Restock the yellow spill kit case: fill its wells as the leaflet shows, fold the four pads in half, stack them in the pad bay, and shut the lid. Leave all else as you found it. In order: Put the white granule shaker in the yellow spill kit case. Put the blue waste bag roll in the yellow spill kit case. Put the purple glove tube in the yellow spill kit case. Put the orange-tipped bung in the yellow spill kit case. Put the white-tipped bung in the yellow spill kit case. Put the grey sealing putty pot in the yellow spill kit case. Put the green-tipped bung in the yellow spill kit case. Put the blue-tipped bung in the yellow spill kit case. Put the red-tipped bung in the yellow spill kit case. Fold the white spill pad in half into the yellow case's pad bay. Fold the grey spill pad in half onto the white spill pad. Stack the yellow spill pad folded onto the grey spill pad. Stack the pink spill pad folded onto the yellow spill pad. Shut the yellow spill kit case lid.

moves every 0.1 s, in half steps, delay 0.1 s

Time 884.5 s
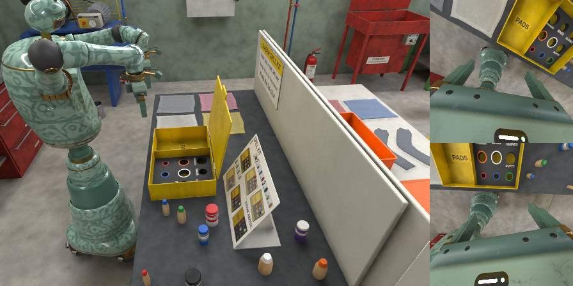C537 R424649502500600500537500407110e377575450 L411657584500600500537500407110e370613642

hold
B501499499
B504495496
R500500500 L500500500 B508489492
B512483489
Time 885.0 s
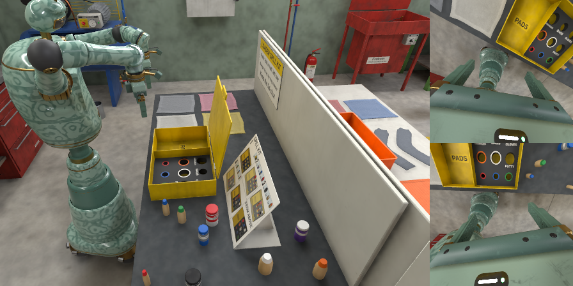C537 R424649500501600500536499407110e377575449 L412657583501600500537500407110e372613641

R504502495 B516478485
B520474482
B523470478
B525466476
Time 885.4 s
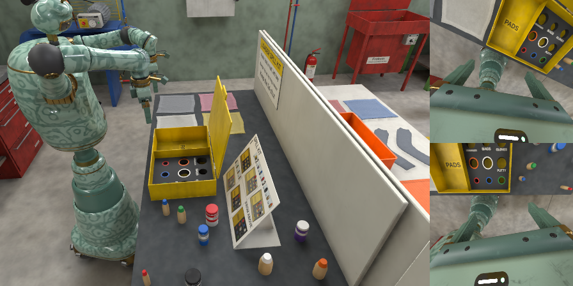C537 R432649488500600500532500405110e382575441 L424658571500600500532500405110e384614633

B526463474
B527462474
B528461473
B529461472
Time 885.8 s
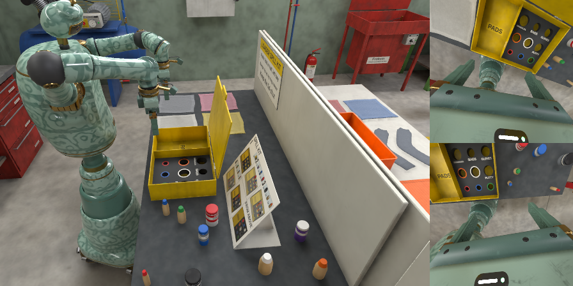C537 R442649472500600500526500403110e389575426 L439658555500600500526500403110e405614618

B529461472
B527462474
B525464476
B523468478
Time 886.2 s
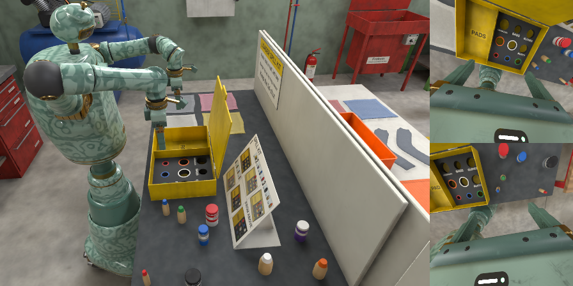C537 R453649448500600500517500401110e395575409 L458658531500600500517500402110e427614599

B521472480
B518476483
B514481486
B510486490
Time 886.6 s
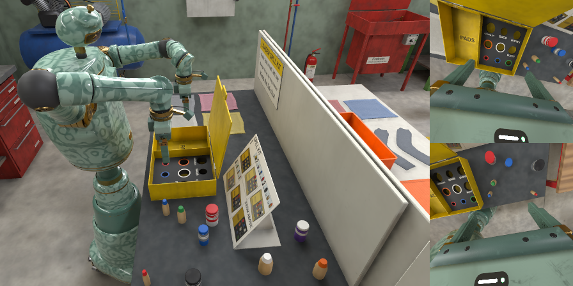C537 R459649433500600500512500401110e399575396 L468658516500600500512500401110e442613584

B506492494
hold
hold
hold
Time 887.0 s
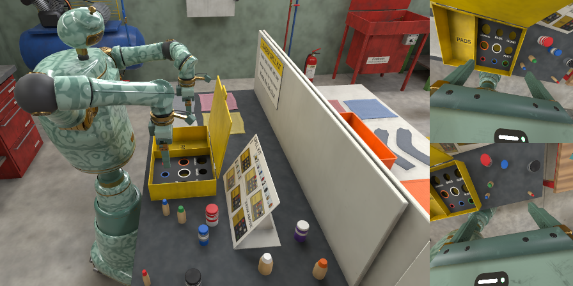C537 R460649429500600500510500401110e400575392 L470658511500600500510500401110e447613579

hold
hold
L493502519
L484502546
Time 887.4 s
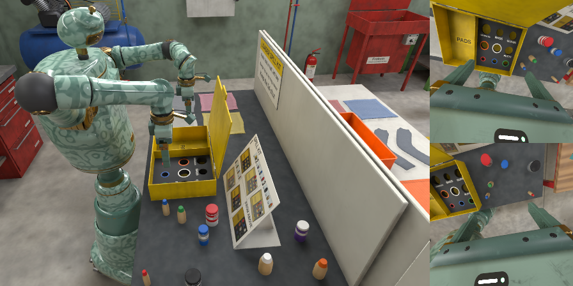C537 R460649429500600500510500401110e400575392 L470658512500600500510500401110e447614579

L475504570
L470506585
L467506591e474508590
L467506591e468514588
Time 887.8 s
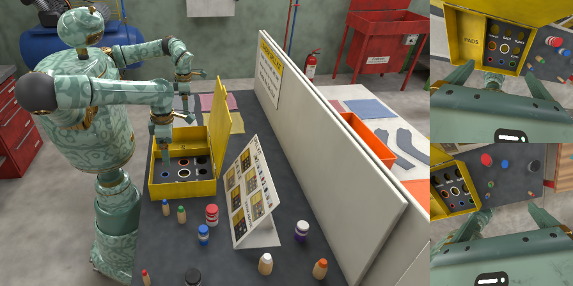C537 R460649429500600500510500401110e400575392 L465659527501600500510500401110e444614592

L467506591e463512584
L467506594e456512584
L467508594
L467506591
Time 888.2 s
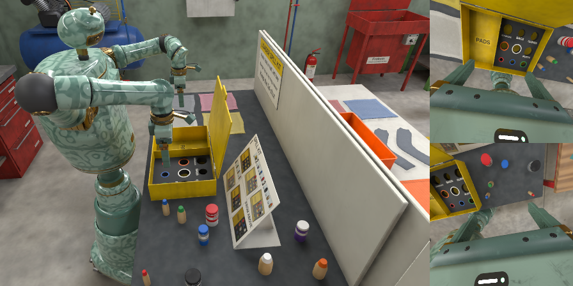C537 R460649429500600500510500401110e400575392 L458660546501600499510499401110e437617611

L467508591
L467506591
L467506594
L467506594
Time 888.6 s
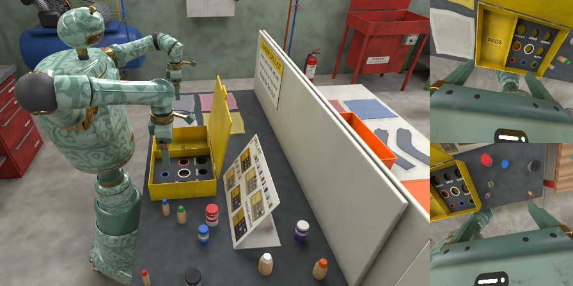C537 R460649429500600500510500401110e400575392 L452662565501600500510499401110e423619627

L469508593e419518555
L467508591
L467508591501498502500
L469506593
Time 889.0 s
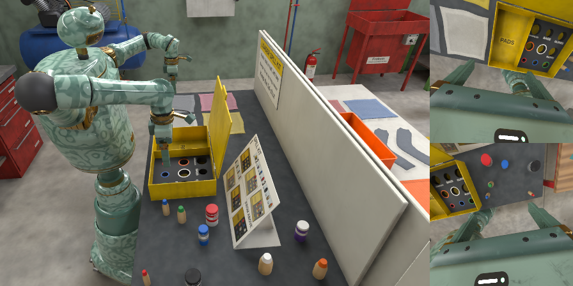C537 R460649429500600500510500401110e400575392 L445664584501600500510500401110e406622640

L469506593
L468506588
L474506571
L481504549
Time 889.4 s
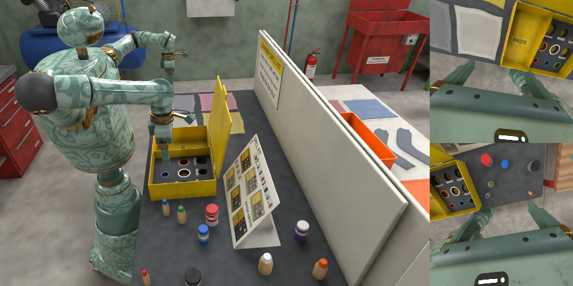C537 R459649429500600500510500401110e400575392 L438665602500600500511500401110e386623647

L492502524
L498500508
hold
hold
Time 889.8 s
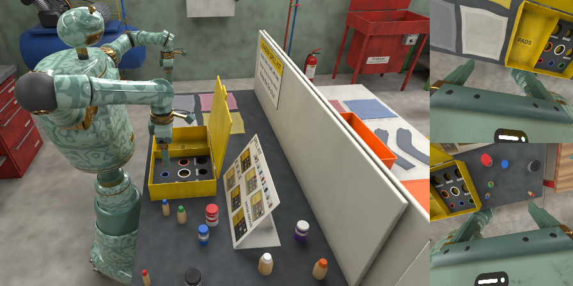C537 R460649429500600500510500401110e400575392 L437666607500600500511500401110e379623648

hold
R498500501502502499500
R500502504504508500500
R503504508512514500500e496508493
R505506511518522498500e493512488
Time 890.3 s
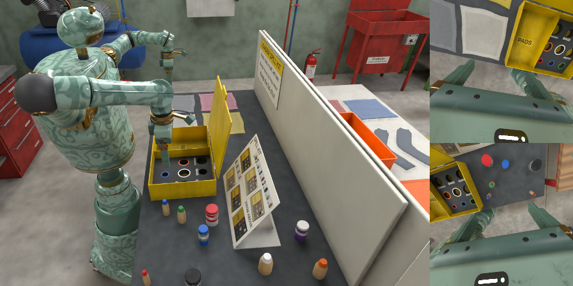C537 R460650430501600502506502400110e400575391 L437666607500600500511500401110e379623648

R508506516524530497500e489518483
R511506521529540498500e489524479
R513508525536548501500e488530477
R518506529543554504500e487534475
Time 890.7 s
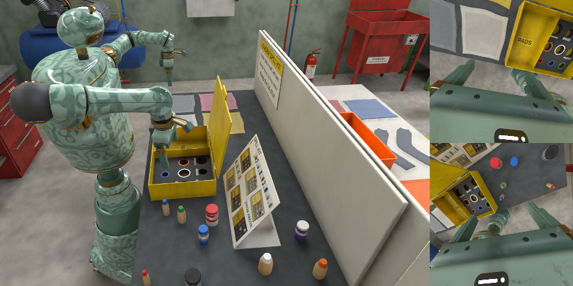C537 R462651433504598520482520404110e398579388 L437666607500600500511500401110e379623648

R525502532548562505500e485540472
R531498535554568511500e485546469
R537492533560574517500e488554470
R545488531566580522500e488560470
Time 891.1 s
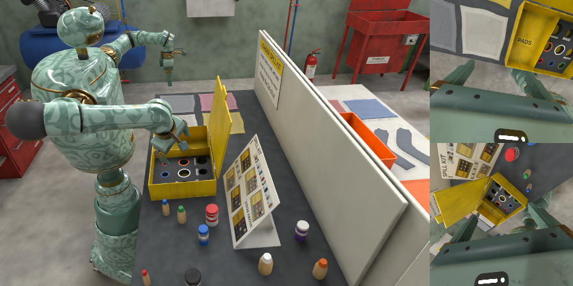C537 R467652440515586549442548435110e396587383 L437666607500600500511500401110e379623648

R552486526573584530500e489564471
R559484519580586537500
R566484511585586546500
R571490500590586552500
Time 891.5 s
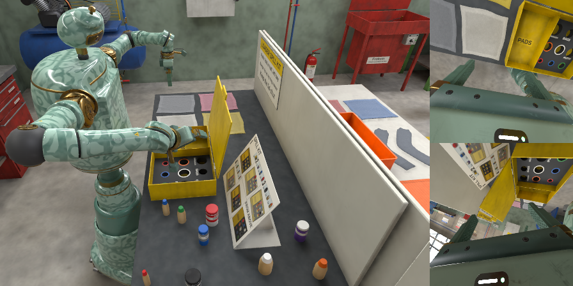C537 R477649445534562571413549499110e394600377 L437666607500600500511500401110e379623648

R575500491595584561500e505578485
R575512484599580568500e510586489
R572528479602578573500e516584495
R569546478603574577500
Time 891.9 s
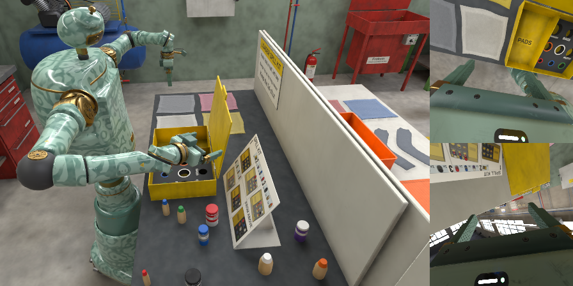C537 R494650443563528572432476569110e395616374 L437666607500600500511500401110e379623648

R562566482602570580500
R551586491600568581500
R542600502597564583500
R528614511593562584500e538570523
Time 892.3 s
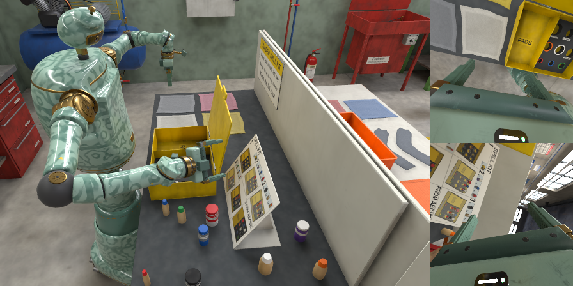C537 R505663440580523555491413549110e400632375 L437666607500600500511500401110e379623648

R517620515585562583500e540562527
R508624516577566581500e541552528
R502620511567568581500e545542531
R495612503558568577500e545532531
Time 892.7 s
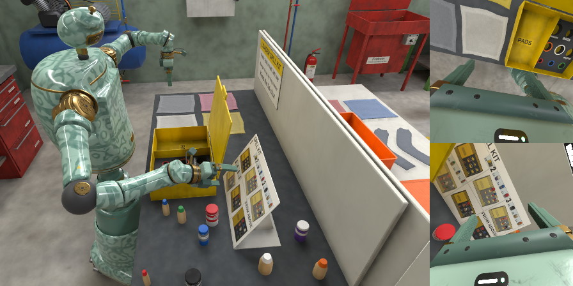C537 R509691443581547535556423471110e408645380 L437665607500600500511500401110e379623648

R487604499547568572500e545524531
R479592497538566568500e545516531
R471578499528562563500e544510529
R466564502520556558500e541506528
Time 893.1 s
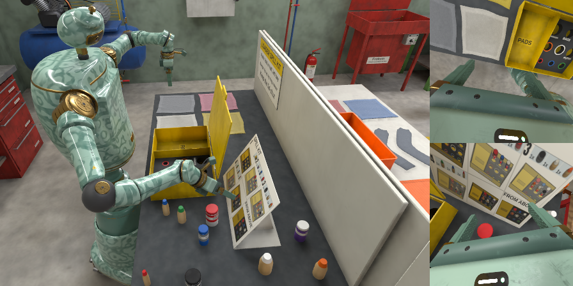C537 R506712443563575519557471423110e417651386 L437666607500600500511500401110e379623648

R463552505514552553500e539504528
R464540506510546546500e535500525
R465530505505538537500e534498524
R470522505503532531500e526498519
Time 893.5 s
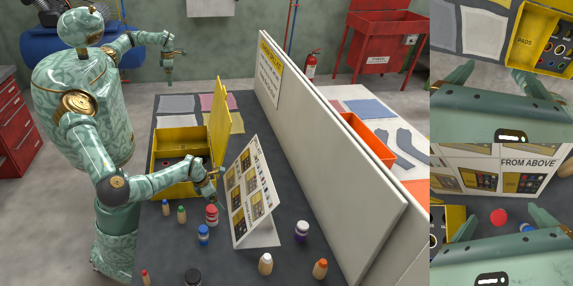C537 R499722444538592508531496405110e425652392 L437666607500600500511500401110e379623648

R474514504500526526500e522498517
R479510504498520520500e517498513
R485506502500514514500e514498510
R491502501500508507500
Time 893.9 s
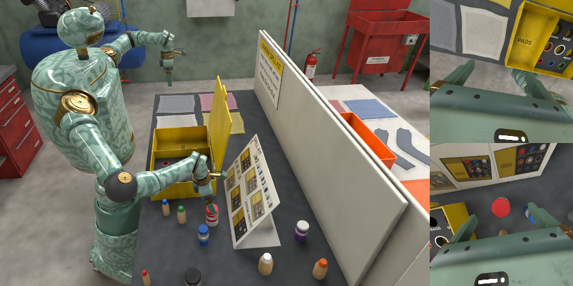C537 R494725445523597503514500401110e430651395 L437666607500600500511500401110e379623648

R496498500499504503500
hold
hold
R503516501500500500466
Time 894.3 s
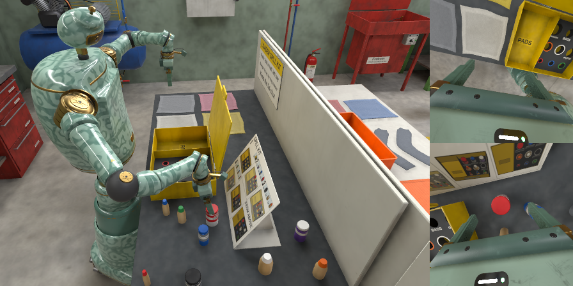C537 R493725445521598502511500401110e431651396 L437666607500600500511500401110e379623648

R504534502
R506552501
R508562502
R508570502
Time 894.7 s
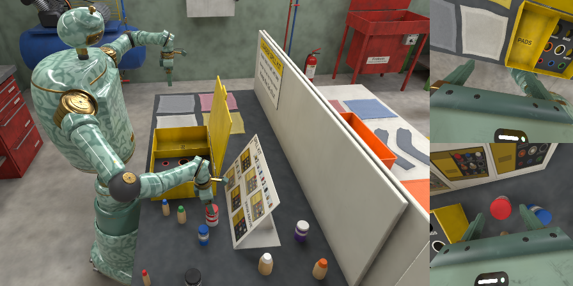C537 R494733445521598502511500401076e431654398 L437666607500600500511500401110e379623648

R508568502
R506554501
R504536502
R503516501
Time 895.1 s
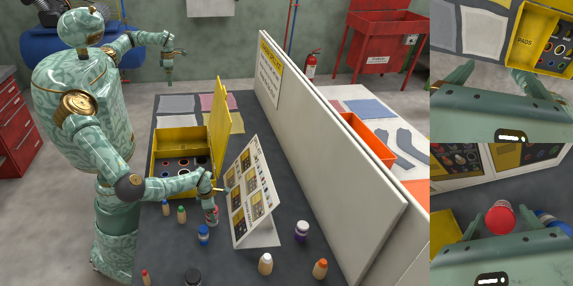C537 R496745445520598502511500401076e432661404 L437666607500600500511500401110e379623648

R500506500
hold
hold
R498498501500498500495
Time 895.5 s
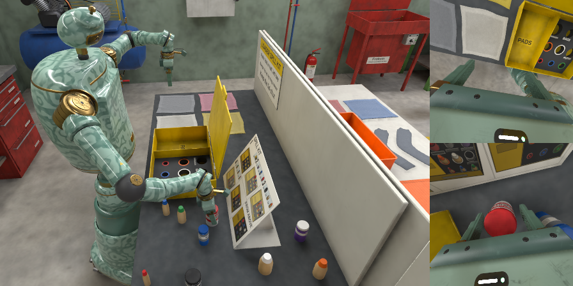C537 R496748445521598502511500401076e432662405 L437666607500600500511500401110e379623648

hold
R499498498500500500495
hold
R500500500500500500495
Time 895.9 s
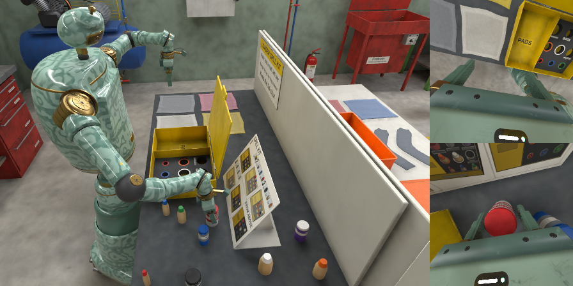C537 R496748445521598502512500401066e432662405 L437666607500600500511500401110e379623648

hold
R500500500500500500495
hold
R500498500500500500495
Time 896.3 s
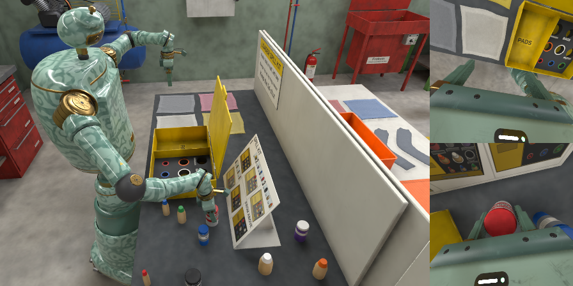C537 R496748445521598502512500401056e432662405 L437666607500600500511500401110e379623648

hold
R500498500500500500495
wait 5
R498498501
hold
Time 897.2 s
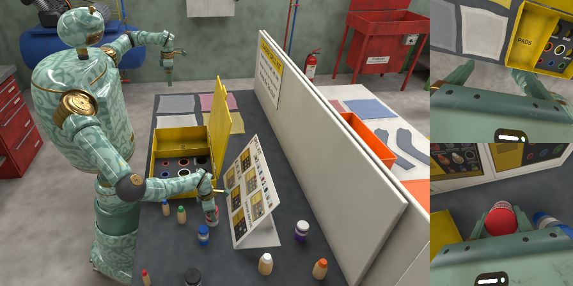C537 R496748445521598502512500401051e432662405 L437666607500600500511500401110e379623648

hold
hold
R497474499
R496448500
R497420502
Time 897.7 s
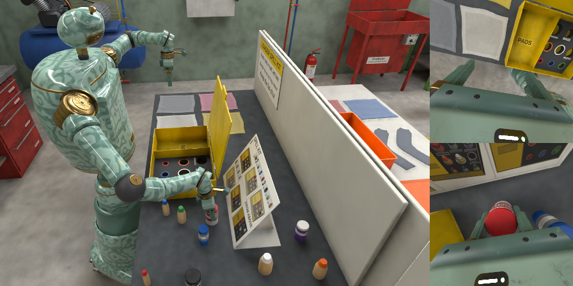C537 R496744446521598502512500401051e432662404 L437666607500600500511500401110e379623648

R496404505
R494398509
R493406516
R491426531
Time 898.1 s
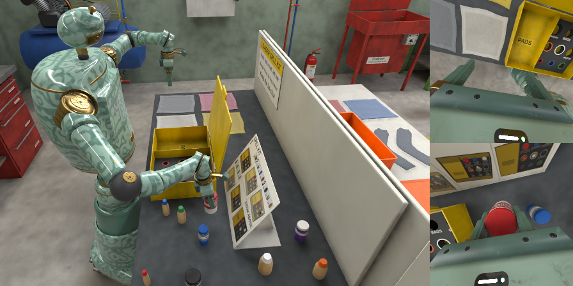C537 R495725447521598502511500401051e432654399 L437666607500600500511500401110e379623648

R488446552e525478513
R487468577
R487482593
R486494601
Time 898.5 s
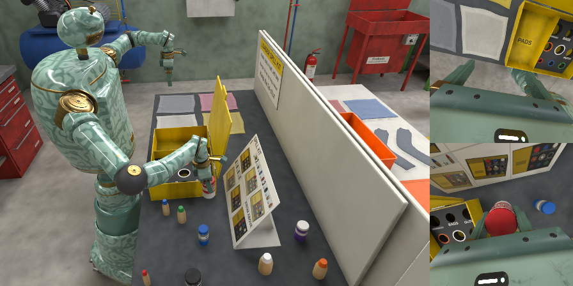C537 R493716459521598502511500401051e436649401 L437666607500600500511500401110e379623648

R484498602
R482498603
R482498603
R483498605
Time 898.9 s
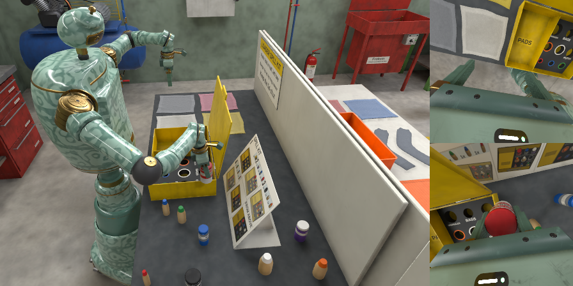C537 R490715481521598502511500401051e445652414 L437666607500600500511500401110e379623648

R485498604501500502500
R485498604
R482498603
R482498603
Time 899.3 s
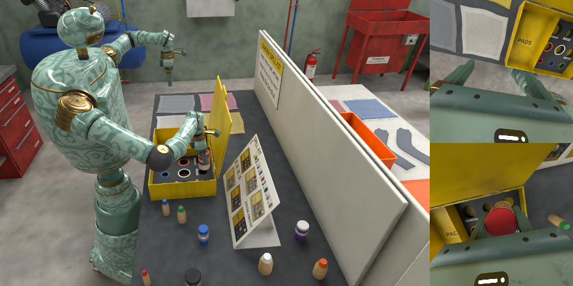C537 R487715503520598502511500401051e451655431 L437666607500600500511500401110e379623648

R482498603
R484498602
R483500601
R485510589
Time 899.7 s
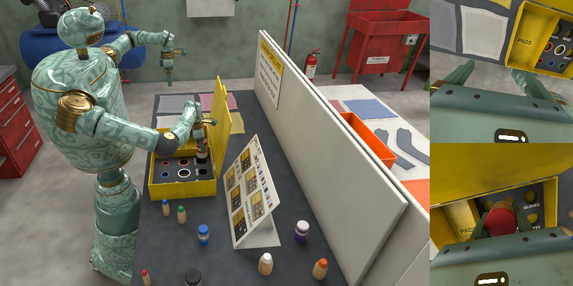C537 R483715525520598502511500401051e453655451 L437666607500600500511500401110e379623648

R490528575
R496556547
R500576523
R503572505
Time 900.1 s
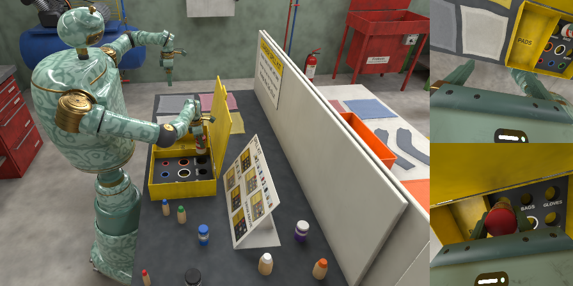C537 R482724538520598502511500401051e450658468 L437666607500600500511500401110e379623648

R503554498
R502530496
hold
hold
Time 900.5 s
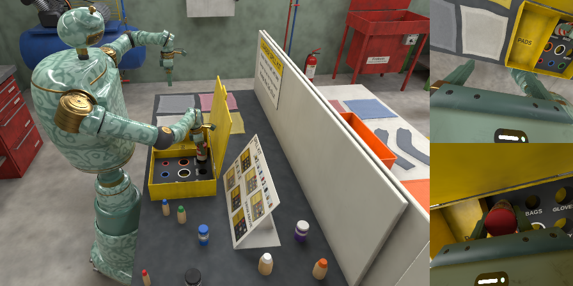C537 R482734539521598502511500401051e446663471 L437666607500600500511500401110e379623648

hold
R499500498
R499506498
R498510497
R496510498
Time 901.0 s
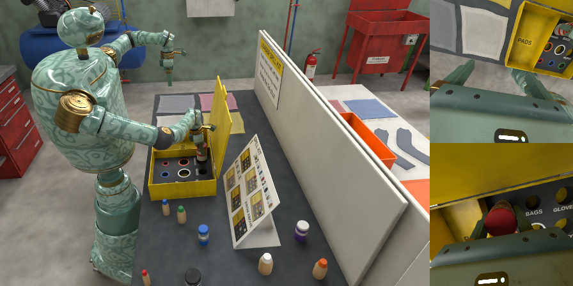C537 R482735538520598502511500401051e446663471 L437666607500600500511500401110e379623648

R498508497
R499510498
R499510498
R500510500
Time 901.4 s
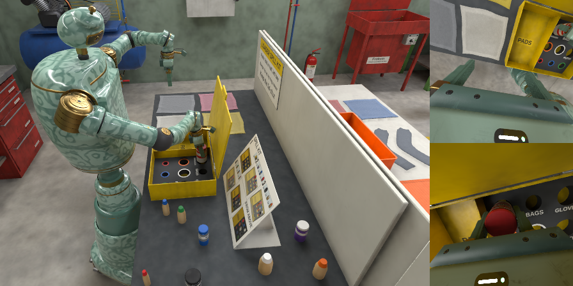C537 R482737538520598502511500401051e445664471 L437666607500600500511500401110e379623648

R500510500
R498510501
R499510498
R499510498
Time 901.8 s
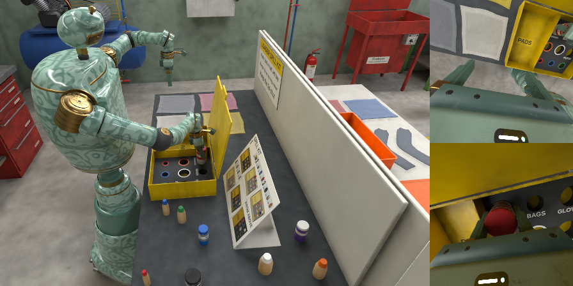C537 R482739538520598502511500401051e444665472 L437666607500600500511500401110e379623648

R499510498
R500510500
R500510500
R500510500
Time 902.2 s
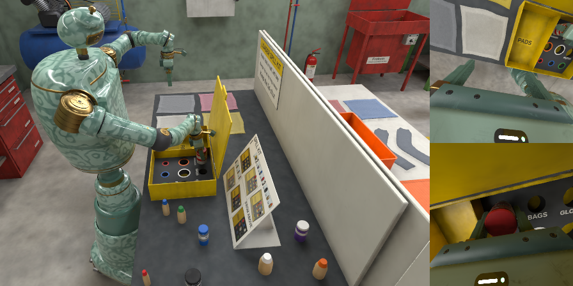C537 R482742538520598502511500401051e443666473 L437666607500600500511500401110e379623648

R499510498
R497510499
R498510501
R498510501
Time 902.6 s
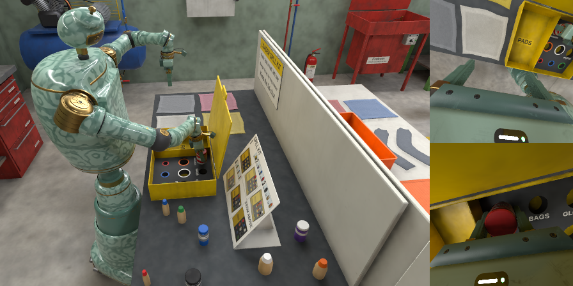C537 R482744538521598502511500401051e443667474 L437666607500600500511500401110e379623648

R500510500
R500510500
R500510500
R500498500
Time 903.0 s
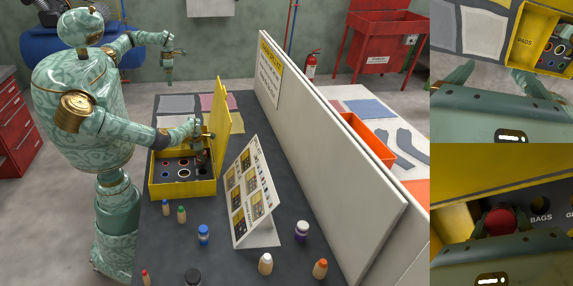C537 R482746538521598502511500401051e442667475 L437666607500600500511500401110e379623648

hold
R502498499
hold
hold
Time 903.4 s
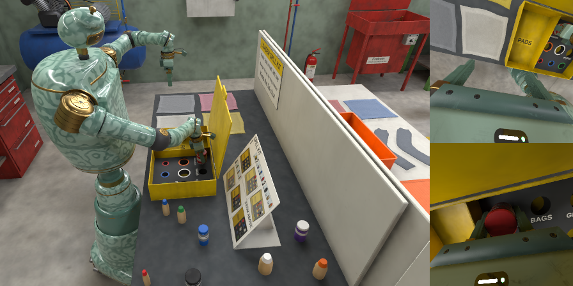C537 R482746538520598502511500401051e442668475 L437666607500600500511500401110e379623648

hold
R499500498500500500512
hold
hold
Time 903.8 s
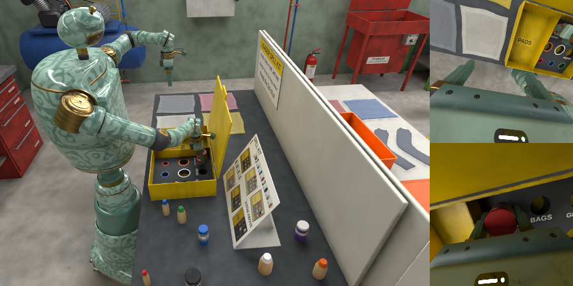C537 R482746538520598502511500401063e442668475 L437666607500600500511500401110e379623648

hold
R500498500
R500482500
R497458499
R495432496
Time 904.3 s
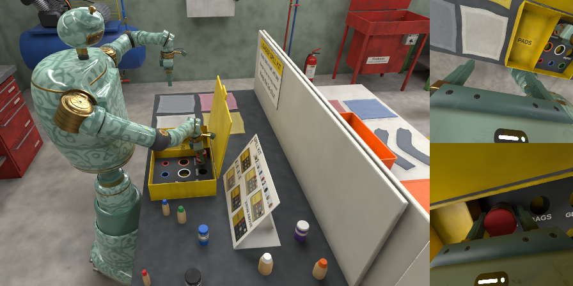C537 R482745538521598502512500401063e442667474 L437666607500600500511500401110e379623648

R494414494
R497416481
R497432462
R500458436e524482429
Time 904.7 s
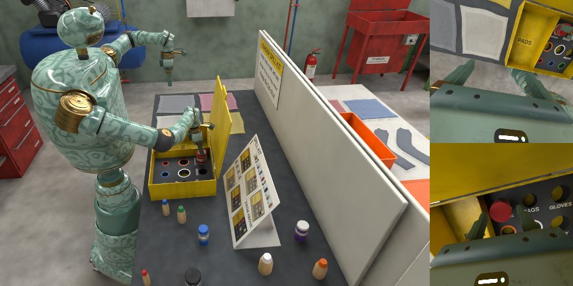C537 R481729536521598503512500401063e447663467 L437666607500600500511500401110e379623648

R502480414
R505494398
R505500395
R504502394
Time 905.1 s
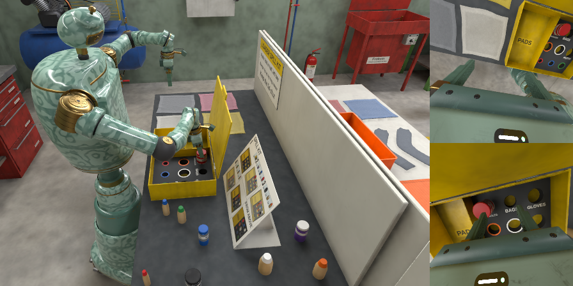C537 R482723520521598503511500401063e451661449 L437666607500600500511500401110e379623648

R504502394
R504502394
R505500395
R505500395
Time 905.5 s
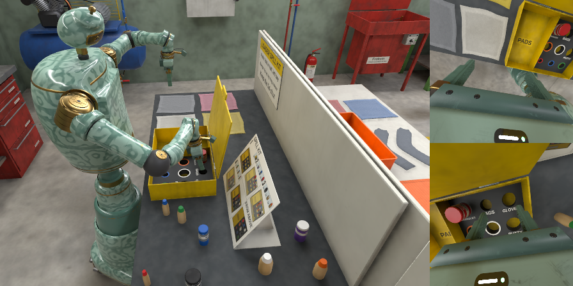C537 R482724498520598503511501401063e448660429 L437666607500600500511500401110e379623648

R505500395
R505502395
R506500397499500498500
R503500396
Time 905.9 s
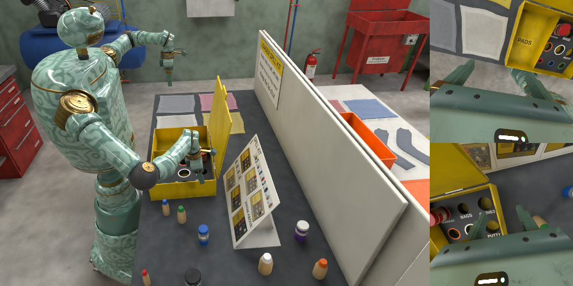C537 R484724476520598503511500401063e440657411 L437666607500600500511500401110e379623648

R503500396
R505500395
R506500397
R506500397
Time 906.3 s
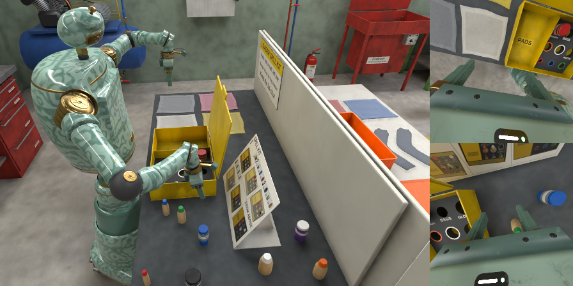C537 R484724454521598503512500401063e431652397 L437666607500600500511500401110e379623648

R506500397
R505504398
R504508405
R506526423500502500500
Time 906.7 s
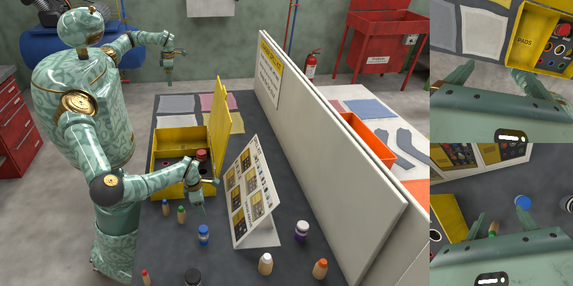C537 R485724433520598502512500401063e422647387 L437666607500600500511500401110e379623648

R505548445
R507572470e505522511
R505590490e515536524
R503584498e514538526
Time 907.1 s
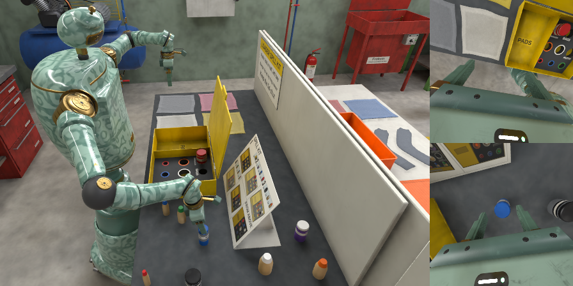C537 R487734420520598503511500401063e419648386 L437666607500600500511500401110e379623648

R501564502
R501536502
hold
hold
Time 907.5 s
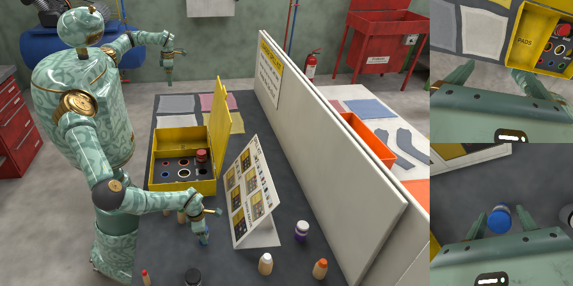C537 R487747420520598502511500401063e422655391 L437666607500600500511500401110e379623648

hold
R500500500500500500495
hold
R498498501500500500495
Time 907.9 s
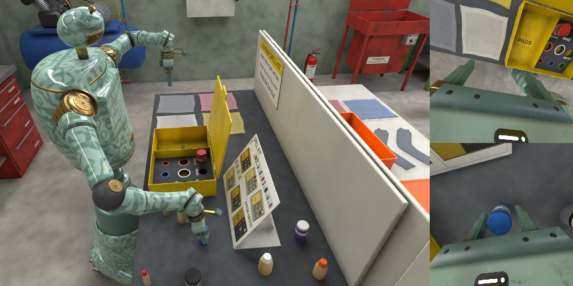C537 R487748420520598502511500401058e422655391 L437666607500600500511500401110e379623648

R498498501
R500498500500500500495
R500500500
R500500500500500500495
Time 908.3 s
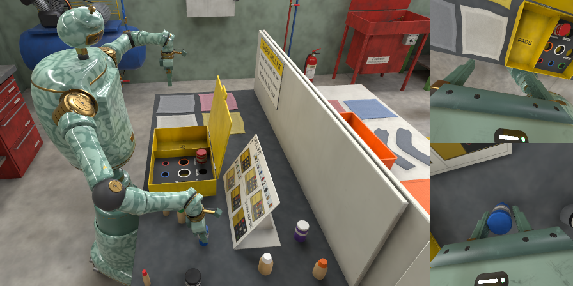C537 R487748420520598502511500401048e422655391 L437666607500600500511500401110e379623648

hold
R500498500500500500495
hold
R500498500502500499495
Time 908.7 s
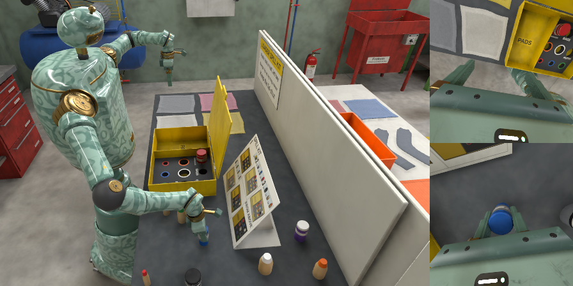C537 R487748420520598502511500401039e422655391 L437666607500600500511500401110e379623648

hold
hold
hold
R498476501
R498448501
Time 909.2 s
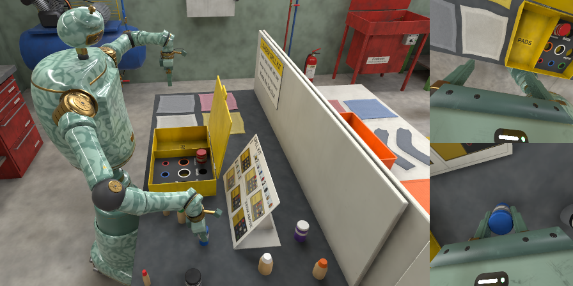C537 R487748420521598503511501401038e421655391 L437666607500600500511500401110e379623648

R499420503
R500404504
R500400512498500501500
R498406520
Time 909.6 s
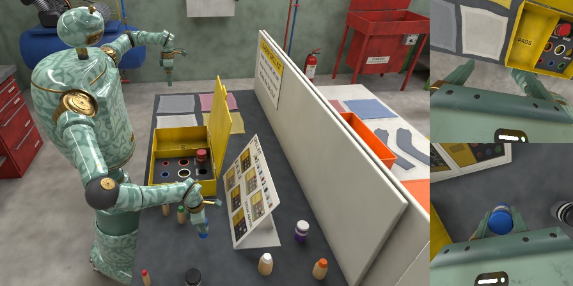C537 R487733421521598503511501401038e419648386 L437666607500600500511500401110e379623648

R497426537
R497446556
R496470580
R497486596
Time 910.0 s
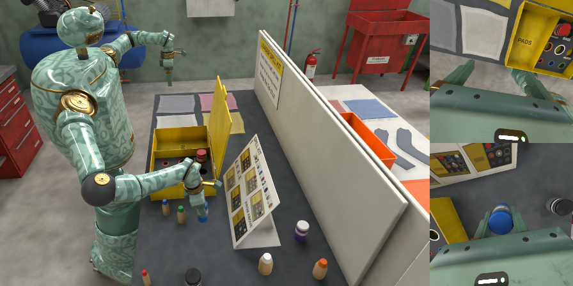C537 R487717428521598502511500401038e420643385 L437666607500600500511500401110e379623648

R495496605
R493498606e553516547
R493500606e552518552
R495498605
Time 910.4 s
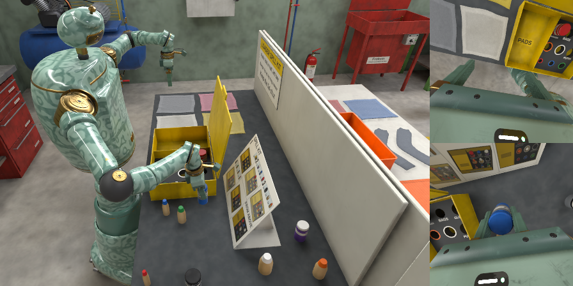C537 R487716447521598502511500401038e430647393 L437666607500600500511500401110e379623648

R493498606
R494498607
R494498607
R493500606
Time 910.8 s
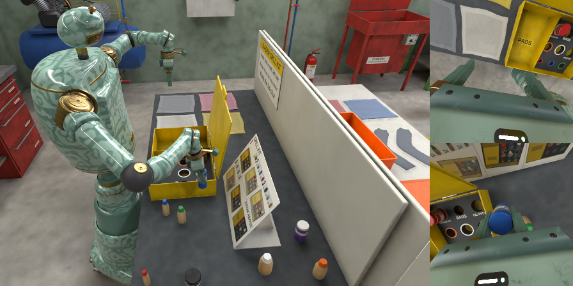C537 R486716471521598502511500401038e440652407 L437666607500600500511500401110e379623648

R493498606
R493498606
R493498606
R494500603503498501500
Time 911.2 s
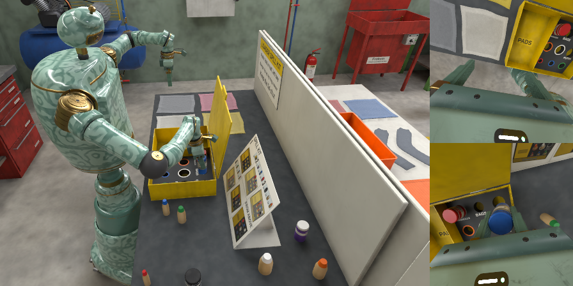C537 R485716494521598502511500401038e449655425 L437666607500600500511500401110e379623648

R496512592
R496532573
R500560545
R502578522
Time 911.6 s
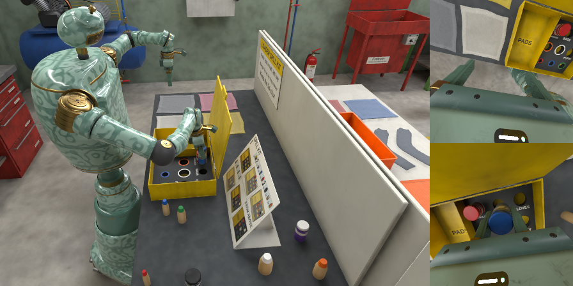C537 R484719513520598503511500401038e452657443 L437666607500600500511500401110e379623648

R503576505
R502556499
R501530497
hold
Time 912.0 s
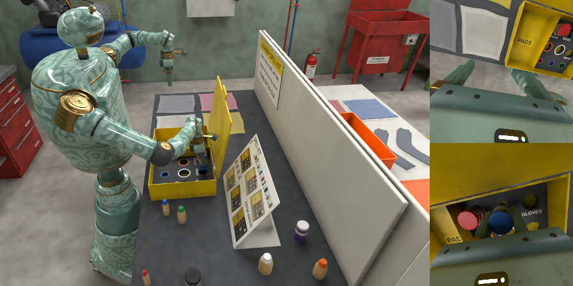C537 R484733516520598503511500401038e448664448 L437666607500600500511500401110e379623648

hold
hold
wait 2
R498502501
R498506501
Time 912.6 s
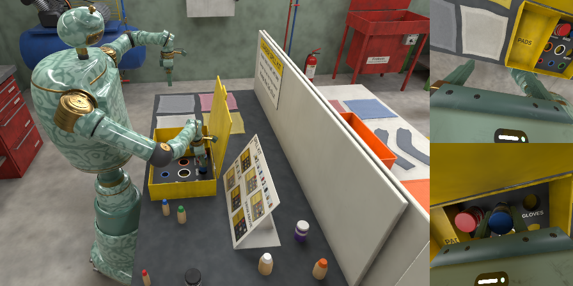C537 R485734516521598503512501401038e448665448 L437666607500600500511500401110e379623648

R497510499
R497510499500502500500
R497510499
R500510500
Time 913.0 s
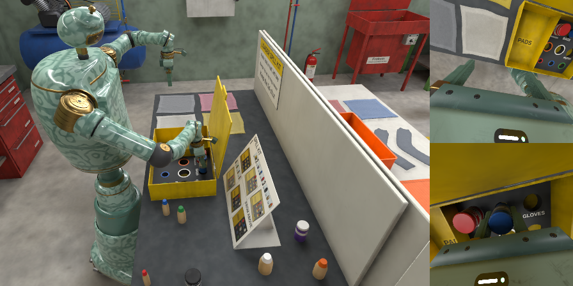C537 R484736516521598503511501401038e447666449 L437666607500600500511500401110e379623648

R500510500
R500510500
R498512501
R498512501
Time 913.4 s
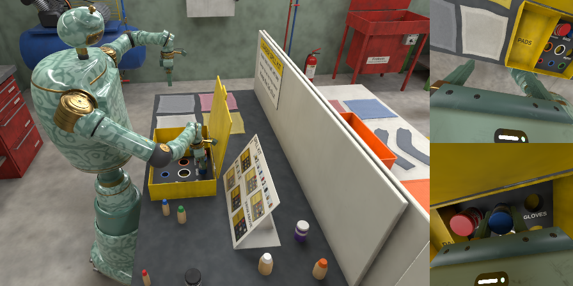C537 R484739516521598503511501401038e447667450 L437666607500600500511500401110e379623648

R497510499
R499510498
R500510500
R500510500
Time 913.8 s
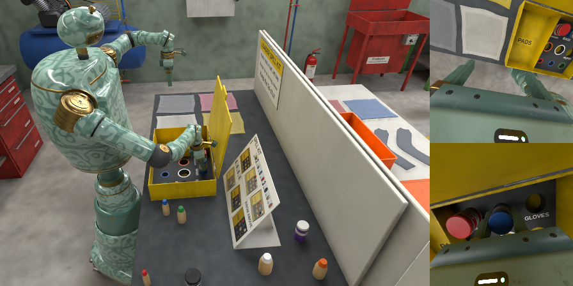C537 R484741516521598503511501401038e446668450 L437666607500600500511500401110e379623648

R500510500
R499512498
R500512500
R500510500
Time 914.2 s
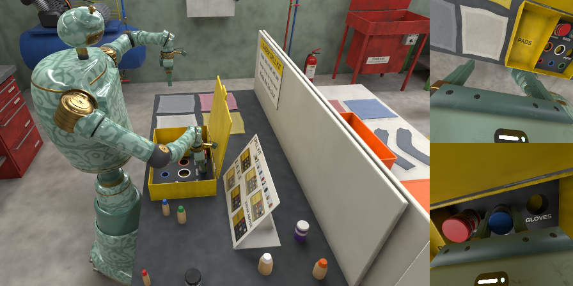C537 R484744516521598503511500401038e445669451 L437666607500600500511500401110e379623648

R500510500
R499510498
R497510499
R500498500
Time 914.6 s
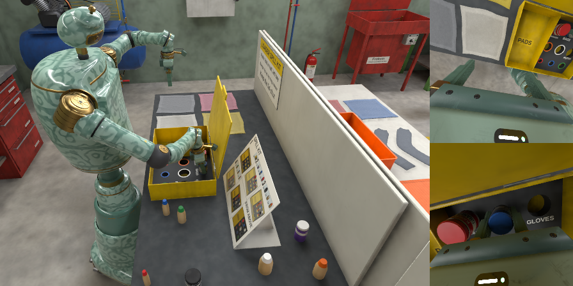C537 R484746516521598503511500401039e445670452 L437666607500600500511500401110e379623648

hold
hold
hold
hold
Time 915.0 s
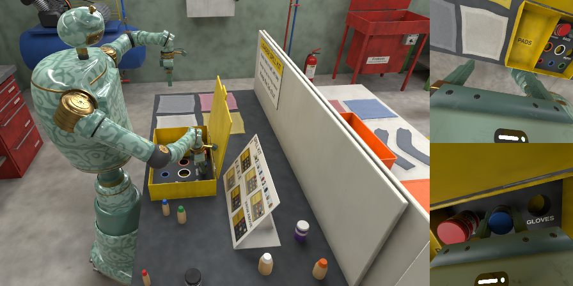C537 R484746516520598503511501401038e445670452 L437666607500600500511500401110e379623648

hold
R499500498500500500521
R497500499
hold
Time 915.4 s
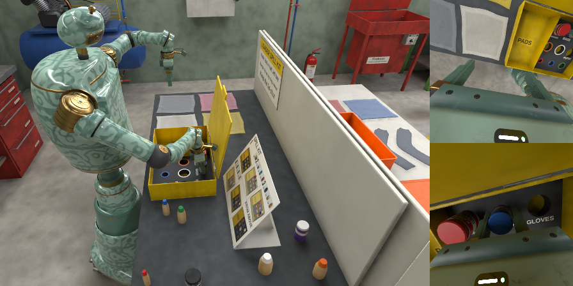C537 R484746516521598503511501401056e445670452 L437666607500600500511500401110e379623648

R498484501
R497462499
R498436497
R494418494
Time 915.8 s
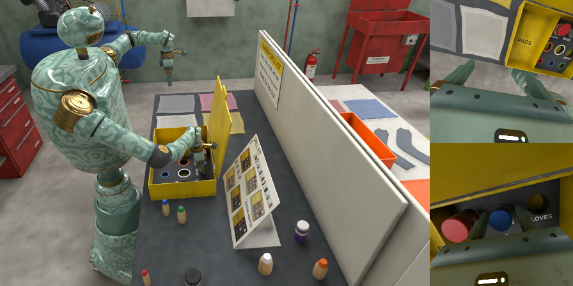C537 R484743516521598503511501401059e445669451 L437666607500600500511500401110e379623648

R492410484
R489418464499500498500
R487430445498502497500
R485442427498504497500
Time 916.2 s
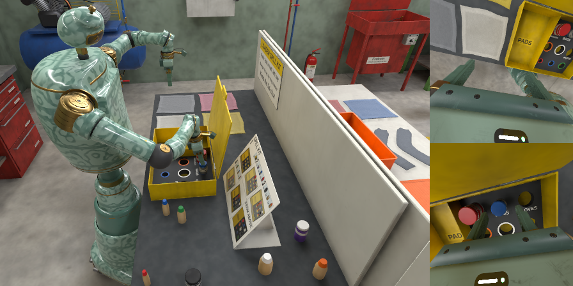C537 R482726513522598503511501401059e449662443 L437666607500600500511500401110e379623648

R482448415498504497500
R481450410500504496500
R481452410500504496500
R483454409500504496500
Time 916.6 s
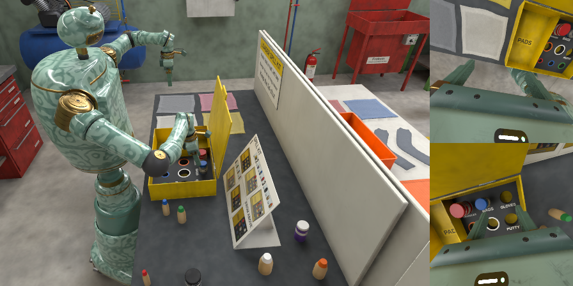C537 R479714497525597502508500400059e448657425 L437666607500600500511500401110e379623648

R483452409
R483452409499504498500
R481452410498504497500
R480452408500504496500
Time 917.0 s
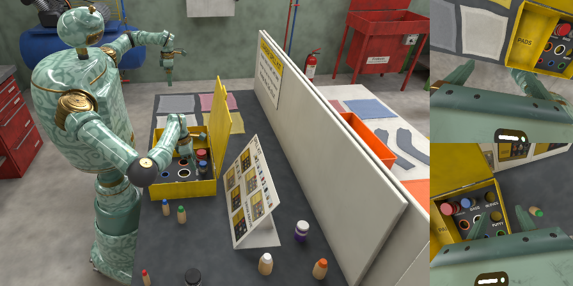C537 R475704478528596502506500400059e442649407 L437666607500600500511500401110e379623648

R482452407500504496500
R483452409500504496500
R481452410500504496500
R481452410500504496500
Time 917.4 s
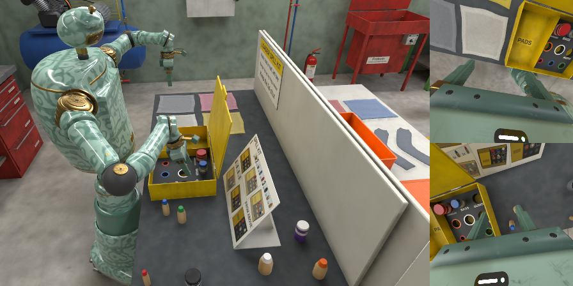C537 R471694460531595501503500400059e429641391 L437666607500600500511500401110e379623648

R481452410498504497500
R482454412498504497500
R482454412500504496500
R482452412500504496500
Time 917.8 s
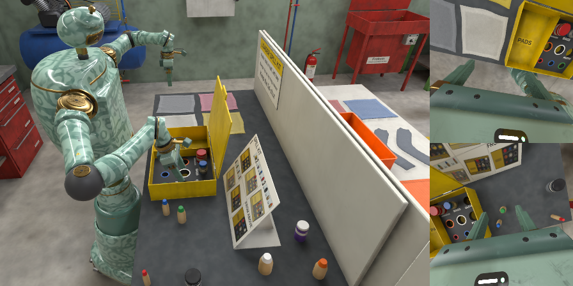C537 R468684441534594500501500400059e412631379 L437666607500600500511500401110e379623648

R482452412500504496500
R482452412500504496500
R484452411500504496500
R482452412500504496500e412472499
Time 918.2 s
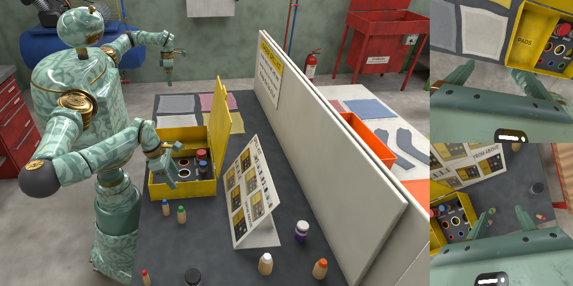C537 R464674422538593499498500400059e391621373 L437666607500600500511500401110e379623648

R482452412500504496500
R482452412499504494500
R485460424500504496500
R490470443
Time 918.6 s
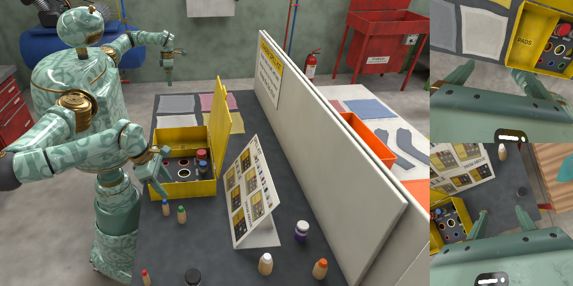C537 R460664404541591498495500400059e372615373 L437666607500600500511500401110e379622648

R496482467499502498500
R499492487
hold
hold
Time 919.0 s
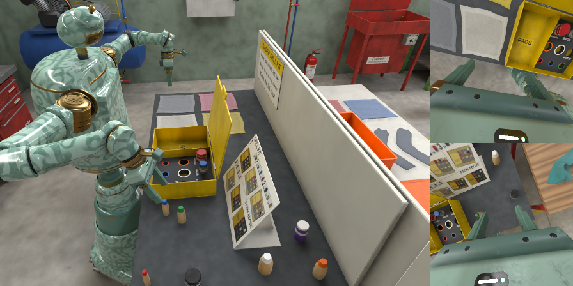C537 R459660396542591497494500400059e367614374 L437666607500600500511500401110e379622648

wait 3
R500502500
hold
R500500500
hold
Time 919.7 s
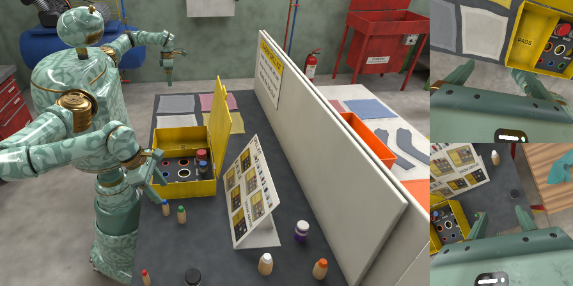C537 R459660396542591497494500400059e367614374 L437666607500600500511500401110e379622648

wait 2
B499497503
B498492509
B497487516
B496481522
B495476528
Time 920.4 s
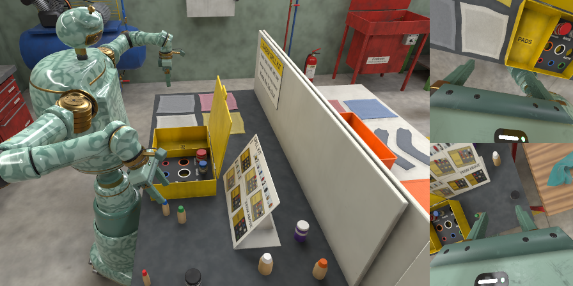C537 R461660395542591498496499400059e370614371 L434666606500600500514500401110e375622646

B494472533
B493468538
B493463543
B492460547
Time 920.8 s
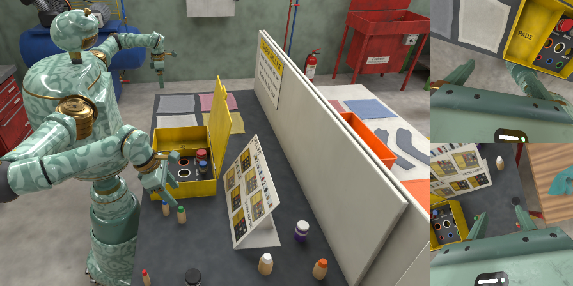C537 R470660393542591502505500400059e381614361 L424666600500600500523500403110e362622634

B492457550
B491455552
B491453555
B491453556
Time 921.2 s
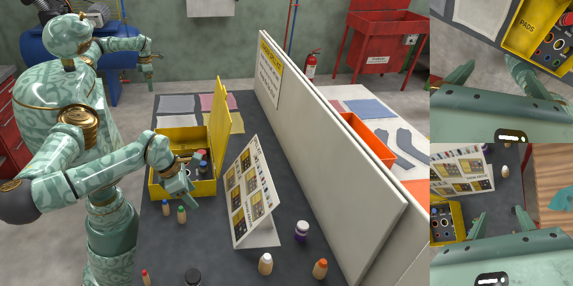C537 R485660391542591508520500402059e402614346 L409666589500600500536500407110e343622614

B491452556
B491452555
B491453555
B492455553
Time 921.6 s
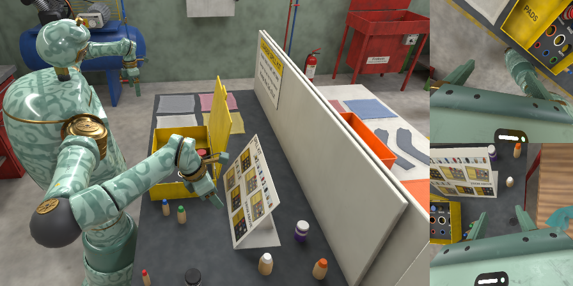C537 R501660391540591515535500406059e427614334 L394666575500600500551500414110e325622589

B492457551
B492459547
B492463544
B493467539
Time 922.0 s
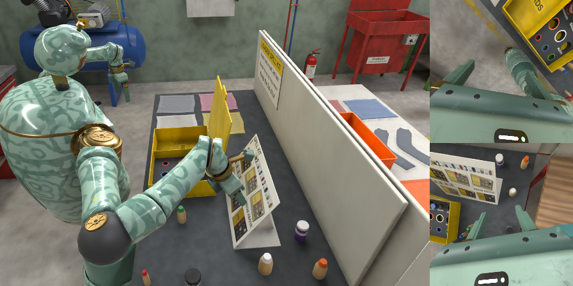C537 R517660394537591520549500413059e451614326 L383666560500600500563500423110e312622563

B494471534
B495475529
B496480523
B497486517
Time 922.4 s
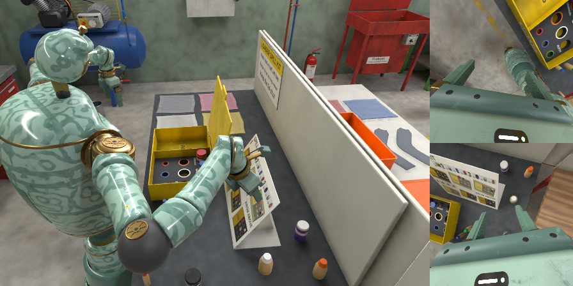C537 R527660397535591524558500418059e468614323 L377665548500600500571500430110e306622544

B498491511
hold
hold
hold
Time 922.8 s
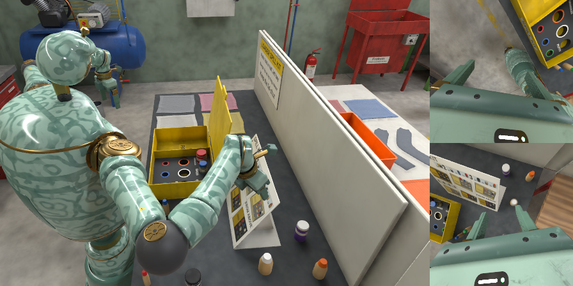C537 R530660399534591525561500421059e475614322 L375665544500600500573500432110e304622538

R500502500 L500502500
R500512500e497486502 L500510500e501514502
R500524500e493482504 L500524500e501530502
R498536501e491486508 L500538500e501540502
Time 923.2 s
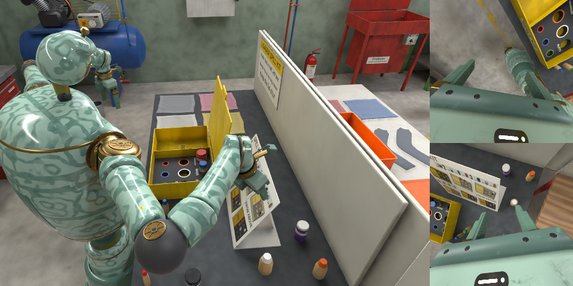C537 R530661399534591525561500420059e474613323 L375666544500600500573500432110e304623538

R500546500e492494510 L500546500e501544502
R500548500e495500510 L500546500e499542503
R500542500500500500500e495504510 L500542500e499538503
R500538500e495510510 L500540500e501540502
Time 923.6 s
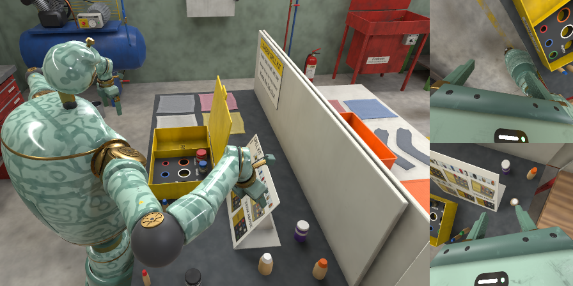C537 R530670399534591525561499420059e473611324 L375676545500600500573500432110e305632539

R500540500e495514510 L500540500e501542502
R500538500e495514510 L500540500e501540502
R500538500e495514510 L500536500e501538502
R500536500e493514511 L499536498498500501500e501538502
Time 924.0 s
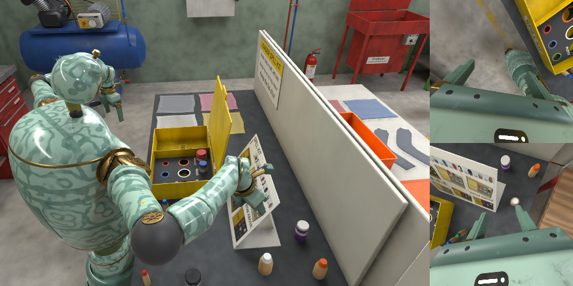C537 R530679399534591525561499420059e472614326 L375684545500600500573500432110e305641539

R500540500e494516513 L498538501e499540503
R500540500e494516513 L498542501e499542503
R500540500e494516513 L500542500e499540503
R499540498e493516516 L500540500e499540503
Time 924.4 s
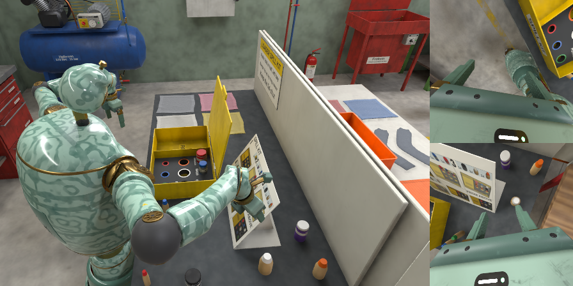C537 R530687399534591525561499420059e471617329 L375693545499600500573500432110e305649539

R497542499e493516516 L500540500e498540501
R500538500e493516516 L499538498e498538501
R500536500e492514517 L499536498e498536501
R499536498e491514520 L499536498e498538501
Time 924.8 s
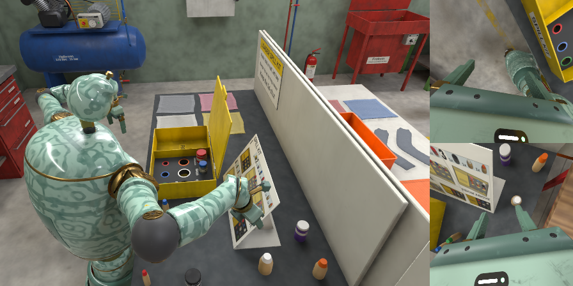C537 R530695399534591525561499420059e469620332 L375701545499600500573500432110e305657540

R499534498e487512520 L499534498e498538501
R497524499e486508518 L500524500502500499500e498532501
Re489498516 L500510500e497516499
R499500498
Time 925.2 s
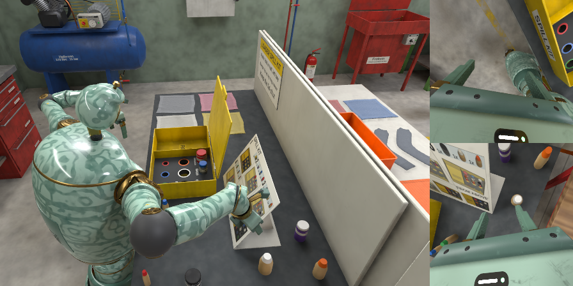C537 R530702399534591525561499420059e467622336 L375708545500600500573500432110e304665540

hold
hold
hold
R518504491502494499512
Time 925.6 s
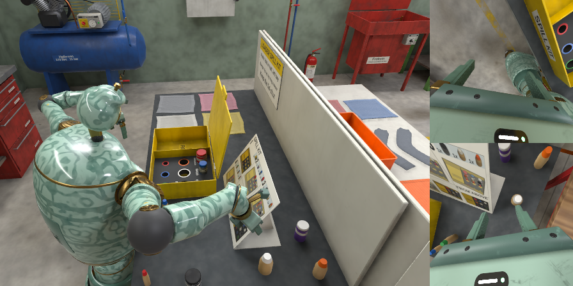C537 R530702399534591525561499420059e466622337 L375708544500600501573500432110e304665540

R540508482502488499500
R562512471503484498500
R578516466503480498500
R584518464505476497500
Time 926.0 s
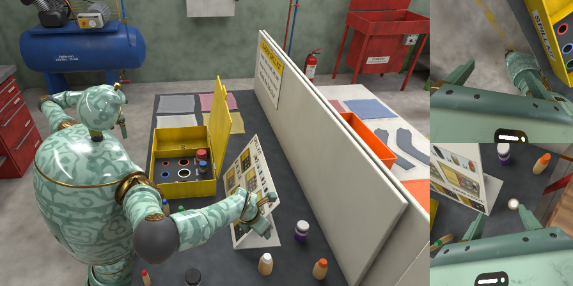C537 R535703396533590528565500424071e469628334 L375708544500600500573500432110e304665540

R583520467504476495500
R581526478502478496500
R580532492501478497500
R580540507501478497500
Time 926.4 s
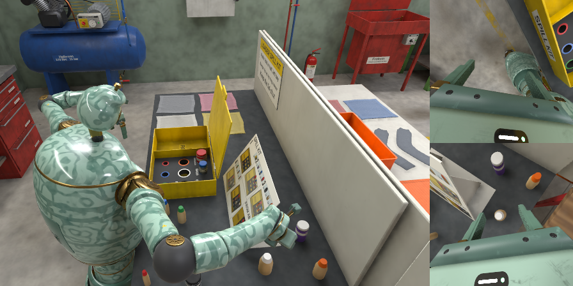C537 R554708389528589537578501438071e479641332 L375708544500600500573500432110e304665540

R575544514501478497500
R559538515499482498500
R541528512499488498500
R520514506
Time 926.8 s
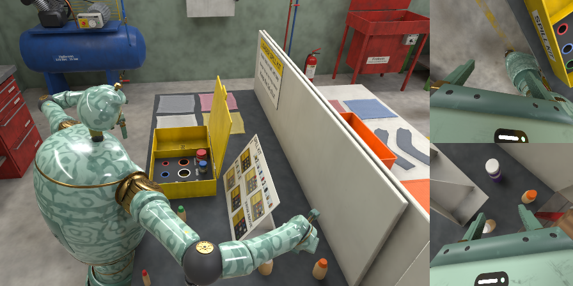C537 R569717391522588541587501451071e492654338 L375708544500600500573500432110e304665540

R507504503
hold
R498498501500500500500
hold
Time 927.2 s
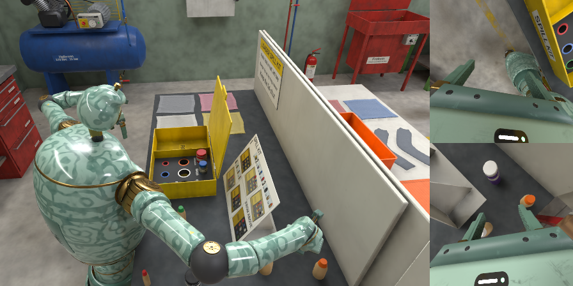C537 R572719392522588542588500453071e495656340 L375708544500600501573500432110e304665540

R499500498
hold
R501500502
R506510513
R510522527
R515534543
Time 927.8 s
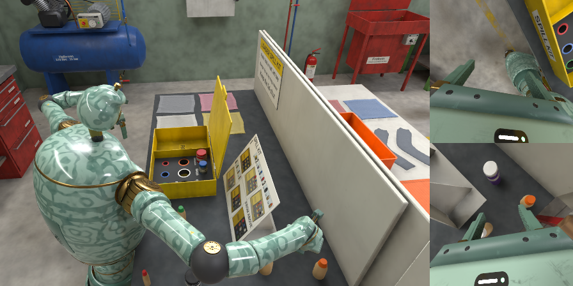C537 R572720393522588542588500453071e496657340 L375708544500600500573500432110e304665540

R519542552
R522546557
R522548557
R522546557
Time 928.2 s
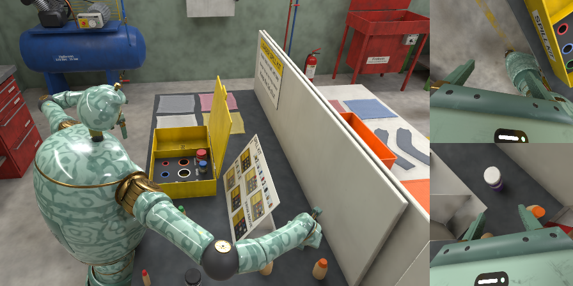C537 R576728403522588542588501453071e502664346 L375708544500600500573500432110e304665540

R523546559
R524544561
R526544560
R527542558
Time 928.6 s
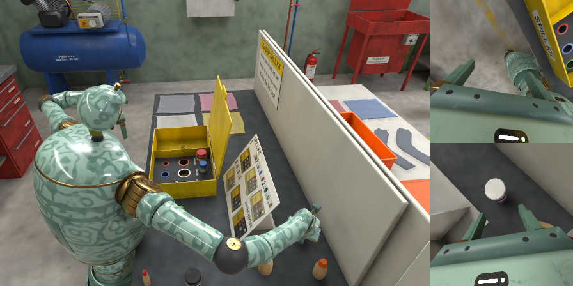C537 R581738415521588542588501453071e509674356 L375708544500600501573500432110e304665540

R526540557
R521530546
R515520531
R510508515
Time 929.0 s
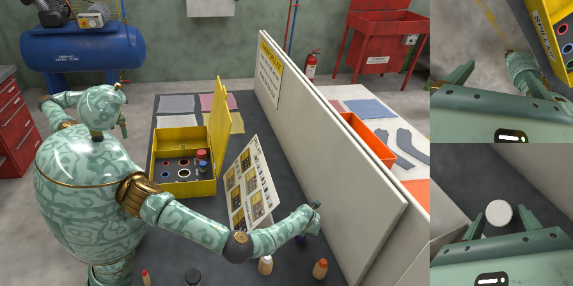C537 R586747427521588542588501453071e513683368 L375708545500600500573500432110e304665540

R503502505
hold
hold
R499500498500500500495
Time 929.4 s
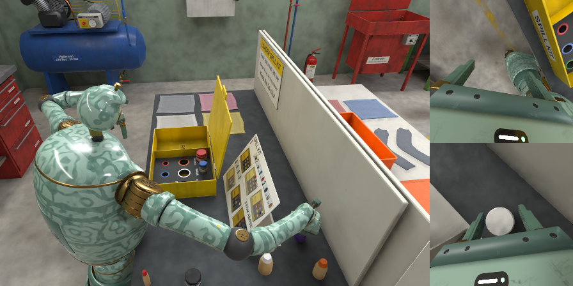C537 R587748429522588541588500453071e514684370 L375708544500600500573500432110e304665540

hold
R500498500500500500495
hold
R500498500500500500495
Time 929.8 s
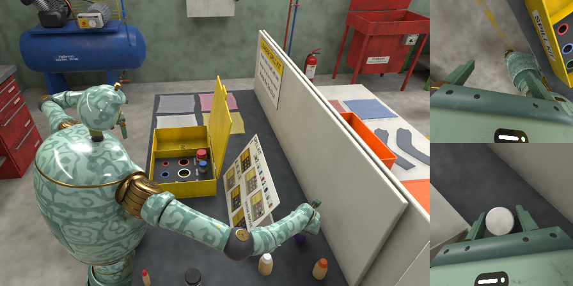C537 R587748429522588541588500453062e514684370 L375708544500600500573500432110e304665540

hold
R500500500500500500495
hold
R497498499500500500495
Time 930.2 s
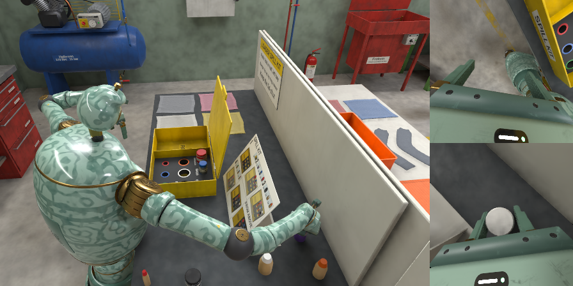C537 R588748429522588541588500453052e514684370 L375708544500600500573500432110e304665540

R497498499
R499500498500500500495
hold
R500500500500500500495
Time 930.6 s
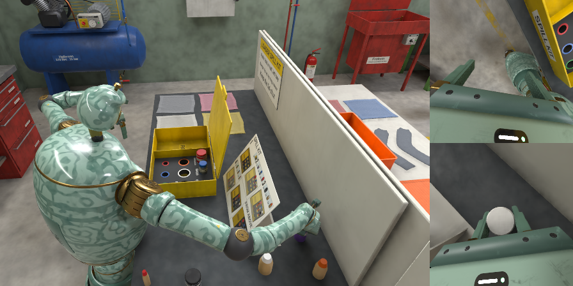C537 R587748429522588541588500453045e514684370 L375708544500600500573500432110e304665540

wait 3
Re503490501
Re506482501
Re506478501
Re506478501
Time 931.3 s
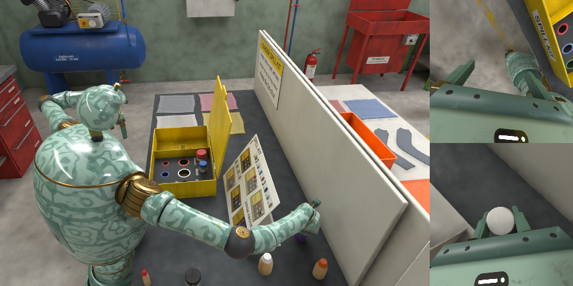C537 R587748429522588541588500453045e515682370 L375708544500600500573500432110e304665540

Re504478502
Re505478504
Re506478506
R500502500e503480505
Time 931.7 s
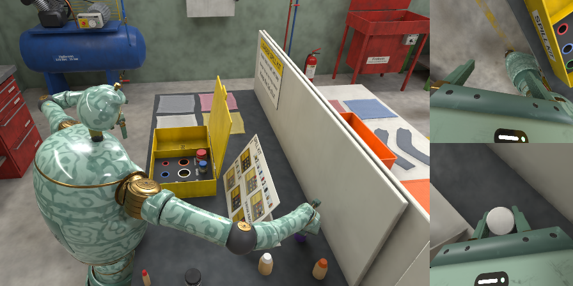C537 R587748429522588542588500453045e516678371 L375708544500600501573500432110e304665540

R499500498e502478503
R495488489
R490468476
R482450452
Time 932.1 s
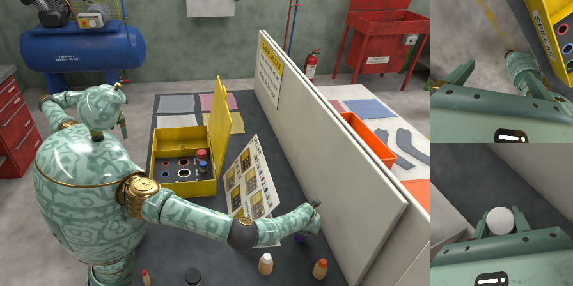C537 R587746427522588541588500453045e516673371 L375708545500600500573500432110e304665540

R475442433
R472444421
R470448415
R467448417500502500500
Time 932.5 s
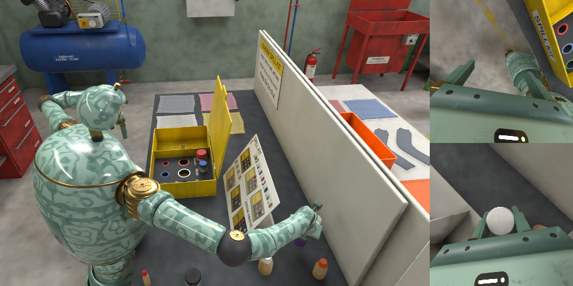C537 R582735413522588541588500453045e510669357 L375708544500600500573500432110e304665540

R464444421500504500500
R460438428500510500500
R454434434501514502500e439498437
R451432441501516502500
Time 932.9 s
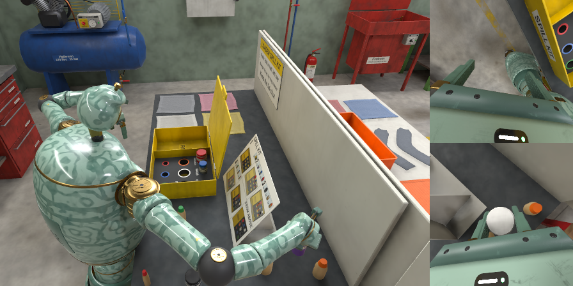C537 R574723398525588540585500448045e499666343 L375708544500600500573500432110e304665540

R449434449498518501500
R448442466498522501500
R447450484500528500500
R447458502501532502500
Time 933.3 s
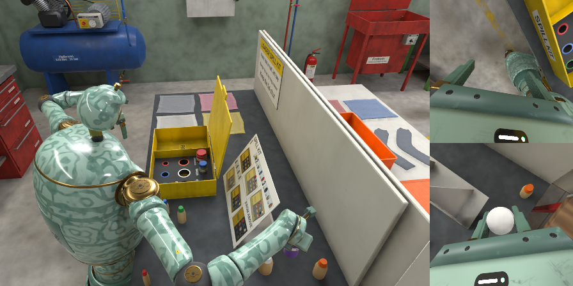C537 R563711389530588536577500436045e486666332 L375708544500600500573500432110e304665540

R444464516499534503500
R445468525498534501500e478490488
R444470528500534500500
R444470528501536502500
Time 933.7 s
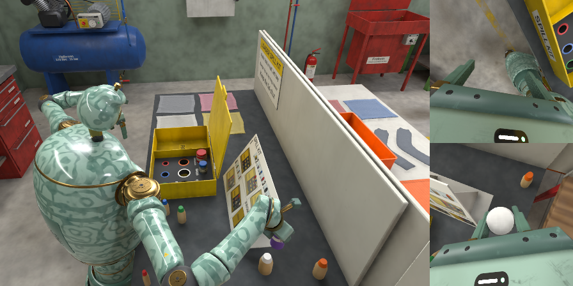C537 R552703393538588527559500419045e479663328 L375708544500600500573500432110e304665540

R444470528501536502500
R447474536498534501500
R450478545498530501500e532488518
R457484563501524502500
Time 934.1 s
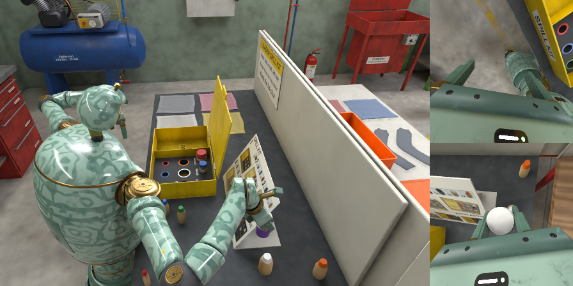C537 R541697400544588517537499407045e479659328 L375708544500600501573501432110e304665540

R463488577501520502500
R466492590501516502500
R470492595500516500500
R470494595500516500500
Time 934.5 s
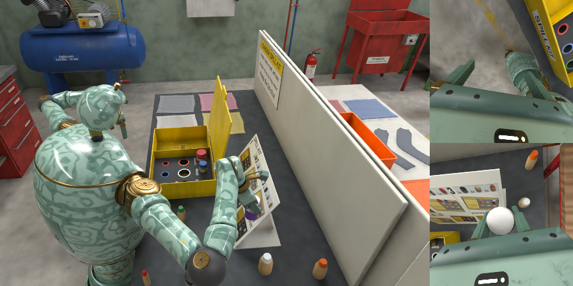C537 R533695416545588511523500403045e493659338 L375708544500600501573501432110e304665540

R469494593500516500500
R463496592502512499500e575532620
R455500590502510499500e558504615
R445504582e542478604
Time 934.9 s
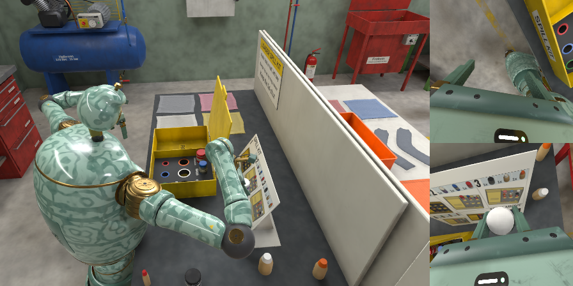C537 R526694436546588507514500401045e513668362 L375708545500600501573501432110e304665540

R437510577e530462597
R434514575e522454595
R431516574e512444601
R432516576e502440605
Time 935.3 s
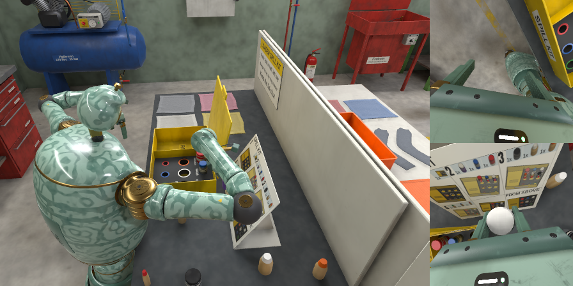C537 R513697453547588506512500401045e520661384 L375708544500600501573501432110e304665540

R435516576e492436604
R440522578e483444605
R444526580500500504500e478458604
R451532583e472476602
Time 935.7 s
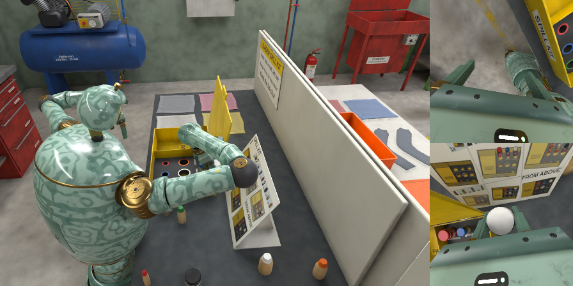C537 R500701469548588505512499401045e519648406 L375708544500600501573501432110e304665540

R455534587
R459538585
R461542581
R469554567
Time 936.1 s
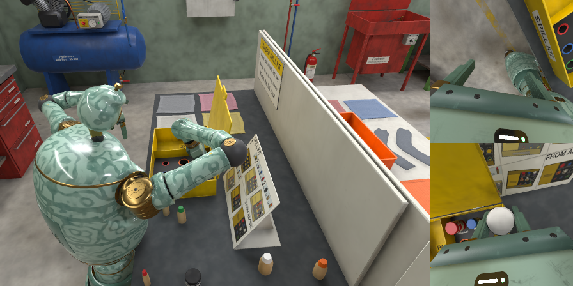C537 R492708487547588505511499401045e512645427 L375708545500600501573501432110e304665540

R478566552e484558553
R489582531e494572532
R497592514e501576516
R499584503e503566505
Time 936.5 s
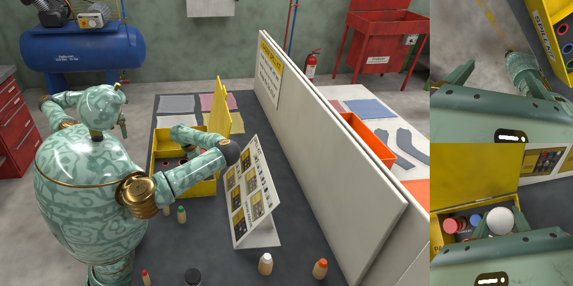C537 R488723496547588505511499401045e508655440 L375708545500600501573500432110e304665540

R502562499e503552501
R500534500
hold
hold
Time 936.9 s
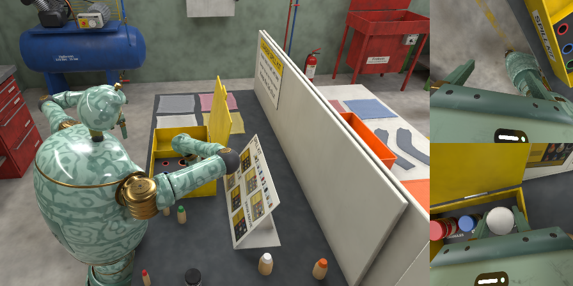C537 R488734496546588505512500401045e508666441 L375708545500600500573500432110e304665540

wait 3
R502502499
R506506501
R507510503
R505510504
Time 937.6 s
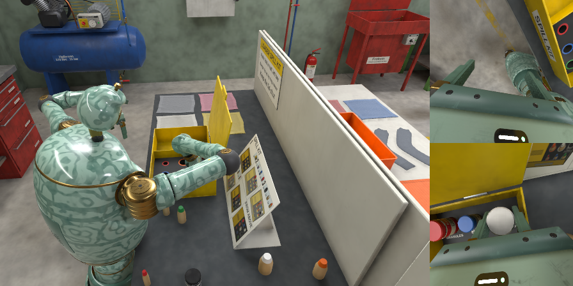C537 R489735496546588506512500401045e509667440 L375708545500600500573500432110e304665540

R504508502
R501508502
R500510500
R499512498
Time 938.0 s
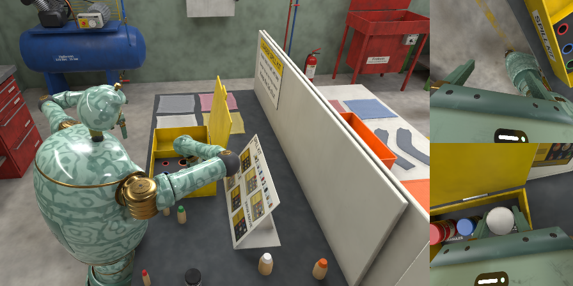C537 R490737497546589506512500401045e509668440 L375708545500600500573500432110e304665540

R499510498
R500510500
R500510500
R499510498
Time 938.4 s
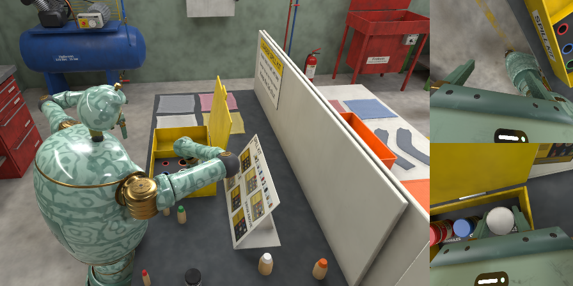C537 R489740497546589506512500401045e508670441 L375708545500600500573500432110e304665540

R499512498
R500512500
R500510500
R500510500
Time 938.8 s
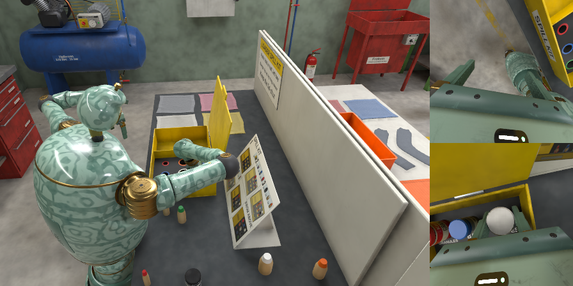C537 R489742497546589505512500401045e508672441 L375708545500600500573500432110e304665540

R499512498
R500512500
R500510500
R500510500
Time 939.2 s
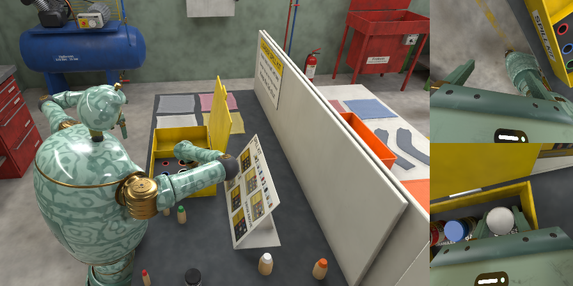C537 R489745497546589505512500401045e508674441 L375708545500600500573500432110e304665540

R502510499
R500498500
R502498499
hold
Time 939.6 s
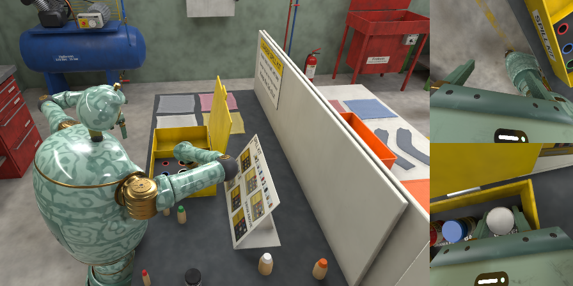C537 R489746497547588506512500401045e508674441 L375708544500600501573500432110e304665540

hold
hold
hold
R500500500500500500510
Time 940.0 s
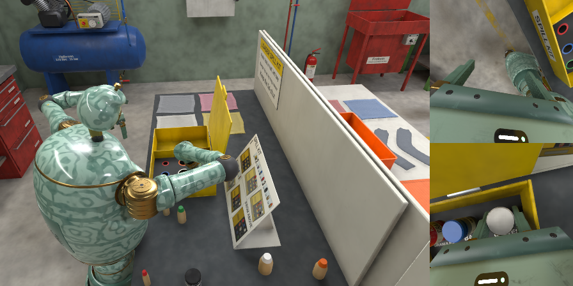C537 R489746497546589506512500401045e508674441 L375708545500600500573500432110e304665540

R502500499502500499508
hold
hold
R497494499
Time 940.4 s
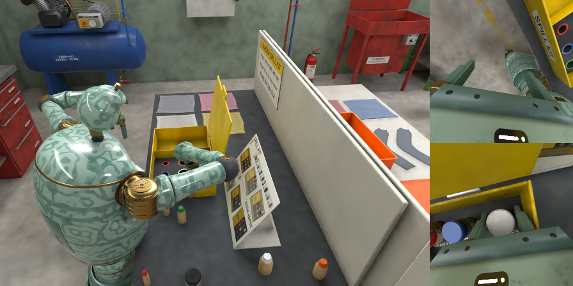C537 R490746497546588506512501401053e508674440 L375708545500600500573500432110e304665540

R494476499498498501500
R492452498498496501500
R490426495499494503500
R491412489499494503500
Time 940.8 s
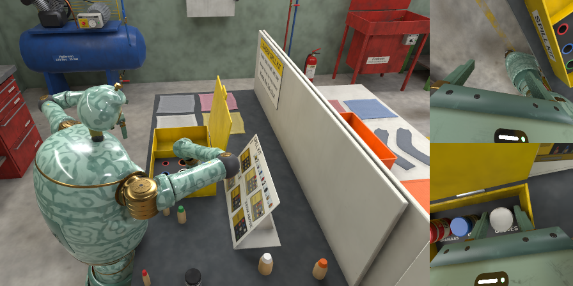C537 R488739497546589507514500401053e508671441 L375708545500600500573500432110e304665540

R500416474499496506500
R510428456499496506500
R524444433498498508500e533464428
R533456418498500508500e539480407
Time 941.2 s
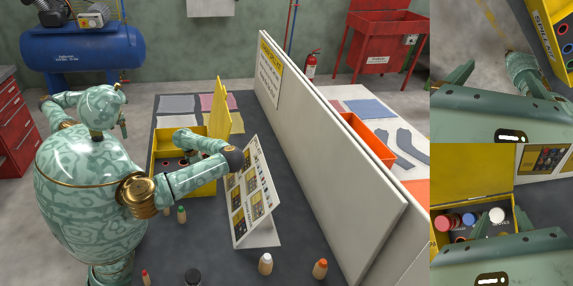C537 R489723490542590508518501402053e512658434 L375708545500600500573500432110e304665540

R540464409496502509500
R541468408496500509500
R544472409498502508500
R546478407498502508500
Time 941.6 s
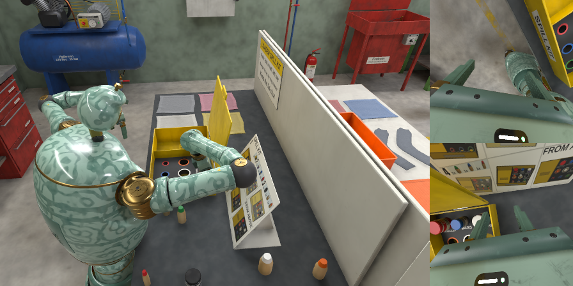C537 R497715472536593507518501402053e519655413 L375708545500600500573500432110e304665540

R550488407497504507500
R553496408497504507500
R556500408497504507500
R556500408499504506500
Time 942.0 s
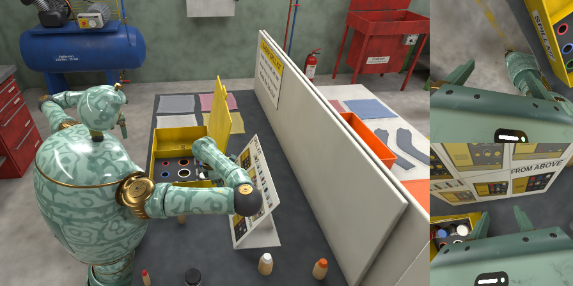C537 R507713453531595506515501401053e520657387 L375708545500600500573500432110e304665540

R555500407499504506500
R553502408499504506500
R551504409498504504500
R550504407
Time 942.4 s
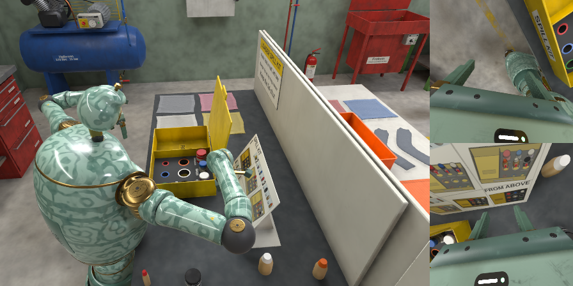C537 R518713434526596505513501401053e513662362 L375708544500600500573500432110e304665540

R548502404
R545504403
R544506404
R545504406
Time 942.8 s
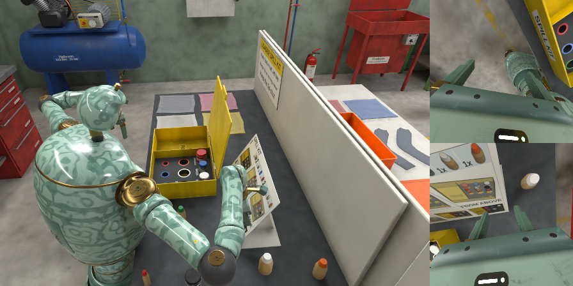C537 R528714414526596504512501401053e500667343 L375708544500600500573500432110e304665540

R545504406e439524448
R545504406
R551508416
R561510431
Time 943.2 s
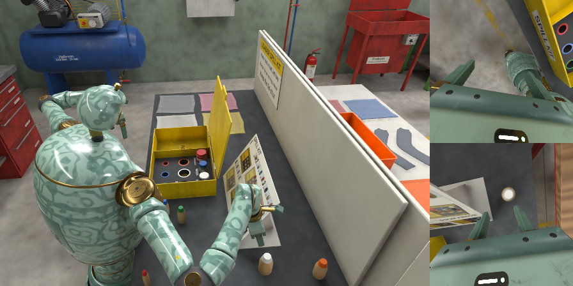C537 R538715394526597504512501401053e486671332 L375708544500600500573500432110e304665540

R576514455e510506505
R588518475e532504520 Le501502502
R597522489
R601524496
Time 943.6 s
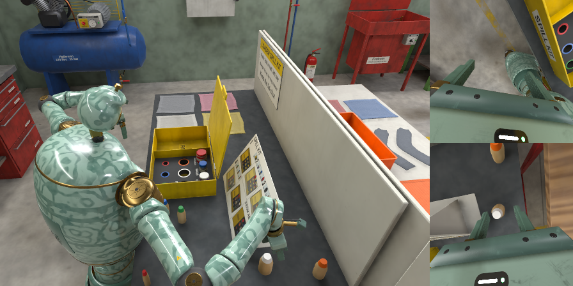C537 R554719385525597504512501401053e486673333 L375708544500600500573500432110e304666540

R603524499
R603526502
R600532506
R592536508
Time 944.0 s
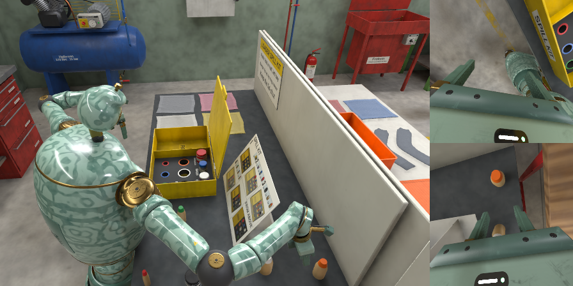C537 R572724384525597503512500401053e498669342 L375708544500600500573500432110e304665540

R574534508
R550526509501502497500
R526514507
hold
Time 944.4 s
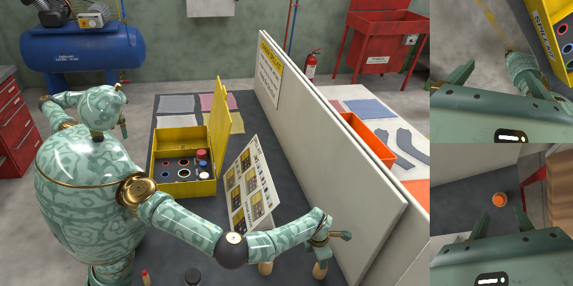C537 R589731385526597503511500401053e508667354 L375708545500600500573500432110e304665540

hold
hold
R504512502500500500512
R509528504
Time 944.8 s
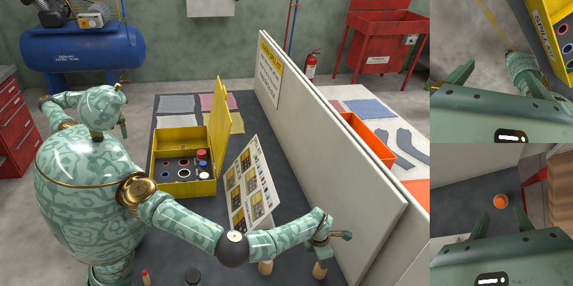C537 R589731385526596503511500401053e509667355 L375708544500600500573500432110e304665540

R514544503e516500525
R517554501e517504532
R520558502e520508539
R517558501
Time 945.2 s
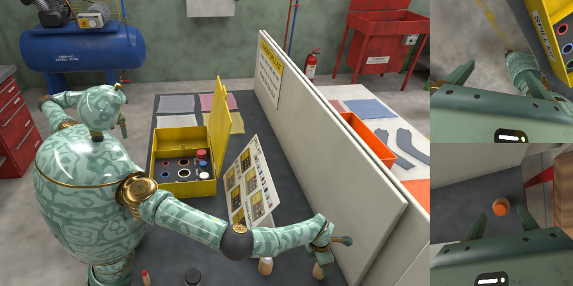C537 R592741386526597503512500401065e512667360 L375708544500600501573500432110e304665540

R515544502
R510530501
R504514500
R502504499
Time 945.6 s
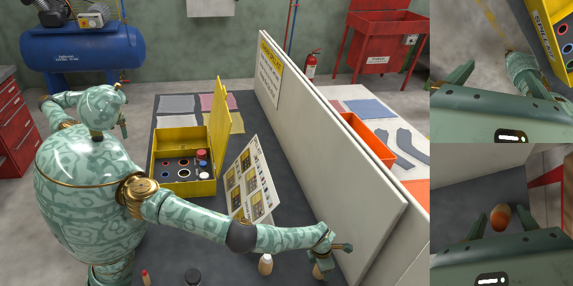C537 R595750386526597503512500401065e515670367 L375708544500600500573500432110e304665540

R500500500
hold
R498498501500500500494
hold
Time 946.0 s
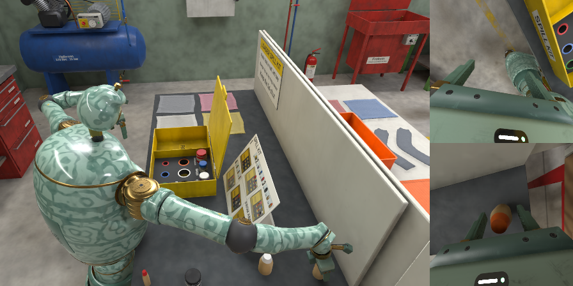C537 R595750386526596503512500401065e515671368 L375708544500600500573500432110e304665540

R499498498500500500494
hold
R500500500500500500494
R500500500
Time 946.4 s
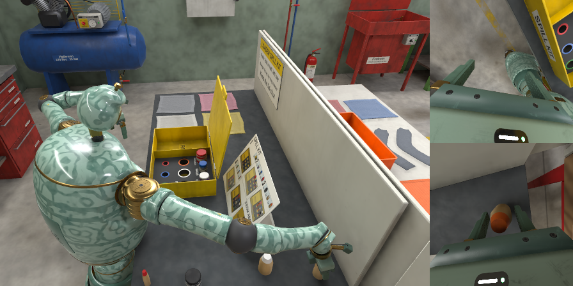C537 R595750386526596503512500401049e515670368 L375708544500600500573500432110e304665540

R500500500500500500494
hold
R499498498500500500494
hold
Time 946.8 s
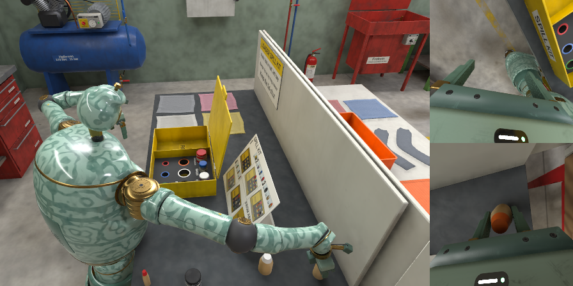C537 R595750386526596503512500401042e515671368 L375708544500600500573500432110e304665540

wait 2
R500500500500500500494
R500496500
R496474500
R492448498
R486420497
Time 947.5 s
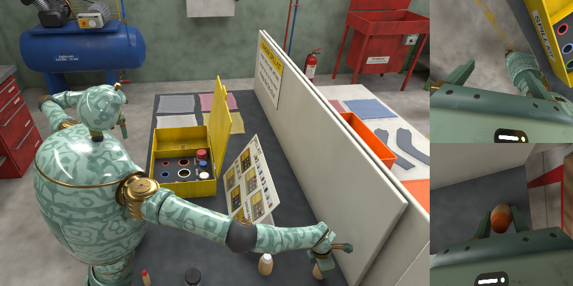C537 R595748386526597503512500401042e515670367 L375708545500600500573500432110e304665540

R480402498
R466406498
R448420497
R427442496500498500500
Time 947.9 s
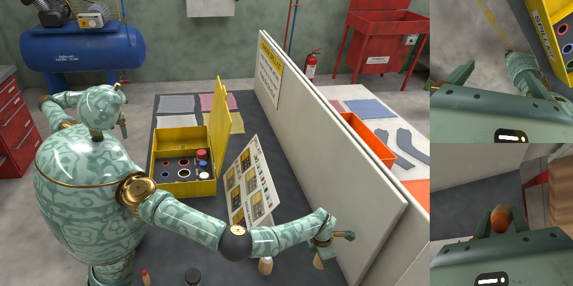C537 R591730386526596503511500401042e510665357 L375708545500600500573500432110e304665540

R408460496
R396472497
R392476497e438532442
R390478498
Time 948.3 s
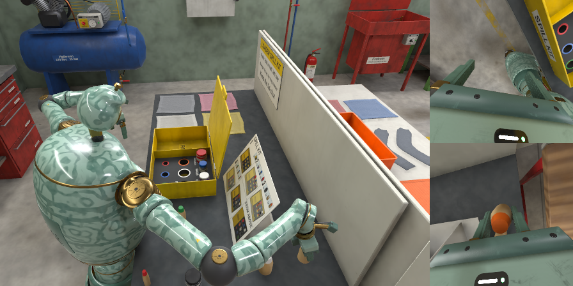C537 R573721385527596503512500401042e499669342 L375708544500600500573500432110e304665540

R391480503
R397482513
R406484531499498503500e472506482
R419490555499494503500e500496500
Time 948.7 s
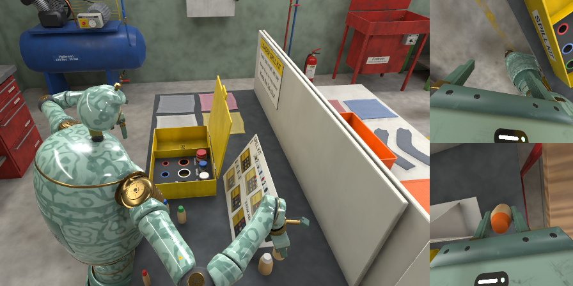C537 R552716386527596504512500401042e487674333 L375708544500600500573500432110e304665540

R430494577499492503500e522486512
R436496590499490503500e538484526
R438496593499490503500
R439494595501490502500
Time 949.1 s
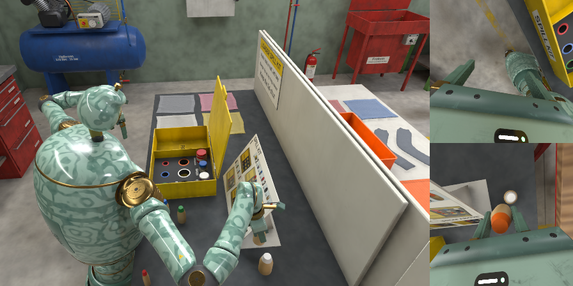C537 R537714401527596504517500401042e489672335 L375708544500600500573500432110e304665540

R439496595501490502500
R438496593501490502500
R435498593501488502500
R433498589501486502500
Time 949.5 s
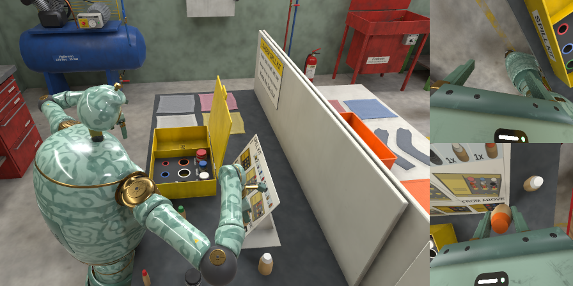C537 R525713421526596506523500403042e502666346 L375708544500600501573501432110e304665540

R432500587501484502500
R429504587501482502500e552470597
R429504587501482502500
R428502585501482502500
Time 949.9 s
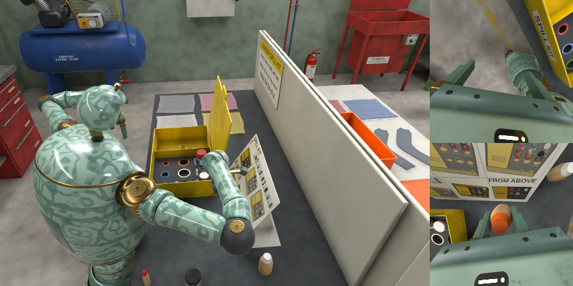C537 R511714439525596509534500406042e514661364 L375708544500600501573501432110e304665540

R428504585499482503500
R428504585500482500500
R429504587500482500500
R429502587501482502500
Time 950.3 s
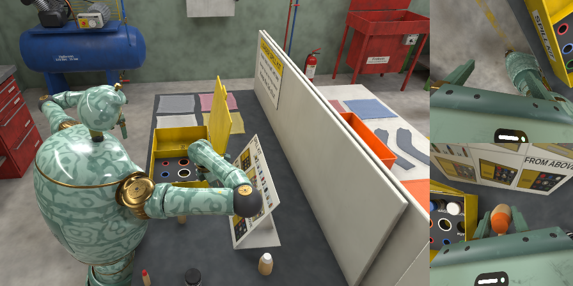C537 R496714457524596512545499411042e520655389 L375708544500600501573501432110e304665540

R429502587501484502500
R432504587501484502500
R436504590501482502500
R444504594501484502500e468512603
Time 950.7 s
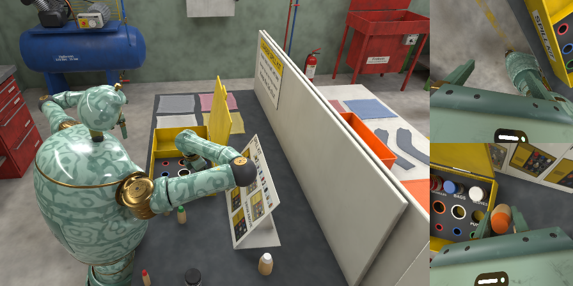C537 R482715476522596514555499417042e518652415 L375708545500600501573501432110e304665540

R450506597501488502500
R456508603501490502500
R460506605503490501500
R463506606503490501500
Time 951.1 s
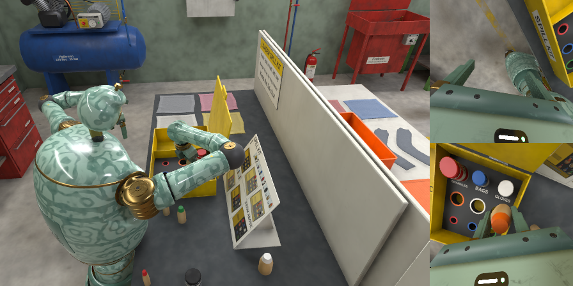C537 R473717493521597515562499422042e510654436 L375708545500600501573501432110e304665540

R463508606503490501500
R462508604503488501500e440532573
R463508603502488499500e437534565
R468516596502490499500
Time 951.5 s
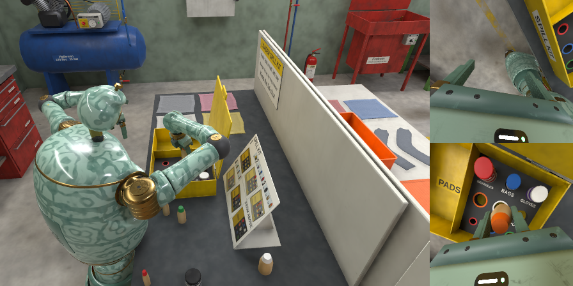C537 R464718518519597517569500427042e499658452 L375708545500600501573501432110e304665540

R472528586503492501500
R480554562503494501500
R490576537
R499574517
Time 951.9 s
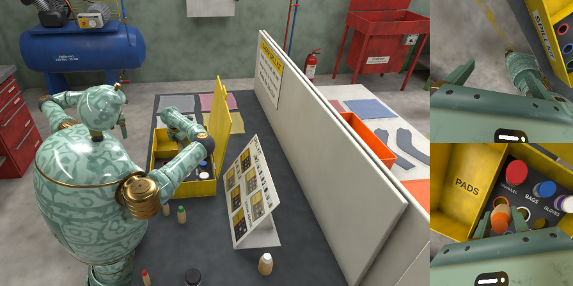C537 R458723534518597518572500431042e486666463 L375708545500600501573501432110e304665540

R501556506
R503530501
hold
hold
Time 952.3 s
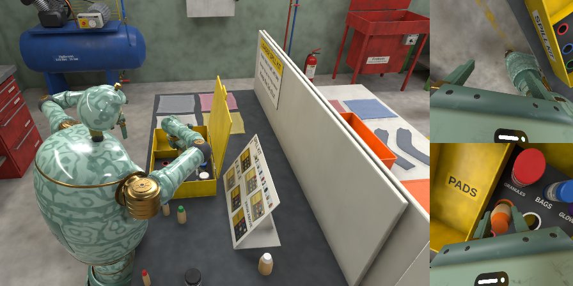C537 R457737537518596519573500432042e483674464 L375708545500600500573500432110e304665540

R500500500
hold
hold
R503502498
R505506497
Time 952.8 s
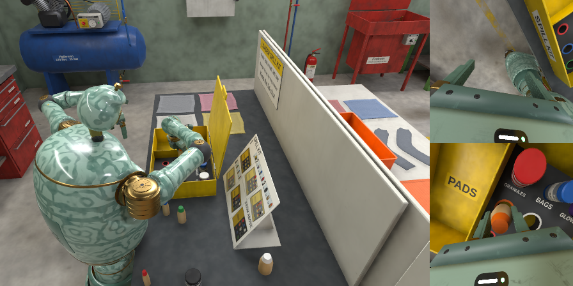C537 R457737538518596519573500432042e483674465 L375708545500600500573500432110e304665540

R505510497
R504510500
R504510500
R502510499
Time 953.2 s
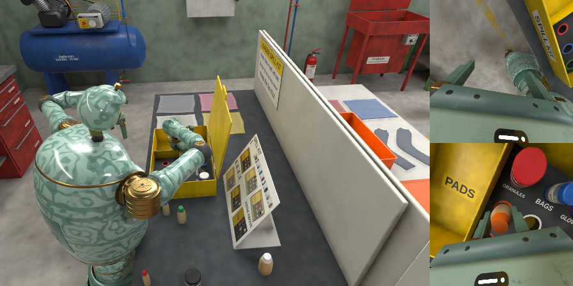C537 R458739537518596519573500432042e483676464 L375708545500600500573500432110e304665540

R501510497
R499510498
R500510500
R500510500
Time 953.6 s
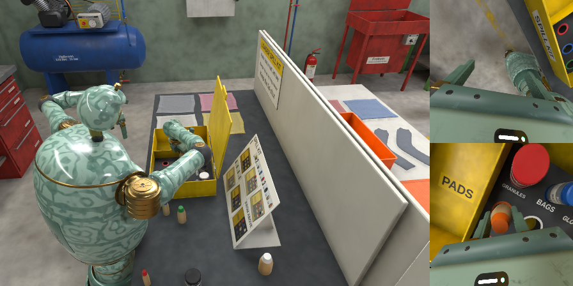C537 R458742537518596519573500432042e483677464 L375708545500600500573500432110e304665540

R499510498
R499510498
R499512498
R500512500
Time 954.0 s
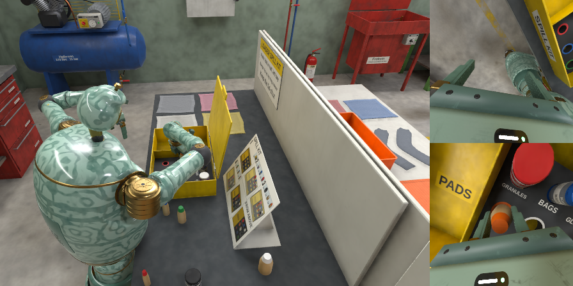C537 R458744537518596519573500432042e483679464 L375708545500600500573500432110e304665540

R500510500
R500510500
R499510498
R499510498
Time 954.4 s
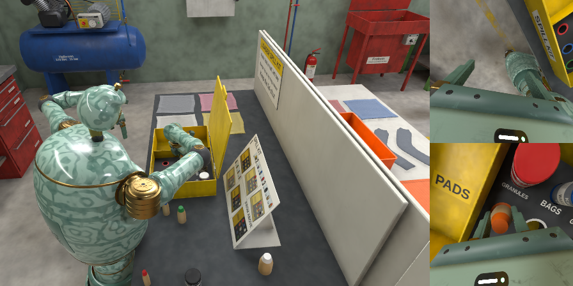C537 R459747537518596519573500432042e482680464 L375708545500600500573500432110e304665540

R500510500
R500510500
R499510498
R499512498
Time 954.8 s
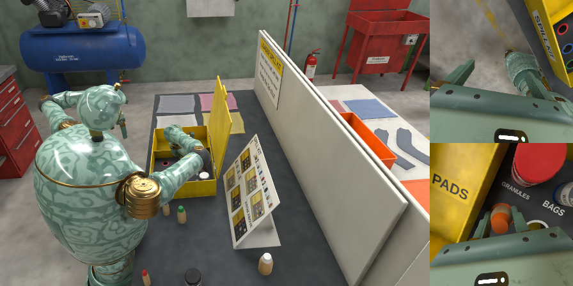C537 R458749537519596519573500432042e482682464 L375708545500600500573500432110e304665540

R500498500
hold
hold
hold
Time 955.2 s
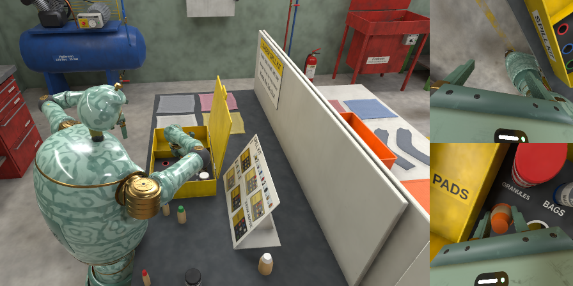C537 R458749537518596519573500432042e482682464 L375708545500600500573500432110e304665540

hold
hold
R499500498500500500514
hold
hold
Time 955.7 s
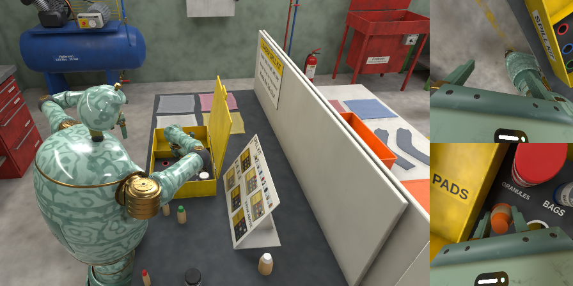C537 R458749537518596519573500432053e482682464 L375708545500600500573500432110e304665540

hold
R499488498
R497466495
R496440493498500501500
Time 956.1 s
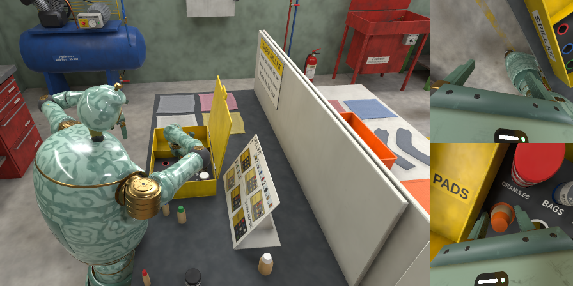C537 R458748537518596519573500432056e482681464 L375708545500600500573500432110e304665540

R495416489
R497408481498502504500
R504418465497504502500
R515438445497506502500
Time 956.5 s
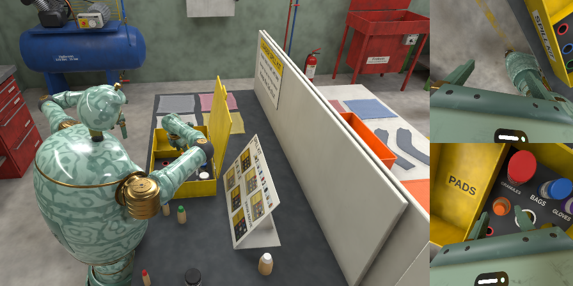C537 R458731534517597518572500431056e486672463 L375708545500600500573500432110e304665540

R528460424497508502500
R537476408497510502500
R539484400497512502500
R541488399495512503500
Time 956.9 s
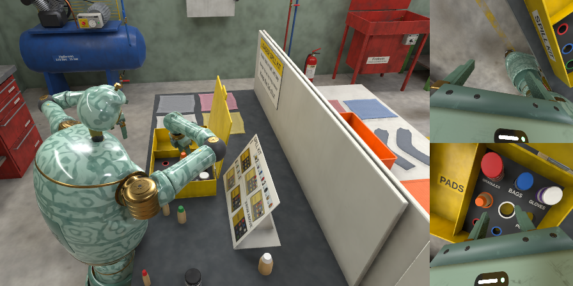C537 R463723518517597516568500427056e497663454 L375708545500600500573500432110e304665540

R541488399495512503500
R542488398495510503500
R539488397495510503500
R541490399495512503500
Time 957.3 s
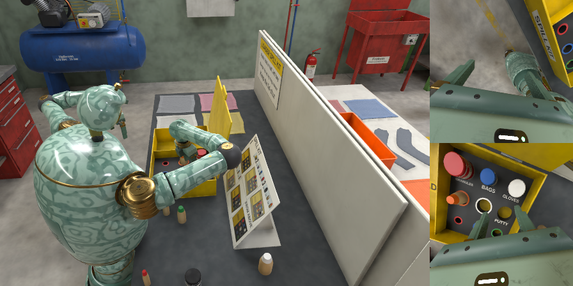C537 R470720500516598513563501423056e509658439 L375708545500600500573500432110e304665540

R543492400497512502500e539494407
R547494402497514502500e536500399
R553498403497518502500
R556502406497520502500
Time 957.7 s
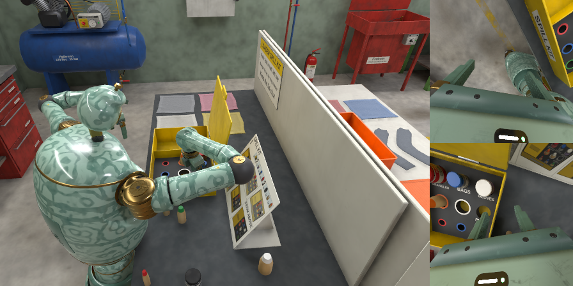C537 R481718477515598510555501417056e518656419 L375708544500600500573500432110e304665540

R558502407497520502500
R558504407498520501500
R558506407498520501500
R559506409498520501500
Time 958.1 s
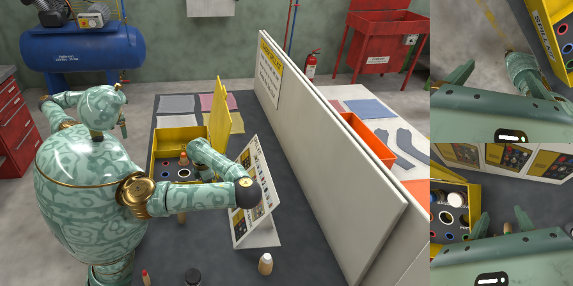C537 R492719458514599508543501410056e521658395 L375708545500600500573500432110e304665540

R559504409498518501500
R560504408498520501500
R560504408497520502500
R559506409497518502500
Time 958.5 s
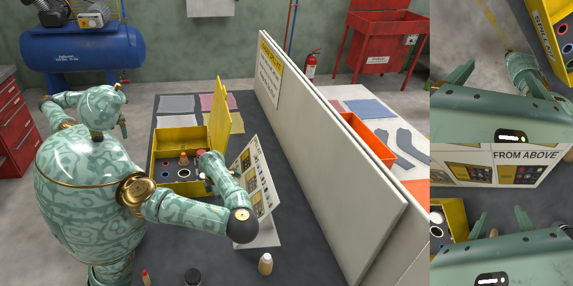C537 R505720439514599505530501405056e516662369 L375708544500600500573500432110e304665540

R555508407498518501500
R552510406500516500500
R548512404499512498500
R547514402497508499500
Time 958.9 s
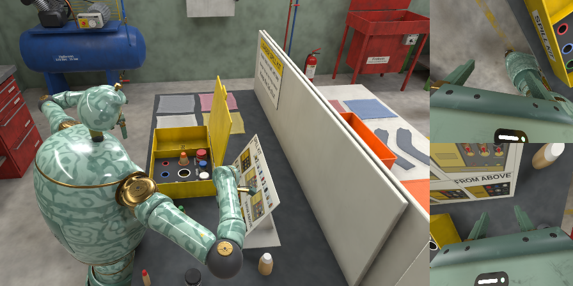C537 R516721420513599504519501402056e504667348 L375708544500600500573500432110e304665540

R545514403497506499500
R544516404499506498500e432522444
R545516406499508498500e436524455
R553518422500506500500
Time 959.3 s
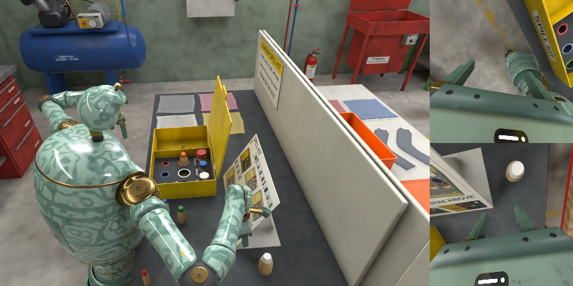C537 R525725400514599502514500401056e489670334 L375708545500600500573500432110e304665540

R567526449500504500500
R571528477
R562524497
R542514502
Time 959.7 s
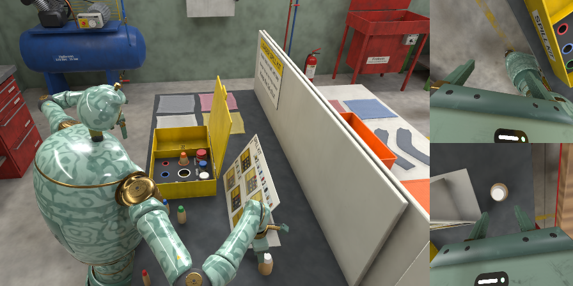C537 R538730390513599502512500401056e485672332 L375708544500600500573500432110e304665540

R518506503
R504500502
hold
hold
hold
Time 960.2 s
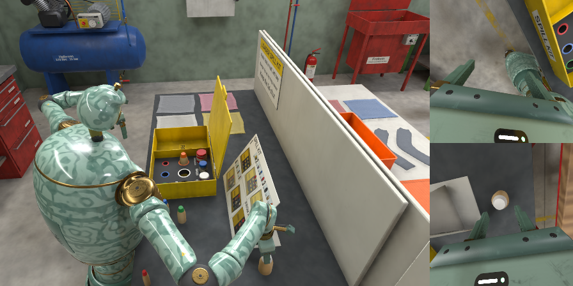C537 R542731390514599502512500401056e488671334 L375708544500600500573500432110e304665540

R503512501500500500514
R506528501e503506505
R511544503e511506510
R512552504e515502512
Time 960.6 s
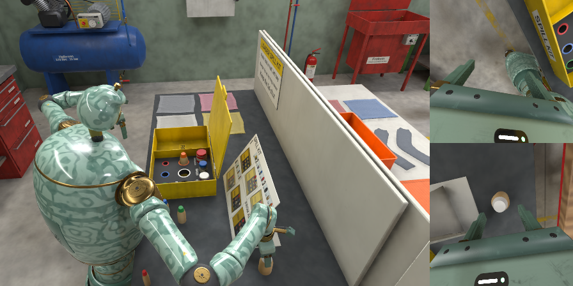C537 R543735391514599502512500401070e489672334 L375708544500600500573500432110e304665540

R514556503e515500512
R511556503
R511544503
R507530500
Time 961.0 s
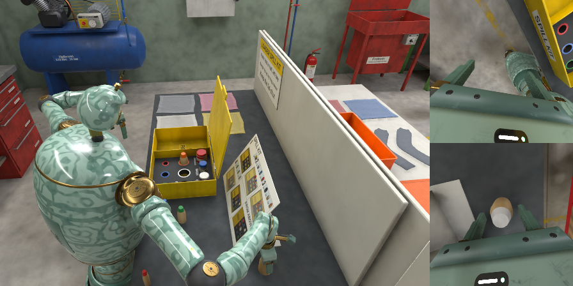C537 R545747391513599501512500401070e493672337 L375708544500600500573500432110e304665540

R503514501
hold
hold
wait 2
R500500500500500500494
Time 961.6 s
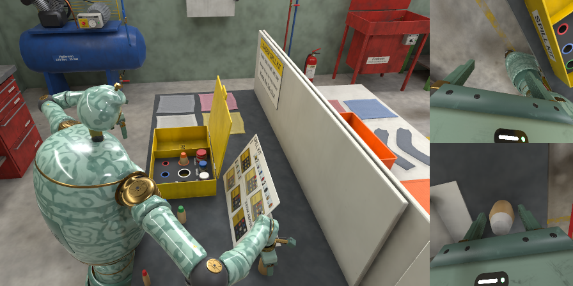C537 R546750391514599501512500401070e494672338 L375708544500600500573500432110e304665540

hold
hold
R500498500500500500494
hold
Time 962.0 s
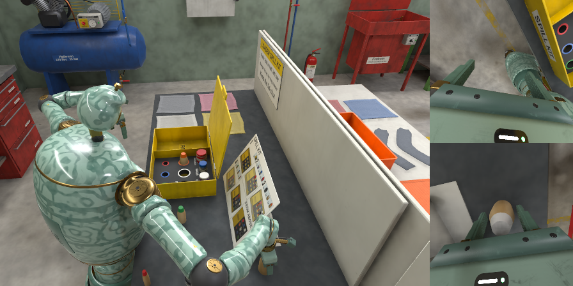C537 R546750391514599501512500401058e494672339 L375708544500600500573500432110e304665540

R499498498500500500494
hold
R500500500500500500494
hold
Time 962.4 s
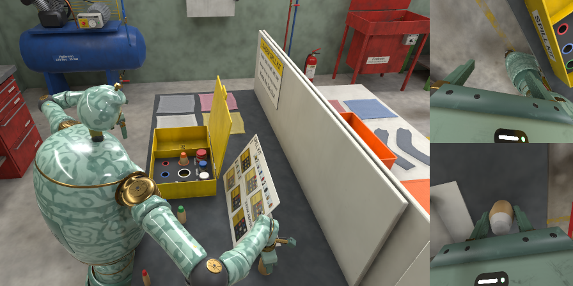C537 R546750391514599501512500401048e494672338 L375708544500600500573500432110e304665540

R500500500500500500494
hold
R500500500502500499494
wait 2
R497478499
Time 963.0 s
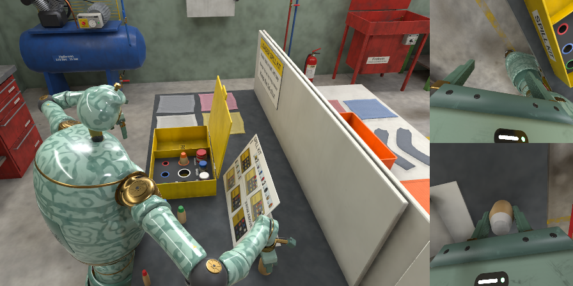C537 R546750391514599502512500401047e494672338 L375708544500600500573500432110e304665540

R494452499
R491422496
R486406497e482504486
R484404501498500501500e486504490
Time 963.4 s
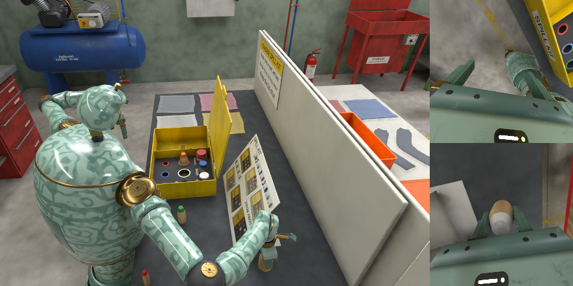C537 R545741391514599502512501401047e491672336 L375708544500600500573500432110e304665540

R478414509
R465432527498498501500
R450454545498494501500
R438472563498492501500
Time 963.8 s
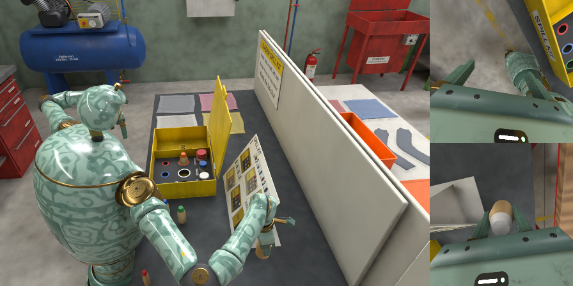C537 R540723394514599502512500401047e489671334 L375708544500600501573500432110e304665540

R431484571500492500500
R429488575501494502500
R427490576501494502500
R428492578501492502500
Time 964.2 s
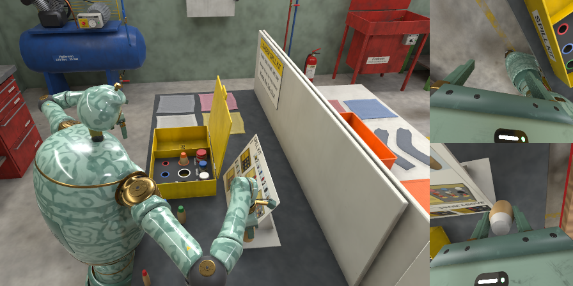C537 R527719408514599502517500401047e495668339 L375708544500600500573500432110e304665540

R430492580501490502500
R433494582501486502500
R436496583500484500500
R437498584500482500500e558478593
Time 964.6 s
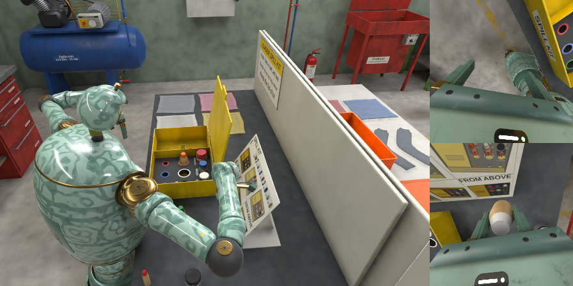C537 R514717422514599503523500403047e506665350 L375708544500600501573501432110e304665540

R438498586501480502500e551470600
R441498587501480502500
R441500587501482502500
R441500587501482502500
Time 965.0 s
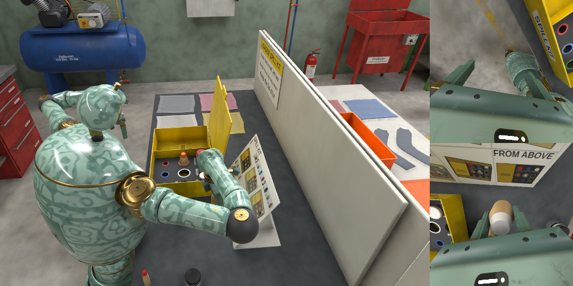C537 R500717443513599505537499407047e517660372 L375708545500600501573501432110e304665540

R441500587500480500500
R439498588500480500500
R439498588501482502500
R442500588503482501500
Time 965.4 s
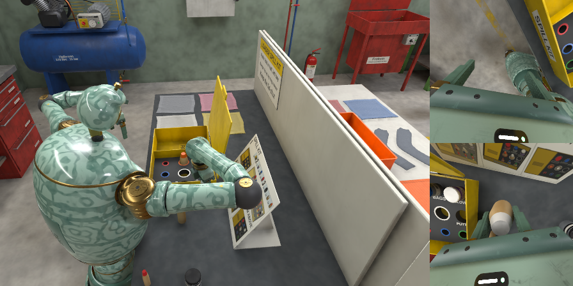C537 R488717461513599506549499413047e521657397 L375708545500600501573501432110e304665540

R446502591503484501500
R451502595503484501500
R454502595501484502500
R456502596501486502500
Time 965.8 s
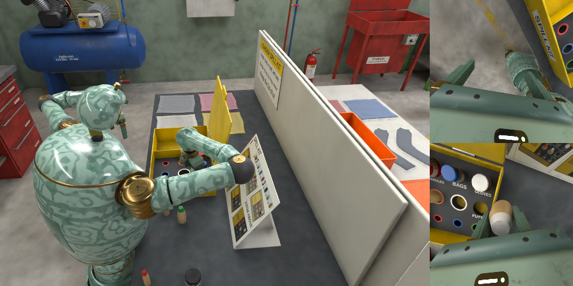C537 R477718480512599508559499419047e517655421 L375708545500600501573501432110e304665540

R456504596503486501500e459518589
R457504598503486501500e454522585
R458506595503486501500e452520577
R463516584502488499500e451524569
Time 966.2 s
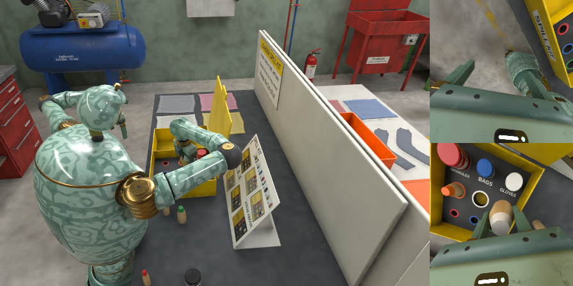C537 R467719499510599508567499426047e509658440 L375708545500600500573501432110e304665540

R471534570502490499500
R483560548503494501500
R494578528
R499572513
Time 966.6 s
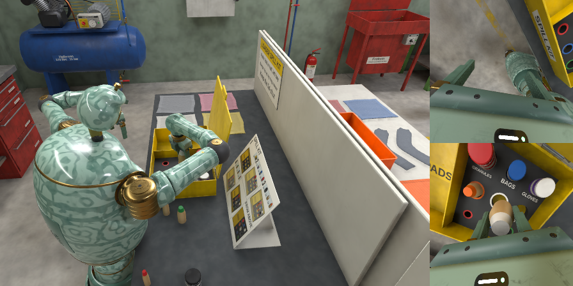C537 R461726514510599509572499431047e500665452 L375708545500600500573500432110e304665540

R501554506
R501530502
hold
hold
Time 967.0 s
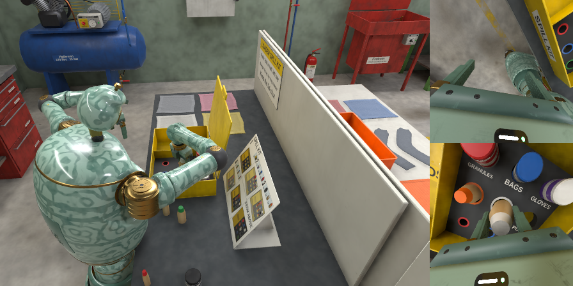C537 R461738516509599510572500431047e498673453 L375708545500600500573500432110e304665540

R502498499
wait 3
R502498499
hold
hold
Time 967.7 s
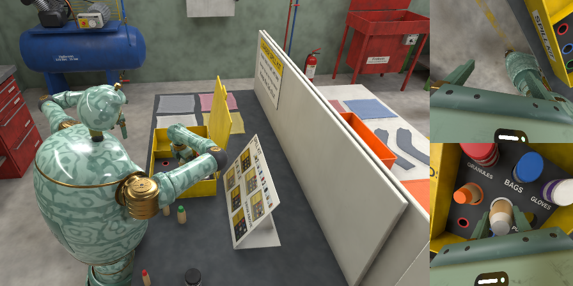C537 R461738516510599510572500431047e498673452 L375708545500600500573500432110e304665540

R499498498
hold
R499500498
R498506501
R496510500
R496510500
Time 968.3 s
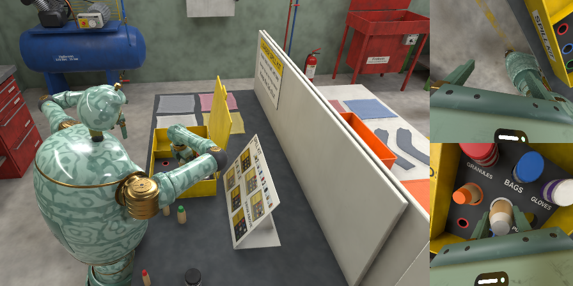C537 R461738516510599510572500431047e498673452 L375708545500600500573500432110e304665540

R497510499
R499510498
R499510498
R500510500
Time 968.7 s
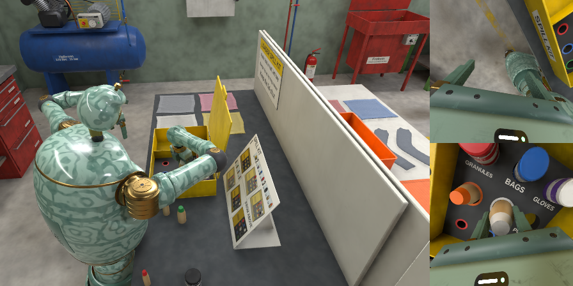C537 R460741516510599510573500431047e498675453 L375708545500600500573500432110e304665540

R500510500
R500510500
R499512498
R499512498
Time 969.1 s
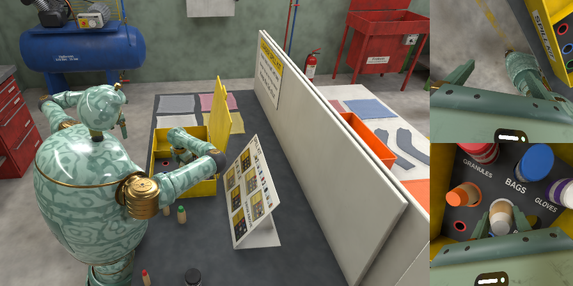C537 R460743516510599510573500431047e498677453 L375708545500600500573500432110e304665540

R502510499
R502510499
R500510500
R500510500
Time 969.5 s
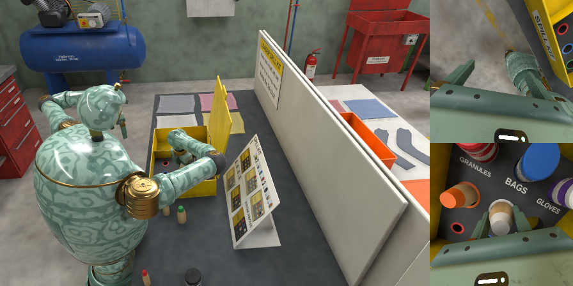C537 R460746516510599510573500431047e497678453 L375708545500600500573500432110e304665540

R500510500
R499510498
R499510498
R500510500
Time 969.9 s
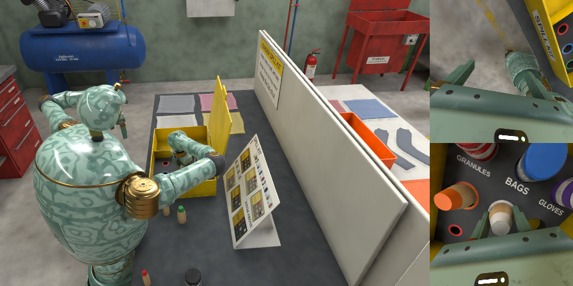C537 R460748516510599510573500431047e497680453 L375708545500600500573500432110e304665540

R500498500
hold
hold
hold
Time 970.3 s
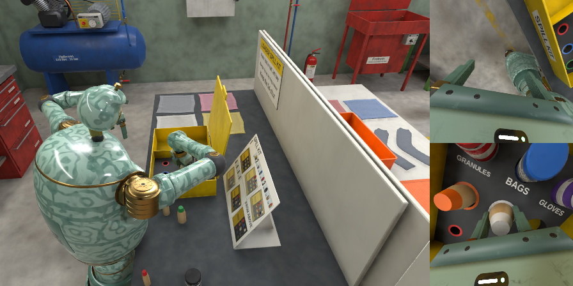C537 R460748516509599510573500431047e497680453 L375708545500600500573500432110e304665540

hold
hold
R499500498500500500522
hold
hold
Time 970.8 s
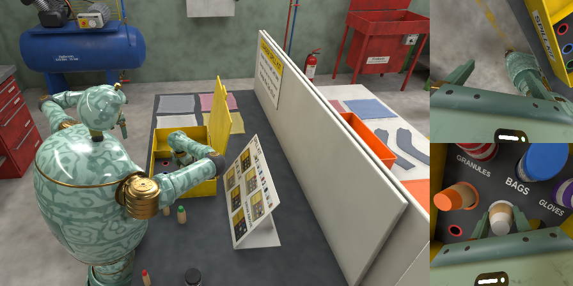C537 R460748516510599510573500431059e497680453 L375708545500600500573500432110e304665540

R502498499
hold
hold
hold
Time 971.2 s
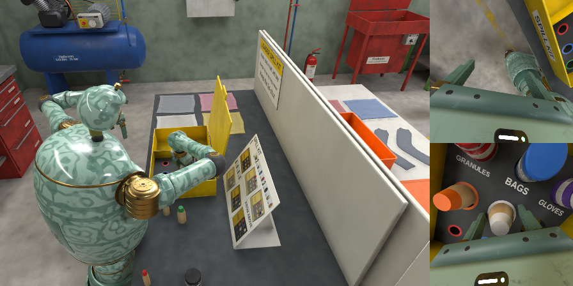C537 R461748516510599510573500431069e497680453 L375708545500600500573500432110e304665540

R500496500 L499496498
R500486500e497484499 L499486498e499490498
R499474498e493468497 L499474498e499478498
R499460498e490454495 L499462498e499470498
R499452498e489450493 L499452498e502466499
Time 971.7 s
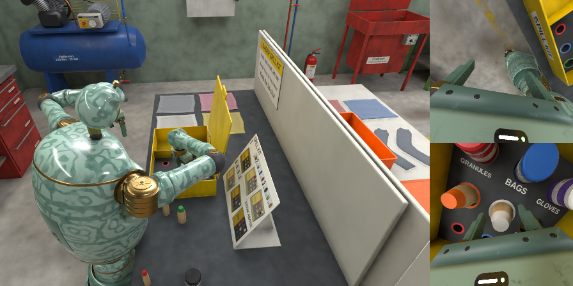C537 R461744516510599510573500431069e496677452 L375704544500600501573500432110e304663540

R499444498e489444493 L499444498e503464501
R497446499e489446493 L501446497502500499500e502462499
R499450498502500499500e490448495 L501450497e502462499
R500458500e490456495 L500456500e502464499
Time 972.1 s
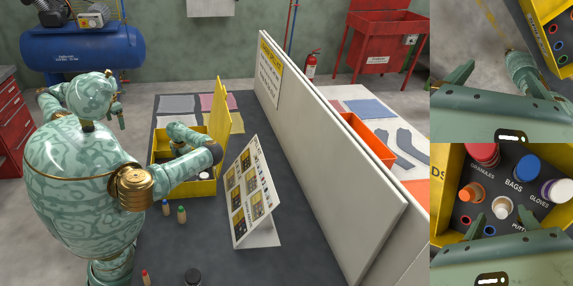C537 R460733516510599510572500431069e494665451 L375693544500600501573500432110e305655540

R500458500e490458495 L500458500e502464499
R500456500e490458495 L500458500e502464499
R500456500e490456495 L500456500e502462499
R499458498e490456495 L500456500e502460499
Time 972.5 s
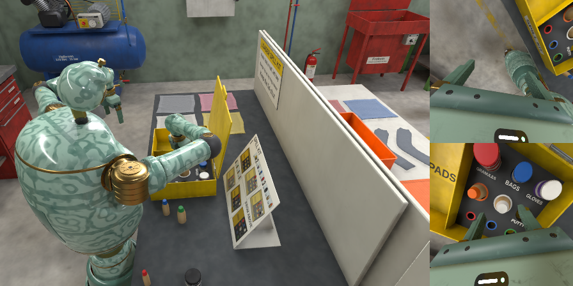C537 R460725516510599511573500431069e492656450 L375685544500600501573500432110e305648539

R499456498e490456495 L500456500e502458499
R500454500e490456495 L499456498e502456499
R500454500e491456496 L501454497e502456499
R499458498e491460496 L500458500e502458499
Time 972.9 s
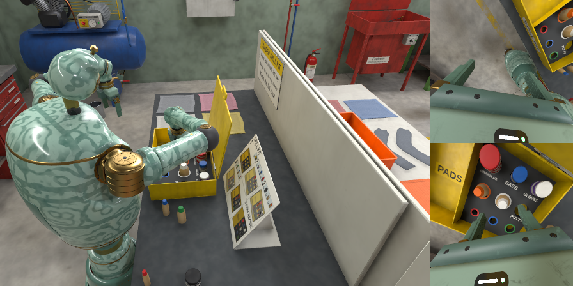C537 R460715516510599511573500431069e490646448 L375675544500600501573501432110e305639539

R501460497498500501500e491460496 L500458500498500501500e502458499
R500462500e491462496 L500462500e501456497
R500472500e491470496 L502470499e499462498
R500486500 Le499478498
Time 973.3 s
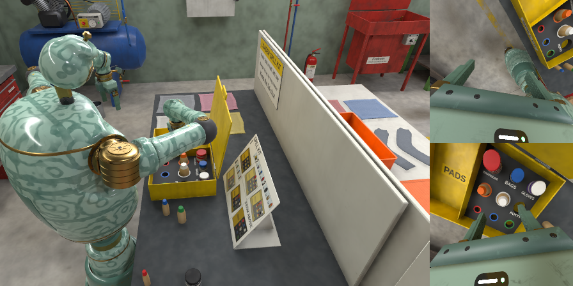C537 R460707516510599510573500431069e488638448 L375667545500600500573500432110e305630539

L500496500
hold
hold
hold
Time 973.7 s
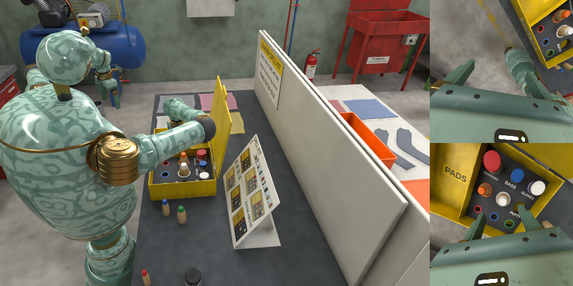C537 R460706516510599510573500431069e487636447 L375666545500600500573500432110e305627539

hold
B500502498
B501507491
B502514481
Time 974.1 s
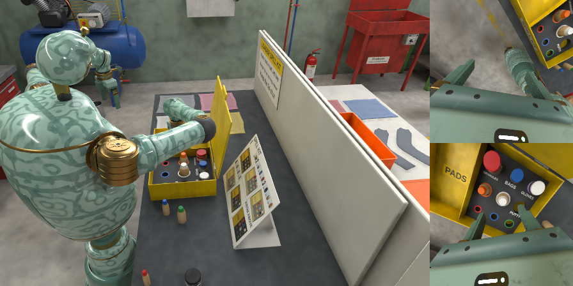C537 R461706516510599510572500431069e487636447 L375666545500600500573500432110e305627539

B503522470
B505530461
B506537452
B507542445
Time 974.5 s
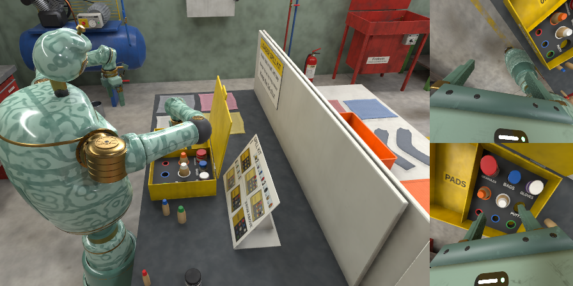C537 R463706517511599509565500424069e484636446 L380666553500600501566501425110e309627552

B508546438
B509550434
B510552431
B510553430
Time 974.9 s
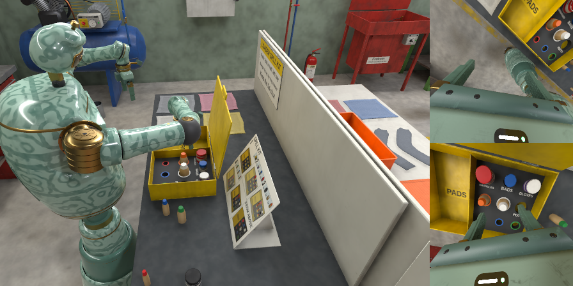C537 R466706518512599507551500414069e475636444 L392666569500600500551500414110e322627579

B510553429
B509552431
B509549434
B508546439
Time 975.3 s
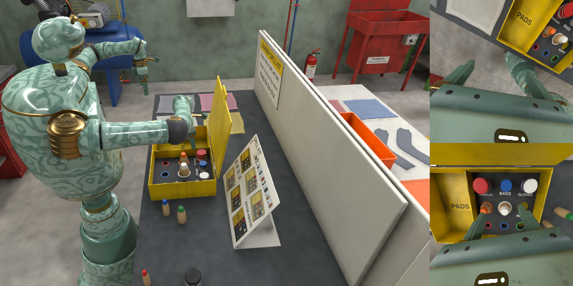C537 R471706518513599504532500405069e464636445 L409666583500600500533500406110e342627607

B507541446
B506536453
B505529462
B503522471
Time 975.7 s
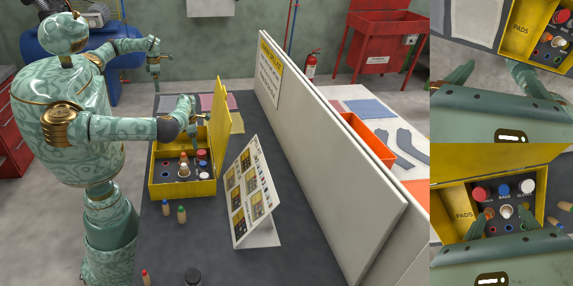C537 R475706518514599502517500402069e456636446 L423666592500600500518500402110e362627627

B502514481
hold
hold
hold
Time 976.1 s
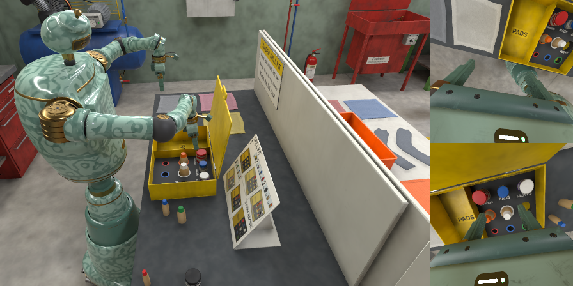C537 R476706518514599501513500401069e453636447 L428666594500600500514500401110e370627633

hold
hold
R499502479500500500512
R500504451
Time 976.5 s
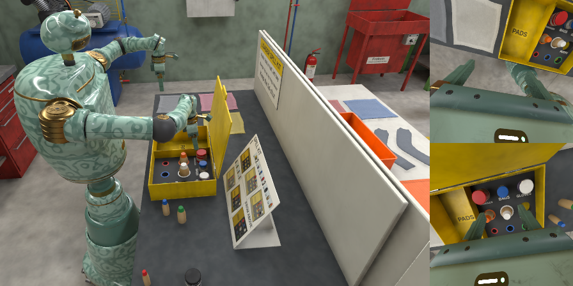C537 R476706517514599502513500401069e453636447 L428666594500600500514500401110e370627633

R501506422
R501508407
R501508400499500503500
R499508401
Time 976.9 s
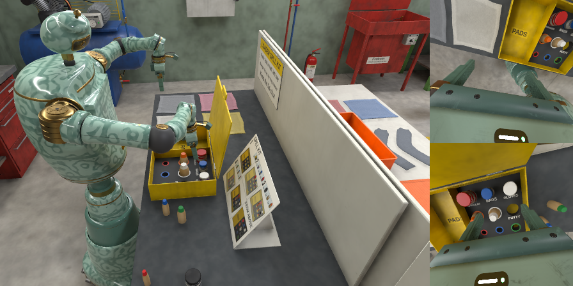C537 R476707501514599502513500401081e454636433 L428666593500600500514500401110e370627633

R501508400
R500510398499502503500
R500510398
R499510401
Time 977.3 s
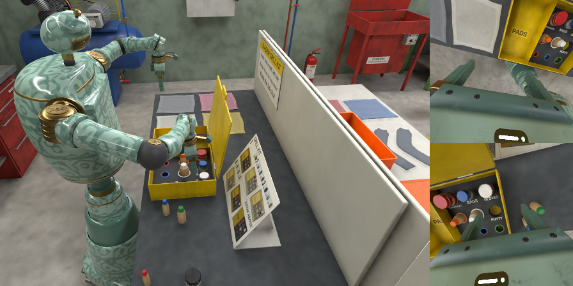C537 R476709480512599502512500401081e451636413 L428666593500600500514500401110e370627633

R499510401
R501508400498500501500
R501508400499500503500
R501510400
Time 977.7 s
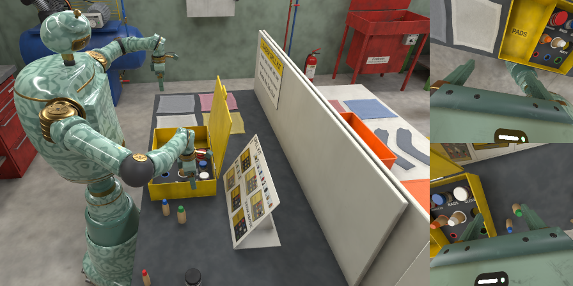C537 R476711459511599502512500401081e444636396 L428666593500600500514500401110e370627633

R501510400
R501508400498500501500
R499510401
R499512401
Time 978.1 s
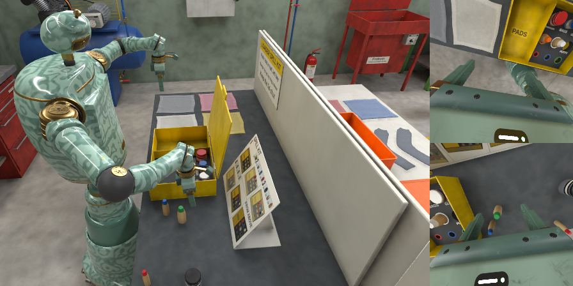C537 R476713438510599502512500401081e433635382 L428666593500600500514500401110e370627633

R502514402499502503500
R502516402
R503522404
R503524404
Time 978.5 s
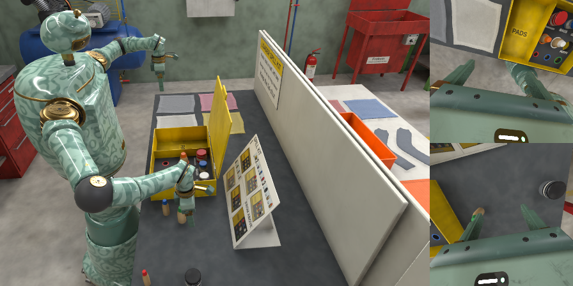C537 R476717417508600501512500401081e423635372 L428666593500600500514500401110e370627633

R502528405
R503532406
R505536407
R505536407
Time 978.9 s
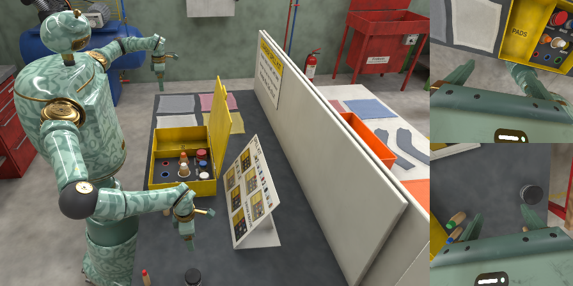C537 R476723397508600501512500401081e415635368 L428666593500600500514500401110e370627633

R504536408
R503534411499500498500e496502498
R504528427
R503518448
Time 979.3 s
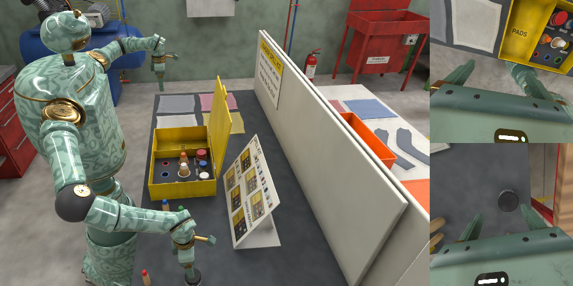C537 R477731378508600501512500401081e413636367 L428666593500600500514500401110e370627633

R500508474
hold
hold
hold
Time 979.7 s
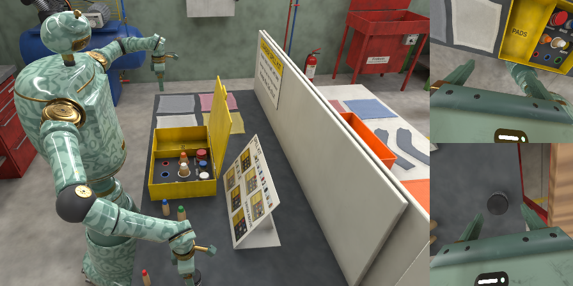C537 R477733373508600501512500401081e413637367 L428666593500600500514500401110e370627633

hold
R502518503
R501538506
R504560510
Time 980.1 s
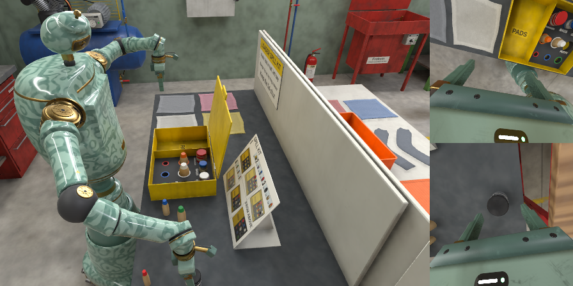C537 R477735374508600501512500401081e414637367 L428666593500600500514500401110e370627633

R505570511
R504562510
R501542506
R499520503
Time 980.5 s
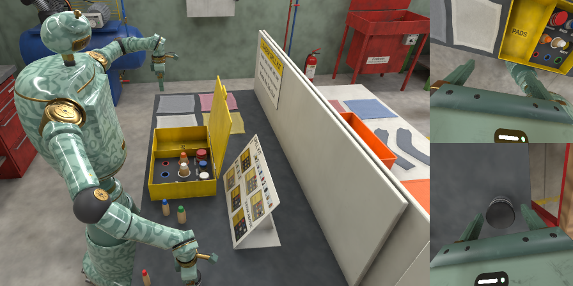C537 R478748375508600501512500401081e419645372 L428666593500600500514500401110e370627633

R499506503
hold
hold
R500500500500500500495
hold
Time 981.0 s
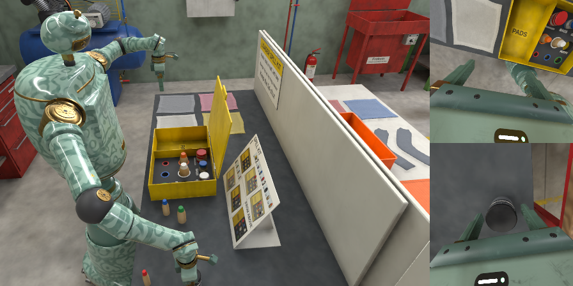C537 R478750376508600501512500401081e419647373 L428666593500600500514500401110e370627633

R500498500502500499495
hold
R499500498500500500495
hold
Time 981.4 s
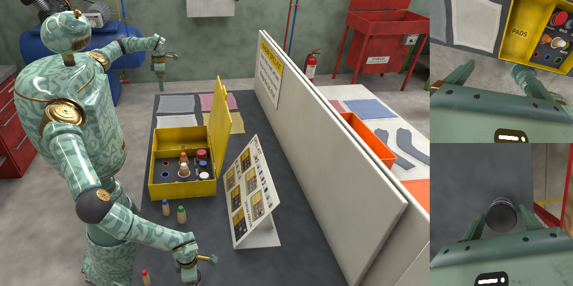C537 R478749376509600502512500401073e419647373 L428666593500600500514500401110e370627633

R498500501500500500495
R498498501
R499498498500500500495
hold
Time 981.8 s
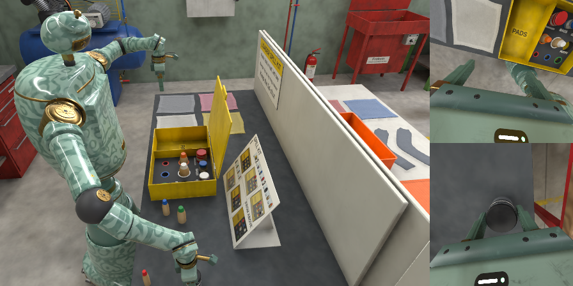C537 R478750376509600501512500401063e419647373 L428666593500600500514500401110e370627633

R500500500500500500495
hold
R500500500500500500495
hold
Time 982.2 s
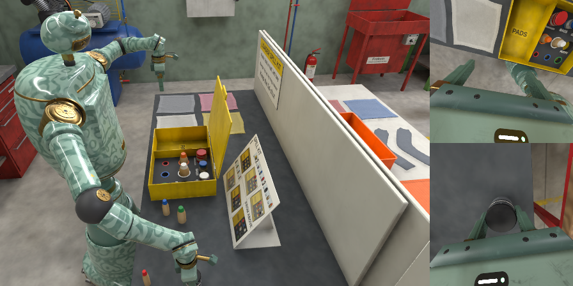C537 R478749376509600501512500401055e419647373 L428666593500600500514500401110e370627633

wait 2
R498476501
R498450501
R498420501
R498400504
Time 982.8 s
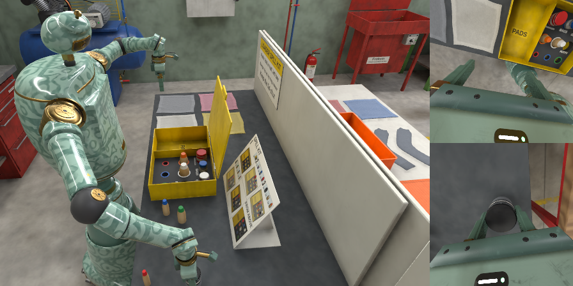C537 R478743376509600501512500401055e418644371 L428666593500600500514500401110e370627633

R499396510
R497406518
R495428536500494500500
R493446556500486500500
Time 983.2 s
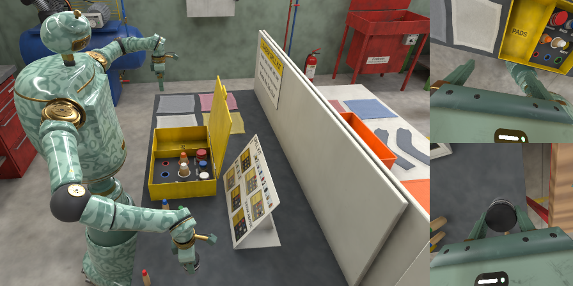C537 R478723379509600501512500401055e411634365 L428666593500600500514500401110e370627633

R488470578498480501500e506488501
R486486594500478500500e517496508
R487494603500478500500e525502513
R485496604501478502500
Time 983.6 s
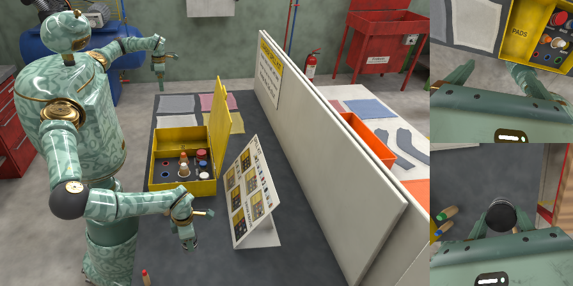C537 R476718395509600502526499403055e411632365 L428666593500600500514500401110e370627633

R483498605501476502500
R483498605502476499500
R483498605500478500500
R483498605500478500500
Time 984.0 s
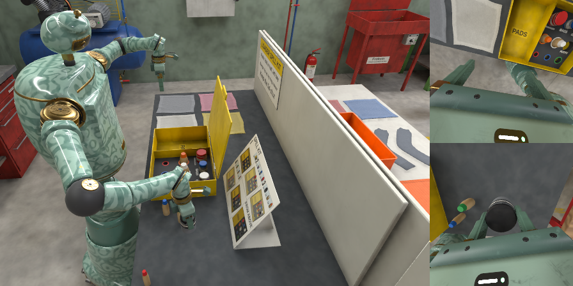C537 R473718417508600503542499409055e418634369 L428666593500600500514500401110e370627633

R483498605501476502500
R483498605503476501500
R483496605502478499500e555508553
R485496604500478500500
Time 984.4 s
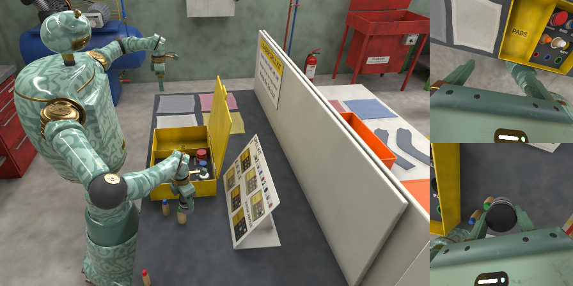C537 R469718440507600505556500417055e428638378 L428666593500600500514500401110e370627633

R485496604500476500500
R483498605500476500500
R482498603500478500500
R482498603500478500500
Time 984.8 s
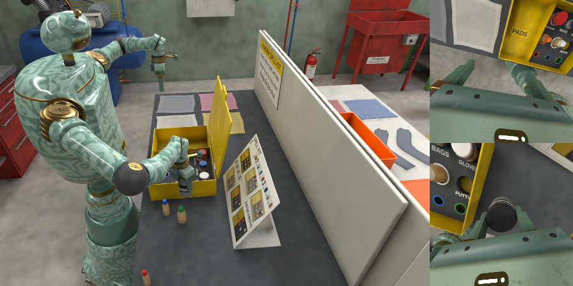C537 R467718462506600505569500428055e440640391 L428666593500600500514500401110e370627633

R484498602502478499500
R486500601502478499500
R485514589503480501500
R488530571501482502500
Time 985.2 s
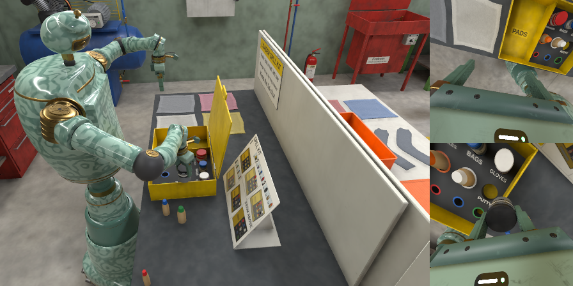C537 R464718483505600507580500440055e448643409 L428666593500600500514500401110e370627633

R492558548
R495576527
R497572511502500499500
R498554501
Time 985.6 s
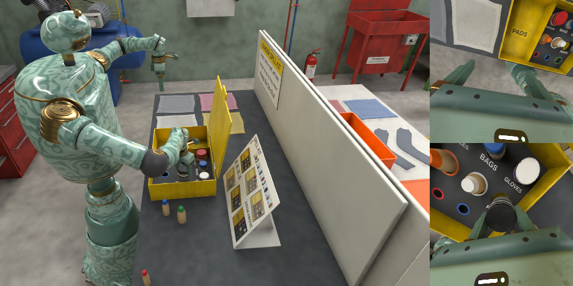C537 R462731493504600507584500445055e449651421 L428666593500600500514500401110e370627633

R501528497
R499508498
hold
hold
hold
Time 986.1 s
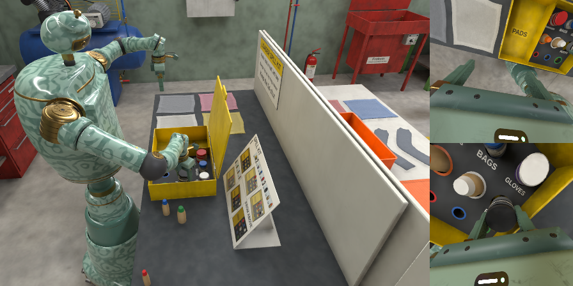C537 R462737493505600508584500445055e447655422 L428666593500600500514500401110e370627633

R500502500
R499508503
R498510504
R498508504
R497508502
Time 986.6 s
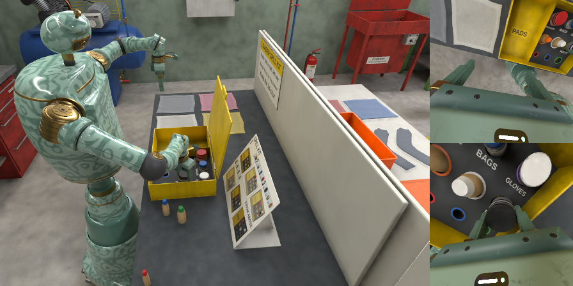C537 R462738493505600507584500445055e447656423 L428666593500600500514500401110e370627633

R498510501
R500510500
R500510500
R499510498
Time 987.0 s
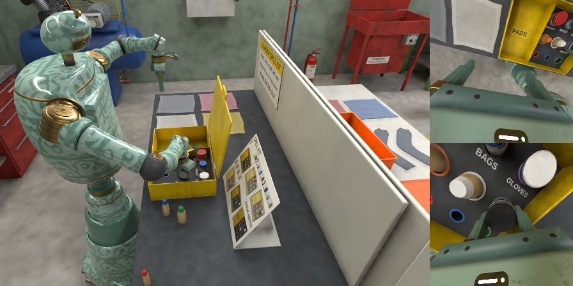C537 R462741493504600507584500445055e446658424 L428666593500600500514500401110e370627633

R499510498
R500510500
R500510500
R500510500
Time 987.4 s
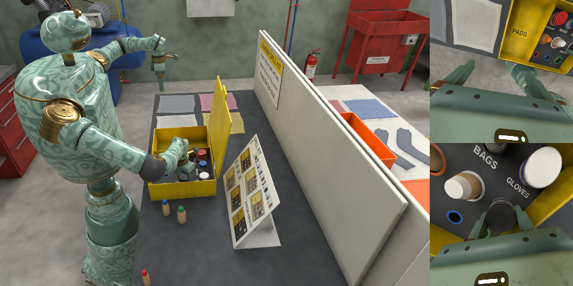C537 R462743493504600507584500445055e446659424 L428666593500600500514500401110e370627633

R500510500
R500510500
R500510500
R500508500
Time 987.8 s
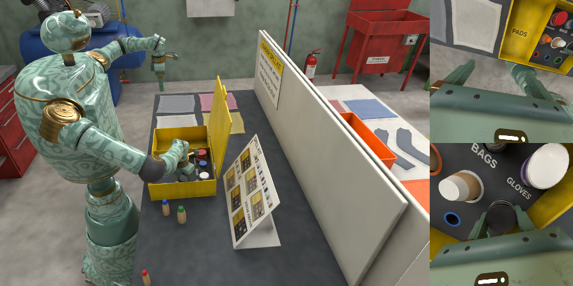C537 R462746493504600507584500445055e445661425 L428666593500600500514500401110e370627633

R500510500
R500510500
R500510500
R500498500
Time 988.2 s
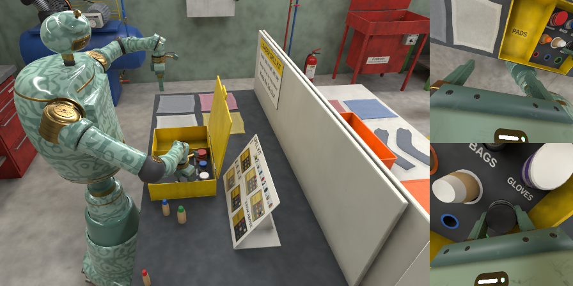C537 R462748493504600507584500445055e444662426 L428666593500600500514500401110e370627633

hold
hold
hold
hold
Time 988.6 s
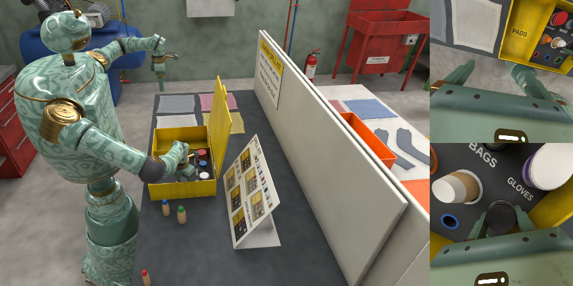C537 R462748493504600507584500445055e444662426 L428666593500600500514500401110e370627633

hold
R502500499500500500510
R501500497500500500508
hold
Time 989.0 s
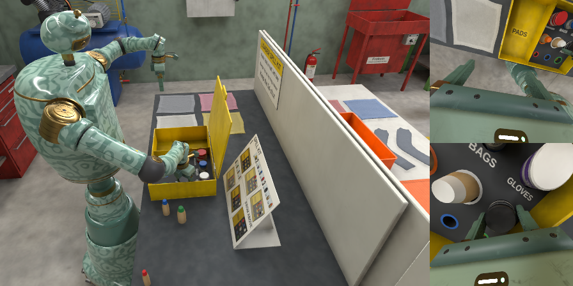C537 R462748493505600507584500445065e444662426 L428666593500600500514500401110e370627633

hold
R498498501
R498482501
R500460500
R499436498
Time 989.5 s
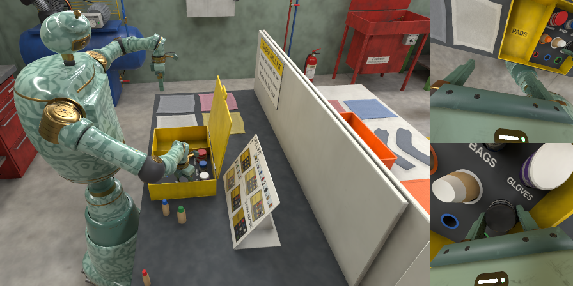C537 R462747493504600507584500445063e445661425 L428666593500600500514500401110e370627633

R498418497
R499420487500502500500
R500434474498508501500
R499456453498518501500
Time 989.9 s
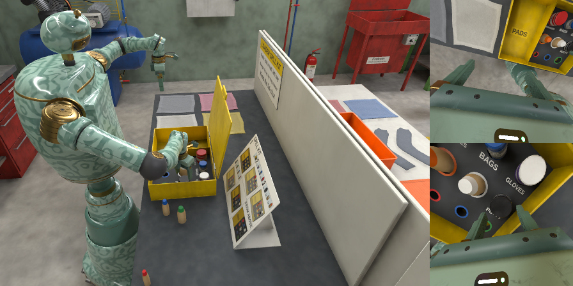C537 R462732492505600508583500445063e448653420 L428666593500600500514500401110e370627633

R497476436500526500500
R498492421500530500500
R497498417498532501500
R498502414498534501500
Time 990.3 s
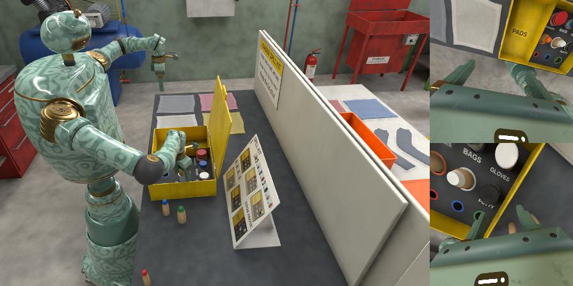C537 R462726482506600507575500434063e446648408 L428666593500600500514500401110e370627633

R498502414500534500500
R498502414500532500500
R498500414500532500500
R498506418498530501500
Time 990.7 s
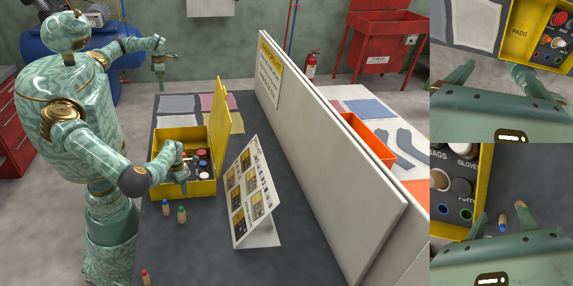C537 R461726462508600505554500416063e439646394 L428666593500600500514500401110e370627633

R499514427498528501500
R499526453500518500500
R500534481
R500526496
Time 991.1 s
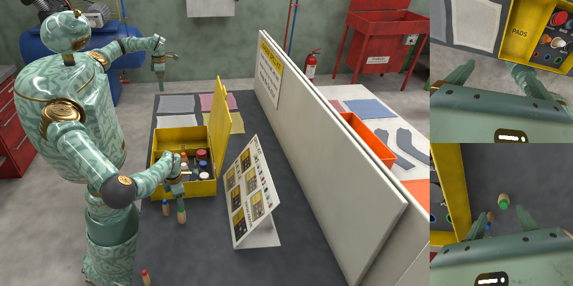C537 R461729448508600503537500407063e432645384 L428666593500600500514500401110e370627633

hold
R500500500
hold
R500500500500500500495
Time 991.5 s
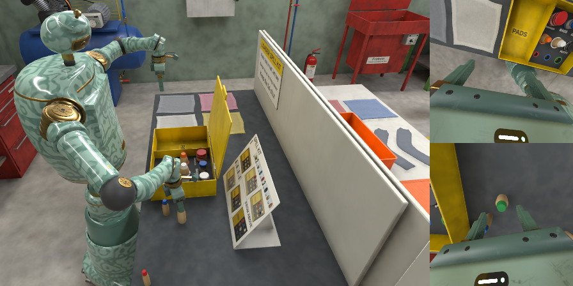C537 R461732447508600503537500407063e432647384 L428666593500600500514500401110e370627633

R501510502
R501522502
R503538501
R504548500
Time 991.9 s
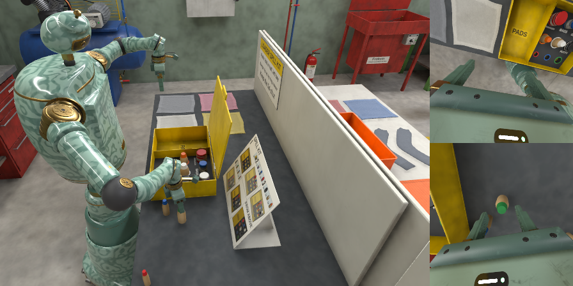C537 R461736447508600503537500407058e432648385 L428666593500600500514500401110e370627633

R503554501e504522518
R503554501500502500497
R504544500
R502532499500500500500
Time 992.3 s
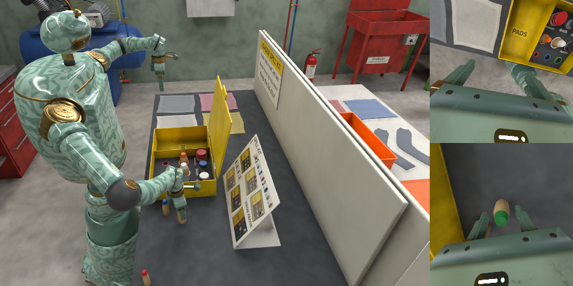C537 R462747447508600503537500407055e433653389 L428666593500600500514500401110e370627633

R500516500
hold
hold
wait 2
R500500500500500500494
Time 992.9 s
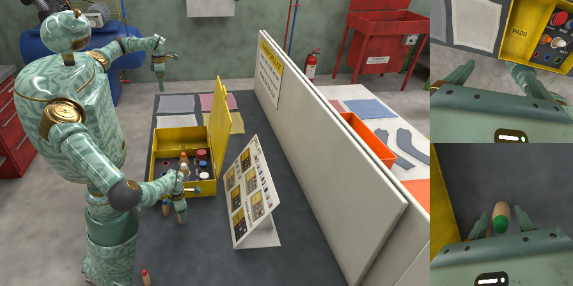C537 R462750447508600503537500407055e433655390 L428666593500600500514500401110e370627633

hold
R500500500500500500494
R499498498500500500494
hold
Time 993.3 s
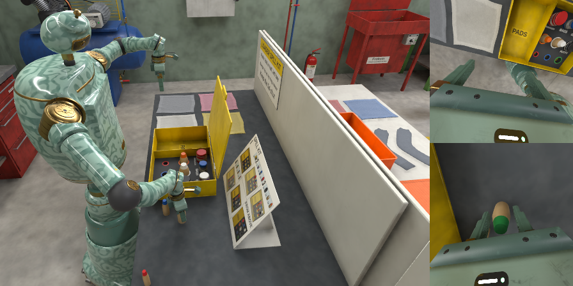C537 R462750447508600503537500407049e433655391 L428666593500600500514500401110e370627633

R500500500500500500494
R500500500500500500494
hold
R500498500500500500494
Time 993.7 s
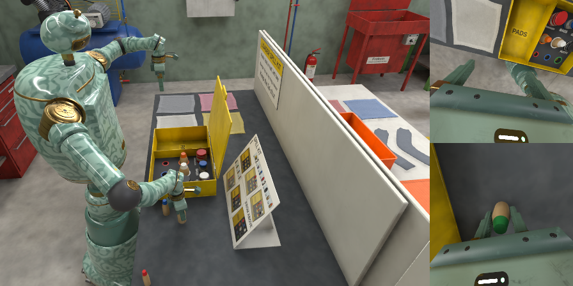C537 R462750447508600503537500407037e433655390 L428666593500600500514500401110e370627633

hold
R500500500500500500494
hold
R498500501500500500494
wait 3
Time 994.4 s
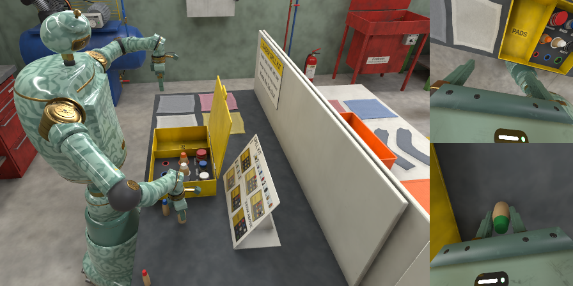C537 R462750447508600503537500407034e433655391 L428666593500600500514500401110e370627633

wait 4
R497476499
R497450499
R499422498
R499406498
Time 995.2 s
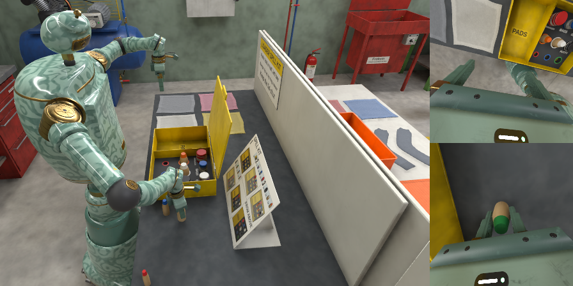C537 R462745447508600503537500407034e432653389 L428666593500600500514500401110e370627633

R496402505500498500500
R491410513
R481430531
R471452549
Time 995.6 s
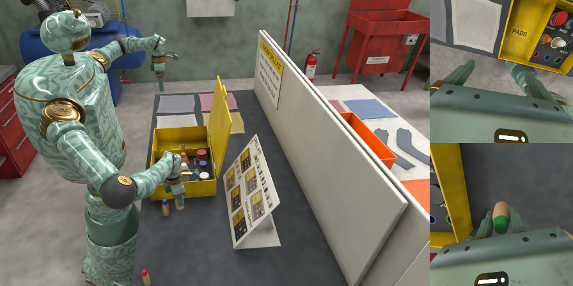C537 R461728448509600503537500407034e432644384 L428666593500600500514500401110e370627633

R460474568
R452490582e542506556
R449496588
R448498590
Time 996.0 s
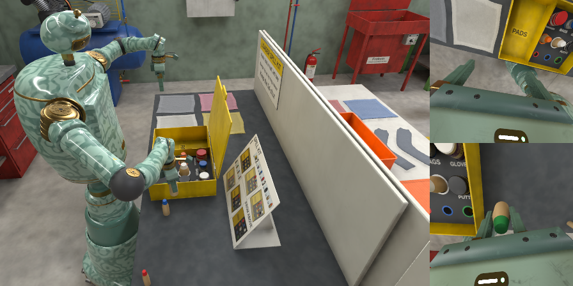C537 R454720461508600503537500407034e439643391 L428666593500600500514500401110e370627633

R445500589
R447502588
R455514578501500502500
R464530563
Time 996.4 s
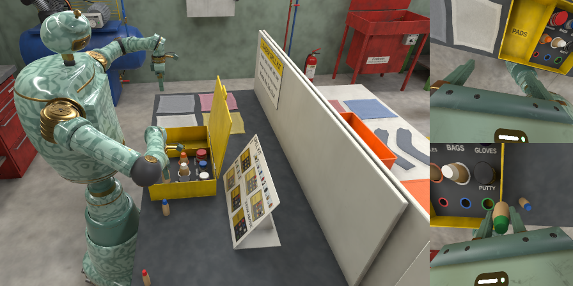C537 R443720480509600503537500407034e447647409 L428666593500600500514500401110e370627633

R476556541
R488576522
R496572509
R499554503
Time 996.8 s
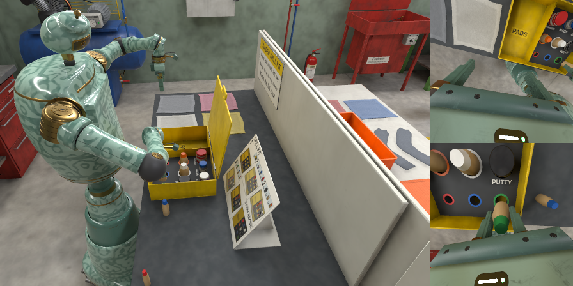C537 R438731490508600503537500407034e447656420 L428666593500600500514500401110e370627633

R500528500
hold
R499500498
hold
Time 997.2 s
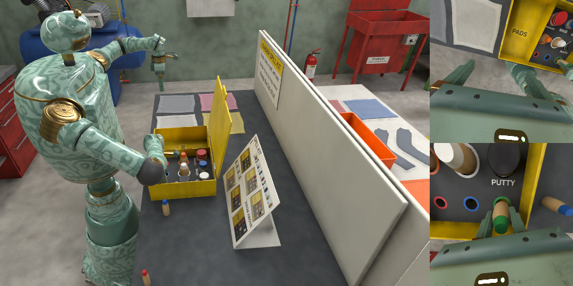C537 R437738491508600504537500407034e445660421 L428666593500600500514500401110e370627633

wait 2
R500502500
R502506499
R503508498
R503510498
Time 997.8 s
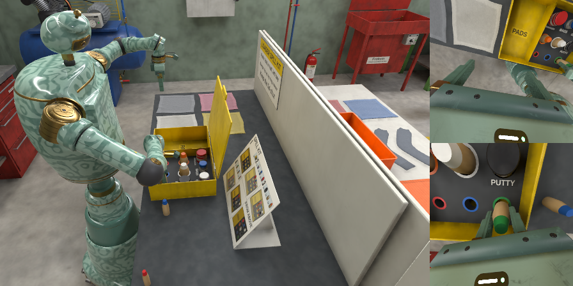C537 R438739491508600503537500407034e444661421 L428666593500600500514500401110e370627633

R502510499
R500512500
R500512500
R498510501
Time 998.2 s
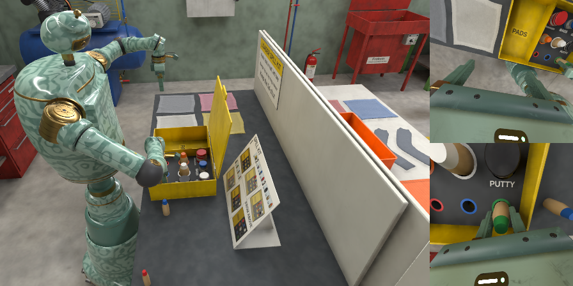C537 R438741490508600503537500407034e444662421 L428666593500600500514500401110e370627633

R498510501
R500510500
R500510500
R500510500
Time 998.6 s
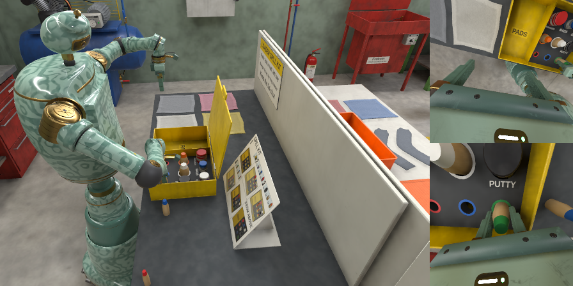C537 R438744490508600503537500407034e443663421 L428666593500600500514500401110e370627633

R499512498
R499512498
R500512500
R500510500
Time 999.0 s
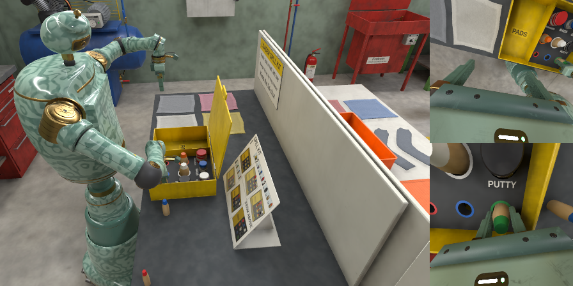C537 R438746490508600503537500407034e442665421 L428666593500600500514500401110e370627633

R500510500
R500510500
R498512501
R497512499
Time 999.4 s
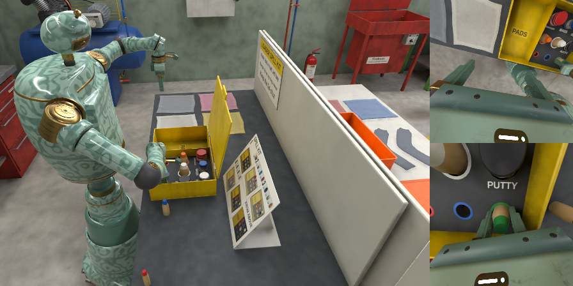C537 R438749490508600503538500407034e441666422 L428666593500600500514500401110e370627633

R500498500
R499498498
hold
hold
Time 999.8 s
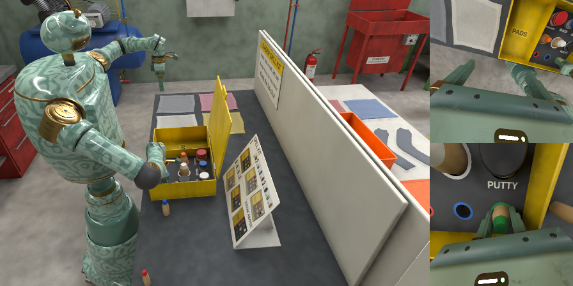C537 R438749490508600503538500407034e441666422 L428666593500600500514500401110e370627633

hold
hold
R500500500500500500514
hold
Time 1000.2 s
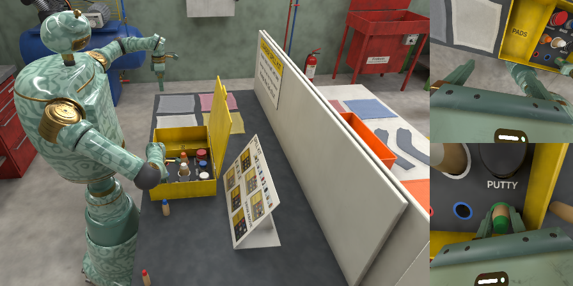C537 R438749490508600503538500407035e441666422 L428666593500600500514500401110e370627633

hold
hold
R500496500
R499476498
R499452498
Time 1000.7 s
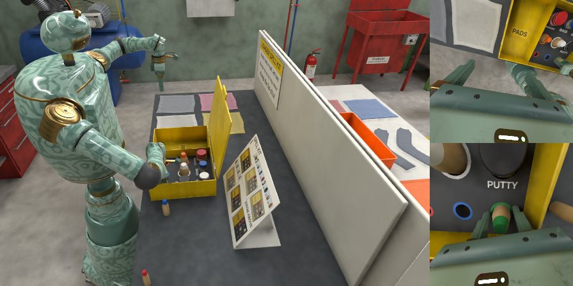C537 R438749490508600503538500407048e441666422 L428666593500600500514500401110e370627633

R500428496
R501414490
R504426472
R507448451
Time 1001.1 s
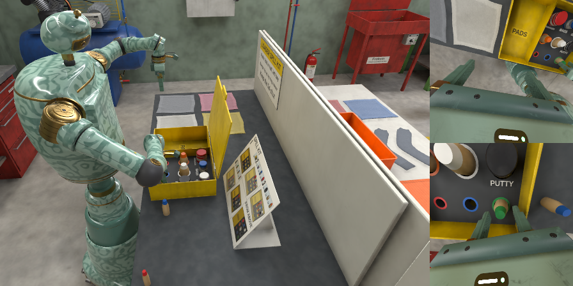C537 R438735490508600504537501407048e445659419 L428666593500600500514500401110e370627633

R513474426
R515492408
R517504399
R515510403499502498500
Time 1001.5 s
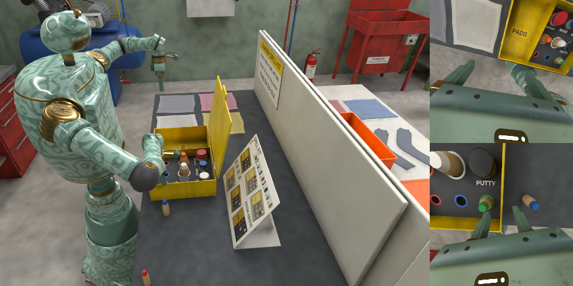C537 R440728476508600504537501407048e443652404 L428666593500600500514500401110e370627633

R511526420
R509546440
R508572467
R503586486
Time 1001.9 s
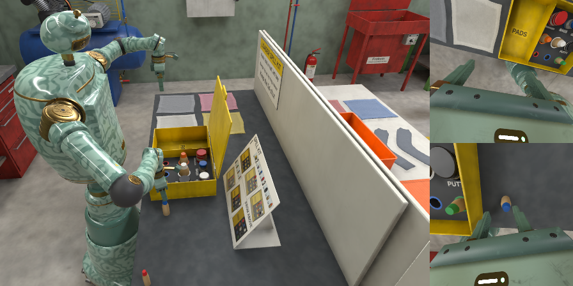C537 R443734458509600503537500407048e434651390 L428666593500600500514500401110e370627633

R501576497500500500500e496534519
R498554501
R500528500
hold
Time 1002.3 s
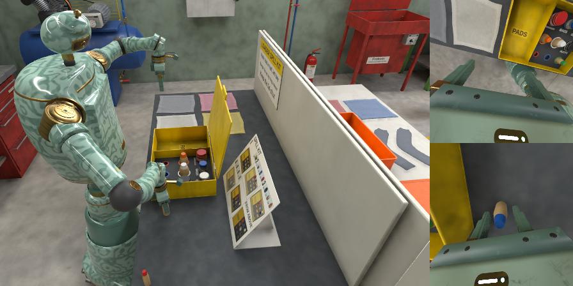C537 R443749457508600503537500407048e433658392 L428666593500600500514500401110e370627633

hold
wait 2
R498498501500500500494
hold
R500500500500500500494
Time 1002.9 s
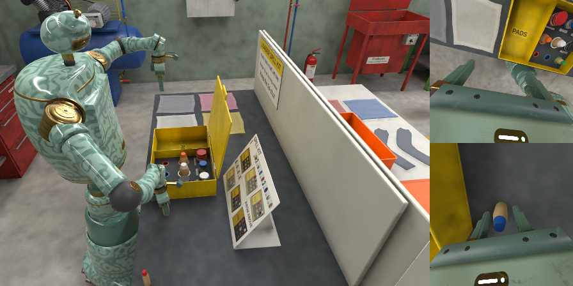C537 R443750457508600503537500407048e432659393 L428666593500600500514500401110e370627633

R500500500500500500494
hold
R500498500500500500494
hold
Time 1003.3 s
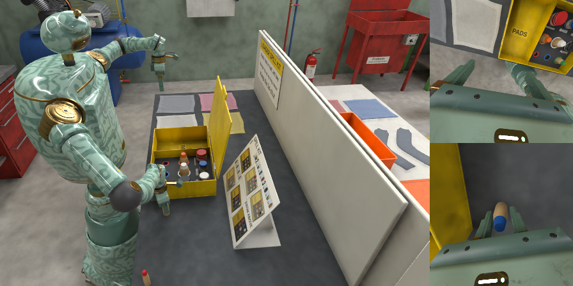C537 R443750457508600503537500407036e432659393 L428666593500600500514500401110e370627633

R500500500500500500494
hold
R499500498500500500494
hold
R500500500500500500494
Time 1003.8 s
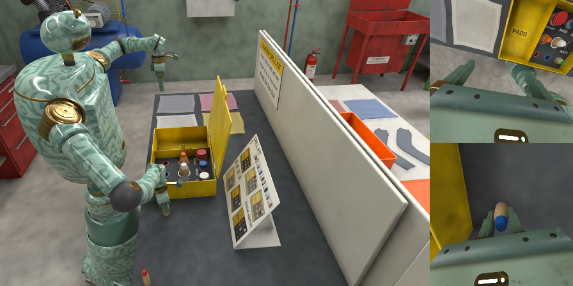C537 R443750457508600503537500407028e432659393 L428666593500600500514500401110e370627633

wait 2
R498478501
R498452501
R500426500
R500412500
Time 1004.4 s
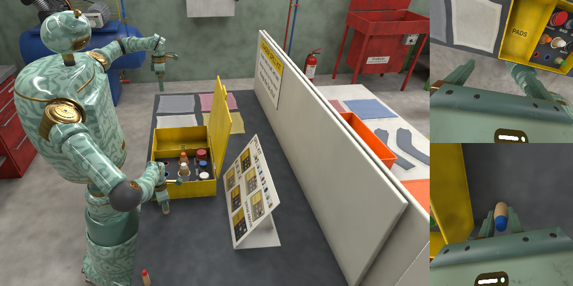C537 R443745457508600503537500407027e433656391 L428666593500600500514500401110e370627633

R499408503
R497412511
R495428529
R492448548e539476539
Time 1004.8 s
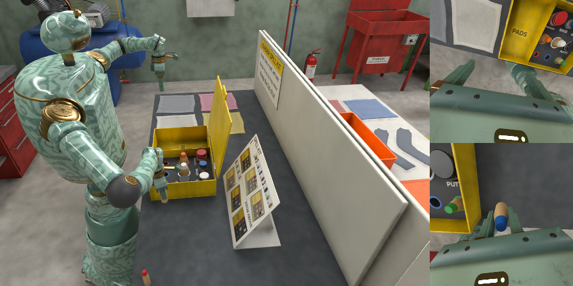C537 R443727458509600504537500407027e434648388 L428666593500600500514500401110e370627633

R490470570499498503500e548492565
R488486586
R486494594
R485498597
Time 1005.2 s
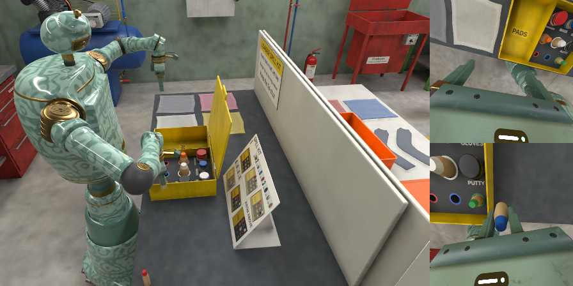C537 R441720471507600503537500407027e443646400 L428666593500600500514500401110e370627633

R483498598
R483498598
R483498598
R483502593
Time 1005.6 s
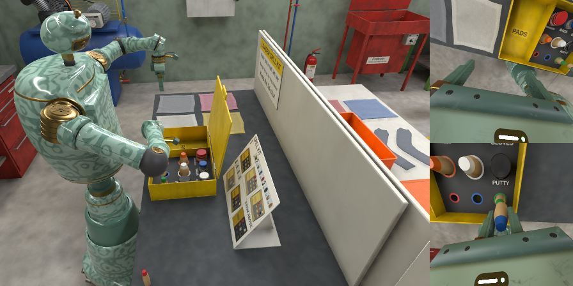C537 R438719492508600503537500407027e450648421 L428666593500600501514500401110e370627633

R484516581
R488534564
R492558540
R498576520
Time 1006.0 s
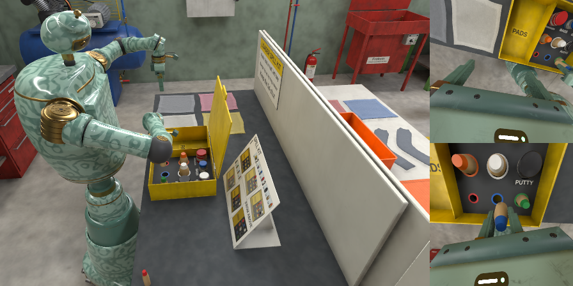C537 R436723509508600503537500407027e450652439 L428666593500600500514500401110e370627633

R499570506
R500552500
R501528497
hold
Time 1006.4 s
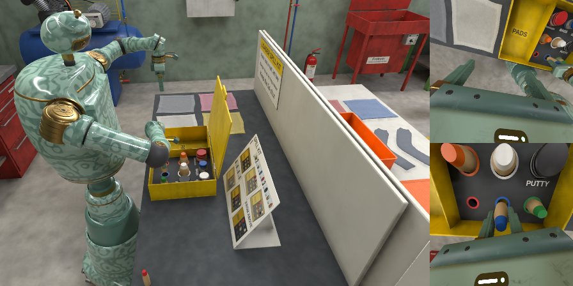C537 R435736512508600503537500407027e446661442 L428666593500600500514500401110e370627633

R499502498
hold
hold
R502504499
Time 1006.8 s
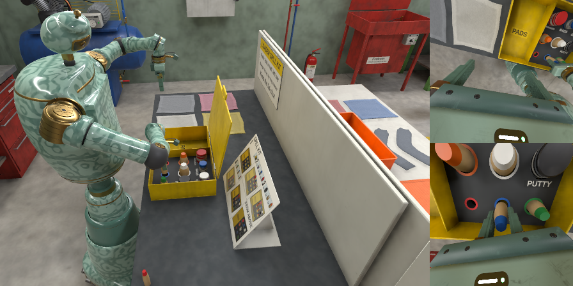C537 R435738512508600503537500407027e445661442 L428666593500600500514500401110e370627633

R503508498
R503510498
R502510499
R500510500
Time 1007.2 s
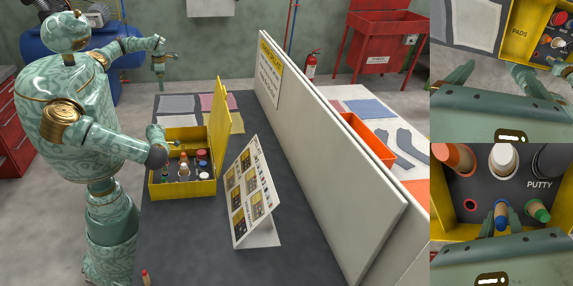C537 R436739512508600503537500407027e445662442 L428666593500600500514500401110e370627633

R500510500
R500512500
R497512499
R500512500
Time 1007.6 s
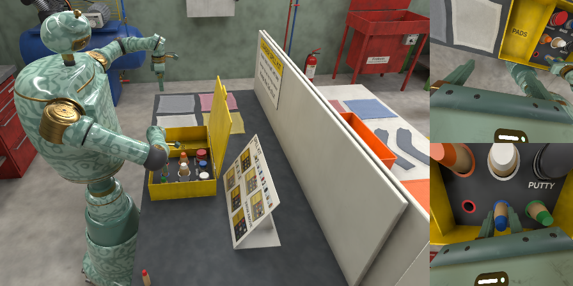C537 R436742512508600503537500407027e444664442 L428666593500600500514500401110e370627633

R500510500
R500510500
R500510500
R500512500
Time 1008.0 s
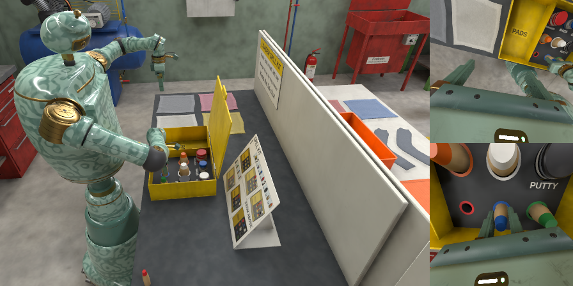C537 R436744512508600503537500407027e443665443 L428666593500600500514500401110e370627633

R500512500
R500510500
R500510500
R500512500
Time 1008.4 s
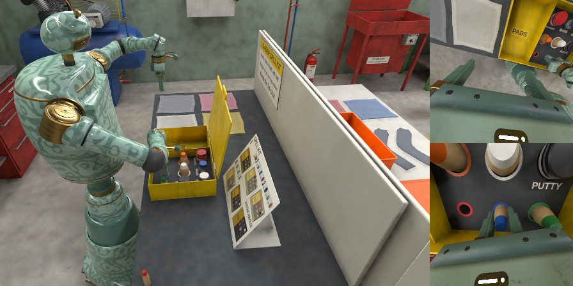C537 R436747512508600503537500407027e442666443 L428666593500600500514500401110e370627633

R500512500
R502510499
R500500500
hold
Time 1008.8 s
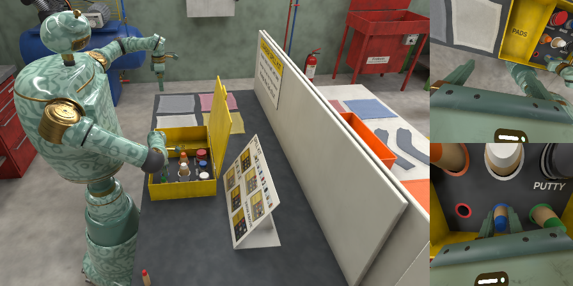C537 R435749512508600503537500407027e441667443 L428666593500600500514500401110e370627633

hold
hold
hold
hold
R502500499500500500519
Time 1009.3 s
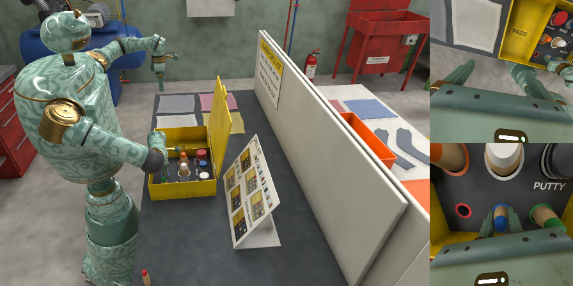C537 R435749512508600503537500407027e441667443 L428666593500600500514500401110e370627633

hold
hold
hold
R497496499
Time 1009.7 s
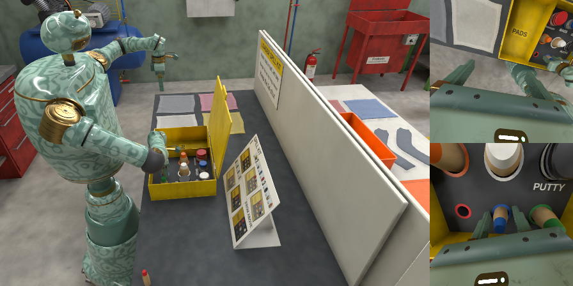C537 R436749512508600503537500407046e441667443 L428666593500600500514500401110e370627633

R499478498
R499454498
R499428498
R499414494
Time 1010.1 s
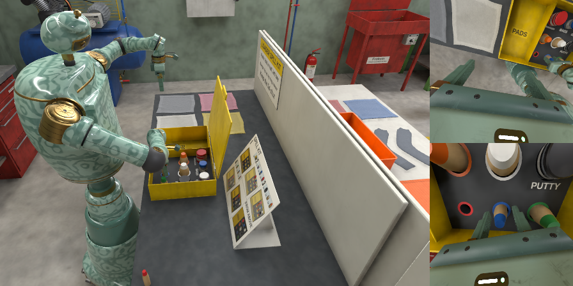C537 R436744512508600503537500407046e443665442 L428666593500600500514500401110e370627633

R501420478500502500500
R501438460
R501462433498504501500
R500484413498506501500
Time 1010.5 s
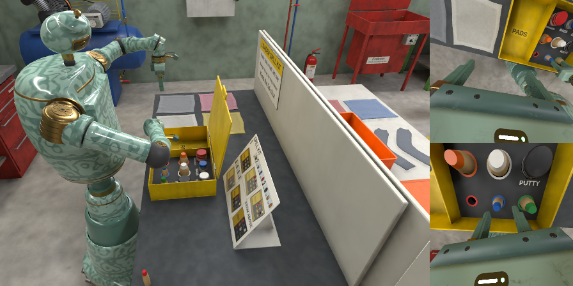C537 R436728508508600504537501407046e448656437 L428666594500600500514500401110e370627633

R499496401500506500500
R499500397500506500500
R499502397497506499500
R499502397497506499500
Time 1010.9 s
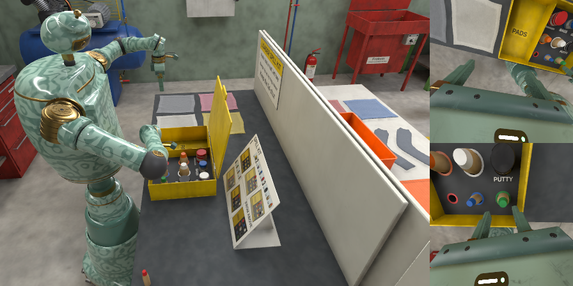C537 R436726488508600504533501406046e448653418 L428666593500600500514500401110e370627633

R500502398500506500500
R499502397500506500500
R501502396498506501500
R502502397498506501500
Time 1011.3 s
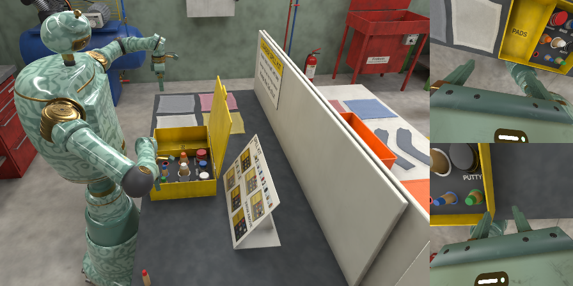C537 R435726469508600503529501404046e440650396 L428666593500600500514500401110e370627633

R500500398500506500500
R500500398499506498500
R500502398499506498500
R500502398500506500500
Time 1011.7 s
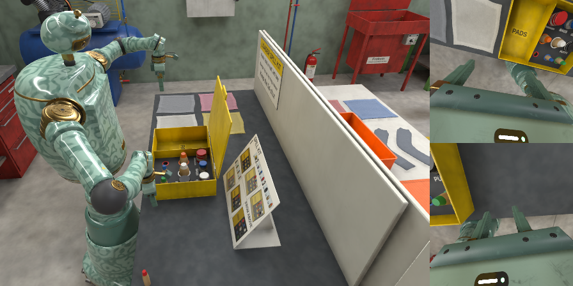C537 R436727445509600503525500403046e425644377 L428666593500600500514500401110e370627633

R502502397500506500500
R502500397497506499500
R502500397497506499500
R500500398500506500500
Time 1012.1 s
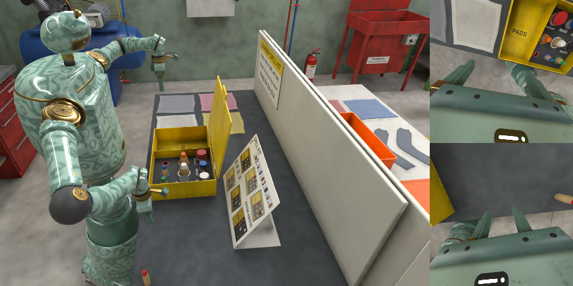C537 R435727423509600502521500402046e408636364 L428666593500600500514500401110e370627633

R502502397500506500500
R502502397500506500500
R502500397500506500500
R500500398499506498500
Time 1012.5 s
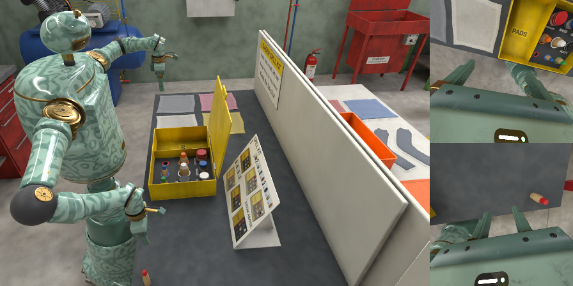C537 R435727402509600502516500401046e392628358 L428666593500600500514500401110e370627633

R501504400499506498500
R500508406500506500500e465490496 Le502500499
R500520436
R502530473
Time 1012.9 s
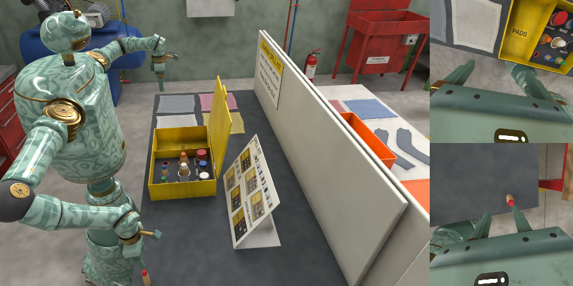C537 R435728381509600502512501401046e383624357 L428666593500600500514500401110e370627633

R500524496
hold
R500500500
hold
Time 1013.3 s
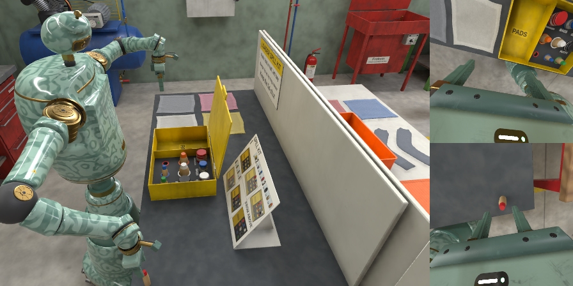C537 R435733378509600502512501401046e385625357 L428666593500600500514500401110e370627633

R500500500499500498497
R501510502
R502524499
R503538498
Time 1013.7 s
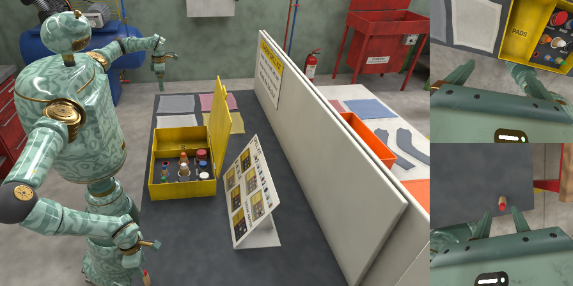C537 R435733378509600501511500401043e385625357 L428666593500600500514500401110e370627633

R504550500
R504554500498500501500
R503552498
R502542499
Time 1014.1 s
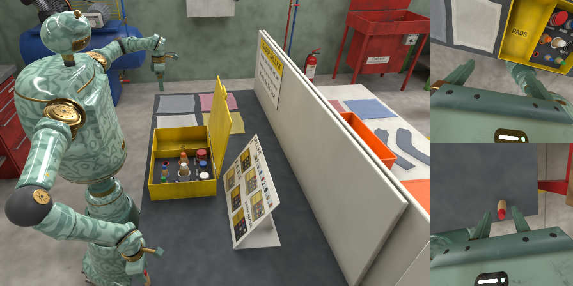C537 R436743377509600501512500401043e392630359 L428666593500600500514500401110e370627633

R502530499
R503516501
hold
hold
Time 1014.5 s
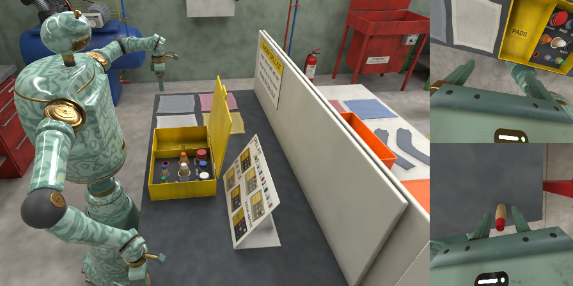C537 R437750377509600500512499401043e397634360 L428666593500600500514500401110e370627633

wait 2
R500500500500500500494
hold
R498498501500500500494
R497498499500500500494
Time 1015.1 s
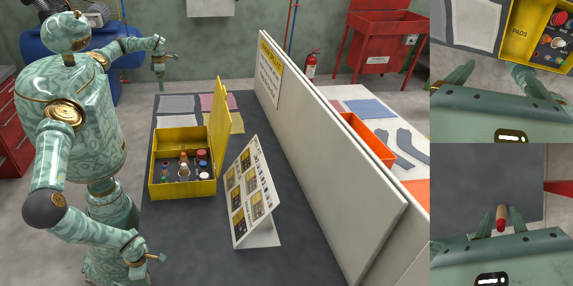C537 R437750377509600500512499401037e398634360 L428666593500600500514500401110e370627633

hold
R500500500500500500494
hold
R500500500500500500494
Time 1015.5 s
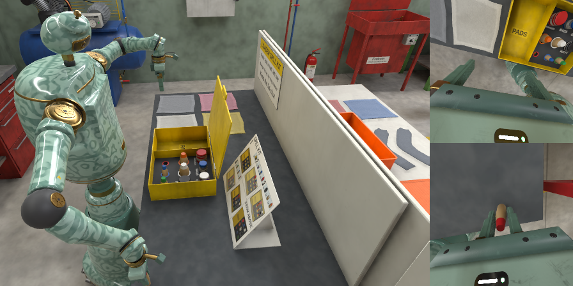C537 R437750377509600500512499401025e397634360 L428666593500600500514500401110e370627633

hold
R500500500500500500494
hold
R500500500500500500494
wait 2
R500476500
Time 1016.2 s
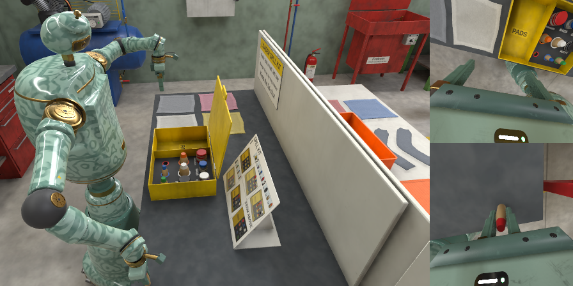C537 R437750377509600500512499401020e397634360 L428666593500600500514500401110e370627633

R500450500
R498424501
R498408501
R499404506503498501500
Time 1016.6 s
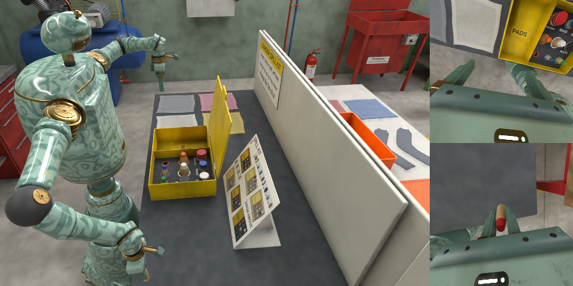C537 R437738377509600500511499401020e391629358 L428666593500600500514500401110e370627633

R499410513
R497430533e465484496
R496450554500498500500e486500500
R497474578500496500500
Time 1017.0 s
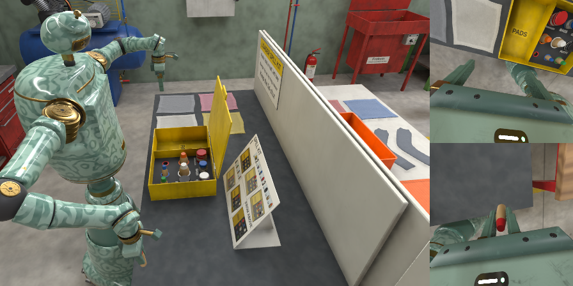C537 R437722382509600501512500401020e380622357 L428666593500600500514500401110e370627633

R496490592500494500500
R497498601501494502500
R497498604501496502500
R495498602500496500500
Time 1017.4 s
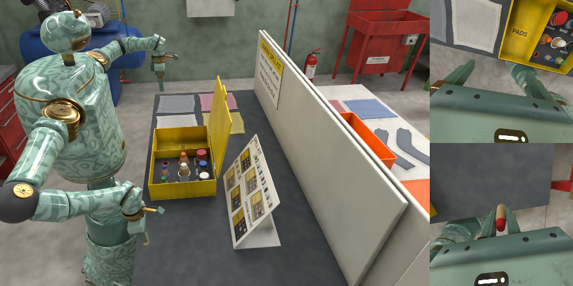C537 R436719401509600501516500401020e386625357 L428666593500600500514500401110e370627633

R495500602500494500500
R495500602
R495498602501496502500e592532537
R497498601501494502500
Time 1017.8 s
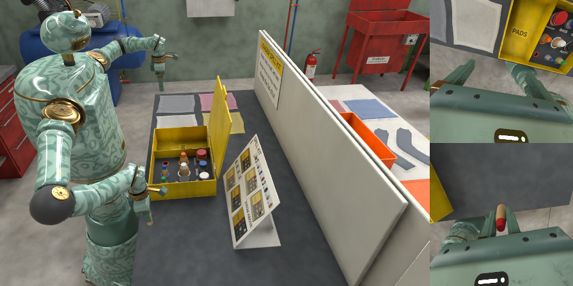C537 R436719423509600501519500402020e402632361 L428666593500600500514500401110e370627633

R497498601500494500500
R495500602502496499500
R495500602502496499500
R495498602501494502500
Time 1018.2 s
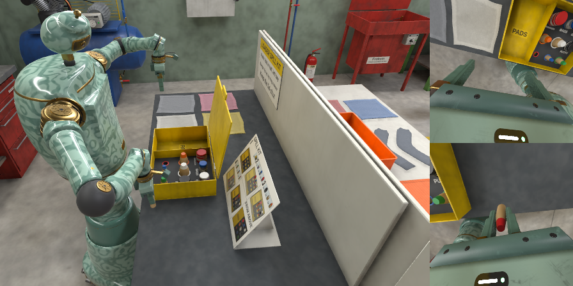C537 R435719444509600502523500403020e422639373 L428666593500600500514500401110e370627633

R495498602501494502500
R498498603500494500500
R498498603
R495498602502496499500
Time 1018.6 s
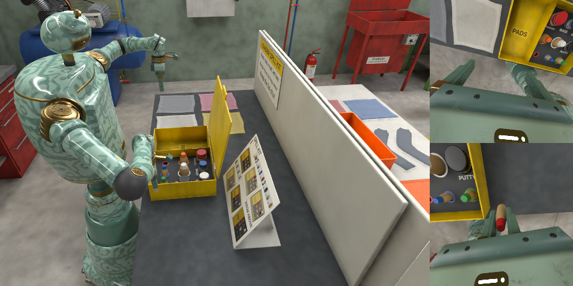C537 R435719466508600502527500404020e439646392 L428666593500600501514501401110e370627633

R495498602502494499500
R495498602501494502500
R497498601500494500500
R497498601502496499500
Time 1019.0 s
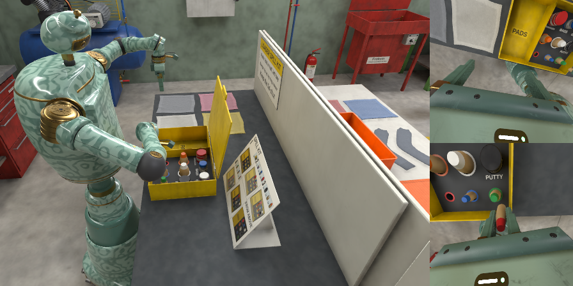C537 R434719487508600502530500405020e448649415 L428666593500600501514501401110e370627633

R497498601502496499500
R495498602503494501500
R495498602503494501500
R497500601502494499500
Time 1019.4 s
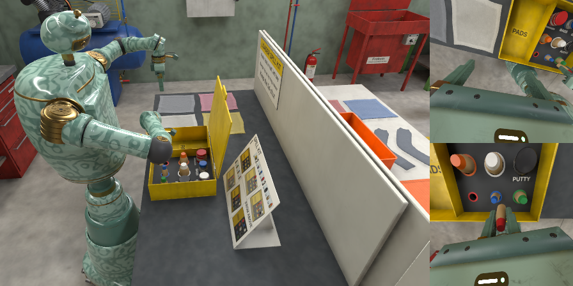C537 R434719509508600503533500406020e451650437 L428666593500600501514501401110e370627633

R498502598500496500500
R498514586500496500500
R499532569502496499500
R500558545
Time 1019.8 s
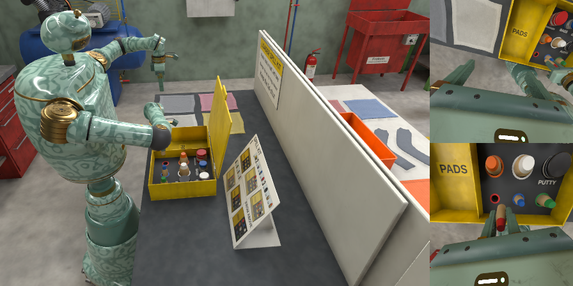C537 R433721528508600502536499407020e447652456 L428666594500600500514500401110e370627633

R500576523
R500574507
R500556500
R501530497
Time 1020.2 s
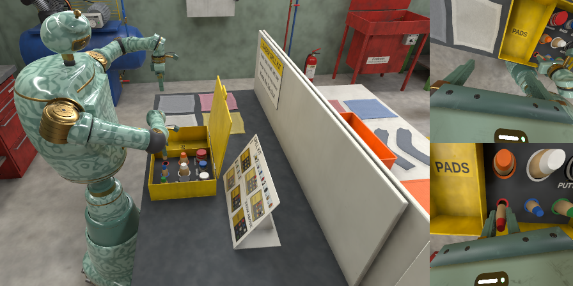C537 R433735533508600503537500407020e441660463 L428666593500600500514500401110e370627633

R501510497
hold
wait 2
R500500500
R500504500
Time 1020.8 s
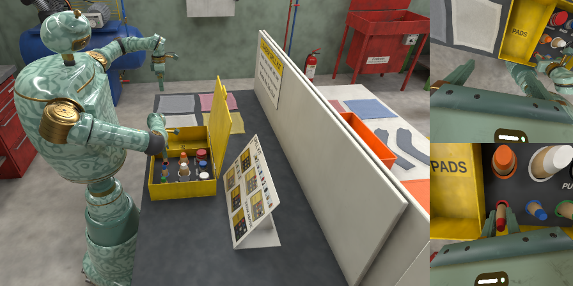C537 R433737533508600503537500407020e439662462 L428666593500600500514500401110e370627633

R501508497
R500512496
R501512497
R500510500
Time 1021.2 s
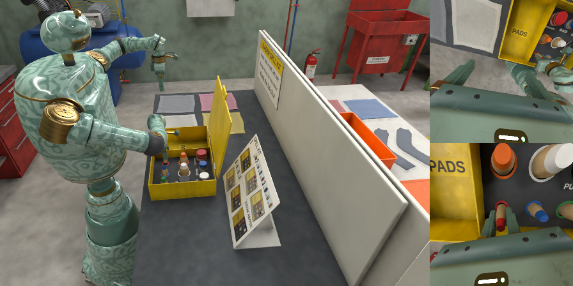C537 R434740533508600503537500407020e439663462 L428666593500600500514500401110e370627633

R500510500
R500512500
R500512500
R499510498
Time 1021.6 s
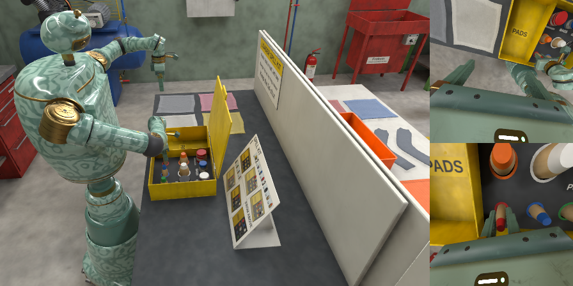C537 R434742533508600503537500407020e438664463 L428666593500600500514500401110e370627633

R500510500
R500510500
R500512500
R500512500
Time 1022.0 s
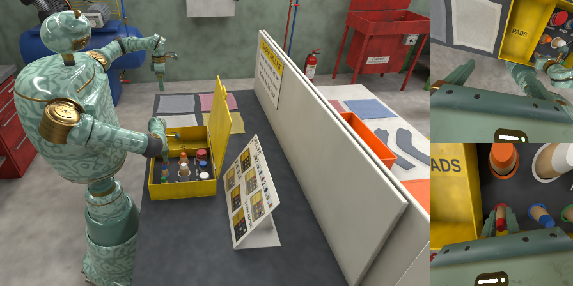C537 R434744533508600503537500407020e437666463 L428666593500600500514500401110e370627633

R500512500
R499510498
R499510498
R500510500
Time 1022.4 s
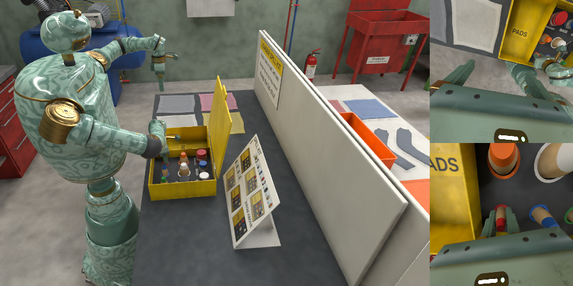C537 R434747533508600503537500407020e436667463 L428666593500600500514500401110e370627633

R500512500
R500512500
R500512500
R500500500
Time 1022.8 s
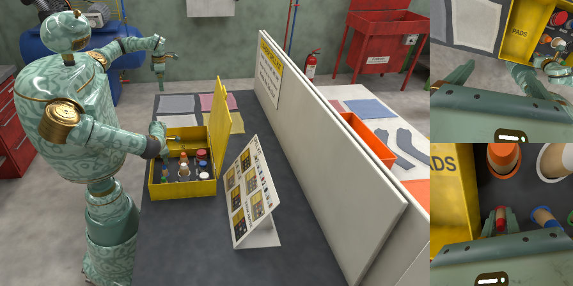C537 R434749533509600503537500407020e435668464 L428666593500600500514500401110e370627633

hold
hold
hold
hold
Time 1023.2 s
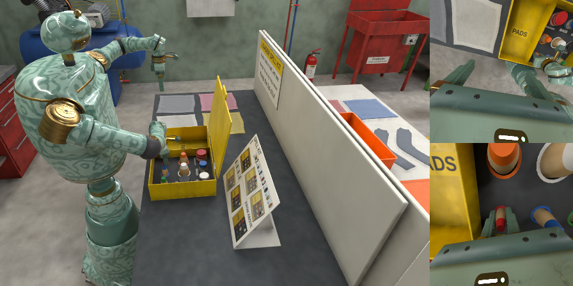C537 R434749533508600503537500407020e435668464 L428666593500600500514500401110e370627633

hold
R499500498500500500530 L500500500500500500460
L500500500500500500460
L499498498500500500460
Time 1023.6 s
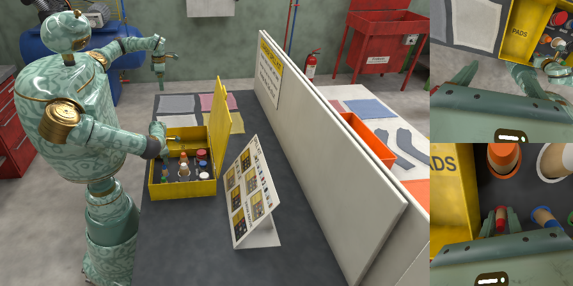C537 R434749533508600503537500407041e435668464 L428666593500600500514500401080e370627633

R500498500 L499498498500500500480
hold
hold
R500498500 L501500497
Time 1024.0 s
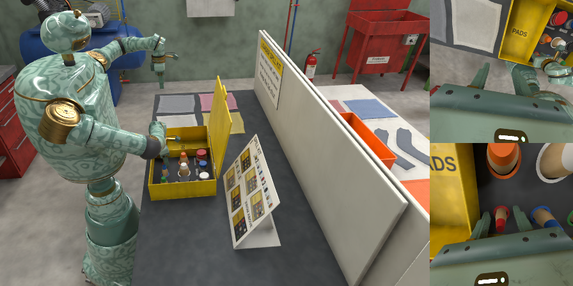C537 R434749533508600503537500407050e435668463 L428666593500600500514500401050e370627633

R500484500 L511506488500498500500
R499468498 L526510474500494500500
R501450497 L542518457500492500500
R502438499 L551522446500490500500
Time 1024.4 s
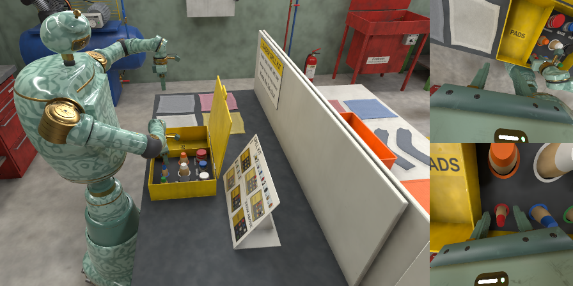C537 R433744533509600503537500407050e436667463 L431667590500600500517500401050e374629632

R500434500 L555524442500488500500
R500434496 L555524442500488500500
R501434490498498501500 L554524443502488499500
R503434486 L555524442501488497500
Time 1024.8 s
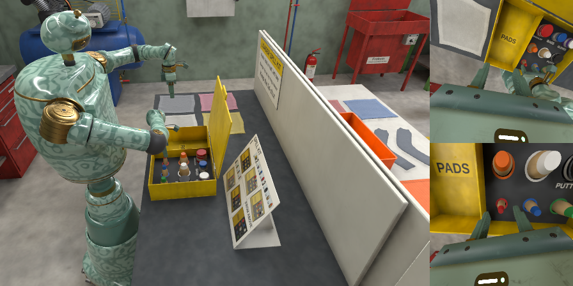C537 R434730532509600504537500407050e441660461 L443673578499600500525500403050e391635627

R503436482498496504500 L555524442499488498500
R502438477498494504500 L557524443499488498500e565528452
R502440473498494504500 L557524443499488498500
R504440469498494504500 L555524442499490498500
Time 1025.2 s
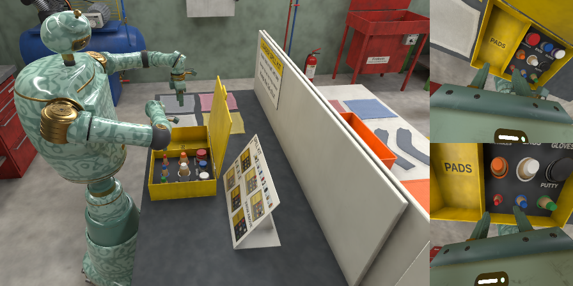C537 R434717528506600503540500409050e446652458 L455678566499600500533501406050e405639618

R504440469498494504500 L554524443500490500500
R504440469498492504500 L554524443500488500500
R504440469496492505500 L557524443499488498500
R504440469496494505500 L557524443501488497500e542524436
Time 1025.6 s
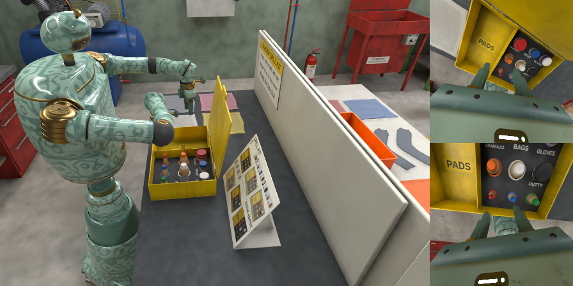C537 R435705522504600502545500411050e451643452 L467683554499600500541501409050e417643606

R504440469498494504500 L557524443501488497500
R504442469498494504500 L553524445499488498500
R504454476498494504500 L543518456499492498500
R502468485 L530512469499494498500
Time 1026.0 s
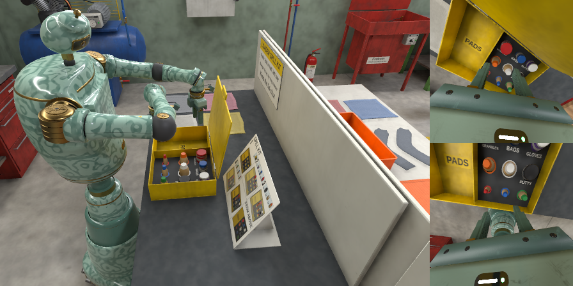C537 R436692516501600501548500413050e454633446 L478688543499600500548501412050e426646592

R500484493 L515506486
L504502495
hold
hold
hold
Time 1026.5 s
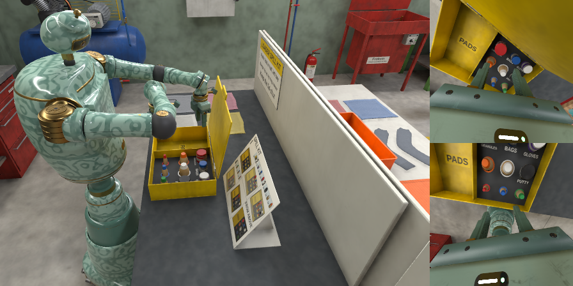C537 R437689514500600500549500413050e455630444 L481689540500600500550500413050e429647587

R499498498 B499502499
B499505498
B498509497
B496513496
B495517494
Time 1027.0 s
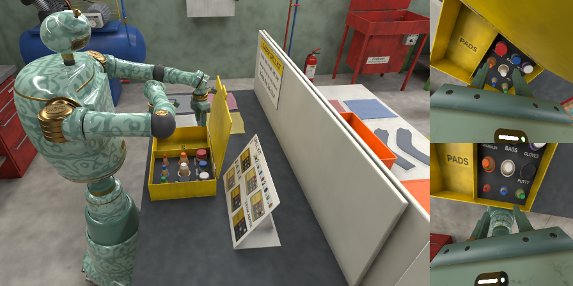C537 R436689515500600500549500413050e454630445 L481689541500600500549500413050e428647589

B494521492
B493524491
B492527490
B492530489
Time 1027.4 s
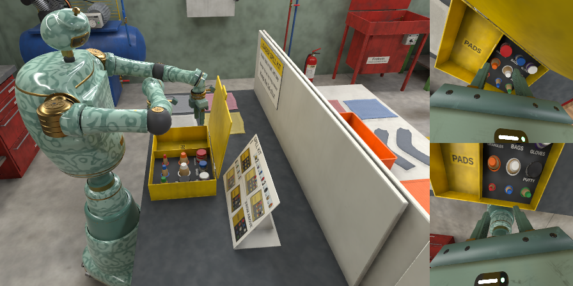C537 R434689521500600500547500412050e449630451 L479689545500600500548500412050e427647595

R498500501 B491534488
B490537487
B489540486
B489542485
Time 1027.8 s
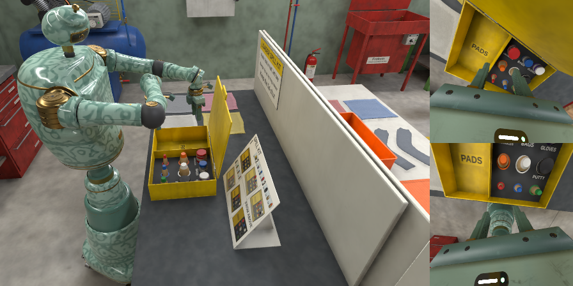C537 R429689533500600500544500410050e442630462 L474690555500600500544500410050e425647606

B488544484
B488546483
B487548482
B487550482
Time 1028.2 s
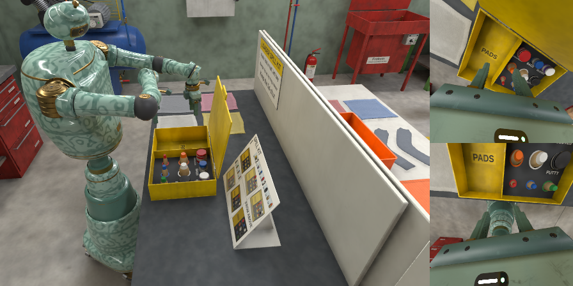C537 R423689547500600500540500408050e433630475 L470689568500600500540500408050e423647620

B486551482
B486552481
B486552481
B486553481
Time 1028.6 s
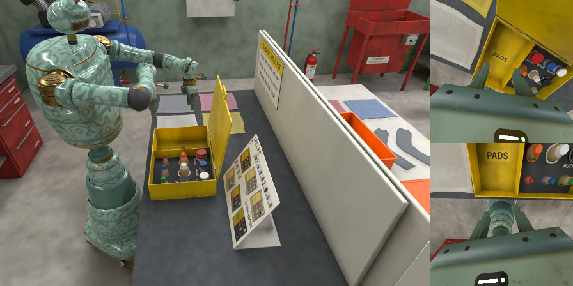C537 R418689564500600500535500406050e424630492 L466689582500600500535500406050e421647637

B486553481
B486553481
B486552481
B486551481
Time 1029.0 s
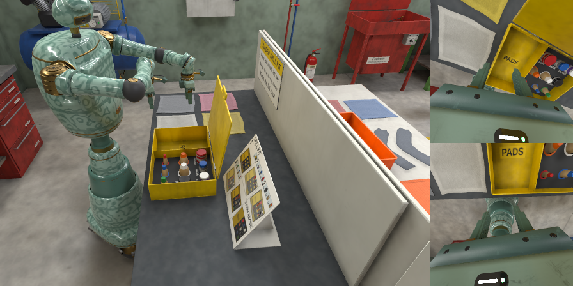C537 R413689582500600500529500404050e415630510 L462689598500600500530500405050e421647655

B486550481
B487549482
B487548483
B488546484
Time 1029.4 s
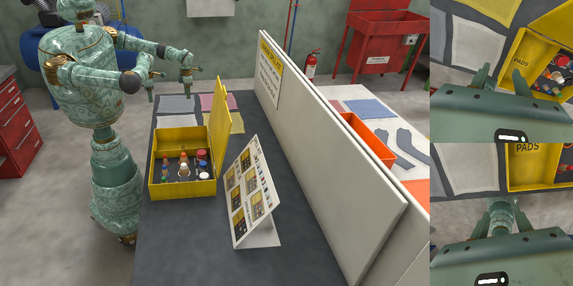C537 R409689599500600500524500403050e408630527 L459689612500600500525500403050e421647672

B488543485
B489541485
B490538486
B491536487
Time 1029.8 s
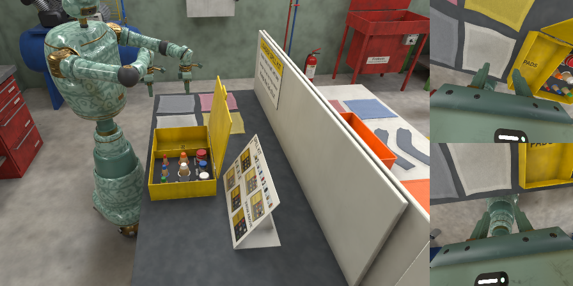C537 R407689615500600500520500402050e402630543 L457689625500600500520500402050e422647687

L500500500 B491533488
B492529489
B493526491
B493523492
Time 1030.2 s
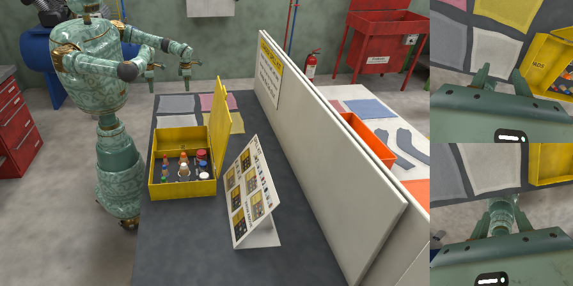C537 R406689627500600500516500401050e398630554 L456690635500600500517500401050e423647698

B494519493
B496515494
B497511496
B498507497
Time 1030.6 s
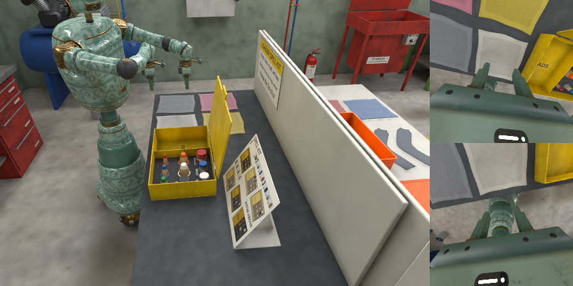C537 R405689634500600500514500401050e396630562 L456689641500600500515500401050e424647704

B499504499
hold
hold
hold
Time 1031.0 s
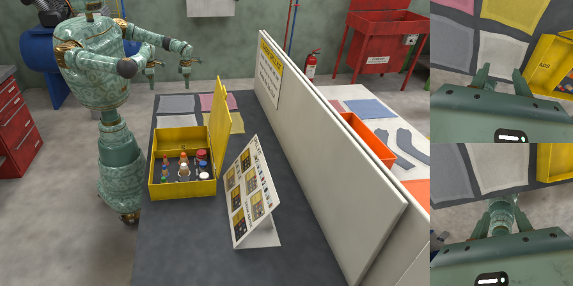C537 R405689635500600500514500401050e396630563 L456690643500600500514500401050e425647706

hold
R498508501e503490501 L498508501e505494504
R498520501e507486503 L500520500e510494508
R500530500e508494502 L501532502e514504510
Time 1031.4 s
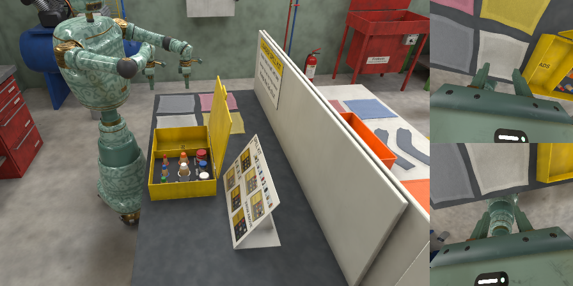C537 R405690635500600500514500401050e396629563 L456690642500600500514500401050e425647706

R500540500e509506504 L500540500e513516509
R500550500e509514504 L500550500e511524507
R498552501e509520504 L500552500e510528505
R497546499e509524504 L498546501e510528505
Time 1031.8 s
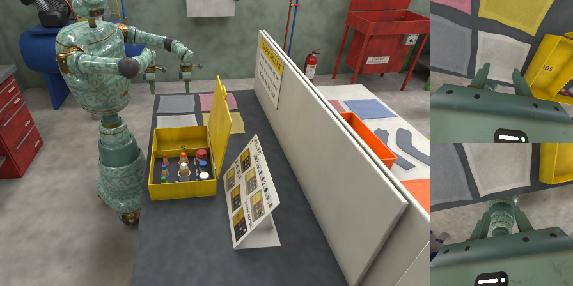C537 R405699635500600500514500401050e398630564 L456699642500600500514500401050e427650708

R498542501e509526504 L498542501e510528505
R500538500501500502500e508524502 L500538500e511528503
R499540498e508526502 L500540500e511532503
R500538500e509526504 L499538498e511532503
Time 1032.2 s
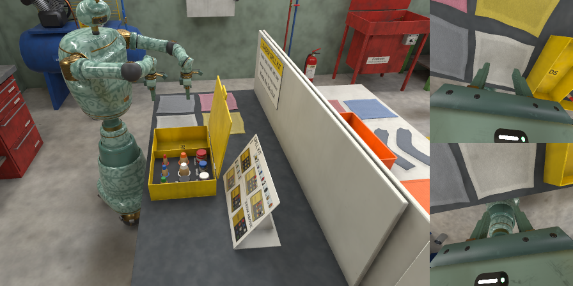C537 R405708635500600500514500401050e400635565 L456709643500600500514500401050e429656709

R498540501e510528505 L497542499501500502500e511532503
R498538501e510528505 L498538501e512530504
R499540498e512530504 L500540500e512532504
R499544498e512530504 L500544500e513534506
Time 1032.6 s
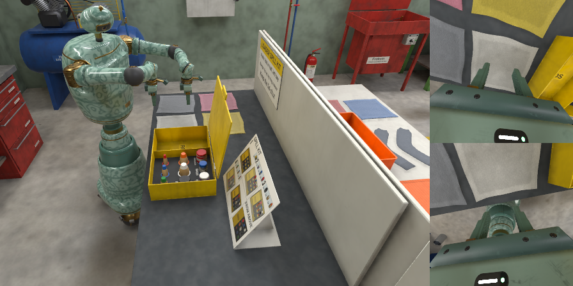C537 R405717635499600501514501401050e402641565 L456717643499600500514501401050e432663710

R500544500e513530506 L500544500e513534506
R498546501e514530508 L498544501e513536506
R498544501e513528506 L498542501e513534506
R497542499e511526507 L498540501e513532506
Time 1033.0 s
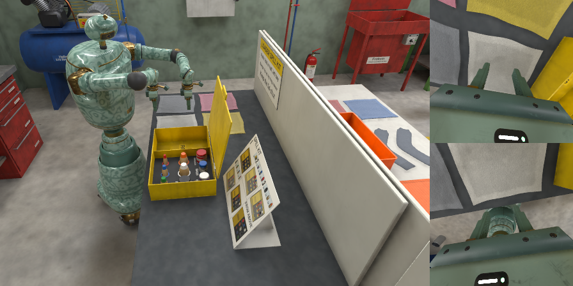C537 R405726635499600501514501401050e404647566 L456727643499600500514501401050e435670711

R499540498e513522509 L500540500e515528505
R500536500e513520509 L499536498e515524505
R498528501e510514508 L498526501e515518505
R498514501499500498500e504498510 L498512501499500498500e510504505
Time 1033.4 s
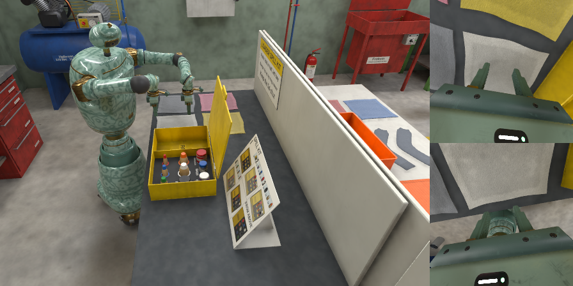C537 R405735635500600501514501401050e407652568 L456735643499600500514500401050e438676712

Re501490509 Le504494502
hold
R497500499
hold
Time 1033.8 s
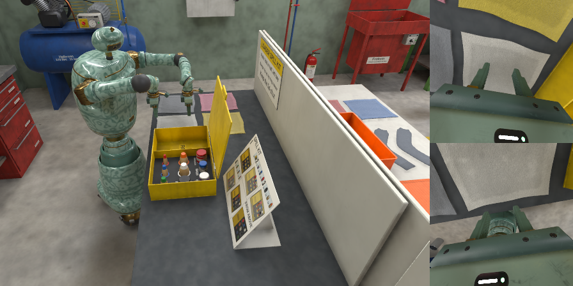C537 R405737635501600500514500401050e407651569 L456737643500600500514500401050e439676712

hold
R505514497 L506512499
R513528494500502500500 L515526493500502500500
R522544491 L524544490
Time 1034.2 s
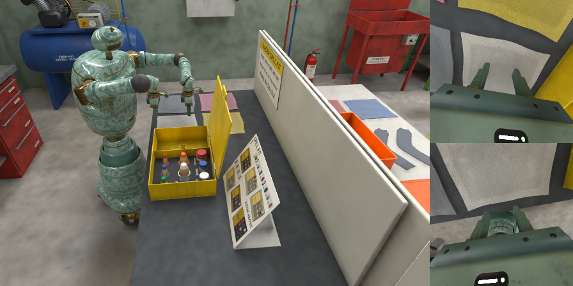C537 R406738635500600500514500401050e408652569 L456738643500600500514500401050e439677712

R527554490500502500500 L529554489500502500500
R521560492 L524560492
R513560494500502500500 L516560495
R506550499 L508550497501502497500
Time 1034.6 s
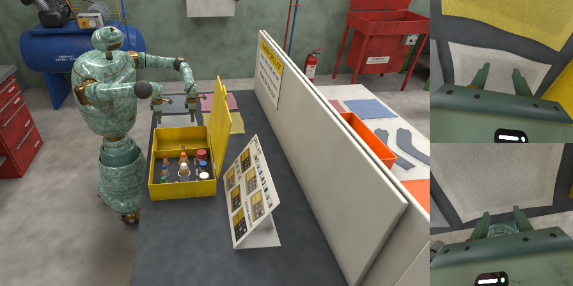C537 R410748633500600500513500401050e409660568 L462748641499600500513500401050e439683708

R502536499 L502534499
R499518498 L499518498
hold
L498500501
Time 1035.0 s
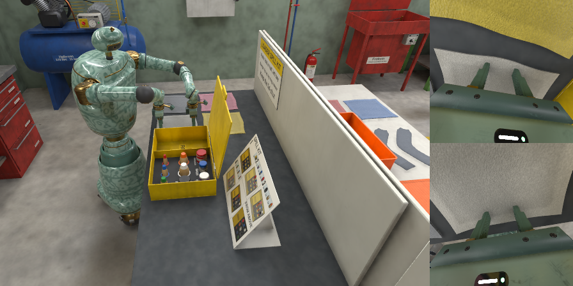C537 R411756632500600500512500401050e410667569 L463756640500600501512501401050e438688706

hold
hold
R498500501 L500502500
R498502501 L500504500
R500504500
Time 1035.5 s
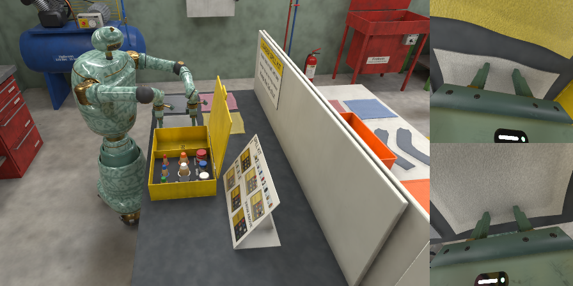C537 R411757632500600500512500401050e410667569 L463757640500600500512500401050e438688706

R500506500
R500506500 L498504501
R500504500
R500504500
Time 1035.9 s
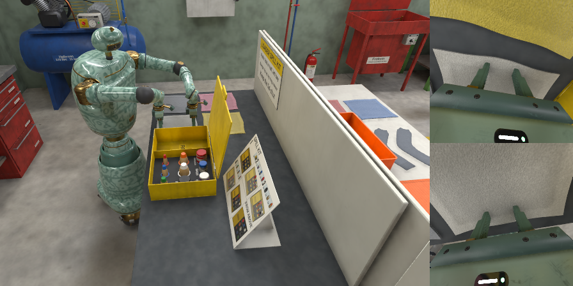C537 R411758632500600500512500401050e410667569 L463757640500600500512500401050e438688706

L498506501
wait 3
R500504500500500500492 L498504501501500502492
hold
R500504500500500500492 L500506500500500500492
hold
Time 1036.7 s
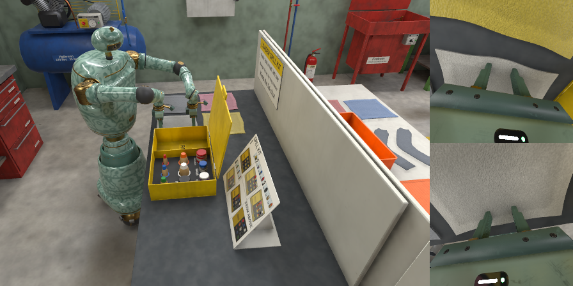C537 R411758632500600500512500401043e410667569 L463757640500600500512500401042e438689706

R500504500500500500492 L498504501500500500492
hold
R500504500500500500492 L498504501501500502492
hold
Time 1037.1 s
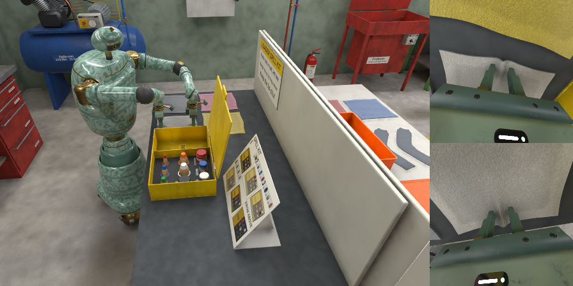C537 R411758632500600500512500401029e410667569 L463757640501600500512500401028e438689706

R498504501501500502492 L500506500500500500492
hold
R500504500500500500494 L499504503500500500494
hold
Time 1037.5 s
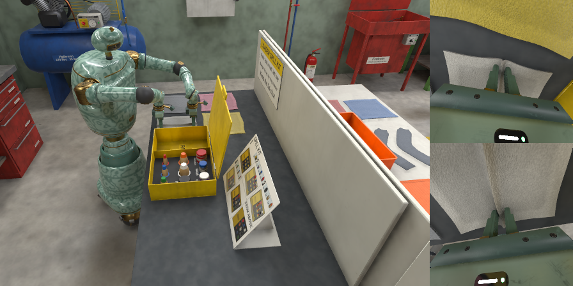C537 R411758632500600500512500401015e410667569 L463757640500600500512500401013e438689706

R500504500500500500497 L498506501500500500497
hold
R500504500500500500497
hold
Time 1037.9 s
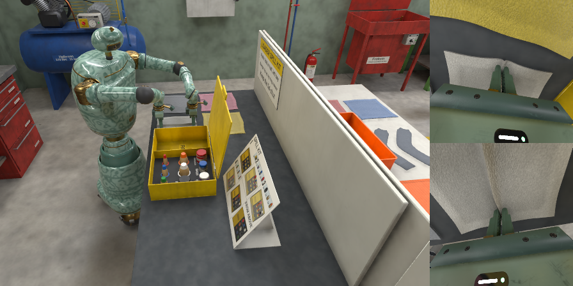C537 R411758633500600500512500401005e410667569 L463757640501600500512500401004e438689706

hold
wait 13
R500488500 L501490502
R500470500 L501472502
R502450499 L503450501
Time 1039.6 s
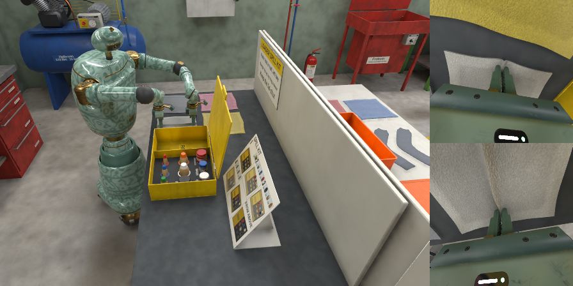C537 R411757633500600500512500401004e410667569 L463756640500600500512500401004e438688706

R502436499 L503434501
R503430501 L503430501
R501430502 L503430501501500502500
R501430502 L503430501
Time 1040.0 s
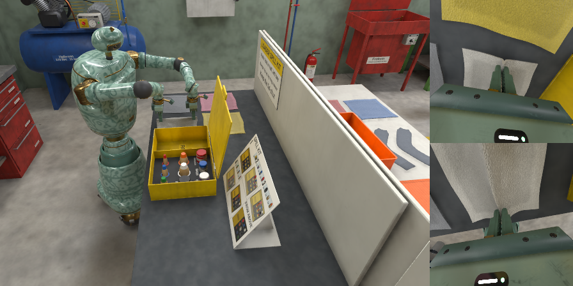C537 R412745633500600500511500401004e409658568 L464744640501600500512500401004e439681708

R503430501 L504428500
R502430499 L503430501
R502430499 L503430501
R503430501 L503430501
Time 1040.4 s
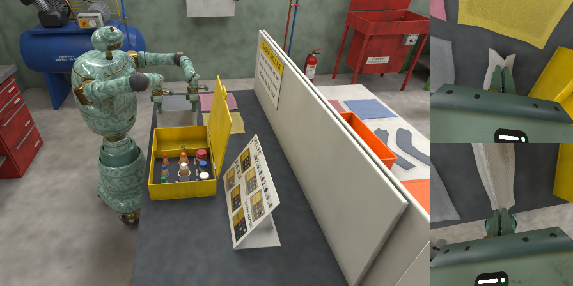C537 R413730633500600500511500401004e406647566 L464729640500600500512500401004e440672708

R503432501 L504430500
R503432501 L504430500
R503430501500498500500 L503430501
R503430501 L503430501
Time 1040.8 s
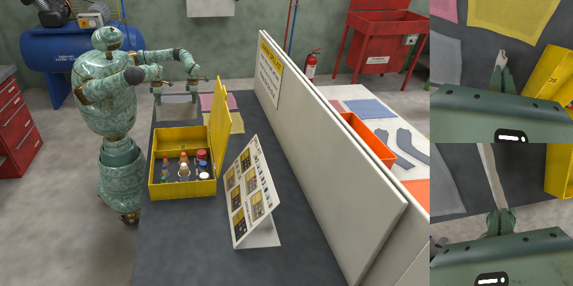C537 R414715633500600500511500401004e402638565 L465715640500600500512500401004e439663707

R503434501 L503432501
R500446500 L503446501
R500462500 L503462501
R500480500 L501480502
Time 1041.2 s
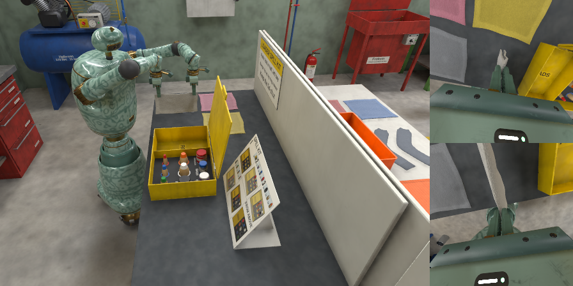C537 R414702633500600500512500401004e398631564 L466701640500600500512500401004e438654706

hold
R498500501
hold
hold
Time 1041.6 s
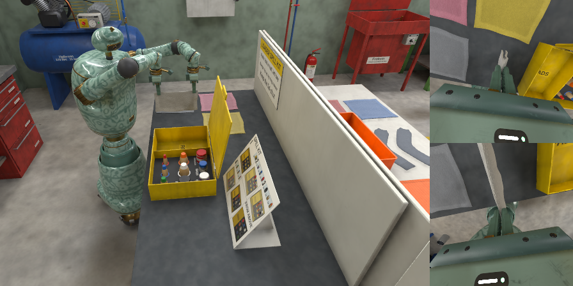C537 R414699633500600500512500401004e397630564 L466699641500600500512500401004e438653706

hold
hold
hold
hold
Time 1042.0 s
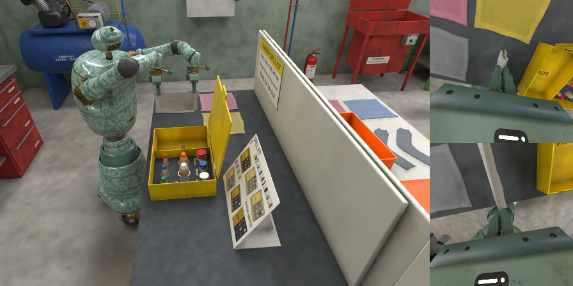C537 R414699633500600500512500401004e397630564 L466699641500600500512500401004e438653706

hold
hold
hold
hold
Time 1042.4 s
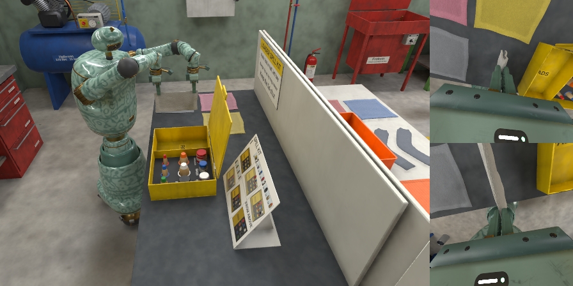C537 R414699633500600500512500401004e397630564 L466699641500600500512500401004e438653706

B502497500
B505489500
B509479500
L500500493 B513470500
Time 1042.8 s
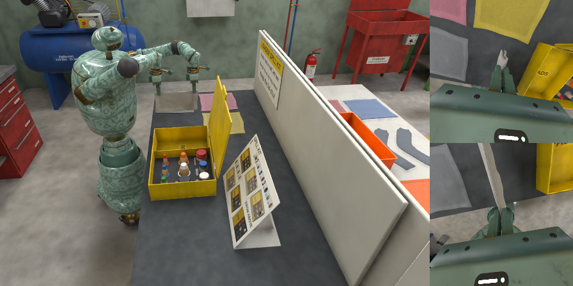C537 R415699632500600500512500401004e397630562 L467699639500600500512500401004e438653704

B517463500
B520458500
B522454500
B522452500
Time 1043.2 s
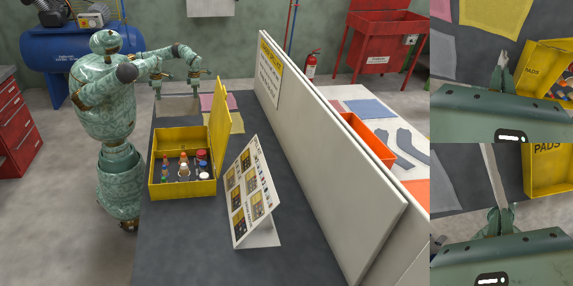C537 R418699615500600500512500401004e400630546 L469699623500600500512500401004e441653688

B522452500
B521455499
B519459499
B516465500
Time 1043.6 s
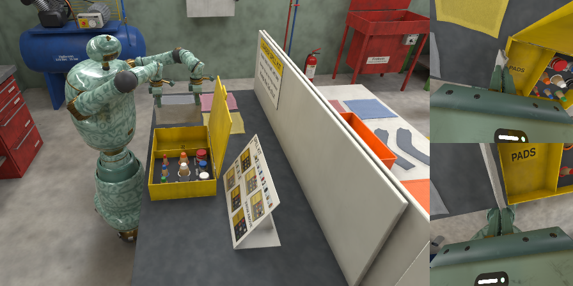C537 R422699593500600500512500401004e404630525 L473699601500600500512500401004e445653667

B512473500
B508482500
B504492500
hold
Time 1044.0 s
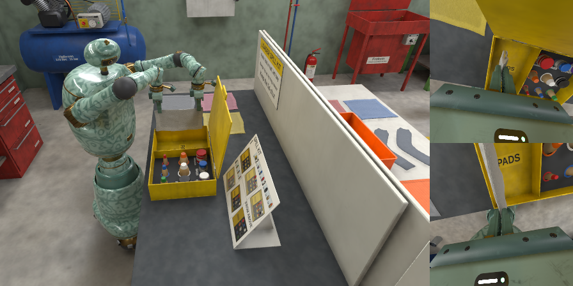C537 R424699580500600500512500401004e406630512 L476699588499600500512500401004e448653654

hold
hold
hold
hold
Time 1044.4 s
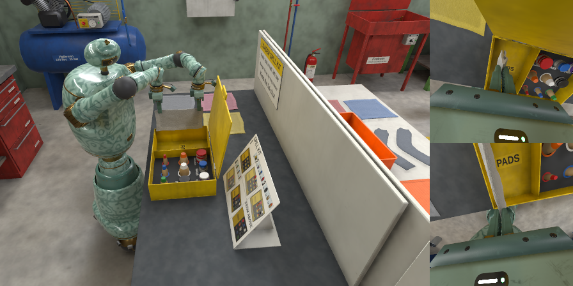C537 R424699581500600500512500401004e407630512 L476699588500600500512500401004e448653653

hold
hold
hold
hold
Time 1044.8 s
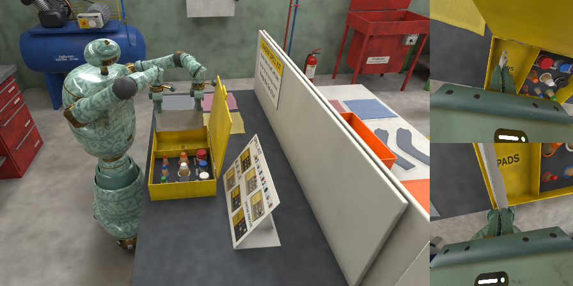C537 R424699580500600500512500401004e407630512 L476699588500600500512500401004e448653653

hold
hold
hold
hold
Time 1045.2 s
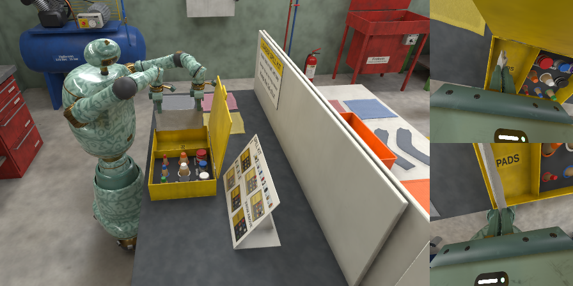C537 R424699580500600500512500401004e407630512 L476699588500600500512500401004e448653653

hold
hold
hold
hold
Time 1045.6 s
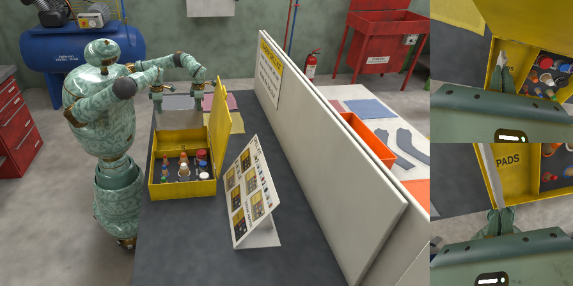C537 R424699580500600500512500401004e407630512 L476699588500600500512500401004e448653653

hold
hold
hold
hold
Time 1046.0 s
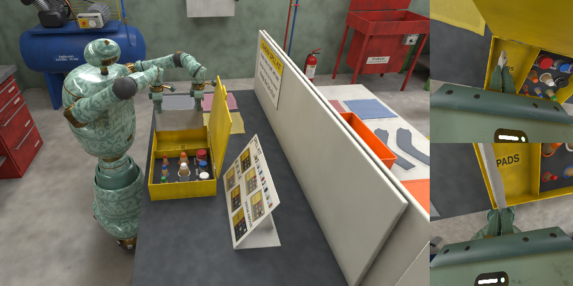C537 R424699580500600500512500401004e407630512 L476699588500600500512500401004e448653653

hold
hold
hold
hold
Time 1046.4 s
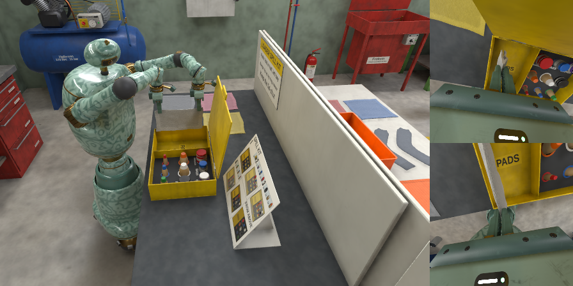C537 R424699580500600500512500401004e407630512 L476699588500600500512500401004e448653653

hold
hold
hold
hold
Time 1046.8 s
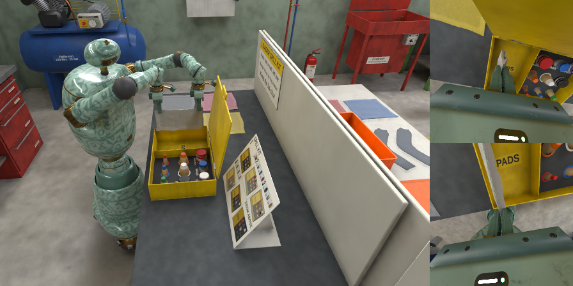C537 R424699580500600500512500401004e407630512 L476699588500600500512500401004e448653653

hold
hold
hold
hold
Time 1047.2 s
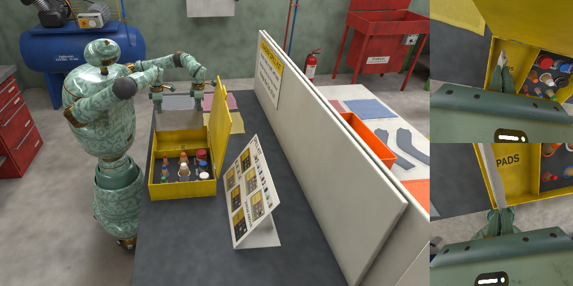C537 R424699580500600500512500401004e407630512 L476699588500600500512500401004e448653653

hold
hold
hold
hold
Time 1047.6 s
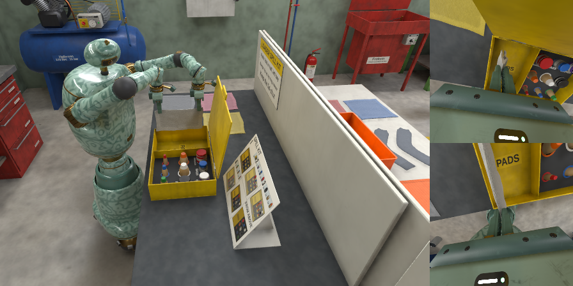C537 R424699580500600500512500401004e407630512 L476699588500600500512500401004e448653653

hold
R499508503 L498508501
R498520504 L498520504501500497500
R499532506 L500532507500500496500
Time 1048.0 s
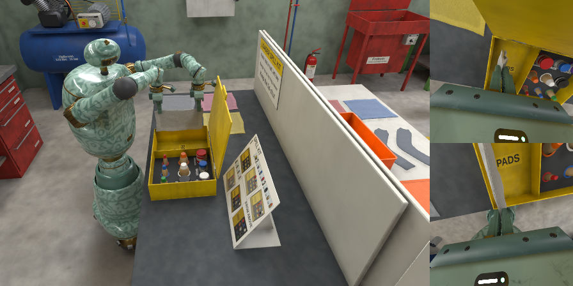C537 R424701581500600500512500401004e407630512 L476700588500600500512500401004e448653653

R498538508 L498540508500500496500
R499544510 L498544508500500496500
R499544510 L498544508501500494500
R499542510 L498542508501500494500
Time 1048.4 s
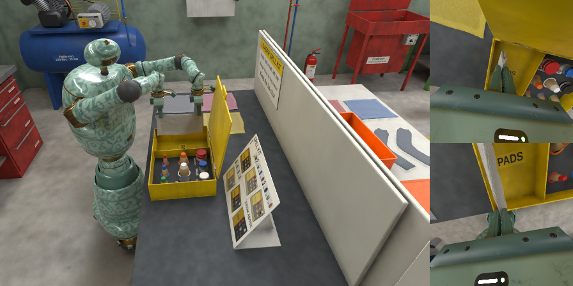C537 R424709582500600500512500401004e410634514 L476709590503600500512500401004e448658656

R498542508 L498542508501500494500
R498544508 L498542508500500496500
R499544506 L499544506
R499542503 L499544503501500497500
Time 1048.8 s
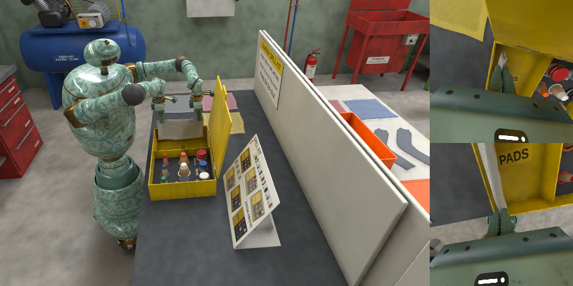C537 R424719584500600500512500401004e413639516 L476718591506600501512500401004e449663659

R499542498 L499544498
R499540491 L498540489
R501536483 L500534481
R502530473 L502530473
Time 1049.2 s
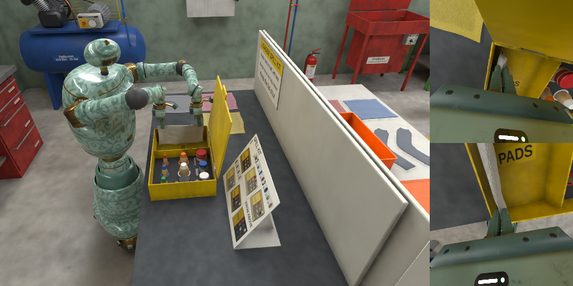C537 R424728583500600500512500401004e415645517 L476727590507600501512500401004e449668658

R503526467 L503526467
R504526465 L504526465
R504526465 L504526465
R504526465 L504528465
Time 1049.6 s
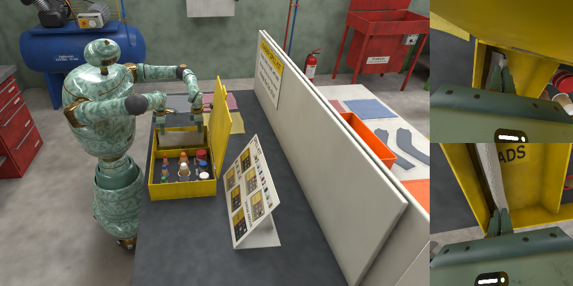C537 R425733577500600500512500401004e415648512 L477732584507600501512501401004e450672652

R504528465 L504528465
R505528466 L504526465
R503528467 L502528466
R503528467 L503528467
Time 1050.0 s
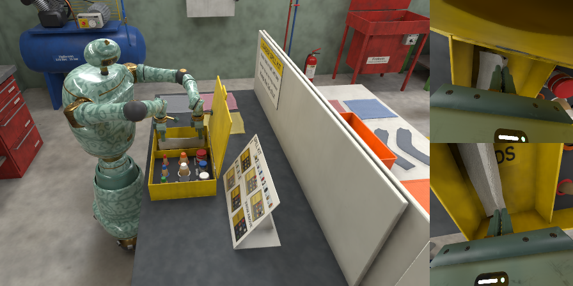C537 R426740569500600500512500401004e415653505 L478739576507600502512501401004e450676644

R503530467 L503528467
R504530469 L501530468
R504532472 L502532470
R504534472 L502534473
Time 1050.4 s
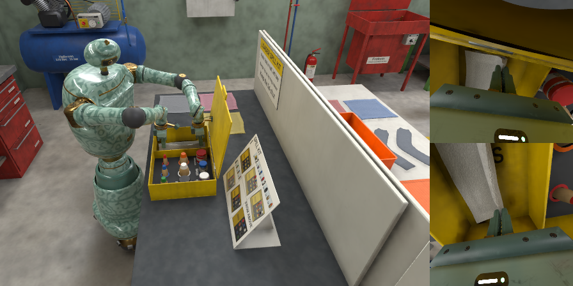C537 R427746562500600500512500401004e414657500 L478746569507600502512501401004e449680636

R503534475e495532477 L503532475
R502526480 L502526480
R500518486 L500518486
R500508493 L500510493
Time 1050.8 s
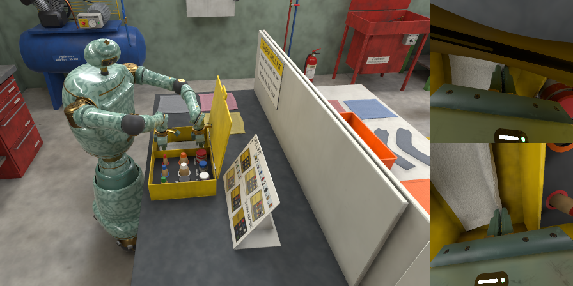C537 R428753557500600500512500401004e413663496 L479752564507600502513501401004e447685629

L499504498
hold
hold
R498500501500500500524 L499500503498500501524
hold
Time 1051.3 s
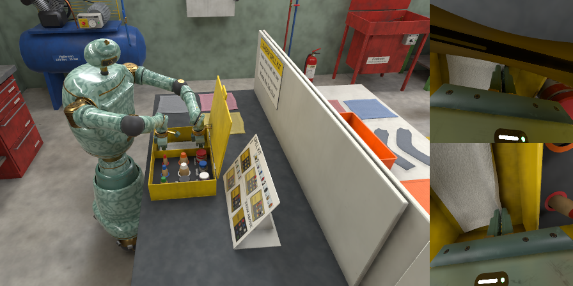C537 R428753557500600500512500401004e413664495 L479753564507600501512500401004e447685628

hold
R500500500
hold
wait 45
R500496496 L500498496
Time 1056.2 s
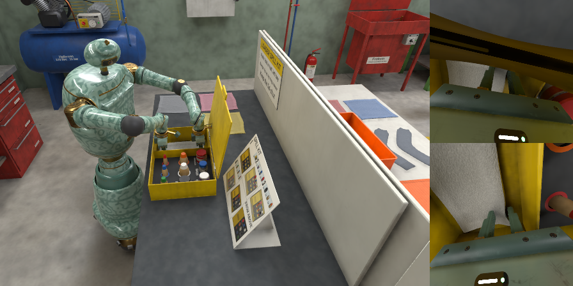C537 R428754557500600500512500401028e413664495 L479753564507600501512500401028e447686629

R501492490 L500494488
R500492488 L500492486
R500496493
hold
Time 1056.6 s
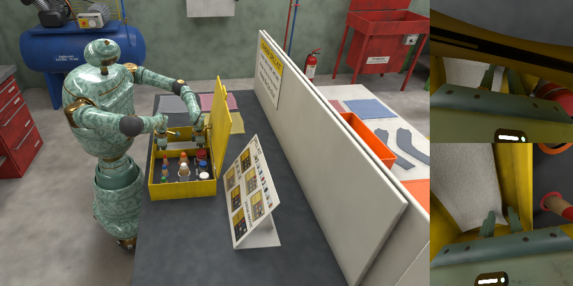C537 R428753555500600500512500401028e412663493 L479752562507600501512500401028e447685627

hold
hold
R497476499 L498476501
R498448501 L498452501
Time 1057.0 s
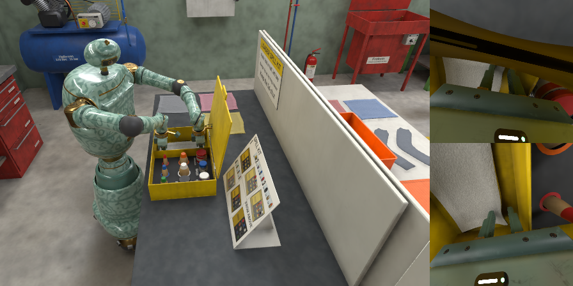C537 R428752555500600500512500401028e412663493 L479752562507600501512500401028e447685626

R498420501 L497426502
R497408507 L495414503
R493416526 L494416520501500502500
R489432550500502500500 L492430540500502504500
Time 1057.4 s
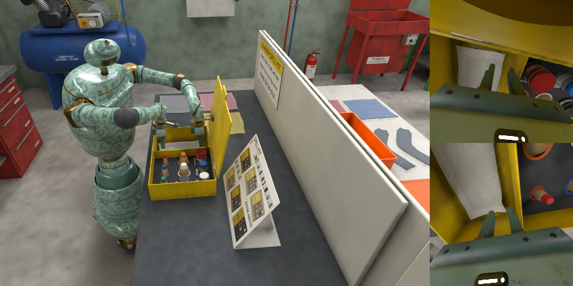C537 R428736556500600500512500401028e409653492 L479736562507600500512500401028e448678628

R486450575500504500500 L489448566500504507500
R484464588498506501500 L486462580499506510500
R485476578 L486474572499504510500
R487484555500502500500 L490482551500502507500
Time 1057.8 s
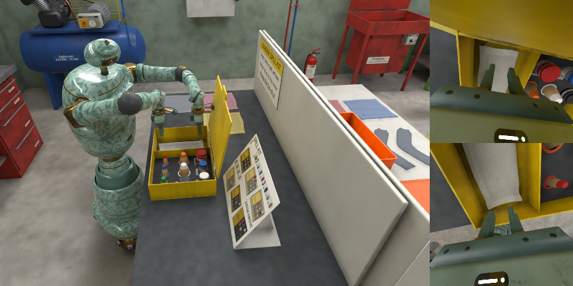C537 R425726571500600499509499400028e411643504 L477726576502600500509499400028e450671641

R494492528 L494492525500502504500
hold
hold
hold
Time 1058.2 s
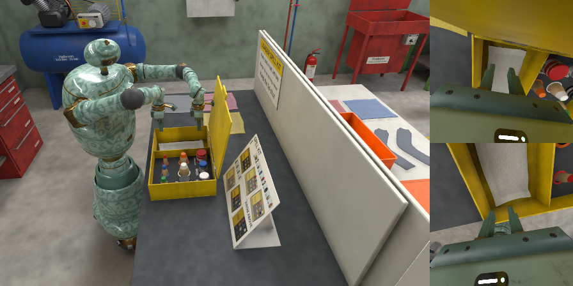C537 R424725576500600500509500400028e413641511 L476725581500600500508500400028e450669648

hold
B499502500
B497506500
R498498501 B495512501
B493517501
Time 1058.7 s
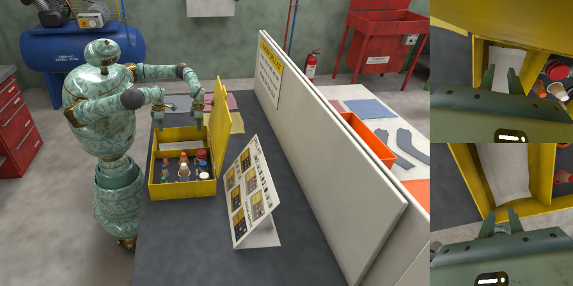C537 R424725577500600500509500400028e412642512 L476725581500600500508500400028e450669649

B490521501
B488525501
B487529501
B485533502
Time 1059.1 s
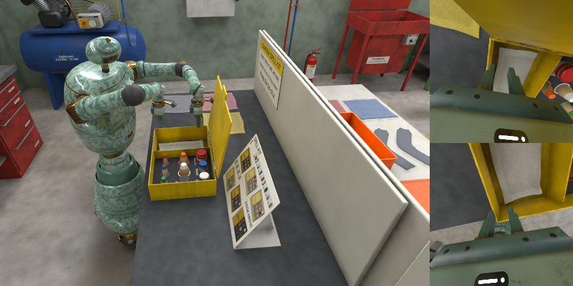C537 R422725587500600500509500400028e411641521 L474725591500600500509500400028e448669659

B483537502
B481540502
B480543502
B479546502
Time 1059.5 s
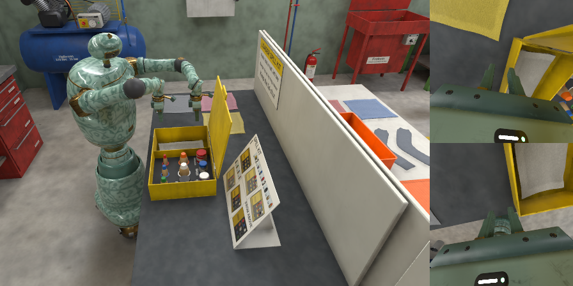C537 R419725604500600500510500400028e408641538 L471725608500600500509500400028e445669675

B478548502
B477550503
B477551503
B476552503
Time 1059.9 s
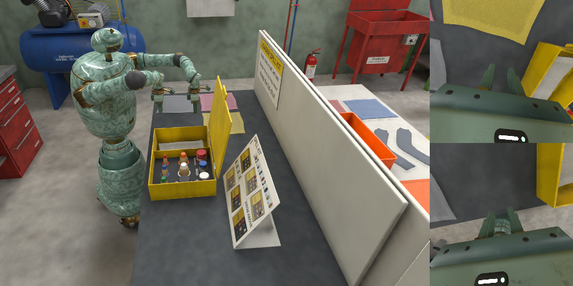C537 R415725626500600500510500401028e405641560 L467725631500600500510500400028e440669698

B476552503
B476553503
B476552502
B476551502
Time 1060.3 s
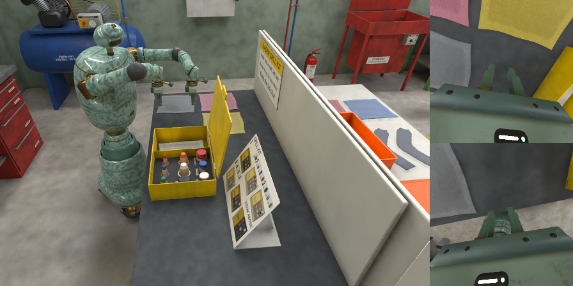C537 R411725650500600500511500401028e401641584 L462725656500600500511500401028e435669722

B477550503
B478548503
B479546502
B481543502
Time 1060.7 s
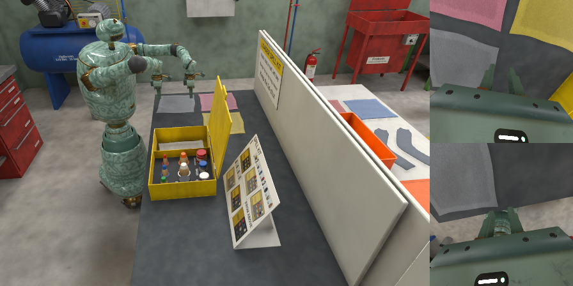C537 R406725674500600500512500401028e396641608 L457725679500600500511500401028e430669746

B482540502
B483537502
B484533502
B487529502
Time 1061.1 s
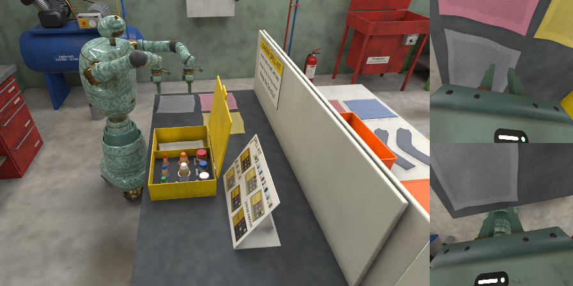C537 R402725692500600500512500401028e393641626 L454725699500600500512500401028e426669765

B489525501
B491521501
B492516501
B494512501
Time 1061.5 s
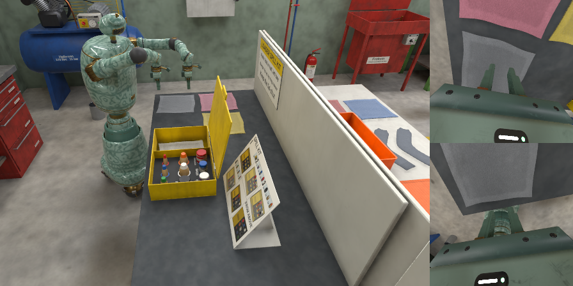C537 R400725705500600500513500401028e391641638 L451725711500600500512500401028e423669777

B497507500
hold
hold
hold
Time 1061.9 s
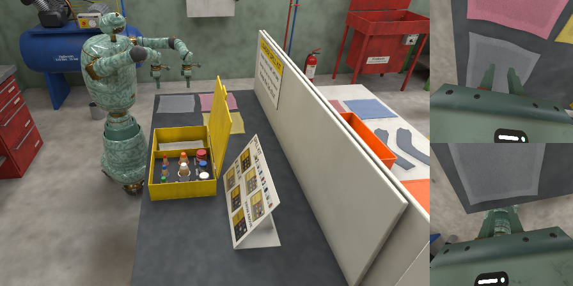C537 R399725708500600500513500401028e390641642 L450725715500600499512500401028e422669781

hold
hold
hold
hold
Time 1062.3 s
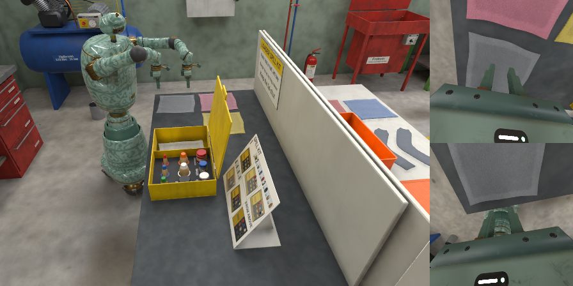C537 R399725708500600500513500401028e390641642 L450725715500600500512500401028e422669781

R502516499500502500522 L502514499500502500522
R506534501 L505534497
R508554502500504500500 L510554494500504500500
R512566500500506500500 L512564493500506500500
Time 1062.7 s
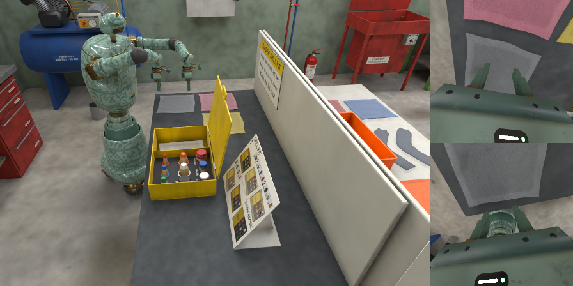C537 R400729708500600500512500401050e391644642 L451729714500600500511500401050e422672780

R512574500500508500500 L512572493499506498500
R510574501500508500500 L512572493501506497500
R507574500 L508572495
R506570501502502499500 L504568495500504500500
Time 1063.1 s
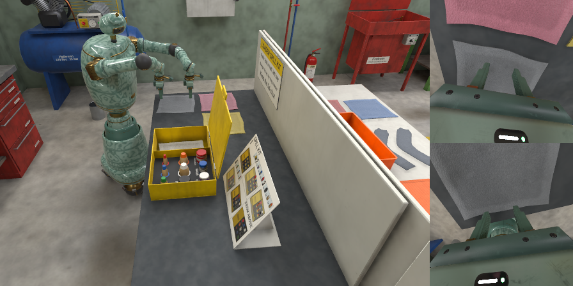C537 R402745708500600499507499400050e395654645 L454745712500600500507500400050e422681777

R503556501502502499500 L501556497
R500538500 L500538500
R497520499 L498520501
hold
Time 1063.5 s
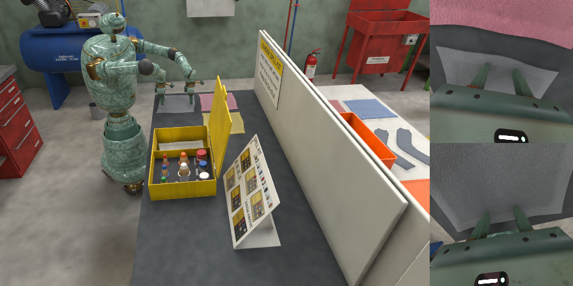C537 R403756708500600500506500400050e396662647 L454755712500600500506500400050e420688774

R500500500
hold
L500498500
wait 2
R498502501 L499502498
L499506498
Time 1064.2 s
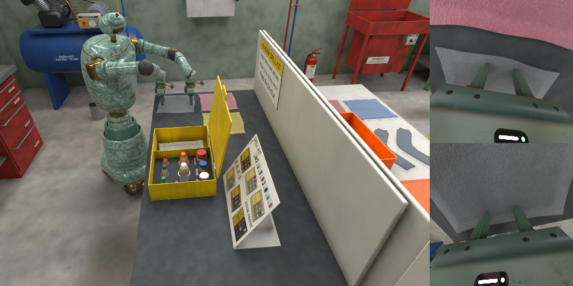C537 R403756708500600500506500400050e396663647 L454756712500600500506500400050e420688774

R500504500 L498506501
R500504500 L498506501
R499506498 L498506501
R499506498
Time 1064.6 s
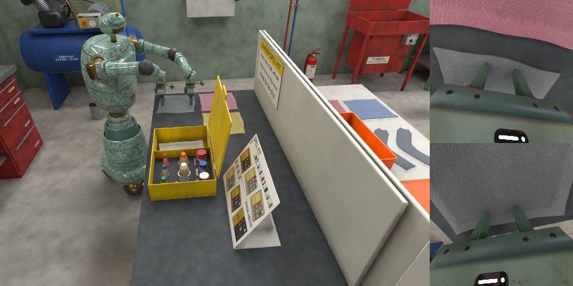C537 R403757708500600500506500400050e396664647 L454757712500600500506500400050e420689774

hold
hold
L498506501500500500500
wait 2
R498504501500500500492 L498506501500500500492
hold
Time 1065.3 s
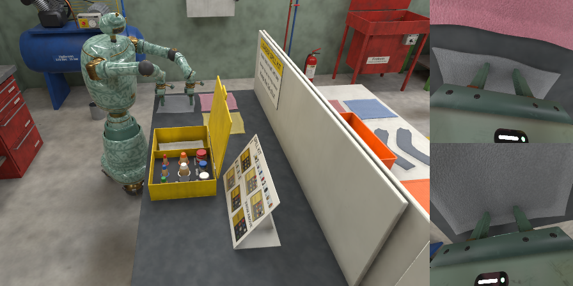C537 R403758708500600500506500400050e396664647 L454757712500600500506500400050e420689774

L498504501501500502492
R499504498500500500492
L500506500500500500492
R500504500500500500492
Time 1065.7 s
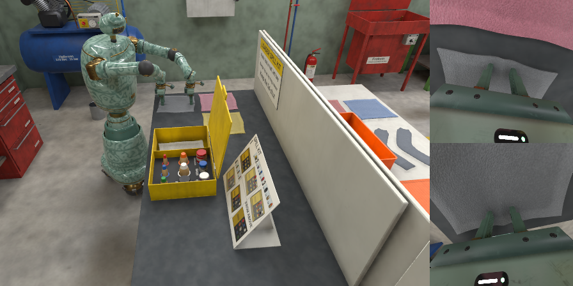C537 R403758708500600500506500400035e396664647 L454757712500600500506500400036e420689774

L498506501500500500492
R500504500501500502492
L498504501500500500492
R498504501500500500492
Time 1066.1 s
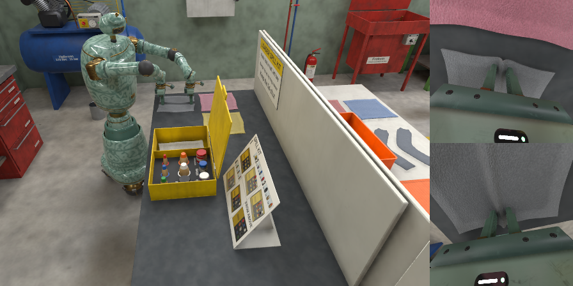C537 R403758708500600500506500400021e396664647 L454757712500600500506500400021e420689774

L500506500500500500494
R497504499500500500494
L498504501501500502497
R499504498501500502497
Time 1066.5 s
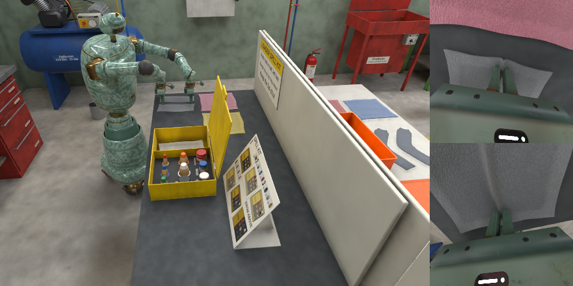C537 R403758708501600500506500400007e396664647 L454757712501600500506500400008e420689774

L498506501500500500497
hold
hold
R499504498498500501497
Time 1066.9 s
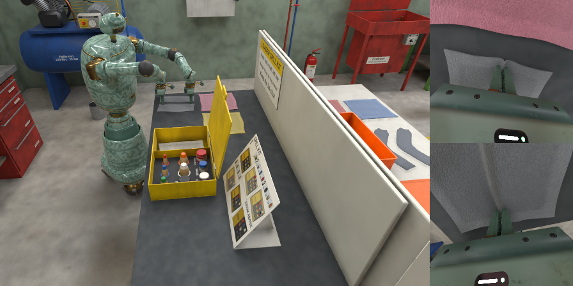C537 R403758708500600501506501400004e396664647 L454757712501600500506500400004e420689774

hold
hold
R499506498
hold
R499504498
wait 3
R499488498 L498490501
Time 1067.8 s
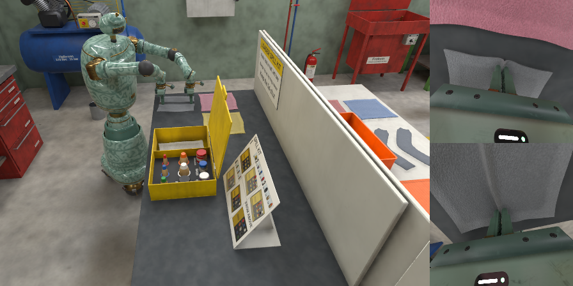C537 R403758708500600500506500400004e396664647 L454757712501600500506500400004e420689774

R499470498 L498472501
R497450499 L501448502
R498436501 L500432500
R498430501 L500426500
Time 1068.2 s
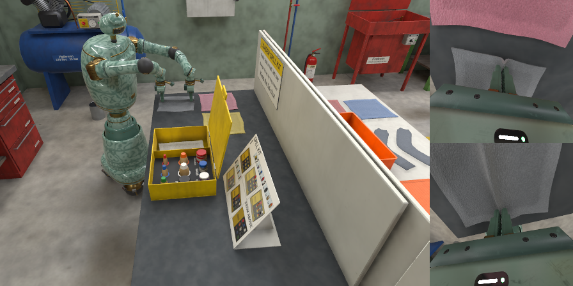C537 R403750708500600500506500400004e396660646 L454750712500600500506500400004e421686775

R498430501500500500500 L499428503
R497430502 L499428506
R495430503500498500500 L496430509501498502500
R494430506500496500500 L496430512501496502500
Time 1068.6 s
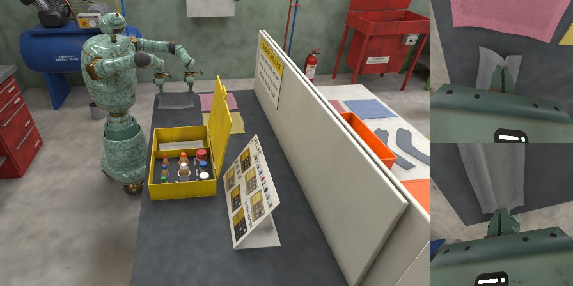C537 R403736708500600500506500400004e393650644 L454734713500600500506500400004e422677777

R495432508500494500500 L495432518500494500500
R493432511498494501500 L494432520500494500500
R491432513498494501500 L492432524501494502500
R491432513500492500500 L492432524501494502500
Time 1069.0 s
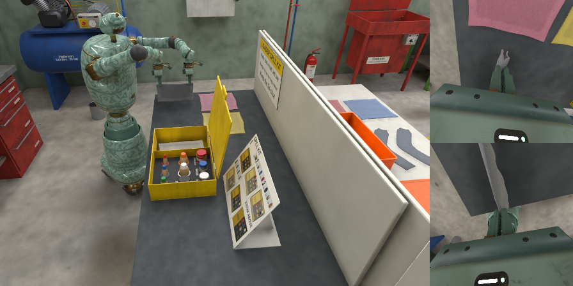C537 R402721710500600500510500400004e390640644 L453720716500600500510500400004e422668781

R493432511500492500500 L492432524500492500500
R493432511500494500500 L492432524500492500500
R493434511500494500500 L492434524500494500500
R494446509500494500500 L494448520503496501500
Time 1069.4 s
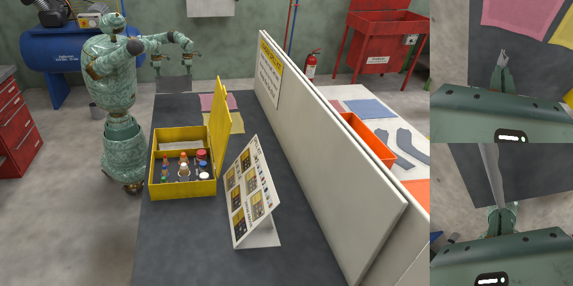C537 R400707713500600500514500401004e386632645 L451706721500600500514500401004e420659785

R494462506 L496464512503496501500
R498482504 L499482506
R498494501 L499494503500498500500
hold
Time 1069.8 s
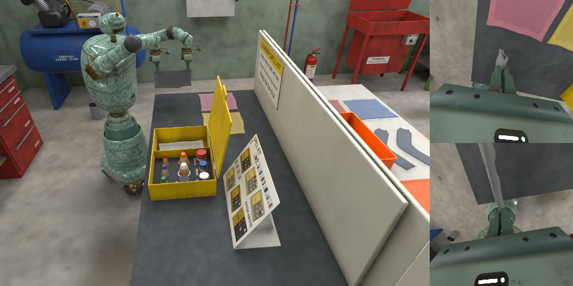C537 R400700714500600500516500401004e384628645 L451700724500600501516501401004e419653787

L500498500
hold
B501499500
B502495500
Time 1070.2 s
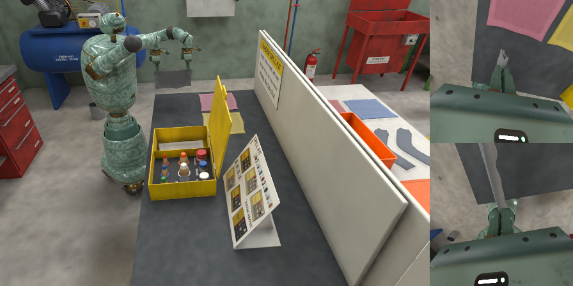C537 R400700714500600500516500401004e384628645 L451699724499600500516500401004e419653787

B504490500
B507484499
B510478499
B512473499
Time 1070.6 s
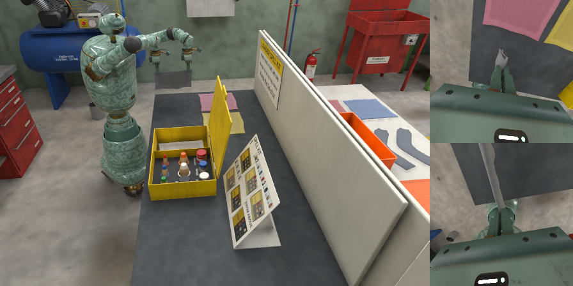C537 R401700709501600500516500401004e384628641 L452699718500600500516500401004e420653783

B514468499
B516464498
B518459498
B519456498
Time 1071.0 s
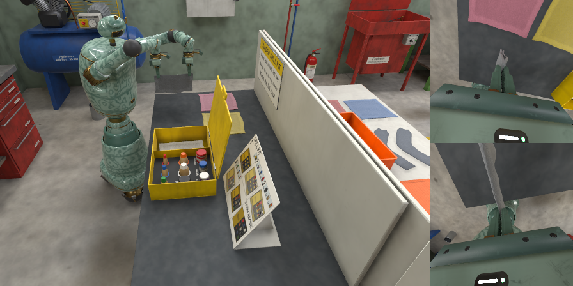C537 R404700693500600500516500401004e387628627 L455699703499600500516500401004e423653769

B521452498
B522449498
B524447498
B524445498
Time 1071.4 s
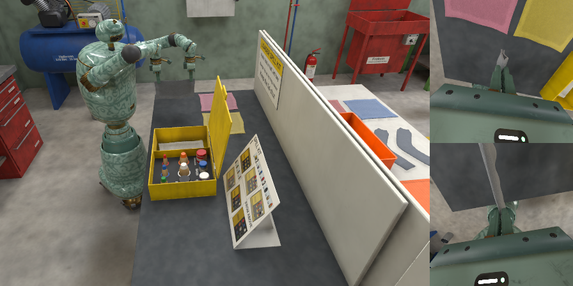C537 R408700671500600500515500401004e391628605 L459700680499600500515500401004e428653747

B525444498
B525443498
B525443498
B525443498
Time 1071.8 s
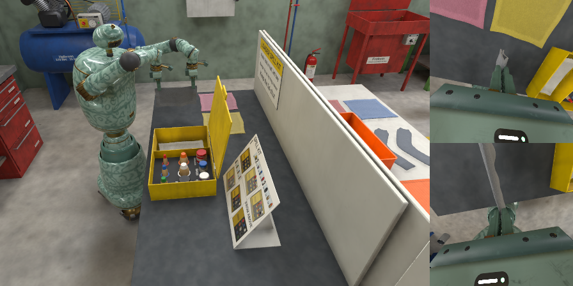C537 R413700645500600500514500401004e395628580 L464700654499600500515500401004e433653721

B524445497
B524446497
B523448498
B522451499
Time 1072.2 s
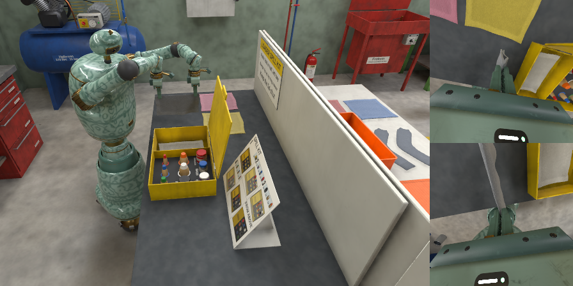C537 R417700623500600500514500401004e400628554 L468700631499600500514501401004e438653696

B520454498
B518457498
B517461498
B515466499
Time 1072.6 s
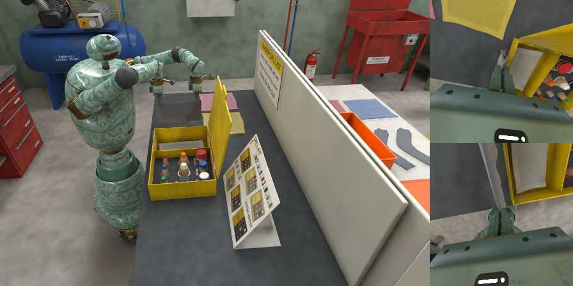C537 R422700599500600500513500401004e403628533 L473700607499600500513501401004e443653674

B513471499
B511476499
B508481499
B506487499
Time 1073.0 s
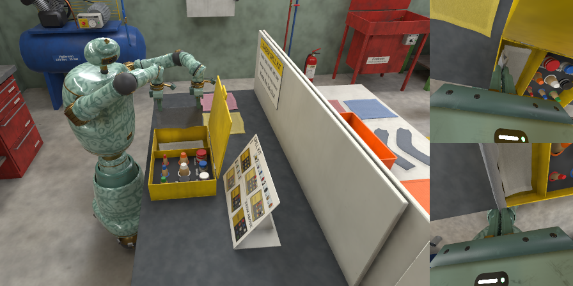C537 R424700586500600500513500401004e405628519 L475700594499600501513501401004e445653660

B503492500
hold
hold
hold
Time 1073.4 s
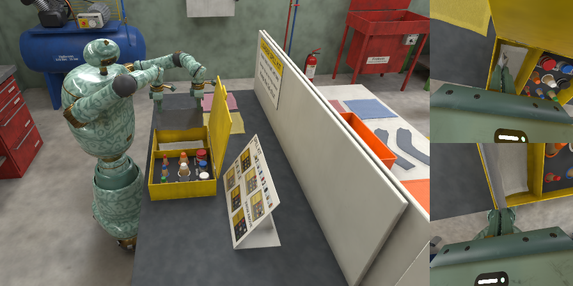C537 R424700583500600500513500401004e406628515 L476700591499600500513501401004e446653656

hold
hold
hold
hold
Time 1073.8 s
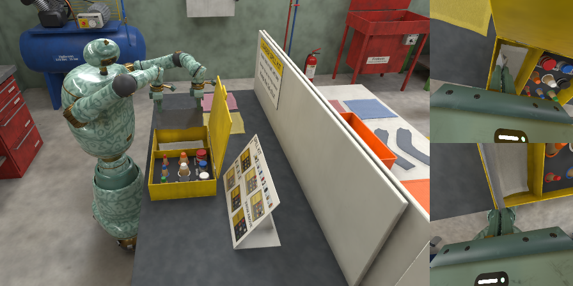C537 R424700583500600500513500401004e406628515 L475700591499600500513500401004e446653656

hold
hold
hold
hold
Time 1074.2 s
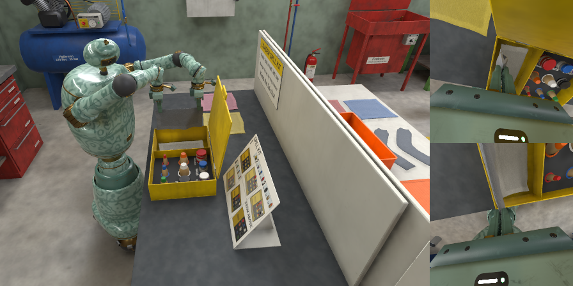C537 R424700583500600500513500401004e406628515 L475700591499600500513500401004e446653656

hold
hold
hold
hold
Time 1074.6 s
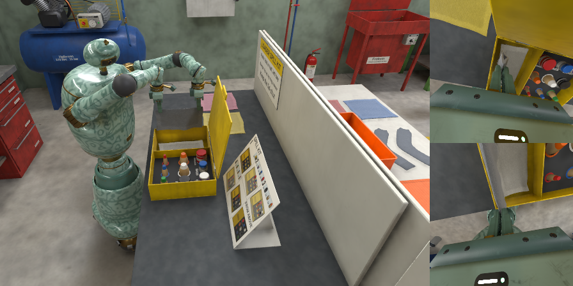C537 R424700583500600500513500401004e406628515 L475700591499600500513500401004e446653656

hold
hold
hold
hold
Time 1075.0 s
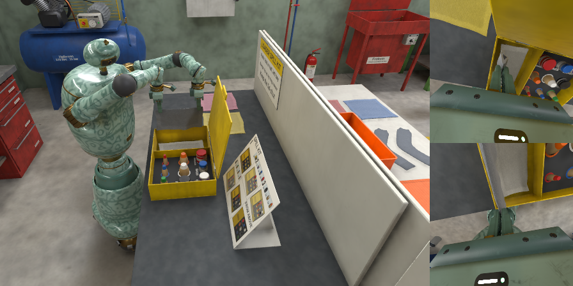C537 R424700583500600500513500401004e406628515 L475700591499600500513500401004e446653656

hold
hold
hold
hold
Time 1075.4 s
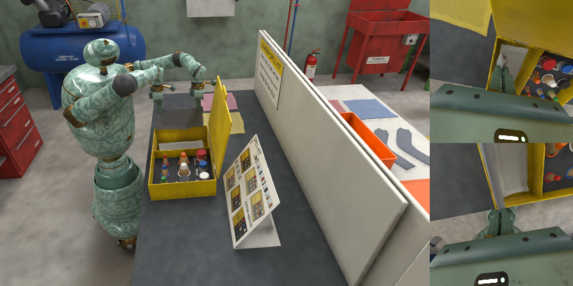C537 R424700583500600500513500401004e406628515 L475700591499600500513500401004e446653656

hold
hold
hold
hold
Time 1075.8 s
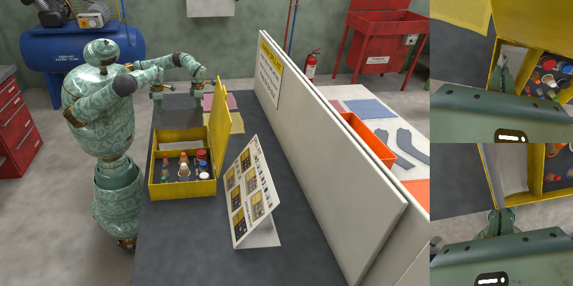C537 R424700583500600500513500401004e406628515 L475700591499600500513500401004e446653656

hold
hold
hold
hold
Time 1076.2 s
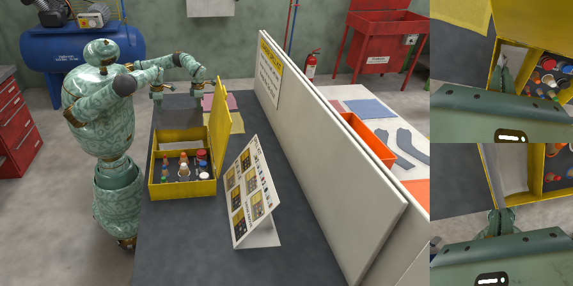C537 R424700583500600500513500401004e406628515 L475700591499600500513500401004e446653656

hold
R498510501 L498508501
R498520501 L498520501501500497500
R499534503 L499534503500500496500
R500540504 L499542503500500496500
R500544504 L498544501500500493500
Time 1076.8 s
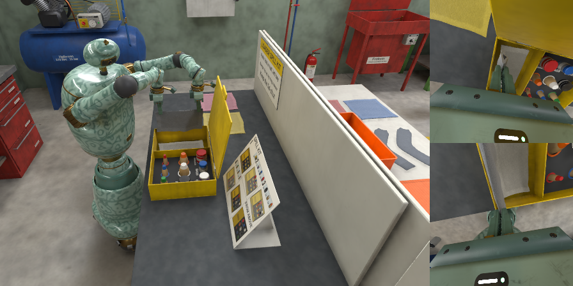C537 R424704583500600500513500401004e407630515 L475704591501600501513500401004e446655657

R499544503 L498546501
R498546504 L498544501501498494500
R499546503 L498546501501498494500
R498544501 L500544500500500496500
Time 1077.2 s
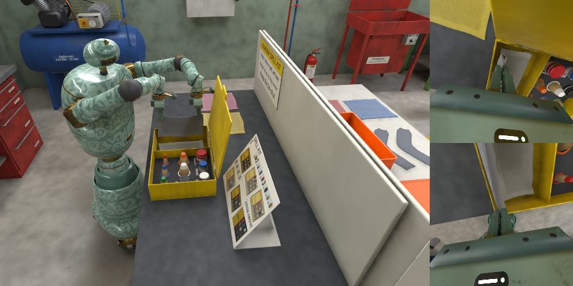C537 R424714584500600500513500401004e410635517 L475713591505600501513500401004e447661658

R499544498 L499544498
R499542494 L501542494
R500540488 L501540487
R502534477 L502534477
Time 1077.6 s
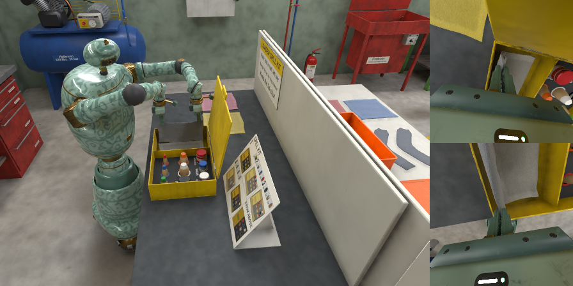C537 R424723584500600500513500401004e413641518 L476723591506600501513500401004e448667658

R504528469 L501530468
R504526465 L504528465
R504528465 L503528463
R505528464 L504526465
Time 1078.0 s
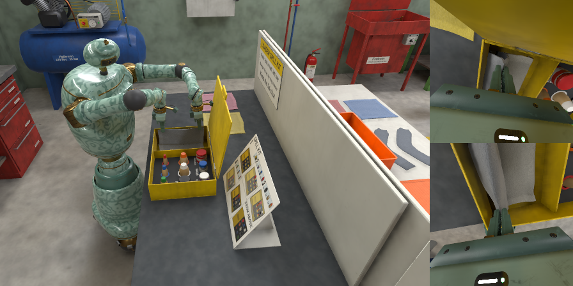C537 R425730578500600500513500401004e414645513 L476730585506600501513500401004e448671652

R504528465 L504526465
R504528465 L504528465
R504528465 L502530466499500498500
R502528466 L502528466
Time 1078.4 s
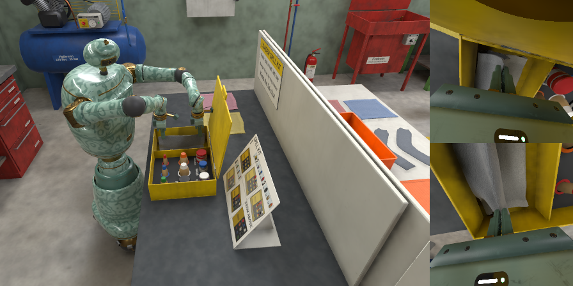C537 R426736570500600500513500401004e414649507 L477736578506600501513500401004e449675644

R503530467 L503530467
R504532469 L503530467
R504534469 L504532469
R504532469 L504532469
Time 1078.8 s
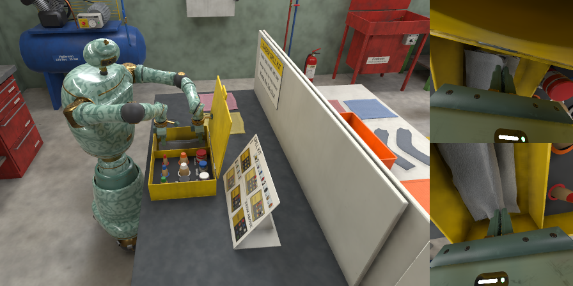C537 R427743563500600500513500401004e413653501 L478743571507600501513500401004e448679636

R504532472 L501534471
R503526479 L501526478
R500518486 L502518485
R500508493 L500508493
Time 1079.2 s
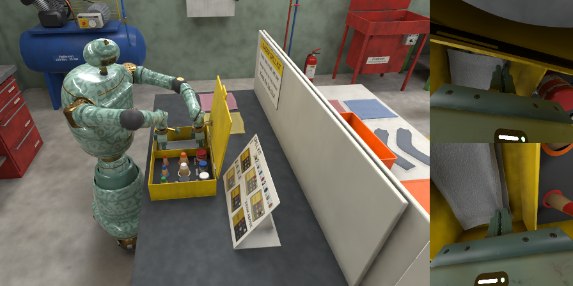C537 R428750557500600500513500401004e412658497 L479749565507600501513500401004e446683629

hold
hold
R498500501 L500500500
R498500501500500500524 L500500500500500500524
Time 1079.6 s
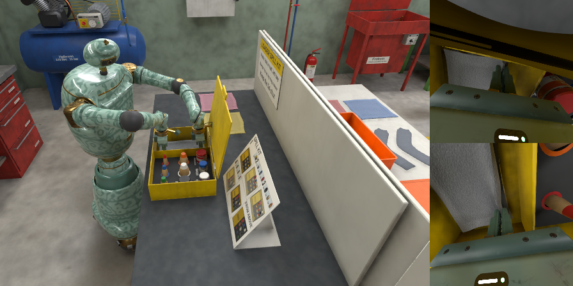C537 R428751556500600500513500401004e412659496 L479751564507600501513500401004e446684628

hold
hold
hold
R499498498 L499498498
R500496493 L500494493
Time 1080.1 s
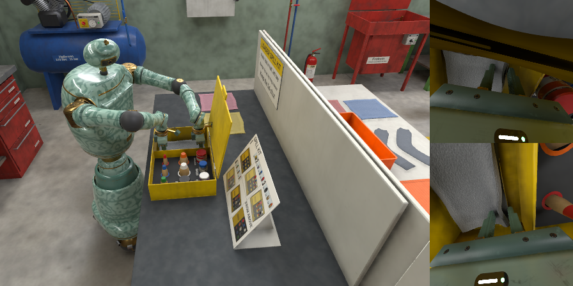C537 R428751557500600500513500401028e412659496 L479751564507600501513500401028e446684628

R501492487 L500492486
R500494488
R500496496 L500496496
hold
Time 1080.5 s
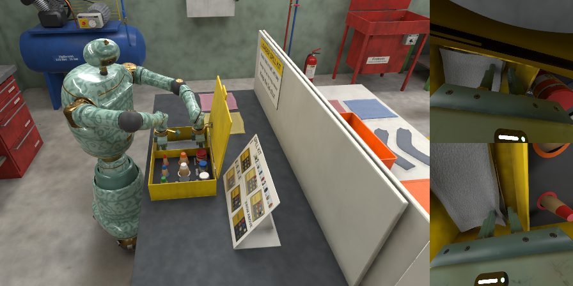C537 R428750554500600500513500401028e411658494 L479750562507600501513500401028e445684626

hold
hold
R500482500 L497476499
R500464500 L498450501
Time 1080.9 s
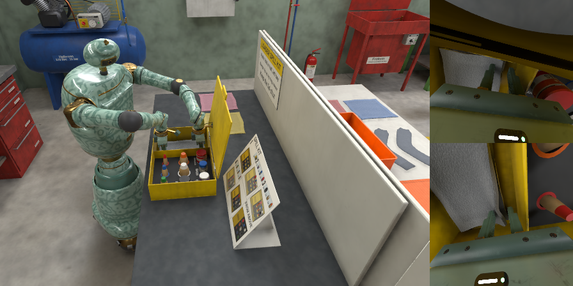C537 R428750555500600500513500401028e411658495 L479750562507600501513500401028e445684626

R497444499 L498424501
R497434499 L495412503
R499428503 L495414515
R497430507 L495428534
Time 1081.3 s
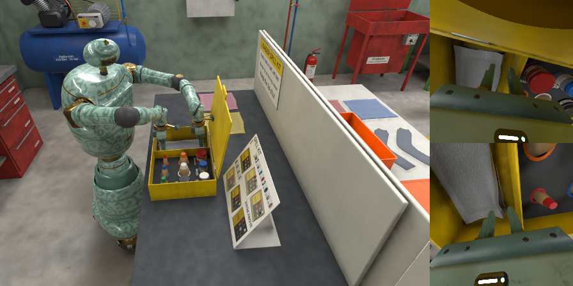C537 R428742554500600500513500401028e409651493 L479738562507600501513500401028e446676628

R497442518 L496454561500502500500
R499454532 L495476583
R498470549501502497500 L495490598502502499500
R496482561501504494500 L495492602502502499500
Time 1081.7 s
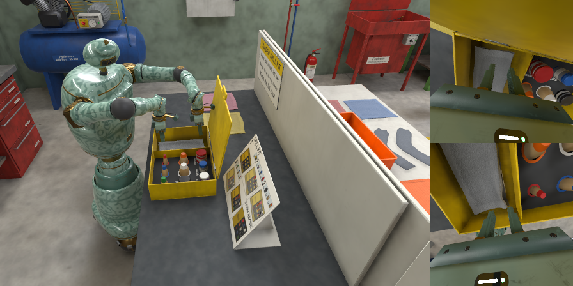C537 R428727558500600500513500401028e407643495 L478725573508600500512500401028e449669640

R497490570500504493500 L495494605502504499500
R496492573500504493500 L495494605500504500500
R495494574501504494500 L495496605500504500500
R495494574501504494500 L494494603
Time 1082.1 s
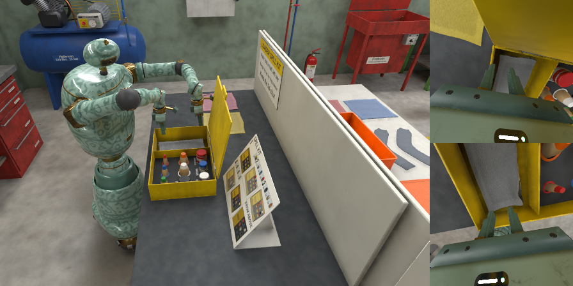C537 R428725572505600500510499401028e410639508 L477723595509600500510500400028e447668662

R496496573501504494500 L494494603502502499500
R497494570501504494500 L494494600502504499500e463510584
R497494559 L496496580
R498496542501502497500 L496498554
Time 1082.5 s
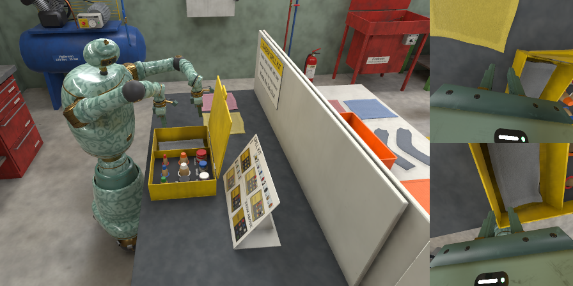C537 R427724587509600500507500400028e412638522 L476722616510599500507499400028e440669681

R500498519 L498498527
hold
hold
R497500499
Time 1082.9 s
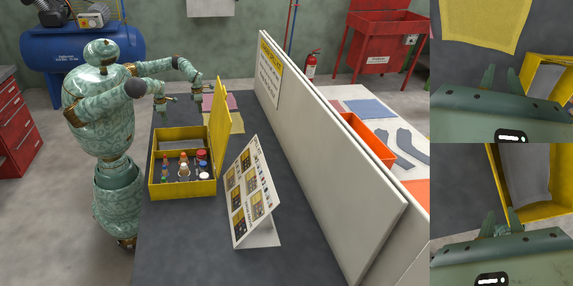C537 R427723593510600500506500400028e412637528 L476722623510599500507500400028e437670687

hold
B503506501
B507515504
B512527506
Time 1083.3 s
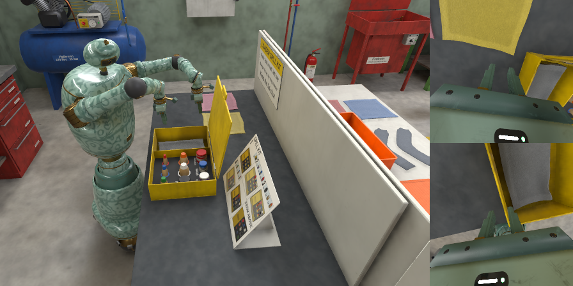C537 R427723593510600501506500400028e413637528 L476722624510599501507500400028e438670687

B516536508
B519543509
B521547511
B522549511
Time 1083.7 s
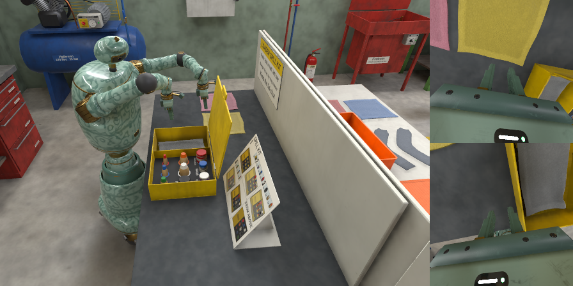C537 R437723608510600501509500400028e424637542 L485722639510599501509500400028e445670701

B521547511
B519542510
B516535508
B512526506
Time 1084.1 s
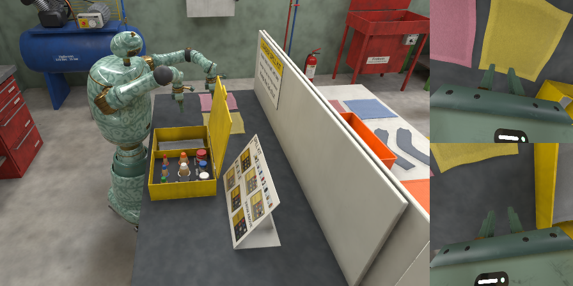C537 R450723628510600501512500401028e438637562 L497722661510600501512500401028e454670722

B507515503
hold
hold
hold
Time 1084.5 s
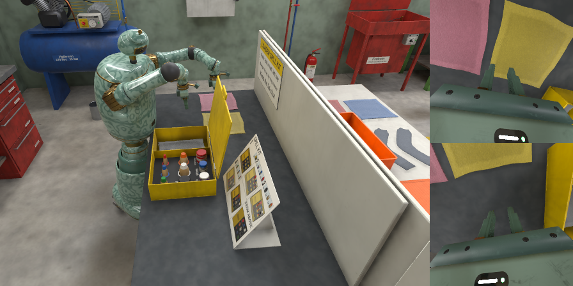C537 R454723636510600501513500401028e444637569 L501722669510600501513500401028e458670730

hold
hold
R514510503500500500522 L515510490500500500522
R529520505500502500500 L532520480501502497500
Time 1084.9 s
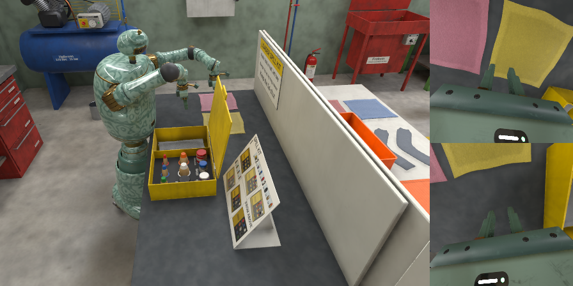C537 R454723635510600501513500401028e443637569 L501722669510600501513500401028e458670729

R547534511 L552534470
R558540513500502500500 L565540464500502496500
R563544515502504499500 L570544461500504496500
R563546515 L571544458501504494500
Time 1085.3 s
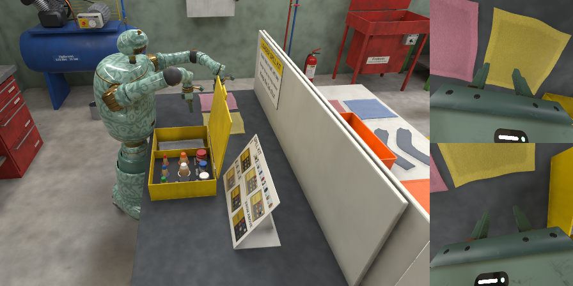C537 R463730637509600501512500401050e446644572 L511728663511599501512500401050e463674721

R563546515501504497500 L571544458500504493500
R563544515 L572544460
R564544516501502497500 L572544460499502494500
R562546516502502499500 L570546461500504493500
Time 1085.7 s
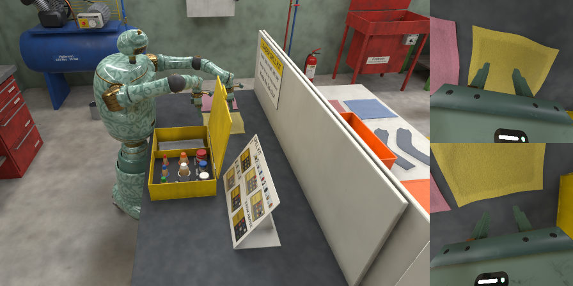C537 R476739640510600500509500400050e449656577 L525738655514599501510500400050e469680706

R548554512e503572524 L559552466
R533558508501502497500e501572516 L545558474500502496500
R517552504 L525554487
R507538503 L507542496
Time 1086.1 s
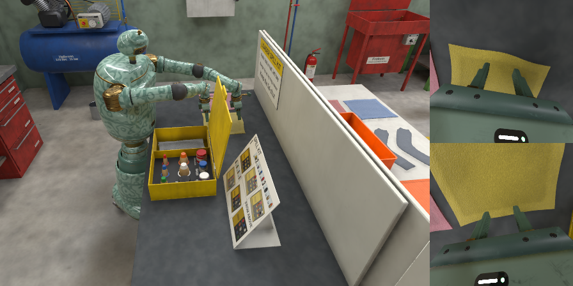C537 R486751642509600500508500400050e449670582 L538749648516599501508500400050e471686688

R499520503 L500524500
hold
hold
hold
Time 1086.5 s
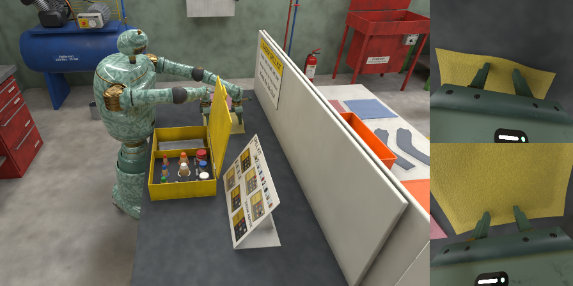C537 R487756643510599501508500400050e449675583 L539755647517599501508500400050e470689685

hold
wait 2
L499496498
hold
hold
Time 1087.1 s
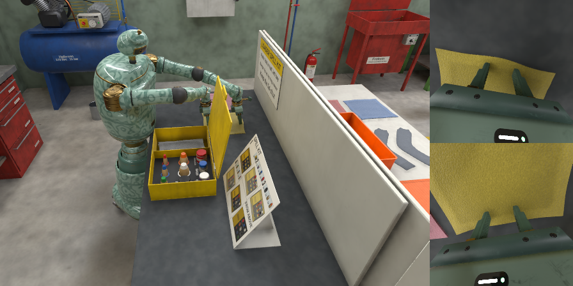C537 R487756642511599501508500400050e449675583 L539755647517599501508500400050e470689686

L498498501
hold
R498500501 L498500501
R500502500 L500504500
R500504500 L500506500
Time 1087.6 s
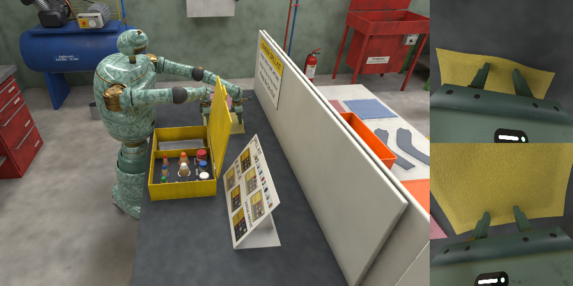C537 R487756642511599501508500400050e449675583 L539755647517599501508500400050e470689686

R499506498 L500504500
R497506499 L500504500
R498504501 L500504500
R498504501 L500504500
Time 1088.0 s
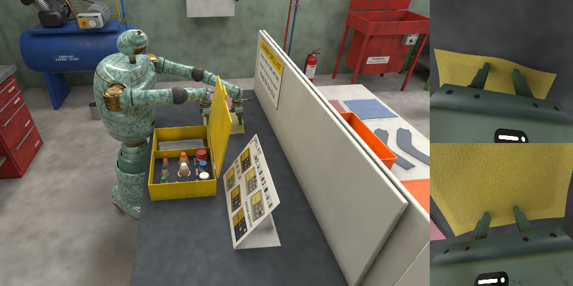C537 R487757642511599501508500400050e449675583 L539756647517599501508500400050e470690685

R498506501 L500506500
hold
hold
hold
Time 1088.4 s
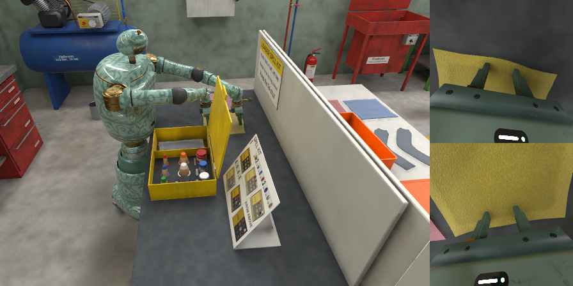C537 R487757642511599500508500400050e449676583 L539756647517599501508500400050e470690684

hold
R498504501501500502492 L500504500500500500492
hold
R500504500500500500492 L500504500500500500492
hold
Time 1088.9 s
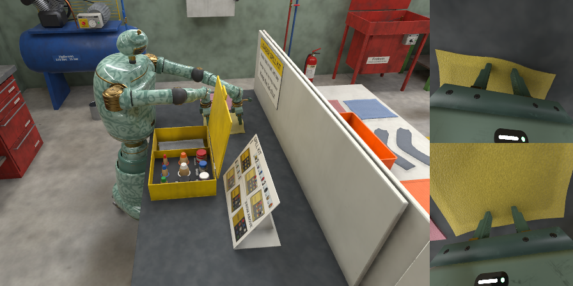C537 R487757642510599501508500400035e449676583 L539756647517599501508500400035e470690684

R500504500500500500492 L500506500500500500492
hold
R500504500501500502492 L500504500500500500492
hold
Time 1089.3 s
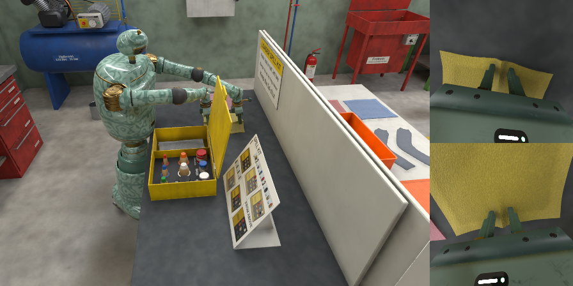C537 R487757642511599500508500400021e449676583 L539757647517599501508500400021e470690684

R500506500500500500492 L500506500500500500492
hold
R500504500500500500494 L500504500500500500494
hold
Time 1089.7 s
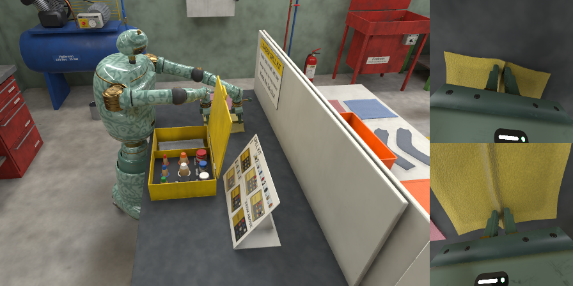C537 R487757642510599501508500400007e449676583 L539757647517599501508500400006e470690684

R500504500500500500497 L500506500500500500497
hold
hold
R500506500
R500506500500500500497 L500506500500500500497
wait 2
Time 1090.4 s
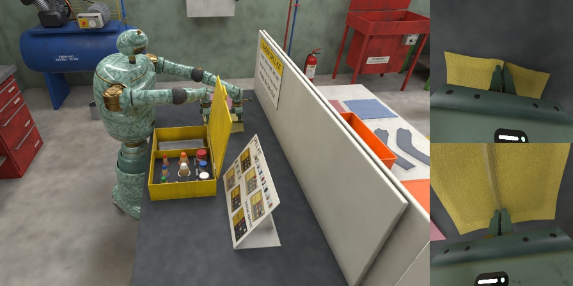C537 R487757643511599500508500400004e449676583 L539757647517599501508500400004e470690684

R499504498
hold
hold
R500506500
hold
hold
L500504500
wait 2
R499488498 L498488501
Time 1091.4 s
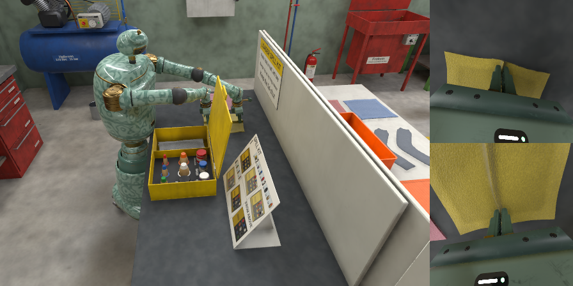C537 R487757643511599500508500400004e449676583 L539756647517599501508500400004e470690684

R496470498 L496470500
R494448499 L496448500
R492432498 L492432498
R490426499 L490428499
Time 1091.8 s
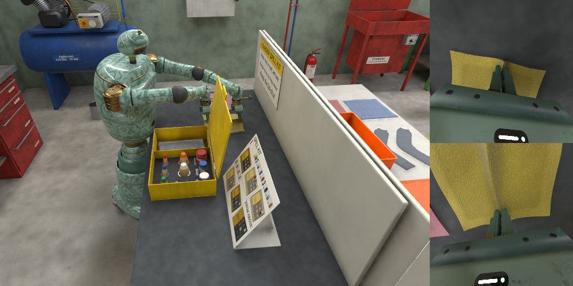C537 R487752642511599501508500400004e449672582 L539751647517599501508500400004e470688687

R489428497 L490430499
R485432495 L486432497
R479434492 L479434497
R471438488500498500500 L471438495500498500500
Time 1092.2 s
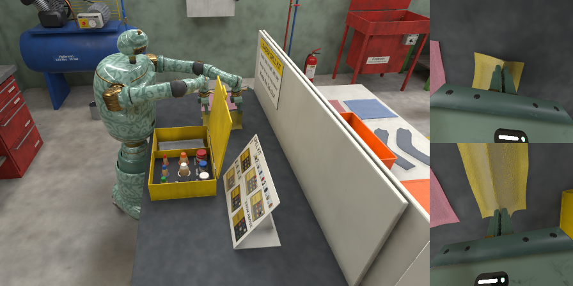C537 R485737642511599501508500400004e450662578 L537736647517599501508500400004e471681691

R465442486500496500500 L464442492500496500500
R459446481499496503500 L458446489500496500500
R454450479499496503500e488448470 L452448488501496502500e496462524
R450452477498496501500 L448452488501494502500
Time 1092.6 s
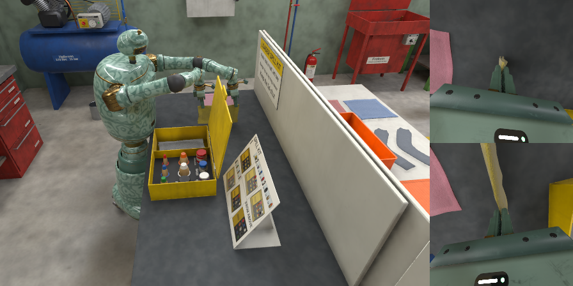C537 R478725639511599501510500400004e448652572 L530724645518598501510499400004e471675697

R447452476500494500500 L445452487
R449452475500494500500 L445454487500494500500
R449452475499494503500 L445454485
R447452476 L445454487501494502500
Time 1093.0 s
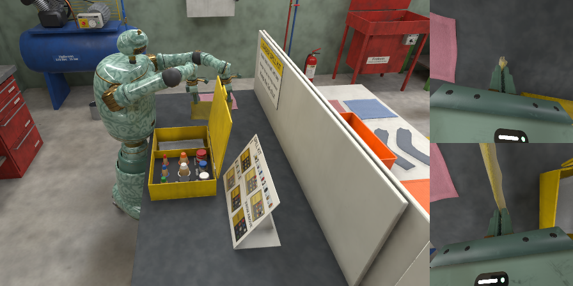C537 R468714634511599502513500401004e445641565 L519714642518598502513500401004e470667701

R447452476500496500500 L445452487501494502500
R447454476500494500500 L444452486501494502500
R450454477498494501500 L447454486501494502500
R461462482498496501500 L458462489
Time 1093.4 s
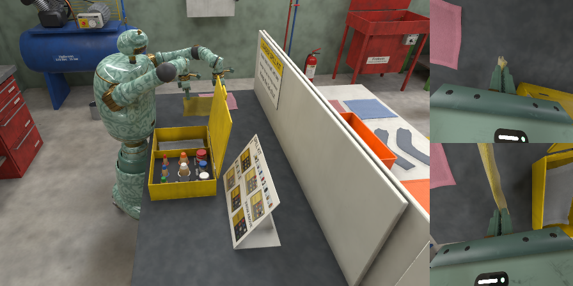C537 R457705629511599502517500401004e441632559 L508704640518598503517500401004e469658703

R472474489 L470474493498496501500
R487488494501498502500 L483488496
hold
hold
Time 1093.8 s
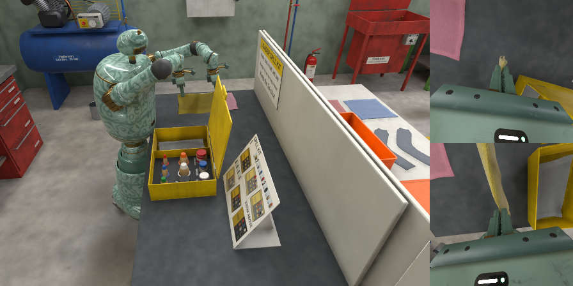C537 R451699627510599502519500402004e437628555 L501699638518598503519500402004e468653703

hold
hold
B497498499
B489492496
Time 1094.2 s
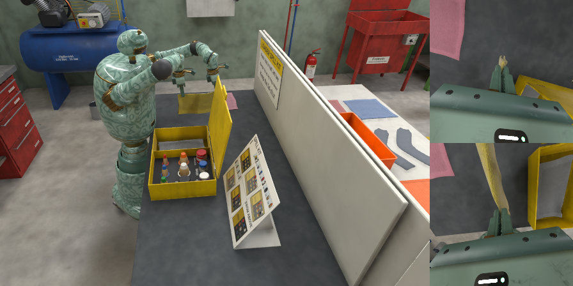C537 R451699627510599502519501402004e437628555 L501699638517598503519500402004e468653703

B477484492
R491496496 L492494495 B466478488
B460474485
B459473485
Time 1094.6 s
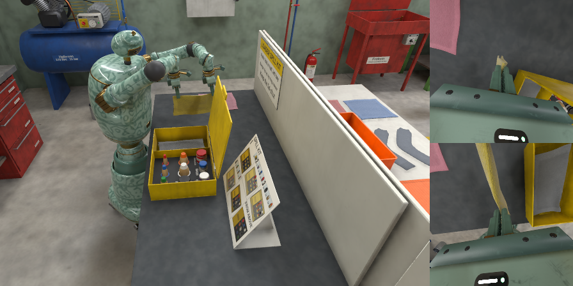C537 R442699621510600502517501401004e427628549 L492699631517599503517500401004e460653697

B463475487
B471480489
B482487493
B494493497
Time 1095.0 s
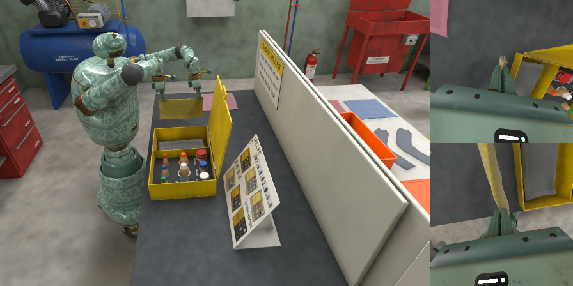C537 R424699610510599502513501401004e406628540 L475698618518598502513500401004e446653686

B503489500
B510477501
R500500493500500500500 B515462501
B518451500
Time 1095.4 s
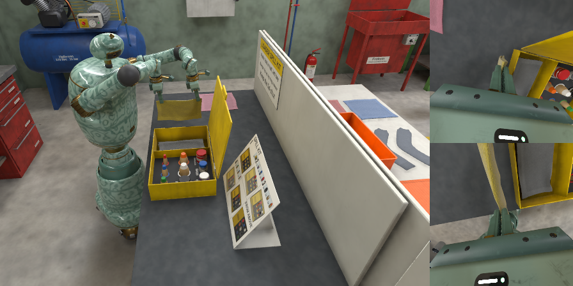C537 R423699606510600501513500401004e405628534 L474699614517598501513499401004e444653680

B520445500
B521444501
B519448501
B516456501
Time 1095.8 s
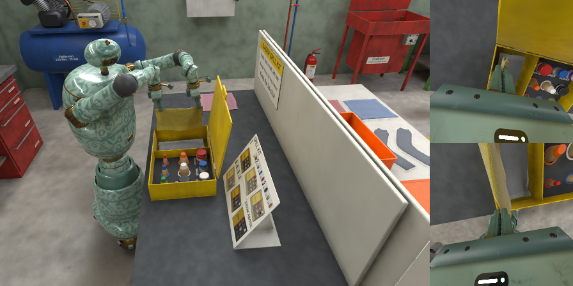C537 R426699581510599502513500401004e407628511 L476698589517598502513500401004e447653657

B512468500
R497498507 B507482500
hold
hold
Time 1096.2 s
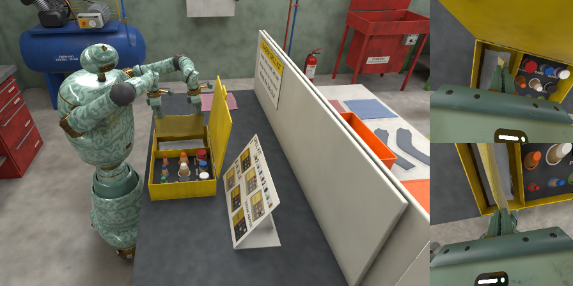C537 R427699565510599502513501401004e409628496 L478699574517598502513500401004e449653642

hold
hold
hold
hold
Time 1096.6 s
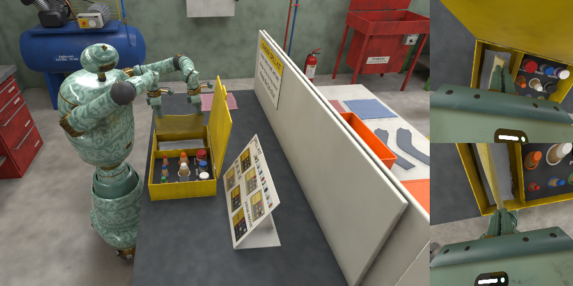C537 R427699566510599501513500401004e409628496 L478698575517598502513500401004e449653642

hold
hold
hold
hold
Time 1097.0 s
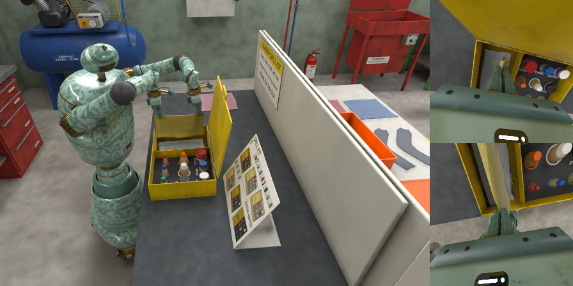C537 R427699566510599502513500401004e409628496 L478698574517598502513500401004e449653642

hold
hold
hold
hold
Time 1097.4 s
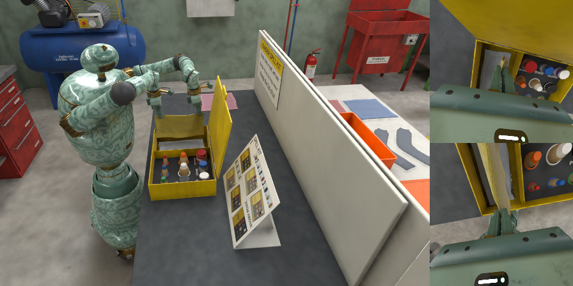C537 R427699566510599502513500401004e409628496 L478698574517598502513500401004e449653642

hold
hold
hold
hold
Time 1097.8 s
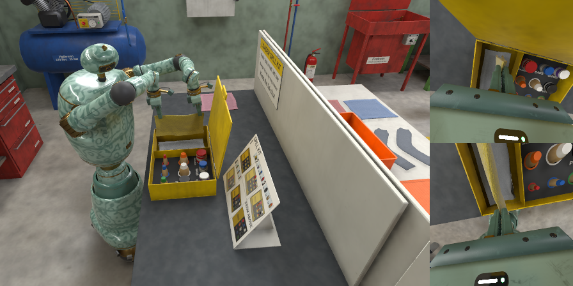C537 R427699566510599502513500401004e409628496 L478699574517598502513500401004e449653642

hold
hold
hold
hold
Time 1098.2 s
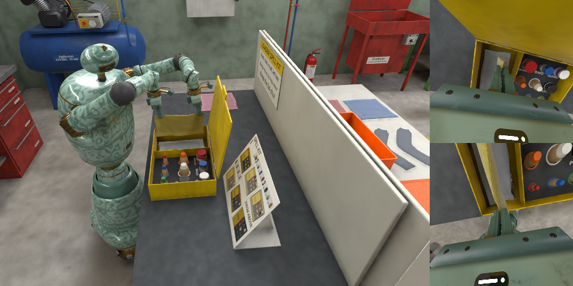C537 R427699566510599502513500401004e409628496 L478699574517598502513500401004e449653642

hold
hold
hold
hold
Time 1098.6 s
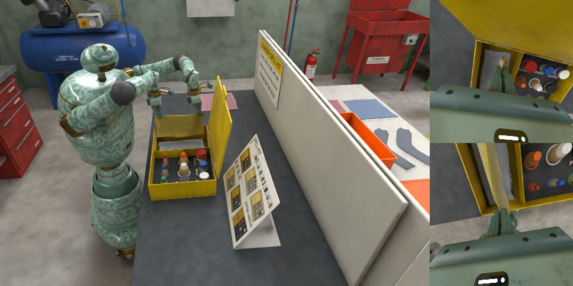C537 R427699566510599502513500401004e409628496 L478699574517598502513500401004e449653642

hold
hold
hold
hold
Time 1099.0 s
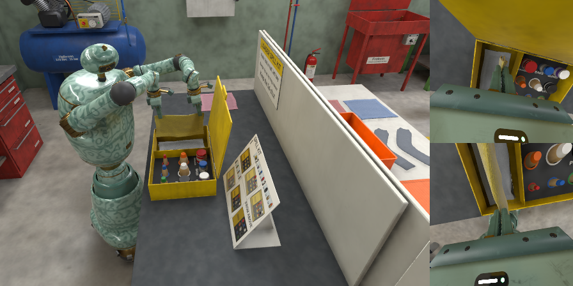C537 R427699566510599502513500401004e409628496 L478699574517598502513500401004e449653642

hold
hold
hold
hold
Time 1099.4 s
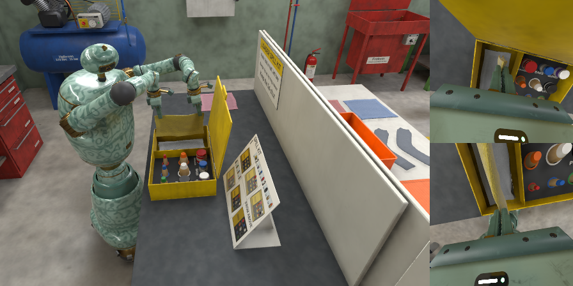C537 R427699566510599502513500401004e409628496 L478699574517598502513500401004e449653642

hold
hold
hold
hold
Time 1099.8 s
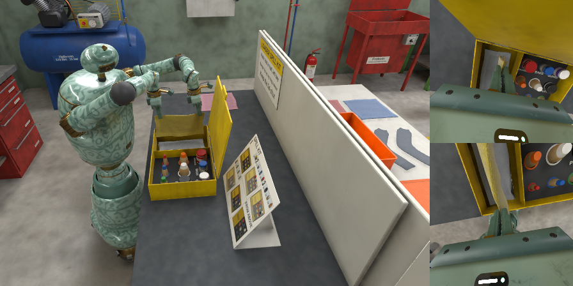C537 R427699566510599502513500401004e409628496 L478699574517598502513500401004e449653642

hold
R499504491 L499504491
R501512483 L501512483
R502520473 L501518471
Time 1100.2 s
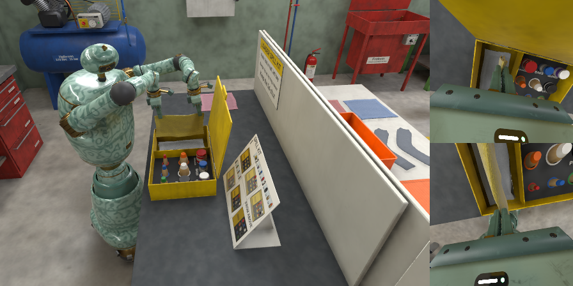C537 R427699566510599501513500401004e409628495 L478699574517598502513500401004e449653641

R505524466 L502522466
R503526463 L503524463500502500500
R503526463 L504526462
R504526465 L504526465
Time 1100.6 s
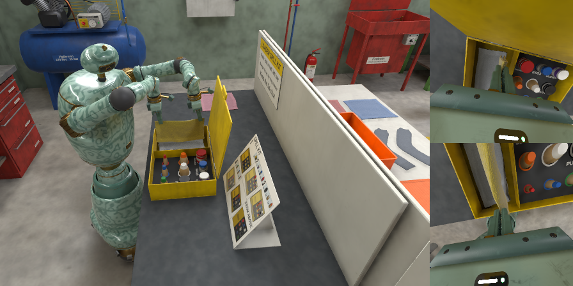C537 R428704559510599502513500401004e410631490 L479703567517599502513500401004e450656635

R503528467499502498500 L502528466
R501532478 L501530476
R501536490 L500536488
R498540501 L498540501
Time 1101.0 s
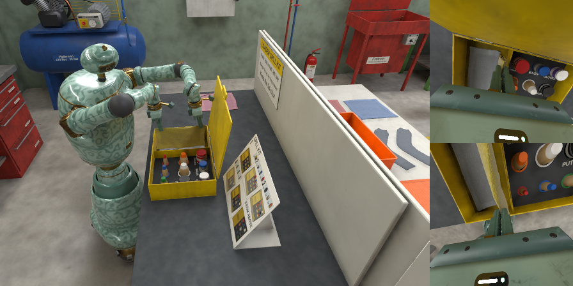C537 R429710553511599501512500401004e410634484 L480710560517599502512500401004e451659628

R498540508 L497540511
R496536519 L497536521
R495530529 L495532527
R493528535 L494528532
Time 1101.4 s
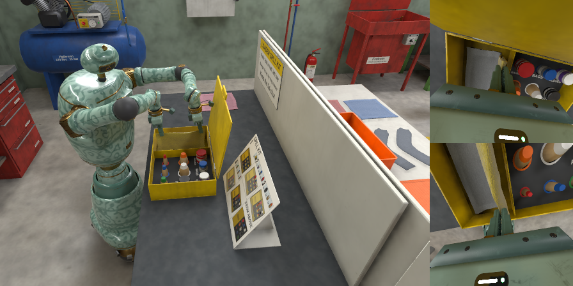C537 R429719554511599501512500401004e413639486 L480718562517598502512500401004e452664631

R493528535 L493528535
R495528534 L495528536
R495528534 L493528535
R495530534 L495530534
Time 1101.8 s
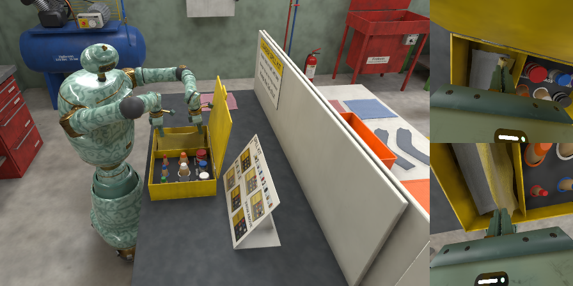C537 R428725561511599501512500401004e417642494 L479724569517598502512500401004e452668638

R494530532 L494532532e494528532
R494532532 L494532532
R494532532 L494532532
R493532530 L496532531
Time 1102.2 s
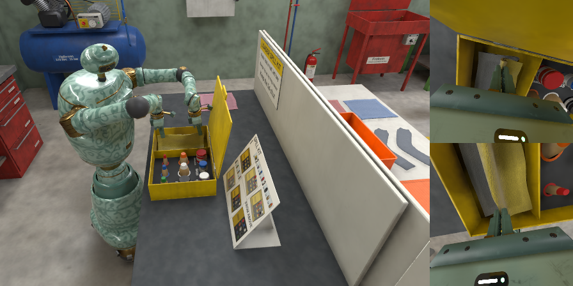C537 R427732568511599501512499401004e420646502 L478731576517598502512500401004e450673644

R495532529 L495532529
R495534529e510532527 L495534529
R495534529 L495534529
R495536527 L495536527
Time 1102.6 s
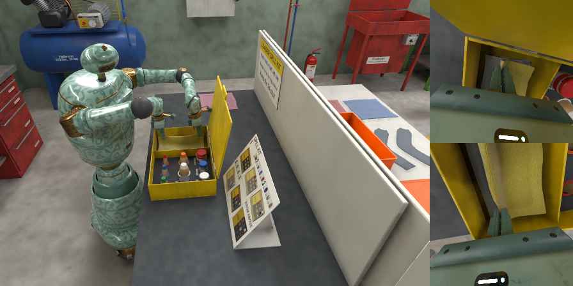C537 R426739575511599501512499401004e422652509 L477738582517598502512500401004e449677650

R496534524 L496534524
R496528519 L496530517
R497520514 L497520511
R499510506501500502500 L497510507
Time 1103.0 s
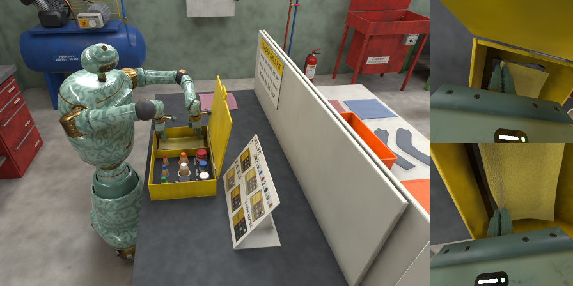C537 R425746580511599501512499401004e423658515 L476745587517598502512500401004e447682654

hold
hold
hold
R498500501500500500520 L500500500500500500520
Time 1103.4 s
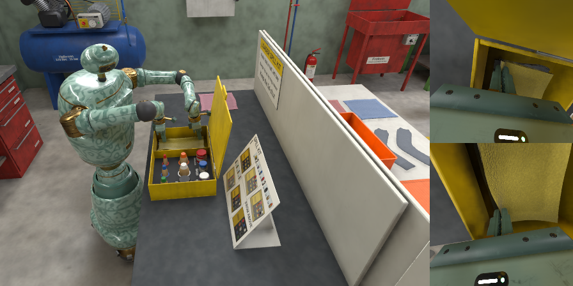C537 R425747580510599501512500401004e423659516 L476747588517598502512500401004e446682655

hold
hold
hold
L498498501
R499496503 L498494504
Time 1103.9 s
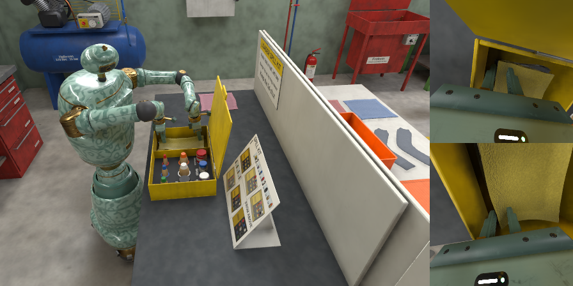C537 R425748581510599501512500401024e423659516 L476747588517598502512500401024e446683655

R499492506 L499492506
L499492506
R498496501
hold
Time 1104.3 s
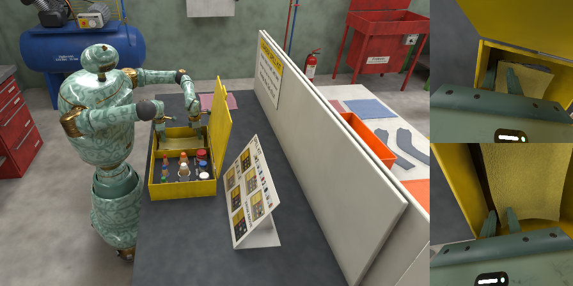C537 R425747581510599501512500401024e423658516 L476746589517598502512500401024e446682656

hold
R498476501 L500484500
R498450501 L500466500
R499422498 L500446500
R499410494 L497436499
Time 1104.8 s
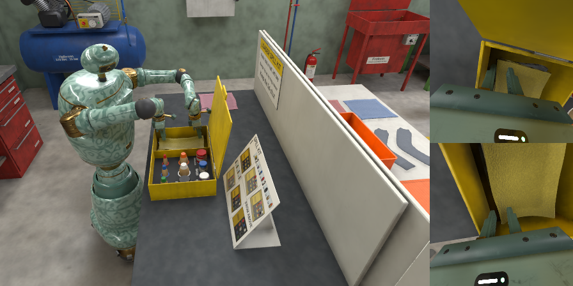C537 R425742581510599501512500401024e422655516 L476743589517598502512500401024e446680656

R501418476499506498500 L497430499
R502438454499512498500 L497432499500502500500
R504464427499520498500 L493442497501506502500
R506482409499526498500 L487454494501512502500
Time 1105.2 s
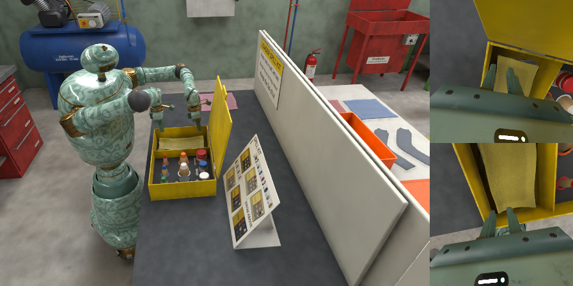C537 R425725576511599501508500400024e419643509 L476729589518598502512499401024e446672657

R508490396501528497500e479482410 L479466492501518502500
R509492393500530496500e475488407 L472476489501522502500
R507494394498530497500e469488413 L465484486501524502500
R507494394498528497500e461486416 L460490485501524502500
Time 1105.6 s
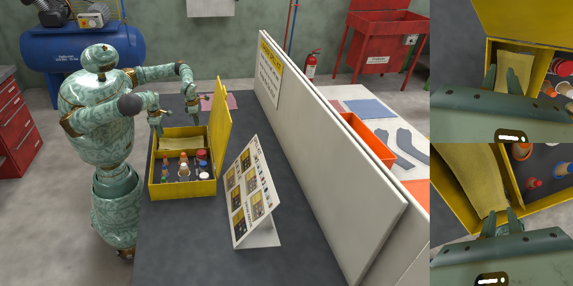C537 R427722556514599499489501401024e414638491 L472721587517599500500500400024e446668657

R509492393499528498500 L458494486499524503500
R507492394499528498500 L455496485499524503500
R507492394498530497500 L454496484501524502500
R507492399496528498500 L457496484501524502500
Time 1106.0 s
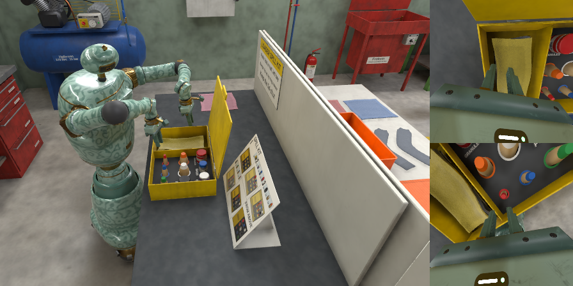C537 R428721534515599496469501405024e405636472 L463720584515599497483500402024e446667657

R506494416496522498500 L466496488499518503500
R503498441499516498500 L476498492499512503500
R502500470 L486498497501506502500
hold
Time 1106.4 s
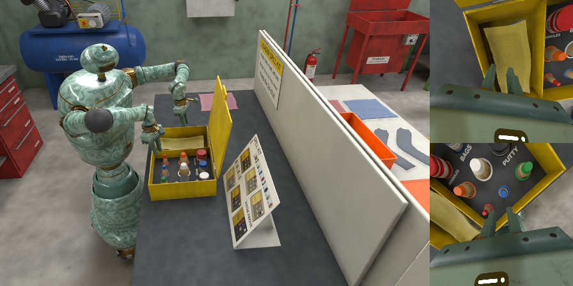C537 R429719517516599493454501411024e395636460 L456719582514599496469500405024e447667656

hold
hold
hold
R499498498
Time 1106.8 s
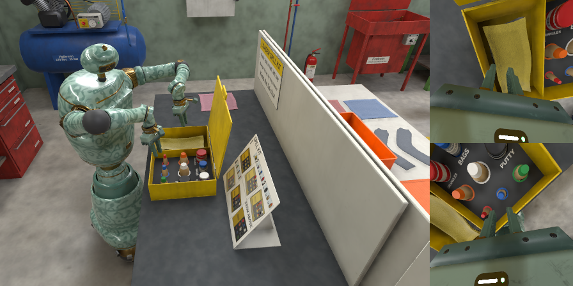C537 R430720516516599493453501412024e394636459 L456719582513599496468500405024e447667656

B501503505
B504509515
B507516526
R501500506498502501500 B510522536
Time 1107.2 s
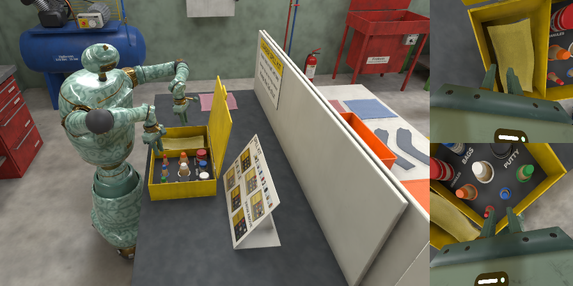C537 R431719518516598493454501411024e397636461 L456719584513599497470501405024e446667659

B512528545
B513534554
B515539563
B517543570
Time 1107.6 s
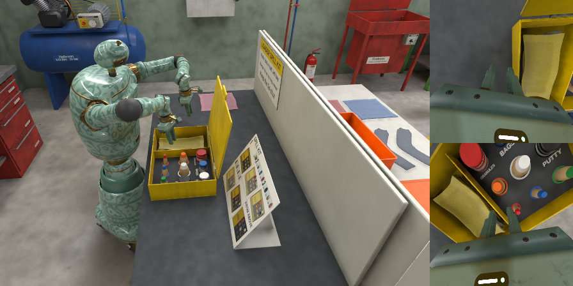C537 R447720544516599495467500406024e418636480 L461719614514599499485501401024e442667681

B518547575
B518550578
B519551581
B519552583
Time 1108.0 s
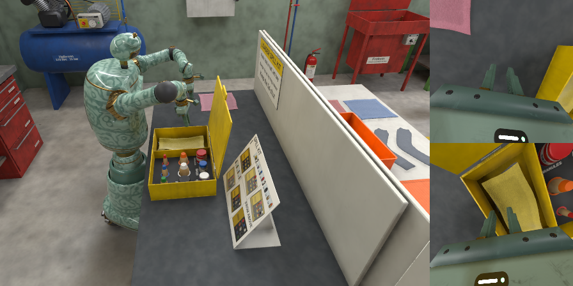C537 R462720587517599498489500401024e447636516 L461719658514599501507500400024e427667718

B519552584
B519551582
B518549578
B517546573
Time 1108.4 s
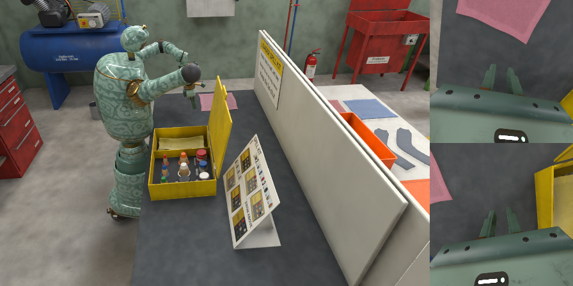C537 R467720636517599502513500401024e469636563 L449719705513599504530500405024e402667755

B516543568
B515538561
B513533553
B511527544
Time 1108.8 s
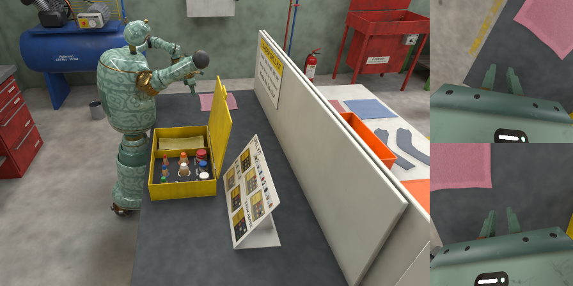C537 R462720675516599505532500405024e479636606 L432719739512599507548500412024e375667780

B509521534
B507514524
B504508513
hold
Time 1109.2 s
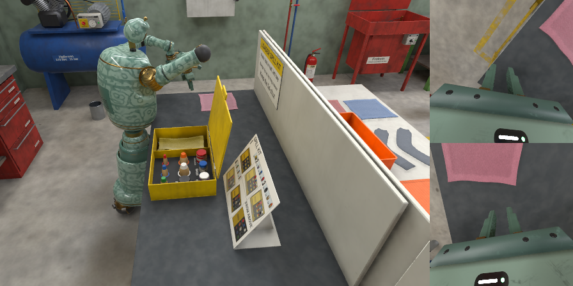C537 R458719693516599507540500408024e481636629 L422719754511599508556500417024e358667791

hold
hold
hold
hold
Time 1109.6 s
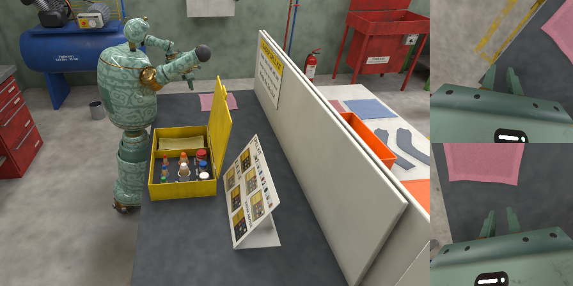C537 R458719693516599507540500409024e481636630 L421719754511599508556500417024e357667792

R519506507500502500526 L514506489500504500526
R540514515501506497500 L533514477500508500500
R562522523501508497500 L551524465500512500500
R573528530501508497500 L562528459500514500500
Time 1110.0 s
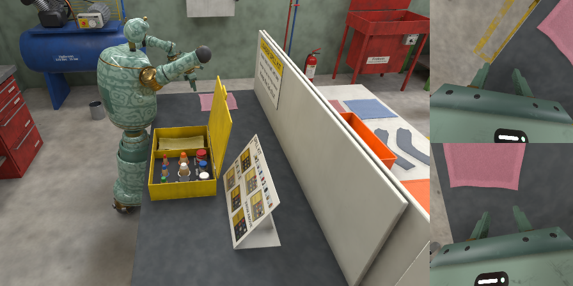C537 R463722695517598507538500407050e481638631 L426721751511599508553501415050e361668791

R581530534501510497500 L566530454500516500500
R582530533502510496500 L567530453500518500500
R584530532502510496500 L568532455499518498500
R584528532502510496500 L568530455499516498500
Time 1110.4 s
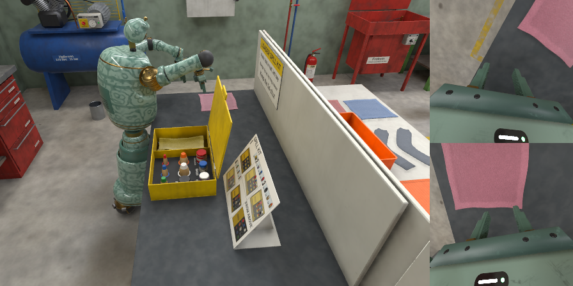C537 R480728701519598506532499405050e484644633 L440728742511599506542501409050e376672784

R583528535502512496500 L568530455499516498500e559538451
R582530536502512496500 L567530453499518498500
R581530534502510496500 L568532455499518498500
R582530533502510496500 L568532455500516500500
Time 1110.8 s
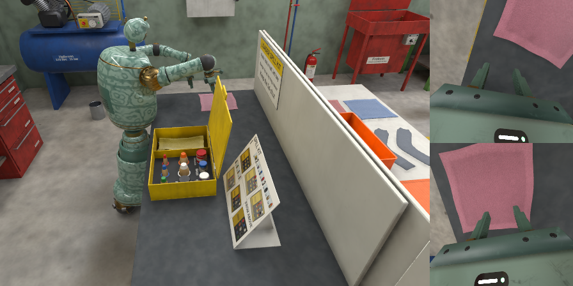C537 R498735708521598504524499403050e485652638 L454734732512599504531500405050e388679774

R583530535502510496500 L568530455502516499500
R583530535502510496500 L567530453501516497500
R583528535502510496500 L567530453499518498500
R581532534501510494500 L565532457499516498500
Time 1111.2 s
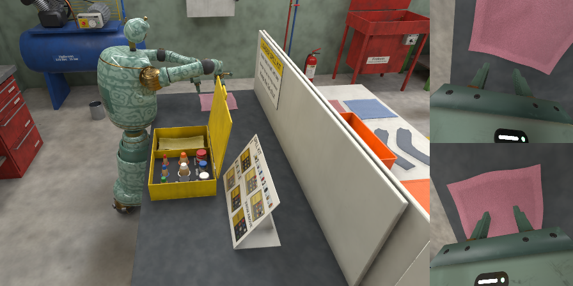C537 R516741715523597503516499401050e485661646 L468741723511599503520500402050e399685760

R570542529502508496500 L556540465501514497500
R555550524502506496500 L539550476501510497500
R533548515502504496500 L519550486
R514542508 L506540494
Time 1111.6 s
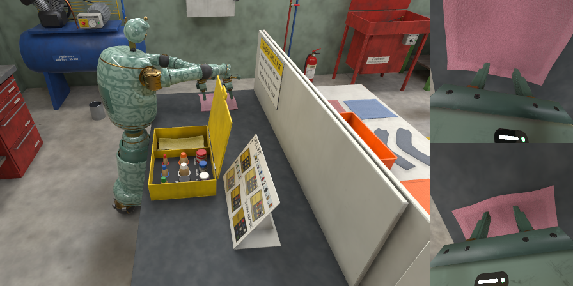C537 R529750720525597502511499401050e481674658 L479751716512599501511500401050e406690745

R504524502 L500522500
hold
L500500500
hold
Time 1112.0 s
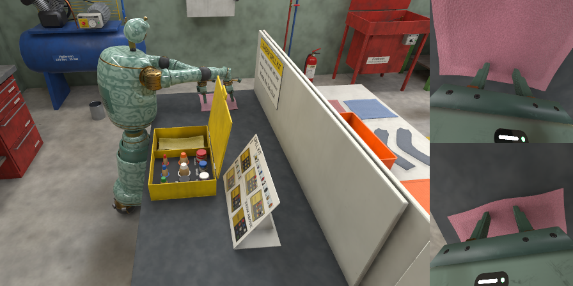C537 R530755720526597503511500401050e479679661 L479755716512599501511500401050e406693742

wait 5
L498500501
R498500497 L498502504
R498504497 L499504506
R499504498 L499504503
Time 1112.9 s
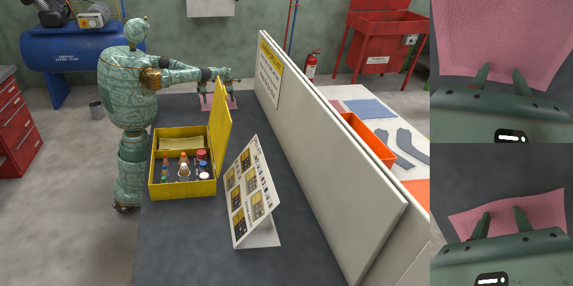C537 R530755720526597503511500401050e479679661 L479755716512599501511500401050e406693743

R500504500 L500504500
R502504499 L499504498
R502506499 L500506500
R500506500 L500506500
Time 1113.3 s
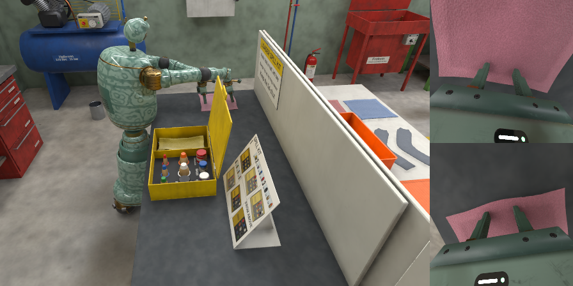C537 R530756720526597503511500401050e479680661 L479756717512599501511500401050e406693742

R500504500 L500506500
R500506500
hold
hold
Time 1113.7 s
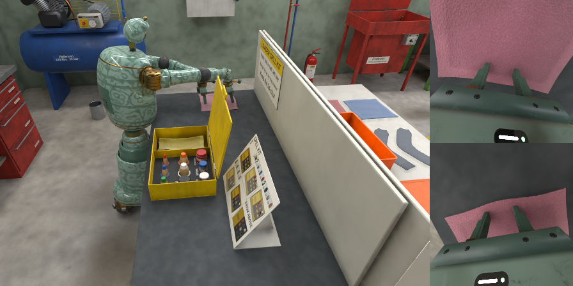C537 R530757720526597503511500401050e479680661 L479757717512599501511500401050e406694742

R500504500500500500492 L500504500500500500492
hold
R500506500500500500492 L500506500500500500492
hold
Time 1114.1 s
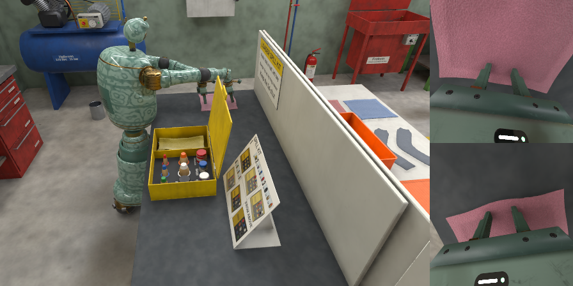C537 R530757720526596502511500401042e479680661 L479757717512599502511500401043e406694742

R500506500500500500492 L500504500500500500492
hold
R500506500501500502492 L500504500500500500492
hold
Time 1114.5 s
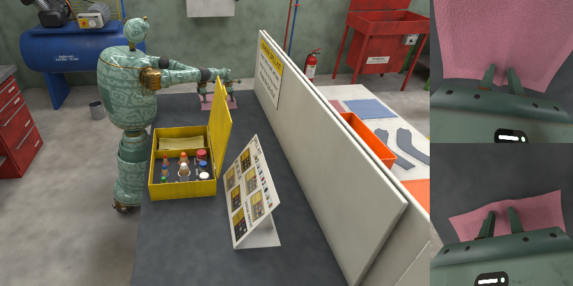C537 R530757720526596502510500401029e478681662 L479757717512599502511500401028e406694742

R502506499500500500492 L500506500500500500492
hold
R500504500500500500494 L501504502498500501494
hold
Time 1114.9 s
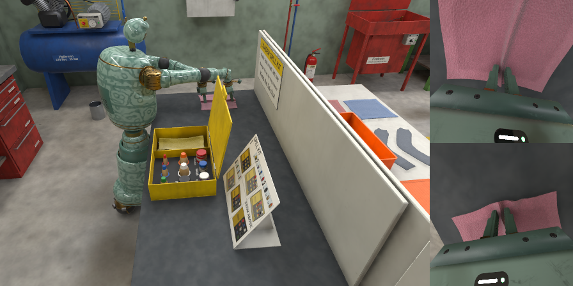C537 R530757720526597503511500401014e478681662 L479757717513599502511500401014e406694742

R502506499500500500497 L499506503500500500497
hold
hold
hold
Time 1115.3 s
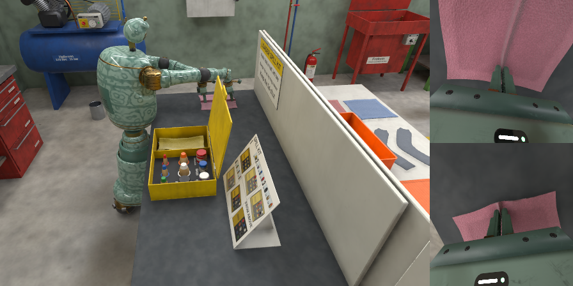C537 R531757720526597503511500401004e478681662 L479757716513599501511500401004e406694742

R502506499500500500497 L499506503500500500497
hold
hold
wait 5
R499488498 L498490501
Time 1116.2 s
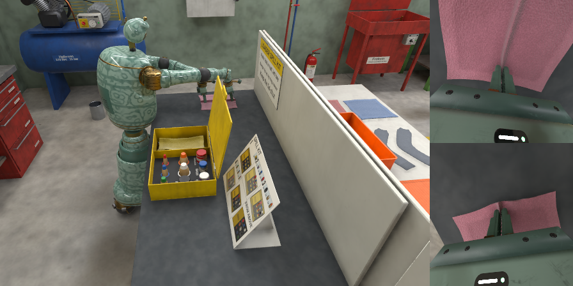C537 R531757720526597503511500401004e478681662 L479757716513599501510500401004e406694742

R496470498 L496472500
R494448499 L494448501
R492432498 L490432499
R489426497 L489428497
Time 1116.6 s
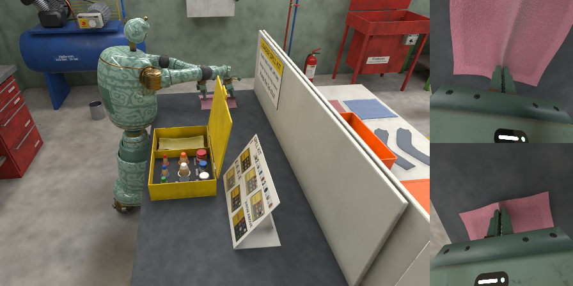C537 R530750720526597503511500401004e480676659 L479749717513599501511500401004e406691744

R489428497 L488430496
R485432498 L485434495
R476436496 L478436495
R467442497498496501500e503452482 L469440491501496502500
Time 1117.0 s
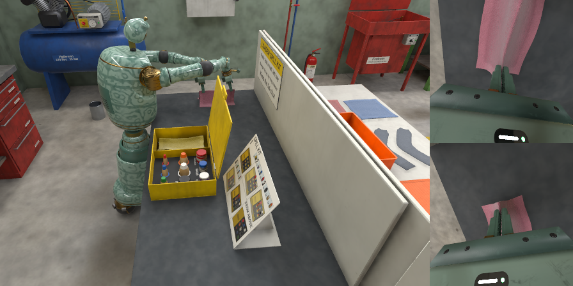C537 R527735720526597503511500401004e483667655 L476735716513599501511500401004e405684749

R460446497498494501500 L462444488501494502500
R453450496498494501500 L455450485499494503500
R446452494499494503500 L448454485498494501500
R442456494499492503500 L444458483498492501500
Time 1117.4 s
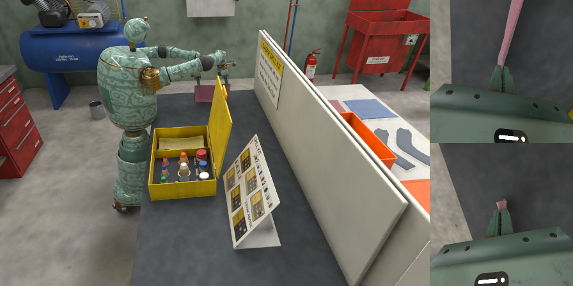C537 R519724719526597503514500401004e483657650 L468724714513599502514500401004e404676754

R439458493499492503500 L443458484499492503500
R437458494499492503500 L443458484499492503500
R439458496498492501500 L442458482501492502500
R439460496498492501500 L442458482501492502500
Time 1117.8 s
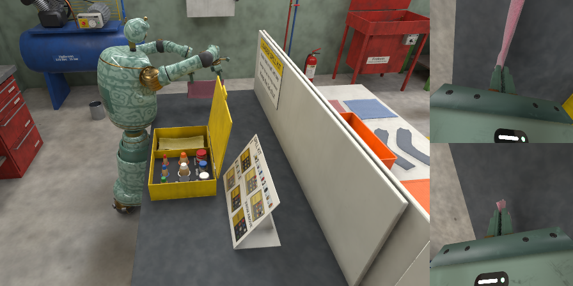C537 R508716718524597505519500402004e483650645 L458716711512599502519500402004e400668760

R437460494499492503500 L442458482499492503500
R439458493499492503500 L443458481498492501500
R440458495499492503500 L443458481498492501500
R439458496499492503500 L443458484498492501500
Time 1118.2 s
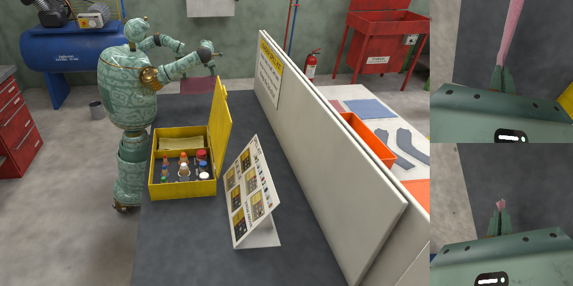C537 R494707717523597506525500403004e481642643 L444706707512599503525500403004e397658763

R440460495498492501500 L444458483501492502500
R452468495498494501500 L455466485501492502500
R467478497498496501500 L469476489e491478501
R483488499 L485488495
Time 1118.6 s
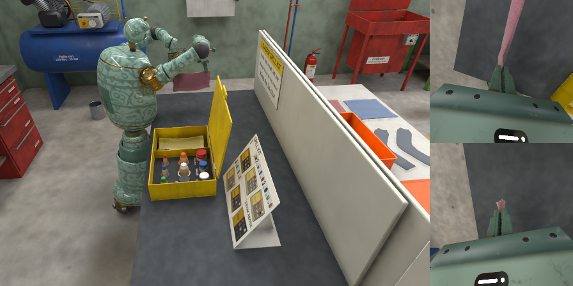C537 R483699717522597506529500404004e478636642 L434698703512599504530501404004e393647764

hold
R498498501501498502500 L500500500500498500500
L499500498
hold
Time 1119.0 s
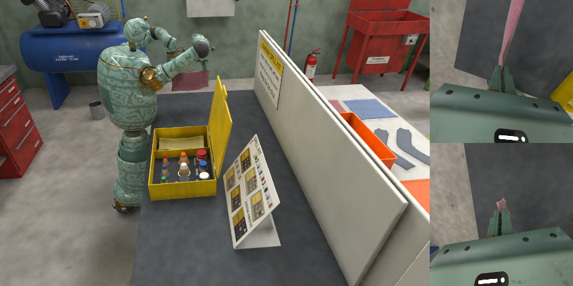C537 R482698717521598507530500405004e478635642 L433698703511599504530501405004e393646764

hold
hold
R499500498
B495497498
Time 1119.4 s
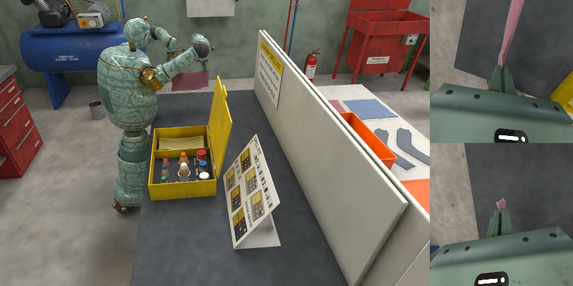C537 R482698717521598507530500405004e478635642 L433698703511599504530501405004e393646764

B486492494
B475486489
B466481484
B459477481
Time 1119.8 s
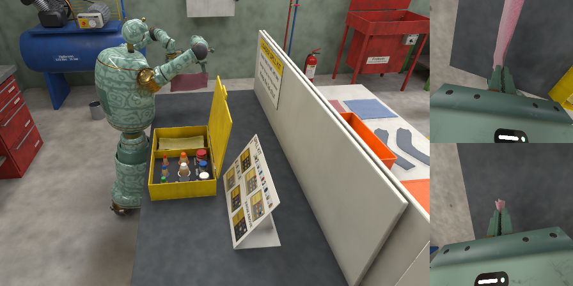C537 R480699707521598506528500404004e475635634 L431698694511599504528500404004e392646758

B455475479
B452474479
B452473479
B455474479
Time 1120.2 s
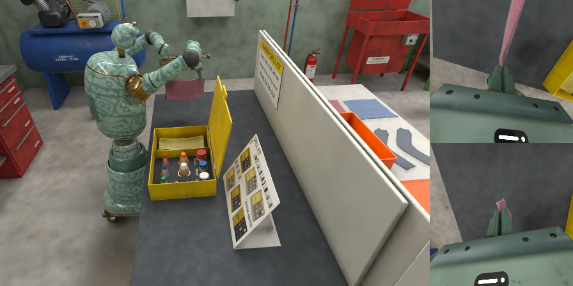C537 R474698679521598505522500402004e466635608 L424698669511599503522501403004e390646736

B460477481
B467482485
B475486489
B485492493
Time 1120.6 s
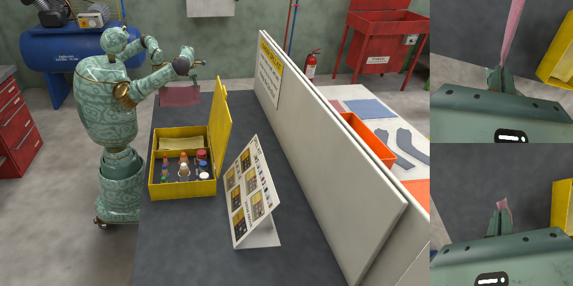C537 R468698655522598504517500402004e456635584 L418698648512599503518501402004e387646716

B494496497
B498495500
B497489500
B494483500
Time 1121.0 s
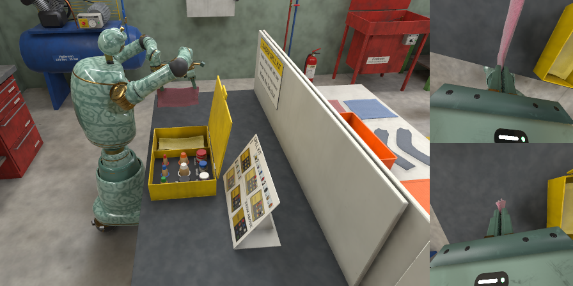C537 R468699652522598503517500401004e453635578 L417698645512599502517500401004e386646711

B491476500
B489470500
B487465499
B485460499
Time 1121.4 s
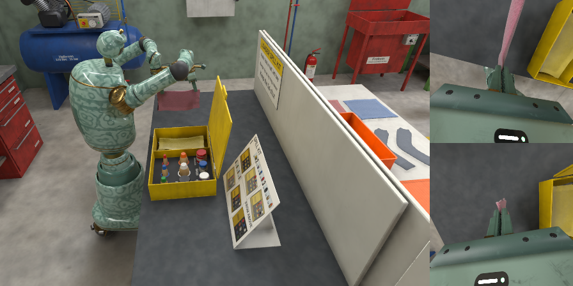C537 R470698640522598504516500401004e455635568 L419698633512599503517501401004e388646701

B483456499
B483453500
B482452499
B482450499
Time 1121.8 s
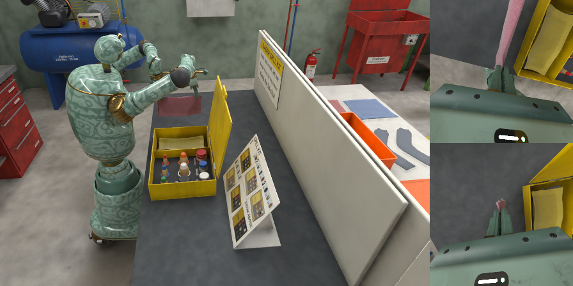C537 R473698620522598504516500401004e459635549 L423698613512599503517501401004e392646682

B481450499
B481450500
B482452500
B483454499
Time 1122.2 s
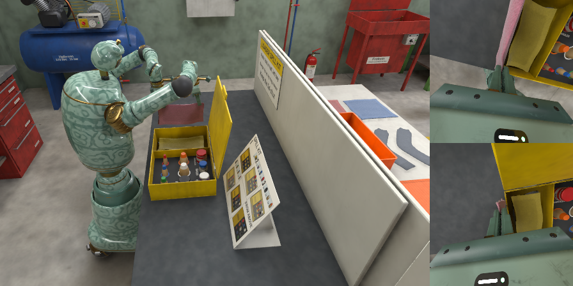C537 R477698598522598504516500401004e462635527 L427698591512599503516501401004e396646660

B485458499
B486462499
B488467500
B489472500
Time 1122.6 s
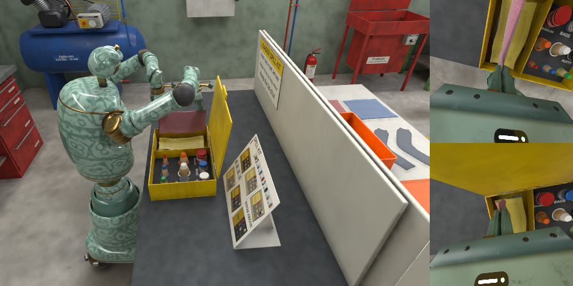C537 R481698579522598504516500401004e466635508 L430698573512599503516501401004e399646641

B491478500
B494484499
B497490500
hold
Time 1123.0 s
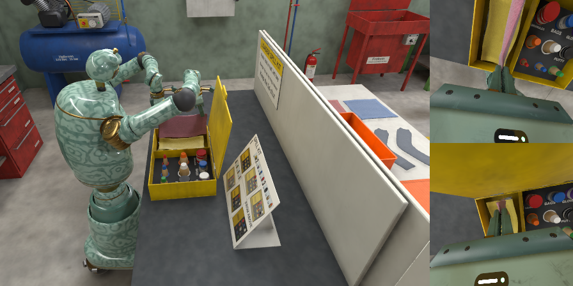C537 R482698570522598504516500401004e467635497 L432698564512599503516501401004e401646631

hold
hold
hold
hold
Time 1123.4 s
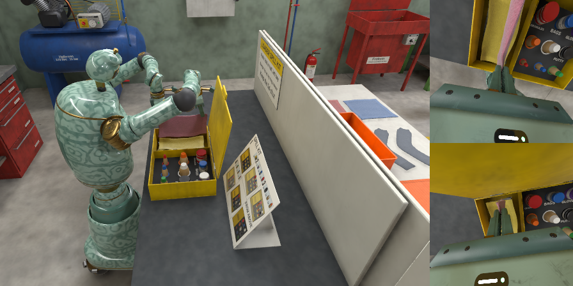C537 R482698570522598504516500401004e468635496 L432698564512599502516501401004e401646630

hold
hold
hold
hold
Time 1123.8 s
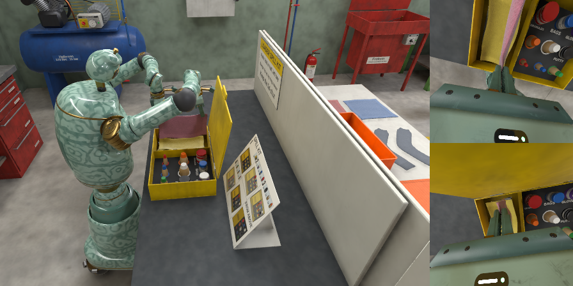C537 R482698570522598504516500401004e468635496 L432698564512599503516501401004e401646630

hold
hold
hold
hold
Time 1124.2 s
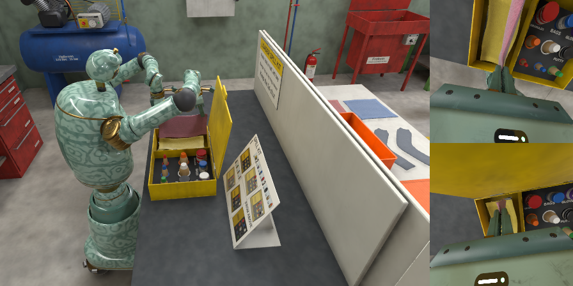C537 R483698570522598504516500401004e468635496 L432698564512599503516501401004e401646630

hold
hold
hold
hold
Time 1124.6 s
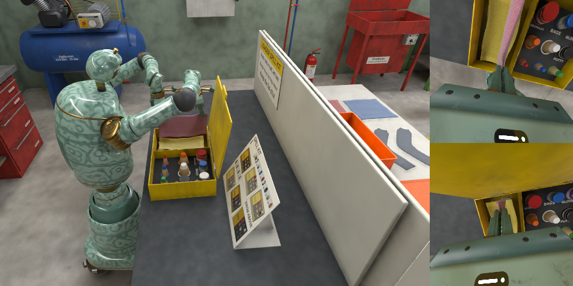C537 R483698570522598504516500401004e468635496 L432698564512599503516501401004e401646630

hold
hold
hold
hold
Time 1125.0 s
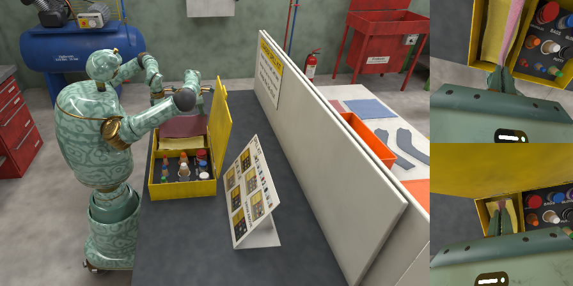C537 R483698570522598504516500401004e468635496 L432698564512599503516501401004e401646630

hold
hold
hold
hold
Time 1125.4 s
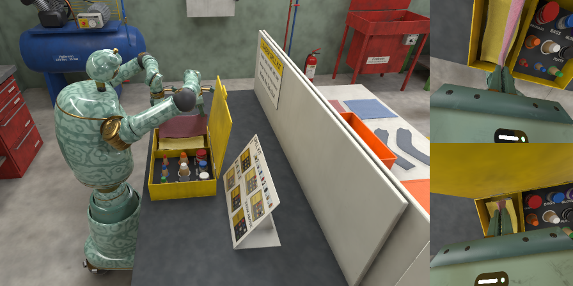C537 R483698570522598504516500401004e468635496 L432698564512599503516501401004e401646630

hold
hold
hold
R497504492 L496506493
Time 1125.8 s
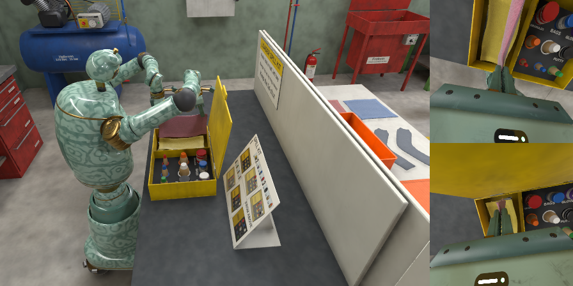C537 R483698570522598504516500401004e468635496 L432698564512599503516501401004e401646630

R495512484500502500500 L493514485500502500500
R493520474500504500500 L492522476500504500500
R493524467 L489526471500506500500
R492528465500504500500 L488528470499506498500
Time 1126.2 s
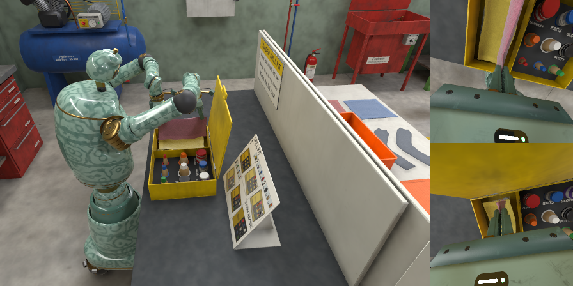C537 R482702566522598503514500401004e468636494 L431701560512599503515501401004e403647628

R492528465500504500500 L488530470
R493528469499504498500 L491532478497504499500
R494532475499504498500 L493536485
R496538486 L495538496e510534496
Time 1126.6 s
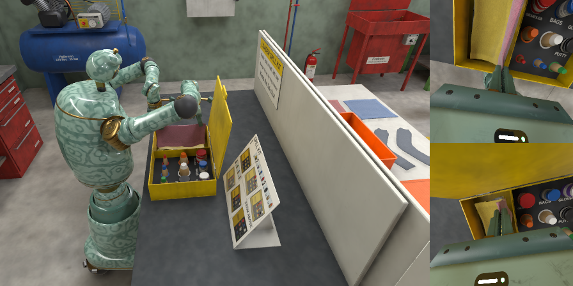C537 R480708559523597503512500401004e470638488 L429708555512599501512500401004e406651624

R496540498 L497540502e507536503
R496538509 L497536511e500530512
R496536517 L497532521e496528519
R495530527 L494528528e491526527
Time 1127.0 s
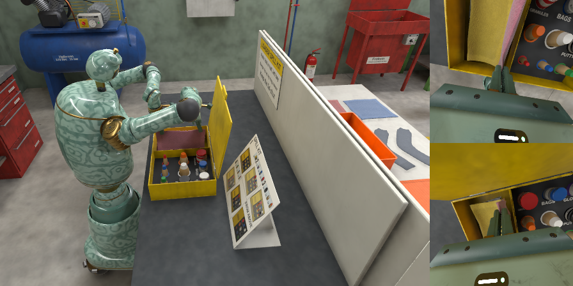C537 R480716560523597502512500401004e471641488 L429716556512599501512500401004e407658625

R494528532 L492526533e488524529
R495524536 L493524535e484522531
R492524536 L495522536e482522532
R493522538 L493524535e482524532
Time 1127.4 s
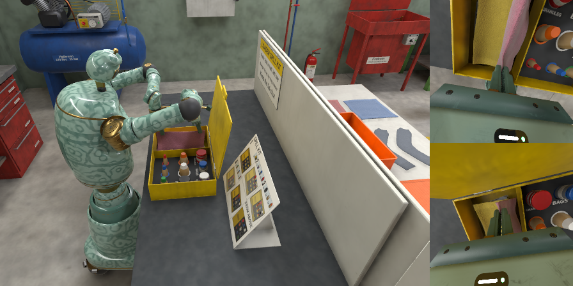C537 R479722566523597502512499401004e472645496 L428722563512599501512499401004e405663632

R495524536 L493524535e481524531
R493526535 L493526535e480524529
R494526532 L494526532e479526527
R494528532 L494528532e480528524
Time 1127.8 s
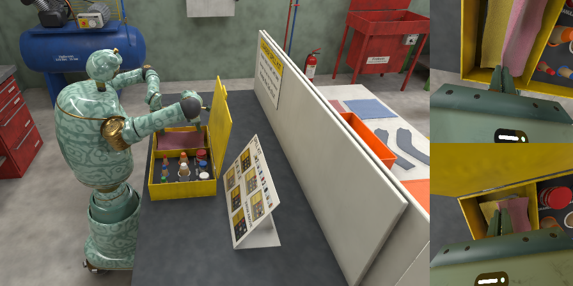C537 R477728574523597502512499401004e472648504 L427727571512599501512499401004e401668638

R494528532 L494528532e480526524
R494530532 L494530532e479528523
R494530532 L495530529e477528524
R495532529 L495530527e478526521
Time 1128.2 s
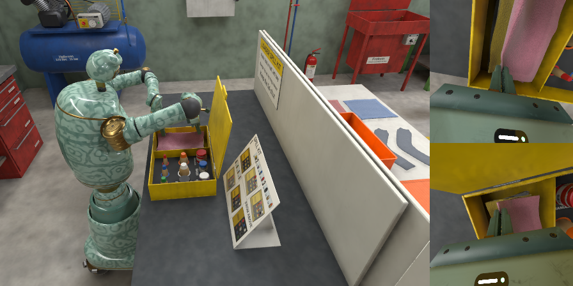C537 R477734581523597502512499401004e471653512 L426734577512599501512500401004e396674644

R494532525501502502500 L494530525e480528517
R496526519 L496526519e482524513
R497518514 L497518514e488518507
R499508506 L499508506
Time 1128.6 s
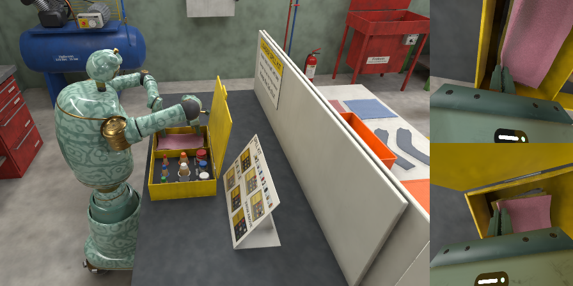C537 R476740586522598502511500401004e470658518 L425740582512599501512500401004e392679648

L498502501
hold
hold
R498498501500500500516 L499500498500500500516
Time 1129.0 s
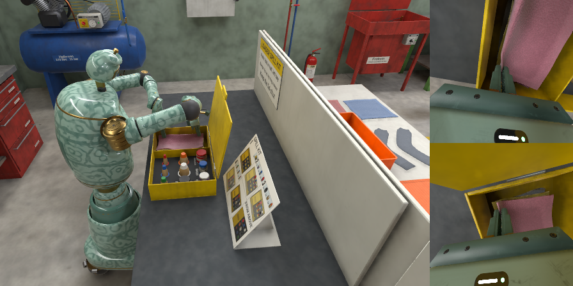C537 R476741586522597502511500401004e470659518 L425740583512599501512500401004e391681648

hold
hold
hold
L498498501
R498496508 L498494508
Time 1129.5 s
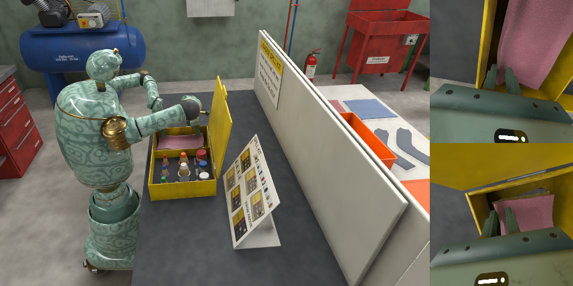C537 R476741586522598502511500401020e470659519 L425740582512599501512500401020e391681648

R497492514 L498492515
R496494512 L499494513
hold
R500498500 L499498498
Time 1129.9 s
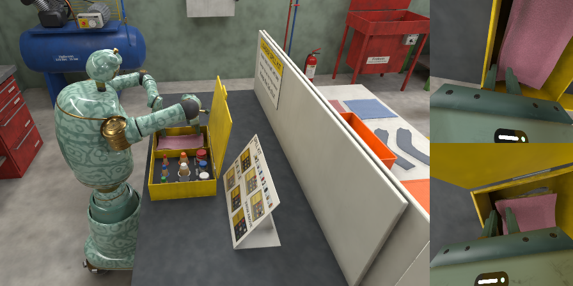C537 R475740589522597502511500401020e469659520 L425739585512599501512500401020e389680650

hold
hold
R499478498 L498484501
R499454498 L498466501
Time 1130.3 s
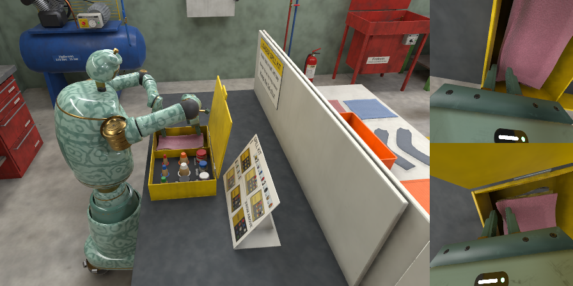C537 R475740589522598502511500401020e469659520 L425739585512599501512500401020e389680650

R498430497 L500448500
R496418490500498500500 L499438498
R492414476498488501500 L498432497
R488418462499480503500 L498430497503498501500
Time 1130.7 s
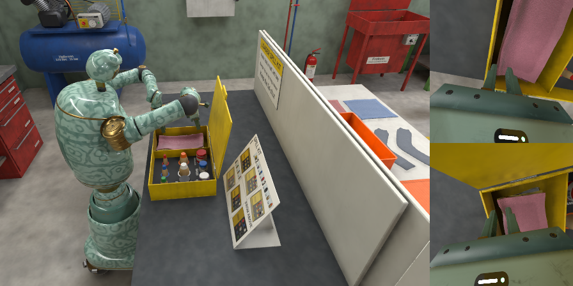C537 R475727588522597503512500401020e468651518 L425730585512599501512499401020e390672650

R485422453499474506500 L499430494e504446491
R484426449499474506500 L499434491500496500500
R485442457499478506500 L499448491
R491460470498484504500 L499462494500498500500
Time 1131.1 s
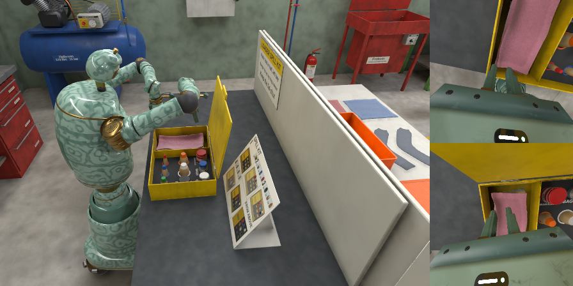C537 R472711579519598506528500404020e469642505 L424715584512599502513500401020e390660649

R495478484 L499480498
hold
hold
hold
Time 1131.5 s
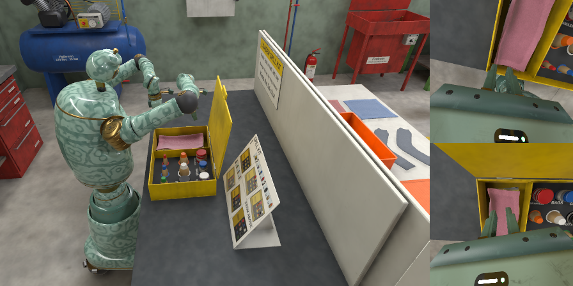C537 R471705575517598506535500406020e469640500 L424710583512599502514500401020e390656648

hold
hold
R498498501500498500500 L499498498
R497490499e497492499 L499492498e497478495
R499482498e494480499 L499482498e491458494
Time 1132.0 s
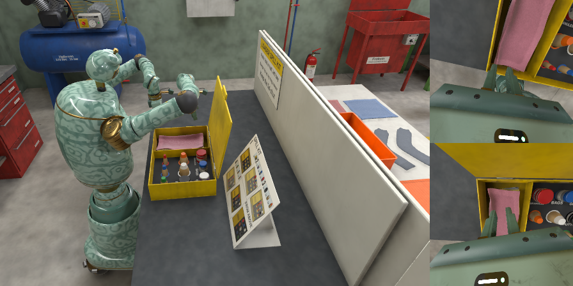C537 R471705575516598506535500406020e469640501 L424710583512599502514500401020e390656648

R499472498e492470498 L497472499e489448493
R497464499e490466499 L497466499e485444491
R497458499e487460499 L498458501e484438489
R497452499e486456497 L500450500e484434489
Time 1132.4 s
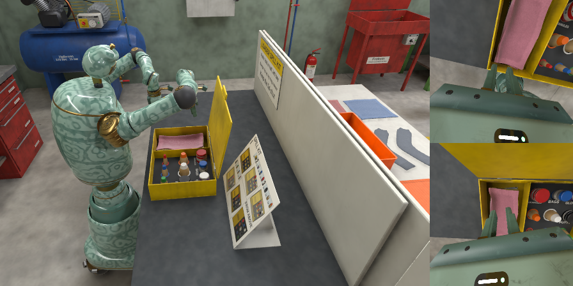C537 R471699575517598506535500406020e468634500 L424704583512599502514500401020e387646647

R499448498e486456497 L497448499e484436489
R500448500502500499500e487456499 L499450498e484440489
R500456500e489460497 L499456498502500499500e487448491
R500462500e490464499 L500462500e490456492
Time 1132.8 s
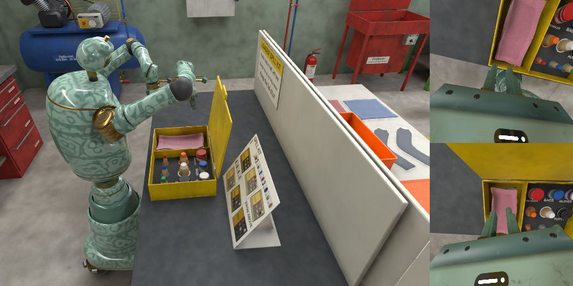C537 R471688575517598507535500406020e465625500 L424694583512599502514500401020e383632645

R500468500e493468500 L500466500e491460494
R497462499e491464501 L500460500e489454493
R497460499e491464501 L497462499e490456495
R499462498e491464501 L497464499e491458494
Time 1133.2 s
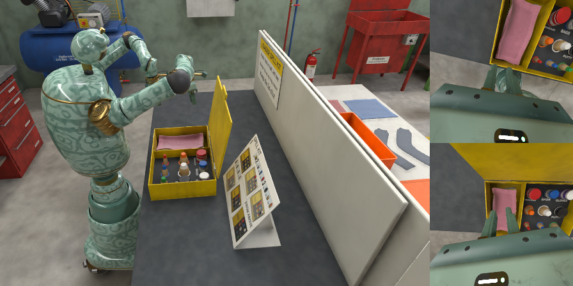C537 R471682575517598507535500406020e463617499 L424687583513599503514501401020e381623643

R500462500e493464500 L500462500e491458494
R500458500e491462501 L500458500e491452494
R500456500e493462500 L499458498e491452494
R499458498e493462500 L499458498e491454494
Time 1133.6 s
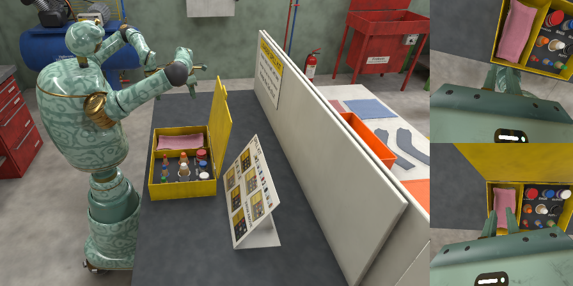C537 R471672575517598507535500406020e461609499 L424678583513599503514501401020e379613642

R499460498e493464500 L500460500e492456495
R500462500e494464501 L500460500e492456495
R500460500e494462501 L500460500e492454495
R498460501e494460501 L497460499e492456495
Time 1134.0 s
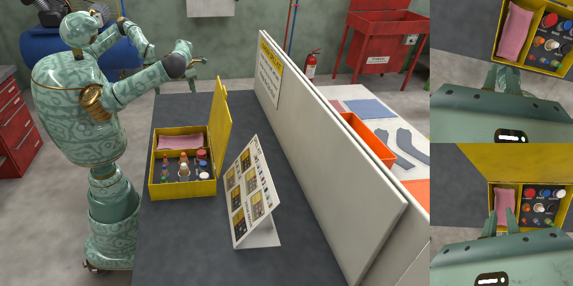C537 R471664575517598507535500406020e460602499 L424669583513599502514501401020e378604640

R497458499e494460501 L497456499e492454495
R500458500e494460501 L500456500e494454494
R500456500e494460501 L500458500e494454494
R500460500e496462500 L500460500e495456496
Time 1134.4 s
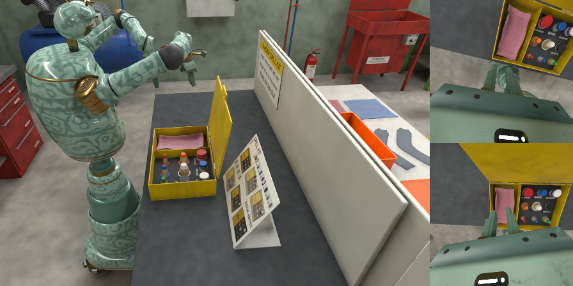C537 R471655575517598507535500406020e458593499 L424660583513599503514501401020e376594639

R499458498e496462500 L500458500e495454496
R499458498e496462500 L500458500e495454496
R498458501e497462502 L499458498e495454496
R500458500e497460502 L499458498e495452496
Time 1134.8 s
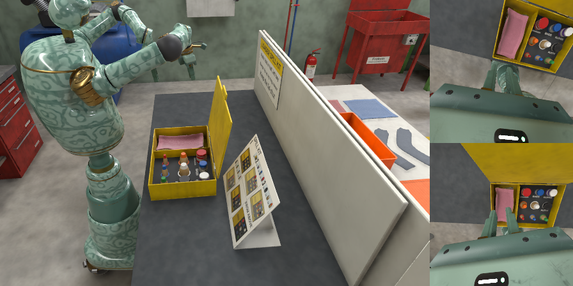C537 R471648575517598507535500406020e457585499 L424653583513599503514501401020e375585638

R500458500e497460502 L500458500e495454496
R499460498e497464502 L500460500e495456496
R497462499e498466501 L500462500498500501500e496458498
R500460500e498464501 L498460501e496456498
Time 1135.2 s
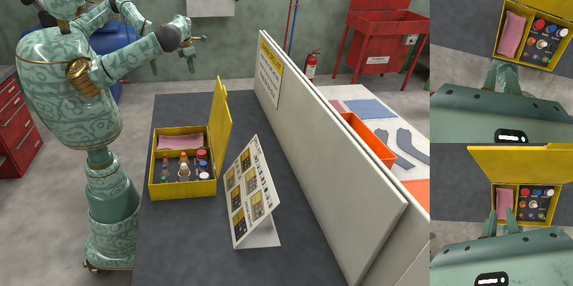C537 R471638575517598507535500406020e457577500 L424643583513599502514501401020e374575637

R500460500e498462501 L498460501e498454497
R500464500498500501500e499464503 L499464498e500456496
R499472498e501472502 L499472498e502464496
R499482498e502482499 L500482500e499476498
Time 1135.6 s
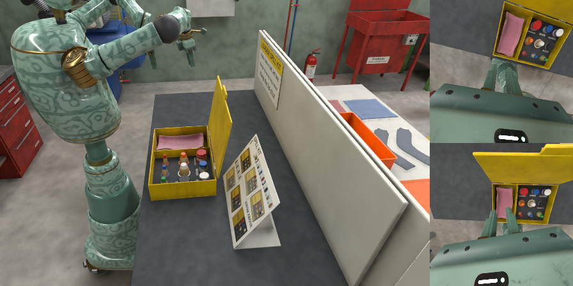C537 R471631575517598506535500406020e456569500 L424636583512599502514500401020e374566637

Le500486496
hold
hold
hold
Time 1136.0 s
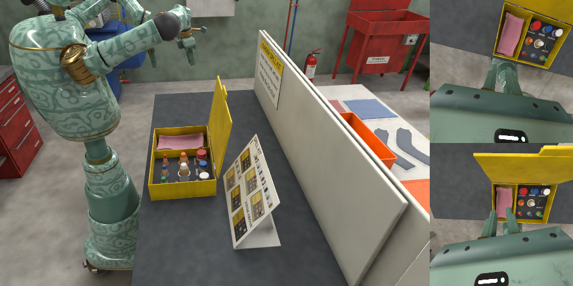C537 R471629575516598506535500406020e457567500 L424634583512599502514500401020e374562636

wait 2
B498503500
B494511500
L496498500 B489521500
B485529500
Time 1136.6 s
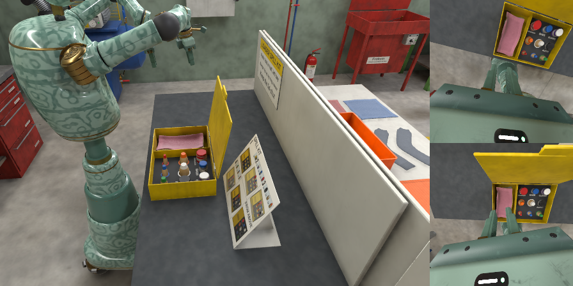C537 R470630575516599506535500406020e455567501 L424635583512599502514500401020e372562637

B482533500
B482532500
B484528500
B488521500
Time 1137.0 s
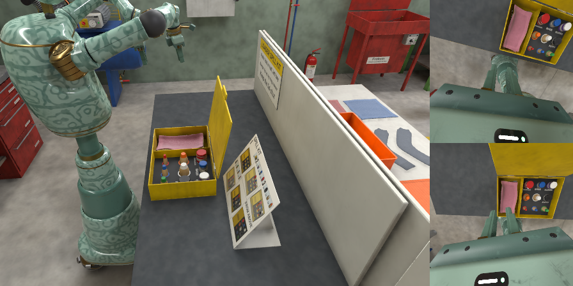C537 R456629584517598506535500406020e442567508 L409634592512599502514500401020e359562645

B494512500
hold
hold
hold
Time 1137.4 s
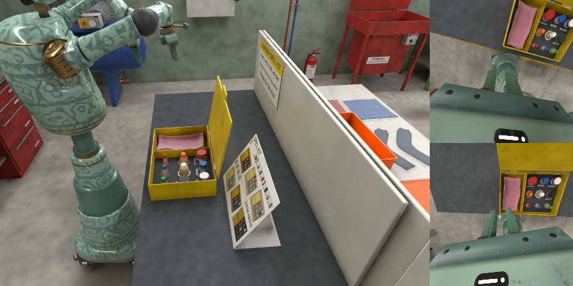C537 R451629587517598506535500406020e437567512 L404634595513599502514500401020e354562648

hold
hold
hold
hold
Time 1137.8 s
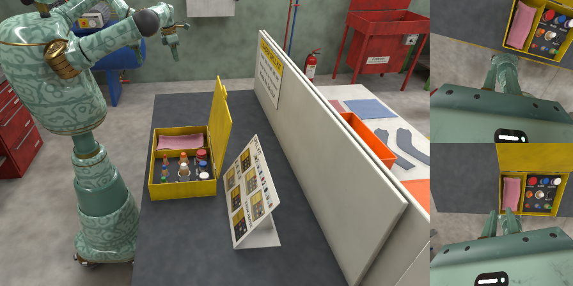C537 R451629587516598506535500406020e437567512 L404634595512599502514500401020e354562648

hold
hold
hold
R508498490501492497520
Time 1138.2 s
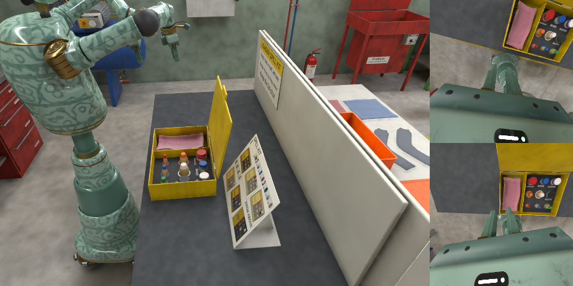C537 R452629587516598506535500406020e437567512 L405634595512599502514500401020e354562648

R521498480501484494500
R535498469502476492500
R542498462504470491500
R546498460505466490500
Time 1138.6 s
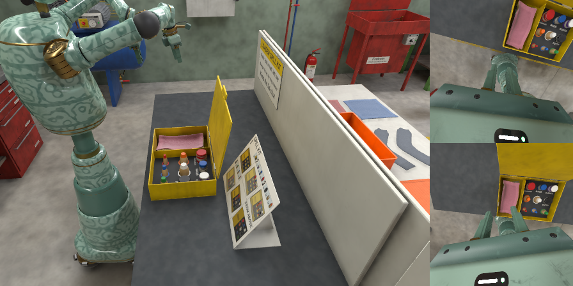C537 R455629583519598508545499411040e438569507 L404634595512599502514500401020e354562648

R546498460504466488500
R546498460504466488500
R546498460503466489500
R546498460503466489500
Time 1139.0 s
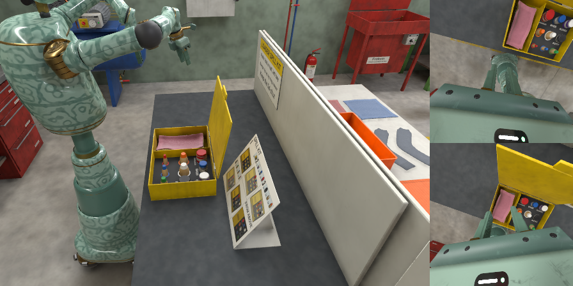C537 R465629575523596517565497424040e442574494 L404634595512599502514500401020e354562648

R544498461504466488500
R543498459504466488500
R543496459503466489500
R544496461503466489500
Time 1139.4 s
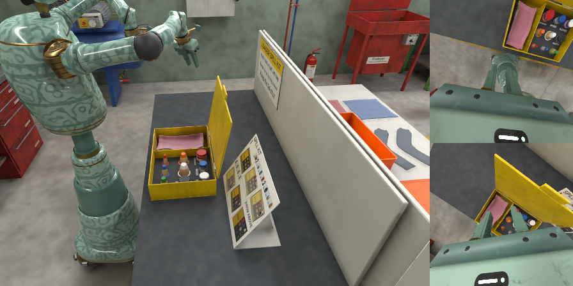C537 R474629566526593525582493443040e442579482 L404634595512599502514500401020e354562648

R544498461504466488500
R544498461504466488500
R546498460504466488500
R546502460504466488500
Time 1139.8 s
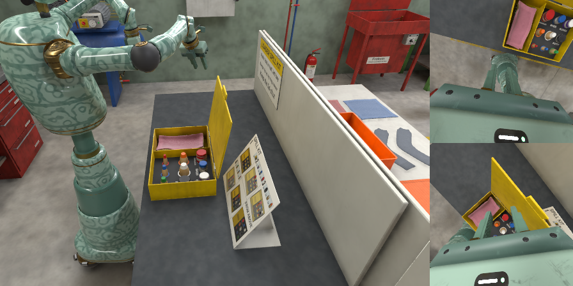C537 R484628558526591534592487464040e441585473 L404634595512599502514500401020e354562648

R547508459504468488500
R552520455503468489500
R558532454503468489500
R565542452503468489500
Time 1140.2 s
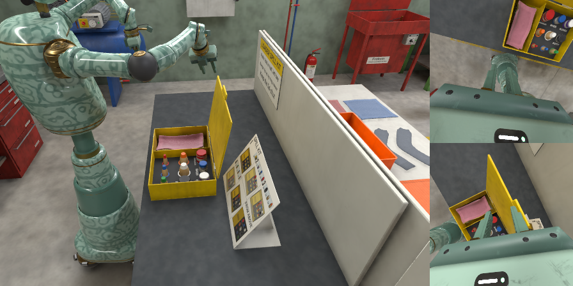C537 R494631549523588542597480487040e440590467 L404634595512599502514500401020e354562648

R565548452504470491500
R553542460504476491500e504522507
R537528472502484492500
R518512487501492494500
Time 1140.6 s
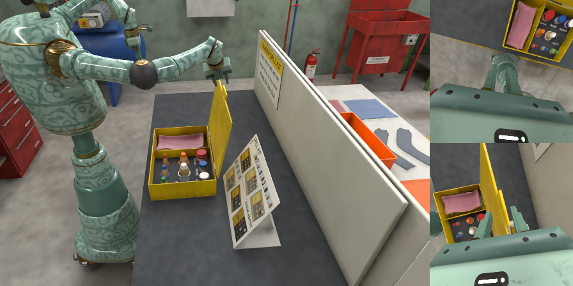C537 R507640539519586548597475507040e440597467 L405634595512599502514500401020e354562648

hold
hold
hold
R495510503
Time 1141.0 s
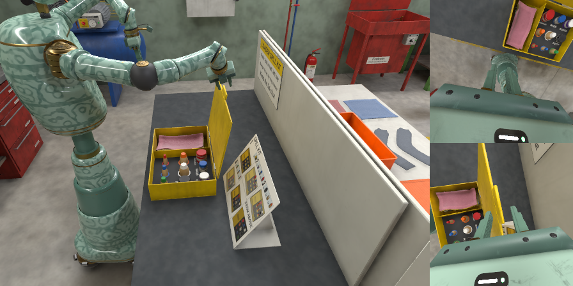C537 R509642538519585549596473510040e440597467 L404634595512599502514500401020e354562648

R489520509
R492532517499500498500
R501536521
R505538523
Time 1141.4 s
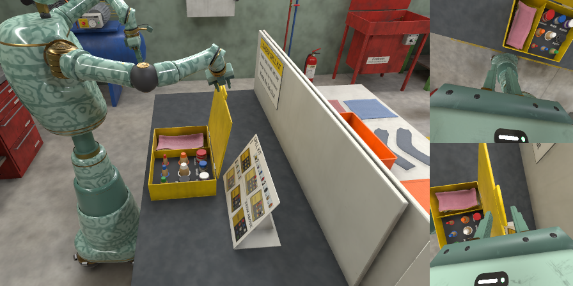C537 R508646539520585549595472510040e440599467 L404634595512599502514500401020e354562648

R507532519
R501524516502500499500
R494514509
R485504502501500497500
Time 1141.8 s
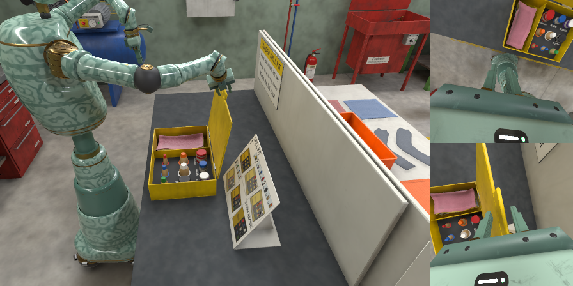C537 R509653544520585549595472510040e441602471 L405634595512599502514500401020e354562648

R479498497501500497500
R473496495502500496500
R472496496502500496500
R467496497502498496500
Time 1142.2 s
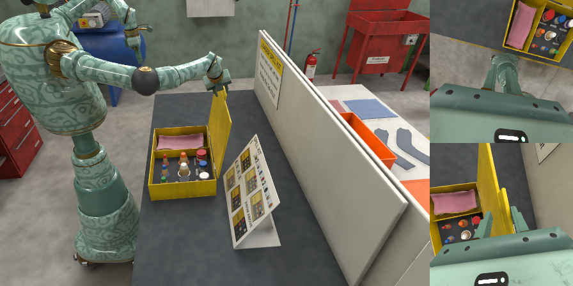C537 R506653544521584550595470510040e440603467 L404634595512599502514500401020e354562648

R466496495501498497500
R475498497
R487500499500500500500
hold
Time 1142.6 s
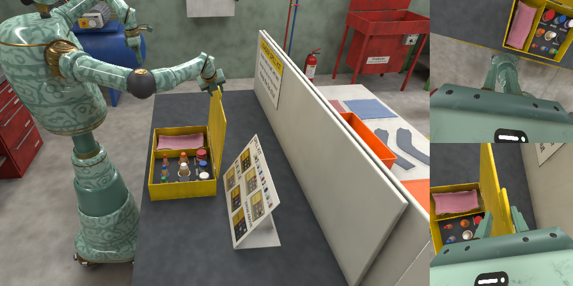C537 R500652543524583551594467510040e438602462 L404634595512599502514500401020e354562648

hold
R485500498499500498500
R472500496500500496500
R456500494501500494500
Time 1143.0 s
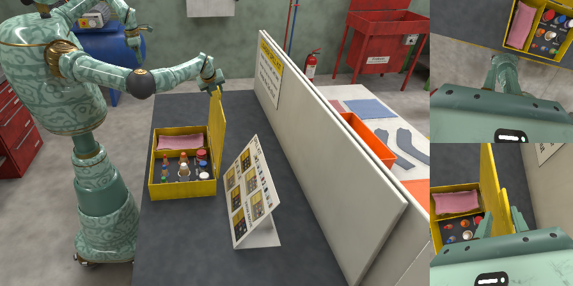C537 R499652543524583551593466510041e438602461 L405634595512599502514500401020e354562648

R446502494503500493500e480494461
R436506493503498493500e478490457
R434508492503498493500e475494457
R431512491503498493500
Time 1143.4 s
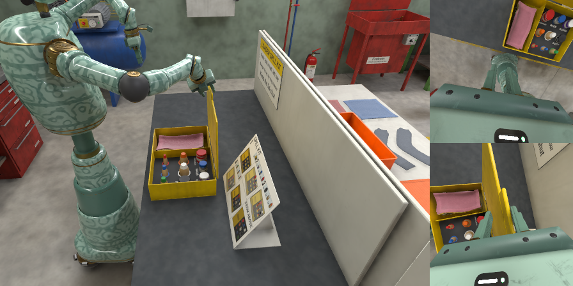C537 R489652542529580552591460510041e434601453 L405634595512599502514500401020e354562648

R434514492504498491500
R434518492502498492500
R434520492503500493500
R436522493503500493500
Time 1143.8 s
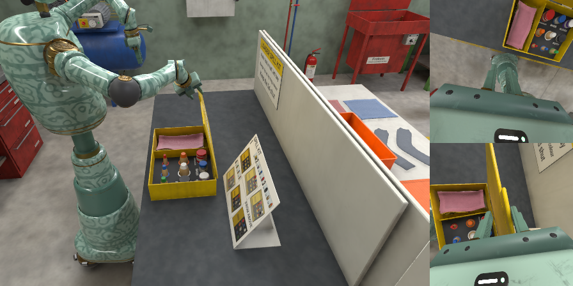C537 R476654541534577554588454510040e428601445 L404634595512599502514500401020e354562648

R436524493502498492500
R436526493502498492500
R439528493505498492500
R441532492505498492500
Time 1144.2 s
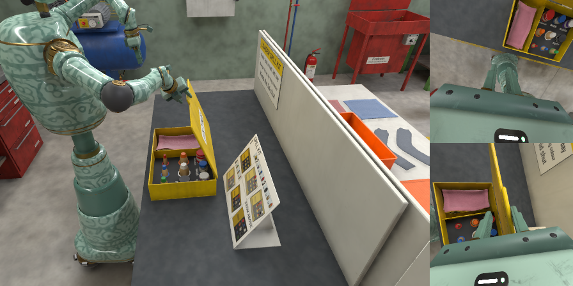C537 R463659539539573556585448509040e424602440 L404634595512599502514500401020e354562648

R441534492502500492500
R444536493502500492500
R446538494504498491500
R446540494504498491500
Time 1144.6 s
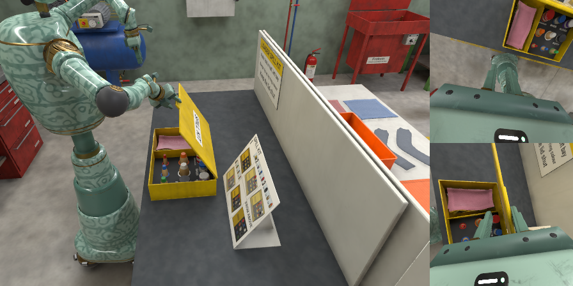C537 R452665538543569558581442509040e421605437 L404634595512599502514500401020e354562648

R449542494504500491500
R452544495502500492500
R452546495502498492500
R454548494504498491500
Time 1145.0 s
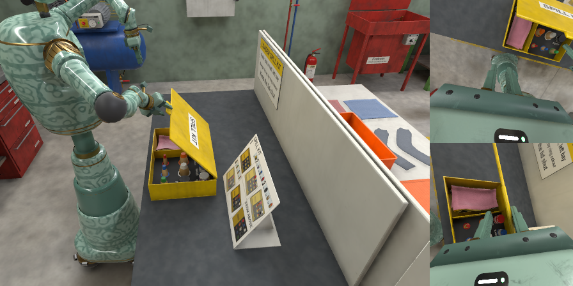C537 R441673537547565560577437508040e419610437 L404634595512599502514500401020e354562648

R456550494504500491500
R459552495502500492500e500538514
R460554497502498492500e498540515
R465554496501498490500
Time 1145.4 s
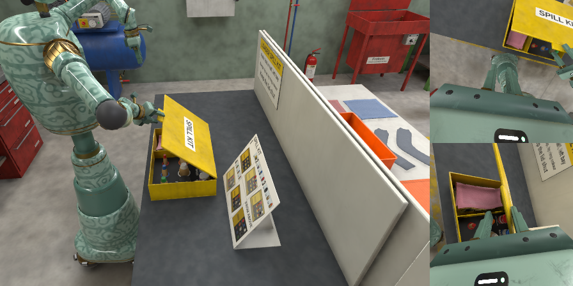C537 R432683536551560562572431507040e418618438 L404634595512599502514500401020e354562648

R464556495502498492500
R466556495502498492500
R466556495502500492500
R469558496502500492500
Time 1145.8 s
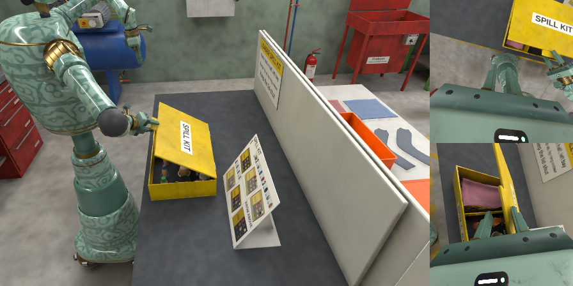C537 R424694535554555564567426507040e416627441 L404634595512599502514500401020e354562648

R472558496502498492500
R476558496501498490500
R479558497501500490500e484542524
R482556497502500492500e487538525
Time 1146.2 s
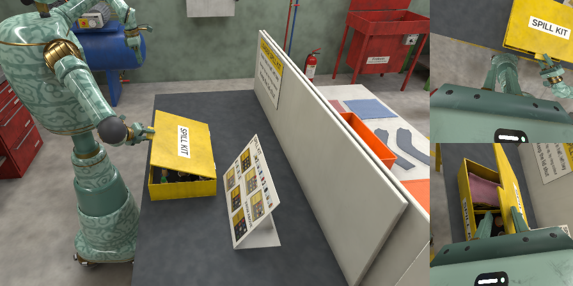C537 R419706534557550566561421507040e412637445 L404634595512599502514500401020e354562648

R485550498501498494500
R489542497501498494500
R492532498500500496500
R494518499
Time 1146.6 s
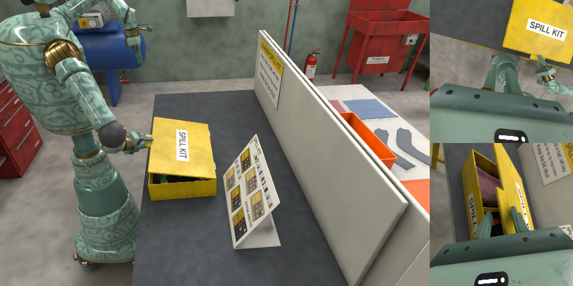C537 R415717534559545567557418506040e409644449 L404634595512599502514500401020e354562648

R497504499500500500500
hold
hold
R500500500
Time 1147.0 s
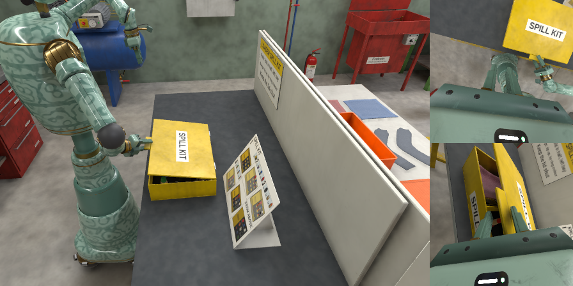C537 R415719534559545567556417506040e408645450 L404634595512599502514500401020e354562648

R500504500
R498508501499500498500
R497510499
R497512499501500497500
R497512499
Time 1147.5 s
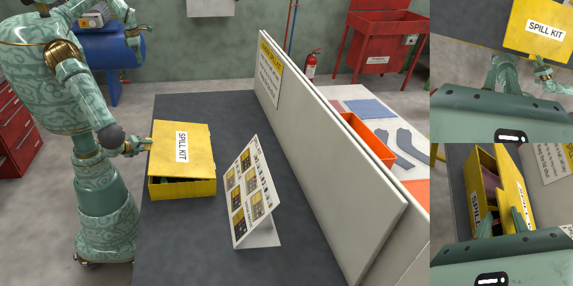C537 R414720534559545567555417506040e407646451 L404634595512599502514500401020e354562648

R497512499
R499510498
R500510500502500499500
R500512500501500497500
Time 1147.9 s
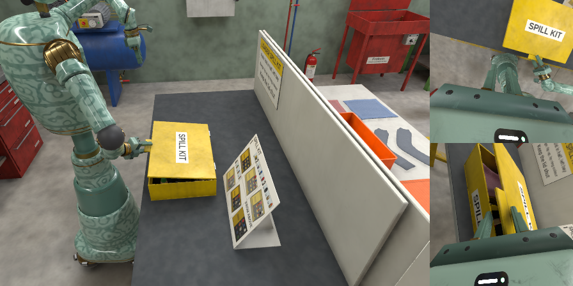C537 R414723534560544567555416506040e406648452 L404634595512599502514500401020e354562648

R497512499
R497512499
R497512499499498498500
R500510500
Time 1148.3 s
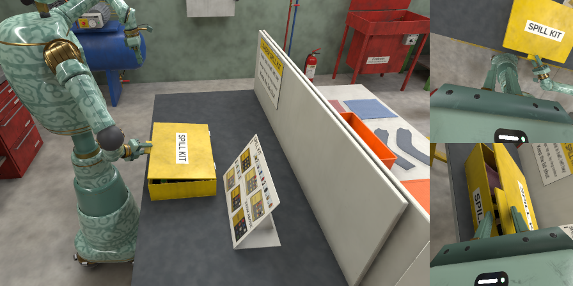C537 R414725534560542567553416505040e405650453 L404634595512599502514500401020e354562648

R500512500
R500512500502500499500
R500512500
R500510500501500497500
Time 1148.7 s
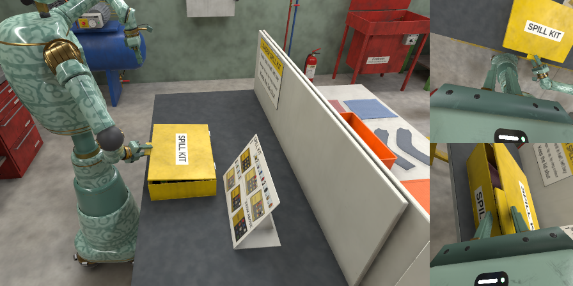C537 R414728534560542568552415506040e404651454 L404634595512599502514500401020e354562648

R500510500
R499512498
R499512498
R499512498499500498500
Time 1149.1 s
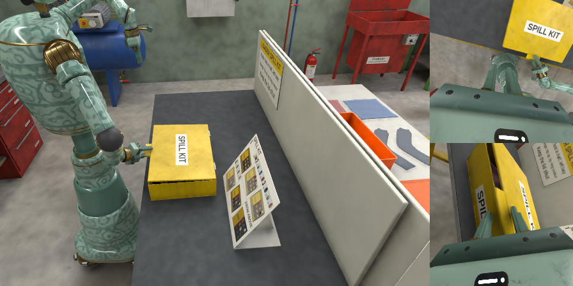C537 R414730534561540568551414505040e403653455 L404634595512599502514500401020e354562648

R500512500
R500514500500500500500
R500516500500500500500
R500516500499500498500
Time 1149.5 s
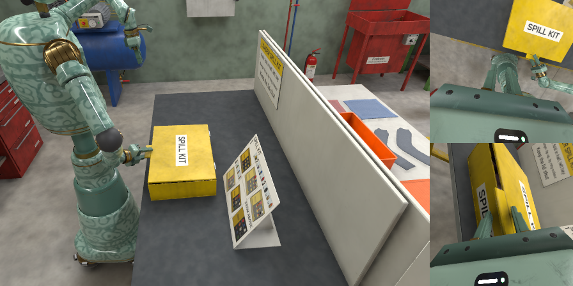C537 R413732534561539569549413505041e402654457 L404634595512599502514500401020e354562648

R500516500499500498500
R500516500499500498500
R500516500499500498500
R500498500499500503500
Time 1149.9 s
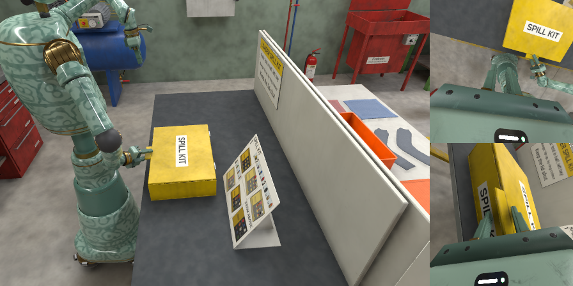C537 R413734534563537569546412505041e400656458 L404634595512599502514500401020e354562648

hold
R500500500
hold
hold
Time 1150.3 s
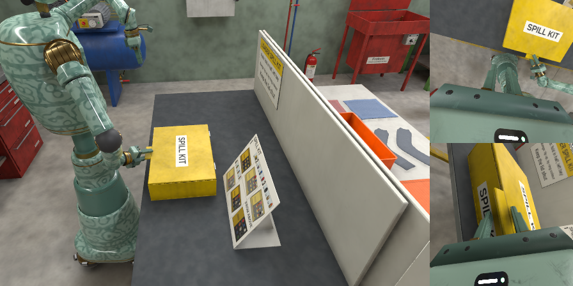C537 R414734534562537569547412505040e400656458 L405634595512599502514500401020e354562648

hold
R485490483498500501540 L500500500500500500540
R469480465 L500500500500500500540
R454466446 L499500498500500500540
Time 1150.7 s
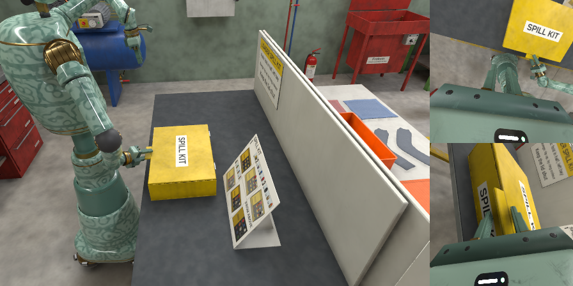C537 R413733533562538569547412505042e400655457 L405634595512599502514500401031e354562648

R449456438 L497498499500500500520
R457450432498506508500
R473448434494510520500 L500500500
R487446437491514527500e522430444
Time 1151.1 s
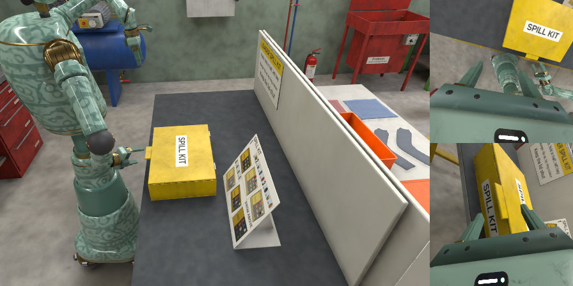C537 R403725520562540567550413506080e398648446 L404634595512599502514500401080e354562648

R494442438490514530500
R497442438490516530500
R496442437489516531500
R496442437489516531500
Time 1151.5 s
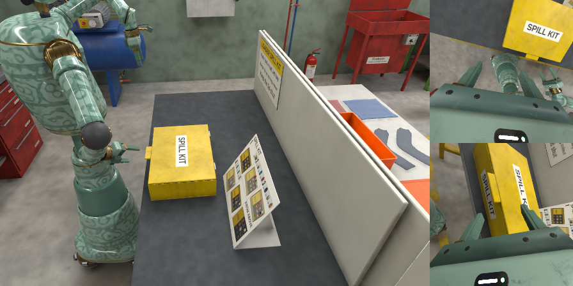C537 R401714507558558557567426505080e402633434 L405634595512599502514500401080e354562648

R496442437489514531500
R495440439490514530500
R494442442490514530500
R495454454492512524500
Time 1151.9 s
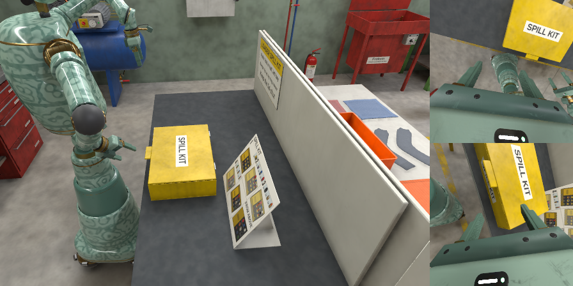C537 R400701494549574546583444503080e405611426 L404634595512599502514500401080e354562648

R496468467493508516500
R499484484497504507500
R500494496
R500500500
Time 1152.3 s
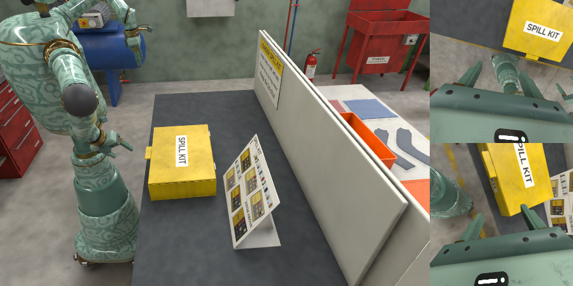C537 R399694486542582539589455500080e405596424 L404634595512599502514500401080e354562648

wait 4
L498500501
R500502500
hold
R500500500
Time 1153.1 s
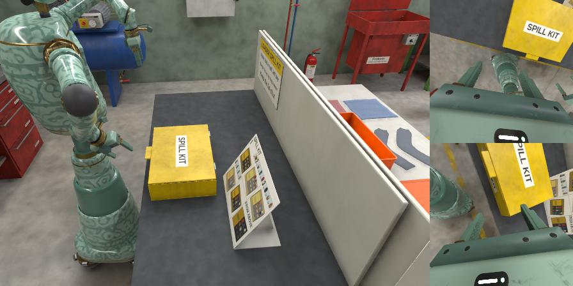C537 R399694486542582539589455499080e405596424 L404634595512599502514500401080e354562648

hold
hold
hold
hold
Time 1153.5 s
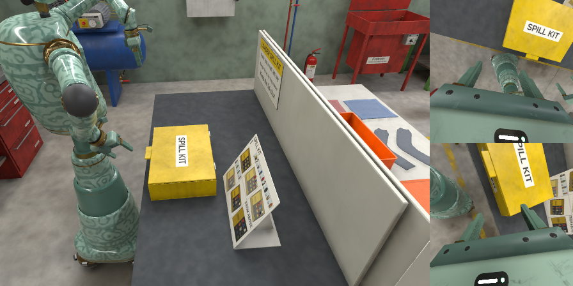C537 R400694486542582539589455499080e405596424 L404634595512599502514500401080e354562648

hold
hold
hold
hold
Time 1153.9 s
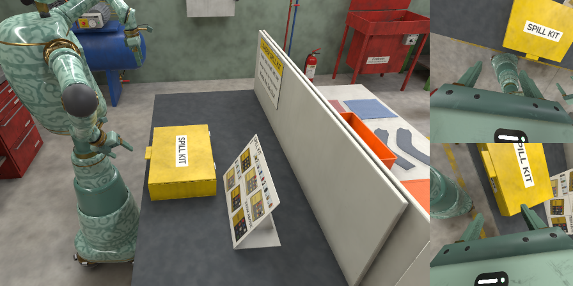C537 R399694486542582539589455499080e405596424 L404634595512599502514500401080e354562648

done
